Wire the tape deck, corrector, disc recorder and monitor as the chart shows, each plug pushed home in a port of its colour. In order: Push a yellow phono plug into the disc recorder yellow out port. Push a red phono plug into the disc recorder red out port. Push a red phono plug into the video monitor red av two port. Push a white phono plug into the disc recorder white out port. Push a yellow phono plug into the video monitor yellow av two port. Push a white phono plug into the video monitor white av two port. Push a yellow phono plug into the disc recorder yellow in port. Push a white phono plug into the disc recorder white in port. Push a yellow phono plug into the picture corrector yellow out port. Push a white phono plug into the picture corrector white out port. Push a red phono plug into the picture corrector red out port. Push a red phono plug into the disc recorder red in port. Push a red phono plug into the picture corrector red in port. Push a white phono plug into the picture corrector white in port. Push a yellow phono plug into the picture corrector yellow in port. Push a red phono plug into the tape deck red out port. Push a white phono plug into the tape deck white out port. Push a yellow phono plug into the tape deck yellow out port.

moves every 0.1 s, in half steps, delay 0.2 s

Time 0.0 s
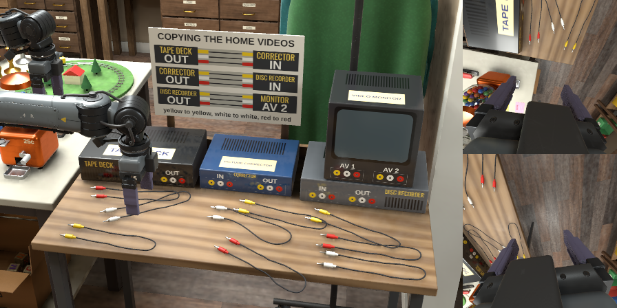C531 R446721561500600500481500402094e356655559 L374705658500600500481500402094e292667693

hold
R484502498
R459502496499500498500
R428506493499500498500
R410508491501500497500
R395510491501500497500
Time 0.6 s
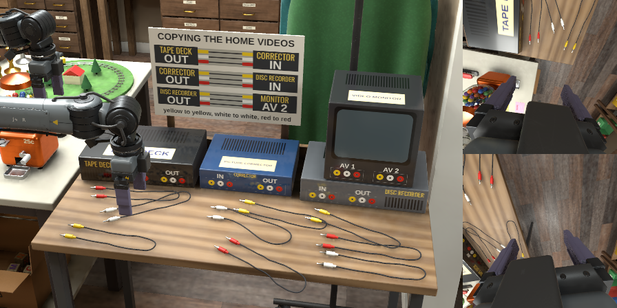C531 R440721561501600499481500402094e351659559 L374705659500600500481500402094e292667693

R384512489499500496500
R377512489
R377510489499500498500
R380510490498500497500
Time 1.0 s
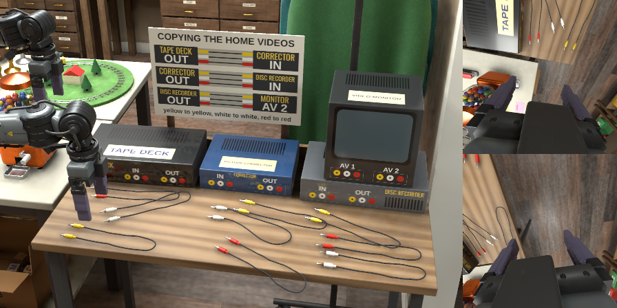C531 R412723558504600499481500402094e320673558 L374705658500600500481500402094e292667693

R378510488499500496500
R377510489501500497500
R380510490499500498500
R390510490498500497500
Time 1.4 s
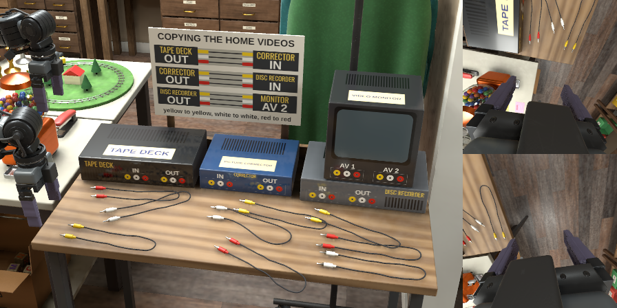C531 R385725556508600499481500402094e291674557 L374705658500600500481500402094e292667693

R404508490
R427506492501500497500
R451504495
R473502499
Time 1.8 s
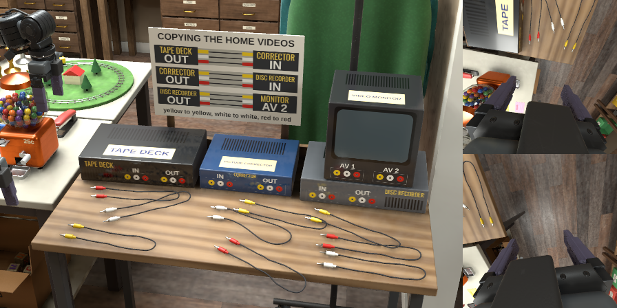C531 R364727554510599498482500402094e268667558 L374705658500600500481500402094e292667693

R490500500
hold
hold
hold
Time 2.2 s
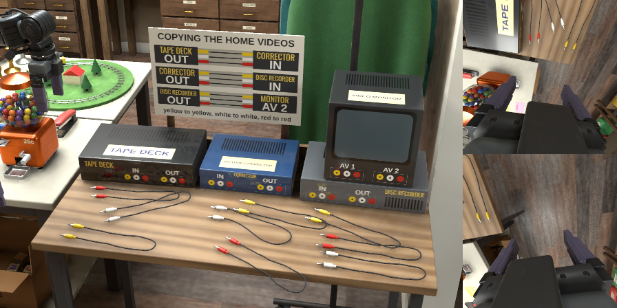C531 R361727554510599498481500402094e265666559 L374705658500600500481500402094e292667693

B502497504
B505493510
B508488517
B512483524
B515478531
B518474537
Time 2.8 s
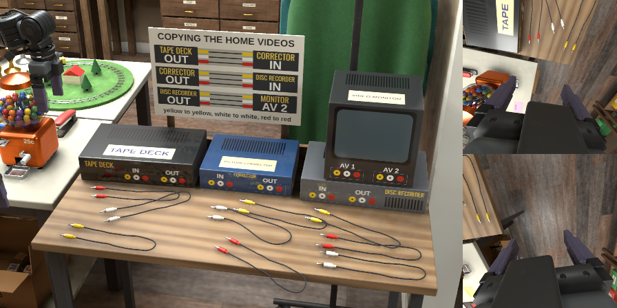C531 R365727552510599499485500401094e270666551 L374705657500600500485500401094e291667687

B521471542
B525467548
B528463554
B530460559
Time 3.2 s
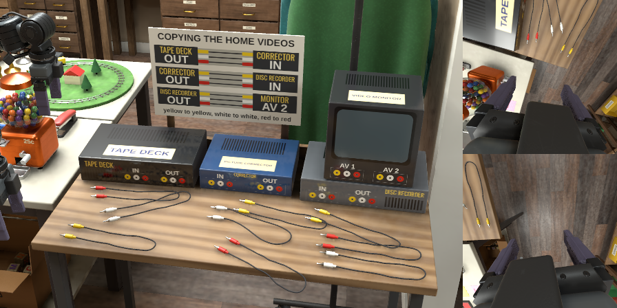C531 R379727546510599500497500400094e287666533 L376705652500600500497500400094e289667670

B532457563
B534455567
B537452571
B539450574
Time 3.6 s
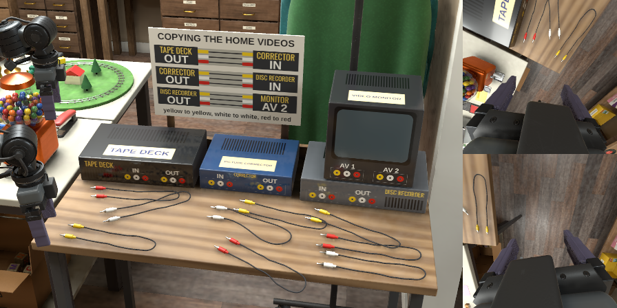C531 R403727542510599502516500401094e315666510 L379705645500600500516500401094e291667646

B540448577
B541447579
B543446581
B544445582
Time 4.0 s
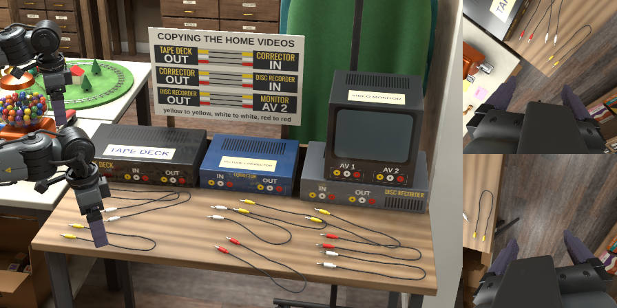C531 R432727542510599504538500408094e355666491 L386705637500600500538500408094e300667617

B543445582
B543445582
B543445582
B542446581
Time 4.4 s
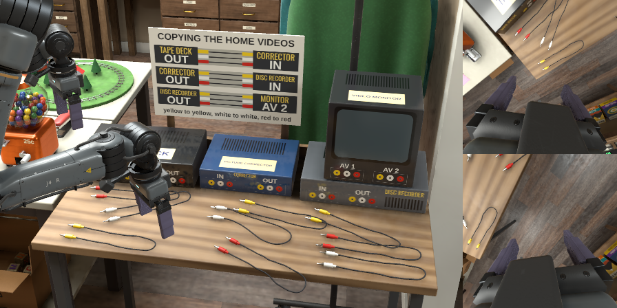C531 R464727550508599506560500420094e402666481 L395705630500600500560500420094e317667589

B541447579
B540448577
B538450574
B537453571
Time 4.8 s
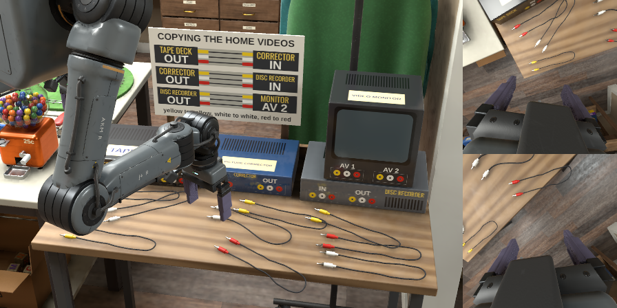C531 R491727565506599508578500438094e448666484 L405705626500600500578500438094e339667567

B535455567
B532457562
B529460557
B526464553
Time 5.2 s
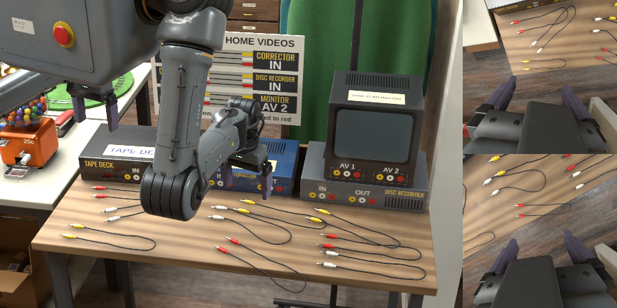C531 R512727584504599509590500456094e486666495 L414705625500600500590500456094e362667554

B524468548
B521472542
B518475535
B514479529
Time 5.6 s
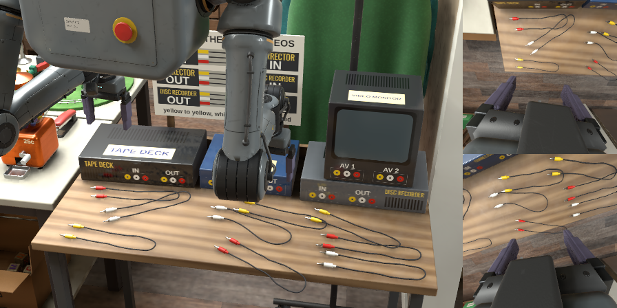C531 R524727600503599510596500471094e511666507 L421705625500600500596500471094e379667547

B511484523
B508489516
B504494509
hold
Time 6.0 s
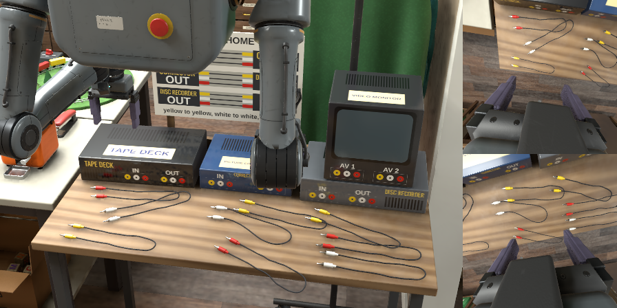C531 R529727610502599510598500479094e522666514 L425705626500600500598500479094e388667545

hold
hold
hold
hold
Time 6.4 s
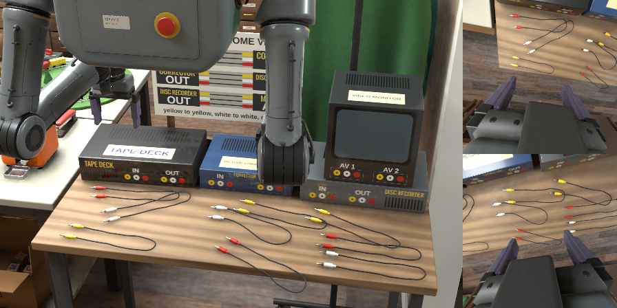C531 R529727611502599510598500480094e523666515 L425705626500600500598500480094e389667544

hold
R500506500e500506500 L500506500e500506500
R500520500e500520500 L500520500e500520500
R500536500e500534500 L500536500e500534500
R500546500e500540500 L500546500e499540498
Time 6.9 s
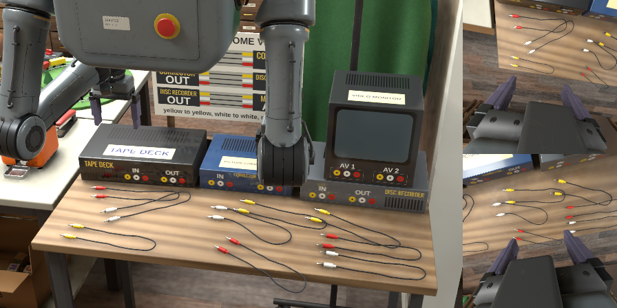C531 R529729611502599510598500480094e523668515 L425708626500600500598500480094e389668544

R500548500e500542500 L500548500e499540498
R500546500e500542500 L500546500e499540498
R500538500e500540500 L500540500e500540500
R500526500e500538500 L500526500e501540502
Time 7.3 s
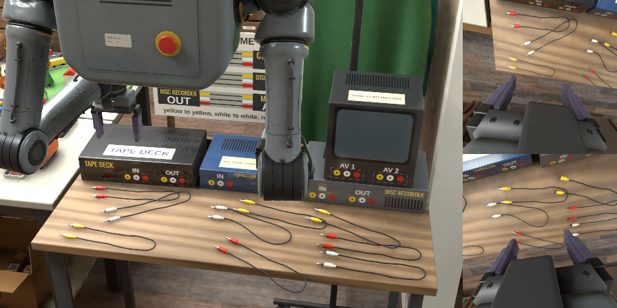C531 R530739611502599510598500480094e523677515 L425718626500600500598500480094e389677544

Re499522498 L500510500e501524502
R500502500
hold
hold
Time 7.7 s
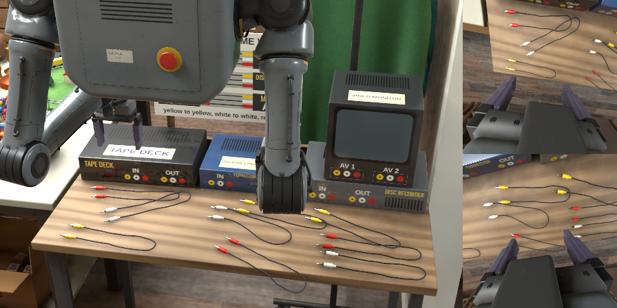C531 R530743611502599510598500480094e523682515 L425721626500600500598500480094e389683544

hold
R516512513504492499460
R532526526506480498460
R545536537509470499460
R556544547513464498460
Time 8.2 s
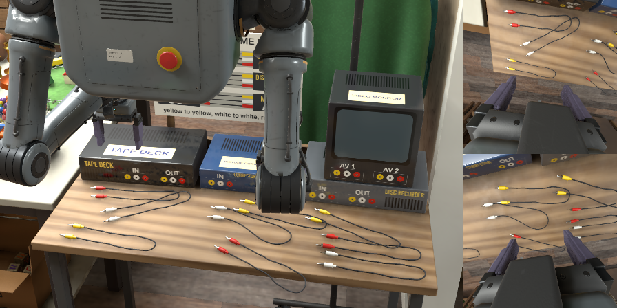C531 R531744612502599512598500482094e521682515 L425721626500600500598500480094e389683544

R562552552514460500460
R569556555516456502470
R567558556517456503500
R565556553517458503500
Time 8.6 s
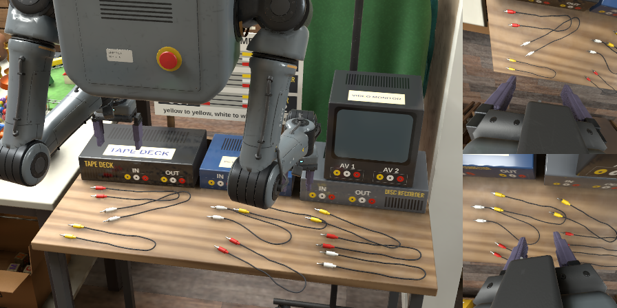C531 R545755623497598521599500513054e508687535 L425721626500600500598500480094e389683544

R559552547514462503500
R550546541511466505500
R537536530508474504500
R527528523507482503500
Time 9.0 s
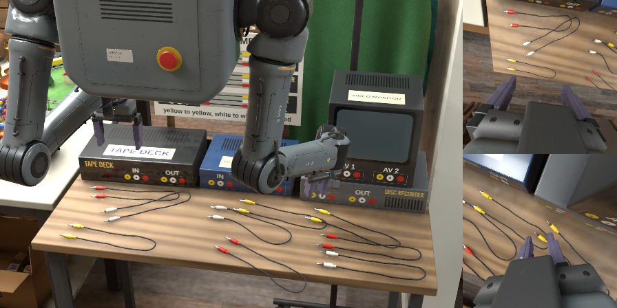C531 R558768635486594530590500543031e519690553 L425721626500600500598500480094e389683544

R518524512504490502500
R512518507503494501500
R505510504
R500506500
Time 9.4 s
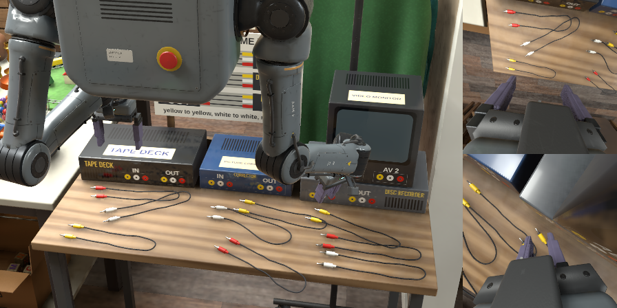C531 R564774639480593532584500554031e528690558 L425721626500600500598500480094e389683544

R500502500
hold
hold
R499522498498504501500
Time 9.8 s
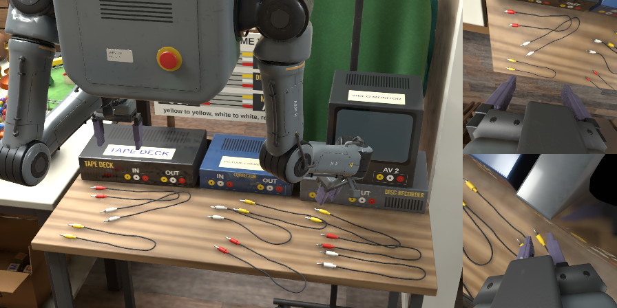C531 R564775639479593532584500555031e528690558 L425721626500600500598500480094e389683544

R496542498
R498544497499502498500
R499538498
R500526500
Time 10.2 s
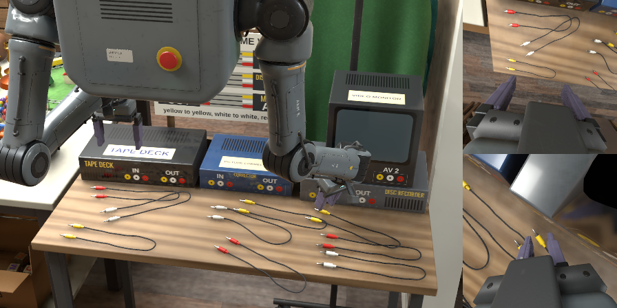C531 R563781639480593531585501553031e530690558 L425721626500600500598500480094e389683544

R501516502
R500510500
hold
R500510500500500500469
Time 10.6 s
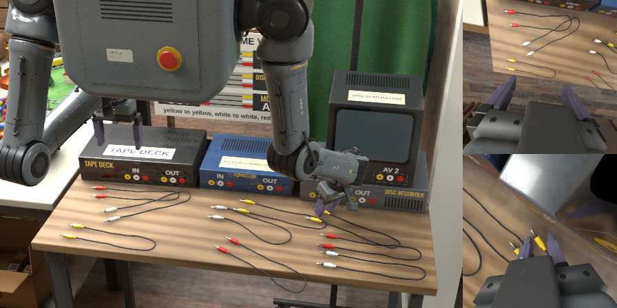C531 R564785639480593531585500553031e532690559 L425721626500600500598500480094e389683544

hold
hold
hold
hold
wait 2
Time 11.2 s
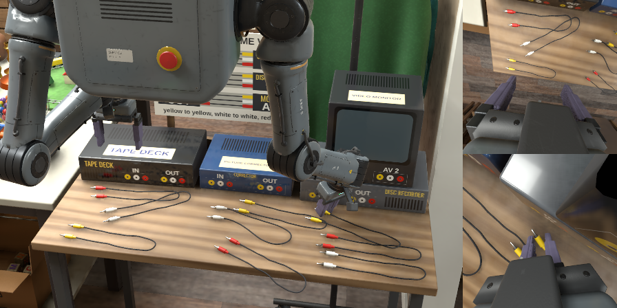C531 R563785639480593531585500553011e532690559 L425721626500600500598500480094e389683544

hold
hold
hold
hold
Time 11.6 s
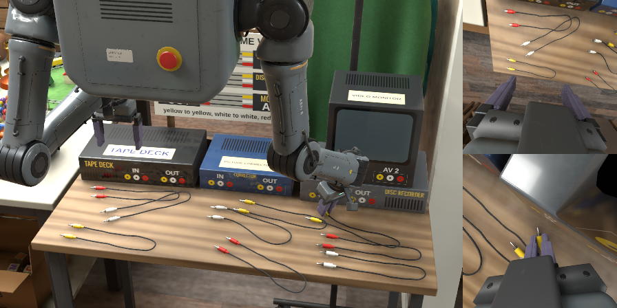C531 R563785639480593531585500553010e532690559 L425721626500600500598500480094e389683544

hold
R501494502
R501476502502504499500e481502496
R509452499501514502500e466502489
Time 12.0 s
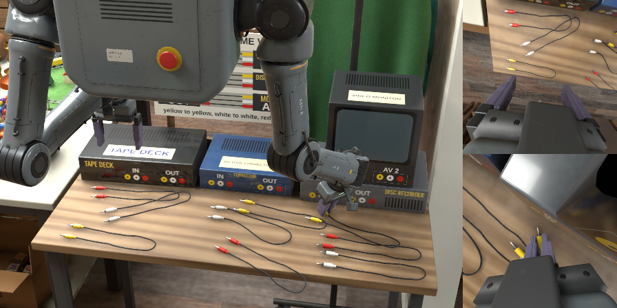C531 R564785639480593531585500553010e532690559 L425721626500600500598500480094e389683544

R522436490500526500500e457504483
R543434481500544500500
R554438476500558500500
R555450477500560500500
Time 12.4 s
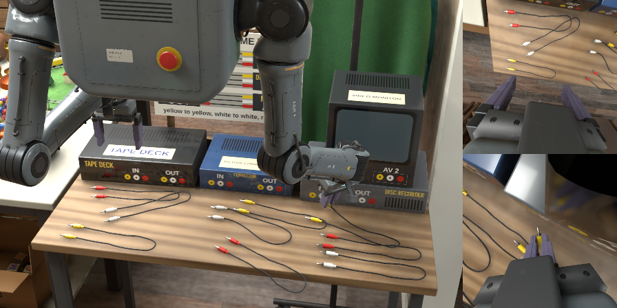C531 R567774638486593534592499540010e523691555 L425721626500600500598500480094e389683544

R552462484500556500500
R542474491500546500500
R534482496500536500500
R526490502499526498500
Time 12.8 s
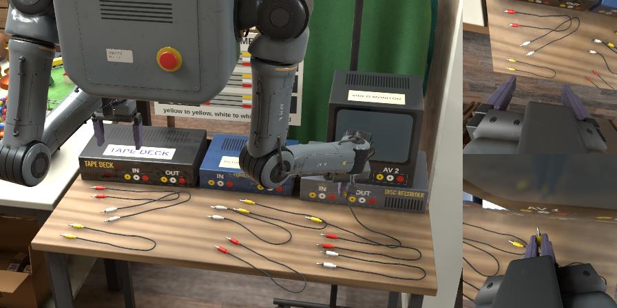C531 R579764633501593538600500497010e516690554 L425721626500600500598500480094e389683544

R519494507499516498500
R510496508500508500500
R504500507
R503502505
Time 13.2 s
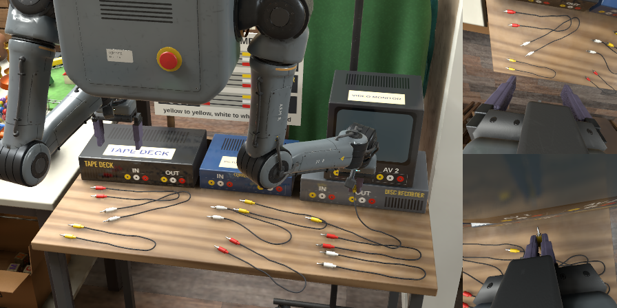C531 R584762634508593536598500480010e517690554 L425721626500600500598500480094e389683544

hold
hold
hold
hold
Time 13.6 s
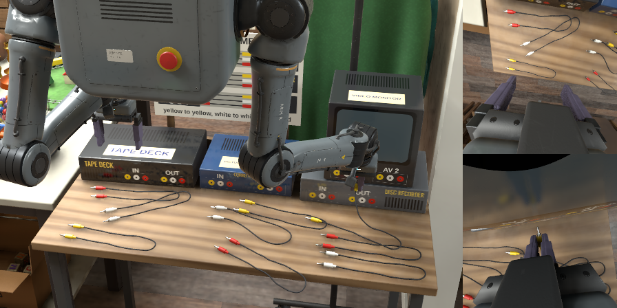C531 R584762635508593537598500480010e517690555 L425721626500600500598500480094e389683544

R496524501
R491548501
R491558501
R493558504
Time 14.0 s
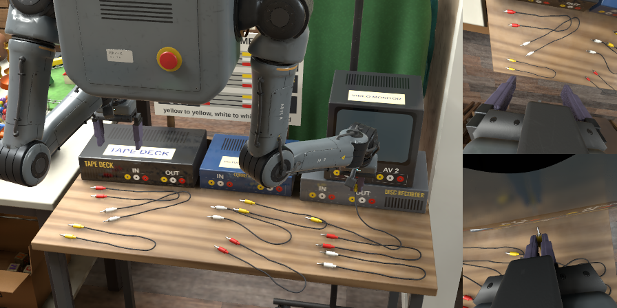C531 R584765635507593536598500480010e519690554 L425721626500600500598500480094e389683544

R497548507
R500534507
R503520508
R504510509
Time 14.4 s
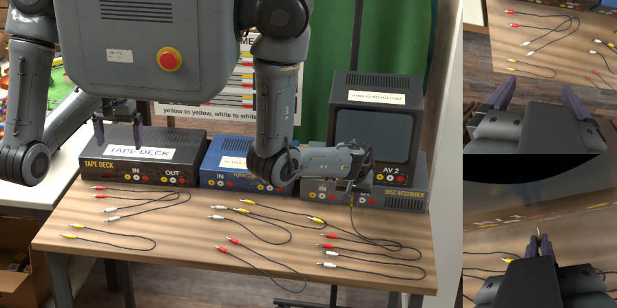C531 R583776636507593537598500480010e522691555 L425721626500600500598500480094e389683544

R501504509
R500500507
R500500507
R503500508
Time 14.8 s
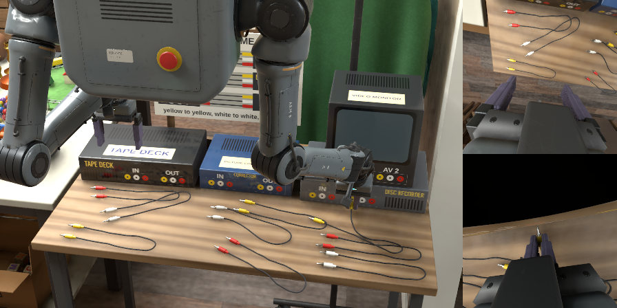C531 R583779638508593537598500480010e524691557 L425721626500600500598500480094e389683544

R503500508502500499500
R501498509
hold
R501498509
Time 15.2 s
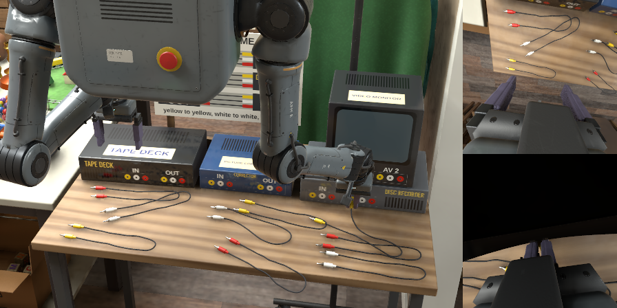C531 R583779639508593537598500480010e525690558 L425721626500600500598500480094e389683544

hold
hold
R501496512
R502496518
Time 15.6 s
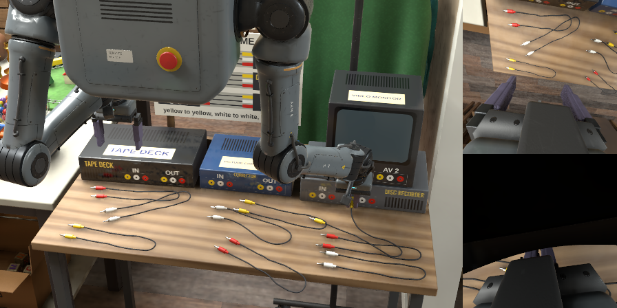C531 R584779639508593536598500480010e525690558 L425721626500600500598500480094e389683544

R504494524504500499500
R504494524
R505492525
R506490530
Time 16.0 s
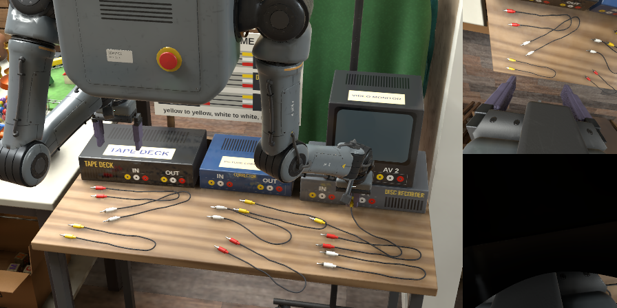C531 R584779641508593536598500479010e526690560 L425722625500600500598500480094e389683544

hold
R505492521
R501496509
R500500500502500499500
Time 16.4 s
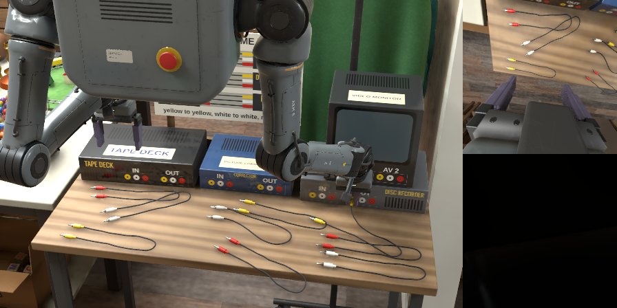C531 R584779642508593536598500479010e526690561 L425722625500600500598500480094e389683544

R499502498
R499502498
hold
hold
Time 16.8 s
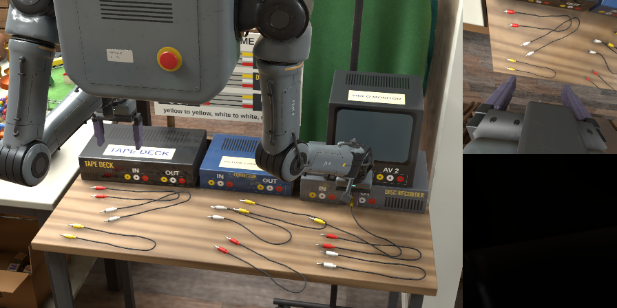C531 R584779642508593537598500479010e526690560 L425721626500600500598500480094e389683544

R499502498500500500510
R499502498500500500507
hold
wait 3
R499486496e487500499
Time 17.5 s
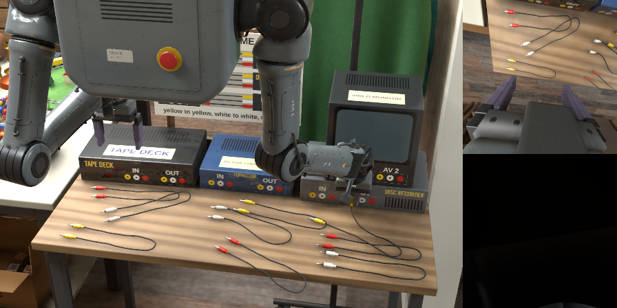C531 R584780641508593537598500479017e526690560 L425721626500600500598500480094e389683544

R498466487
R492458477500492500503
R487460470500476500500
R481470465500460500500
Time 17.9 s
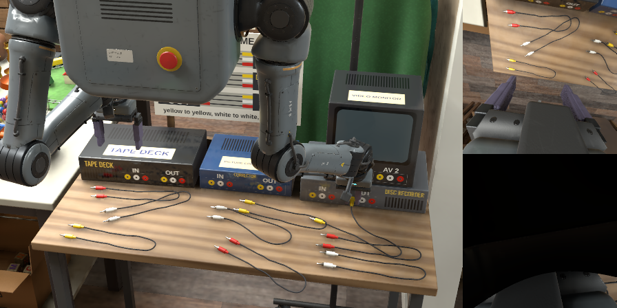C531 R583775639508593537598500480017e522690557 L425721626500600500598500480094e389683544

R475482459500446500500
R471490457498436501500
R472496456498434501500
R474500457501434502500
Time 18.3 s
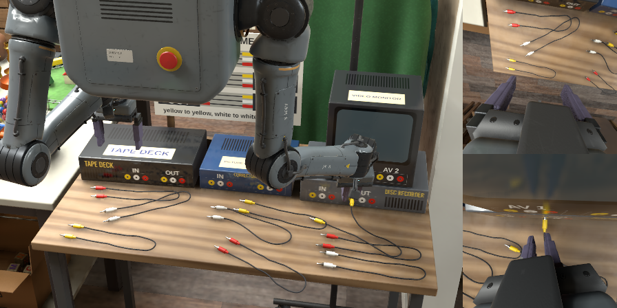C531 R579769632498593537600499507020e521691553 L425721626500600500598500480094e389683544

R471504457501434502500e535500505
R471506457499434503500e538498506
R472508459498432501500e544496501
R478510460498436501500e545496499
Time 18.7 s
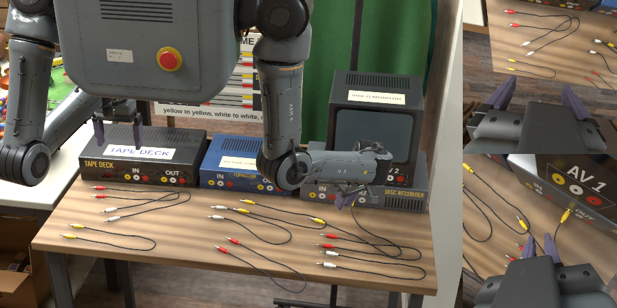C531 R572769621479593530580499560020e529690552 L425721626500600500598500480094e389683544

R480512463499444503500
R483512471501454502500
R487512480500466500500
R490512485498476501500
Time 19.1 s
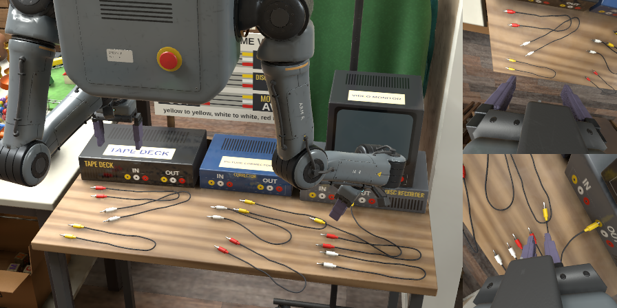C531 R568771614468593519550500587020e536690551 L425721626500600500598500480094e389683544

R493510490498486501500
R498508494500494500500
R498506497
hold
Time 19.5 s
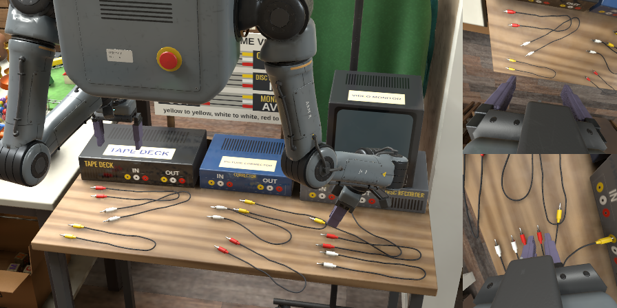C531 R566773610465593512532500595020e540689550 L425721626500600500598500480094e389683544

R500500500
hold
hold
R498522501
R498542501501500502500
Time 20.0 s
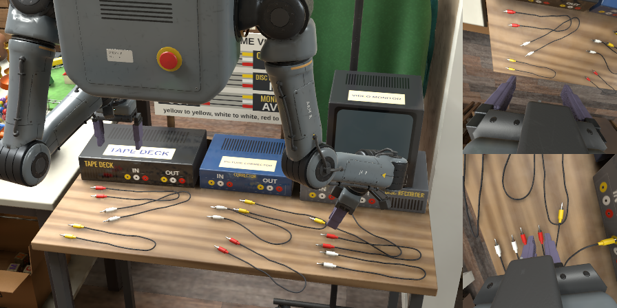C531 R565774610465593512531500595020e540689550 L425721626500600500598500480094e389683544

R499546498
R502538499
R500526500
R500516500
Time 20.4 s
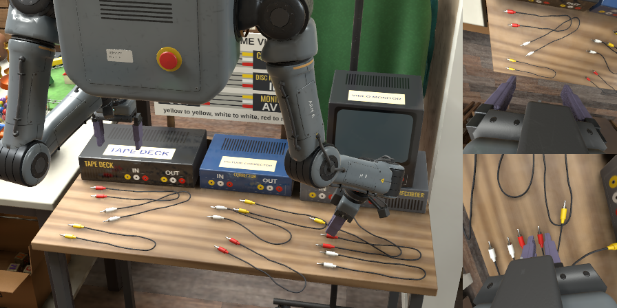C531 R565782610464592512531500595020e543689550 L425721626500600500598500480094e389683544

R500510500
hold
R500506500500502500479
hold
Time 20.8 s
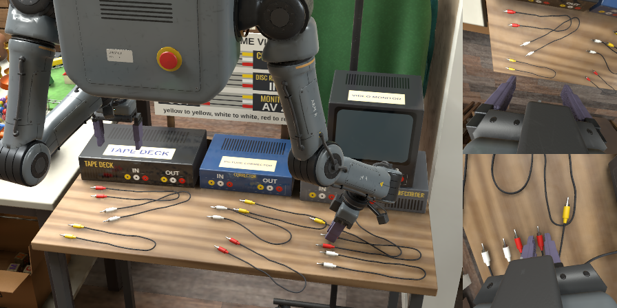C531 R565785610464592512531500595021e543688550 L425721626500600500598500480094e389683544

hold
hold
hold
hold
hold
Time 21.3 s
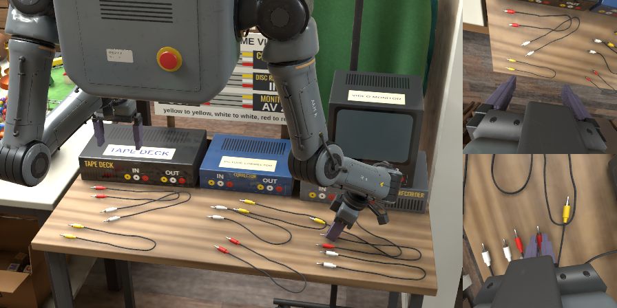C531 R565785609464592512531500595010e543688550 L425721626500600500598500480094e389683544

hold
R501490502e488502501
R502474503500502500500
R509458506500512500500
R519450511500526500500
R531454518500544500500
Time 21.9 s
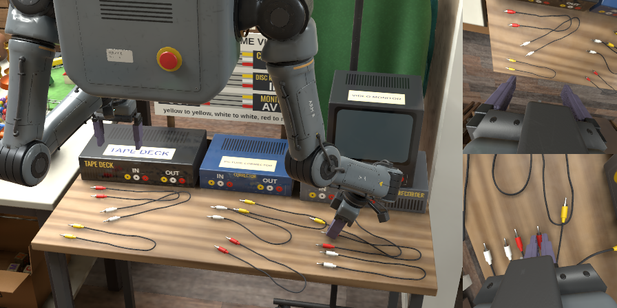C531 R565781610464592513533500594010e540689550 L425721626500600500598500480094e389683544

R540460526500558500500
R546464529498564501500e467504515
R547470531500564500500e465504519
R547474531500564500500
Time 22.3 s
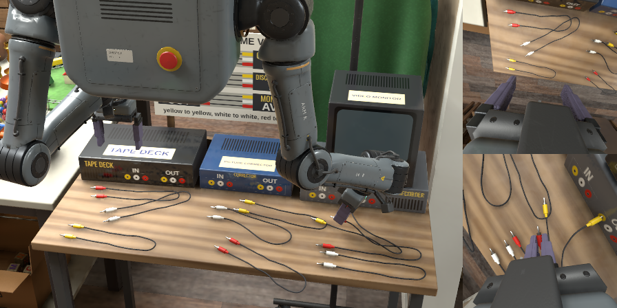C531 R573771614471593525565500576010e534690552 L425721626500600500598500480094e389683544

R548476528500564500500
R551478528500564500500
R550480531499564498500
R545484530499558498500
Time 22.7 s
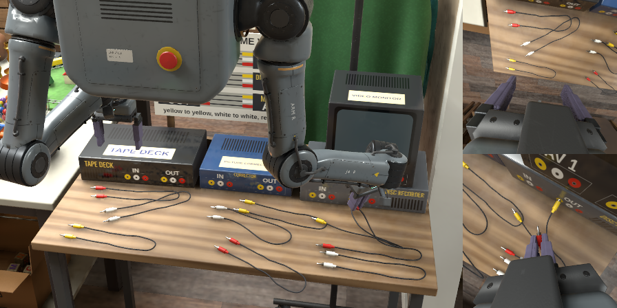C531 R584766621486592535593501536010e528690555 L425721626500600500598500480094e389683544

R540486526502550499500
R532490522502540499500
R523494520499532498500
R517496518499522498500
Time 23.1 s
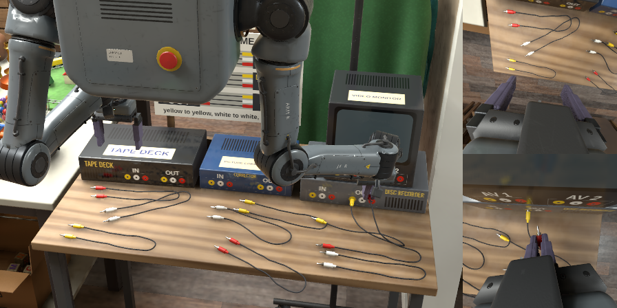C531 R593762627501592538600501495010e525690557 L425721626500600500598500480094e389683544

R513498515500512500500
R510500510500506500500
R506500508
R501502504
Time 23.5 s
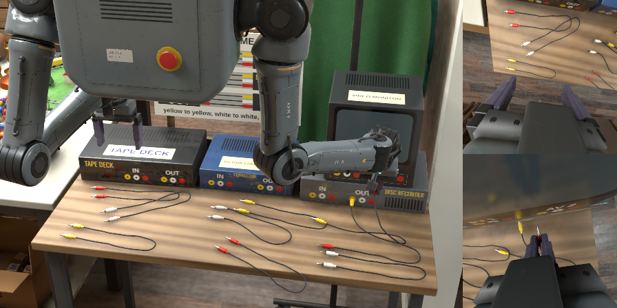C531 R597761631507593537598501480010e526690557 L425721626500600500598500480094e389683544

hold
hold
hold
hold
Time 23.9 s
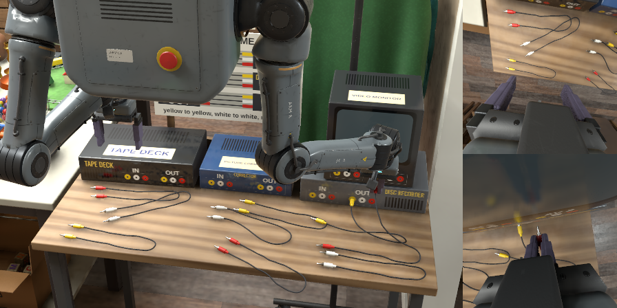C531 R597762632507593537598500480010e526690558 L425721626500600500598500480094e389683544

hold
hold
R496522501
R494546502
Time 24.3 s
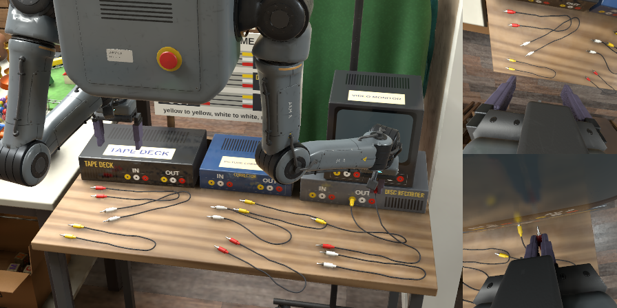C531 R597762632507593537598500480010e526690558 L425721626500600500598500480094e389683544

R496560501e512500499
R498560501501500497500
R499548506
R502534506
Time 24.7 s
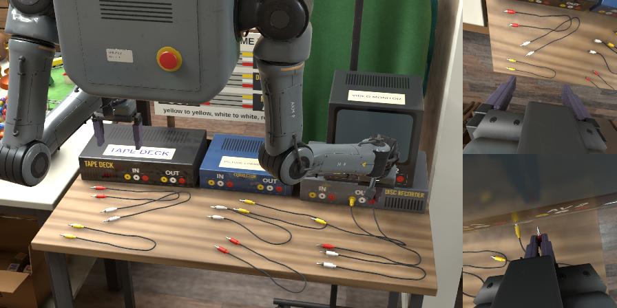C531 R596772632507593537598501480010e529690557 L425721626500600500598500480094e389683544

R502518511
R502508511
R501504509
R503502508
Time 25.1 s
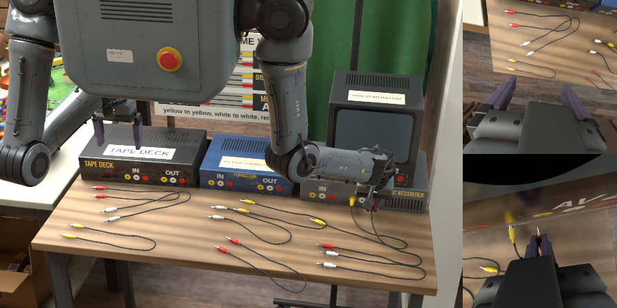C531 R597778633508593537598500480010e532690559 L425721626500600500598500480094e389683544

R503500508
R503498508
R500498507
R500500507
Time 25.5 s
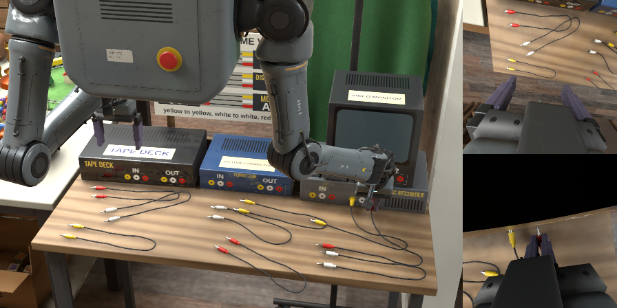C531 R597779635508593537598500480010e533690560 L425721626500600500598500480094e389683544

R501498509
hold
hold
R502498506
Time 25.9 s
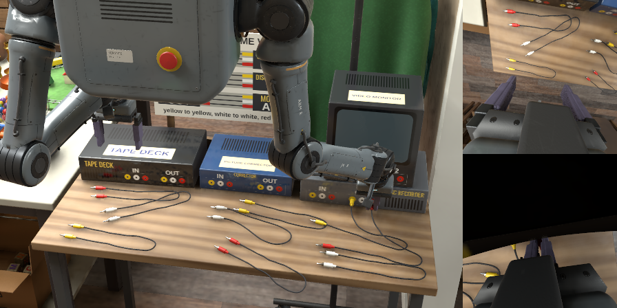C531 R597779636508593536598500480010e534690561 L425721626500600500598500480094e389683544

hold
hold
hold
R503496512
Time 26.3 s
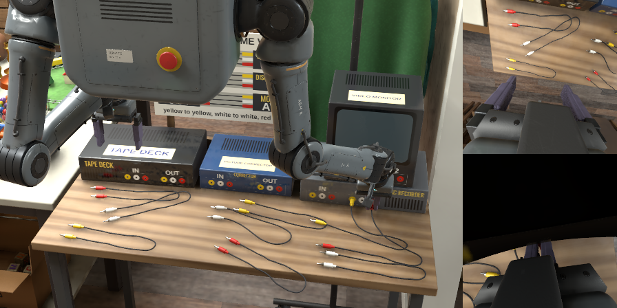C531 R597779636508593536598500480010e534690561 L425721626500600500598500480094e389683544

R504496517504500499500
R505494521
R505494521
R506492527
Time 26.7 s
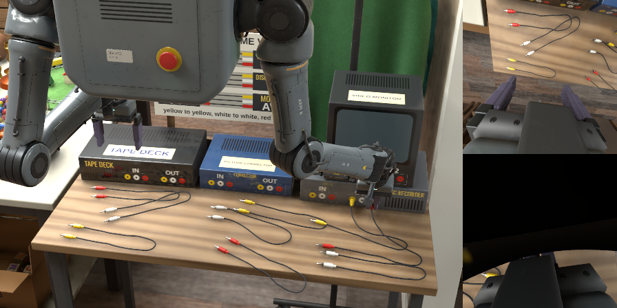C531 R597779637508593537598500480010e534690562 L425721626500600500598500480094e389683544

R507490532
R507490529506500498500
R505492525
R502496511503500498500
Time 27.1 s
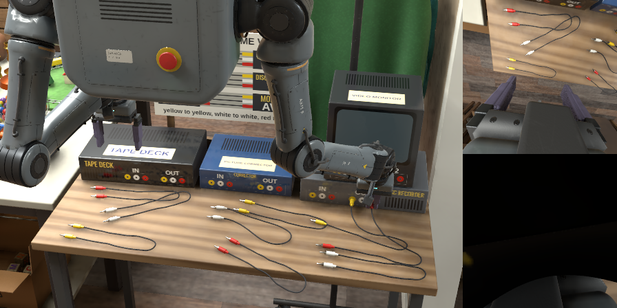C531 R597779638507593535598500479010e535689563 L425722625500600500598500480094e389683544

R499500498
R499502496502500499500
hold
hold
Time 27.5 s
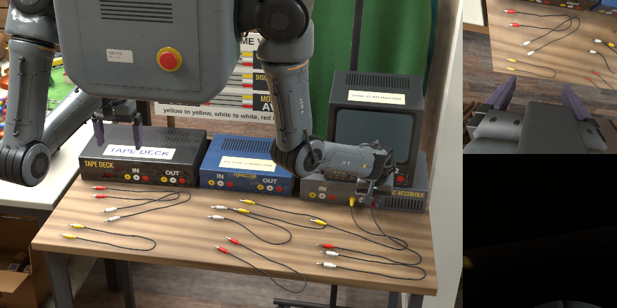C531 R598779639508593537598499479010e535689562 L425721626500600500598500480094e389683544

hold
R498502497498500501510
R499502496498500501507
hold
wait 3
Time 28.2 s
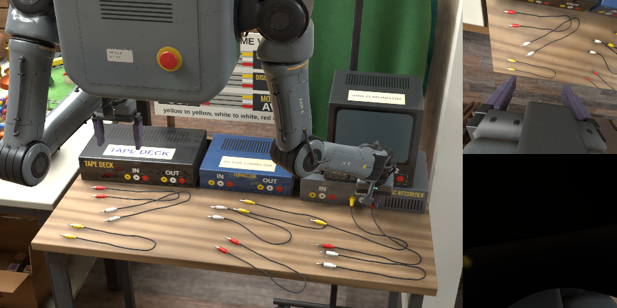C531 R598779638508593537598500479017e535689562 L425721626500600500598500480094e389683544

R500494500
R498478494
R493462483500498500504
R481458469500484500500
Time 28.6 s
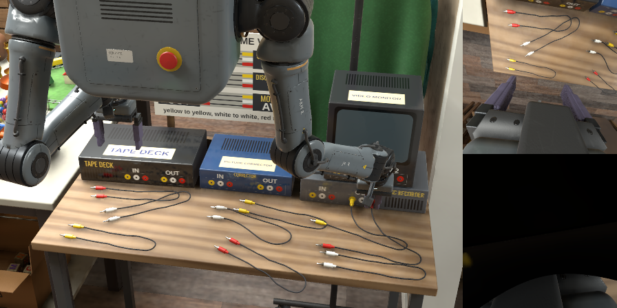C531 R598778638508593537598500479017e533690561 L425721626500600500598500480094e389683544

R469464461500466500500
R457476452500448500500
R448486448500436500500e497500481
R444494446500430500500e504500485
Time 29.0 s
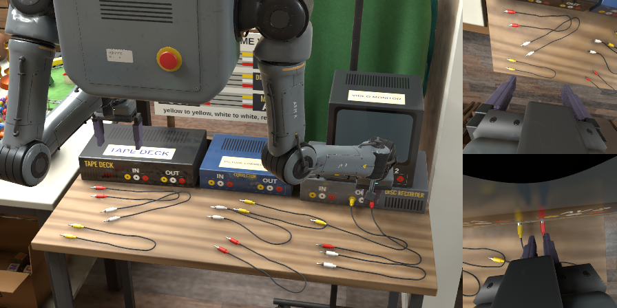C531 R592770631502593537600499497021e529691554 L425721626500600500598500480094e389683544

R442500447501428502500
R445502443499428503500
R445504443498428501500
R444508446498428501500
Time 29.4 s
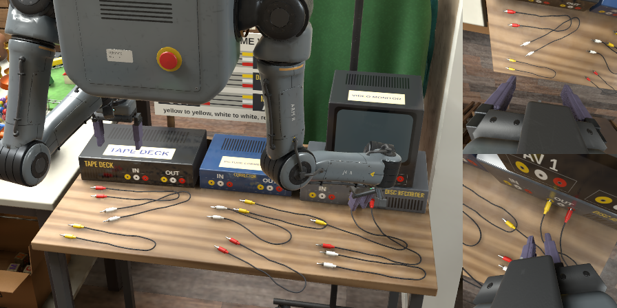C531 R582768620486593535591499541021e529691551 L425721626500600500598500480094e389683544

R446512445499430503500e526496482
R455512451501436502500e526494482
R460512459501444502500e534492472
R470512467498456501500e540490470
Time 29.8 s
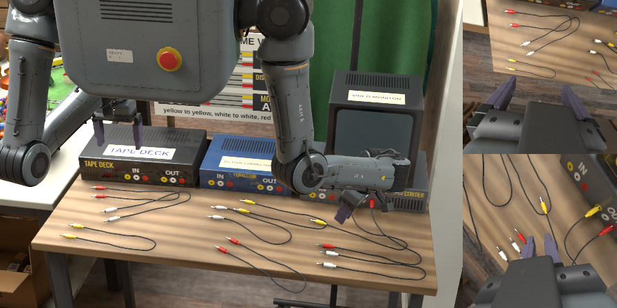C531 R569770606469593520552499585021e536689545 L425721626500600500598500480094e389683544

R479512476498468501500e535490476
R484510484500480500500e523492484
R489510491500490500500e514494488
R494508494e513496491
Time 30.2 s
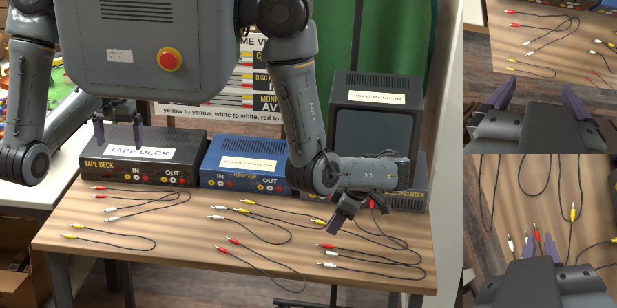C531 R563772600465593510526500597021e542688540 L425721626500600500598500480094e389683544

Re513496494
R500500500
hold
hold
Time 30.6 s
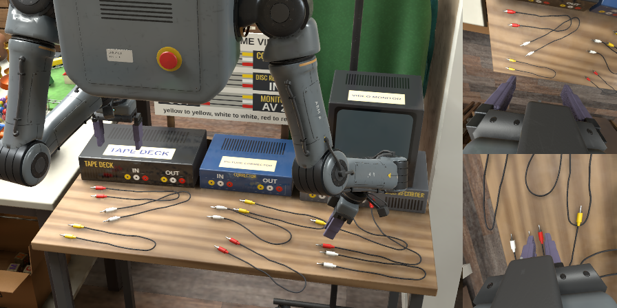C531 R562774599464593508521500598021e545687537 L425721626500600500598500480094e389683544

hold
R499522498499500503500
R497542499
R498544501
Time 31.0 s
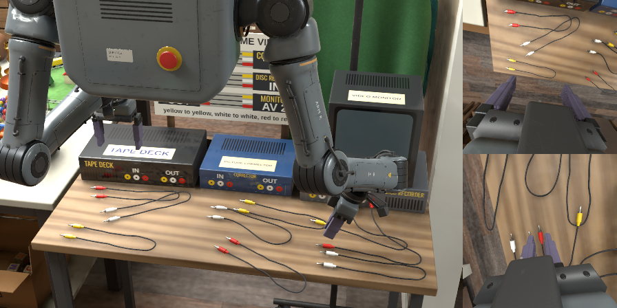C531 R561775599464593508521500598021e545687538 L425721626500600500598500480094e389683544

R500538500
R500528500
R500516500
R500508500
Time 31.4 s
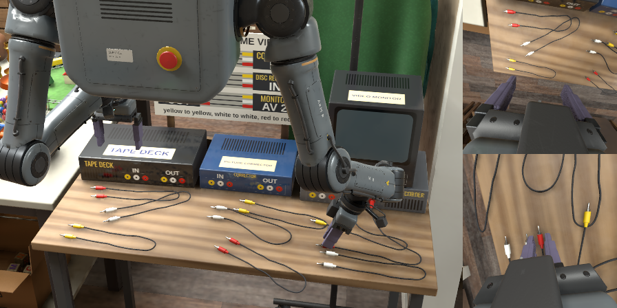C531 R561783599463592508521500598021e546687540 L425721626500600500598500480094e389683544

R500506500
R500506500500502500479
hold
hold
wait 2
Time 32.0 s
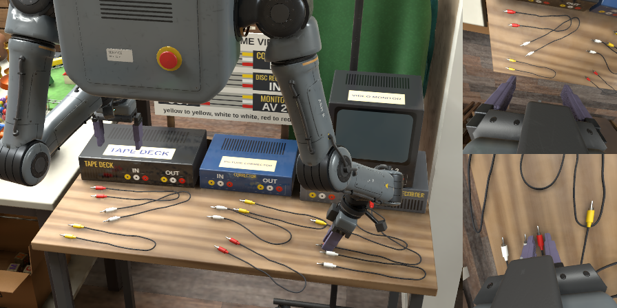C531 R561785599463592508522500598021e547687540 L425721626500600500598500480094e389682544

hold
hold
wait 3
R499490498
R500472500
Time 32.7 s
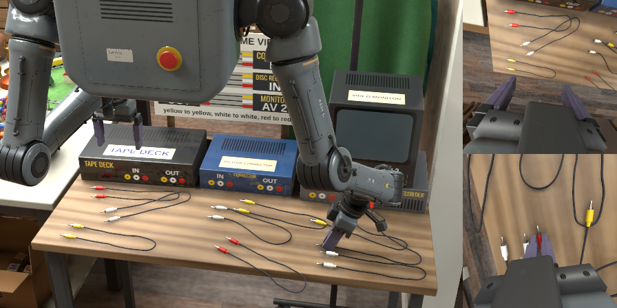C531 R561785599463592508522500598010e547687540 L425721626500600500598500480094e389683544

R512454507500510500500e488502493
R529444514500522500500e493502497
R546440522500538500500e516494492
R561438529500552500500e536486483
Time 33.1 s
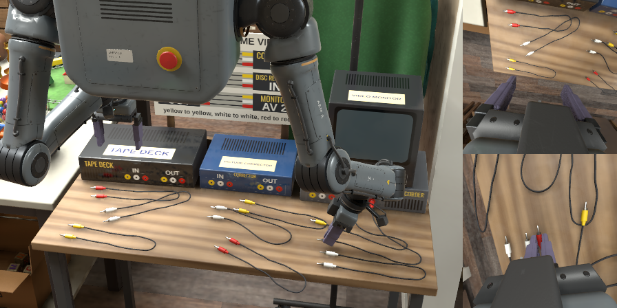C531 R563778600464593511528500596010e545687538 L425721626500600500598500480094e389683544

R567440534501558502500e546482479
R568446536501558502500e548478477
R568448536500558500500e549476479
R571448537500560500500e547474480
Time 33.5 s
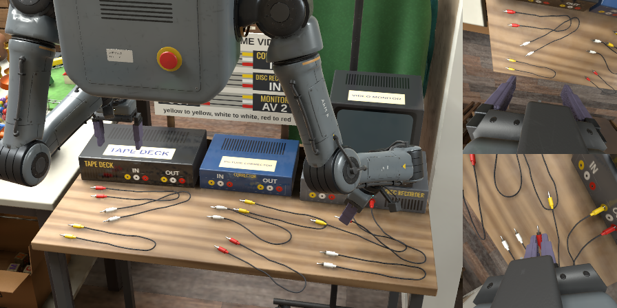C531 R576765607471593524562500578010e554683534 L425721626500600500598500480094e389683544

R572452536500560500500e543476485
R572454536500558500500e527488501
R571454537500558500500
R570456539500560500500
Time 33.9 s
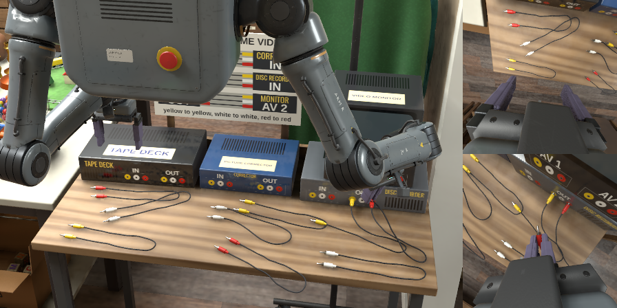C531 R592754615484593534590500543010e563679531 L425721626500600500598500480094e389683544

R564464534500554500500
R556470530500546500500
R544476526500538500500
R535482522500530500500
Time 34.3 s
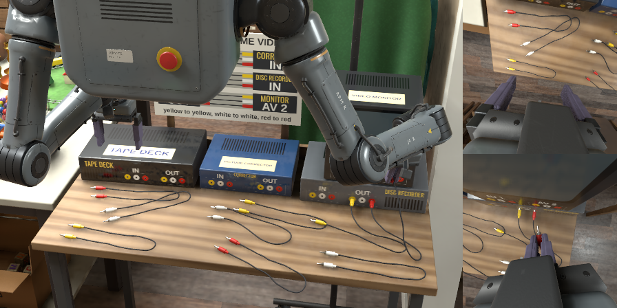C531 R605745622497593538600501506010e563679536 L425721626500600500598500480094e389683544

R525490519500520500500
R517494515499512498500
R511496512
R504498507
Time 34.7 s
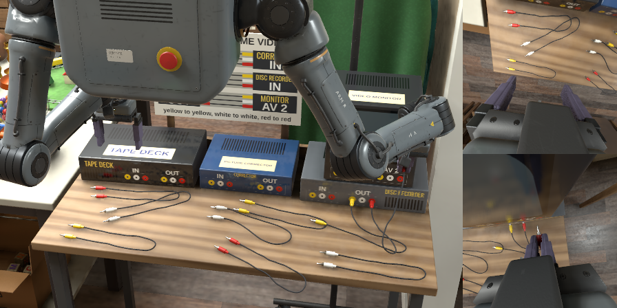C531 R614741627506593537598501483010e564680541 L425721626500600500598500480094e389683544

R502500503
R501500502
R499500503
hold
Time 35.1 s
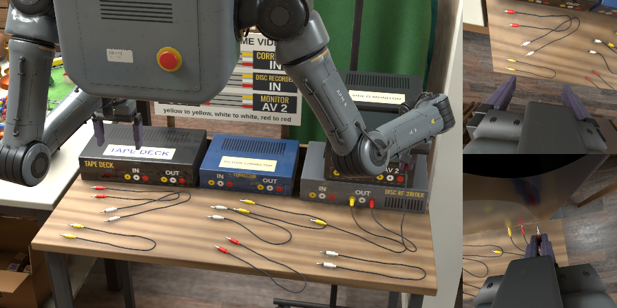C531 R615741629507593537598500481010e565680543 L425721626500600500598500480094e389683544

hold
hold
hold
hold
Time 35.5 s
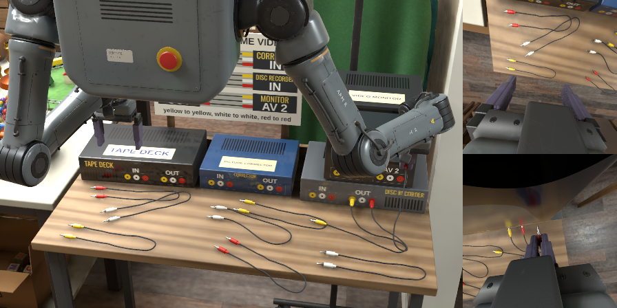C531 R615741629507593537598500481010e565680543 L425721626500600500598500480094e389683544

hold
hold
hold
hold
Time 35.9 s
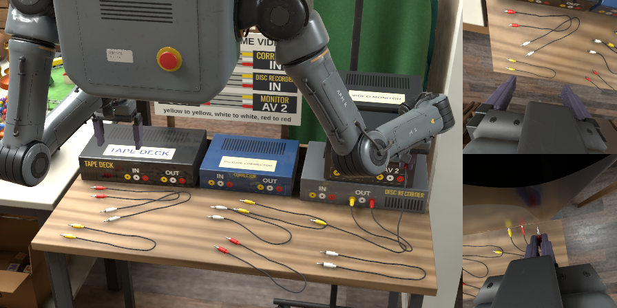C531 R615741629507593537598500481010e565680543 L425721626500600500598500480094e389683544

R500504500
R497522495
R492542491
R489556495502502499500
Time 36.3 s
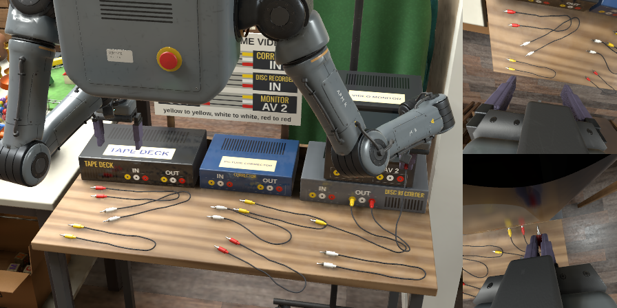C531 R615741629507593537598500481010e565680543 L425721626500600500598500480094e389683544

R494560502
R499548506
R501532509
R501520509
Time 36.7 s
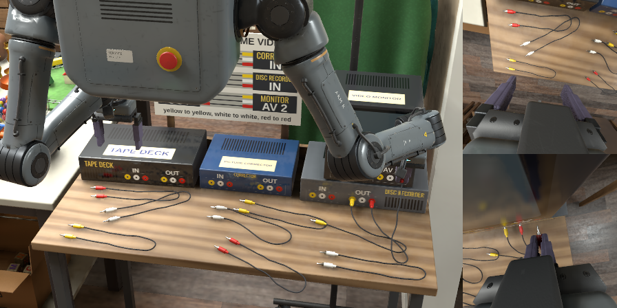C531 R613754628507593537598500480010e563681542 L425721626500600500598500480094e389683544

R503510508
R503504508
R501500509
R501500509
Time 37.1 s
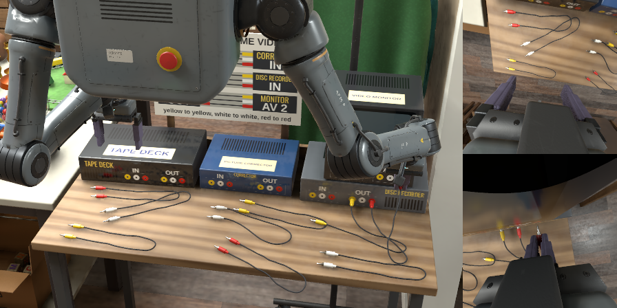C531 R614758630508593537598500480010e563681543 L425721626500600500598500480094e389683544

R503500508
R502500506
R502498506
R502498506
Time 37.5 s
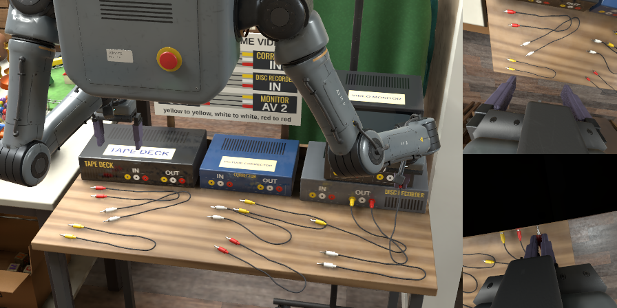C531 R614758632508593537598500480010e564681545 L425721626500600500598500480094e389683544

R503498508
hold
R502498506
hold
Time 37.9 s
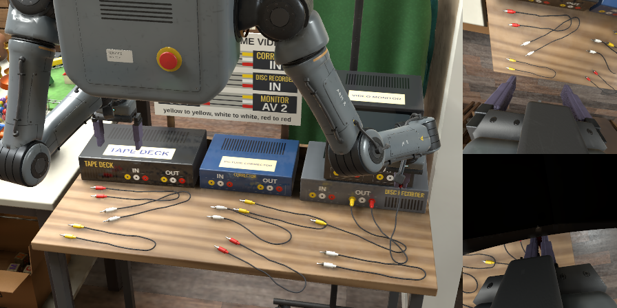C531 R614758632507593537598500480010e564681546 L425721626500600500598500480094e389683544

hold
R502496511503502501500
R504496517
R506494523504500499500
R506492523
R505492525
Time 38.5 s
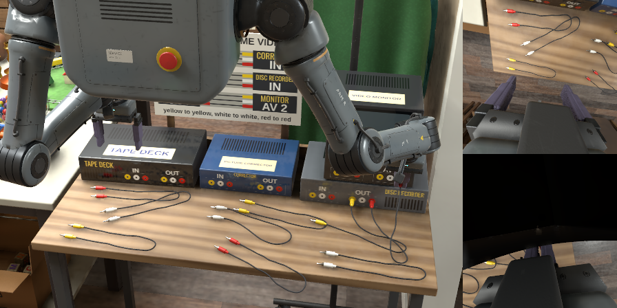C531 R614758633507593537598501479010e564681547 L425721625500600500598500480094e389683544

R507490529506500498500
R506490527
R505492518
R501496509503500498500
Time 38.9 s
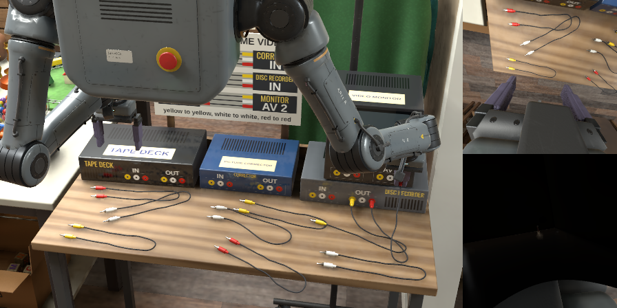C531 R615758635507593536598501479010e565680549 L425722625500600500598500480094e389683544

R499500498502500499500
R499502496
hold
hold
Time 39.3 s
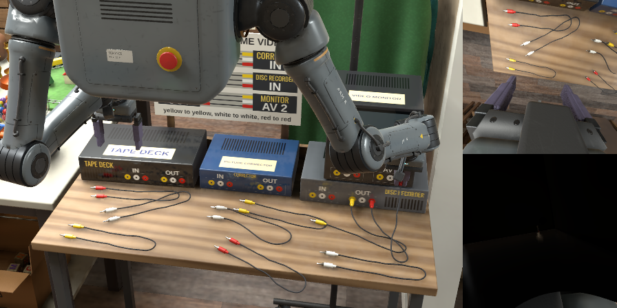C531 R615758635508593537598500479010e564680548 L425721626500600500598500480094e389683544

R499500498498500501510
R499500498498500501507
hold
hold
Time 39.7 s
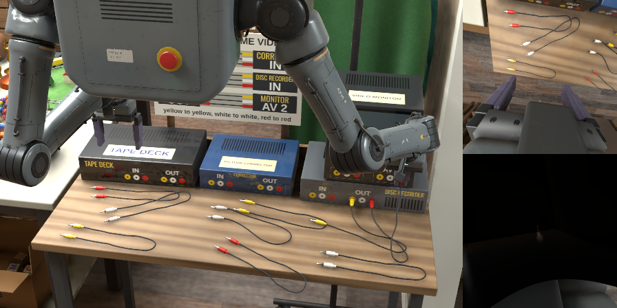C531 R615758635507593537598500480010e564680548 L425721626500600500598500480094e389683544

hold
R500500500
R499488496
R498468487e490504485
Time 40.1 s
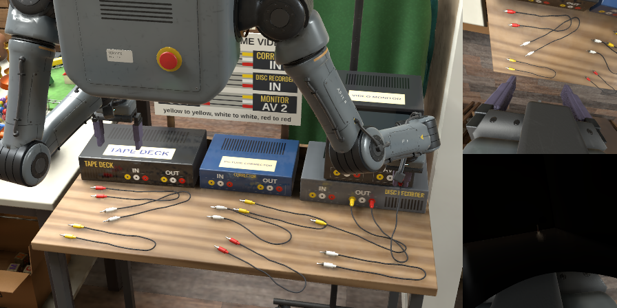C531 R615758634507593537598501479017e564680548 L425721626500600500598500480094e389683544

R488462475500492500504
R469474465500478500500
R452490458500462500500
R440504451500450500500
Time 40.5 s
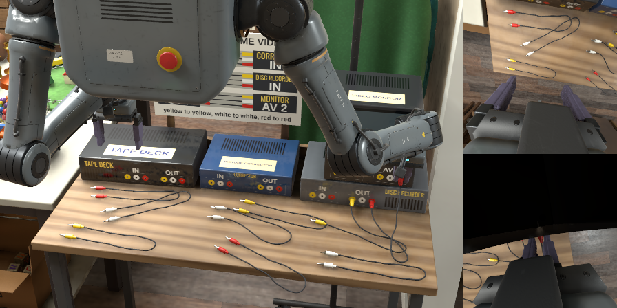C531 R613752631507593537598500482017e563681544 L425721626500600500598500480094e389683544

R435516447500442500500
R432524447500440500500
R431526448500440500500
R431528448500440500500
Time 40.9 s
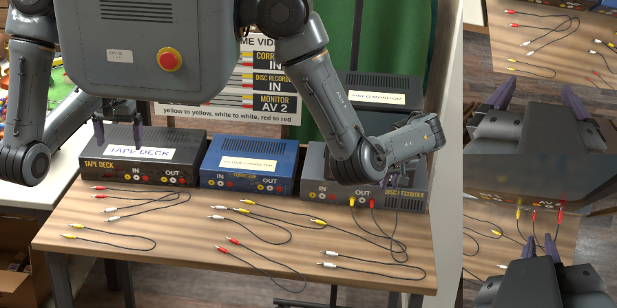C531 R601753621494593537598500517021e563679534 L425721626500600500598500480094e389683544

R432532447498440501500e503490479
R432534447499440503500
R432534449501442502500
R435536447500442500500
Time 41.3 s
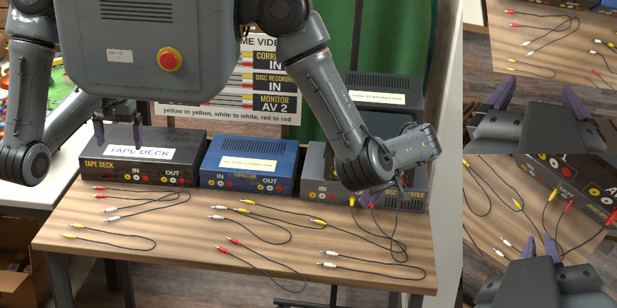C531 R584760608476593529577500564021e564676526 L425721626500600500598500480094e389683544

R440536451500444500500
R448534458500450500500
R459528468500460500500
R470522474500470500500
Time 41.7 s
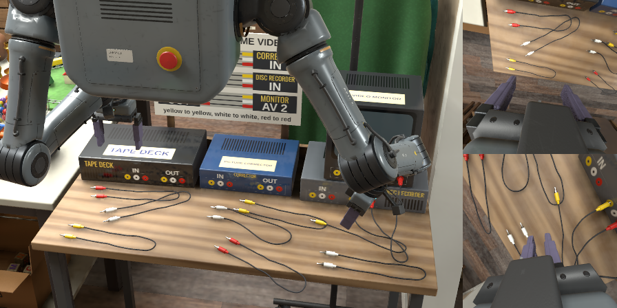C531 R570768597466593517542499591021e566674524 L425721626500600500598500480094e389683544

R479518483500478500500
R485516488
R491512494500496500500e491506501
R497508495
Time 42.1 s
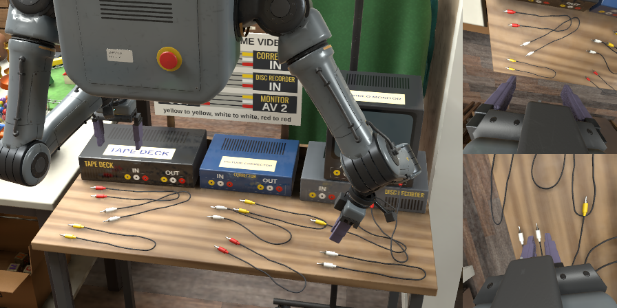C531 R564773592463593509522499598021e566674524 L425721626500600500598500480094e389683544

hold
hold
hold
R498520501498504501500
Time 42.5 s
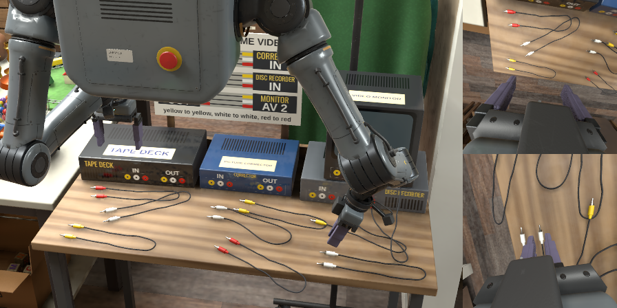C531 R563774591463593509521499598021e565675525 L425721626500600500598500480094e389683544

R498540501497508499500
R498544501
R500538500500502500500
R500528500
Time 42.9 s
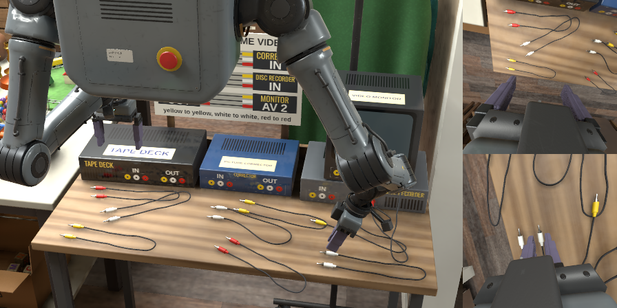C531 R563781591464593509525500597021e564677528 L425721626500600500598500480094e389683544

R500516500
R500510500
R500506500
hold
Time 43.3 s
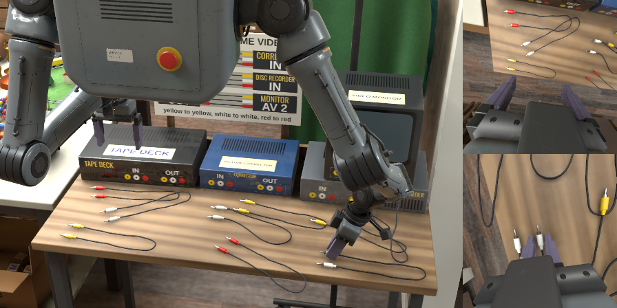C531 R563785591463593509525500597021e563678530 L425721626500600500598500480094e389683544

R500504500500502500479
hold
hold
hold
hold
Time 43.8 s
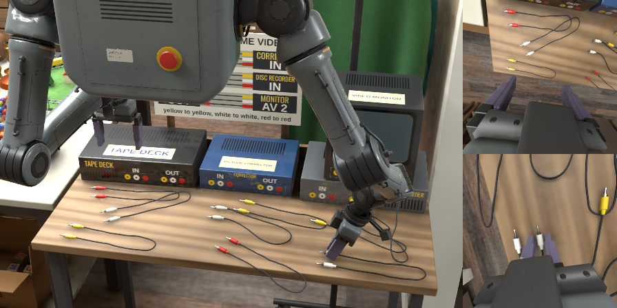C531 R563785591463592510526500597021e563678530 L425721626500600500598500480094e389683544

hold
hold
hold
R498490497
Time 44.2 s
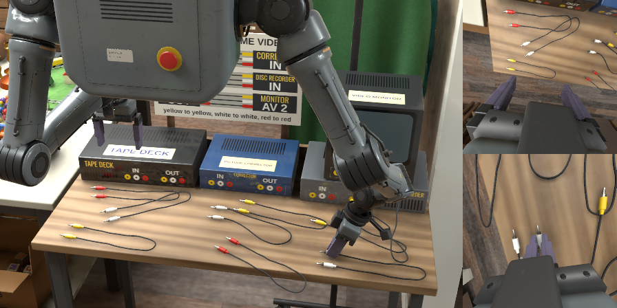C531 R563785592463593510526500597010e563678530 L425721626500600500598500480094e389683544

R499472498
R510456510500512500500
R518450526500530500500e491498480
R526452543500548500500e480506485
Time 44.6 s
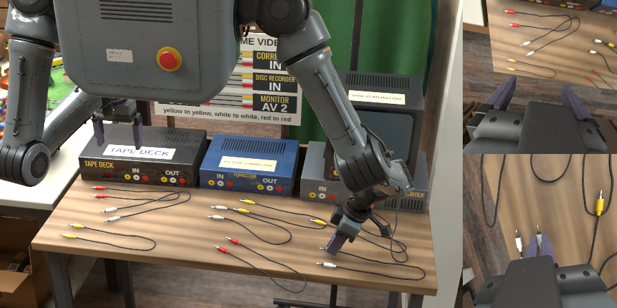C531 R564780592464593511530500596010e564676527 L425721626500600500598500480094e389683544

R533460552500560500500e474510491
R539466558500566500500e470514499
R542470561500568500500
R542474561500568500500
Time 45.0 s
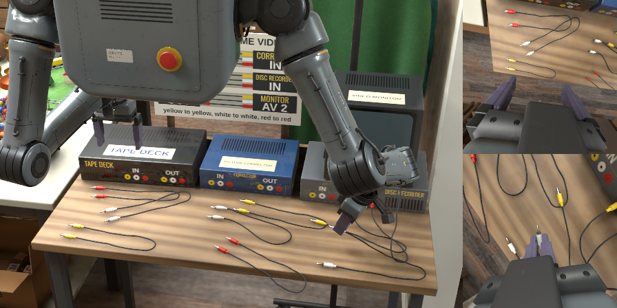C531 R571770603472593525567500574010e558678525 L425721626500600500598500480094e389683544

R542476561500568500500
R544478562499568498500
R543480560501566497500
R538484556502560499500e462520533
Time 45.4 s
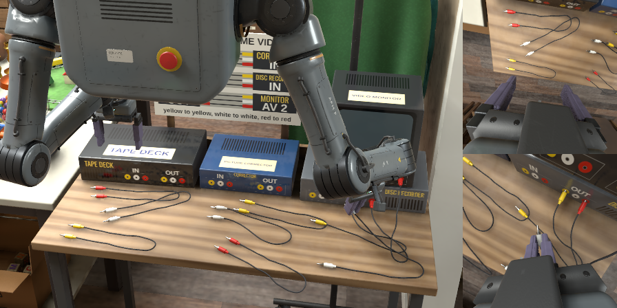C531 R580765617488593535595501531010e552683529 L425721626500600500598500480094e389683544

R533488548500552500500e466518535
R526492543500542500500
R522494533499532498500
R517496525499522498500
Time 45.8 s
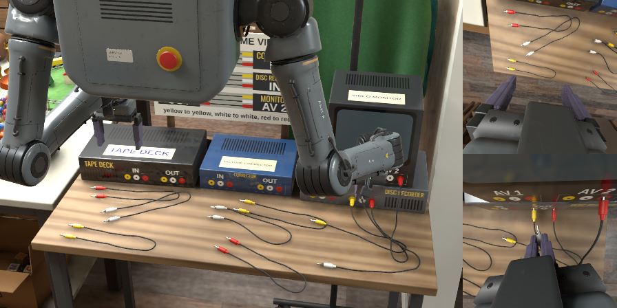C531 R588762628503593537600501491010e545686536 L425721626500600500598500480094e389683544

R511498519502514499500
R505500514
R502500511
R502500506
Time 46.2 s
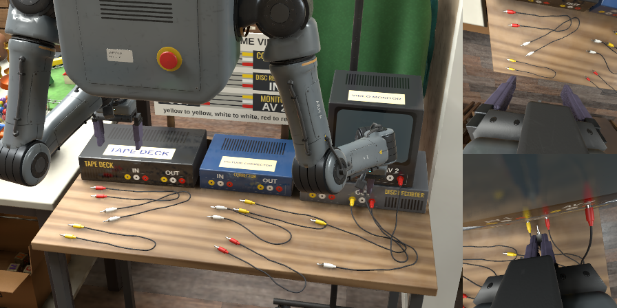C531 R590761632508593537598500479010e544687539 L425721626500600500598500480094e389683544

hold
hold
hold
hold
R497524499
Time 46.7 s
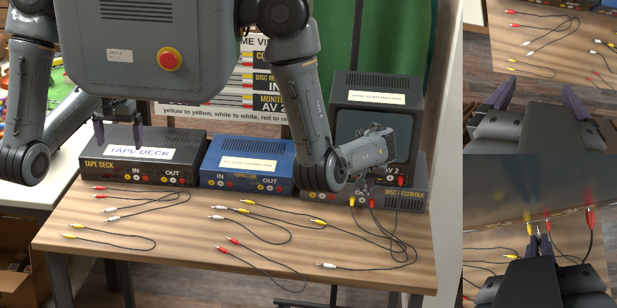C531 R590761633508593537598500479010e545687540 L425721626500600500598500480094e389683544

R495548496
R494560499499500498500
R497560502
R499548506
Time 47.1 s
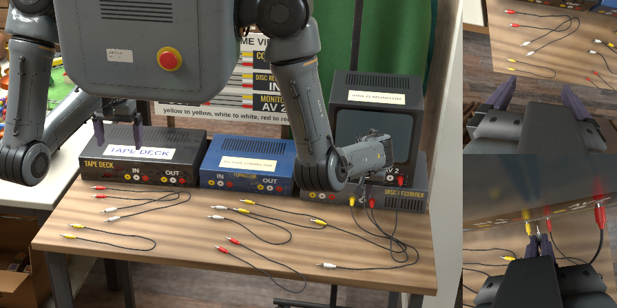C531 R590770633508593536598500479010e546687541 L425721626500600500598500480094e389683544

R500534507
R501520509
R501510509
R503504508
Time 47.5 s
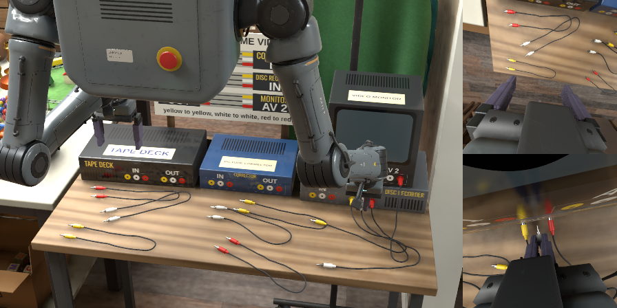C531 R590778634508593536598500479010e547687544 L425721626500600500598500480094e389683544

R503500508
R501498509
R500500507
R502500506
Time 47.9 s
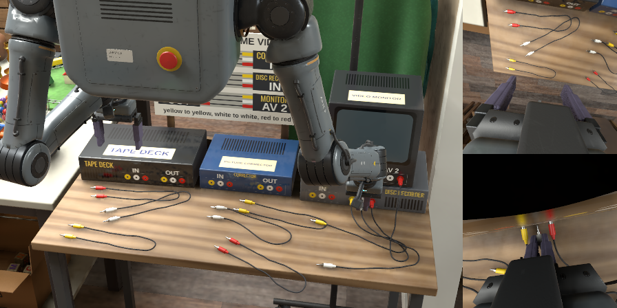C531 R590779636508593536598500479010e548687547 L425721626500600500598500480094e389683544

R502500506
R502498506
R502498506
hold
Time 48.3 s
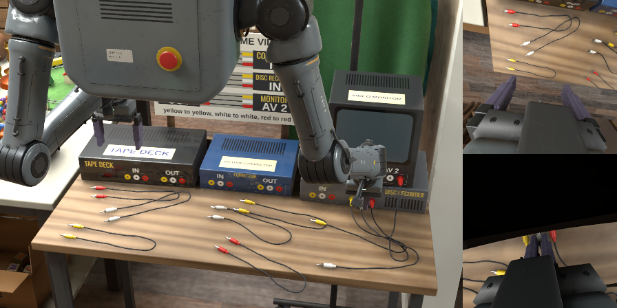C531 R590779637508593536598500479010e548687548 L425721626500600500598500480094e389683544

R502498506
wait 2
R503498512
R505498518504500499500
R506496523
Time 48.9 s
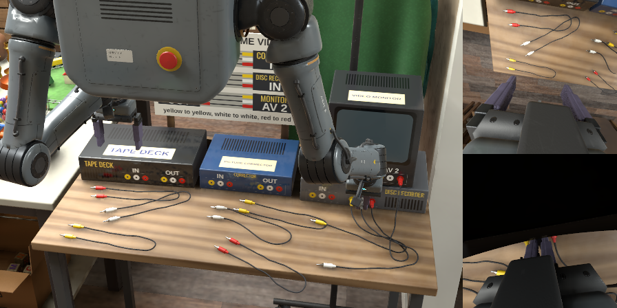C531 R590779637508593536598500479010e548687549 L425721626500600500598500480094e389683544

R506494523
R508492526
R507490529
R507490529506500498500
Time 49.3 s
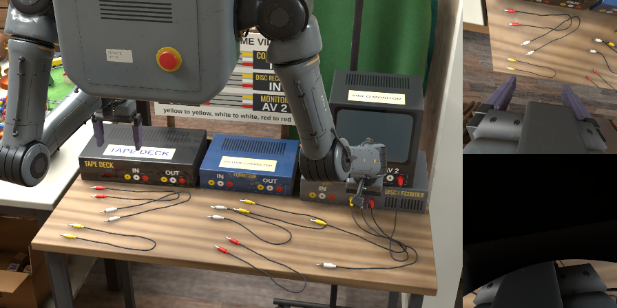C531 R590779639508593536598500479010e548687550 L425722625500600500598500480094e389683544

R506494520
R504498509503500498500
R502502499502500499500
R501502497
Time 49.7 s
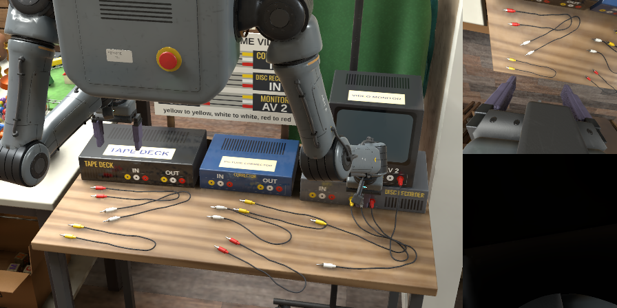C531 R591779640508593536598500479010e549687551 L425722625500600500598500480094e389683544

R501502497500500500500
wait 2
R501502497500500500510
R501502497500500500507
hold
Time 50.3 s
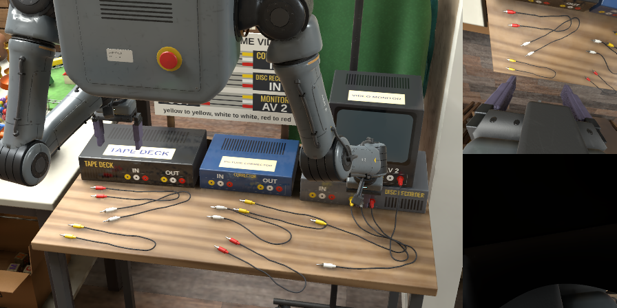C531 R591779640508593537598500480010e549687550 L425721626500600500598500480094e389683544

hold
hold
hold
R498488497
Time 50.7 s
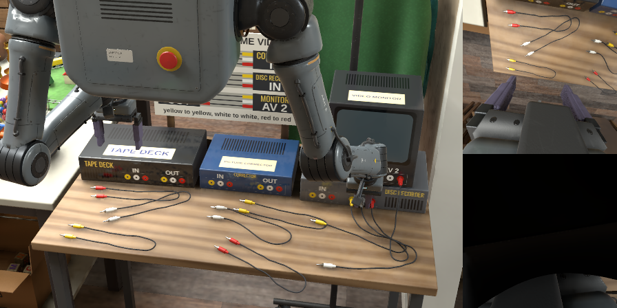C531 R591780639508593537598500480017e549687550 L425721626500600500598500480094e389683544

R497468488
R488458479497492499504
R475458478500476500500
R462466480500456500500
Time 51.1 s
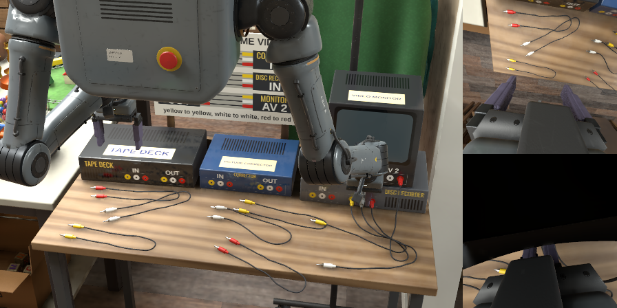C531 R590774636507593536598499482017e548687545 L425721626500600500598500480094e389683544

R452480479500440500500
R444492482501432502500
R441498484499430503500
R441504484498430501500e532490512
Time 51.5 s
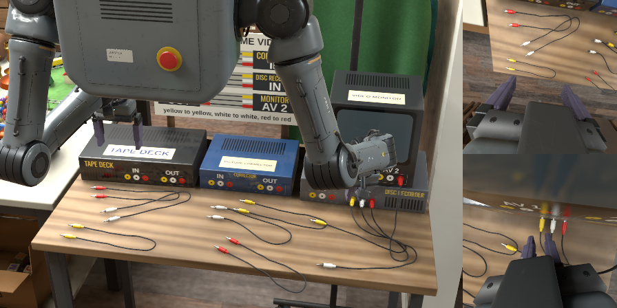C531 R579769632492593536597499523021e552685540 L425721626500600500598500480094e389683544

R443506483500428500500e530490519
R447510483499432503500e530490523
R456512484499442503500
R463512489498452501500
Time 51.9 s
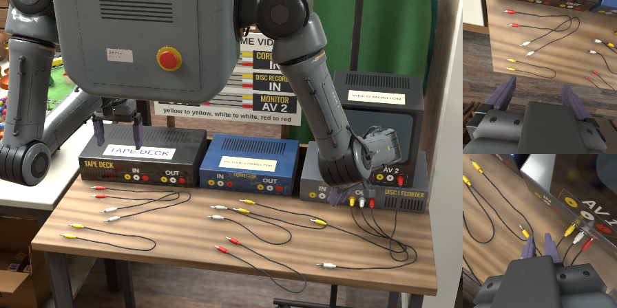C531 R568770629477593528576499565021e557683541 L425721626500600500598500480094e389683544

R473512492500462500500
R482512495500474500500
R489512495500486500500
R493508497500494500500
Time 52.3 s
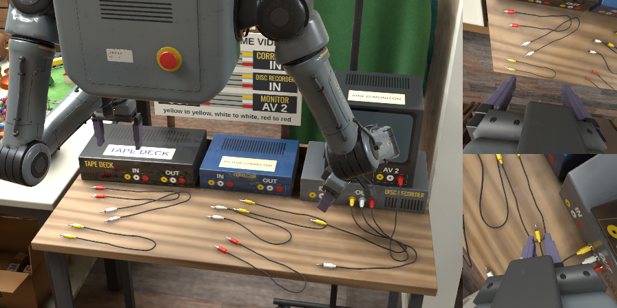C531 R561772626468593519550500587021e562682546 L425721626500600500598500480094e389683544

R496506498
hold
hold
hold
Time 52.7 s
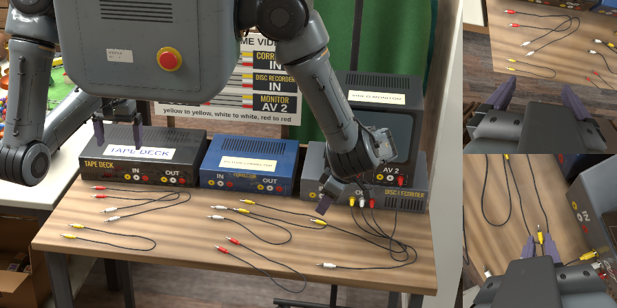C531 R560774626468593517546500589021e562682548 L425721626500600500598500480094e389683544

R492510503501500502497
R486520505
R482526505
R485526506500502500500
R488528503
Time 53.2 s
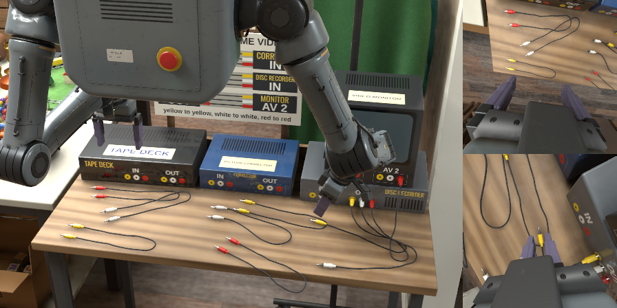C531 R558776626467593517546500589018e561682549 L425721626500600500598500480094e389683544

R491528504
R494524502
R500518500
R509510496
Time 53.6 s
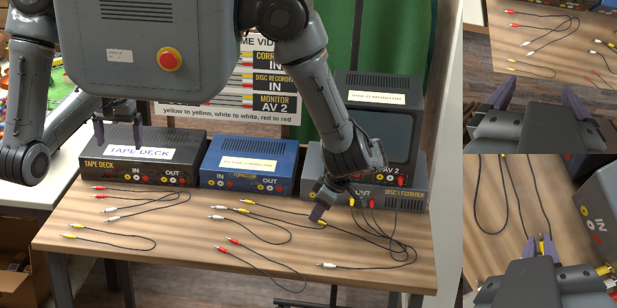C531 R555783627467593518547500588018e559683552 L425721626500600500598500480094e389683544

R514502493
R518500490
R515502490
R511504495
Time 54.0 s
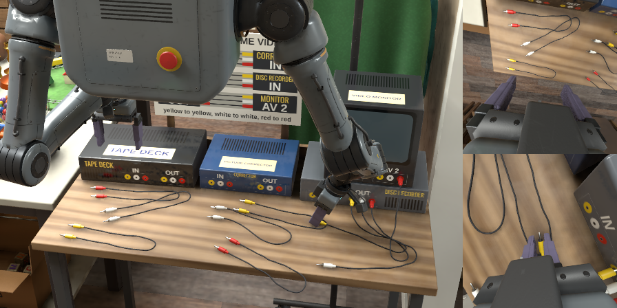C531 R557785626467593518547500588018e560683552 L425721626500600500598500480094e389683544

R505504497
R505506497500500500500
R503506498500500500491
R503506498499500498491
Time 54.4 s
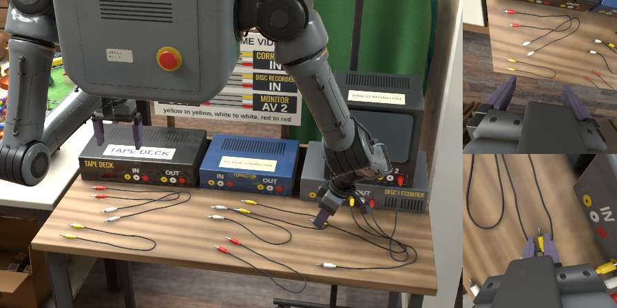C531 R559785625466592518547500588018e560682552 L425721626500600500598500480094e389683544

R503506498499502498491
R503506498500502500492
R502506496500500500494
R502506496499500498494
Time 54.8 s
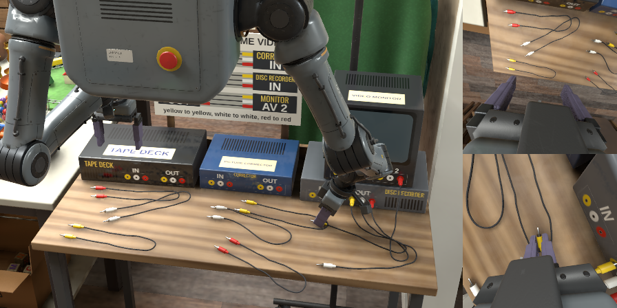C531 R559785625466592518547500588011e561682552 L425721626500600500598500480094e389683544

R503506498499500498494
hold
hold
hold
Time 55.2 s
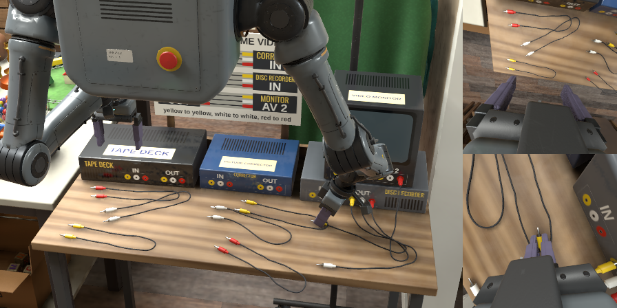C531 R559785625466592518547500588010e561682553 L425721626500600500598500480094e389683544

R502506499499500498510
R502506499499500498507
hold
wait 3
R507494500
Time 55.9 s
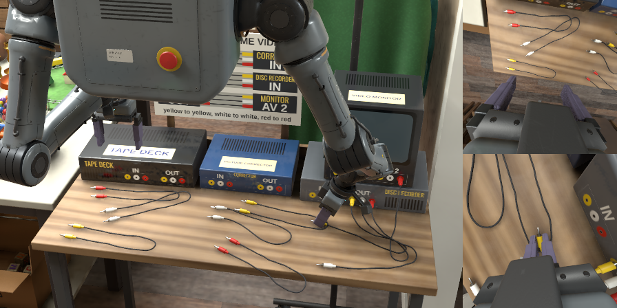C531 R559785625466592518546500589017e561682552 L425721626500600500598500480094e389683544

R515474494
R516456492500500500504e506496474
R514450493
R503460498
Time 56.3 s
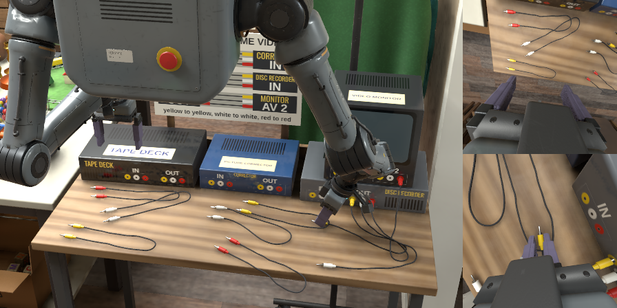C531 R561781624466592518547500588017e562682549 L425721626500600500598500480094e389683544

R495474503
R488488508
R488498508
R492502506
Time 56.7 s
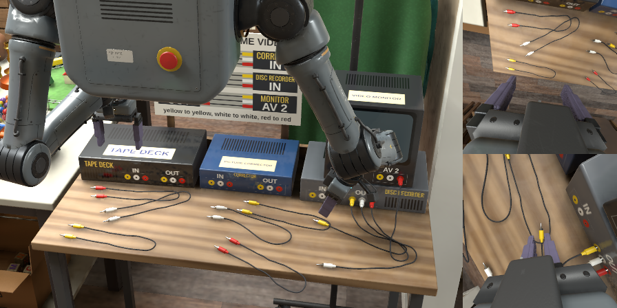C531 R561774624466593518547500588021e563681547 L425721626500600500598500480094e389683544

R496504501
hold
hold
hold
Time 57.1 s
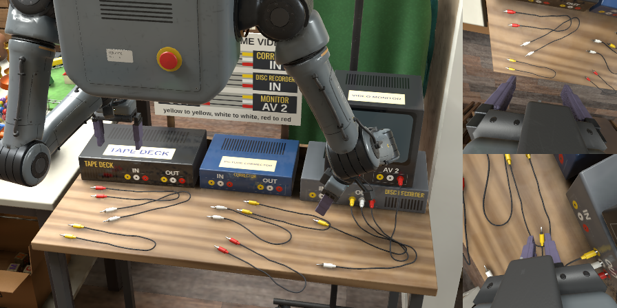C531 R560774625466592518546500589021e562682547 L425721626500600500598500480094e389683544

R503512501500504500493
R504522499500510500500
R503528498502514499500
R503530498501512497500
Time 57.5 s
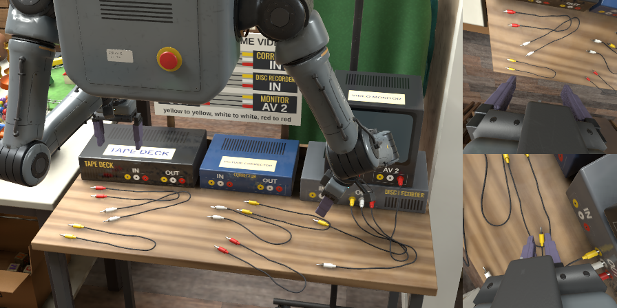C531 R560776625467592519550500587021e561682547 L425721626500600500598500480094e389683544

R503532498499510498500
R504530502500508500500
R501524502
R500516500
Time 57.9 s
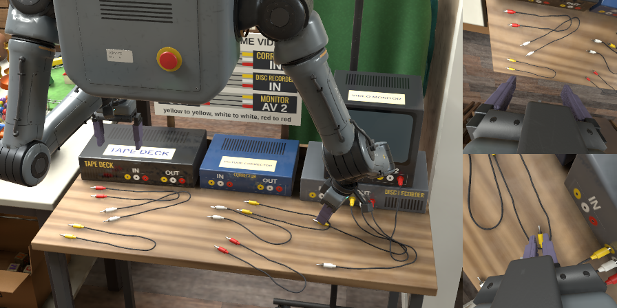C531 R561783625469593521556500583014e559683548 L425721626500600500598500480094e389683544

R500510500
R499508498500500500486
R499508498
hold
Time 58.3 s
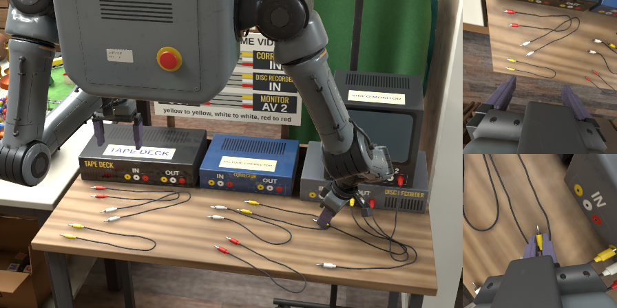C531 R561785625469592522557500582014e559683549 L425721626500600500598500480094e389683544

hold
hold
hold
hold
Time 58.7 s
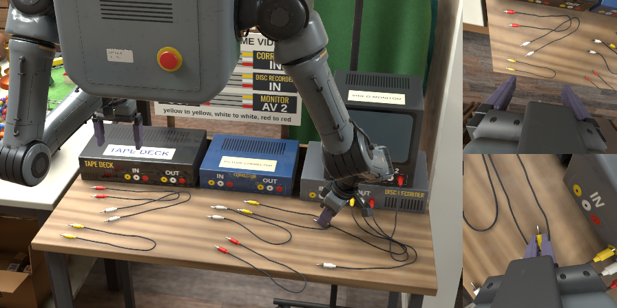C531 R561785625469592522557499582010e559683549 L425721626500600500598500480094e389683544

hold
R497494495
R499474496497502499500
R513452498500512500500
R528432503500524500500e496496462
R547424502500540500500e492498460
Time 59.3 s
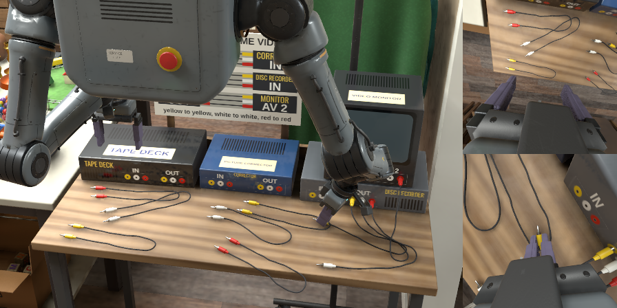C531 R561782624469593522557500582010e559683547 L425721626500600500598500480094e389683544

R559422506500552500500e490498461
R568424504500560500500e489500469
R572426507501562502500e487500477
R573430508501564502500e488502489
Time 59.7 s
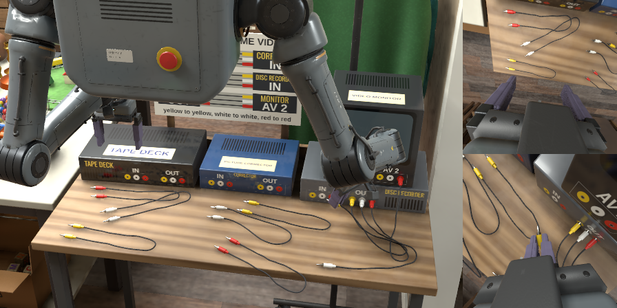C531 R571766625477593530578499562010e558682538 L425721626500600500598500480094e389683544

R575434507500562500500e489504498
R569444509500556500500
R558452511500550500500
R547462512500542500500
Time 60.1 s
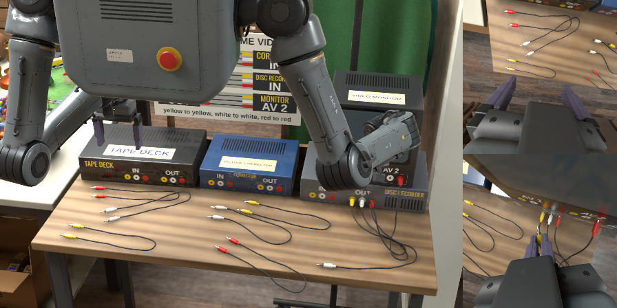C531 R589749627495593538599500514010e555683535 L425721626500600500598500480094e389683544

R538474510500532500500
R528482510500522500500
R518488509500516500500
R511494509
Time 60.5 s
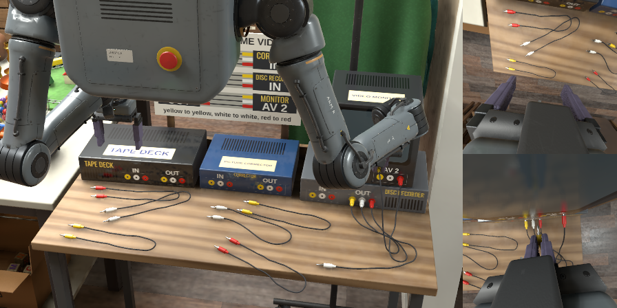C531 R598742629505592538599500487010e555684538 L425721626500600500598500480094e389683544

R506498508
hold
R499502503
hold
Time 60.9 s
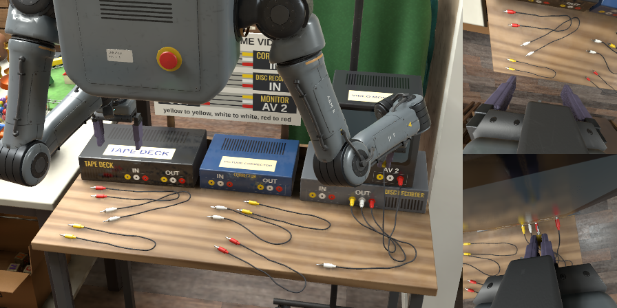C531 R601740631507592537598500480010e556684541 L425721626500600500598500480094e389683544

hold
hold
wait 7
R497522499502500499500
R496546498503500498500
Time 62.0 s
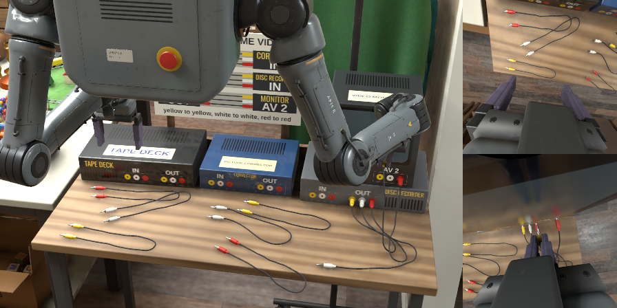C531 R601740631507592537598500480010e556684541 L425721626500600500598500480094e389683544

R493560497506502498500
R497560502506502498500
R499548506506500498500
R501534509
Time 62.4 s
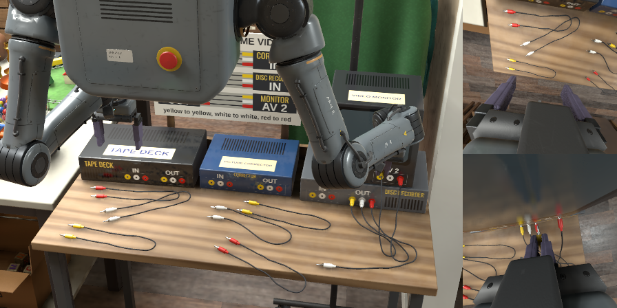C531 R600751631508591540598500479010e554684537 L425721626500600500598500480094e389683544

R501520509502500499500
R502510511
R504504509
R503500508
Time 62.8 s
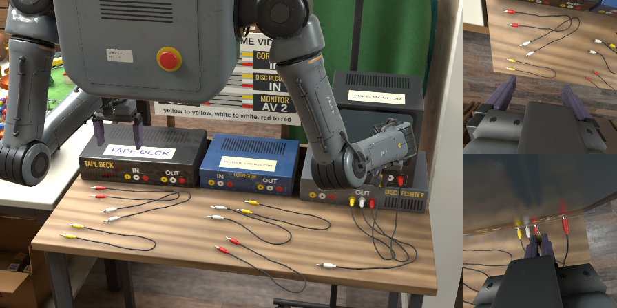C531 R600757633509590542598500479010e554684538 L425721626500600500598500480094e389683544

R500500507
R500500507
R503500508502500499500
R503498508
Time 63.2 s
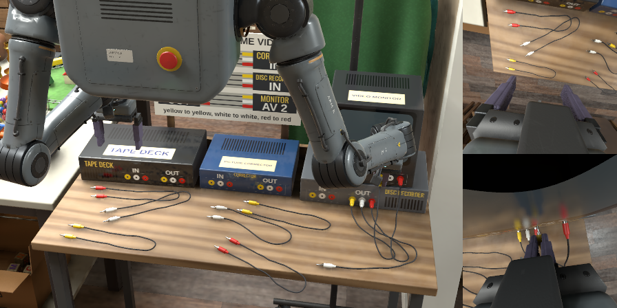C531 R601758634509590542598500479010e554684540 L425721626500600500598500480094e389683544

R503498508
R504498509
hold
hold
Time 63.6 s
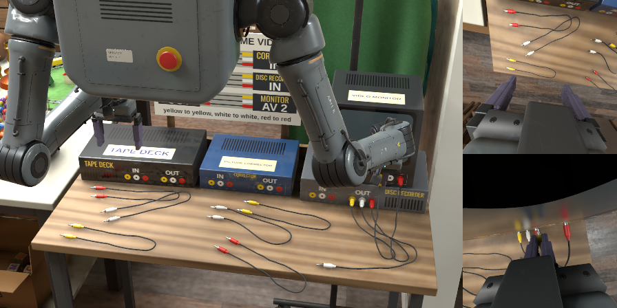C531 R601758635509590542598499480010e554684540 L425721626500600500598500480094e389683544

R503496512
R504494517
R505494518
R507494522504500499500
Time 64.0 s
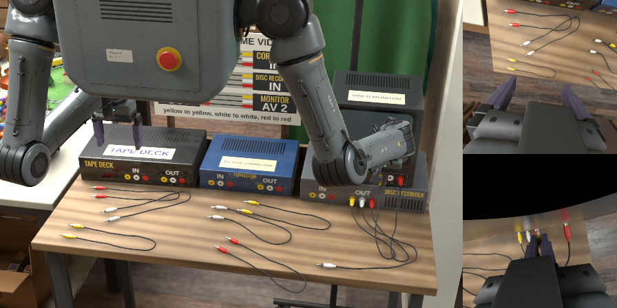C531 R601758636509591541598499480010e555684541 L425721626500600500598500480094e389683544

R508492526
R507490529506502498500
R508490526
R506492520
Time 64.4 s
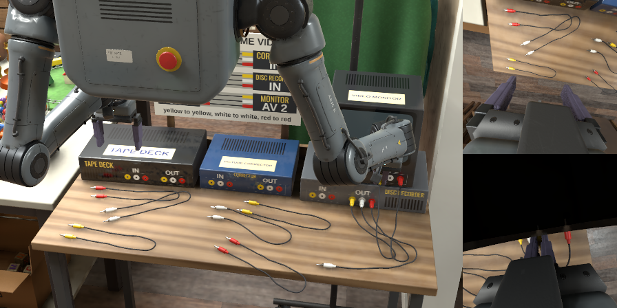C531 R601758637509591541598500480010e555684543 L425722625500600500598500480094e389683544

R504496509504500499500
R502500499502500499500
R501502497
R501502497
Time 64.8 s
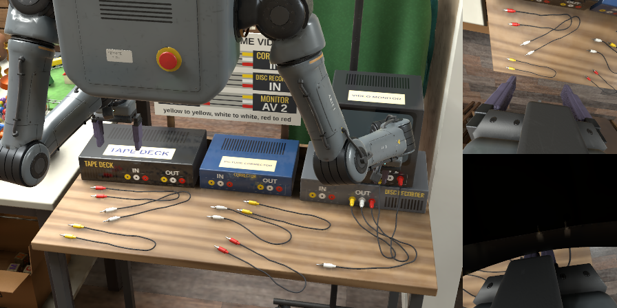C531 R601758638509591541598500479010e555684543 L425721625500600500598500480094e389683544

hold
hold
R501502497500500500510
R501502497500500500507
hold
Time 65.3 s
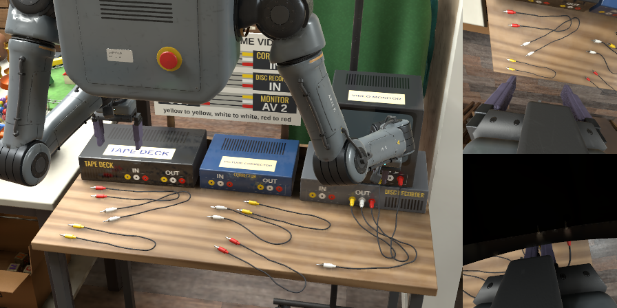C531 R601758638509590542598500479010e555684542 L425721626500600500598500480094e389683544

hold
hold
hold
R499488496
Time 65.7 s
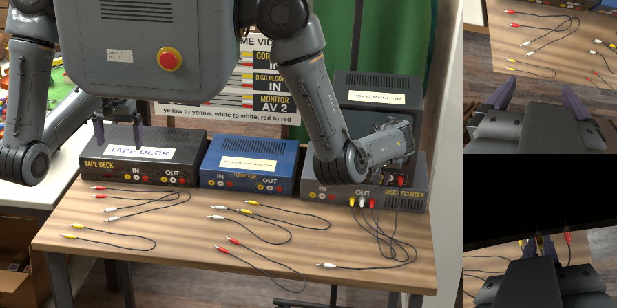C531 R601758637509590542598500479017e555684542 L425721626500600500598500480094e389683544

R497468485
R487462470498492501504
R474474455498478501500
R462490444498462501500e500490457
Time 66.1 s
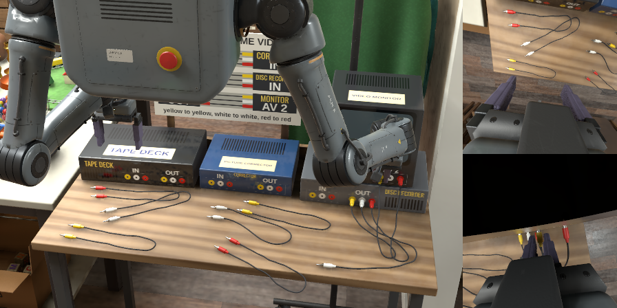C531 R601753635509590542598499480017e554684538 L425721626500600500598500480094e389683544

R452506433497448499500
R447516429497440499500
R445522429498436501500
R445526429498436501500
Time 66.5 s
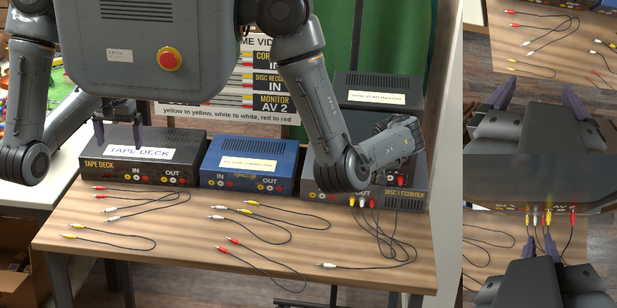C531 R591752622496591541599499512021e556680527 L425721626500600500598500480094e389683544

R445530426497438499500
R445532426497438499500e515482473
R446532428497438499500
R447534429497438499500
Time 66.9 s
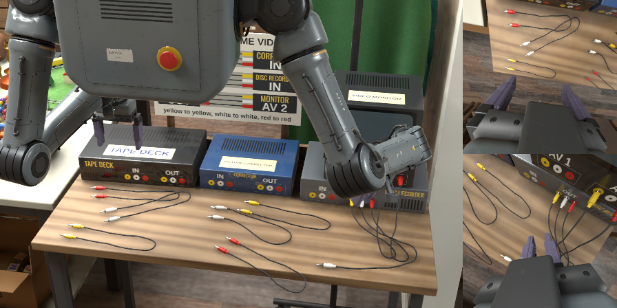C531 R581757608480592535585499552021e560676521 L425721626500600500598500480094e389683544

R449536428497438499500
R452536433497442499500
R459532443499448498500
R469528454499458498500
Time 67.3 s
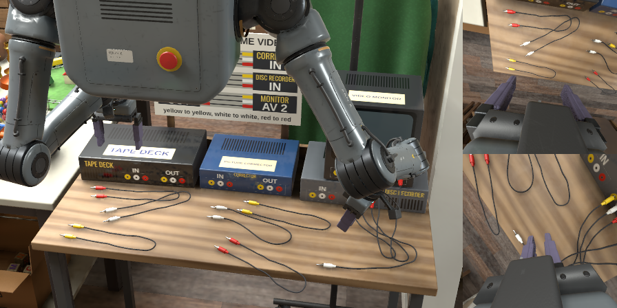C531 R569765592467592520552500586021e563672516 L425721626500600500598500480094e389683544

R476524465500468500500e500500500
R484518477500478500500
R490514485500488500500
R494510492
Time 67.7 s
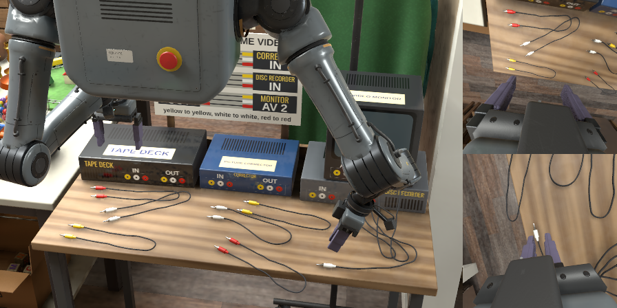C531 R561772580463593507519500598021e565671515 L425721626500600500598500480094e389683544

R497506495
R499504498
hold
hold
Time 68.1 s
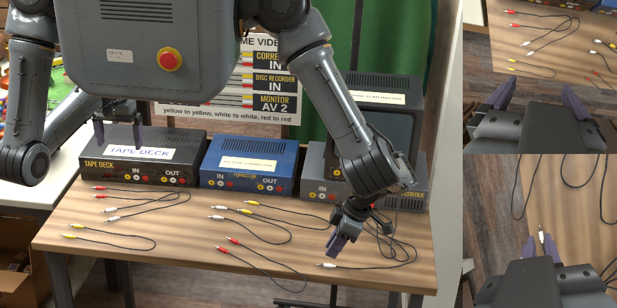C531 R560774578463593506515500599021e564671515 L425721626500600500598500480094e389683544

R499520503500502500500
R498540501500504500500
R497544499500504500500
R502538499
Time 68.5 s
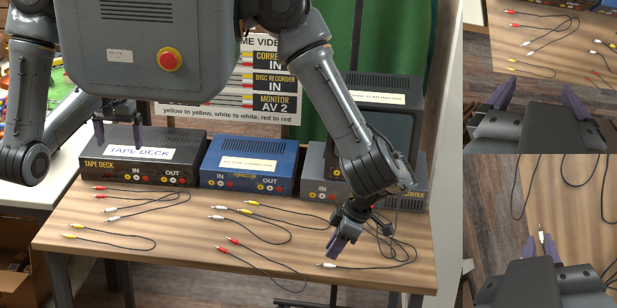C531 R560776579463593506516500599021e564672516 L425721626500600500598500480094e389683544

R503528501
R500516500
R500510500
hold
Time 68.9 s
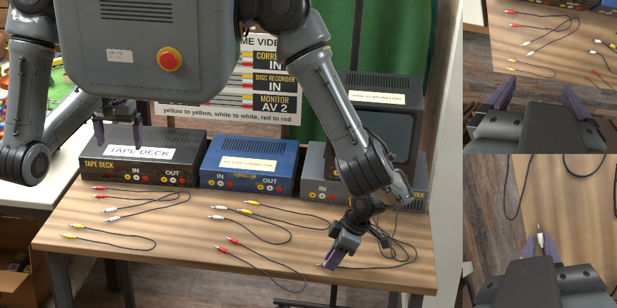C531 R560784579463593507518500598021e563674520 L425721626500600500598500480094e389683544

R500502500
hold
R500502500500500500479
hold
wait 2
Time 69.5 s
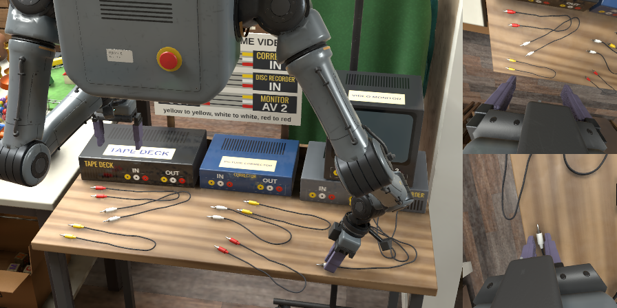C531 R560785579463593507518500598021e563675521 L425721626500600500598500480094e389683544

hold
hold
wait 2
R497488499
R499470503500502500500
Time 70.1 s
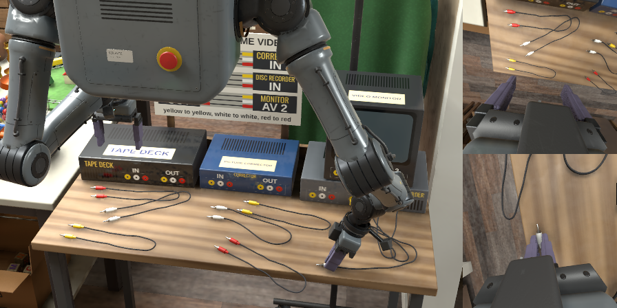C531 R560785579463593507518500598010e563675521 L425721626500600500598500480094e389683544

R513452513500512500500
R528442527500524500500e499490481
R541438542500540500500e494496487
R549438554500554500500
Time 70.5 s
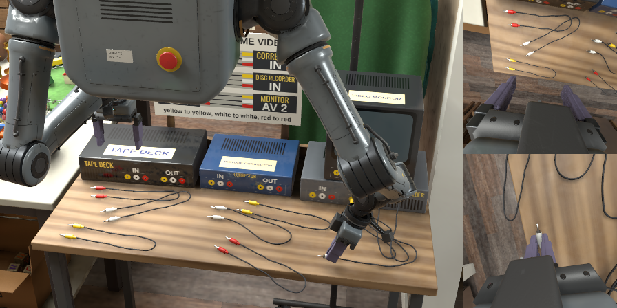C531 R563776582464593510527500596010e563672517 L425721626500600500598500480094e389683544

R556442561500560500500
R560446563501560502500
R561448565501560502500
R563448564500562500500
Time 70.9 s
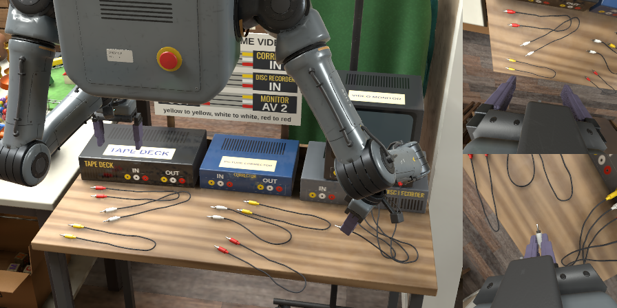C531 R575763595472593525565500576010e562673516 L425721626500600500598500480094e389683544

R563450564500562500500e491518526
R563454564500560500500e491520533
R562454567500560500500
R562456567500560500500
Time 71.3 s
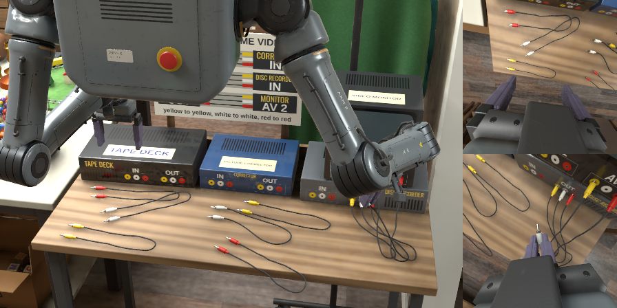C531 R589751609486593535593500538010e561676522 L425721626500600500598500480094e389683544

R556462558500556500500
R549470551499548498500
R539476544501538497500
R531482535502530499500
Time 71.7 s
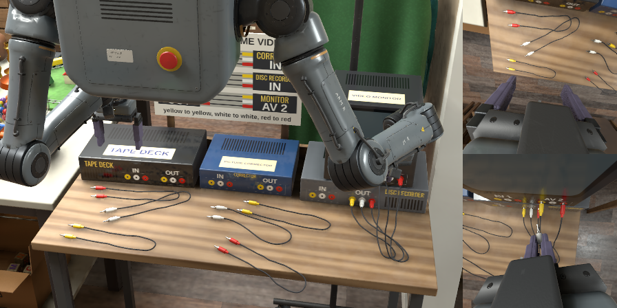C531 R601743622501593537600500496010e562679532 L425721626500600500598500480094e389683544

R521488524500520500500
R515492519500512500500
R508496516
R504500509
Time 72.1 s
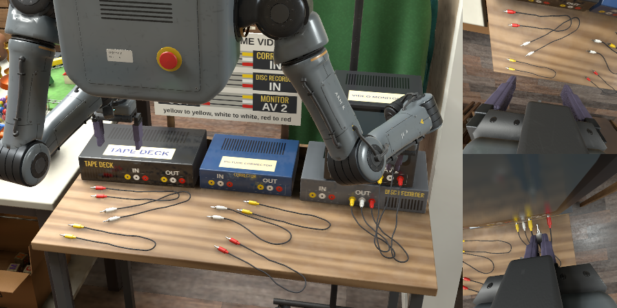C531 R606740628507593537598500481010e562680537 L425721626500600500598500480094e389683544

hold
R501500502
hold
hold
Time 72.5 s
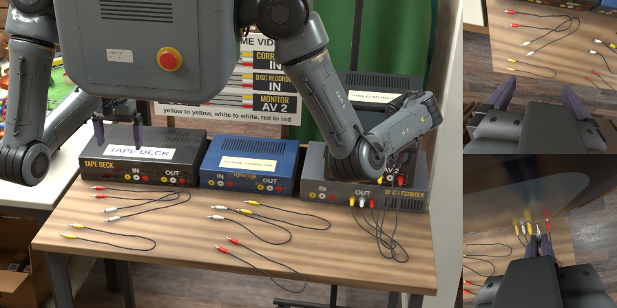C531 R607740629508593537598500479010e563680539 L425721626500600500598500480094e389683544

hold
hold
hold
R498524497
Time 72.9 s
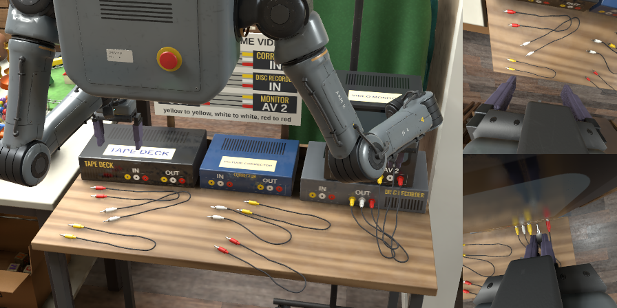C531 R607740630508593537598500479010e563680539 L425721626500600500598500480094e389683544

R496550493
R494562494
R496562501
R501550504
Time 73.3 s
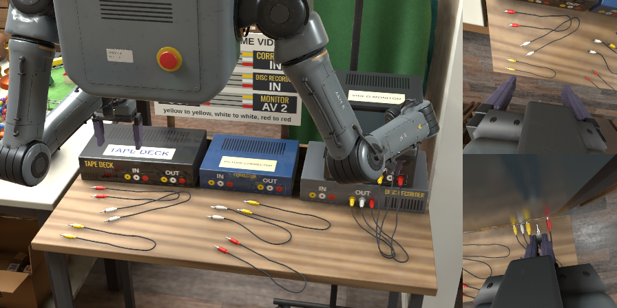C531 R606749629508593537598500480010e562681538 L425721626500600500598500480094e389683544

R503534508
R501518509
R501508509
R501504509
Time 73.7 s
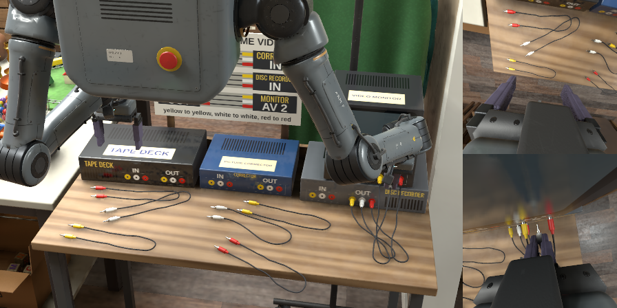C531 R607757630508593537598500480010e561681539 L425721626500600500598500480094e389683544

R501502509
R503500508
R502500506
R502498506
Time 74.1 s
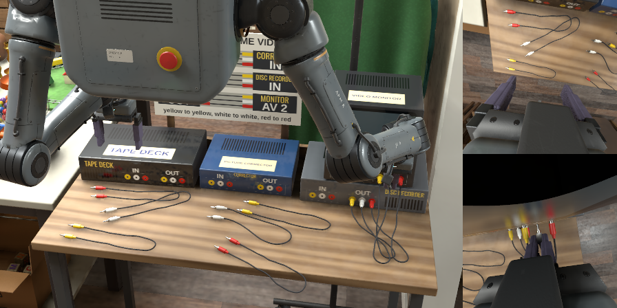C531 R607758632508593537598500479010e562681541 L425721626500600500598500480094e389683544

R501498509
hold
R503496508
hold
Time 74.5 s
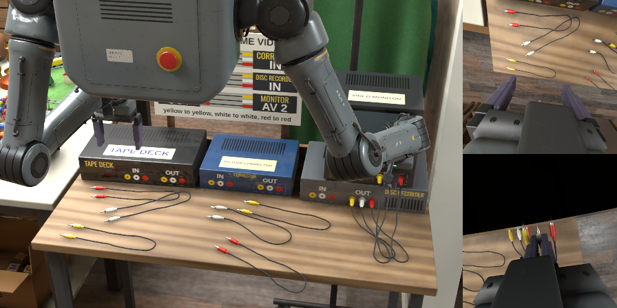C531 R607758633508593536598500479010e562681542 L425721626500600500598500480094e389683544

hold
R503496512
R504496517
R505494521504500499500
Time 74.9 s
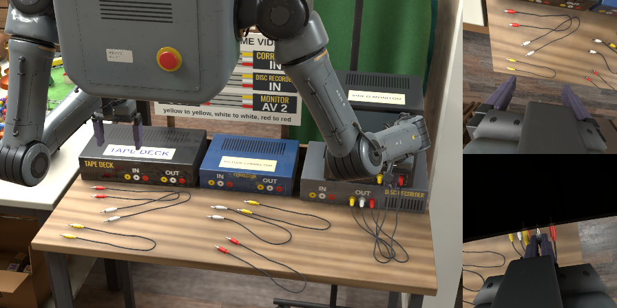C531 R607758633508593536598500480010e562681543 L425721625500600500598500480094e389683544

R505494521
R505492525
R506490530506500498500
hold
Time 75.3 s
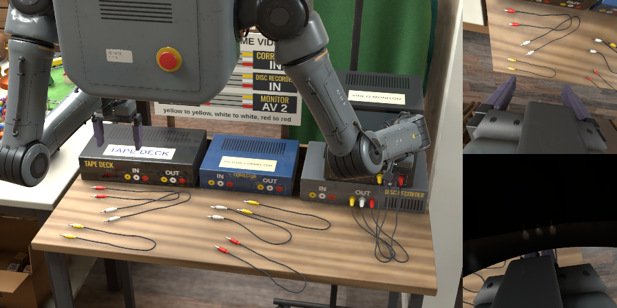C531 R607758635507593536598500480010e563681545 L425722625500600500598500480094e389683544

R503492519506500498500
R501496509504500499500
R499500498502500499500
R499502496
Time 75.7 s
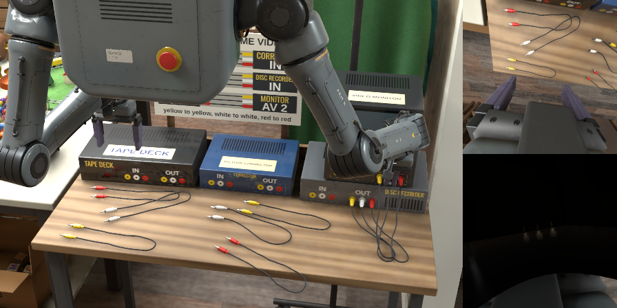C531 R608758635508593536598500479010e563681545 L425721625500600500598500480094e389683544

hold
hold
R499502498498500501510
R499502498498500501507
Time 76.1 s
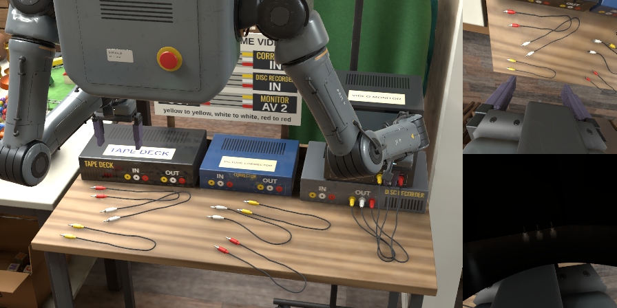C531 R608758635508593537598499480010e563681544 L425721626500600500598500480094e389683544

hold
hold
hold
R499500498
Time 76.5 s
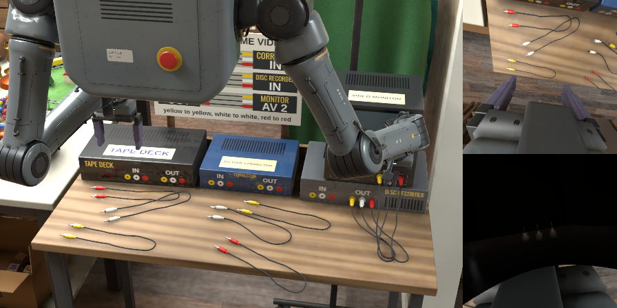C531 R608758635508593537598500479017e563681544 L425721626500600500598500480094e389683544

R499486496
R498466487
R479462487500500500507
R447472497e465514480
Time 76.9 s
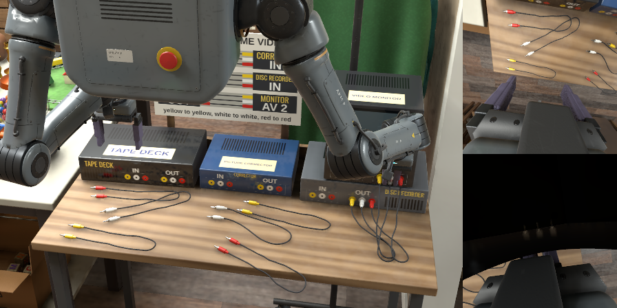C531 R607756634508593536598500479017e563681544 L425721626500600500598500480094e389683544

R416490508500496500500
R396506517500488500500
R389516522500476500500
R388520523500464500500
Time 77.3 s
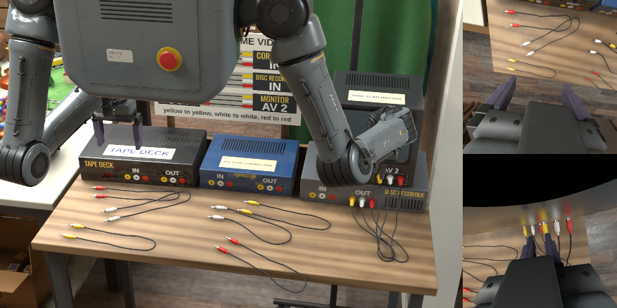C531 R591752635507593537599499484024e554684538 L425721626500600500598500480094e389683544

R390522524501456502500
R390524524501454502500
R393526524500452500500
R393526524500448500500
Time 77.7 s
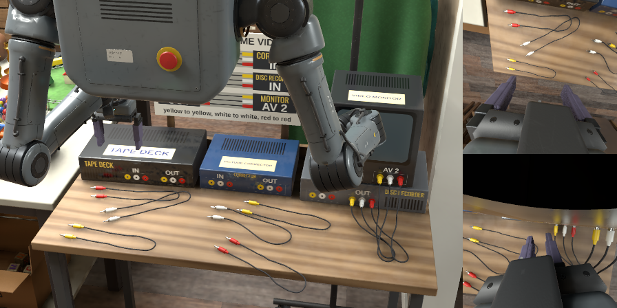C531 R566757640495593537599500515024e552685538 L425721626500600500598500480094e389683544

R395526523498448501500
R396528522498448501500
R398530521501446502500
R400530520501446502500
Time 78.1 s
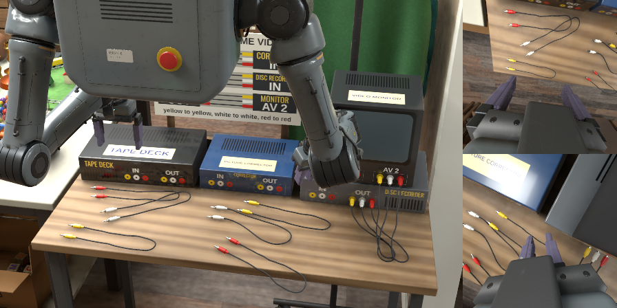C531 R542763645481593531585500552024e552686547 L425721626500600500598500480094e389683544

R406530518500448500500
R419528516500452500500e482502558
R436524512498462501500
R451518509498470501500
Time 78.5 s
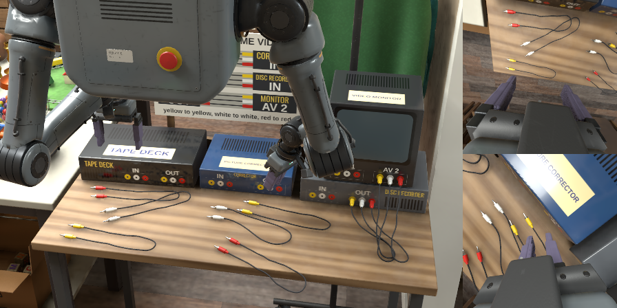C531 R524769649471593523562499579024e551686556 L425721626500600500598500480094e389683544

R466516506500480500500
R476514504500490500500
R487510502
R497506502
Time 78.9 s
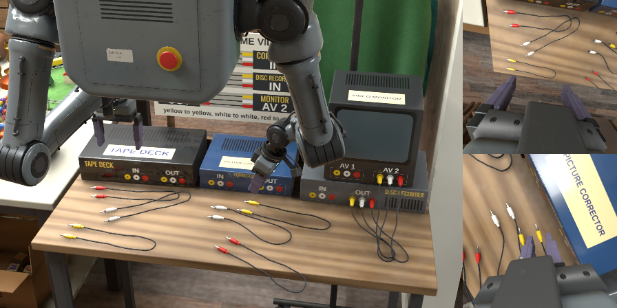C531 R513773651467593516544500590024e547686567 L425721626500600500598500480094e389683544

hold
R500500500
hold
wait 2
R499520498501502502500
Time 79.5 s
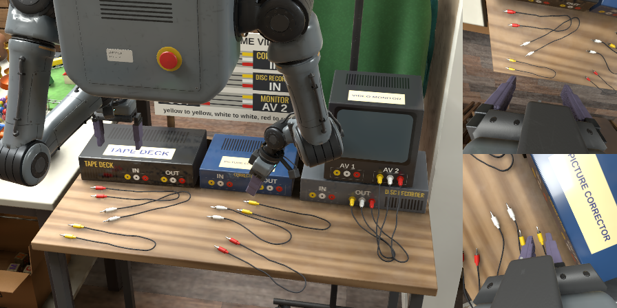C531 R513774651467593516544500590024e546686567 L425721626500600500598500480094e389683544

R498540497503504501500
R498544497
R497538499
R501526502
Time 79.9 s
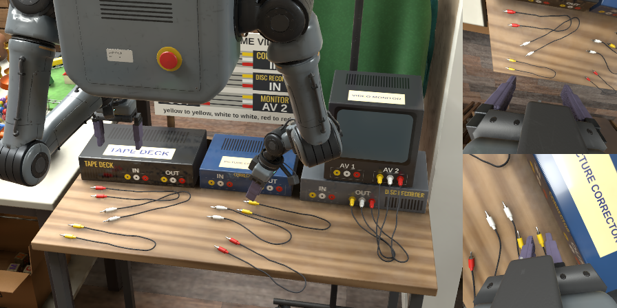C531 R512781650467593518546500589024e545686568 L425721626500600500598500480094e389683544

R502516499
R502510499
R500506500
R500504500500500500475
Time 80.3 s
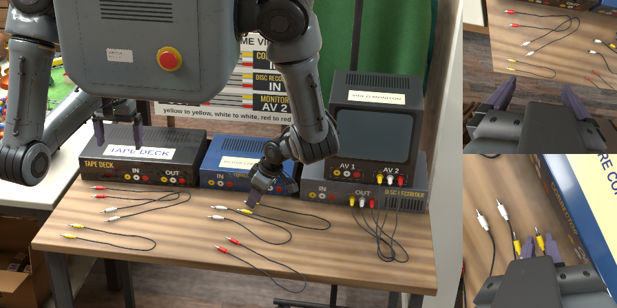C531 R512785650467593518546499589025e544686570 L425721626500600500598500480094e389683544

hold
hold
hold
hold
hold
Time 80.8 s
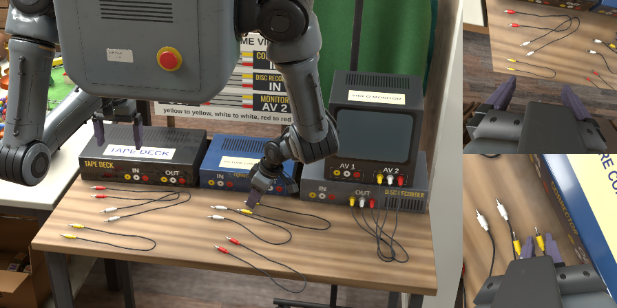C531 R512785650467593517546500589012e544686570 L425721626500600500598500480094e389683544

hold
hold
R500488500
R502472499500502500500
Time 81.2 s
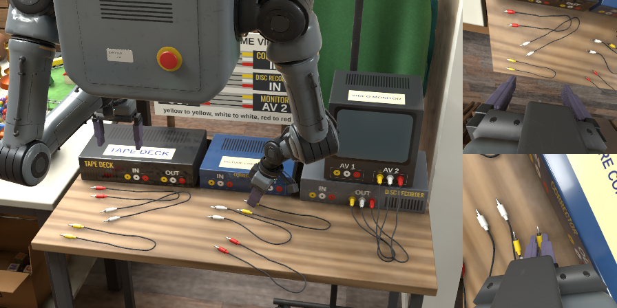C531 R512785650467593518546500589010e544686570 L425721626500600500598500480094e389683544

R515456494500514500500
R533448488500528500500
R553450481500546500500
R566454477501562502500
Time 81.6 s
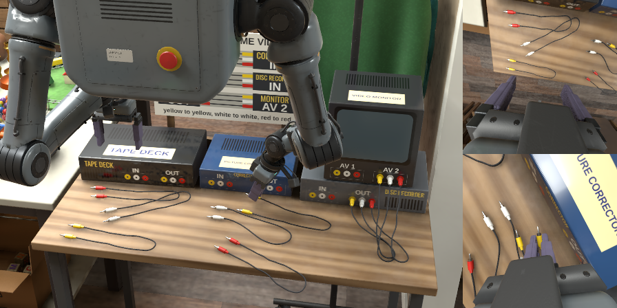C531 R516776649469593521555499583010e547687562 L425721626500600500598500480094e389683544

R574462474501568502500e488502411
R579468473500570500500e483500422
R579472478500570500500e481498433
R579474478500568500500
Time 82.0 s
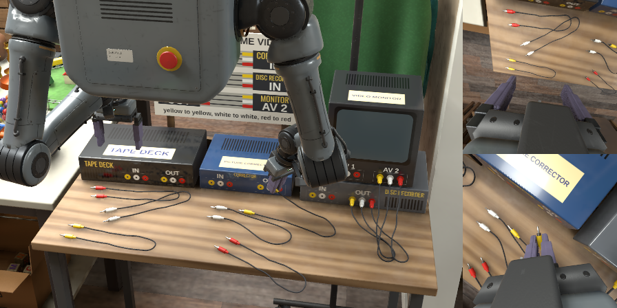C531 R532768644482592534588500547010e546687543 L425721626500600500598500480094e389683544

R571480481500564500500
R562484485500556500500
R549488491500544500500
R540492495500534500500
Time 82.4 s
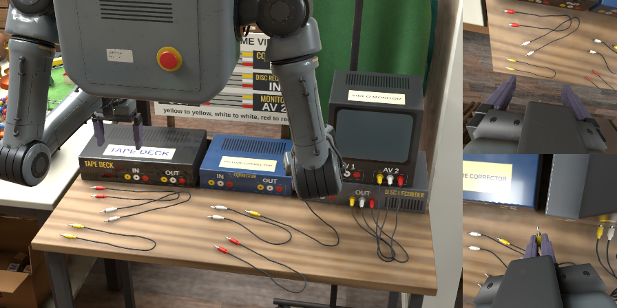C531 R546763640498592538600500505010e542687535 L425721626500600500598500480094e389683544

R529496500499524498500
R519498504499516498500
R512500507500508500500
R506500506
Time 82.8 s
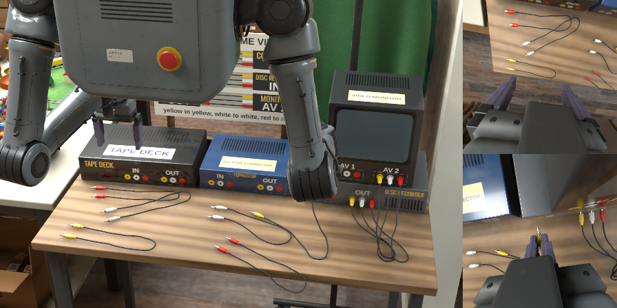C531 R554762639507593537598500482010e540687533 L425721626500600500598500480094e389683544

R504500502
R501500502
hold
hold
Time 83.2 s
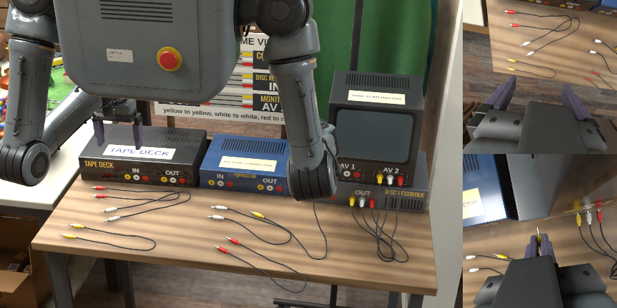C531 R556762640507593537598500479010e540687534 L425721626500600500598500480094e389683544

hold
R498524501
R496548505
R494560506
R496560505
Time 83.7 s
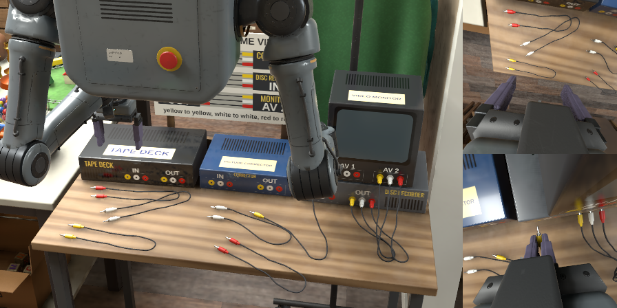C531 R555765640507593537598500480010e540687534 L425721626500600500598500480094e389683544

R499548503499502498500
R502532506
R501520509
R502510511
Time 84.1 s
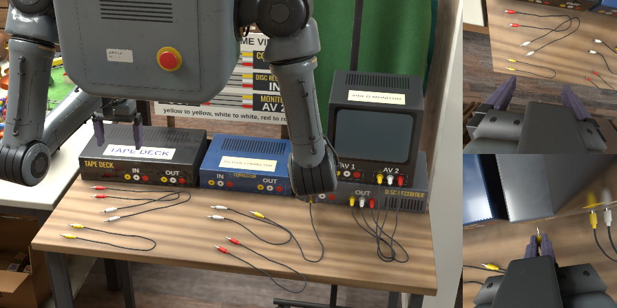C531 R555778642508593536598500479010e541688541 L425721626500600500598500480094e389683544

R501504509
R502500506
R503500508
R503500508
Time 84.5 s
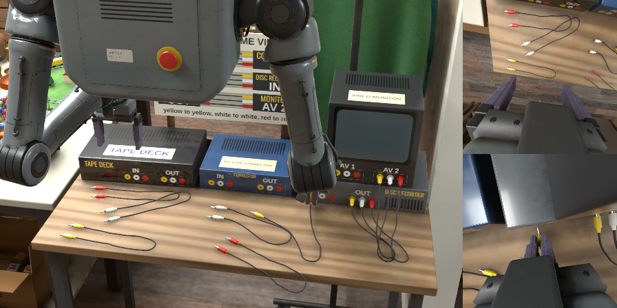C531 R555779644508593537598500479010e541688543 L425721626500600500598500480094e389683544

R500500507
R501498509502500499500
R501498509
R503496508
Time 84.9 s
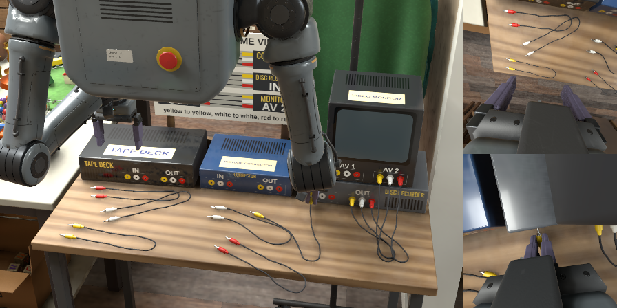C531 R555779645508593536598499479010e541689544 L425721626500600500598500480094e389683544

R503496508
hold
hold
R503496512
R505496518504500499500
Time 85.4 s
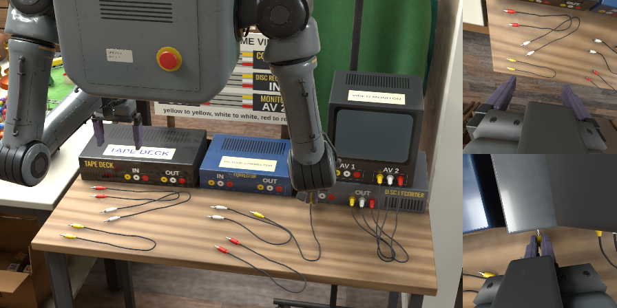C531 R555779645508593536598499479010e541689545 L425721626500600500598500480094e389683544

R506496523
R506494523
R506492527504500499500
R507492529
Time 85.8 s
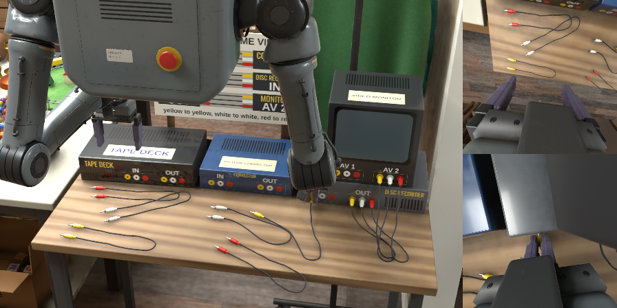C531 R556779646508593536598500479010e541689546 L425722625500600500598500480094e389683544

R506492527
hold
R504496509504500499500
R502500499502500499500
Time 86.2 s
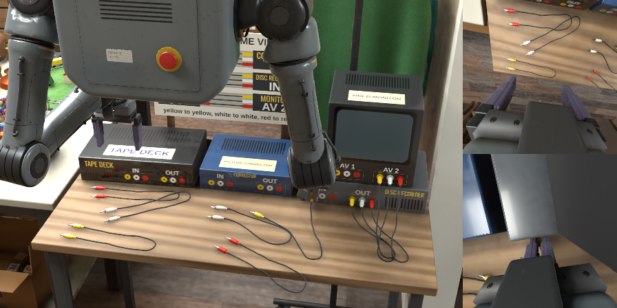C531 R556779648508593536598500479010e541689548 L425722625500600500598500480094e389683544

R501502497
hold
hold
hold
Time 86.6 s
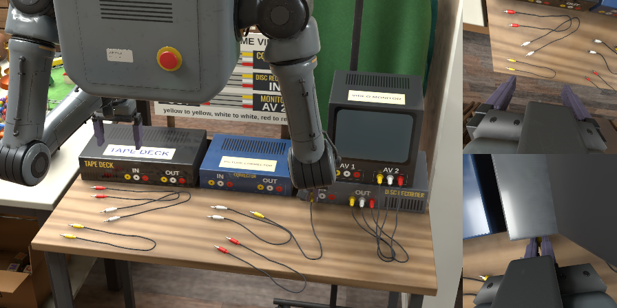C531 R556779648508593537598499479010e541689547 L425721626500600500598500480094e389683544

R501502497500500500510
R501502497500500500507
hold
hold
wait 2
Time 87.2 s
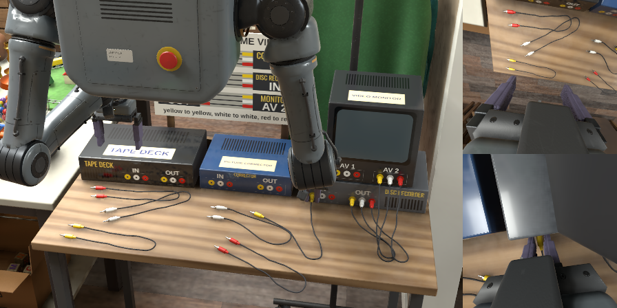C531 R556780647508593537598499479020e541689546 L425721626500600500598500480094e389683544

R500496500
R497478492
R492460484500498500503
R473458485500486500500
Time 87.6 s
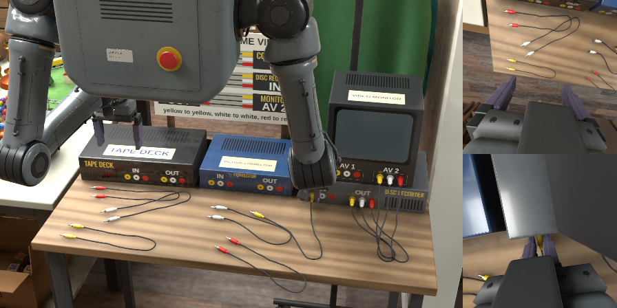C531 R556779647508593537598499479017e541689546 L425721626500600500598500480094e389683544

R452466489500472500500
R433476494500456500500
R420484499498444501500
R413492501498440501500
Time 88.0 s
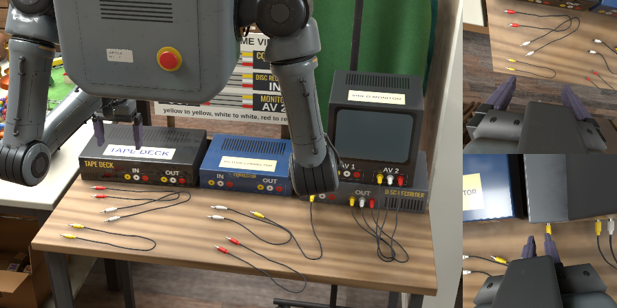C531 R548770644503593538600499494020e541688539 L425721626500600500598500480094e389683544

R410496503500438500500
R412500502500438500500
R413502501498440501500
R412502502499440503500
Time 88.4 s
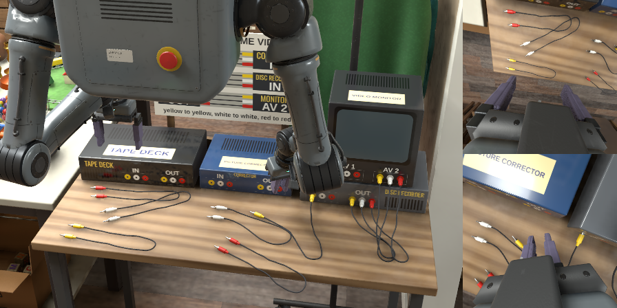C531 R526769644484593534589499545020e544688543 L425721626500600500598500480094e389683544

R412504502501440502500
R413508501500440500500
R416510501498440501500
R426508502498446501500
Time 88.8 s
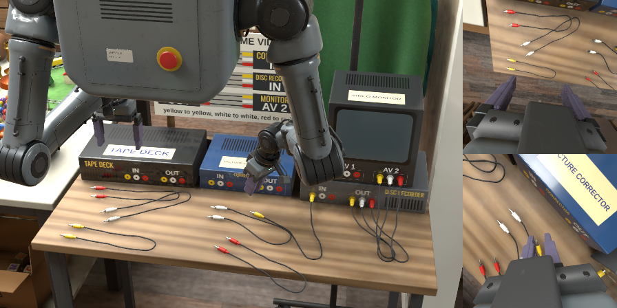C531 R507770644471593523560499580020e544688554 L425721626500600500598500480094e389683544

R438510501500454500500
R454510500500462500500
R466510499500472500500
R477508501500484500500
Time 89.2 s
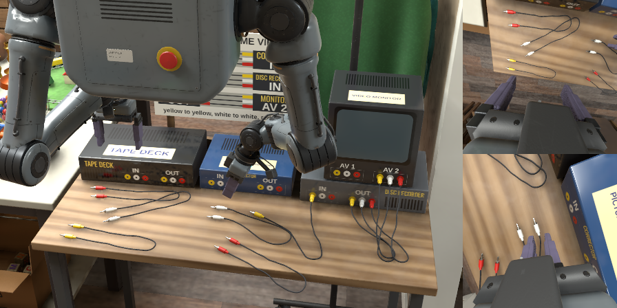C531 R494772644465593512530499595020e542688564 L425721626500600500598500480094e389683544

R484508501498492501500
R493506500
R497504499
hold
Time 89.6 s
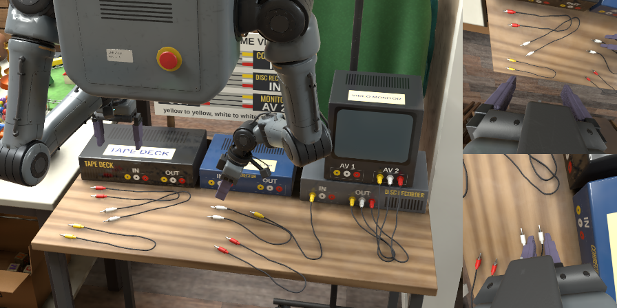C531 R489774644463593507519500598020e540687570 L425721626500600500598500480094e389683544

hold
hold
R501520502
R502540499500502500500
R500542500
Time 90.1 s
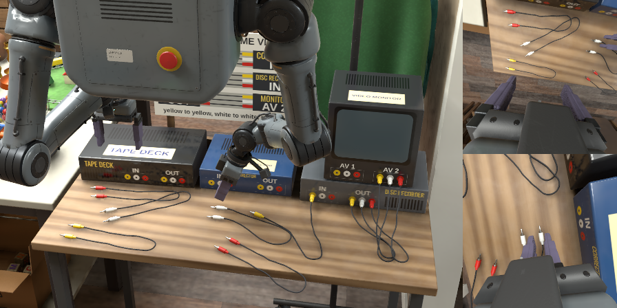C531 R489774644463593507519500598020e540687570 L425721626500600500598500480094e389683544

R500538500
R503528501
R502516499
R500508500
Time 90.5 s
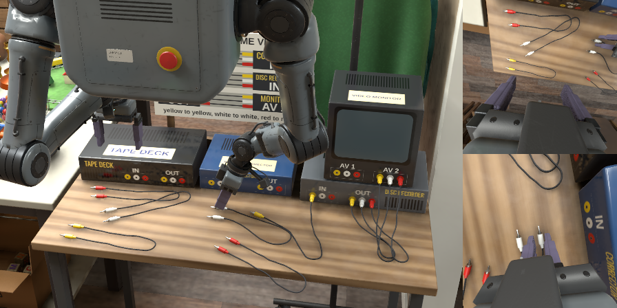C531 R489784644463593507520500598020e538687573 L425721626500600500598500480094e389683544

R498506501
R498504501501502502479
hold
R498504501502500499500
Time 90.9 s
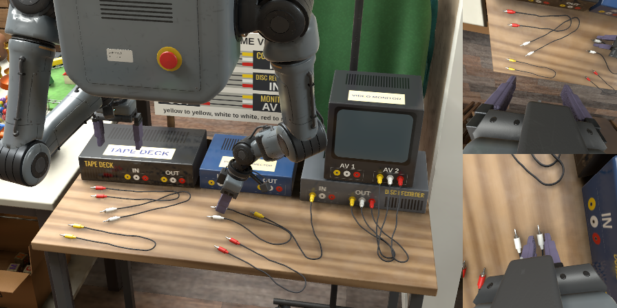C531 R489785644463593507520500598020e538687573 L425721626500600500598500480094e389683544

hold
hold
hold
hold
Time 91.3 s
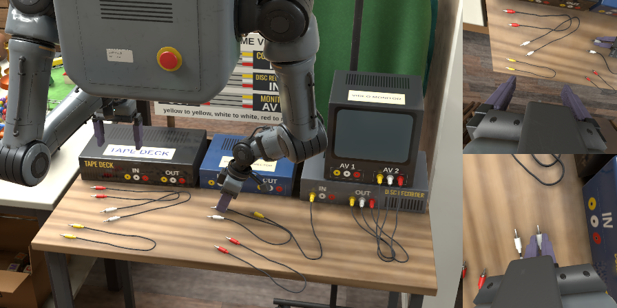C531 R489785644464593508520500598010e538687573 L425721626500600500598500480094e389683544

hold
R500488500
R503472498500502500500
R521460495500512500500
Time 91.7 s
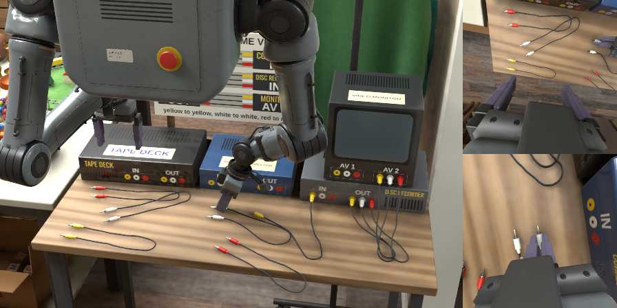C531 R489784644464593508520499598010e538687573 L425721626500600500598500480094e389683544

R542454494498524501500
R565456492498540501500
R581464491500554500500e522504418
R589470488501558502500
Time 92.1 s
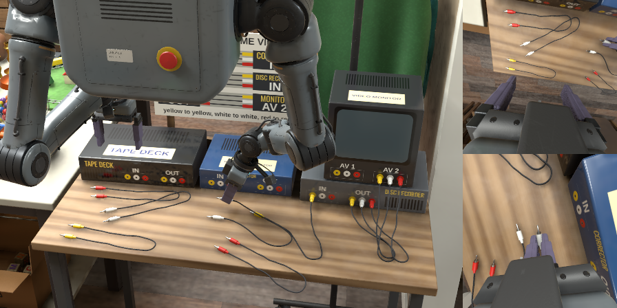C531 R498775643466593514538500593010e544688562 L425721626500600500598500480094e389683544

R593474488500560500500
R596476493500560500500
R595478491500560500500
R594480489500560500500
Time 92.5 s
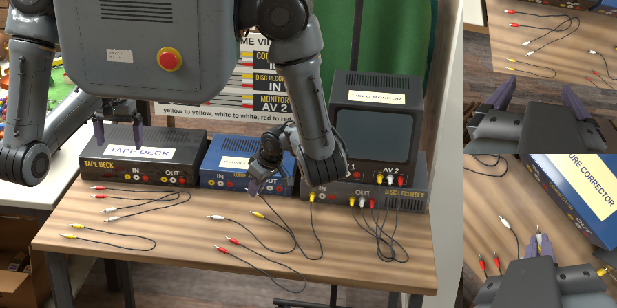C531 R515769641473593527571500571010e546688549 L425721626500600500598500480094e389683544

R594482489500560500500
R595484491500560500500
R595484491502558499500
R586488495502552499500
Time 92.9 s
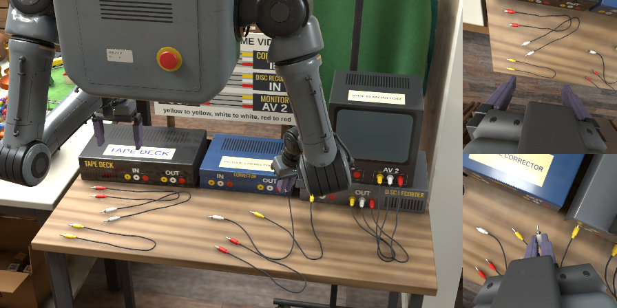C531 R539764639490593536597501526010e546686535 L425721626500600500598500480094e389683544

R575490497500546500500
R559492498499540498500
R544494501499530498500
R531498503500520500500
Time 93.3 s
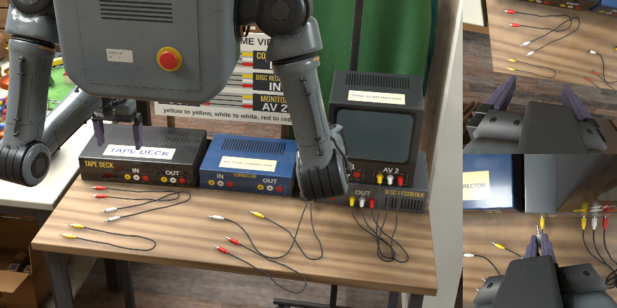C531 R556762638504592538599500490010e544686532 L425721626500600500598500480094e389683544

R523498506500512500500
R516500506500506500500
R509500506
hold
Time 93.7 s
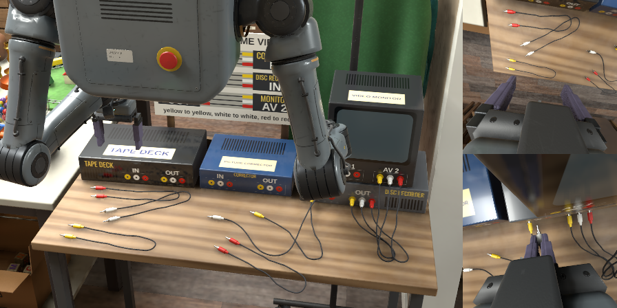C531 R562761639508593537598500479010e543686533 L425721626500600500598500480094e389683544

R501500502
hold
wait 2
R497524499
R494548499
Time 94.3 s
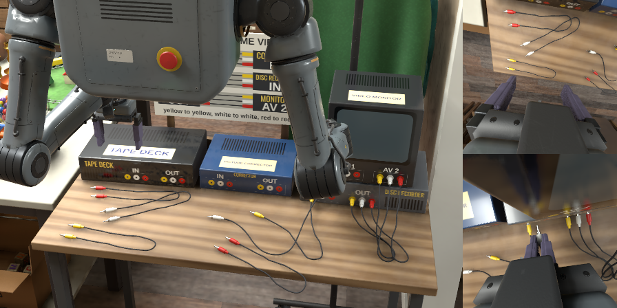C531 R562761639508593537598500479010e544686534 L425721626500600500598500480094e389683544

R494560499
R496560501499500498500
R498550504
R501534509
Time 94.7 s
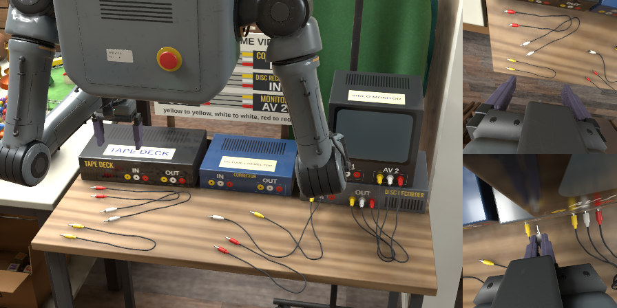C531 R561774639508593537598500479010e545687537 L425721626500600500598500480094e389683544

R501520509
R503508508
R502504506
R501502509
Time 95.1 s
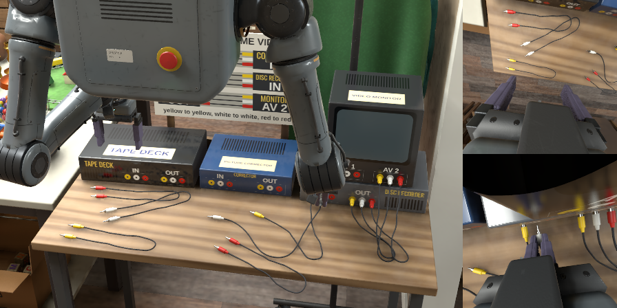C531 R562779641508593537598500479010e545687541 L425721626500600500598500480094e389683544

R501500509
R501498509
R502500506
R503498508502500499500
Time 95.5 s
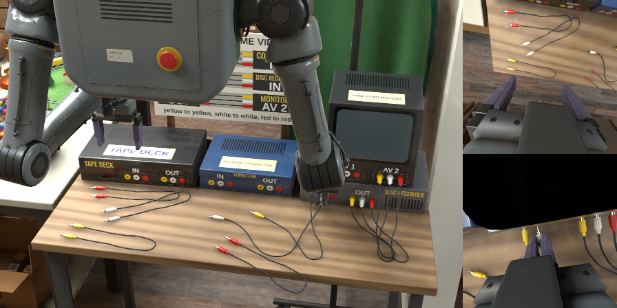C531 R562779643508593536598500479010e545688543 L425721626500600500598500480094e389683544

R503498508
R503498508
hold
hold
R503498512
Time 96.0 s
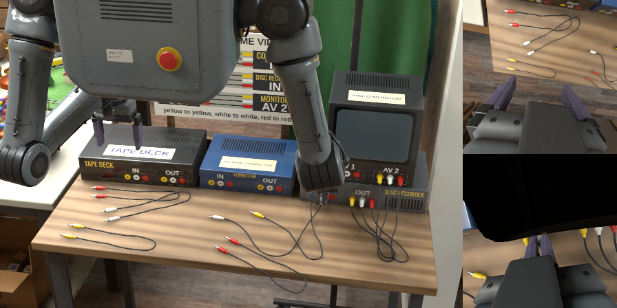C531 R562779643508593536598499479010e545688544 L425721626500600500598500480094e389683544

R505496518503500501500
R505496521504500499500
R506494523
R506492527
R506490530
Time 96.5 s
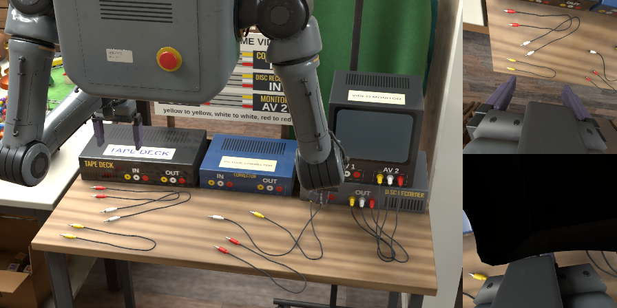C531 R562779644508593537598500479010e545688545 L425722625500600500598500480094e389683544

R507492529
R505492521
R502496511504500499500
R500502500503500501500
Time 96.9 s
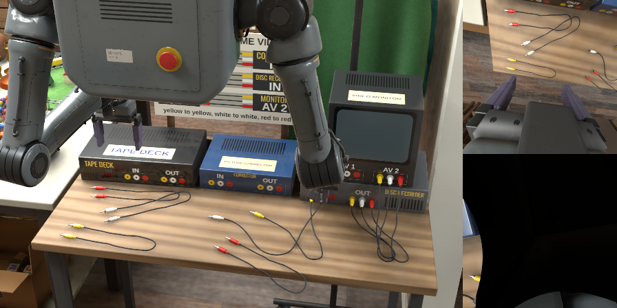C531 R563779645508593536598499480010e545688547 L425722625500600500598500480094e389683544

R501502497
R501502497500500500500
hold
hold
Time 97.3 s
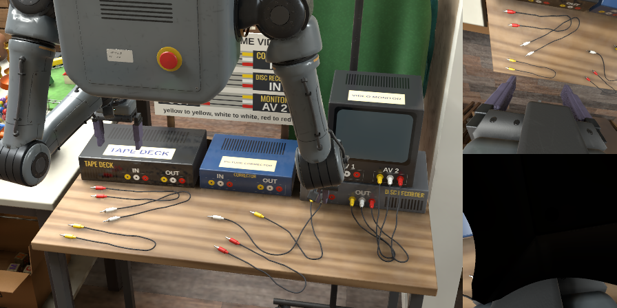C531 R563779645508593537598500480010e545688546 L425721626500600500598500480094e389683544

R499502498499500498510
R499502498499500498507
hold
hold
hold
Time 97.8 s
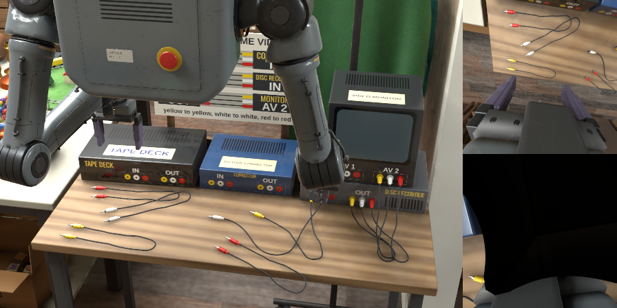C531 R563779645509593537598499480010e545688546 L425721626500600500598500480094e389683544

hold
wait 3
R501498502
R501486497
R498468487
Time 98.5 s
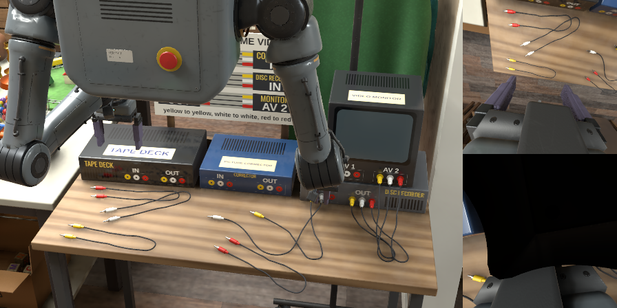C531 R562780645508593536598499480017e545688546 L425721626500600500598500480094e389683544

R485458481500492500504
R466458482500480500500
R446468484500464500500
R427482484501450502500
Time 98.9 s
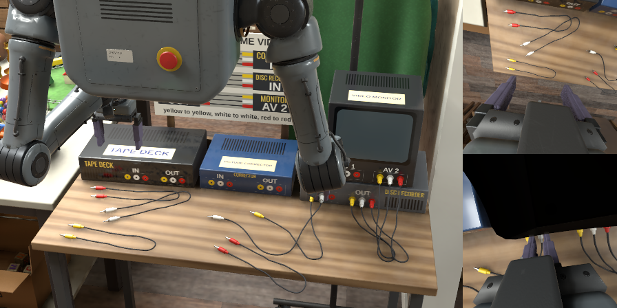C531 R560772642507593537599499484017e545687539 L425721626500600500598500480094e389683544

R418492486498442501500
R413498489498438501500
R414502491501438502500
R416508490500440500500
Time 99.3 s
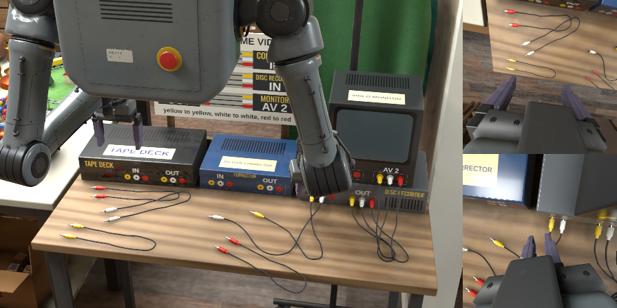C531 R546769639495593537599499517021e547686536 L425721626500600500598500480094e389683544

R421510491498444501500
R431512494498448501500
R445512494500458500500
R459512494501468502500
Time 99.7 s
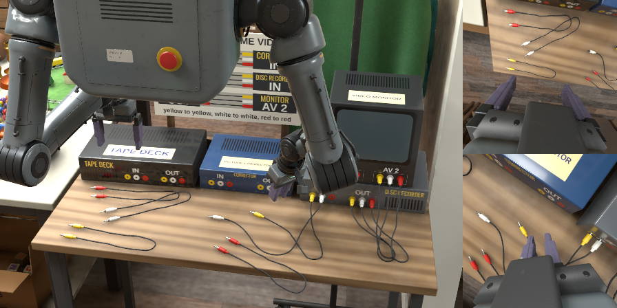C531 R527770637479593530581499559021e550686540 L425721626500600500598500480094e389683544

R472512495498478501500
R482512498500488500500
R488508501500494500500
R494506499
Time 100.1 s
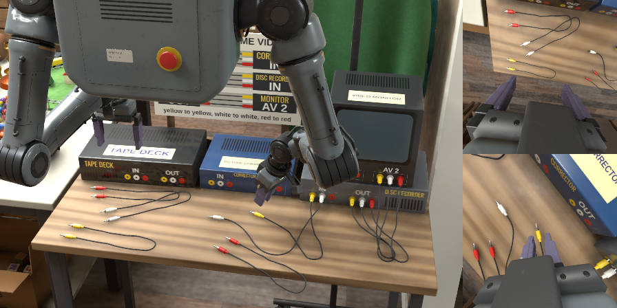C531 R517773635471593523562499578021e551686546 L425721626500600500598500480094e389683544

hold
hold
hold
R502520499501498502500
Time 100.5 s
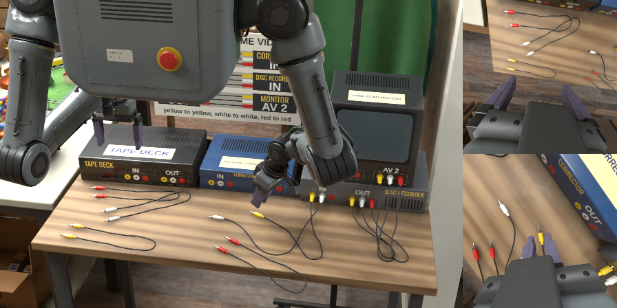C531 R516774635471593523561500579021e551686547 L425721626500600500598500480094e389683544

R501540497
R501544497
R500538500
R500528500
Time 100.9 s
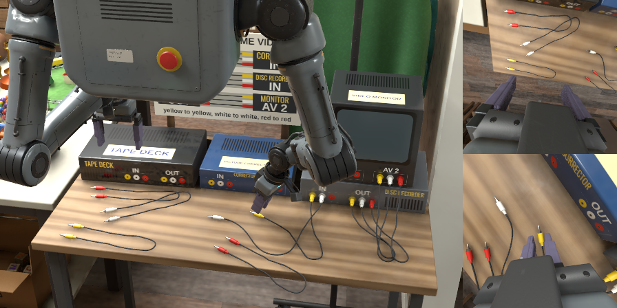C531 R516781635470593523560500580021e550687549 L425721626500600500598500480094e389683544

R500516500
R500510500
hold
hold
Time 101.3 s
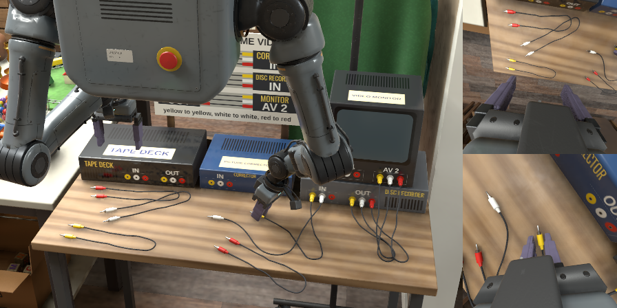C531 R516785635470593523560500580021e549687551 L425721626500600500598500480094e389683544

R500506500500500500479
hold
hold
hold
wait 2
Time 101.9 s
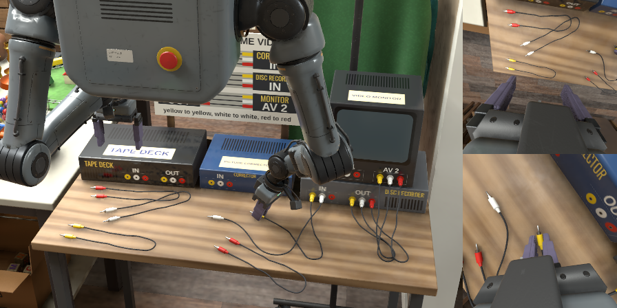C531 R516785635470593523560500580010e549687551 L425721626500600500598500480094e389683544

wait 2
R500490500 L516508516502502499460
R500472500500502500500e499500484 L535520534503504501460
R503450508500514500500 L555528550504506499460
R499440513500530500500 L565534560506506498500
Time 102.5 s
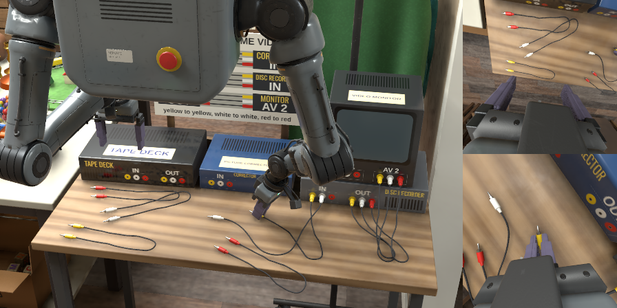C531 R516784635470593523560500580010e549687550 L427723628500600501598500479094e389683546

R500444522500550500500 L574538566508508497500
R502450528500568500500 L577542571508508497460
R501456530500574500500 L579542574508508497462
R504462531500574500500 L579542574508508497500
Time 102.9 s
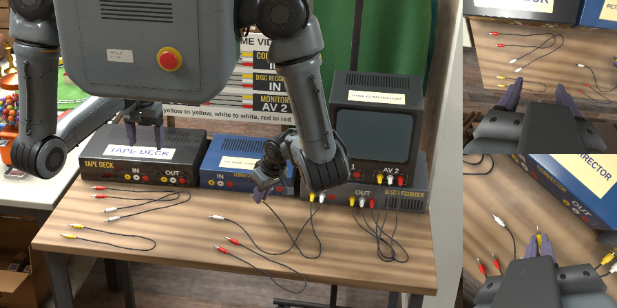C531 R517770639480593532585500553010e544688541 L444732644501600505596500473054e395689566

R505472528500566500500 L581544573507508496500
R504478527502558499500 L581544573507510496500
R504484524502548499500 L583544572508510497500
R503490522500536500500 L581544573509508496500
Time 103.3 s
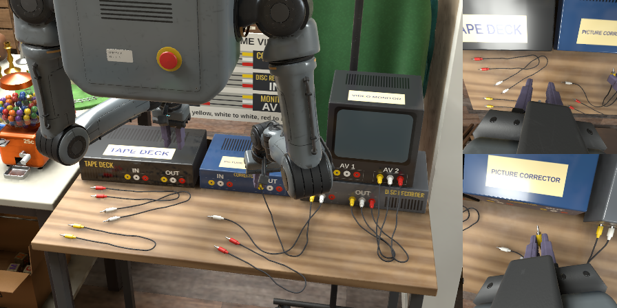C531 R518763645498593538600501505010e537689539 L462742660503599510594500467030e405690583

R503494519500526500500 L580546572508508494500
R504496517500518500500 L579546570507508496500
R502500513 L571542563507508496500
R501500512 L561538555507508496500
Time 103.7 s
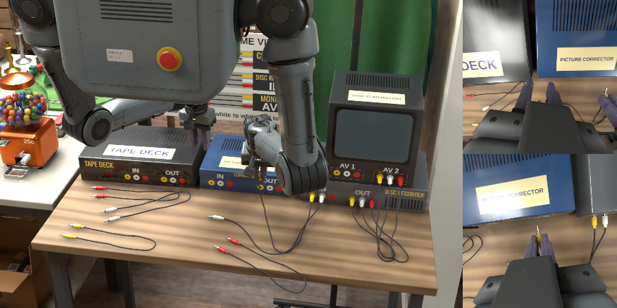C531 R518762650506593537598501483010e535689543 L479752676506599515592500461030e417686600

L547532541505506497500
L536524529503504498500
L524520518
R501500502 L515514512
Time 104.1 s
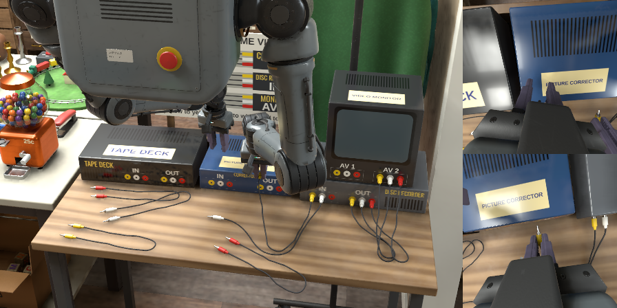C531 R518762651506593537598501482010e535690545 L489759685508598518590500457030e425681610

L508508504502500499500
L502504503
hold
hold
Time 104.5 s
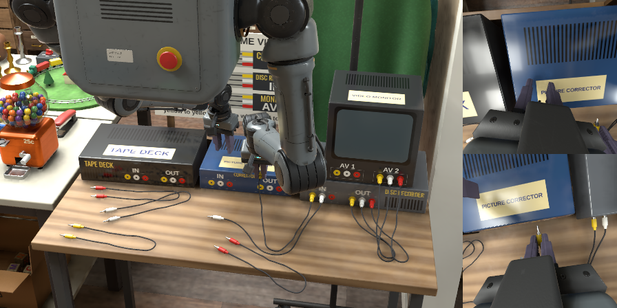C531 R519762651506593537598501482010e535690545 L493761687509598519590500456030e430678614

hold
L500502500
hold
hold
R496524498 L500508500
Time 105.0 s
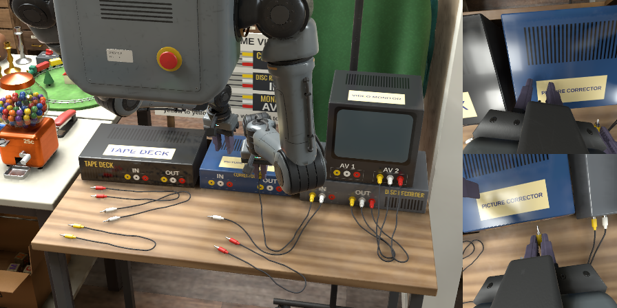C531 R518762651506593537598501482010e535690545 L492762688509598519590500456030e430677614

R492548498501502497500 L499518498
R491558501 L499522498
R495560503 L500520500
R499550506 L503516501
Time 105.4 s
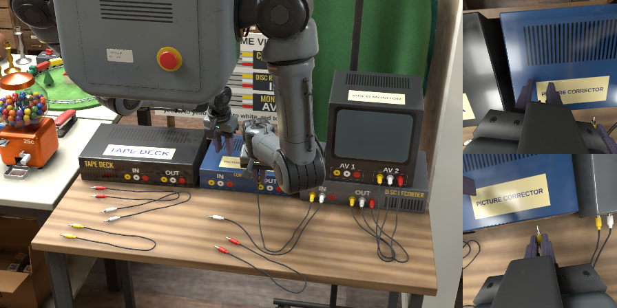C531 R518767651507593537598500482010e534690546 L492764688509598519590500456030e431677615

R500532507 L501514502
R503518508 L500512500
R503510508 L499514498
R501504509
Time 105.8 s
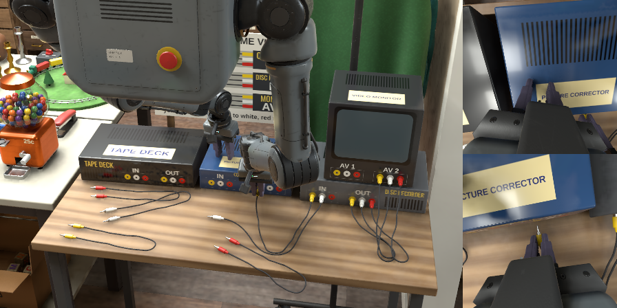C531 R517778652507592537598500481010e532690551 L493767688509598519590500456030e433675616

R503502508
R504498507
R503498505
R502500506
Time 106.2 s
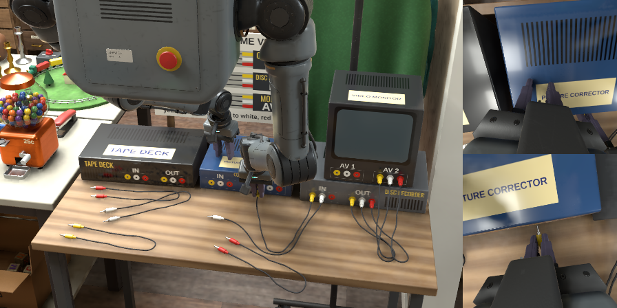C531 R517779654507592537598500481010e531690554 L493767688509598518590500456030e433675616

R503500508
R503498508
hold
R502498506
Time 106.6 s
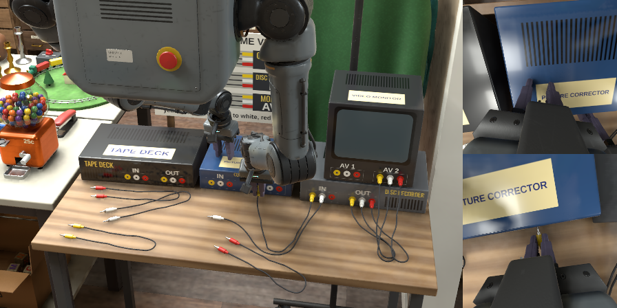C531 R518779655507593537598500481010e531690555 L493767688509598518590500456030e433675616

hold
hold
R503498512502500499500
R504496517
R503496519
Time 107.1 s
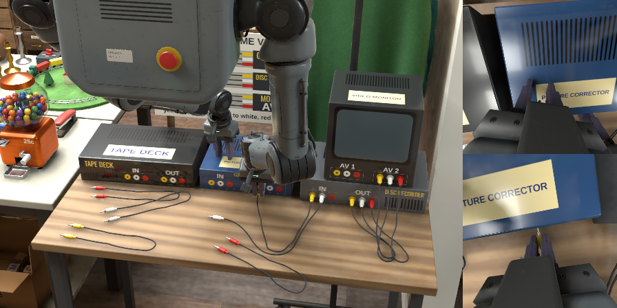C531 R518779656508593537598499481010e531690556 L493767688509598518590500456030e433675616

R506494523504500499500
R505494525
R507492529
R507492529507500500500
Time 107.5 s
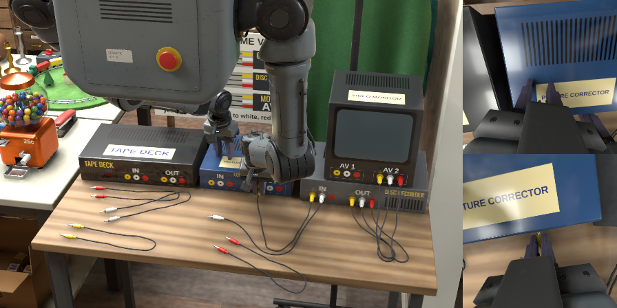C531 R518779657508593536598499481010e530690557 L493767688509598519590500456030e433675617

R506492527
R504496517506502498500
R502500506504500499500
R502500503503500501500
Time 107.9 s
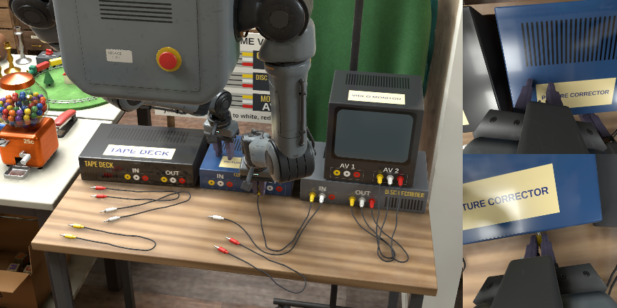C531 R518779657508593536598499481010e530690557 L493767688509598519590500456030e433675616

hold
hold
R502496506503500501500
R502492506504500499500
R503492508
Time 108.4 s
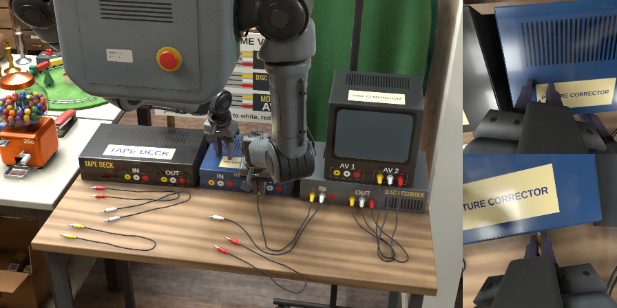C531 R518779657507593536598500481010e530690557 L493767688509598518590500456030e433675616

hold
R505494514
R505494518
R505494525504500499500
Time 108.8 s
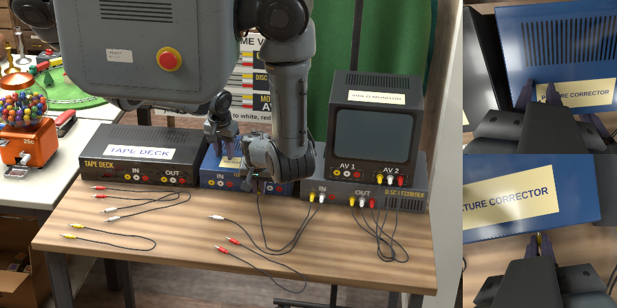C531 R518779657508593536598499481010e530690557 L493767688509598519590500456030e433675616

R507492532
R506492527506500498500
R505492521
R502496511506500501500
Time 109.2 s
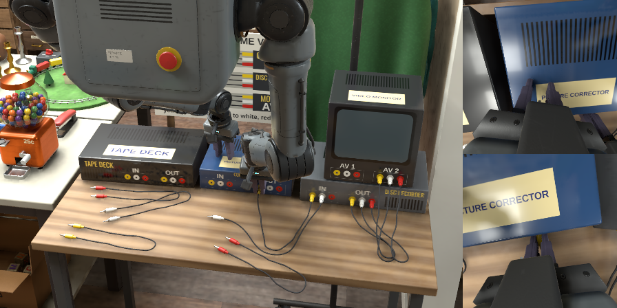C531 R518779658508593536598499481010e530690558 L493767688509598519590500456030e433675617

R502500499503500501500
R499500496
hold
L497514499
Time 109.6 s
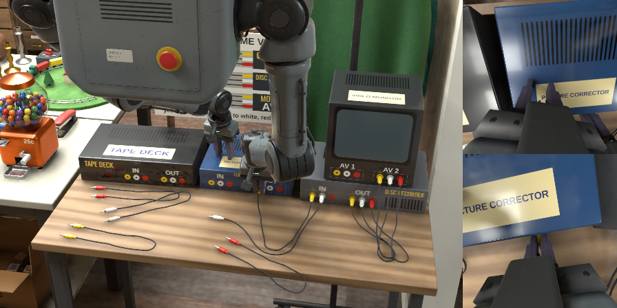C531 R518779658508593537598499481010e530690557 L493767688509598518590500456030e433675616

hold
R501500497498500501510
R499500496498500501507
hold
hold
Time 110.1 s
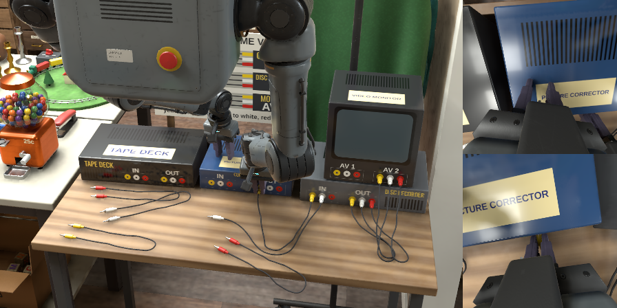C531 R518779658507593537598500481010e530690557 L493767688509598518590500456030e433675616

hold
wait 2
R501500497
R502496499 L499512498
R499478491 L499494498
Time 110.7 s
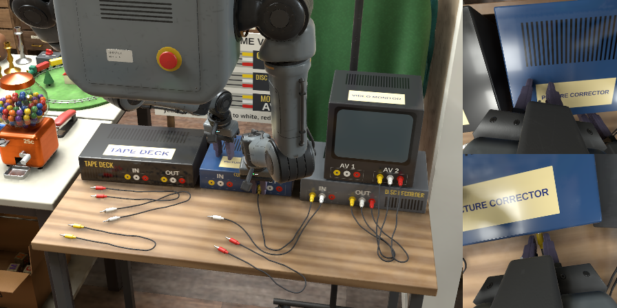C531 R518779658507593537598500481017e530690557 L493767688509598518590500456030e433675616

R495462482500498500504 L493476497502500499540
R485460474500484500500 L470468484
R473464470500468500500 L440472465503502498500
R460478466500450500500 L415480449506504498500
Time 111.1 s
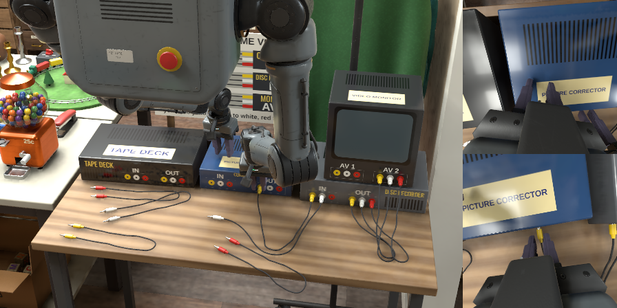C531 R517772654506593537599500486017e532690551 L490763686509598519590500456030e428679612

R455488465500438500500 L400484442508504497500
R453494467500432500500 L395486441507504496500
R451500468500430500500 L395486441505504497500
R451504468500432500500 L392488440506504498500
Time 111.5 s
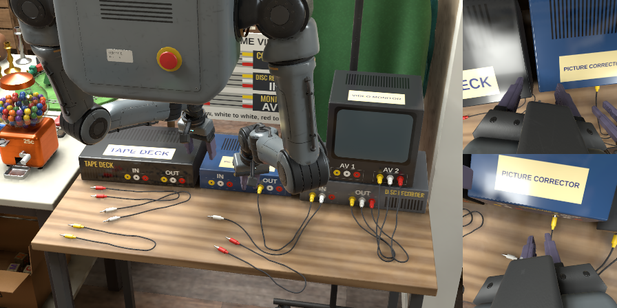C531 R507768647490593536595499530021e537689544 L470758674513596523589500454070e406689592

R453506469498432501500 L392488440508504497500
R453508467498432501500 L392490440507504496500
R456510467498432501500 L395490441505504497500e439482403
R461512471498438501500 L394490439506504498500
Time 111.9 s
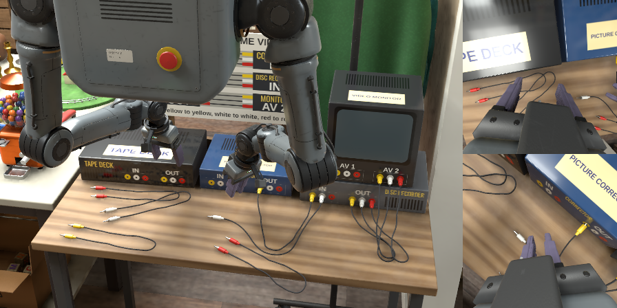C531 R498769640475593527572499569021e540689546 L449756663515595527587500451070e393690576

R465512478498448501500 L393490442508504497500
R475512481498458501500 L394492439507504496500
R483512485500468500500 L396492440505504497500
R487512492500480500500 L408492446505504497500
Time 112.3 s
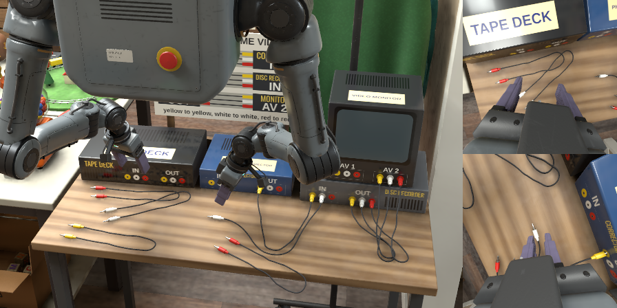C531 R489772634465593512532500595021e543689555 L423753648519593532586500448070e379682550

R491510494500490500500 L419494456505504497500
R496508498 L438496465503502498500
L453496474503502498500
L469498482
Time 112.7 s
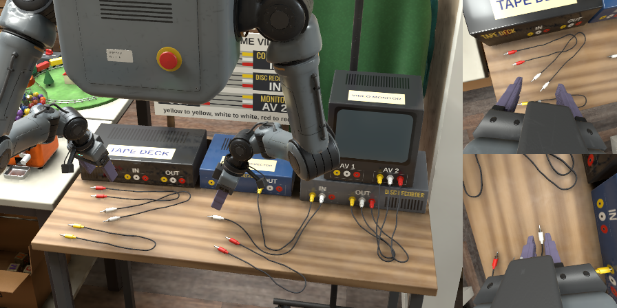C531 R487774632464593509523499597021e543688558 L406752638522591535584500446070e371675541

L478500489
L488500493
L495500496
hold
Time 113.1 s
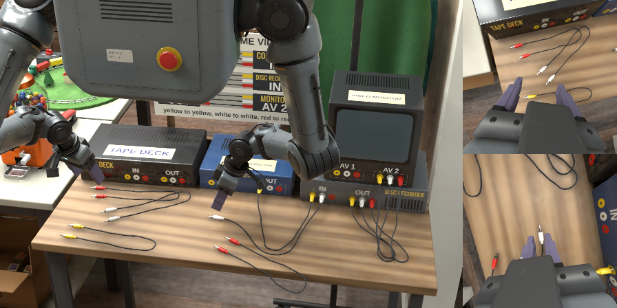C531 R487774632464593509523499597021e543688558 L400751634523591536584500446070e367670536

hold
R498522501498504501500
R498542501498506501500
R497544499
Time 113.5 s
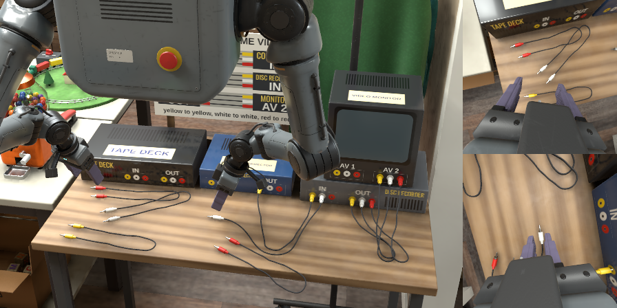C531 R487775632464593509523499597021e543688558 L399751634523591536584500446070e367670536

R500536500501502502500
R501526502
R500518500
R499510498
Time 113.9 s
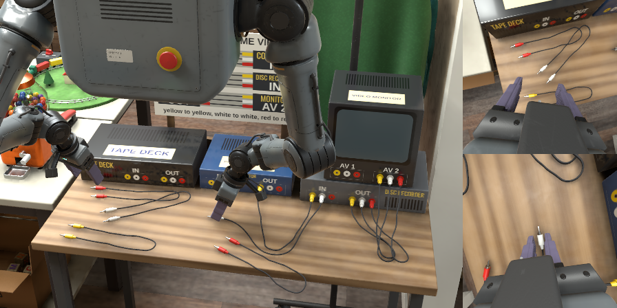C531 R487784632463593510526500597021e541689560 L399751634523591536584500446070e367670536

R500506500
R500506500499500498479
hold
hold
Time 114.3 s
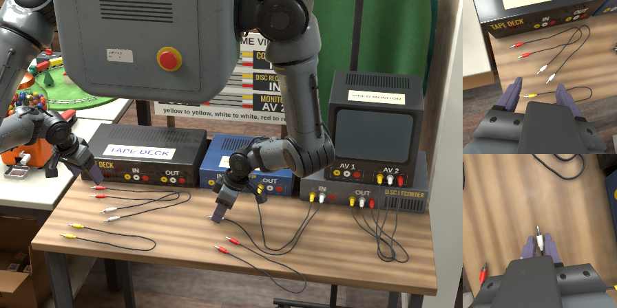C531 R487785632463592510526500597021e540689561 L399751634523591536584500446070e367670536

hold
hold
hold
hold
hold
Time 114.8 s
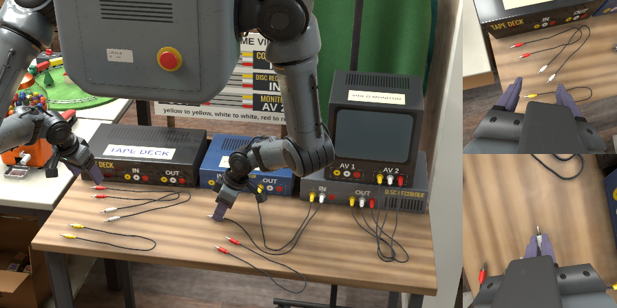C531 R487785633464593510526500597010e540689561 L399751634523591536584500446070e367670536

R498490494 L519500511498498501460
R499474496500502500500 L543502524
R513456505500514500500 L566504537497498502500
R527450511500528500500 L579506545495498503500
R539454515500544500500 L590506550495496503500
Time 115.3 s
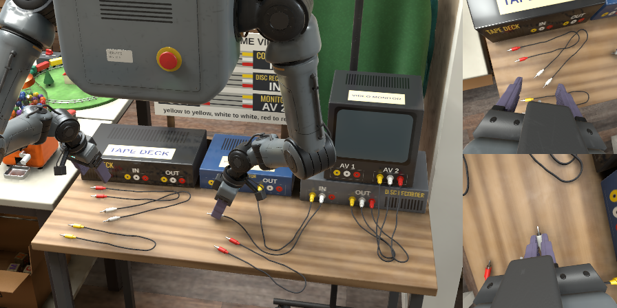C531 R487781632464593511528500596010e541689559 L406752638522591535584500446070e369673538

R548460518500558500500 L594506553493496504500
R555466521500566500500 L596506553493496504500
R557470524500568500500 L597506555495496503500
R557474524500566500500 L597508555495496503500
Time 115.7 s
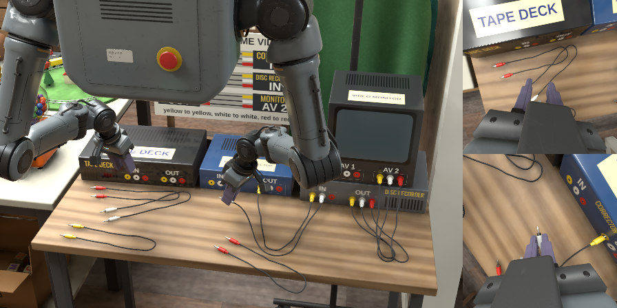C531 R498770637472593525566500575010e542688546 L428753651518593531586500449030e381685555

R557476524502566499500 L596508556495496503500
R557478524502566499500 L596508556494496502500
R556480522500564500500 L597508555494498502500
R552484523500558500500 L597508555495498503500
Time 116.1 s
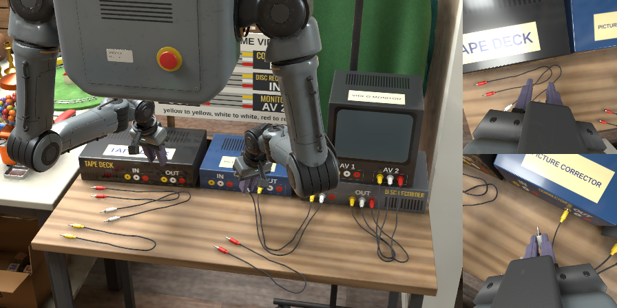C531 R509765641485593534592500538010e541688540 L447755662515595528587500451030e388689570

R546488522499552498500 L595508554495496503500
R537492519499542498500 L595508554494496502500
R527494515502532499500 L595510554494496502500
R520496515502522499500 L586510548495496503500
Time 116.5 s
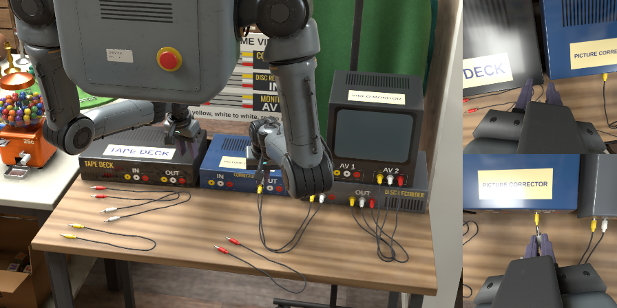C531 R520762646501593537600501496010e538689539 L469757674512596523589500454030e403690590

R516498513500514500500 L573510540495498503500
R507500510 L557510531497498502500
R504502507 L543510524498498501500
R502502503 L527510515
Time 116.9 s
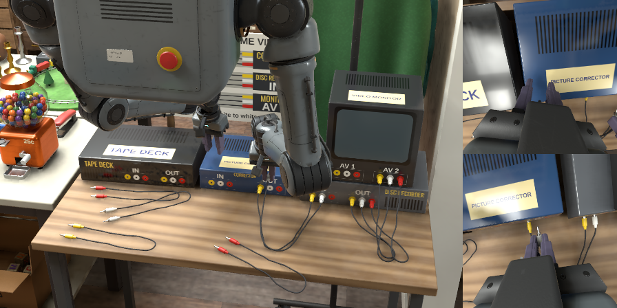C531 R524761649507593537598501481010e537689542 L488760685509598520590500456030e425681609

L518506509
R499500503 L509504503
L503504501
hold
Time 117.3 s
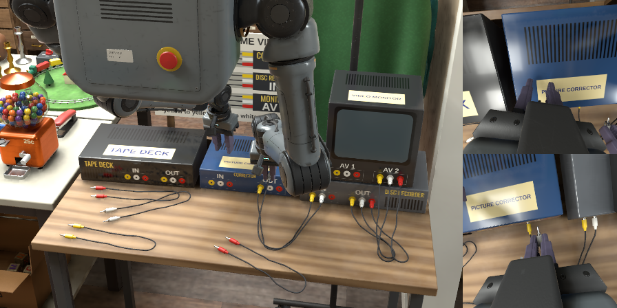C531 R525762650506593537598501481010e537689543 L493761687509598519590500456030e430678613

hold
hold
R498522501 L498510501
R495546503 L498520501
R495558503499502498500 L498522501
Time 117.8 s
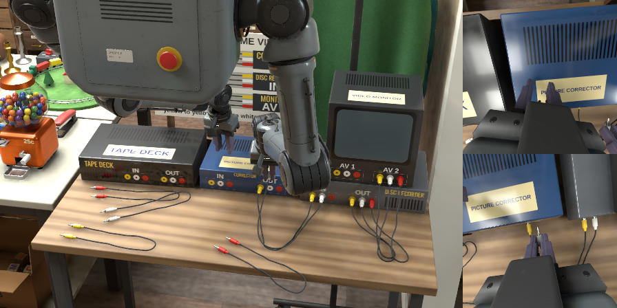C531 R525762650506593537598501481010e536689544 L493762687509598519590500456030e430677614

R497560502 L500520500
R499548506502500499500 L503516501
R502534506 L503514501
R503518508 L500512500
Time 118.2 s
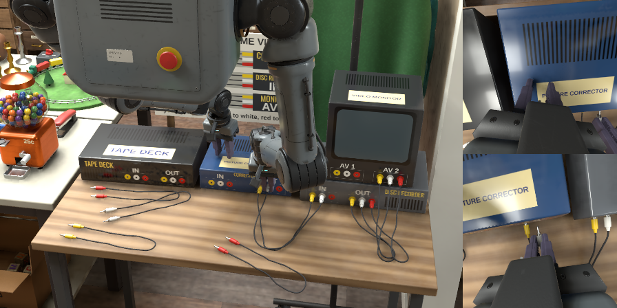C531 R524775651508593536598500481010e535690549 L492767688509598519590500456030e432676616

R501510509 L497514499
R501504509 L497516499
R503500508
R503500508
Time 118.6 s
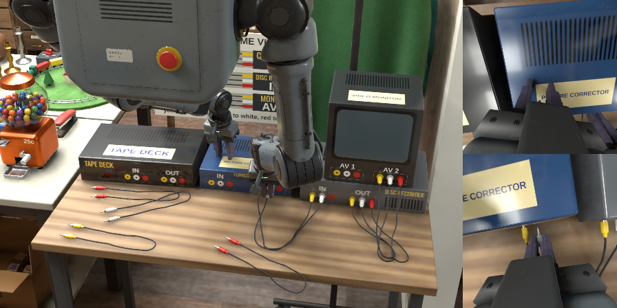C531 R524779653508593537598499481010e534690552 L493767688509598519590500456030e433675616

R503500508
R503498508
R503498508
R503498508
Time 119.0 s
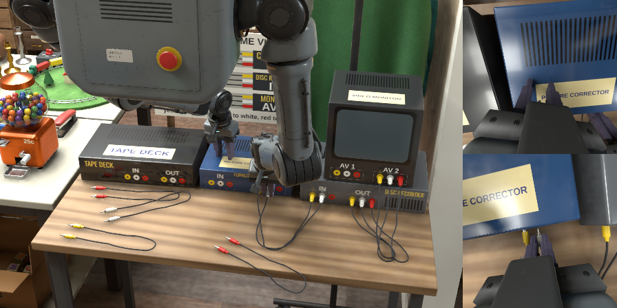C531 R525779654508593537598499481010e534690553 L493767688509598518590500456030e433675617

hold
hold
R503496512
R504496517
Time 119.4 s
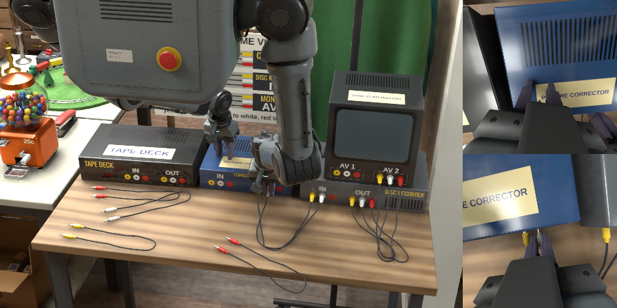C531 R525779655508593536598499481010e534690554 L493767688509598518590500456030e433675617

R505494521504500499500
R505494521
R507492524
R506492527
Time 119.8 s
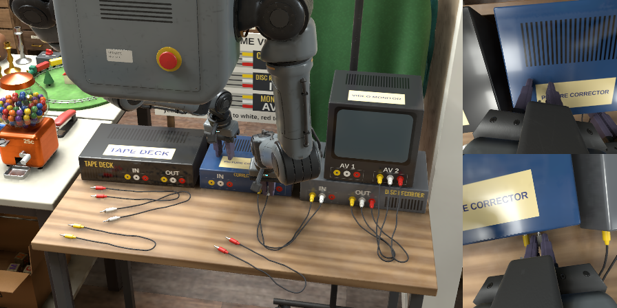C531 R525779656508593536598499481010e533690555 L493767688509598519590500456030e433675617

hold
R504492517
R503496508504500499500
R501500497503500501500
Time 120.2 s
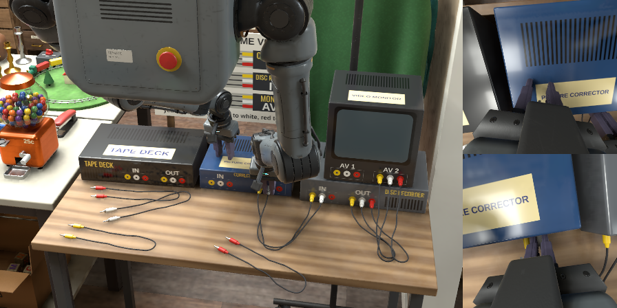C531 R525779657508593536598499481010e533690556 L493767688509598519590500456030e433675617

R499500496
hold
hold
R499500496497500499510
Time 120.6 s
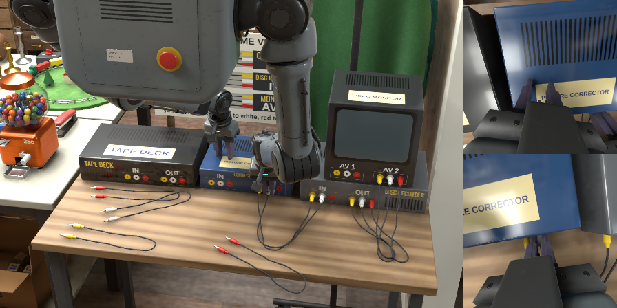C531 R525779657507593537598500481010e533690555 L493767688509598518590500456030e433675617

R499500496497500499507
R499500496500500500500
hold
hold
hold
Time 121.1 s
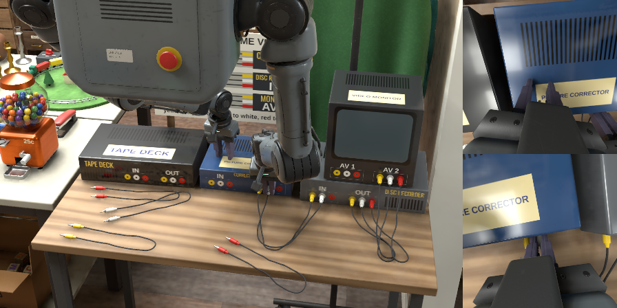C531 R525779657508593537598500481013e533690555 L493767688509598518590500456030e433675617

R501490494 L497510499
R500470486 L497500499
R493458471500494500504 L497486499
R479460454500484500500 L499474498
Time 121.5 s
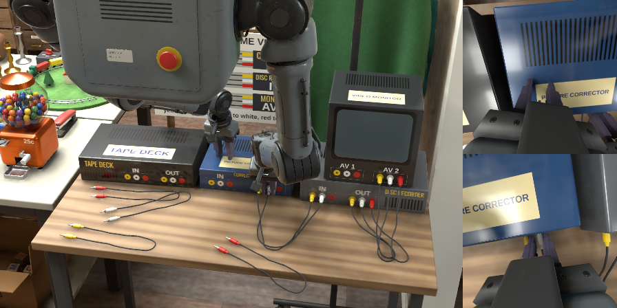C531 R525778656508593537598500481017e534690554 L493767688509598518590500456030e433675616

R465470437500472500500 L502474499
R456482421500460500500 L502484499
R452492414500454500500 L500492500
R449498411500452500500
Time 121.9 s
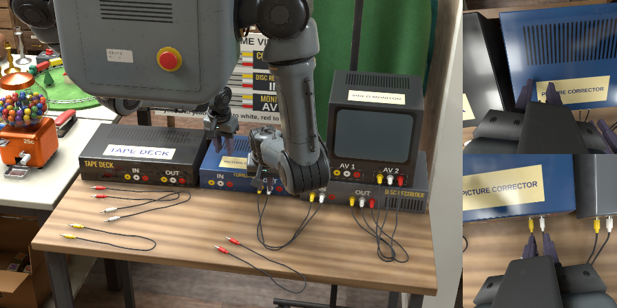C531 R519769644502593538600499496018e539688538 L493762688509598519590500456030e430677614

R447500411498452501500
R447504411498452501500
R448508412500452500500
R449510411500450500500
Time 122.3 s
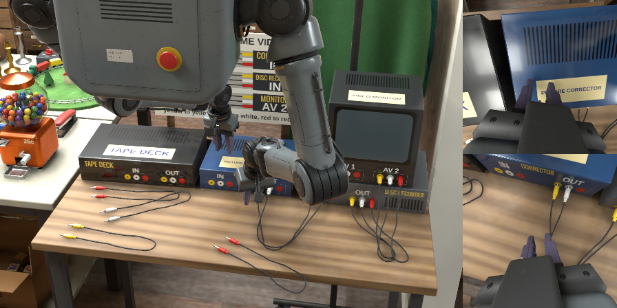C531 R509768627490593536596499528021e544685528 L493762688509598519590500456030e430677614

R453510416498454501500
R458512427498458501500
R464512440500464500500
R474512455500474500500
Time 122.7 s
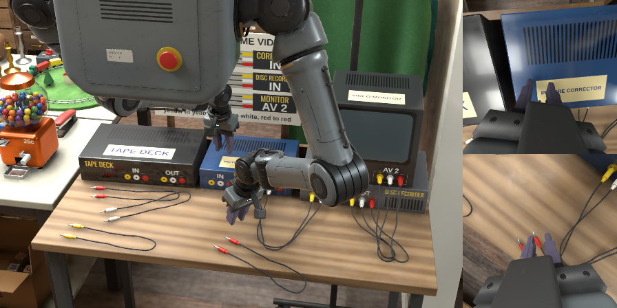C531 R497770606477593529577500564021e553679521 L493762688509598519590500456030e430677614

R483512468500482500500
R489512481500490500500
R493508490
R497506495
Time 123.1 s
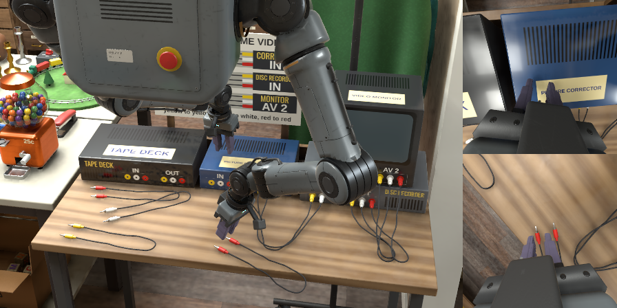C531 R492773596472593524564499577021e555678520 L493762688509598519590500456030e430677614

R499504498
hold
hold
R500520500499500503500
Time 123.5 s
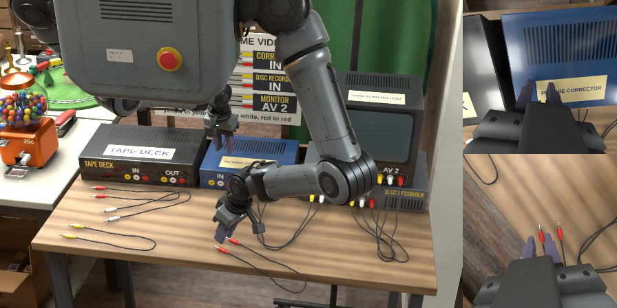C531 R491774595472593524563499577021e554678520 L493762688509598519590500456030e430677614

R502542499
R502544499501500502500
R501538497
R500528500
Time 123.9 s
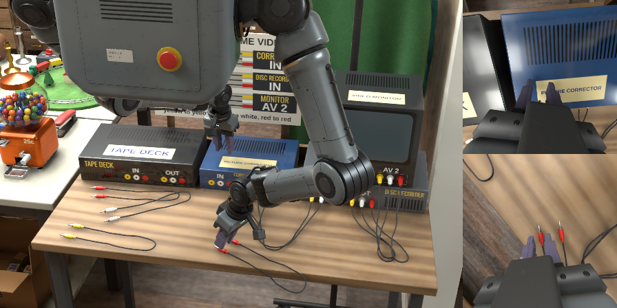C531 R491781595471593524563500577021e552680522 L493762688509598519590500456030e430677614

R500518500
R502510499
hold
R500504500
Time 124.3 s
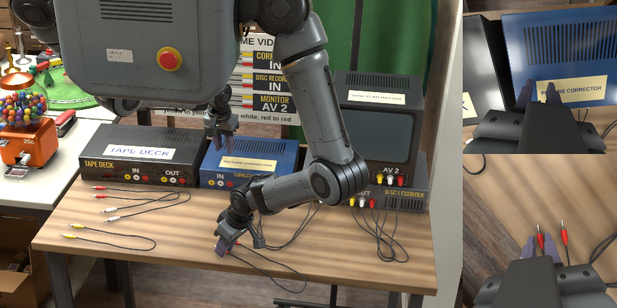C531 R491785595470592524563500577021e551681523 L493762688509598519590500456030e430677614

R500504500500500500479
hold
hold
hold
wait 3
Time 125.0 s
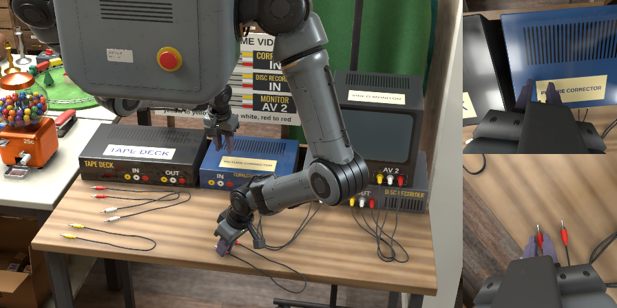C531 R492785595470592524563500577010e551681523 L493762688509598519590500456030e430677614

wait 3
R499490498
R501472502500502500500
R513456515500510500500
R528450534500520500500
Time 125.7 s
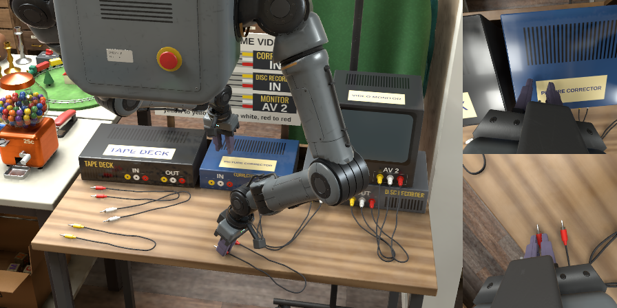C531 R491783595470592524563500577010e552680522 L493762688509598519590500456030e430678614

R543452556500532500500
R554460569498544501500
R560466578498548501500
R559470581500548500500
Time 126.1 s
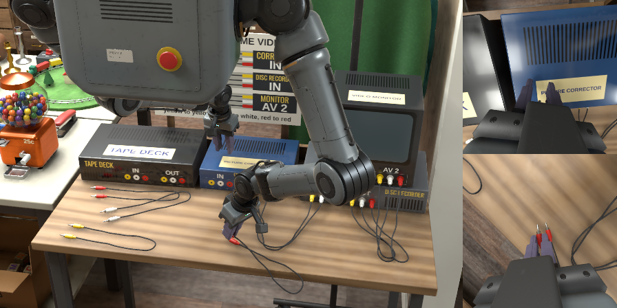C531 R497774602474592528574500567010e553679520 L493762688509598519590500456030e430677614

R561472582501548497500
R561476579499548498500
R562478581500548500500
R561480579500546500500
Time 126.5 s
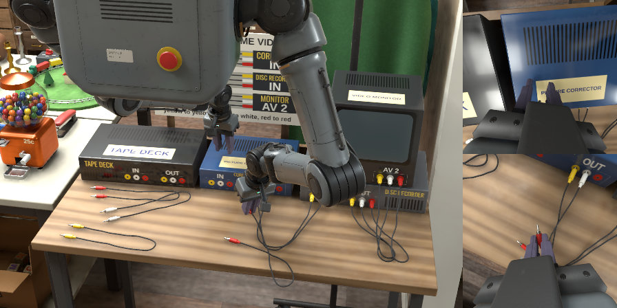C531 R511767620486593535593501536010e549682523 L493762688509598519590500456030e430677614

R555484574500542500500
R547488565502538499500
R538492552501530497500
R528494541499522498500
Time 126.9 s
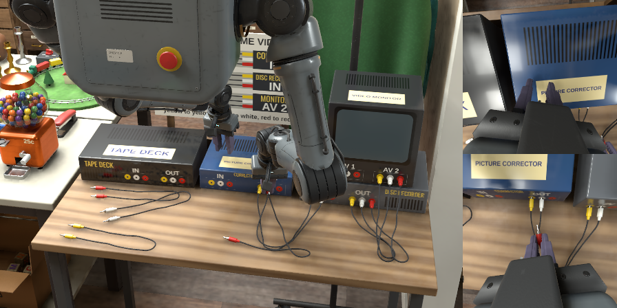C531 R525763639500593538600501497010e541687534 L493762688509598519590500456030e430677614

R521496531500514500500
R514498524500508500500
R507500514
R504500509
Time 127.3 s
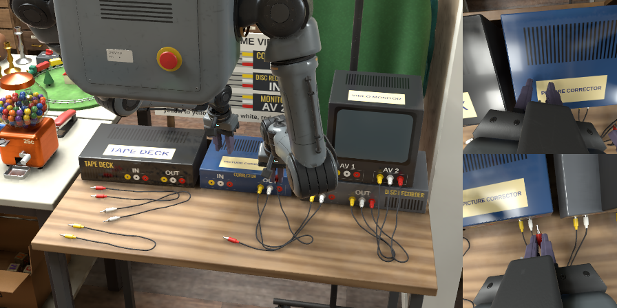C531 R531762647506593537598501482010e540688541 L493762688509598519590500456030e430677614

hold
hold
hold
hold
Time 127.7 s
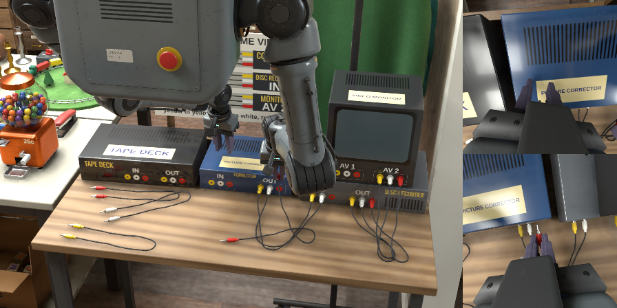C531 R532762649506593537598500482010e540689542 L493762688509598519590500456030e430677614

hold
hold
hold
hold
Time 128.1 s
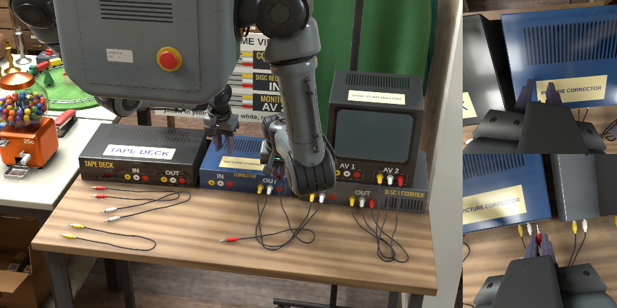C531 R532762649506593537598500482010e540689542 L493762688509598519590500456030e430677614

hold
R496524498 L499510498
R495548496 L499520498
R496558498502502499500 L499522498
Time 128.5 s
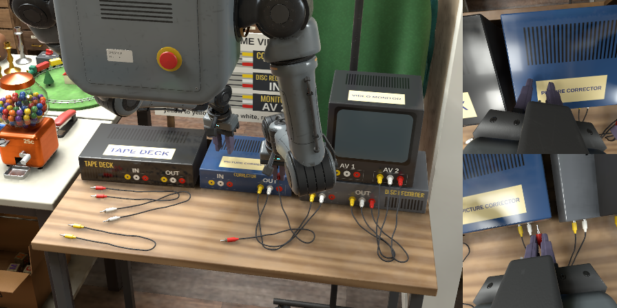C531 R532762649506593537598500482010e539689542 L493762688509598519590500456030e430677614

R498558501 L500520500
R498548504 L501516502
R500534507 L501512502
R501520509 L501512502
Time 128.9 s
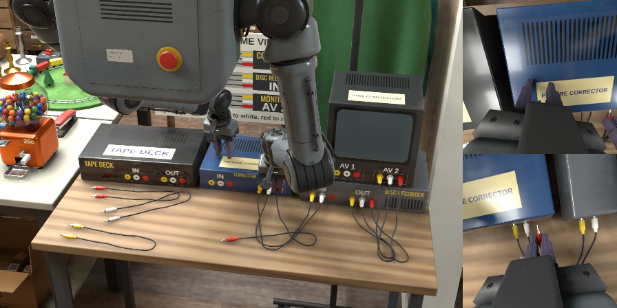C531 R531774649507593537598500481010e539689545 L492766687509598519590500456030e432676615

R501510509 L500514500
R502502511 L499516498
R503500508
R504500507
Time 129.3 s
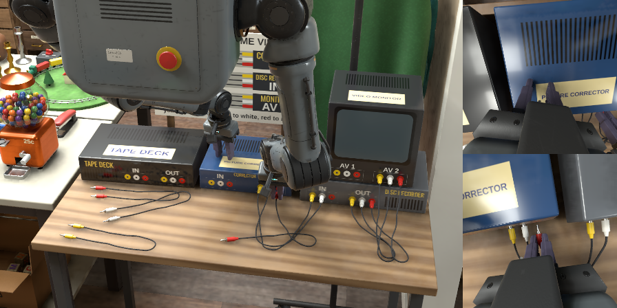C531 R531779651507593537598500481010e538689549 L493767688509598519590500456030e433675616

R504500507
R503498508
R501498509
R501498509
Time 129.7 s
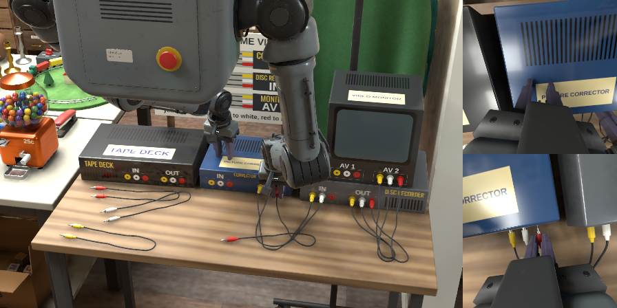C531 R531779652507593537598500481010e538689550 L493767688509598518590500456030e433675616

R501498509
hold
hold
hold
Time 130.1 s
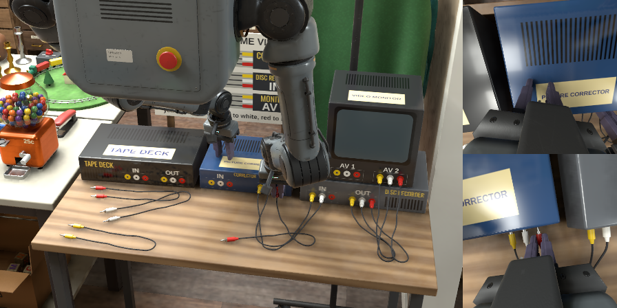C531 R531779653507593537598500481010e537690552 L493767688509598518590500456030e433675616

hold
R501496509503500501500
R503496515
R503494519504498499500
R506494523
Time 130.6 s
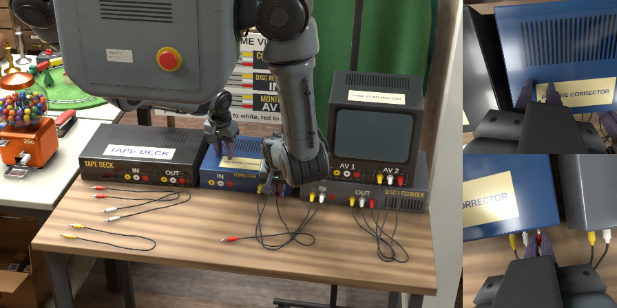C531 R532779654507593537598500481010e537690552 L493767688509598519590500456030e433675616

R505492525
R506490530
hold
R503492519
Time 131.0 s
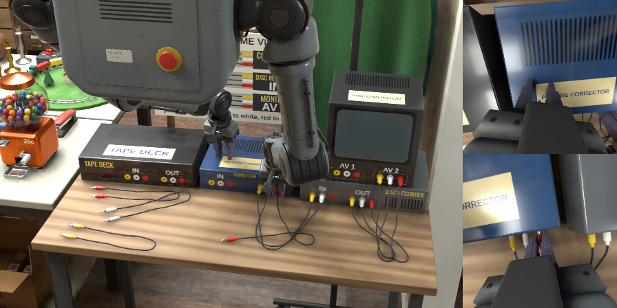C531 R532779655507593536598500482010e537690553 L493767688509598519590500456030e433675616

R501496509504502499500
R500500500503502501500
R499500498
hold
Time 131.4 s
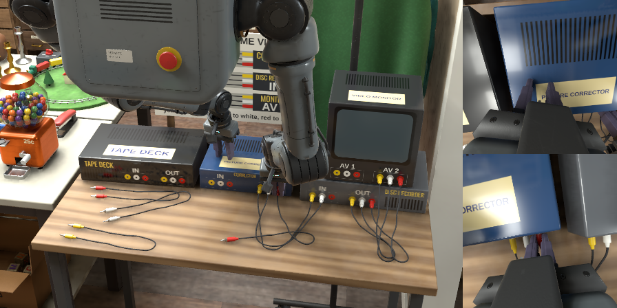C531 R532779655507593537598500481010e537690554 L493767688509598519590500456029e433675616

R499500498
hold
R499500498500498500510
R499500498500498500507
hold
R501500497
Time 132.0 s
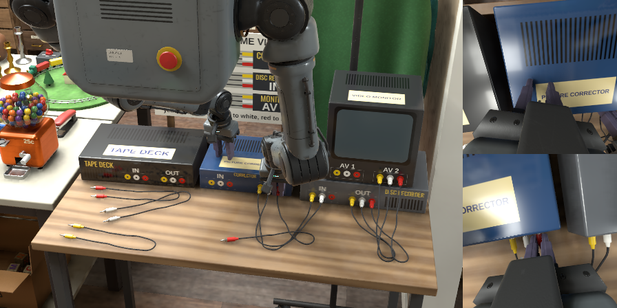C531 R532779655507592537598500481010e537690553 L493767688509598518590500456029e433675616

R502496496 L497512499
R500478490 L497496499
R497460481500498500504 L493476497502500499540
R485460467498484501500 L472466483
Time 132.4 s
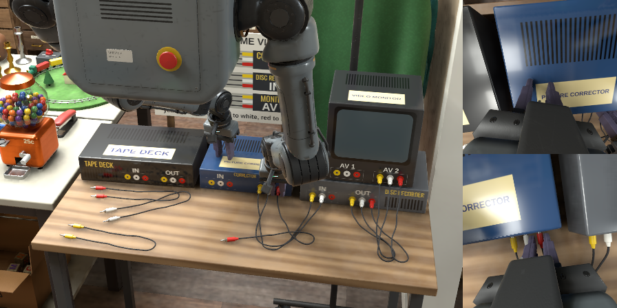C531 R532779655507592537598500481017e537690553 L493767688509598518590500456029e433675616

R474468457499464498500 L442472467503502498500
R462478451500446500500 L413482450506502498500
R456488445500434500500 L399484443508504497500
R455494444500428500500 L394486439507504496500
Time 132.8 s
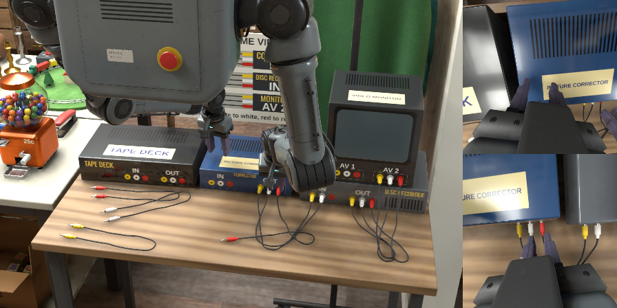C531 R527770647500593538600499501021e542688541 L484761683510597520589500455056e417685603

R452498443500426500500 L394486439505504497500
R452502443498426501500 L394488439506504498500
R452504440498426501500 L393488442508504497500
R454506442500426500500 L392490440507504496500e428490404
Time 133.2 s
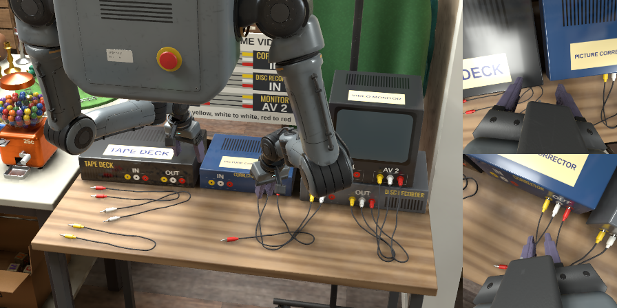C531 R517768634481593533585499552021e550685537 L461757669514596525588500453069e397690582

R455508441500428500500 L394490439505504497500e438482404
R456508443498428501500 L392490440506504498500e449474404
R459510443498428501500 L395490441508504497500e456468407
R464512450498434501500 L395490441507504496500e456462414
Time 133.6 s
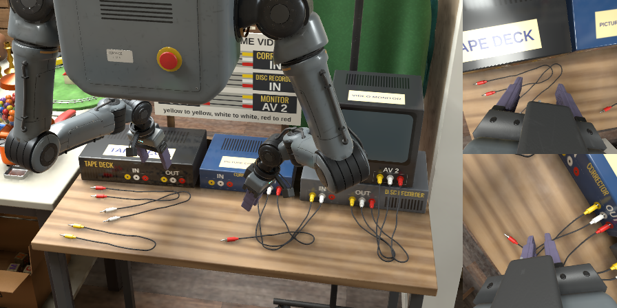C531 R508769623468593520551499586021e556684539 L440755658517594529587500450069e386688566

R469512458498444501500 L396492443505504497500
R477510470500456500500 L406492447505504497500
R486510476500466500500 L421494455505504497500
R489510483500478500500 L436496463503502498500
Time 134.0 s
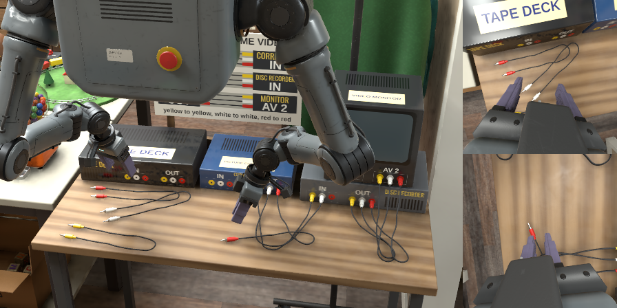C531 R500771612463593502503499600021e558683546 L417753645520592533585500448069e376680547

R490510490500490500500 L450496473503502498500
L469498482
R499504498 L479500487
R503502501500500500500 L489500495
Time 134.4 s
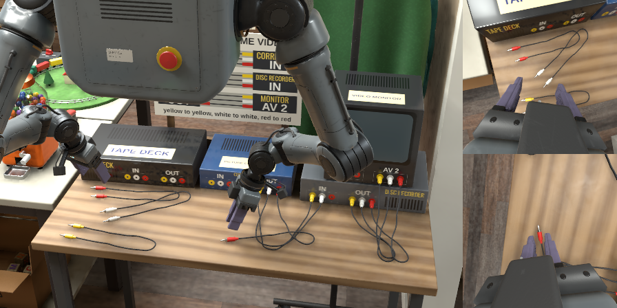C531 R497774607463593495485499599021e558683549 L401751636523591535584500446069e368671537

R500502500 L493500497
R500500500
L500500500
hold
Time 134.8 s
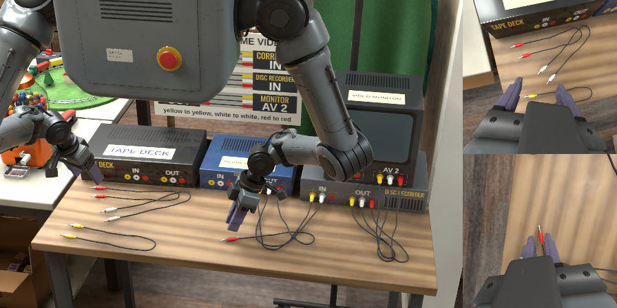C531 R497774607463593495485499599021e558683549 L399751635523591536584500446069e367670536

hold
R499522498
R497542499497502499500
R497544499
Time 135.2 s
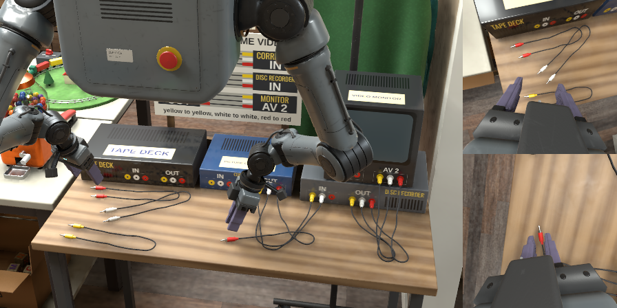C531 R497776607463593495485499599021e557684549 L399751635523591536584500446069e367670536

R498536501
R502526499
R503518501
R500510500
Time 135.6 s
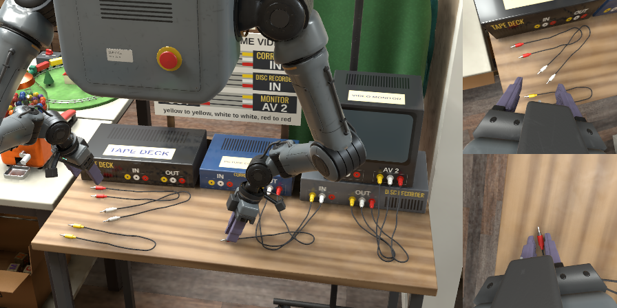C531 R497784607463593494485501599021e555685552 L399751634523591536584500446069e367670536

R498506501
R500506500500500500479
hold
hold
hold
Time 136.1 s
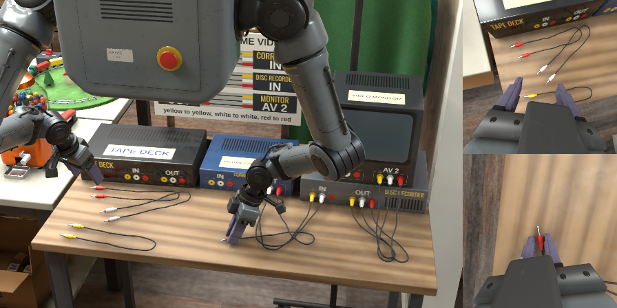C531 R497785607463593494485500599021e554685552 L399751634523591535584500446069e367670536

hold
hold
hold
hold
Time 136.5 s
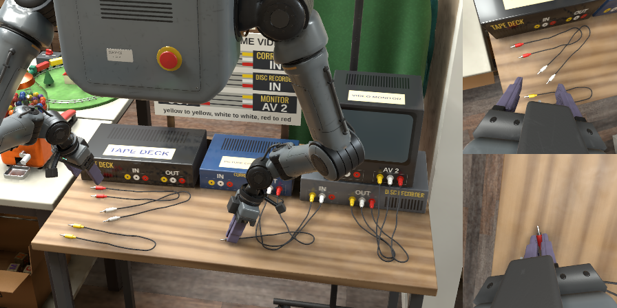C531 R497785608463593494485500599011e554685552 L399751635523591536584500446069e367670536

R498490497
R501474497500502500500
R519460507500512500500
R539454515500526500500
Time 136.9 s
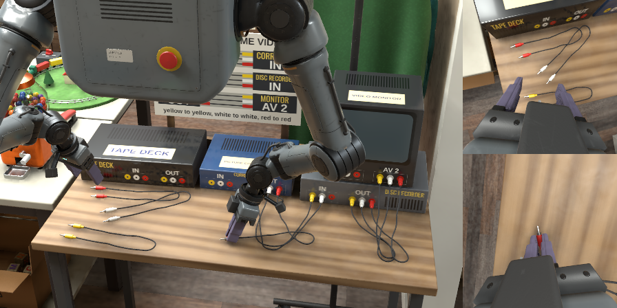C531 R497783607463593495486500599010e555685551 L399751634523591535584500446069e367670536

R556458522500544500500
R568466526500558500500
R575472529500564500500
R578474534500564500500
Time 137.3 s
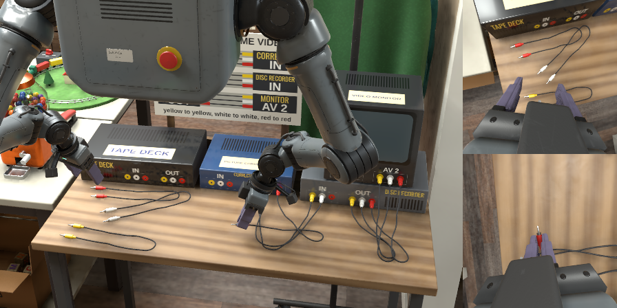C531 R508773612463593506517500598010e562681542 L399751634523591535584500446069e367670536

R580478533500564500500e504490456
R582480532502564499500
R582482532502562499500
R583482533500562500500
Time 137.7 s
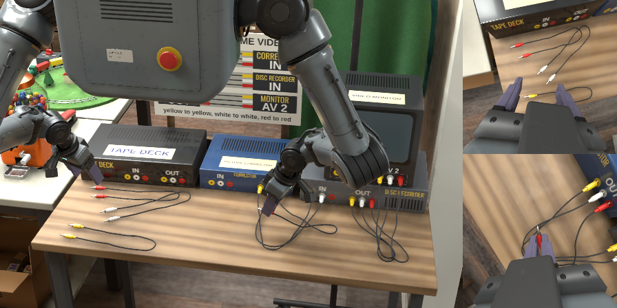C531 R524769618469593521557501582010e563679535 L399751635523591536584500446069e367670536

R584484535500564500500
R585486532502564499500
R583486530502564499500
R582488532500562500500
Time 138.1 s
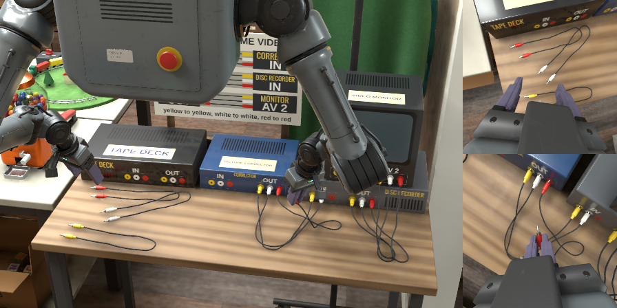C531 R543765625483593533589500545010e562678529 L399751635523591536584500446069e367670536

R575490532499556498500
R563490529499550498500
R550494524500540500500
R538496517500530500500
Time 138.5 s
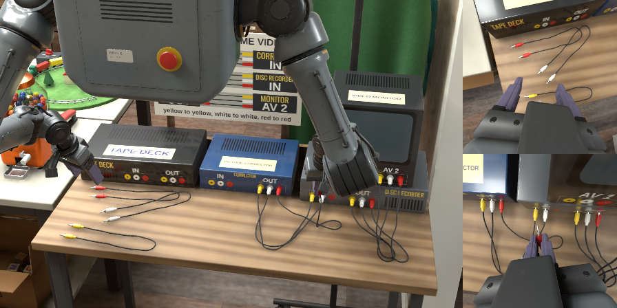C531 R561762633501593537600500497010e557681530 L399751635523591536584500446069e367670536

R527496515502520499500
R522500514501512497500
R514502510
R506500508
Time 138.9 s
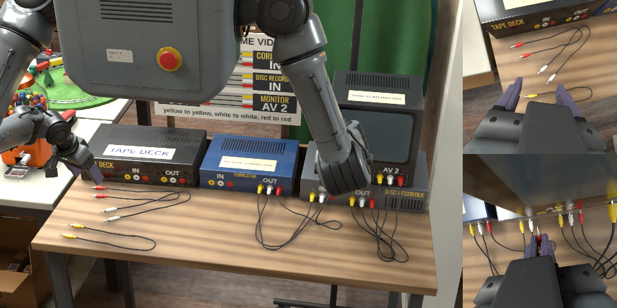C531 R568762636508593537598500480010e555682533 L399751634523591536584500446069e367670536

hold
R501500502
hold
hold
hold
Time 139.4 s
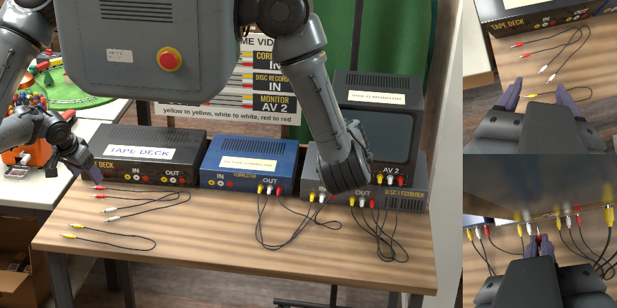C531 R569762638508593537598500480010e555683534 L399751634523591535584500446069e367670536

R497524499
R494548502
R492558503
R495558503
R501550504501502502500
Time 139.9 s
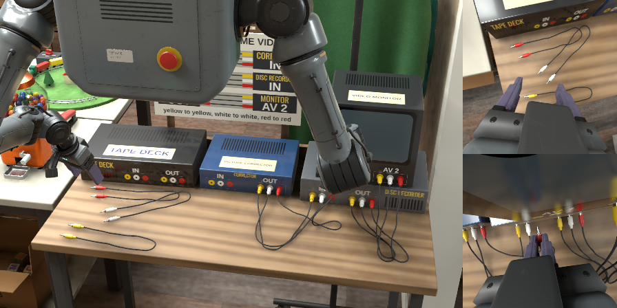C531 R569767638508593536598500480010e555683535 L399751634523591536584500446069e367670536

R502534506
R501520509500500500500
R501510509
R501502509
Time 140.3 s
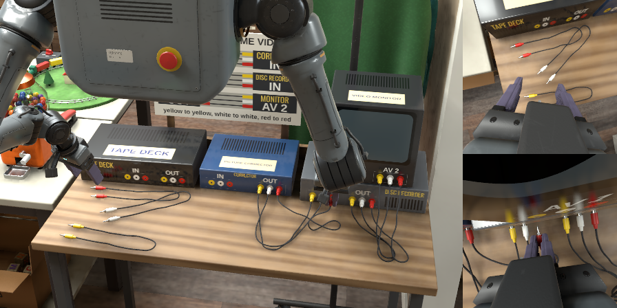C531 R568778639507593537598500479010e554684541 L399751635523591536584500446069e367670536

R503500508
R503500508
R500500507
R500500507
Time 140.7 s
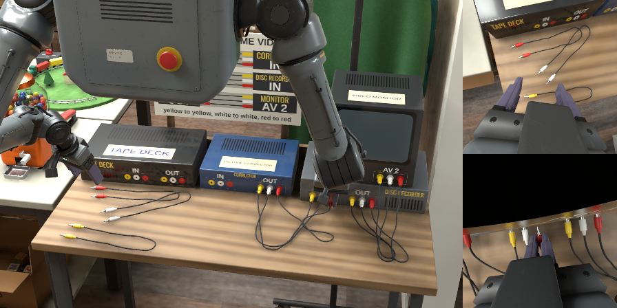C531 R569779641508593537598500479010e554685543 L399751634523591536584500446069e367670536

R501498509
R501498509
R501498509
hold
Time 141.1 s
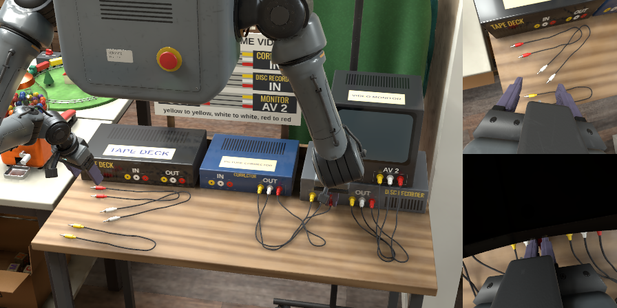C531 R569779642508593536598500479010e554685544 L399751634523591535584500446069e367670536

hold
R503496512
R504496517
R505496521504500499500
R503494522
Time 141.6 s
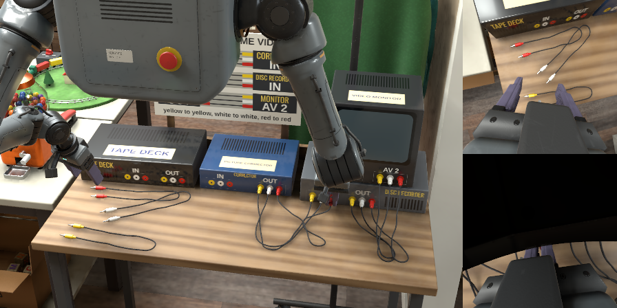C531 R569779642507593536598500479010e554685545 L399751634523591535584500446069e367670536

R505492525
R506492530
R506492530
R503492519506500498500
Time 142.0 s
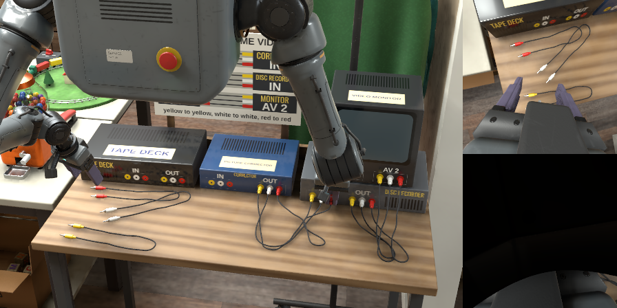C531 R569779643507593536598500479010e554685547 L399751634523591535584500446069e367670536

R501496509504500499500
R499500498503500501500
R498502497
hold
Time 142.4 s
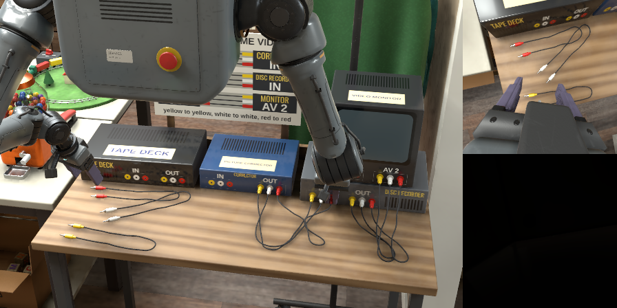C531 R570779644508593536598500479010e554685547 L399751634523591535584500446069e367670536

hold
R498500497498500501510
R498500497498500501507
hold
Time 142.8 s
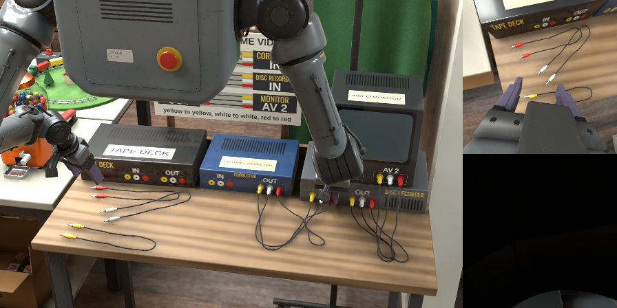C531 R569779644507593537598500479010e554685546 L399751635523591536584500446069e367670536

hold
hold
hold
R501488497 L501502504500492500460
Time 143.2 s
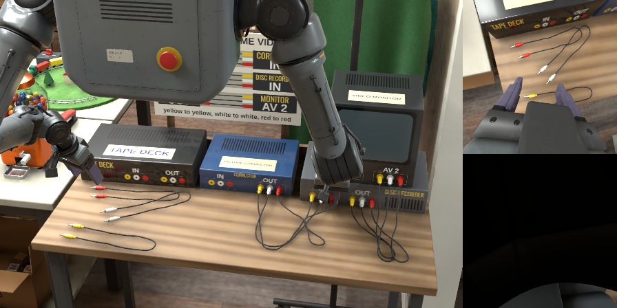C531 R569779644507593536598501479017e554685546 L399751634523591535584500446069e367670536

R499468488 L501508512500480500460
R487450485502498499512 L501514519498464501460
R465438488503492498500 L500516524498450501460
R438436505508488497500 L496518529498440501470
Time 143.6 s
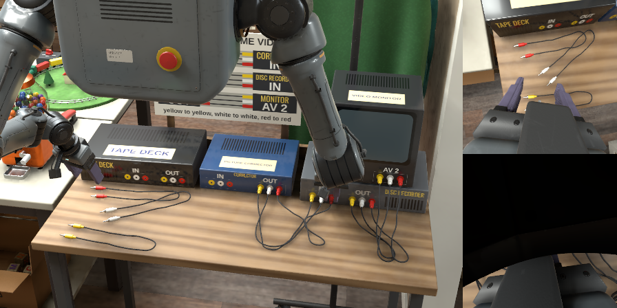C531 R568773642507593537598500480017e554684541 L399753637517591538591500459051e372673535

R416442530512482499500 L496520534500432500500
R407454556512480499500 L496520534498430501500
R412468577513480498500 L496522534498428501500
R423482586512482499500 L498524533498428501500
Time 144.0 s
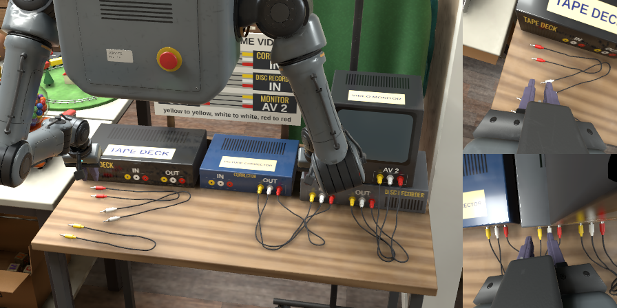C531 R554761646504590543600500490029e553684536 L399757643500591541600499501021e383677535

R440494582510484500500 L499524530498430501500
R454502572508488502500 L499524530498430501500
R468506556506490501500 L497524528497428499500
R478508539504494499500 L499524527499428498500
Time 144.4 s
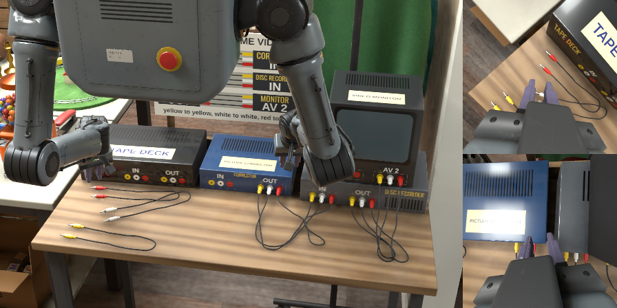C531 R538758663498586551600500503029e550687548 L398762650480592534586499552021e394684546

R485510525503496501500 L500528529498428501500
R492508513 L500528524498432501500
R498504508 L501522523499440498500
L501520516499450498500
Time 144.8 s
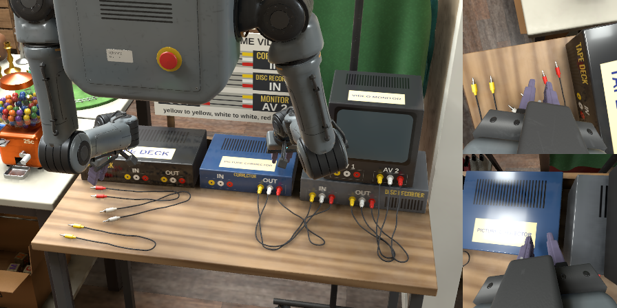C531 R534760672496585553600500507029e547687557 L398769657465592516541499591021e409690571

L501516512498462501500
L501514509498474501500
L503514508500486500500
L501510504500494500500
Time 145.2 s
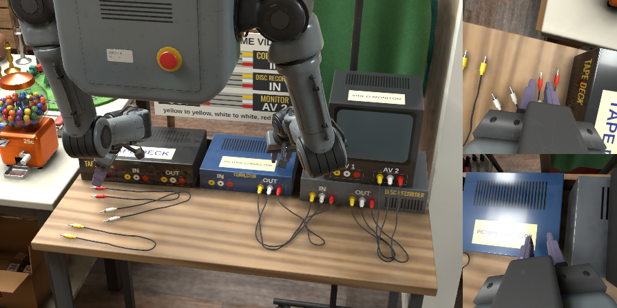C531 R534760672496585553600500507029e547687558 L399772660463593505514500599021e416690581

L498506501
hold
L500502500
hold
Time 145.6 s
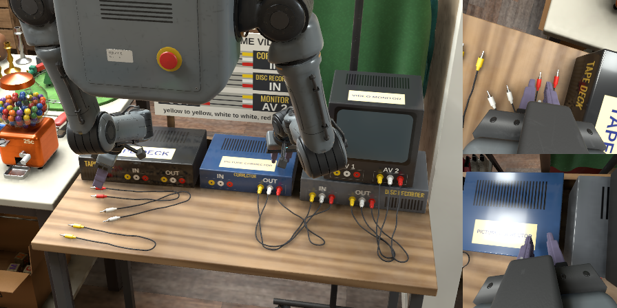C531 R534760672496585553600500507029e547687558 L399774661463593503509500600021e417689585

hold
hold
L501522502500498500500
L503542501500496500500
L504544499
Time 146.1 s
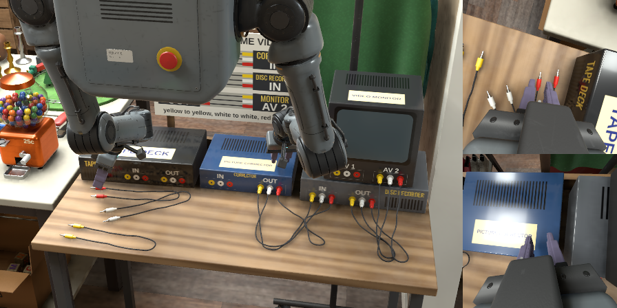C531 R534760672496585553600500507029e547687558 L399774661463593503509500600021e417689585

L503536501502498499500
L500526500
L500516500
L501510502
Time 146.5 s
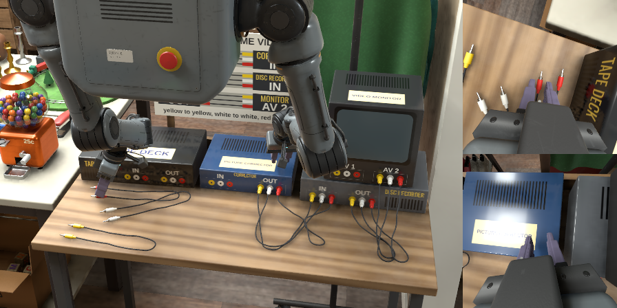C531 R534760672496585553600500507029e547687558 L399784661463593503507500600021e419688589

L501506502
hold
L500504500500502500479
hold
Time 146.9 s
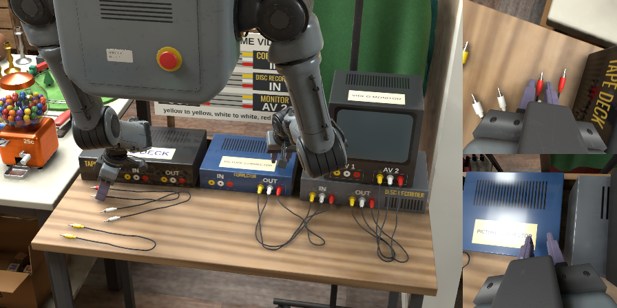C531 R533760672496585553600500507029e547687558 L399785661463593502507500600021e420688590

R500500500
hold
hold
hold
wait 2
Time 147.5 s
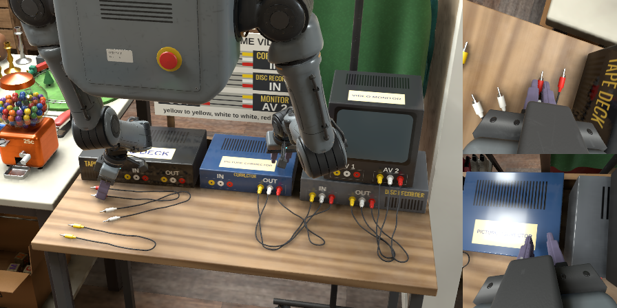C531 R533761672496585553600500507029e547687558 L399785661463593503507500600011e419688589

L500490500
L503474498e492504484
L522460497500510500500
L547456495500524500500
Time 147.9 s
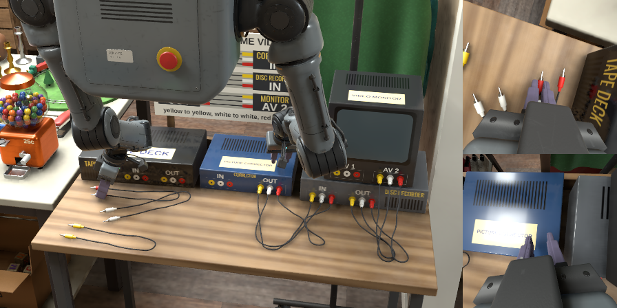C531 R533761672496585553600500507029e547687558 L400784661463593503507500600010e419688589

R502500499 L575458493500538500500
L593464490498550501500
L600472490498556501500
L603476491500556500500
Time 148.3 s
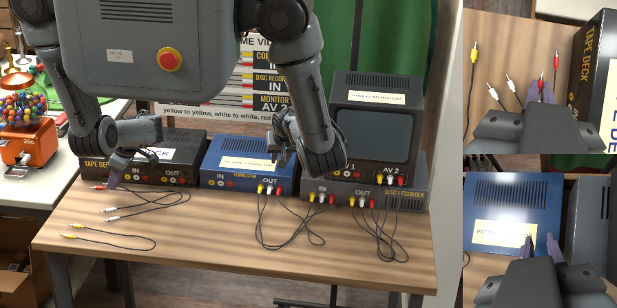C531 R533761672496585553600500507029e547687557 L414773659465593513534500594010e420689579

L604478493500556500500e499498474
L605480491500556500500e497498481
L605482491500554500500e502498484
L607482490500554500500
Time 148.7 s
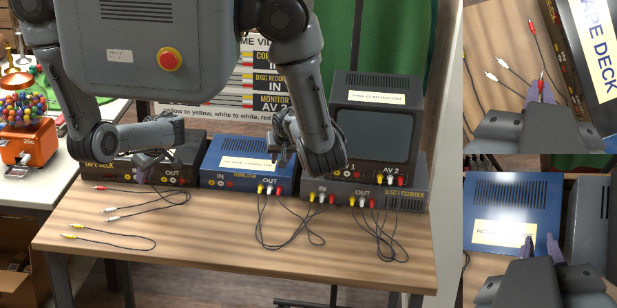C531 R534760672496585553600500507029e547687558 L437768657473593526571500571010e420689574

L608482492499556498500e496502501
L606484493499556498500e486504512
L605486494500556500500e495502513
L605488494500554500500e508498512
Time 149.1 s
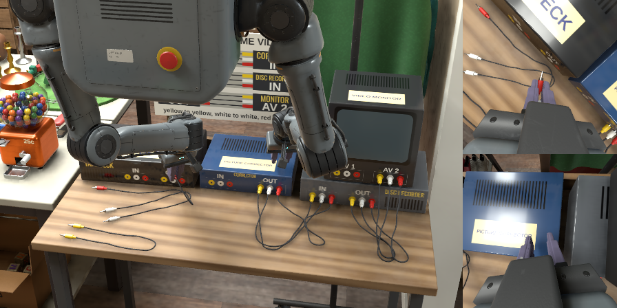C531 R534761672496585553600500507029e547687558 L459765656485593534592500540010e421689573

L596490495499550498500
L583490497499544498500
L566492501501536497500e502500518
L552496501502530499500e492502524
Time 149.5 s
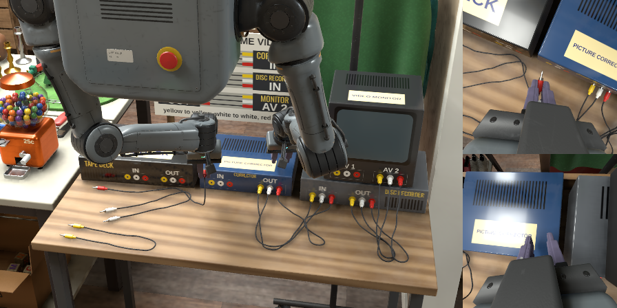C531 R533761672496585553600500507029e547687557 L482762654501593537600501497010e423688577

L536498503500520500500e498500518
L525498505499510498500
L517500508499504498500
L509500506
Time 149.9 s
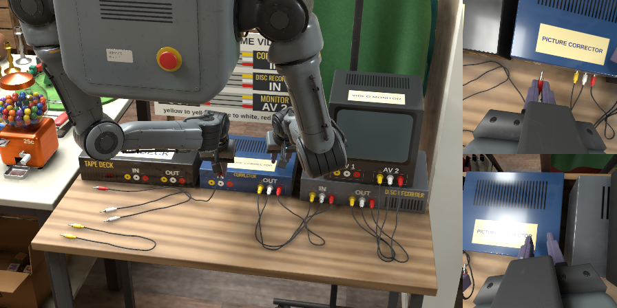C531 R533761672496585553600500507029e547687557 L491761655507593537598500481010e423688581

L502500503
L501500502e492500510
Le487502513
hold
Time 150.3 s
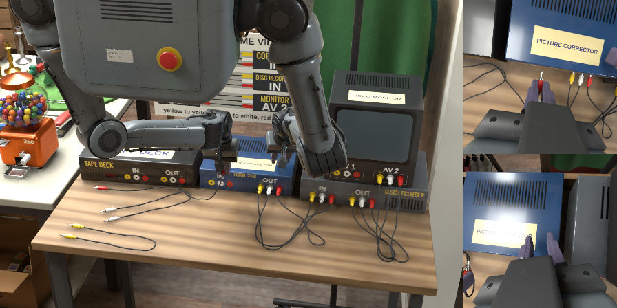C531 R534761672496585553600500507029e547687557 L493761656507593537598500481010e423688583

hold
hold
hold
R500510500 L502524496
R500522500 L506550491e507498507
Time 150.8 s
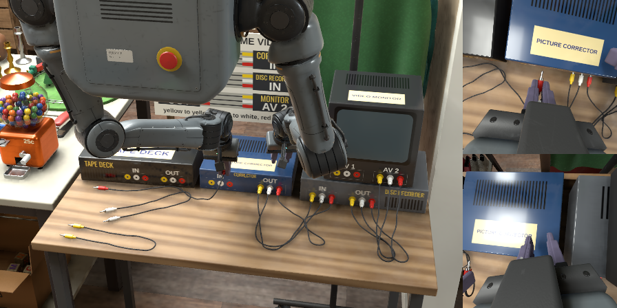C531 R533760672496585553600500507029e547687557 L493761656507593537598500481010e423688584

R500524500 L507562493e505496521
R500520500 L506560501500498500500e506496530
R500516500 L503548505500498500500e507496529
R500514500 L502534506e505496525
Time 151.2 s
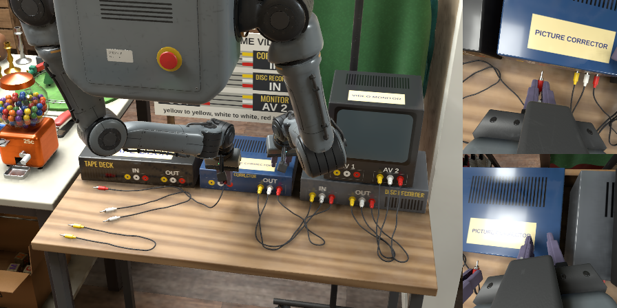C531 R534764672496585553600500508029e547687559 L494770655507593537598500481010e424688586

R500512500 L501520509e502496521
R500516500 L500510510e501498516
L501504509e499498513
R500518500 L500500507e498498511
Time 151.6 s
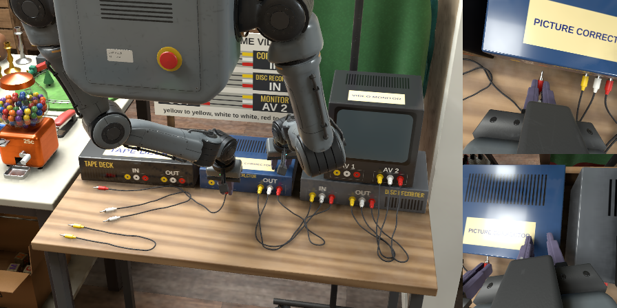C531 R534766672496585553600500507029e546687559 L494779656506593537598500482010e425686592

L498500508e498500508
L498500508
L501500509
L501498509
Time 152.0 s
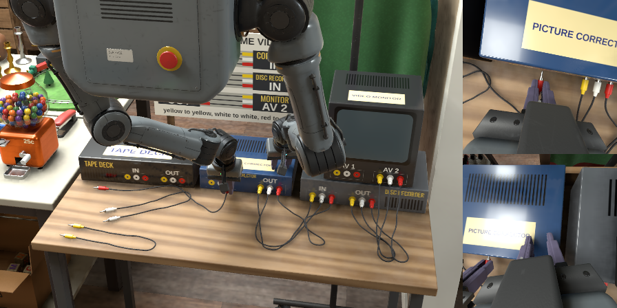C531 R534766672496585553600500507029e546687559 L495779658506593537598500482010e425686594

L500498507502500499500
L500496507
hold
hold
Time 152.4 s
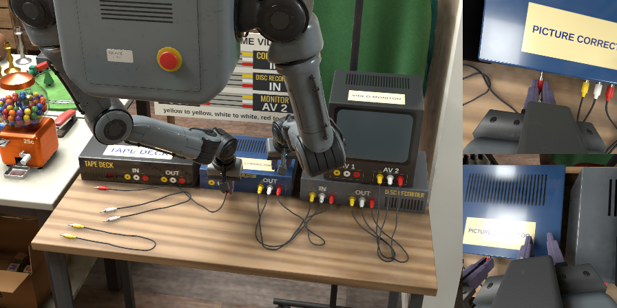C531 R534766672496585553600500507029e546687559 L495780659507593537598500482010e426686595

L502496513
L503496519504500499500e501496516
L503496522e499494520
L503494522e500496517
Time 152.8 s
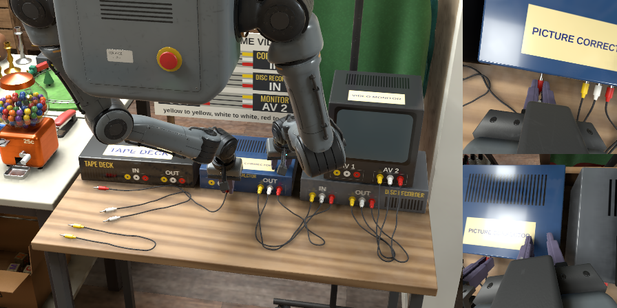C531 R534766672496585553600500507029e546687559 L495780660506593537598500482010e426685596

L502494525
L504492527
L502492525506498498500
L502494518
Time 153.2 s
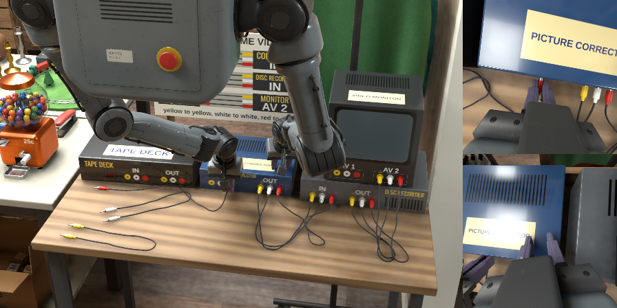C531 R534766672496584553600500507029e546687559 L495780662506593536598500481011e426685598

L500496507504500499500
L499500498502500499500
L498500497500500500500
hold
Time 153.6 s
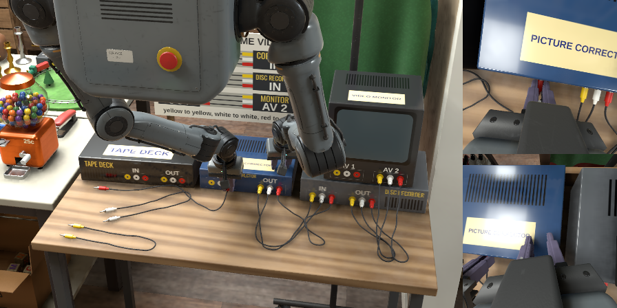C531 R534766672496585553600500507029e546687559 L495780662507593537598500482010e426685598

L498500497
hold
L498500497500500500510
L498500497500500500507
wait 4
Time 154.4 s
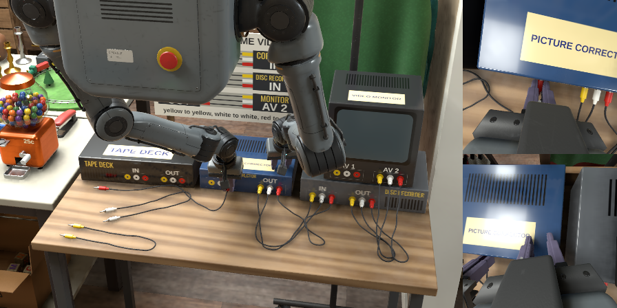C531 R534766672496585553600500507029e546687559 L495780662507593537598500482010e426685598

R500516500 L499498498
R500506500 L497480492
R500496500 L492460484500496500503
R500482500 L468458478500484500500
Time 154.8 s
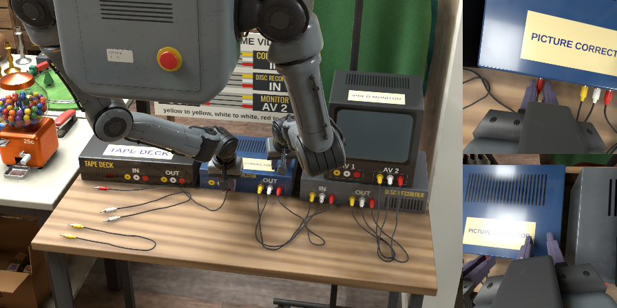C531 R534766672496585553600500507029e546687559 L495778661506593537598500482017e424686597

R500472500 L444468478500468500500
R500478500 L422478481500450500500
R500488500 L407486483500436500500
L399492484500430500500e467504491
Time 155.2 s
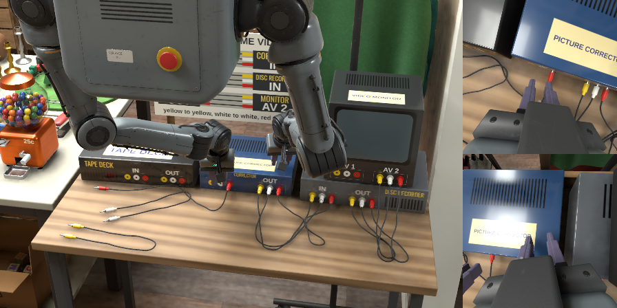C531 R534761672496585553600500507029e547687558 L484770656498593538600500505020e415689591

L397498483501430502500
L395500484501430502500
R500500500 L398500482500430500500
L397502483500430500500
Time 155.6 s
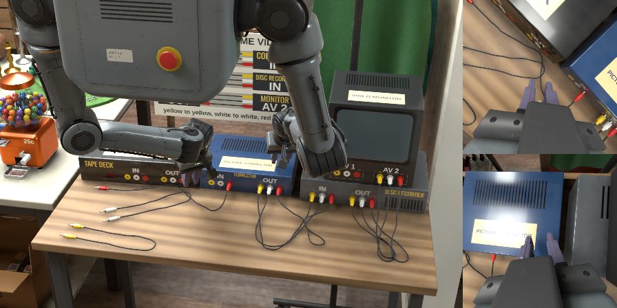C531 R534761672496585553600500507029e547687558 L462768653480593532584499554020e408690589

L398504485499432503500
L398506482499432503500
L400508481500430500500e471500503
L401510482500430500500e457498505
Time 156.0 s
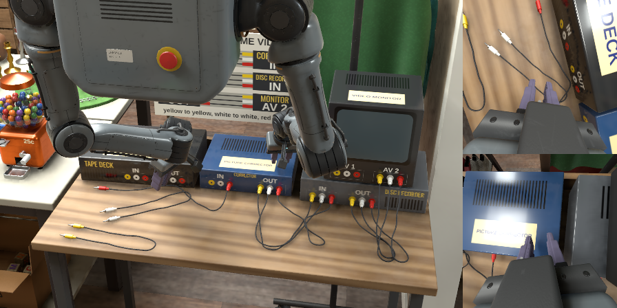C531 R534761672496585553600500507029e547687557 L439769649467593518546499589020e403690587

L403508486499432503500e455496501
L415508485498438501500e467496494
L431510487500446500500e485502486
L449512489500458500500
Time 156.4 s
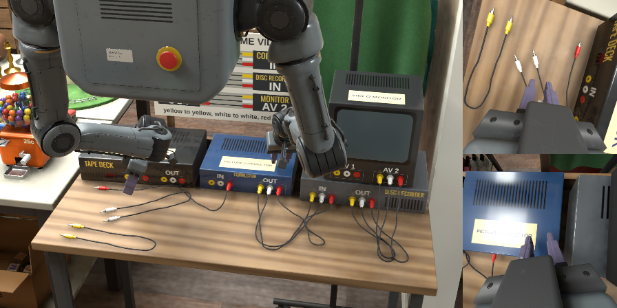C531 R534761672496585553600500507029e547687557 L421770646462593501502500600020e396689588

R500500500 L463510491500470500500
L472508495501482502500
L479508497501492502500
L490508500
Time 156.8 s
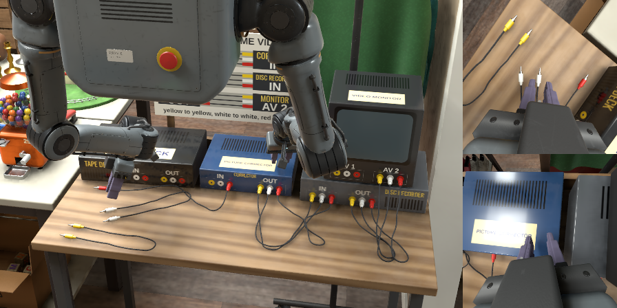C531 R534761672496585553600500507029e547687557 L410773643464593490473500596020e395690584

hold
L500502500500500500500
hold
hold
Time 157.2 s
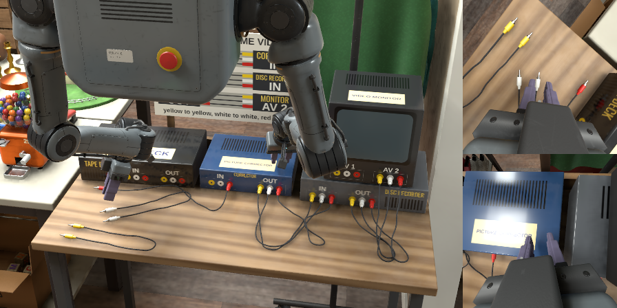C531 R534761672496585553600500507029e547687557 L408774643464593490471499596020e396690583

hold
L503522501500498500500
L502542499497496499500
L505546497
L502538499
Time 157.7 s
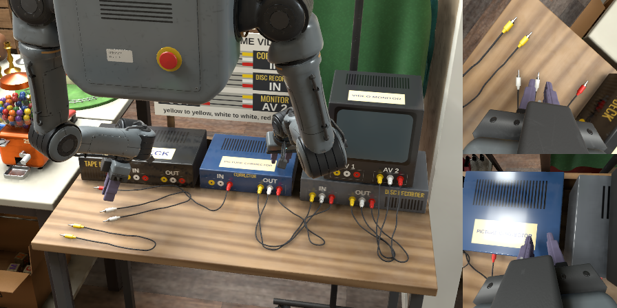C531 R533761672496585553600500507029e547687557 L408777643464593489469500595020e401690582

L502528499
L502518499
L500510500
hold
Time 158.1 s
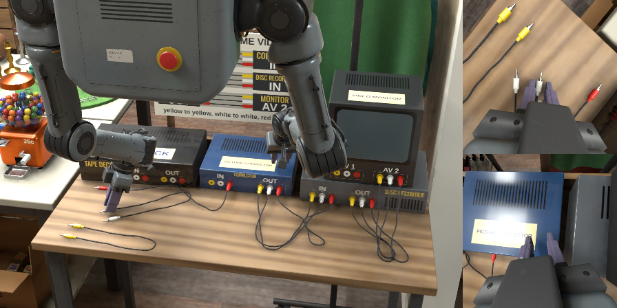C531 R533761672496585553600500507029e547687557 L409785643464593487469501595020e407690582

L500506500500500500480
hold
hold
hold
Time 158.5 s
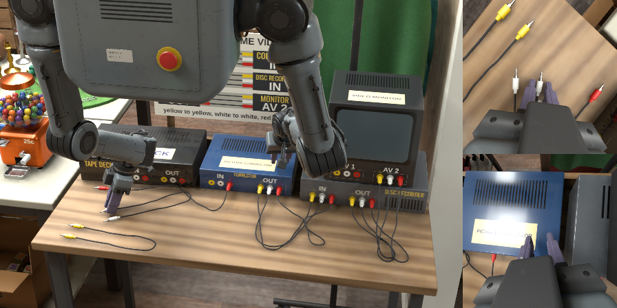C531 R533761672496585553600500507029e547687557 L409785643464593488469500595020e407690582

hold
hold
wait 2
L500490500
L503474501500502500500
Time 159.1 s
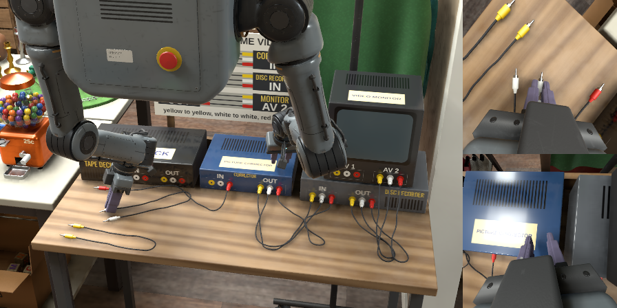C531 R533761672496585553600500507029e547687558 L409785643464593488469500595010e407690582

L517460503500514500500
L538454506500528500500
L561458507500546500500
L574466510500562500500e467496522
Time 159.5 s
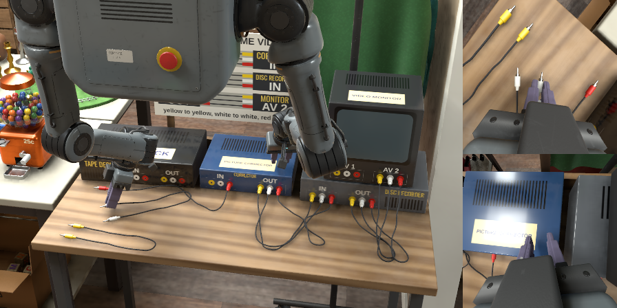C531 R533761672496585553600500507029e547687557 L411779643464593491476500597010e401690582

L580472511498568501500
L583474512497568499500
L589478514499568498500
L588480513502568499500
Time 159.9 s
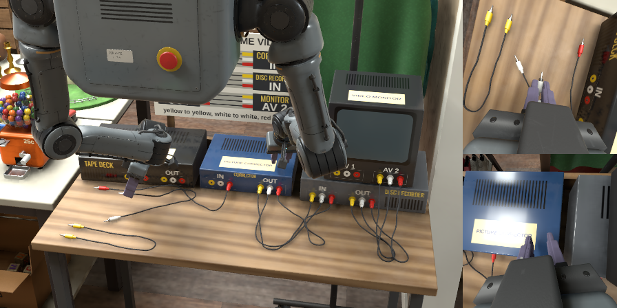C531 R533761672496585553600500507029e547687557 L425772645462592506516500599010e397690587

L588480513502566499500
L588482513499566498500
L592484515499568498500
L591486513499568498500
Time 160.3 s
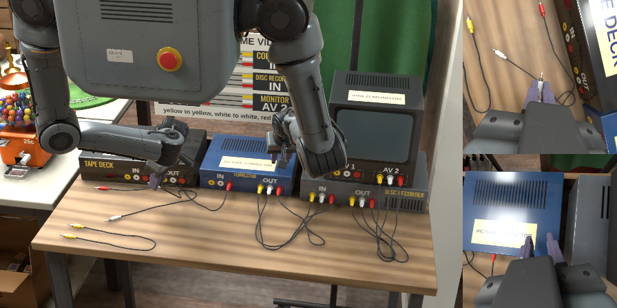C531 R533761672496585553600500507029e547687557 L447767649472593526568500573010e398689592

L589486514500568500500
L589486514500568500500
L581488513499562498500
L568492512501552497500
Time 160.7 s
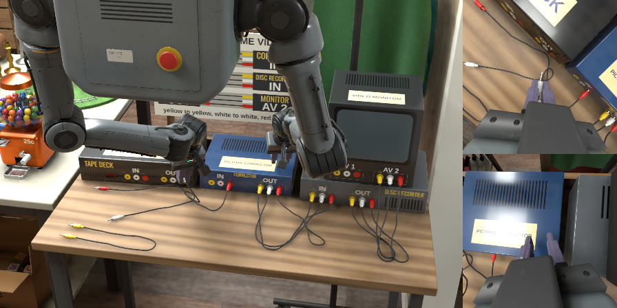C531 R533761672496585553600500507029e547687557 L467764652488593536596501529010e401689593

L554494512501542497500e508498504
L541496511499534498500
L529498511499522498500
L521500510500514500500
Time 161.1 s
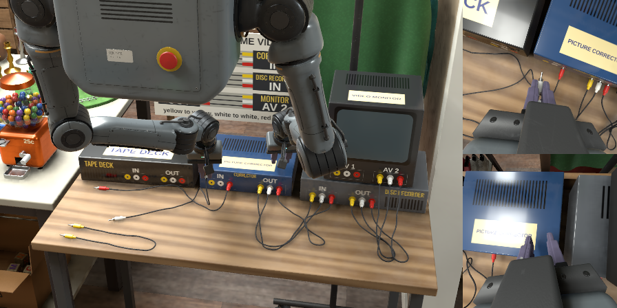C531 R534761672496585553600500507029e547687557 L482762654503593537600500491010e404689594

L513500508
L507498507
L503500505
hold
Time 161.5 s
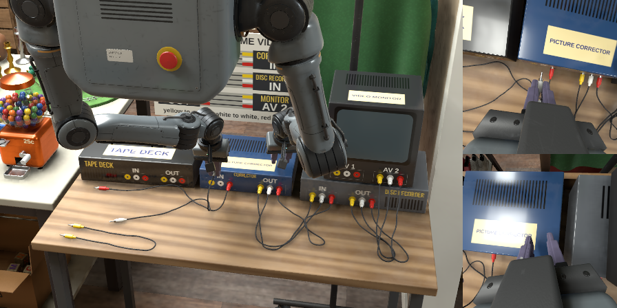C531 R533761672496585553600500507029e547687558 L486762656506593537598500482010e406689595

hold
hold
hold
R500508500 L501524502
R500518500 L504548502
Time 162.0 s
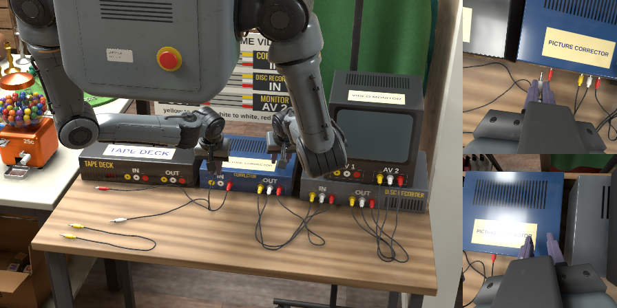C531 R533761672496585553600500507029e547687558 L486762657506593537598500482010e407689595

R500522500 L504560499
R500520500 L504560502
R500516500 L502548506
R501514502 L503532508
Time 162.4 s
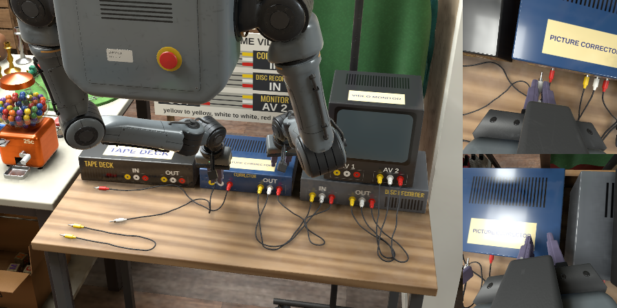C531 R534765672496585553600500508029e546687559 L487772657506593537598501483010e413688595

R501512502 L503518508
R500516500 L501510509
L500504510
L501500509
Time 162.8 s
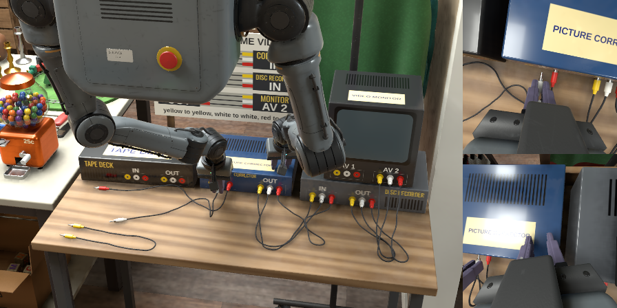C531 R534766672496585553600500507029e546687559 L488779658506593537598500482010e416687595

L500500507
L500500507
L498498508502500499500
L500498507
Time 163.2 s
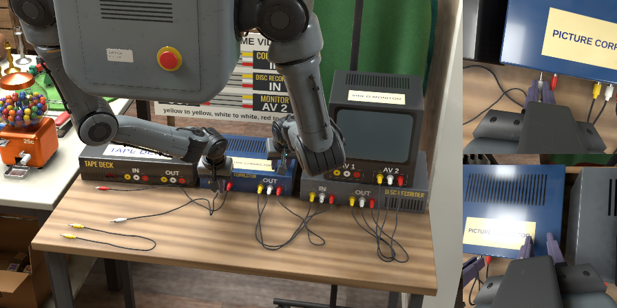C531 R534766672496585553600500507029e546687559 L488779660506593537598500482010e417687596

L501498509
hold
L500498507
hold
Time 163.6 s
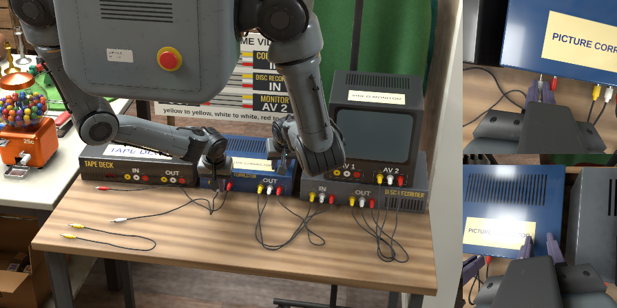C531 R534766672496585553600500507029e546687559 L488779661507593537598500482010e418687597

hold
L501498512
L502498518
L503496522
L503496522503500498500
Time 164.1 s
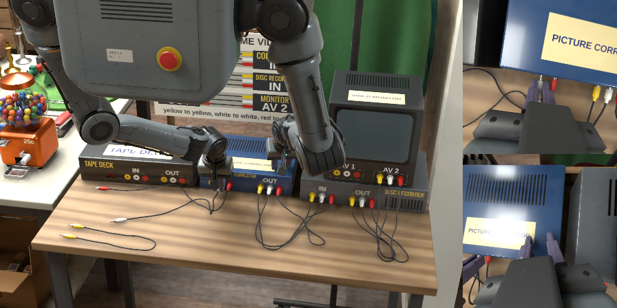C531 R534766672496585553600500507029e546687559 L488779662506593537598500482010e418687598

L504494524
L504494527506500498500
L504494524
L502494518
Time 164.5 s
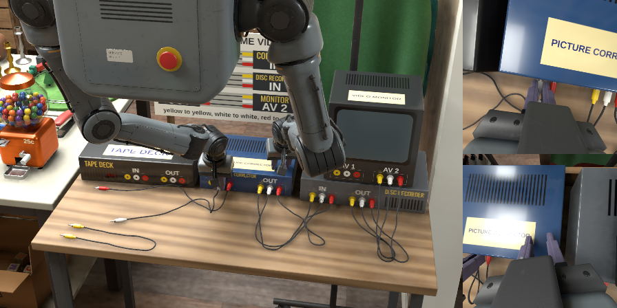C531 R534766672496584553600500507029e546687559 L489779664507593536598500482010e419686599

L501498509502500499500
L499500498
L499502496
L499502496500500500500
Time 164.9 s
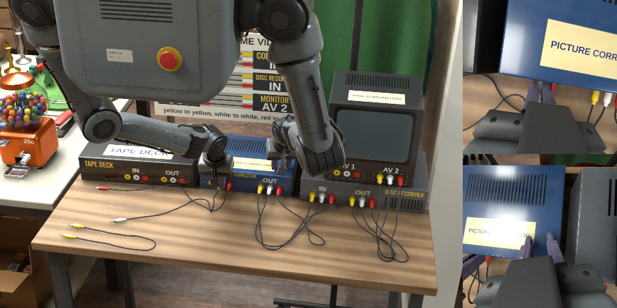C531 R534766672496585553600500507029e546687559 L488779664507593536598500482010e419686599

hold
hold
L499502496498500501510
L499502496498500501507
hold
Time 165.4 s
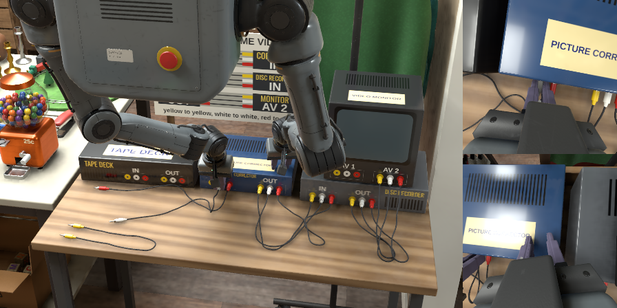C531 R534766672496585553600500507029e546687559 L489779664507593537598500482010e419686598

hold
R500510500 L498488497
R500500500 L495466489
R500488500 L478458479500494500503
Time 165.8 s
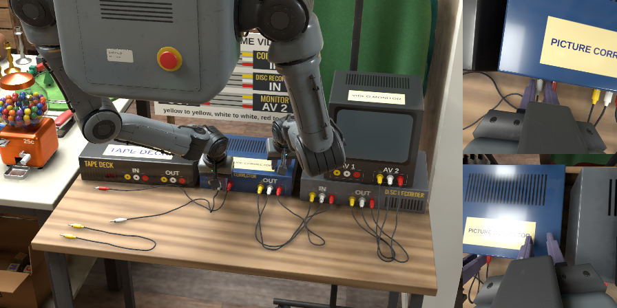C531 R534766672496585553600500507029e546687559 L489779663507593537598500482017e418687598

R501474502 L453462469500482500500
R501474502 L424474462500470500500
R499484498 L401484461500458500500e424506470
R497492499 L388492460500452500500
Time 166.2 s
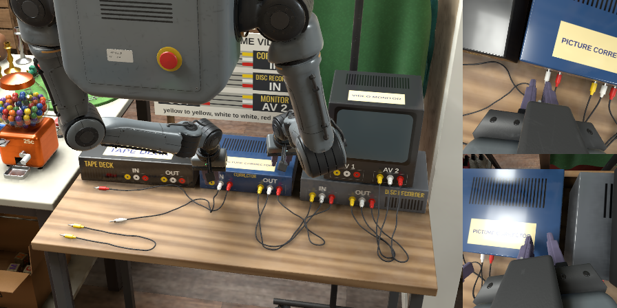C531 R534762672496585553600500507029e547687558 L479770656502593537600500495020e406689591

L384496460501450502500
L383498459501450502500
L383500459500450500500
L383504459498450501500
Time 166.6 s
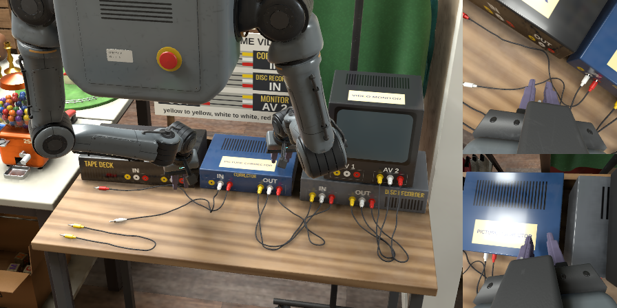C531 R534760672496585553600500507029e547687558 L454768647489593536595499531020e390689585

L384504460499450503500
L385506459501452502500e448486463
L385508459501452502500
L384508460500450500500
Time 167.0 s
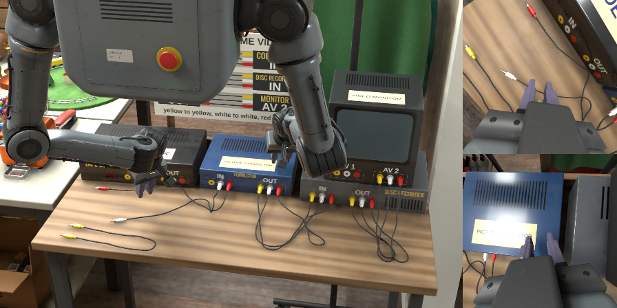C531 R534760672496585553600500507029e547687558 L429769638477593529577499563020e378687576

L388508460500450500500
L394510461499454503500
L407512466499458503500
L426512473500464500500
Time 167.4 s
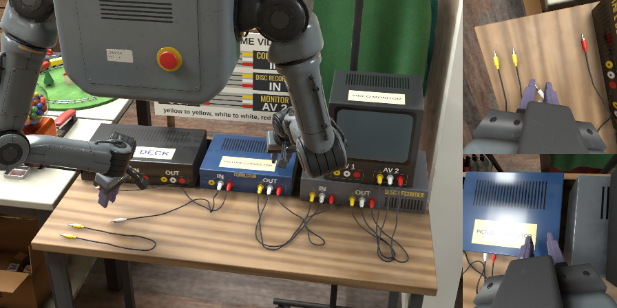C531 R534761672496585553600500507029e547687558 L407771630469593519552500585020e373684565

L445510479500472500500
L459508486500482500500
L473508492501492502500
L484508494
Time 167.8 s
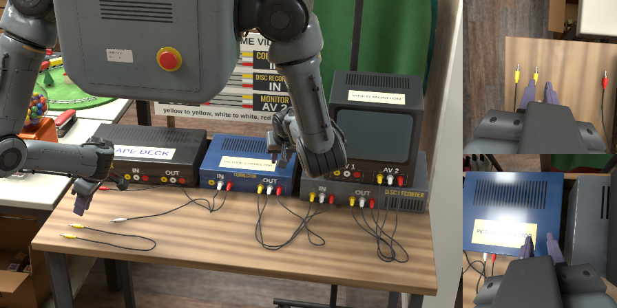C531 R534761672496585553600500507029e547687558 L391773625465593510528500596020e375682552

L493506497500500500500
hold
L500502500
hold
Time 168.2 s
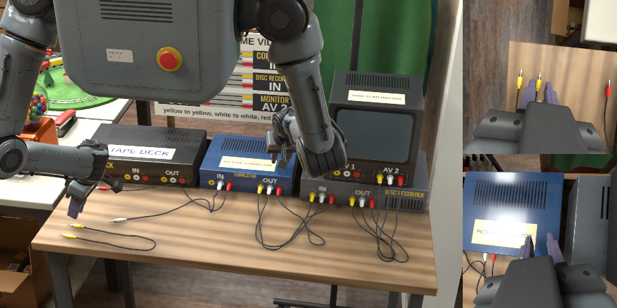C531 R534761672496585553600500507029e547687558 L388774624464593510527500596020e375681551

hold
hold
L503520501500498500500e509506506
L504540499500496500500e523510509
L506544498
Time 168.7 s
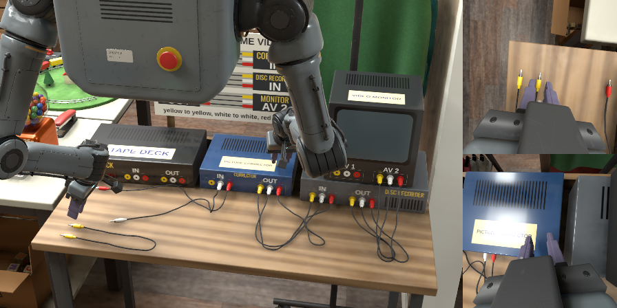C531 R534761672496585553600500507029e547687558 L388774624464593510528500596020e375681551

L503538498500498500500
L500526500
L501516502
L500510500
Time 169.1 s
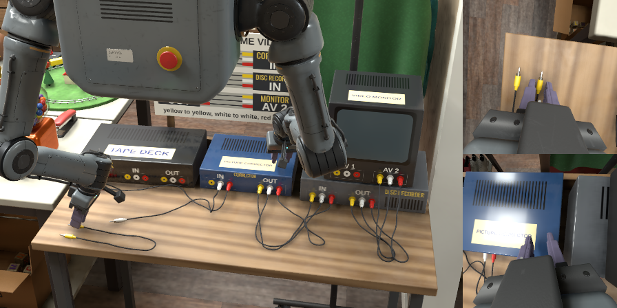C531 R534761672496585553600500507029e547687558 L389783623464593509525500597020e380683552

hold
L500504500500500500479
hold
hold
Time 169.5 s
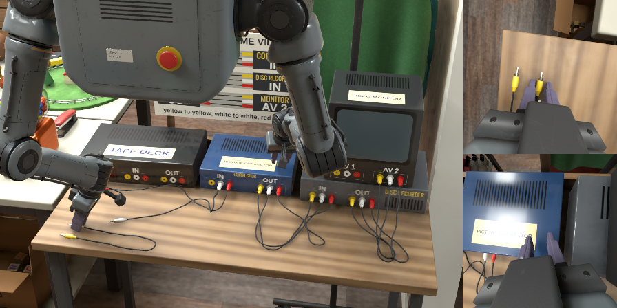C531 R534761672496585553600500507029e547687558 L389785624464593509525500597020e382684553

hold
hold
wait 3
L501490497
L504474499500502500500
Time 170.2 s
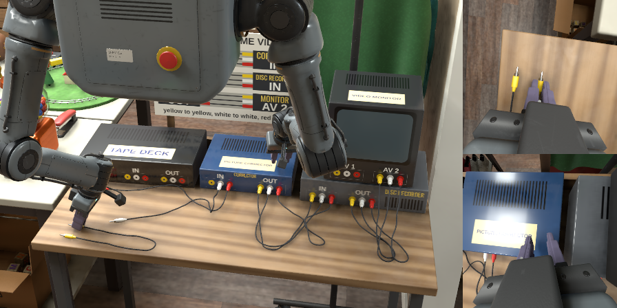C531 R534761672496585553600500507029e547687558 L389785624464593509525500597010e382684553

L523460509500510500500
L546454517500522500500
L571458527500534500500e467502544
L589466532500544500500
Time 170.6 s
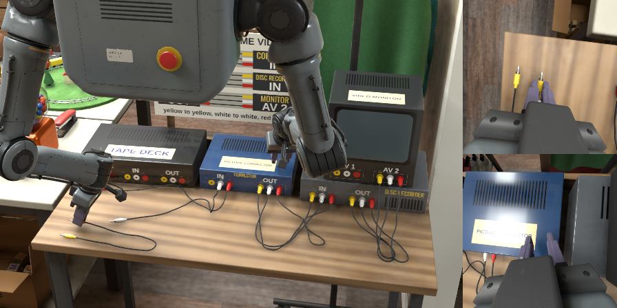C531 R533761672496585553600500507029e547687558 L391780624464593511528500596010e379683553

L597470536500550500500
L601476535498550501500
L602478537500548500500
L604480536500548500500
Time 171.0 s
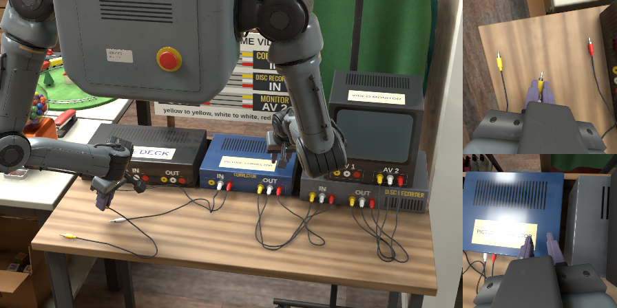C531 R534761672496585553600500507029e547687558 L412771632470593523561500579010e375685568

L603482534500550500500e524508554
L604482536499550498500e527508547
L602482537499548498500
L604484536499548498500
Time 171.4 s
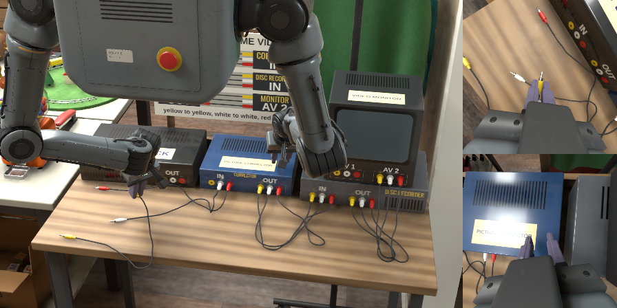C531 R534761672496585553600500507029e547687558 L435767640480592533586501551010e380687581

L605486537499550498500
L602486537500548500500
L591488535500544500500
L579492531499540498500
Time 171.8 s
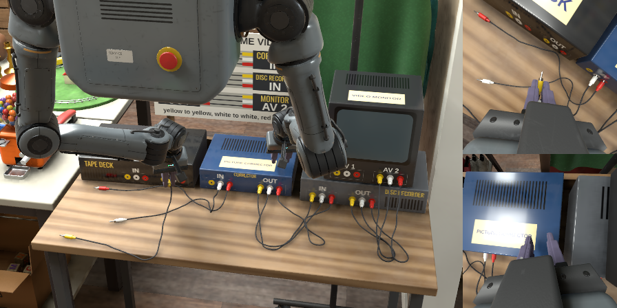C531 R534761672496585553600500507029e547687558 L458764648493593537599501516010e391689587

L561494526499532498500
L548496521501524497500
L534498518502516499500
L523498516500508500500
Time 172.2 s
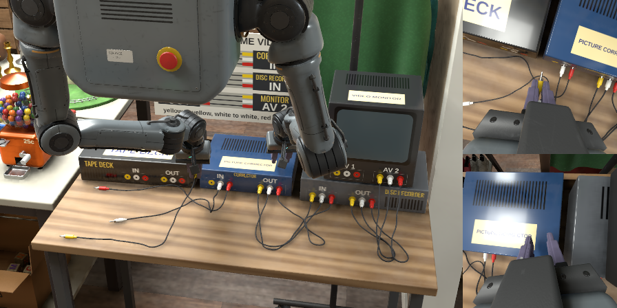C531 R534761672496585553600500507029e547687558 L473762654503593537600501490010e397690590

L513498513
L507500507
hold
hold
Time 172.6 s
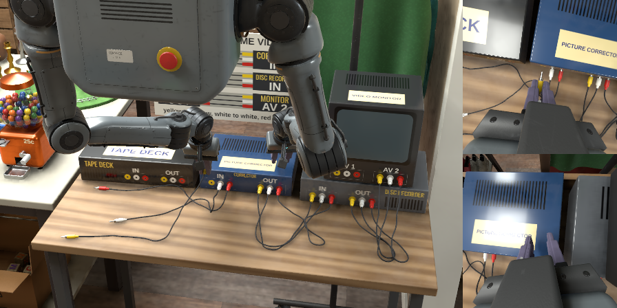C531 R534761672496585553600500507029e547687558 L479762658506593537598500482010e402689592

L498500501
hold
hold
hold
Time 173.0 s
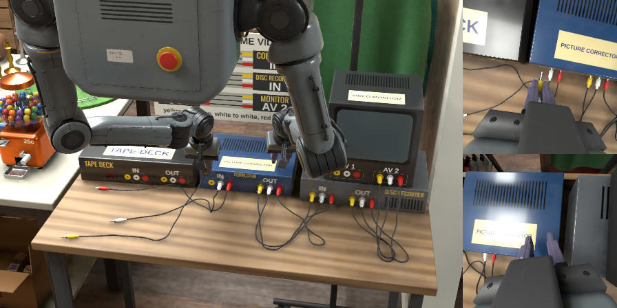C531 R534761672496585553600500507029e547687558 L479762658506593537598500482010e402689592

R500510500 L503524501
R499520498 L504548499
R499522498 L504558499
R500520500 L504558502502502499500
R500518500 L503548505
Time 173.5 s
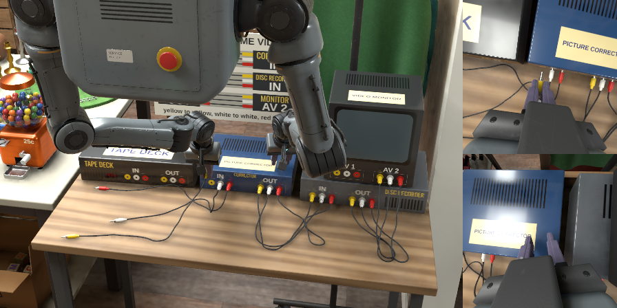C531 R534763672496585553600500507029e547688558 L480769658506593537598500483010e406690591

R500514500 L503534508
R500512500 L501520509
R500516500 L501510509
L501504509
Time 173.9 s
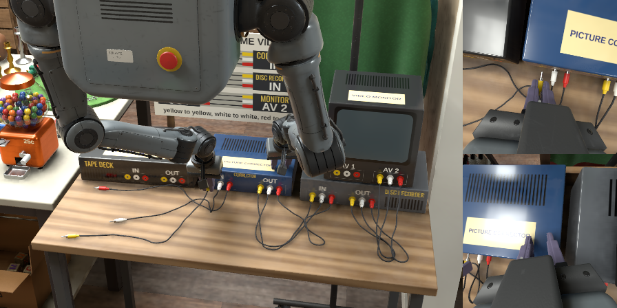C531 R534766672496585553600500507029e546687559 L481778659507593537598500482010e411689592

L498500508
L498498508
L500498507
L501500509
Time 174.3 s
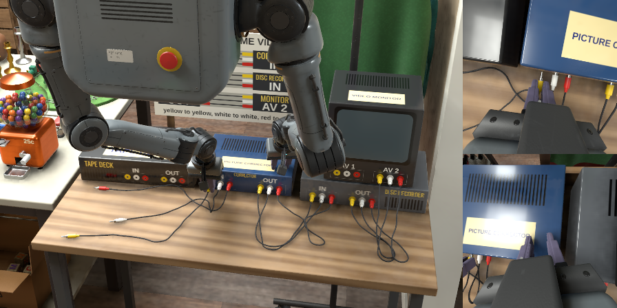C531 R534766672496585553600500507029e546688559 L481779661507593537598500482010e412689593

L501500509
L501498509
hold
L500498507
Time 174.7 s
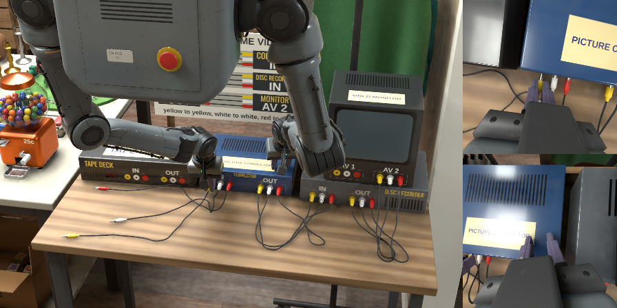C531 R534766672496585553600500507029e546688559 L481779662507593537598500482010e412689594

hold
hold
L503498512
L505496518
L505496521504500499500
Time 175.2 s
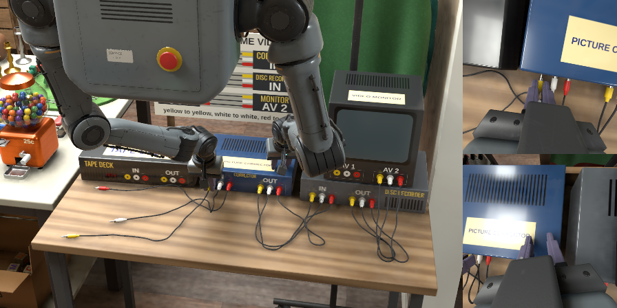C531 R534766672496585553600500507029e546688559 L481779662507593537598500482010e413689594

L505494521
L505494525
L507492529
L505492525
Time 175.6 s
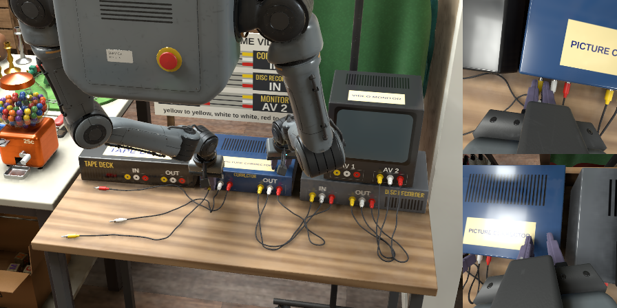C531 R534766672496584553600500507029e546688559 L481779664506593537598501482010e414688596

L505494518
L503498508503500498500
L502500499
L499502496502500499500
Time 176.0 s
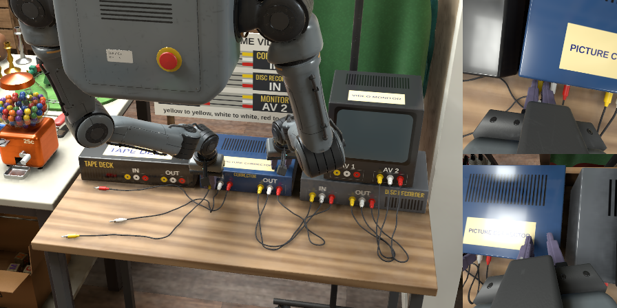C531 R534766672496585553600500507029e546688559 L482779665506593537598501482010e414688596

hold
hold
L501502497497500499510
L501500497497500499507e496498505
L499502496500500500500
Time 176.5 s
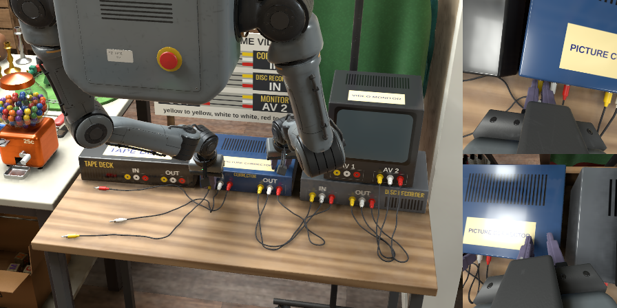C531 R534766672496585553600500507029e546688559 L482779665506592537598500482010e414688595

hold
L499500498
hold
R500506500 L498488497
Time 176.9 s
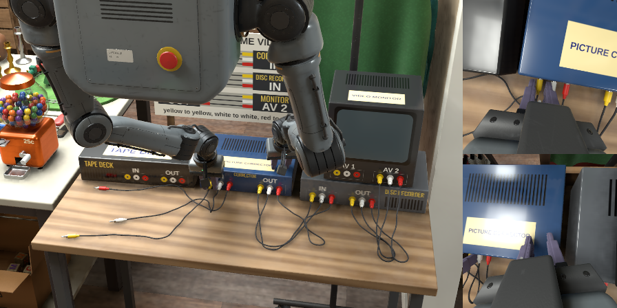C531 R534766672496585553600500507029e546687559 L482780664507593537598500482018e413688596

R500486500 L497468488
R505470482500498500540 L480458485499492498509
R514464452498498501500 L451462488497478495500
R519472417496496501500 L422472492494464492500
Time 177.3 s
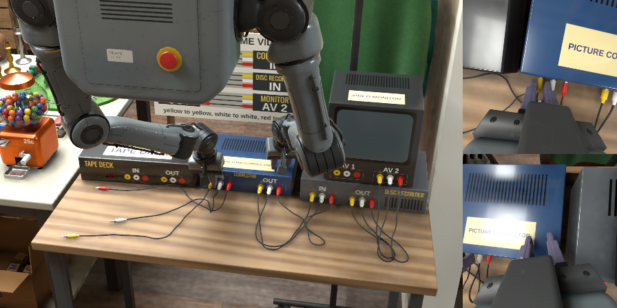C531 R533763672496585553600500508029e547687557 L481775663507593537599500483017e409689593

R523476395494494499500 L401482500492450488500
R528480384494494499500 L390490505494442487500
R530482381494494499500 L387494509495440486500
R527484380493492500500 L386498510497440485500
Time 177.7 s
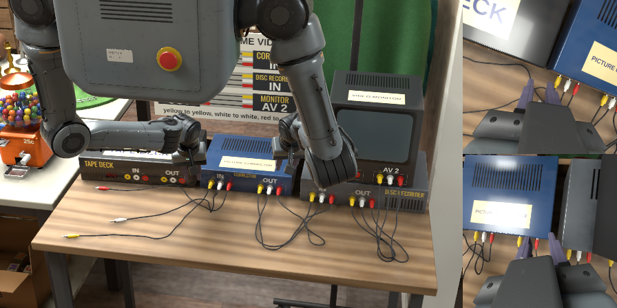C531 R538757652494587550599500511049e553684537 L463769662503594534599492514026e399690583

R529486382493492500500 L387500511500442486500e487498449
R529488389494494499500 L388502513502442484500e496498455
R524490399494496499500 L388504513503442486500
R519492417494496499500 L388504513504442488500
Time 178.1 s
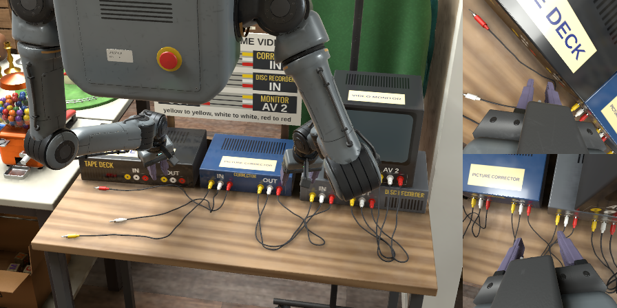C531 R545753626492589545599500516069e560673516 L438768664498595533581482556026e396690570

R516494438497496499500 L388506516505442487500
R511496456497496499500 L395508516508444487500
R506498469 L407510510508450490500
R505498482 L426510509507458493500
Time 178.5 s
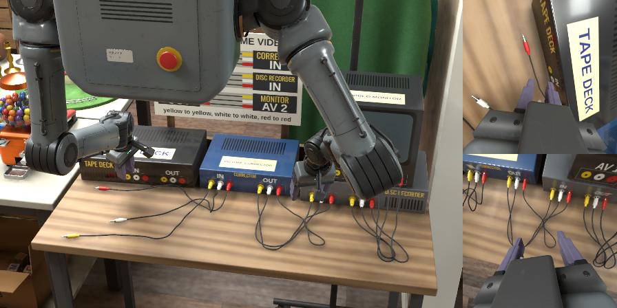C531 R549752609492590542598500519069e564664506 L413769667494594534546473584026e402690564

R502500492 L443508509507468496500
L458508506505478497500
R502500499 L473508504502488499500
L485508503
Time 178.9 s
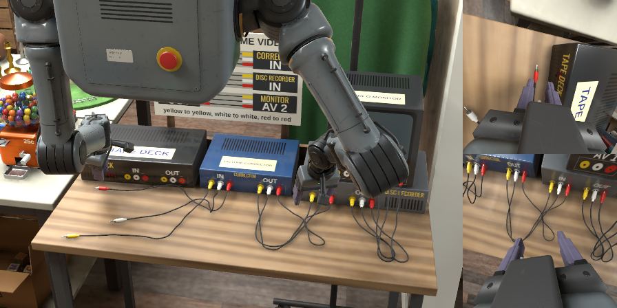C531 R549751606492591542598500520069e564663504 L397771669489593536518466592026e406690565

R500500500 L492506503
hold
hold
hold
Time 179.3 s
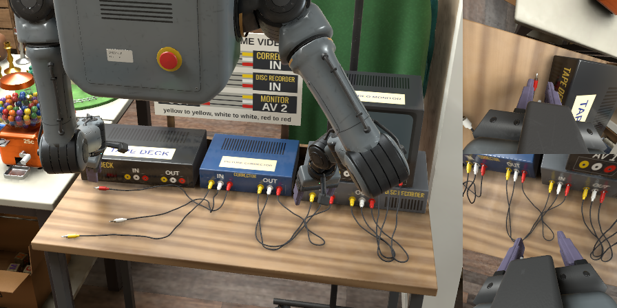C531 R549751606492591542598500520069e564663504 L394773670488593536515466593026e405690566

L507512503497498499492
L512524507493498500500
L514530510491500501500e494504533
L513530508492500503500
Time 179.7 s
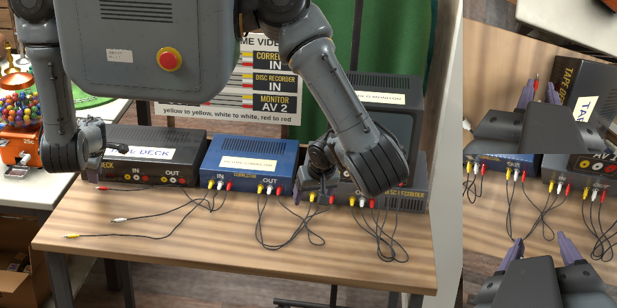C531 R549751606492591542598500519069e564663504 L395775670488593534514467593026e406690567

L508532504494498502500
L507530503496500501500
L504524502497500499500
L502518499
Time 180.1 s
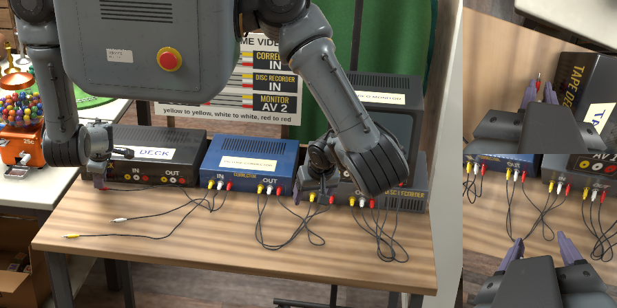C531 R549751606492591542598500519069e564663504 L398782672486595529514473595018e406691575

L502510499
L500506500
hold
L500502500500500500482
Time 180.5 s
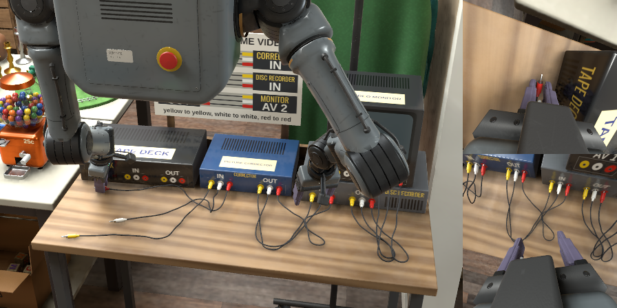C531 R549751606492591542598500519069e564663504 L398785671487595528514474595018e406691576

hold
hold
hold
hold
hold
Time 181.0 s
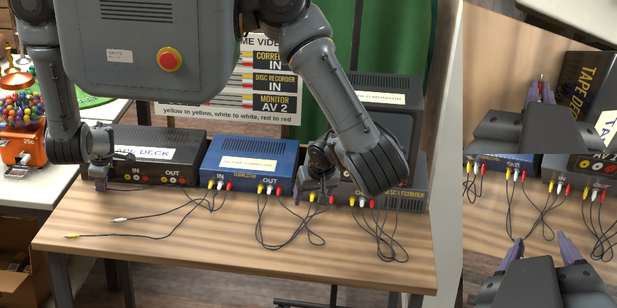C531 R549751606492591542598500519069e564663504 L398785671487595528514474595010e406691576

L501498497496500501500
L499490491487500502500
L497488485481500503500
L495492482476500504500
L497502481473500504500
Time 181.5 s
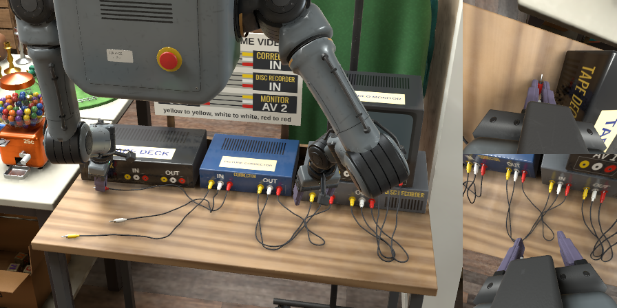C531 R549751606492591542598500519069e564663504 L398783670485597520515482597010e405691578

L496510483476500504500
L498510487485500503500
L500504493493500500500
L499502498497500499510
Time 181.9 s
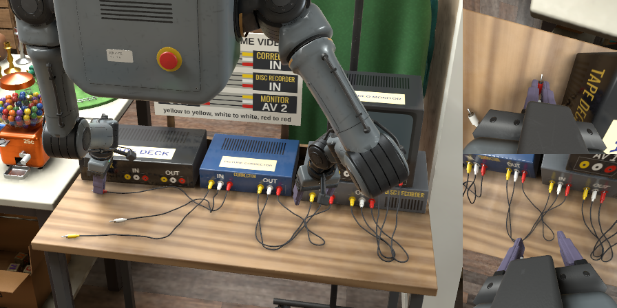C531 R549751606492591542598500519069e564663504 L397784666483598505515498599010e403691583

L498500501500500500504
hold
hold
hold
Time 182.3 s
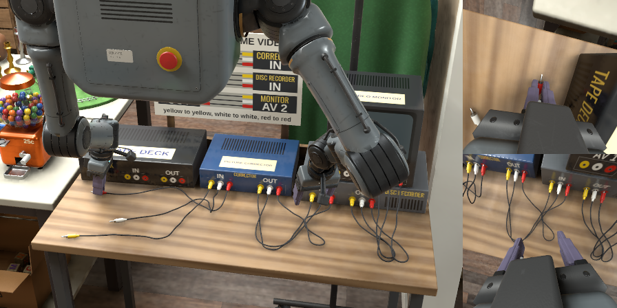C531 R549751606492591542598500519069e564663504 L397785666483598503515499599020e403690584

hold
hold
hold
hold
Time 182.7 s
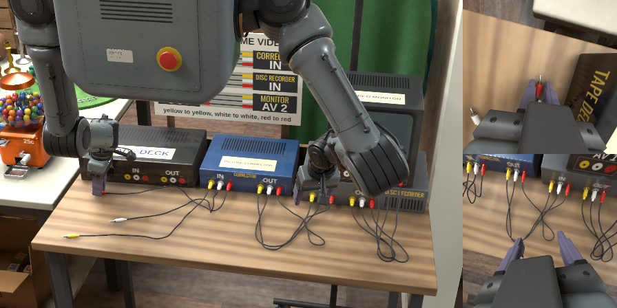C531 R549751606492591542598500519069e564663504 L397785666483598503515499599020e403690584

hold
L503500501500500507500
L506502501502500518500
L506504501504500524500
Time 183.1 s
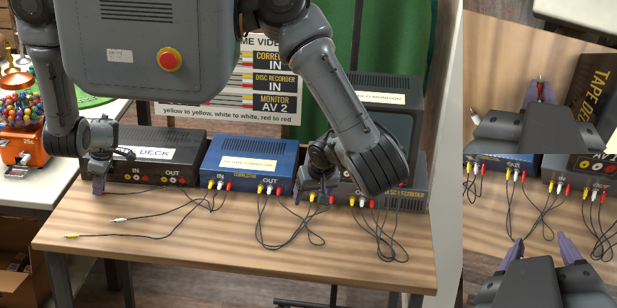C531 R549751606492591542598500519069e564663504 L397785666481598503515500599014e403690584

L506504498504500527500
L502502499503500522500
L500502500
L499504498501498502486
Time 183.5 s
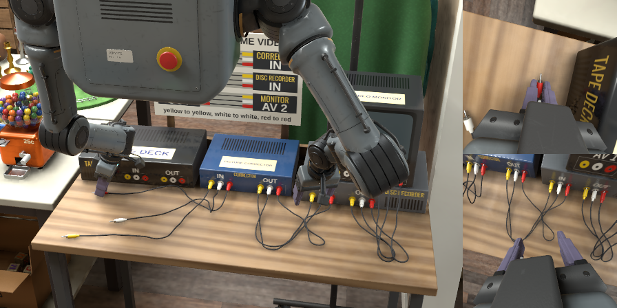C531 R549751606492591542598500519069e564663504 L398785666465594506515500599014e401690588

hold
hold
hold
hold
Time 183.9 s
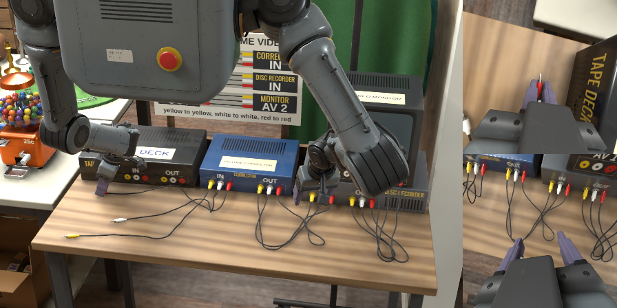C531 R549751606492591542598500520069e564663504 L398785665463593506514500599011e401690589

hold
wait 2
L499490503
L502472503500504500500
L518458498500514500500
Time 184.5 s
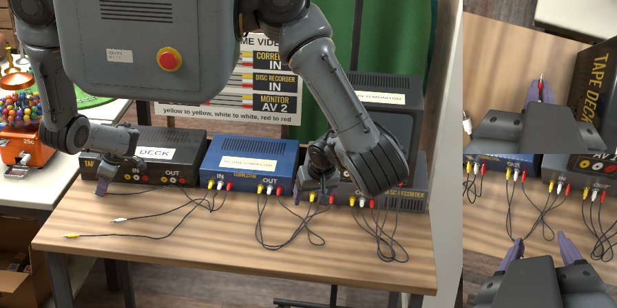C531 R549751606492591542598500519069e564663504 L398784665463593506514499599010e401690589

L539452493500528500500e460498476
L559454491498548501500
L575460490498562501500
L586466488500568500500
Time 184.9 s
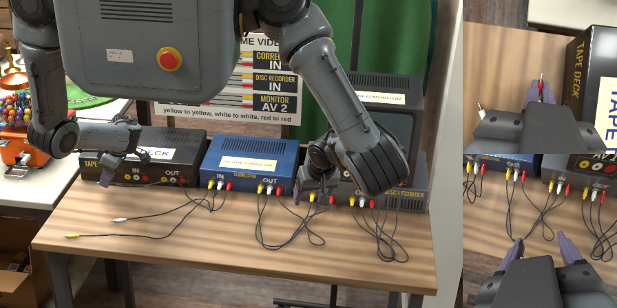C531 R549751606491591542598500520069e564663504 L406774665465592514536500593010e392689585

L588472487500568500500
L589474488500568500500
L590476490499568498500
L591480492499570498500
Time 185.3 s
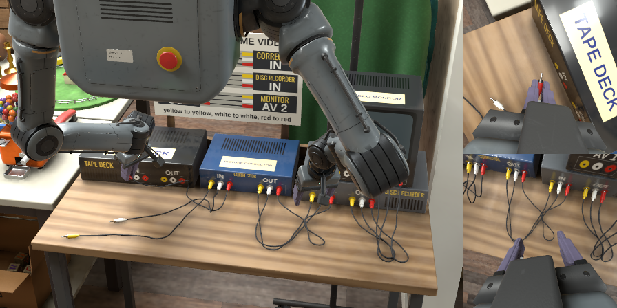C531 R549751606491591542598500520069e564663504 L425767662476592530578500563010e385688582

L589482493500568500500
L580484494500562500500e492498510
L570486496500554500500
L556490501499544498500
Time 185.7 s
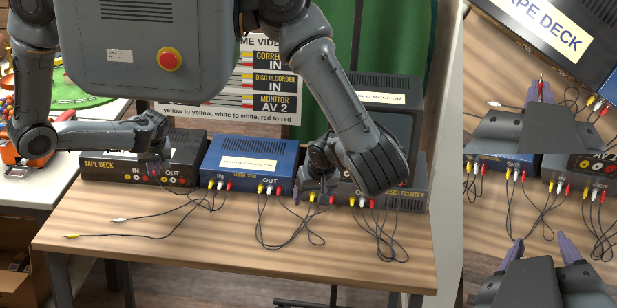C531 R549751606492591542598500520069e564663504 L445763660493592538599501516010e383688584

L544494501499534498500
L533496502500524500500
L522498504500516500500
L513500505
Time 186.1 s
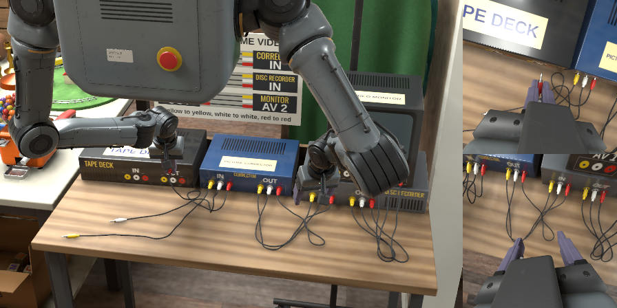C531 R549751606492591542598500519069e564663504 L454762660503593538600500491010e384688584

L507500507
hold
L501500504
hold
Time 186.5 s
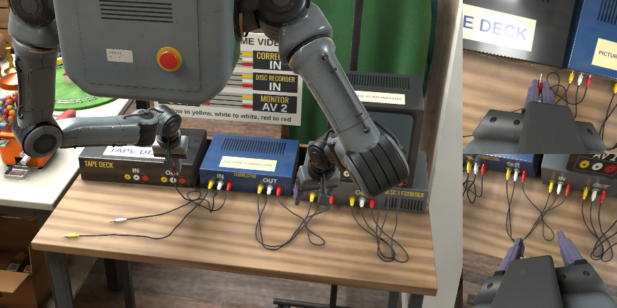C531 R549751606492591542598500519069e564663504 L457762661505593537599500486010e386688585

hold
hold
L503524501
L506548501
L507558500
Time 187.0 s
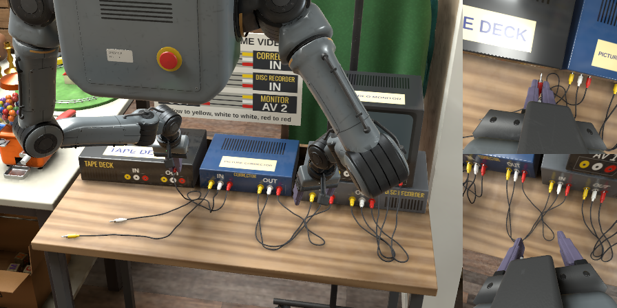C531 R549751606492591542598500519069e564663504 L457762661505593537599500486010e386688586

L506560501
L503550505
L501534509502502499500
L500518510
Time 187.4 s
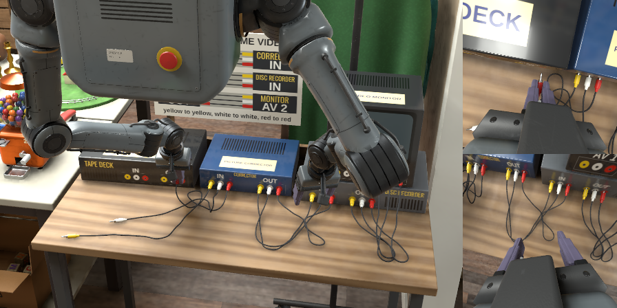C531 R549751606492591542598500519069e564663504 L458775662505593537599500486010e393689587

L500510507500500500500
L502504506
L503500508
L501500509
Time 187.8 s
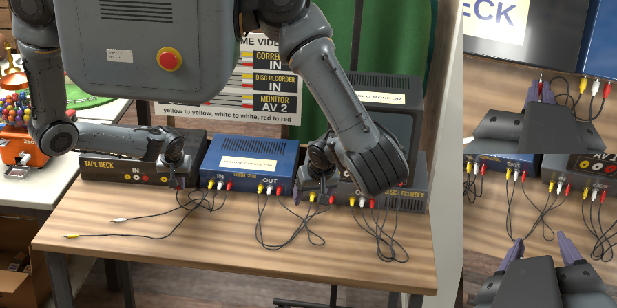C531 R549751606492591542598500519069e564663504 L458779664506592538599500485010e395689589

L501500509
L501500509
L500498507
L500498507
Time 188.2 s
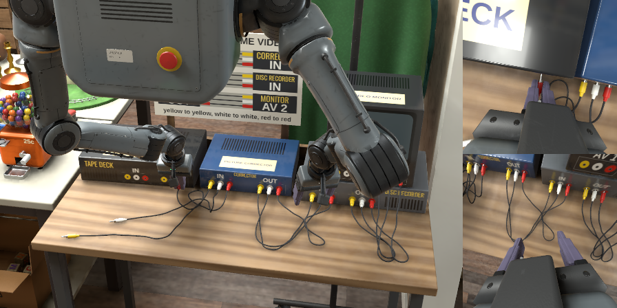C531 R549751606492591542598500519069e564663504 L459779665506592538599500485010e396689590

L500498507
L500498507
hold
hold
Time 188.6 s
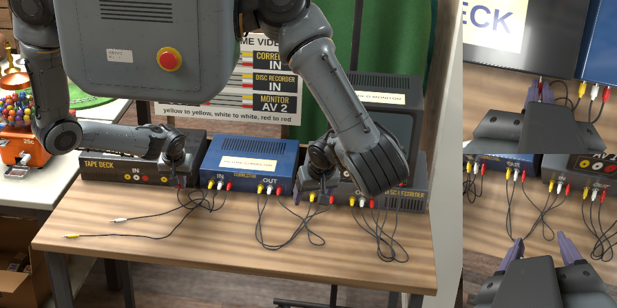C531 R549751605492591542598500519069e564663504 L459779666506593537599500485010e396689590

L501498512503500501500
L502496518
L505496521
L505494521503500498500
L505494525
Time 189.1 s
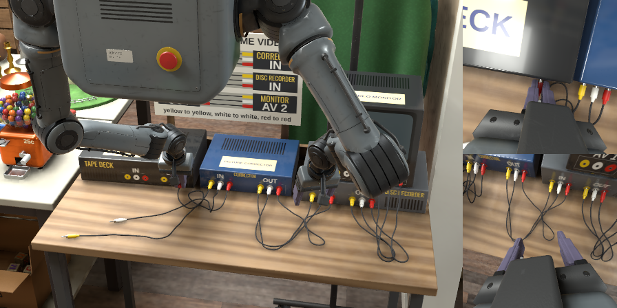C531 R549751605491591541598500519069e564663504 L459779667505593537599501485010e397689591

L505492528506500498500
L505492528
L503492519
L503496508503498498500
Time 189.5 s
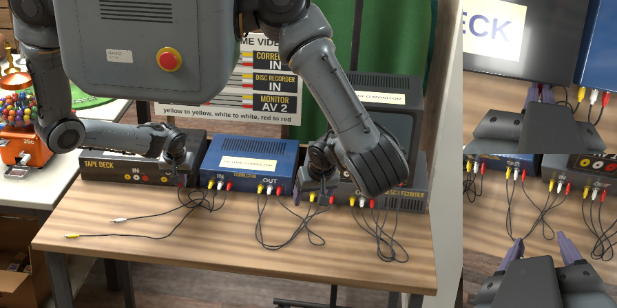C531 R549751605492591541598500519069e564663504 L459779668505593537599501485010e398689592

L501500497502498499500
L499500496500500500500
hold
hold
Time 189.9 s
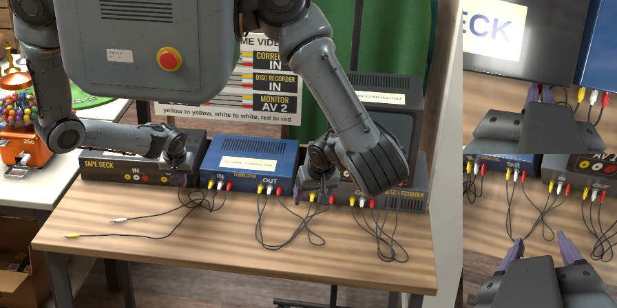C531 R549751606492591542598500519069e564663504 L459779668505592538599500485010e398689591

L499500496500500500510
L499500496500500500507
hold
hold
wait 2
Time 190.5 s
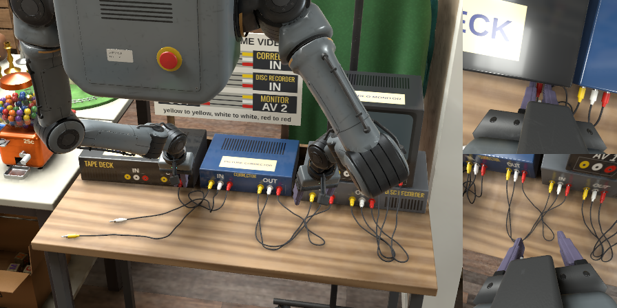C531 R549751606492591542598500519069e564663504 L459779668505592538599500485020e397689591

L499490496
L498470487
L489458476500490500504
L474460469500474500500e468498478
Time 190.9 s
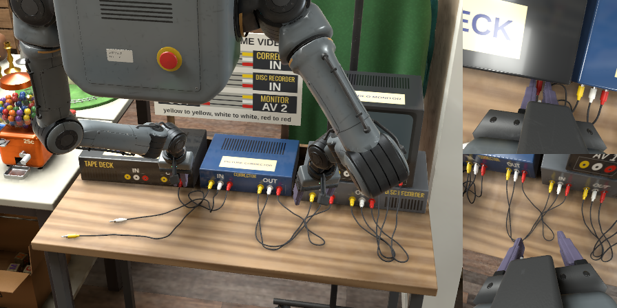C531 R549751606492591542598500519069e564663504 L459776666505592538599500485017e395689589

L461472461500456500500e475498481
L452482458500438500500e487500485
L445490455500430500500e496502491
L444494456500428500500e501500497
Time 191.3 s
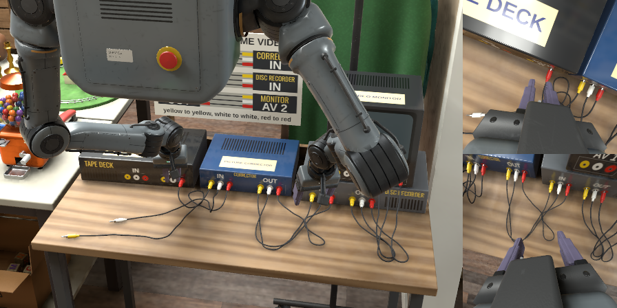C531 R549751606491591542598500520069e564663504 L451769658494592538599500517021e390689585

L444500456500426500500e506500501
L444502456500426500500
L443504454498426501500
L443506454498426501500
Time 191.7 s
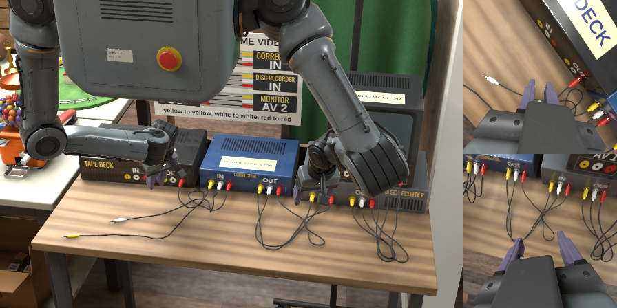C531 R549751606492591542598500520069e564663504 L440769650478593530579499561021e390689584

L446508457500426500500e507500507
L448510455501426502500e489498512
L450510459499430503500e480496509
L456510464498438501500e487498495
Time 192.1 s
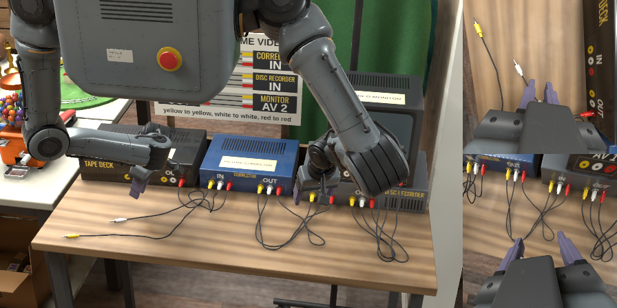C531 R549751606492591542598500519069e564663504 L428770639466593513534499594021e391689583

L467512469500450500500e496502483
L476512475500462500500e499502484
L483510485498474501500e502500484
L487508492500484500500e504500485
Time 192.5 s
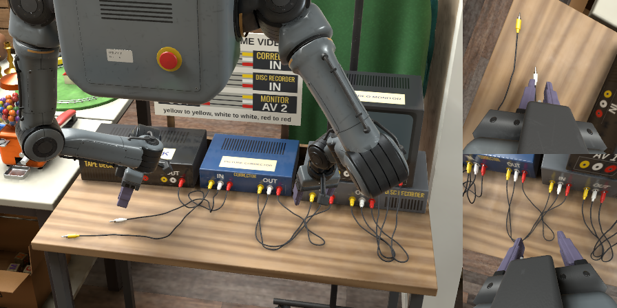C531 R549751606492591542598500519069e564663504 L420772632463593497491499600021e388689582

L493508493500492500500
L498506497
L498502501
hold
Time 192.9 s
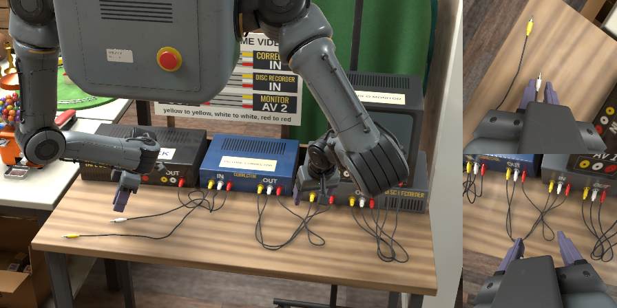C531 R549751606492591542598500519069e564663504 L417774630463593493480500598021e389689579

hold
hold
hold
L503522501
L504542499499498498500
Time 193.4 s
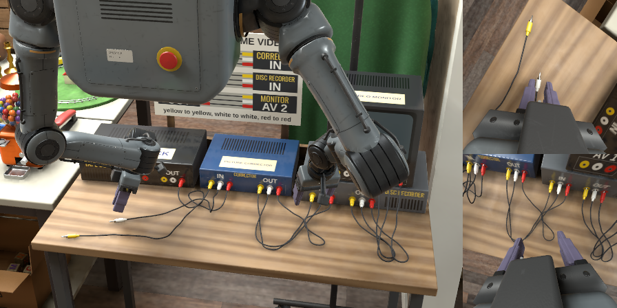C531 R549751606492591542598500519069e564663504 L417774630463593493481500598021e389689579

L507546496
L502538499
L498526501
L500518500
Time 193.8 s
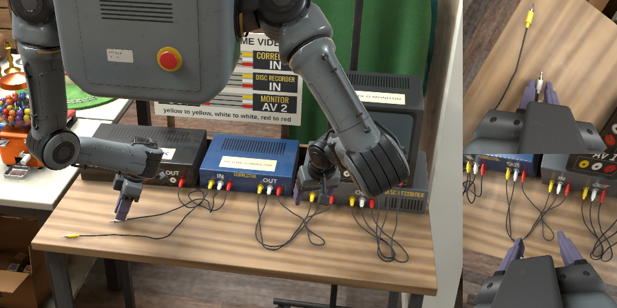C531 R549751606492591542598500519069e564663504 L418783630464593492480501598021e399690574

L502510499
L500506500
hold
L500506500500500500479
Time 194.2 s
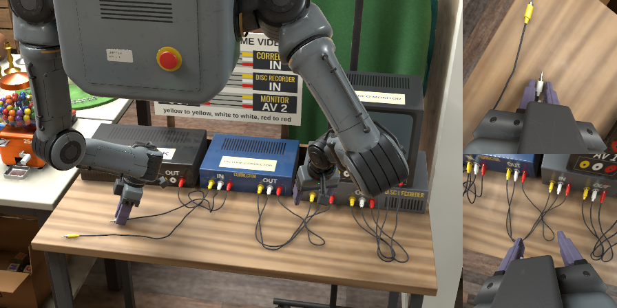C531 R549751606492591542598500519069e564663504 L418785630464593492480500598021e401690574

hold
hold
hold
hold
hold
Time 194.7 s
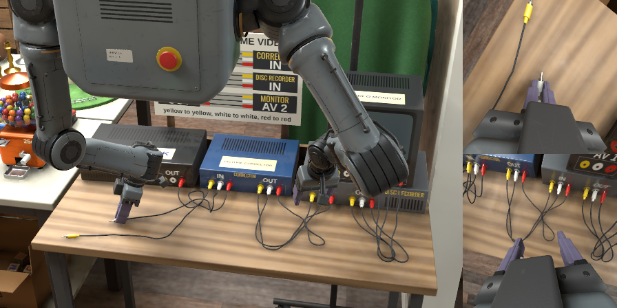C531 R549751606491591542598500519069e564663504 L418785630464593492479500598010e401690574

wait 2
L501490497
L502474499500504500500
L508458509500516500500
L517452518500530500500
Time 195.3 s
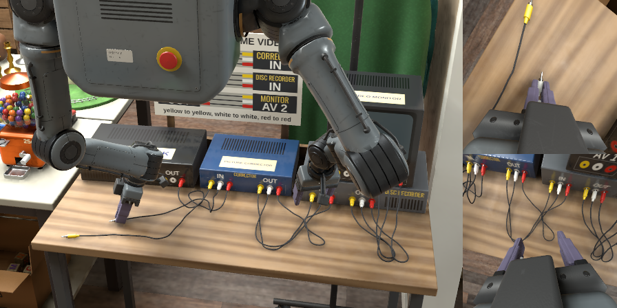C531 R549751606492591542598500519069e564663504 L418785630464593492480500598010e400691574

L525456526500550500500
L532462534498566501500
L536470536498570501500
L540474538500572500500e462490526
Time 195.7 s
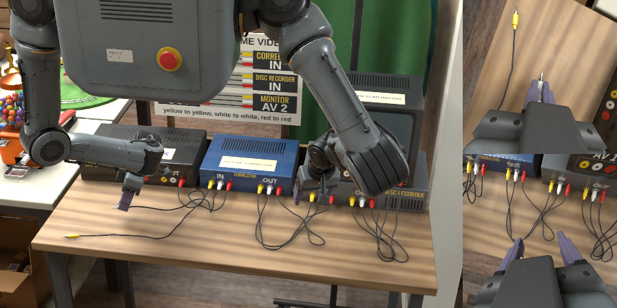C531 R549751606491591542598500520069e564663504 L422774634463593504510500599010e388689582

L542476537500572500500
L541476540502572499500
L544480540501572497500
L543482539499572498500
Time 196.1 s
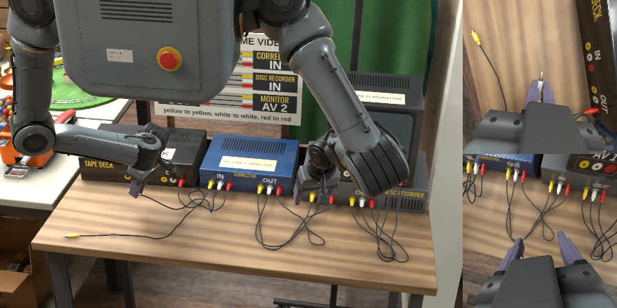C531 R549751606491591542598500520069e564663504 L431768643470593523561501579010e381687587

L544482540500572500500
L544484540502572499500
L539488536499564498500
L533490531499556498500
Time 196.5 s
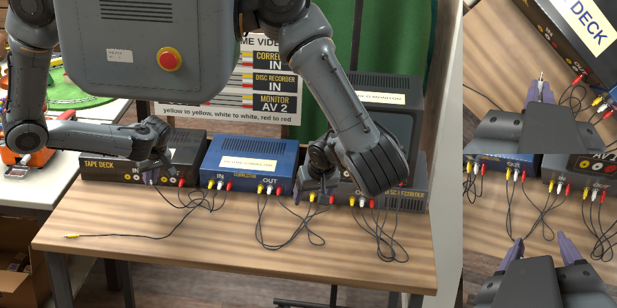C531 R549751606491591542598500519069e564663504 L441764652487593535594501535010e378686586

L527492525502546499500
L522494521502536499500
L515496519499524498500
L511498517499514498500
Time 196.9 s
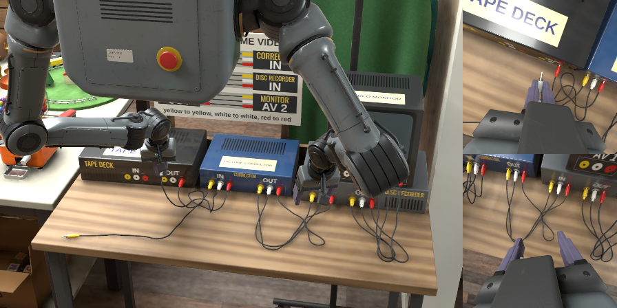C531 R549751606492591542598500519069e564663504 L448762658502593538600500495010e378686585

L508500512500506500500
L504502509
hold
L499500503
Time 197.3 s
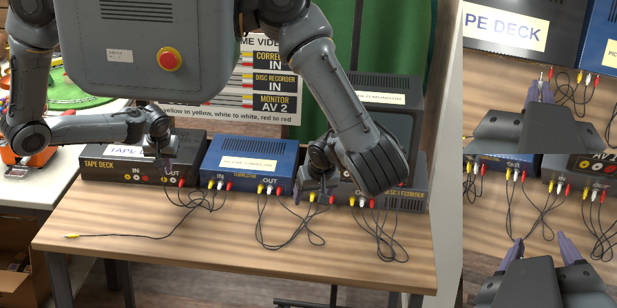C531 R549751606492591542598500519069e564663504 L450762661506593537599500485010e380687585

hold
hold
hold
L503522501
L506546501e513502515
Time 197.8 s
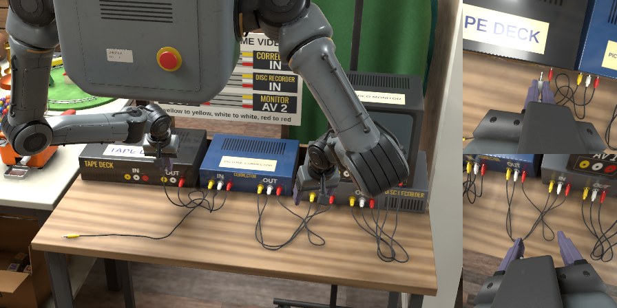C531 R549751606492591542598500519069e564663504 L450762662506593537599500485010e380687585

L506560501
L502560503
L502550503500500500500
L502534506
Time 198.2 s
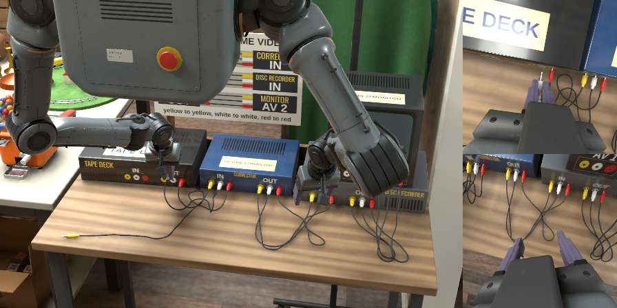C531 R549751606492591542598500519069e564663504 L451772662506593537599500486010e384688588

L501518509
L501508509
L501504509
L501502509
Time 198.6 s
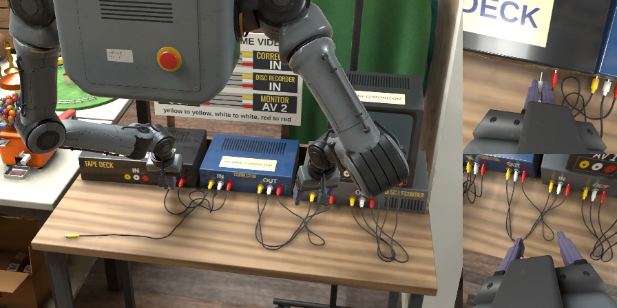C531 R549751606492591542598500519069e564663504 L451778664505593537599500486010e387688590

L501500509
L500500507
L500500507
L501498509
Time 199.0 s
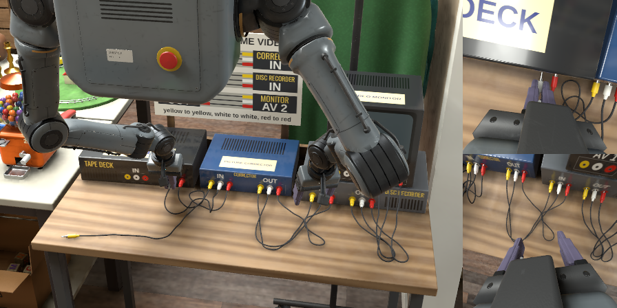C531 R549751606492591542598500519069e564663504 L452779666505593537599500486010e389688591

L501498509
L501498509503500501500
hold
hold
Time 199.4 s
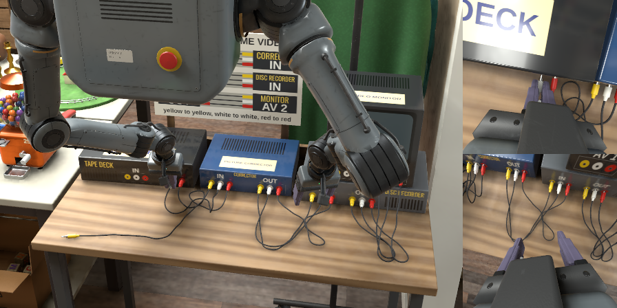C531 R549751605492591542598500519069e564663504 L452779666505593537599500485010e389688591

L502496513
L502496518
L505496521
L504496524504500499500
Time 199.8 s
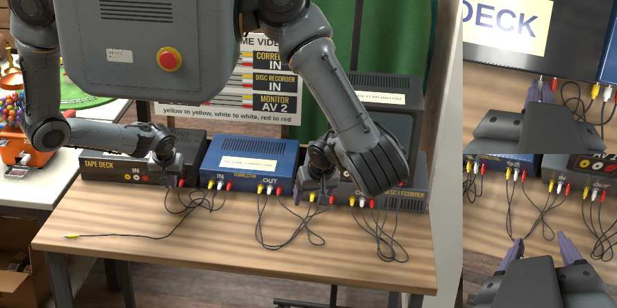C531 R549751605492591541598500519069e564663504 L452779667505593537599500485010e389688592

L505494528
L506492530
L506490530
L505492521
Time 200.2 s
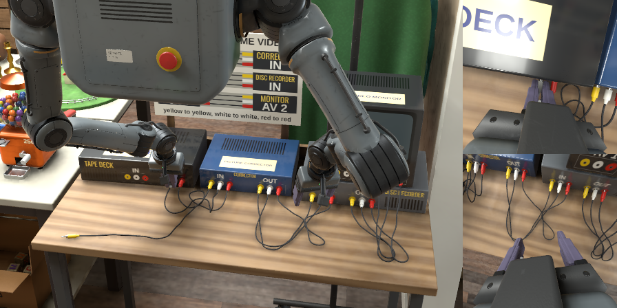C531 R549751605491591541598500520069e564663504 L452779668505593536599501485010e391688593

L502496511503498498500
L500500500
L501500497502500499500
hold
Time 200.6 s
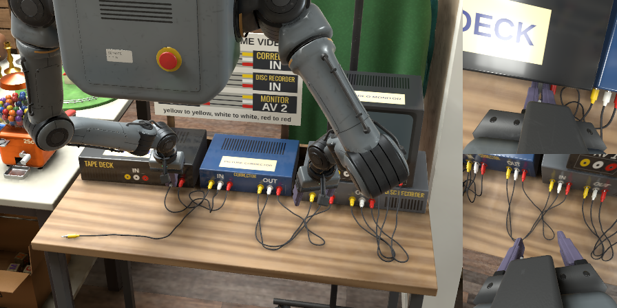C531 R549751605492591541598500519069e564663504 L452779669505593536599501485010e391688593

hold
L501500497500500500510
L501500497500500500507
hold
hold
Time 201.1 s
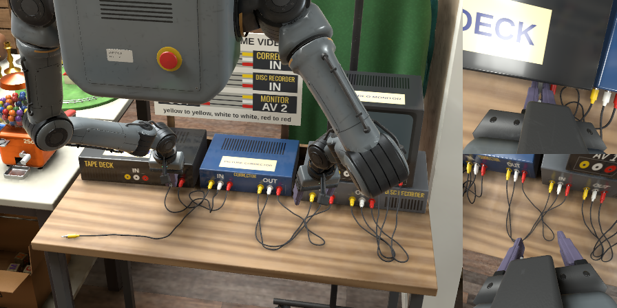C531 R549751606492591542598500519069e564663504 L452779669505593537599500485011e391688593

hold
hold
L499490496
L498468487
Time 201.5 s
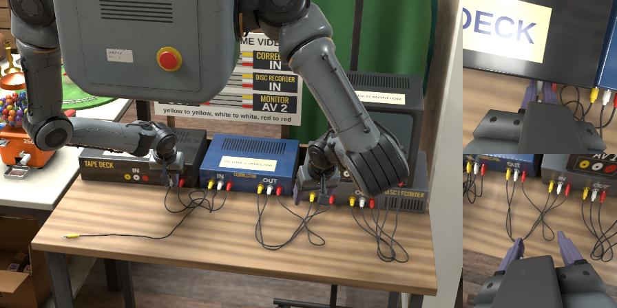C531 R549751606492591542598500519069e564663504 L452779668505593537599500485017e390688592

L486458476500492500504
L468464464500480500500
L450474452500464500500
L436482444500450500500
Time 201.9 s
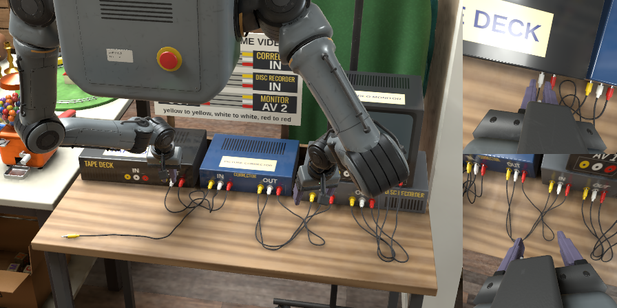C531 R549751606491591542598500520069e564663504 L450773665504593537599500490017e386688589

L426488441500444500500e461490471
L424494441500442500500e463490477
L422498442501440502500
L422500439501440502500
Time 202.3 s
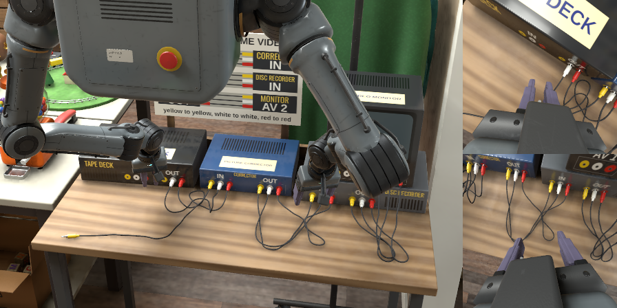C531 R549751606491591542598500520069e564663504 L434768651488593535595500532021e375686579

L424502438500440500500
L424504438498440501500
L425504440498440501500
L425506442501440502500
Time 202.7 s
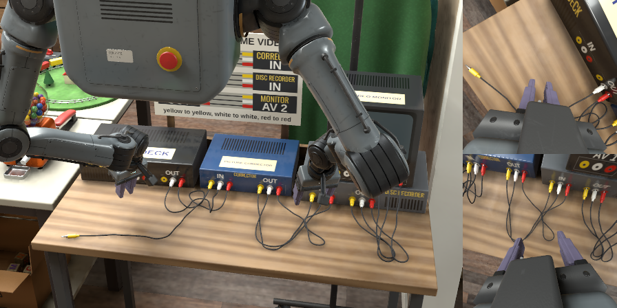C531 R549751606491591542598500520069e564663504 L419769639476593528574499567021e371684574

L425508440501440502500
L428508440500442500500
L433510444498444501500
L440512451499450503500
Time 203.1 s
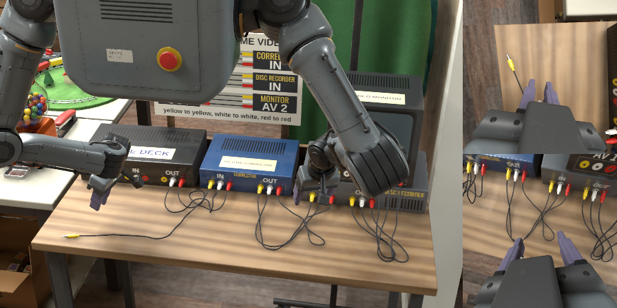C531 R549751606491591542598500520069e564663504 L402770625466593514537500593021e369683565

L454510461501458502500e514494459
L464510469500468500500e514494467
L474510479500478500500e515498475
L484508487e512498482
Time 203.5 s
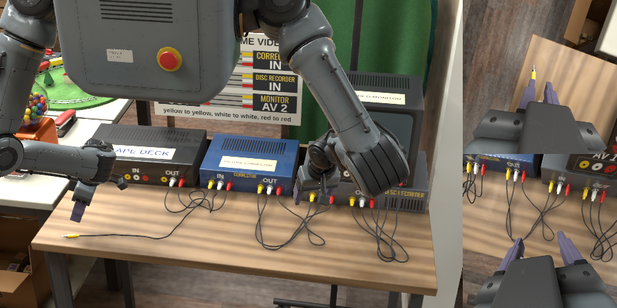C531 R549751606492591542598500520069e564663504 L391772615463593501501500600021e373681553

L490506492500496500500
L495506496
hold
hold
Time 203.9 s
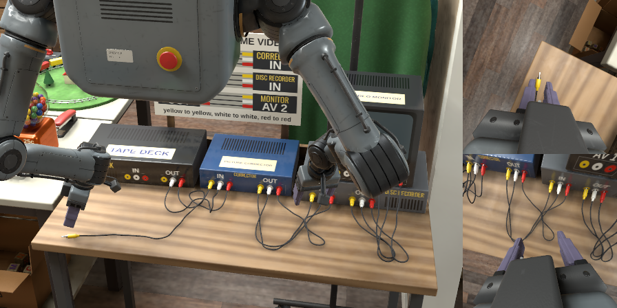C531 R549751606492591542598500520069e564663504 L387774612463593498493500600021e376681548

hold
L501522502500498500500
L506542501500496500500
L509546499
L503538501
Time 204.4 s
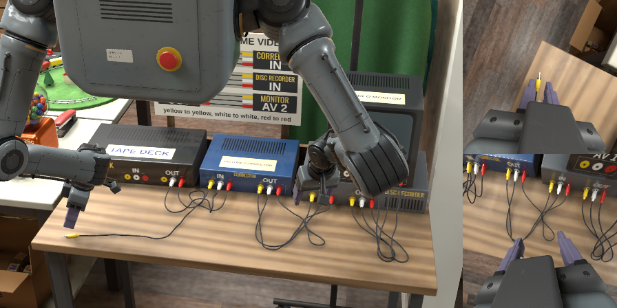C531 R549751606491591542598500519069e564663504 L387776613463593497493500600021e378681548

L499526498
L500516500
L500510500
L498506501
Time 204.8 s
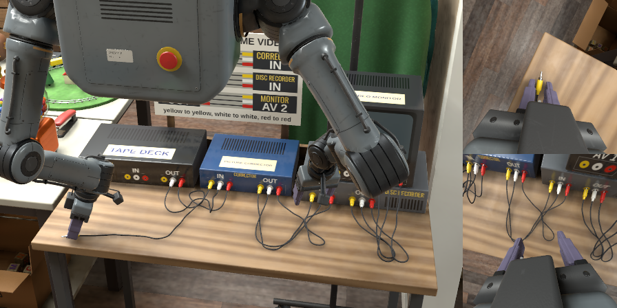C531 R549751606492591542598500519069e564663504 L388785612463593497492500600021e385684549

L498504501500500500479
hold
hold
hold
hold
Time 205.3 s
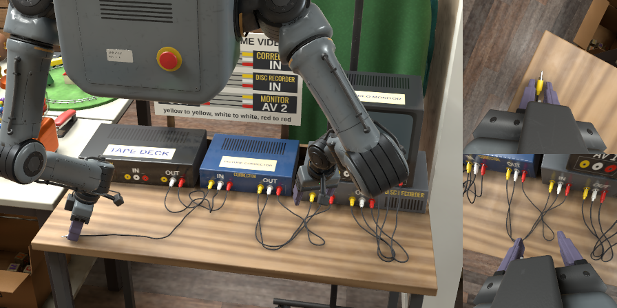C531 R549751606492591542598500519069e564663504 L388785612463593497492500600021e386684549

hold
hold
hold
L500490500
L501472502501502502500
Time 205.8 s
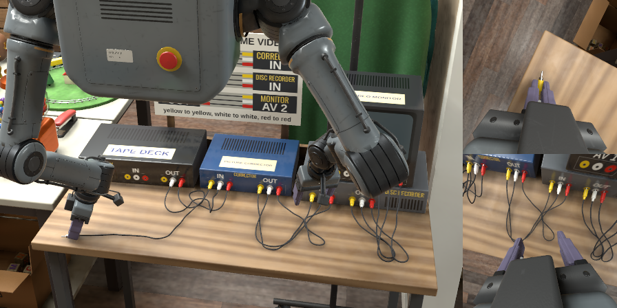C531 R549751606492591542598500519069e564663504 L388785613463593497492500600010e386684549

L515458514501514502500
L532452529500528500500e448494533
L549456544498546501500e440498555
L559464554498562501500e450500565
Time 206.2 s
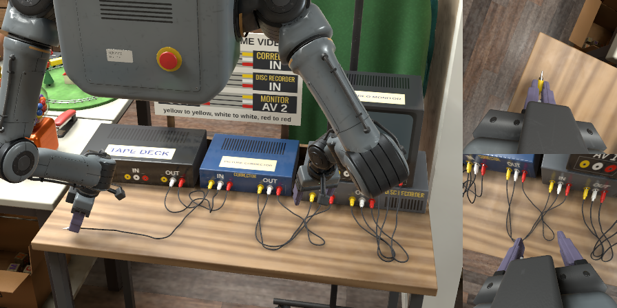C531 R549751606492591542598500520069e564663504 L392777616462593502503499600010e378682552

L566470559497568499500e463500566
L570472561499568498500
L571476563500568500500
L574478563500568500500
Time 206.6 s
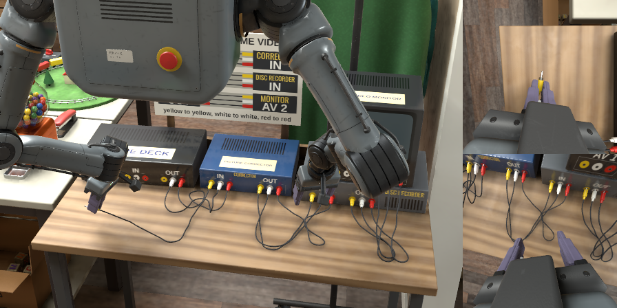C531 R549751606492591542598500519069e564663504 L406770629467593519550500586010e369682566

L574480563499568498500
L574482563499568498500
L576482562499568498500
L574484563501568497500
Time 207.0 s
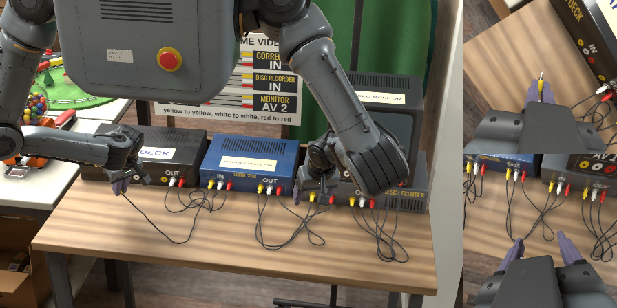C531 R549751606492591542598500519069e564663504 L422765643480593532587501549010e369683575

L567486556501562497500
L557490548499552498500
L545494542499542498500e517506518
L534496532500534500500e514504517
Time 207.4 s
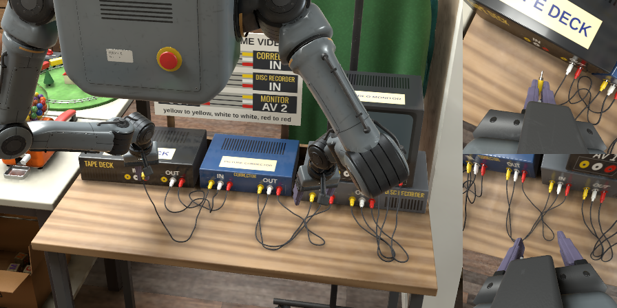C531 R549751606492591542598500519069e564663504 L437762655498593537600501504010e373685578

L522496526500522500500e515504512
L518498519499512498500
L510500515
L504500509
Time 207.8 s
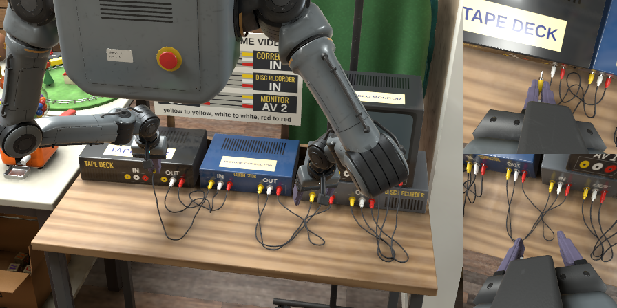C531 R549751606492591542598500519069e564663504 L443762661505593537599500486010e376686582

L503500505
hold
hold
hold
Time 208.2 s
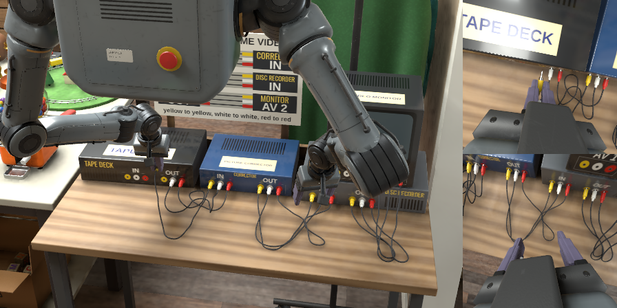C531 R549751606492591542598500519069e564663504 L443762663505593537599500485010e377686582

hold
L500524500
L503548501
L504558499
L504558502503500501500
L502548503
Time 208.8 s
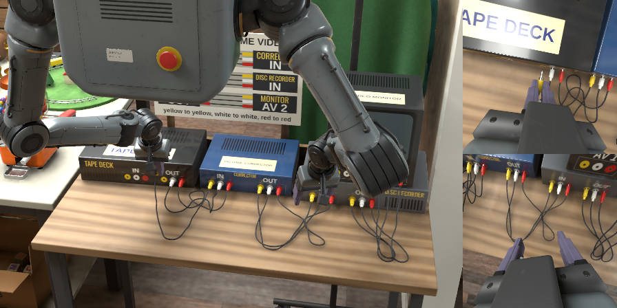C531 R549751606492591542598500519069e564663504 L444767663505593537599500486010e379687583

L501534509
L501520509
L501510509
L501502509
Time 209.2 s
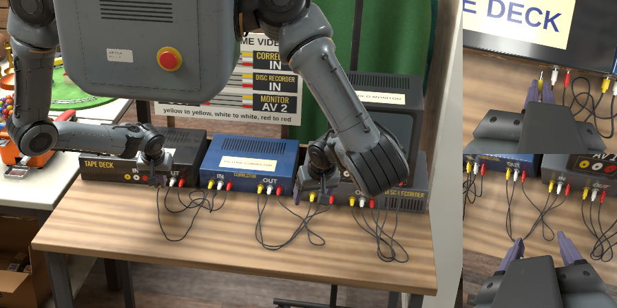C531 R549751606492591542598500519069e564663504 L444778664505593538599501486010e384688586

L501500509
L500500507
L502500506
L500500507
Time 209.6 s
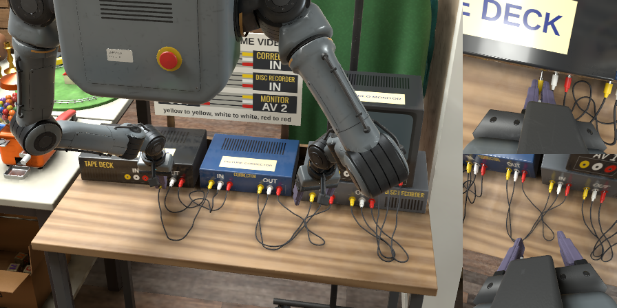C531 R549751606492591542598500519069e564663504 L445779666505593538599501486010e385688587

L501500509
L501498509
L500498507502500499500
L500498507
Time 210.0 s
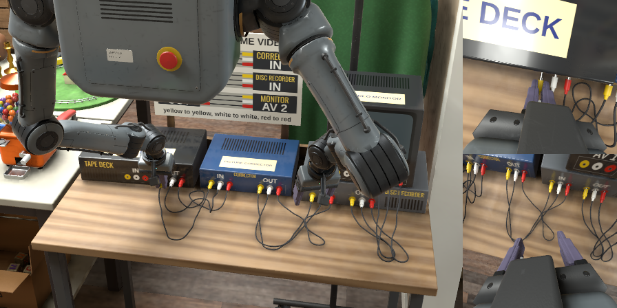C531 R549751605492591542598500519069e564663504 L445779667505593537599501485010e386688588

L500498507
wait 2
L501498512
L502496518
L503494522
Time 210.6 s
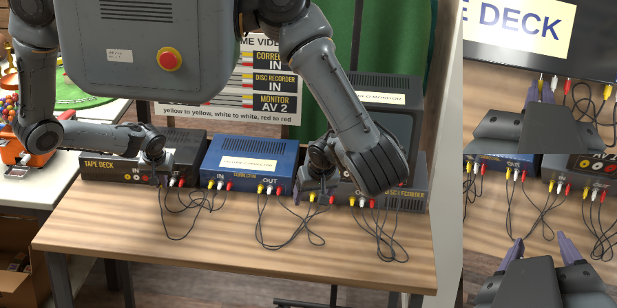C531 R549751605492591541598500519069e564663504 L445779667505593537599500485010e386688588

L501494523504500499500
L502494528
L504492531
hold
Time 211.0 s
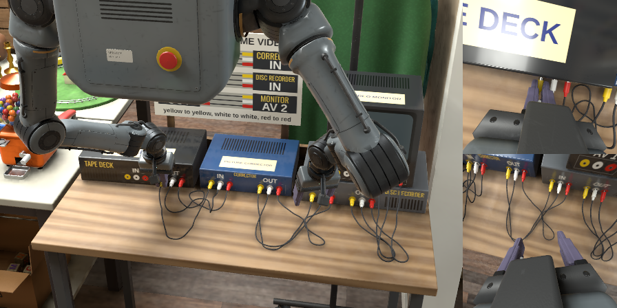C531 R549751605492591541598500520069e564663504 L445779668505593537599501485010e387688589

L502492521
L500496510503498498500
L499500498502498499500
L498502497
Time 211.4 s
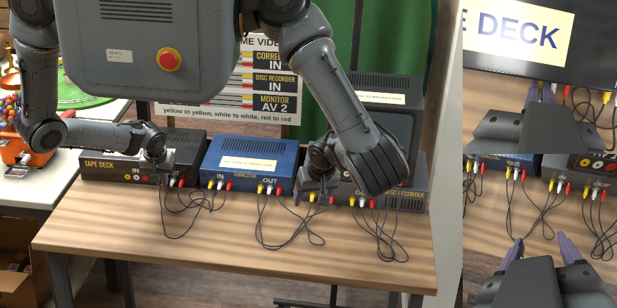C531 R549751605492591541598500519069e564663504 L445779669505593537599501485010e387688590

hold
hold
L498500497498500501510
L498500497498500501507
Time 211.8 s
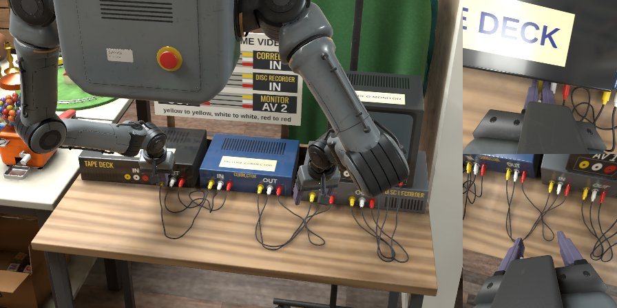C531 R549751606492591542598500519069e564663504 L445779669506592538599500485010e387688589

hold
hold
hold
hold
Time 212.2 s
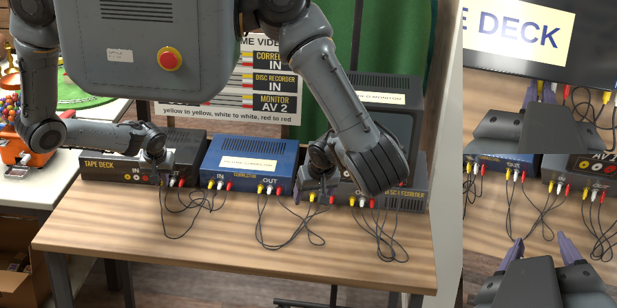C531 R549751606492591542598500519069e564663504 L445779669505593537599500485018e387688589

L502488496
L499468488
L486454476500502500540
L469450465500506500540e440488468
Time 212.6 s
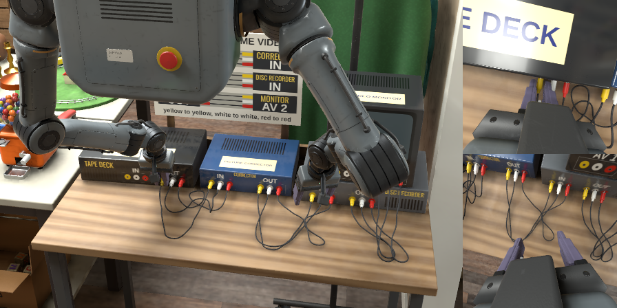C531 R549751606492591542598500520069e564663504 L445777668505593537599500485017e386688589

L451452456502512499540e424480460
L432454449503518501540
L420458443503522501540
L416462443503524498537
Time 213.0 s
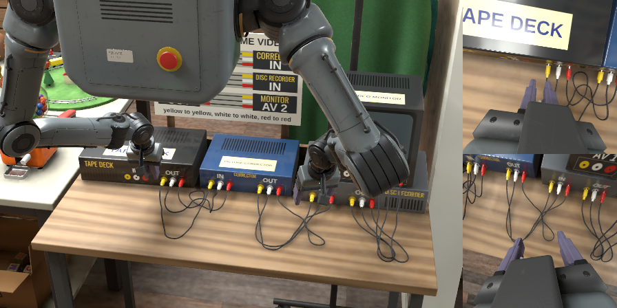C531 R549751606491591542598500520069e564663504 L437766660508592538598500479026e374685581

L414466445503524498500
L413468443502524499500
L418472447502522499500
L428476454502520499500
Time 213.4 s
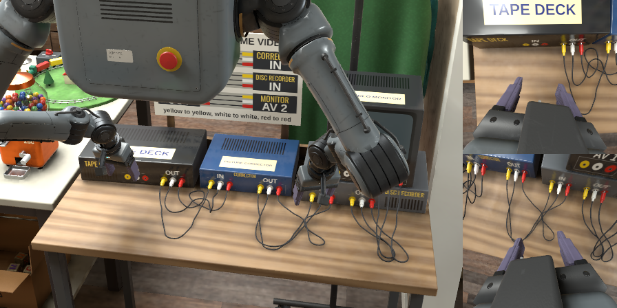C531 R549751606491591542598500520069e564663504 L416757646516591537591500459070e348669568

L443480462502516499500
L455484470502514499500
L467490479502510499500e467454505
L478494489500506500500e478468507
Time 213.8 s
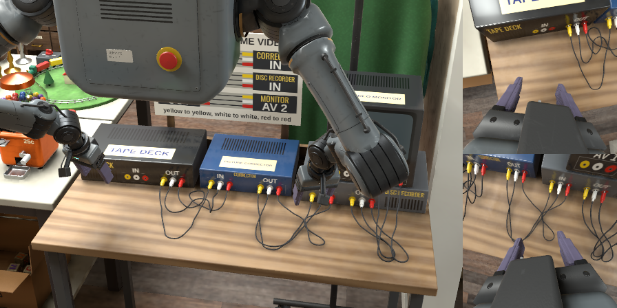C531 R549751606491591542598500520069e564663504 L404753637521591536586500449070e337657565

L488496493e488482503
L494500494
L496500498
hold
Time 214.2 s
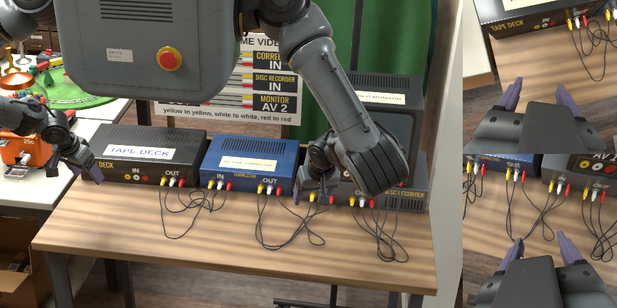C531 R549751606491591542598500520069e564663504 L399751635523591536584500445070e332650566

hold
hold
hold
hold
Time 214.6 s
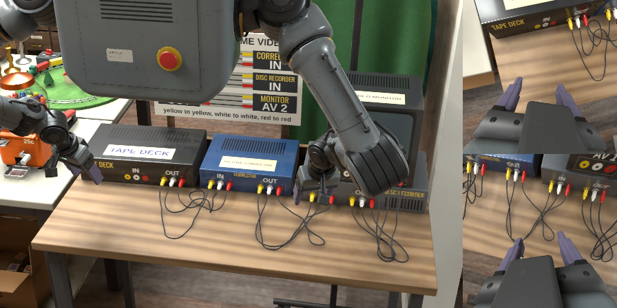C531 R549751606492591542598500519069e564663504 L399751635523591536584500446070e331649566

hold
hold
hold
hold
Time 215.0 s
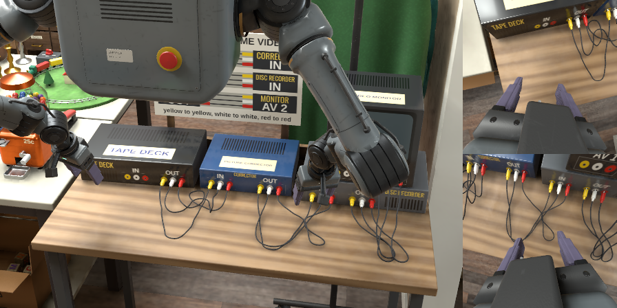C531 R549751606492591542598500519069e564663504 L399751635523591536584500446070e331649566

done
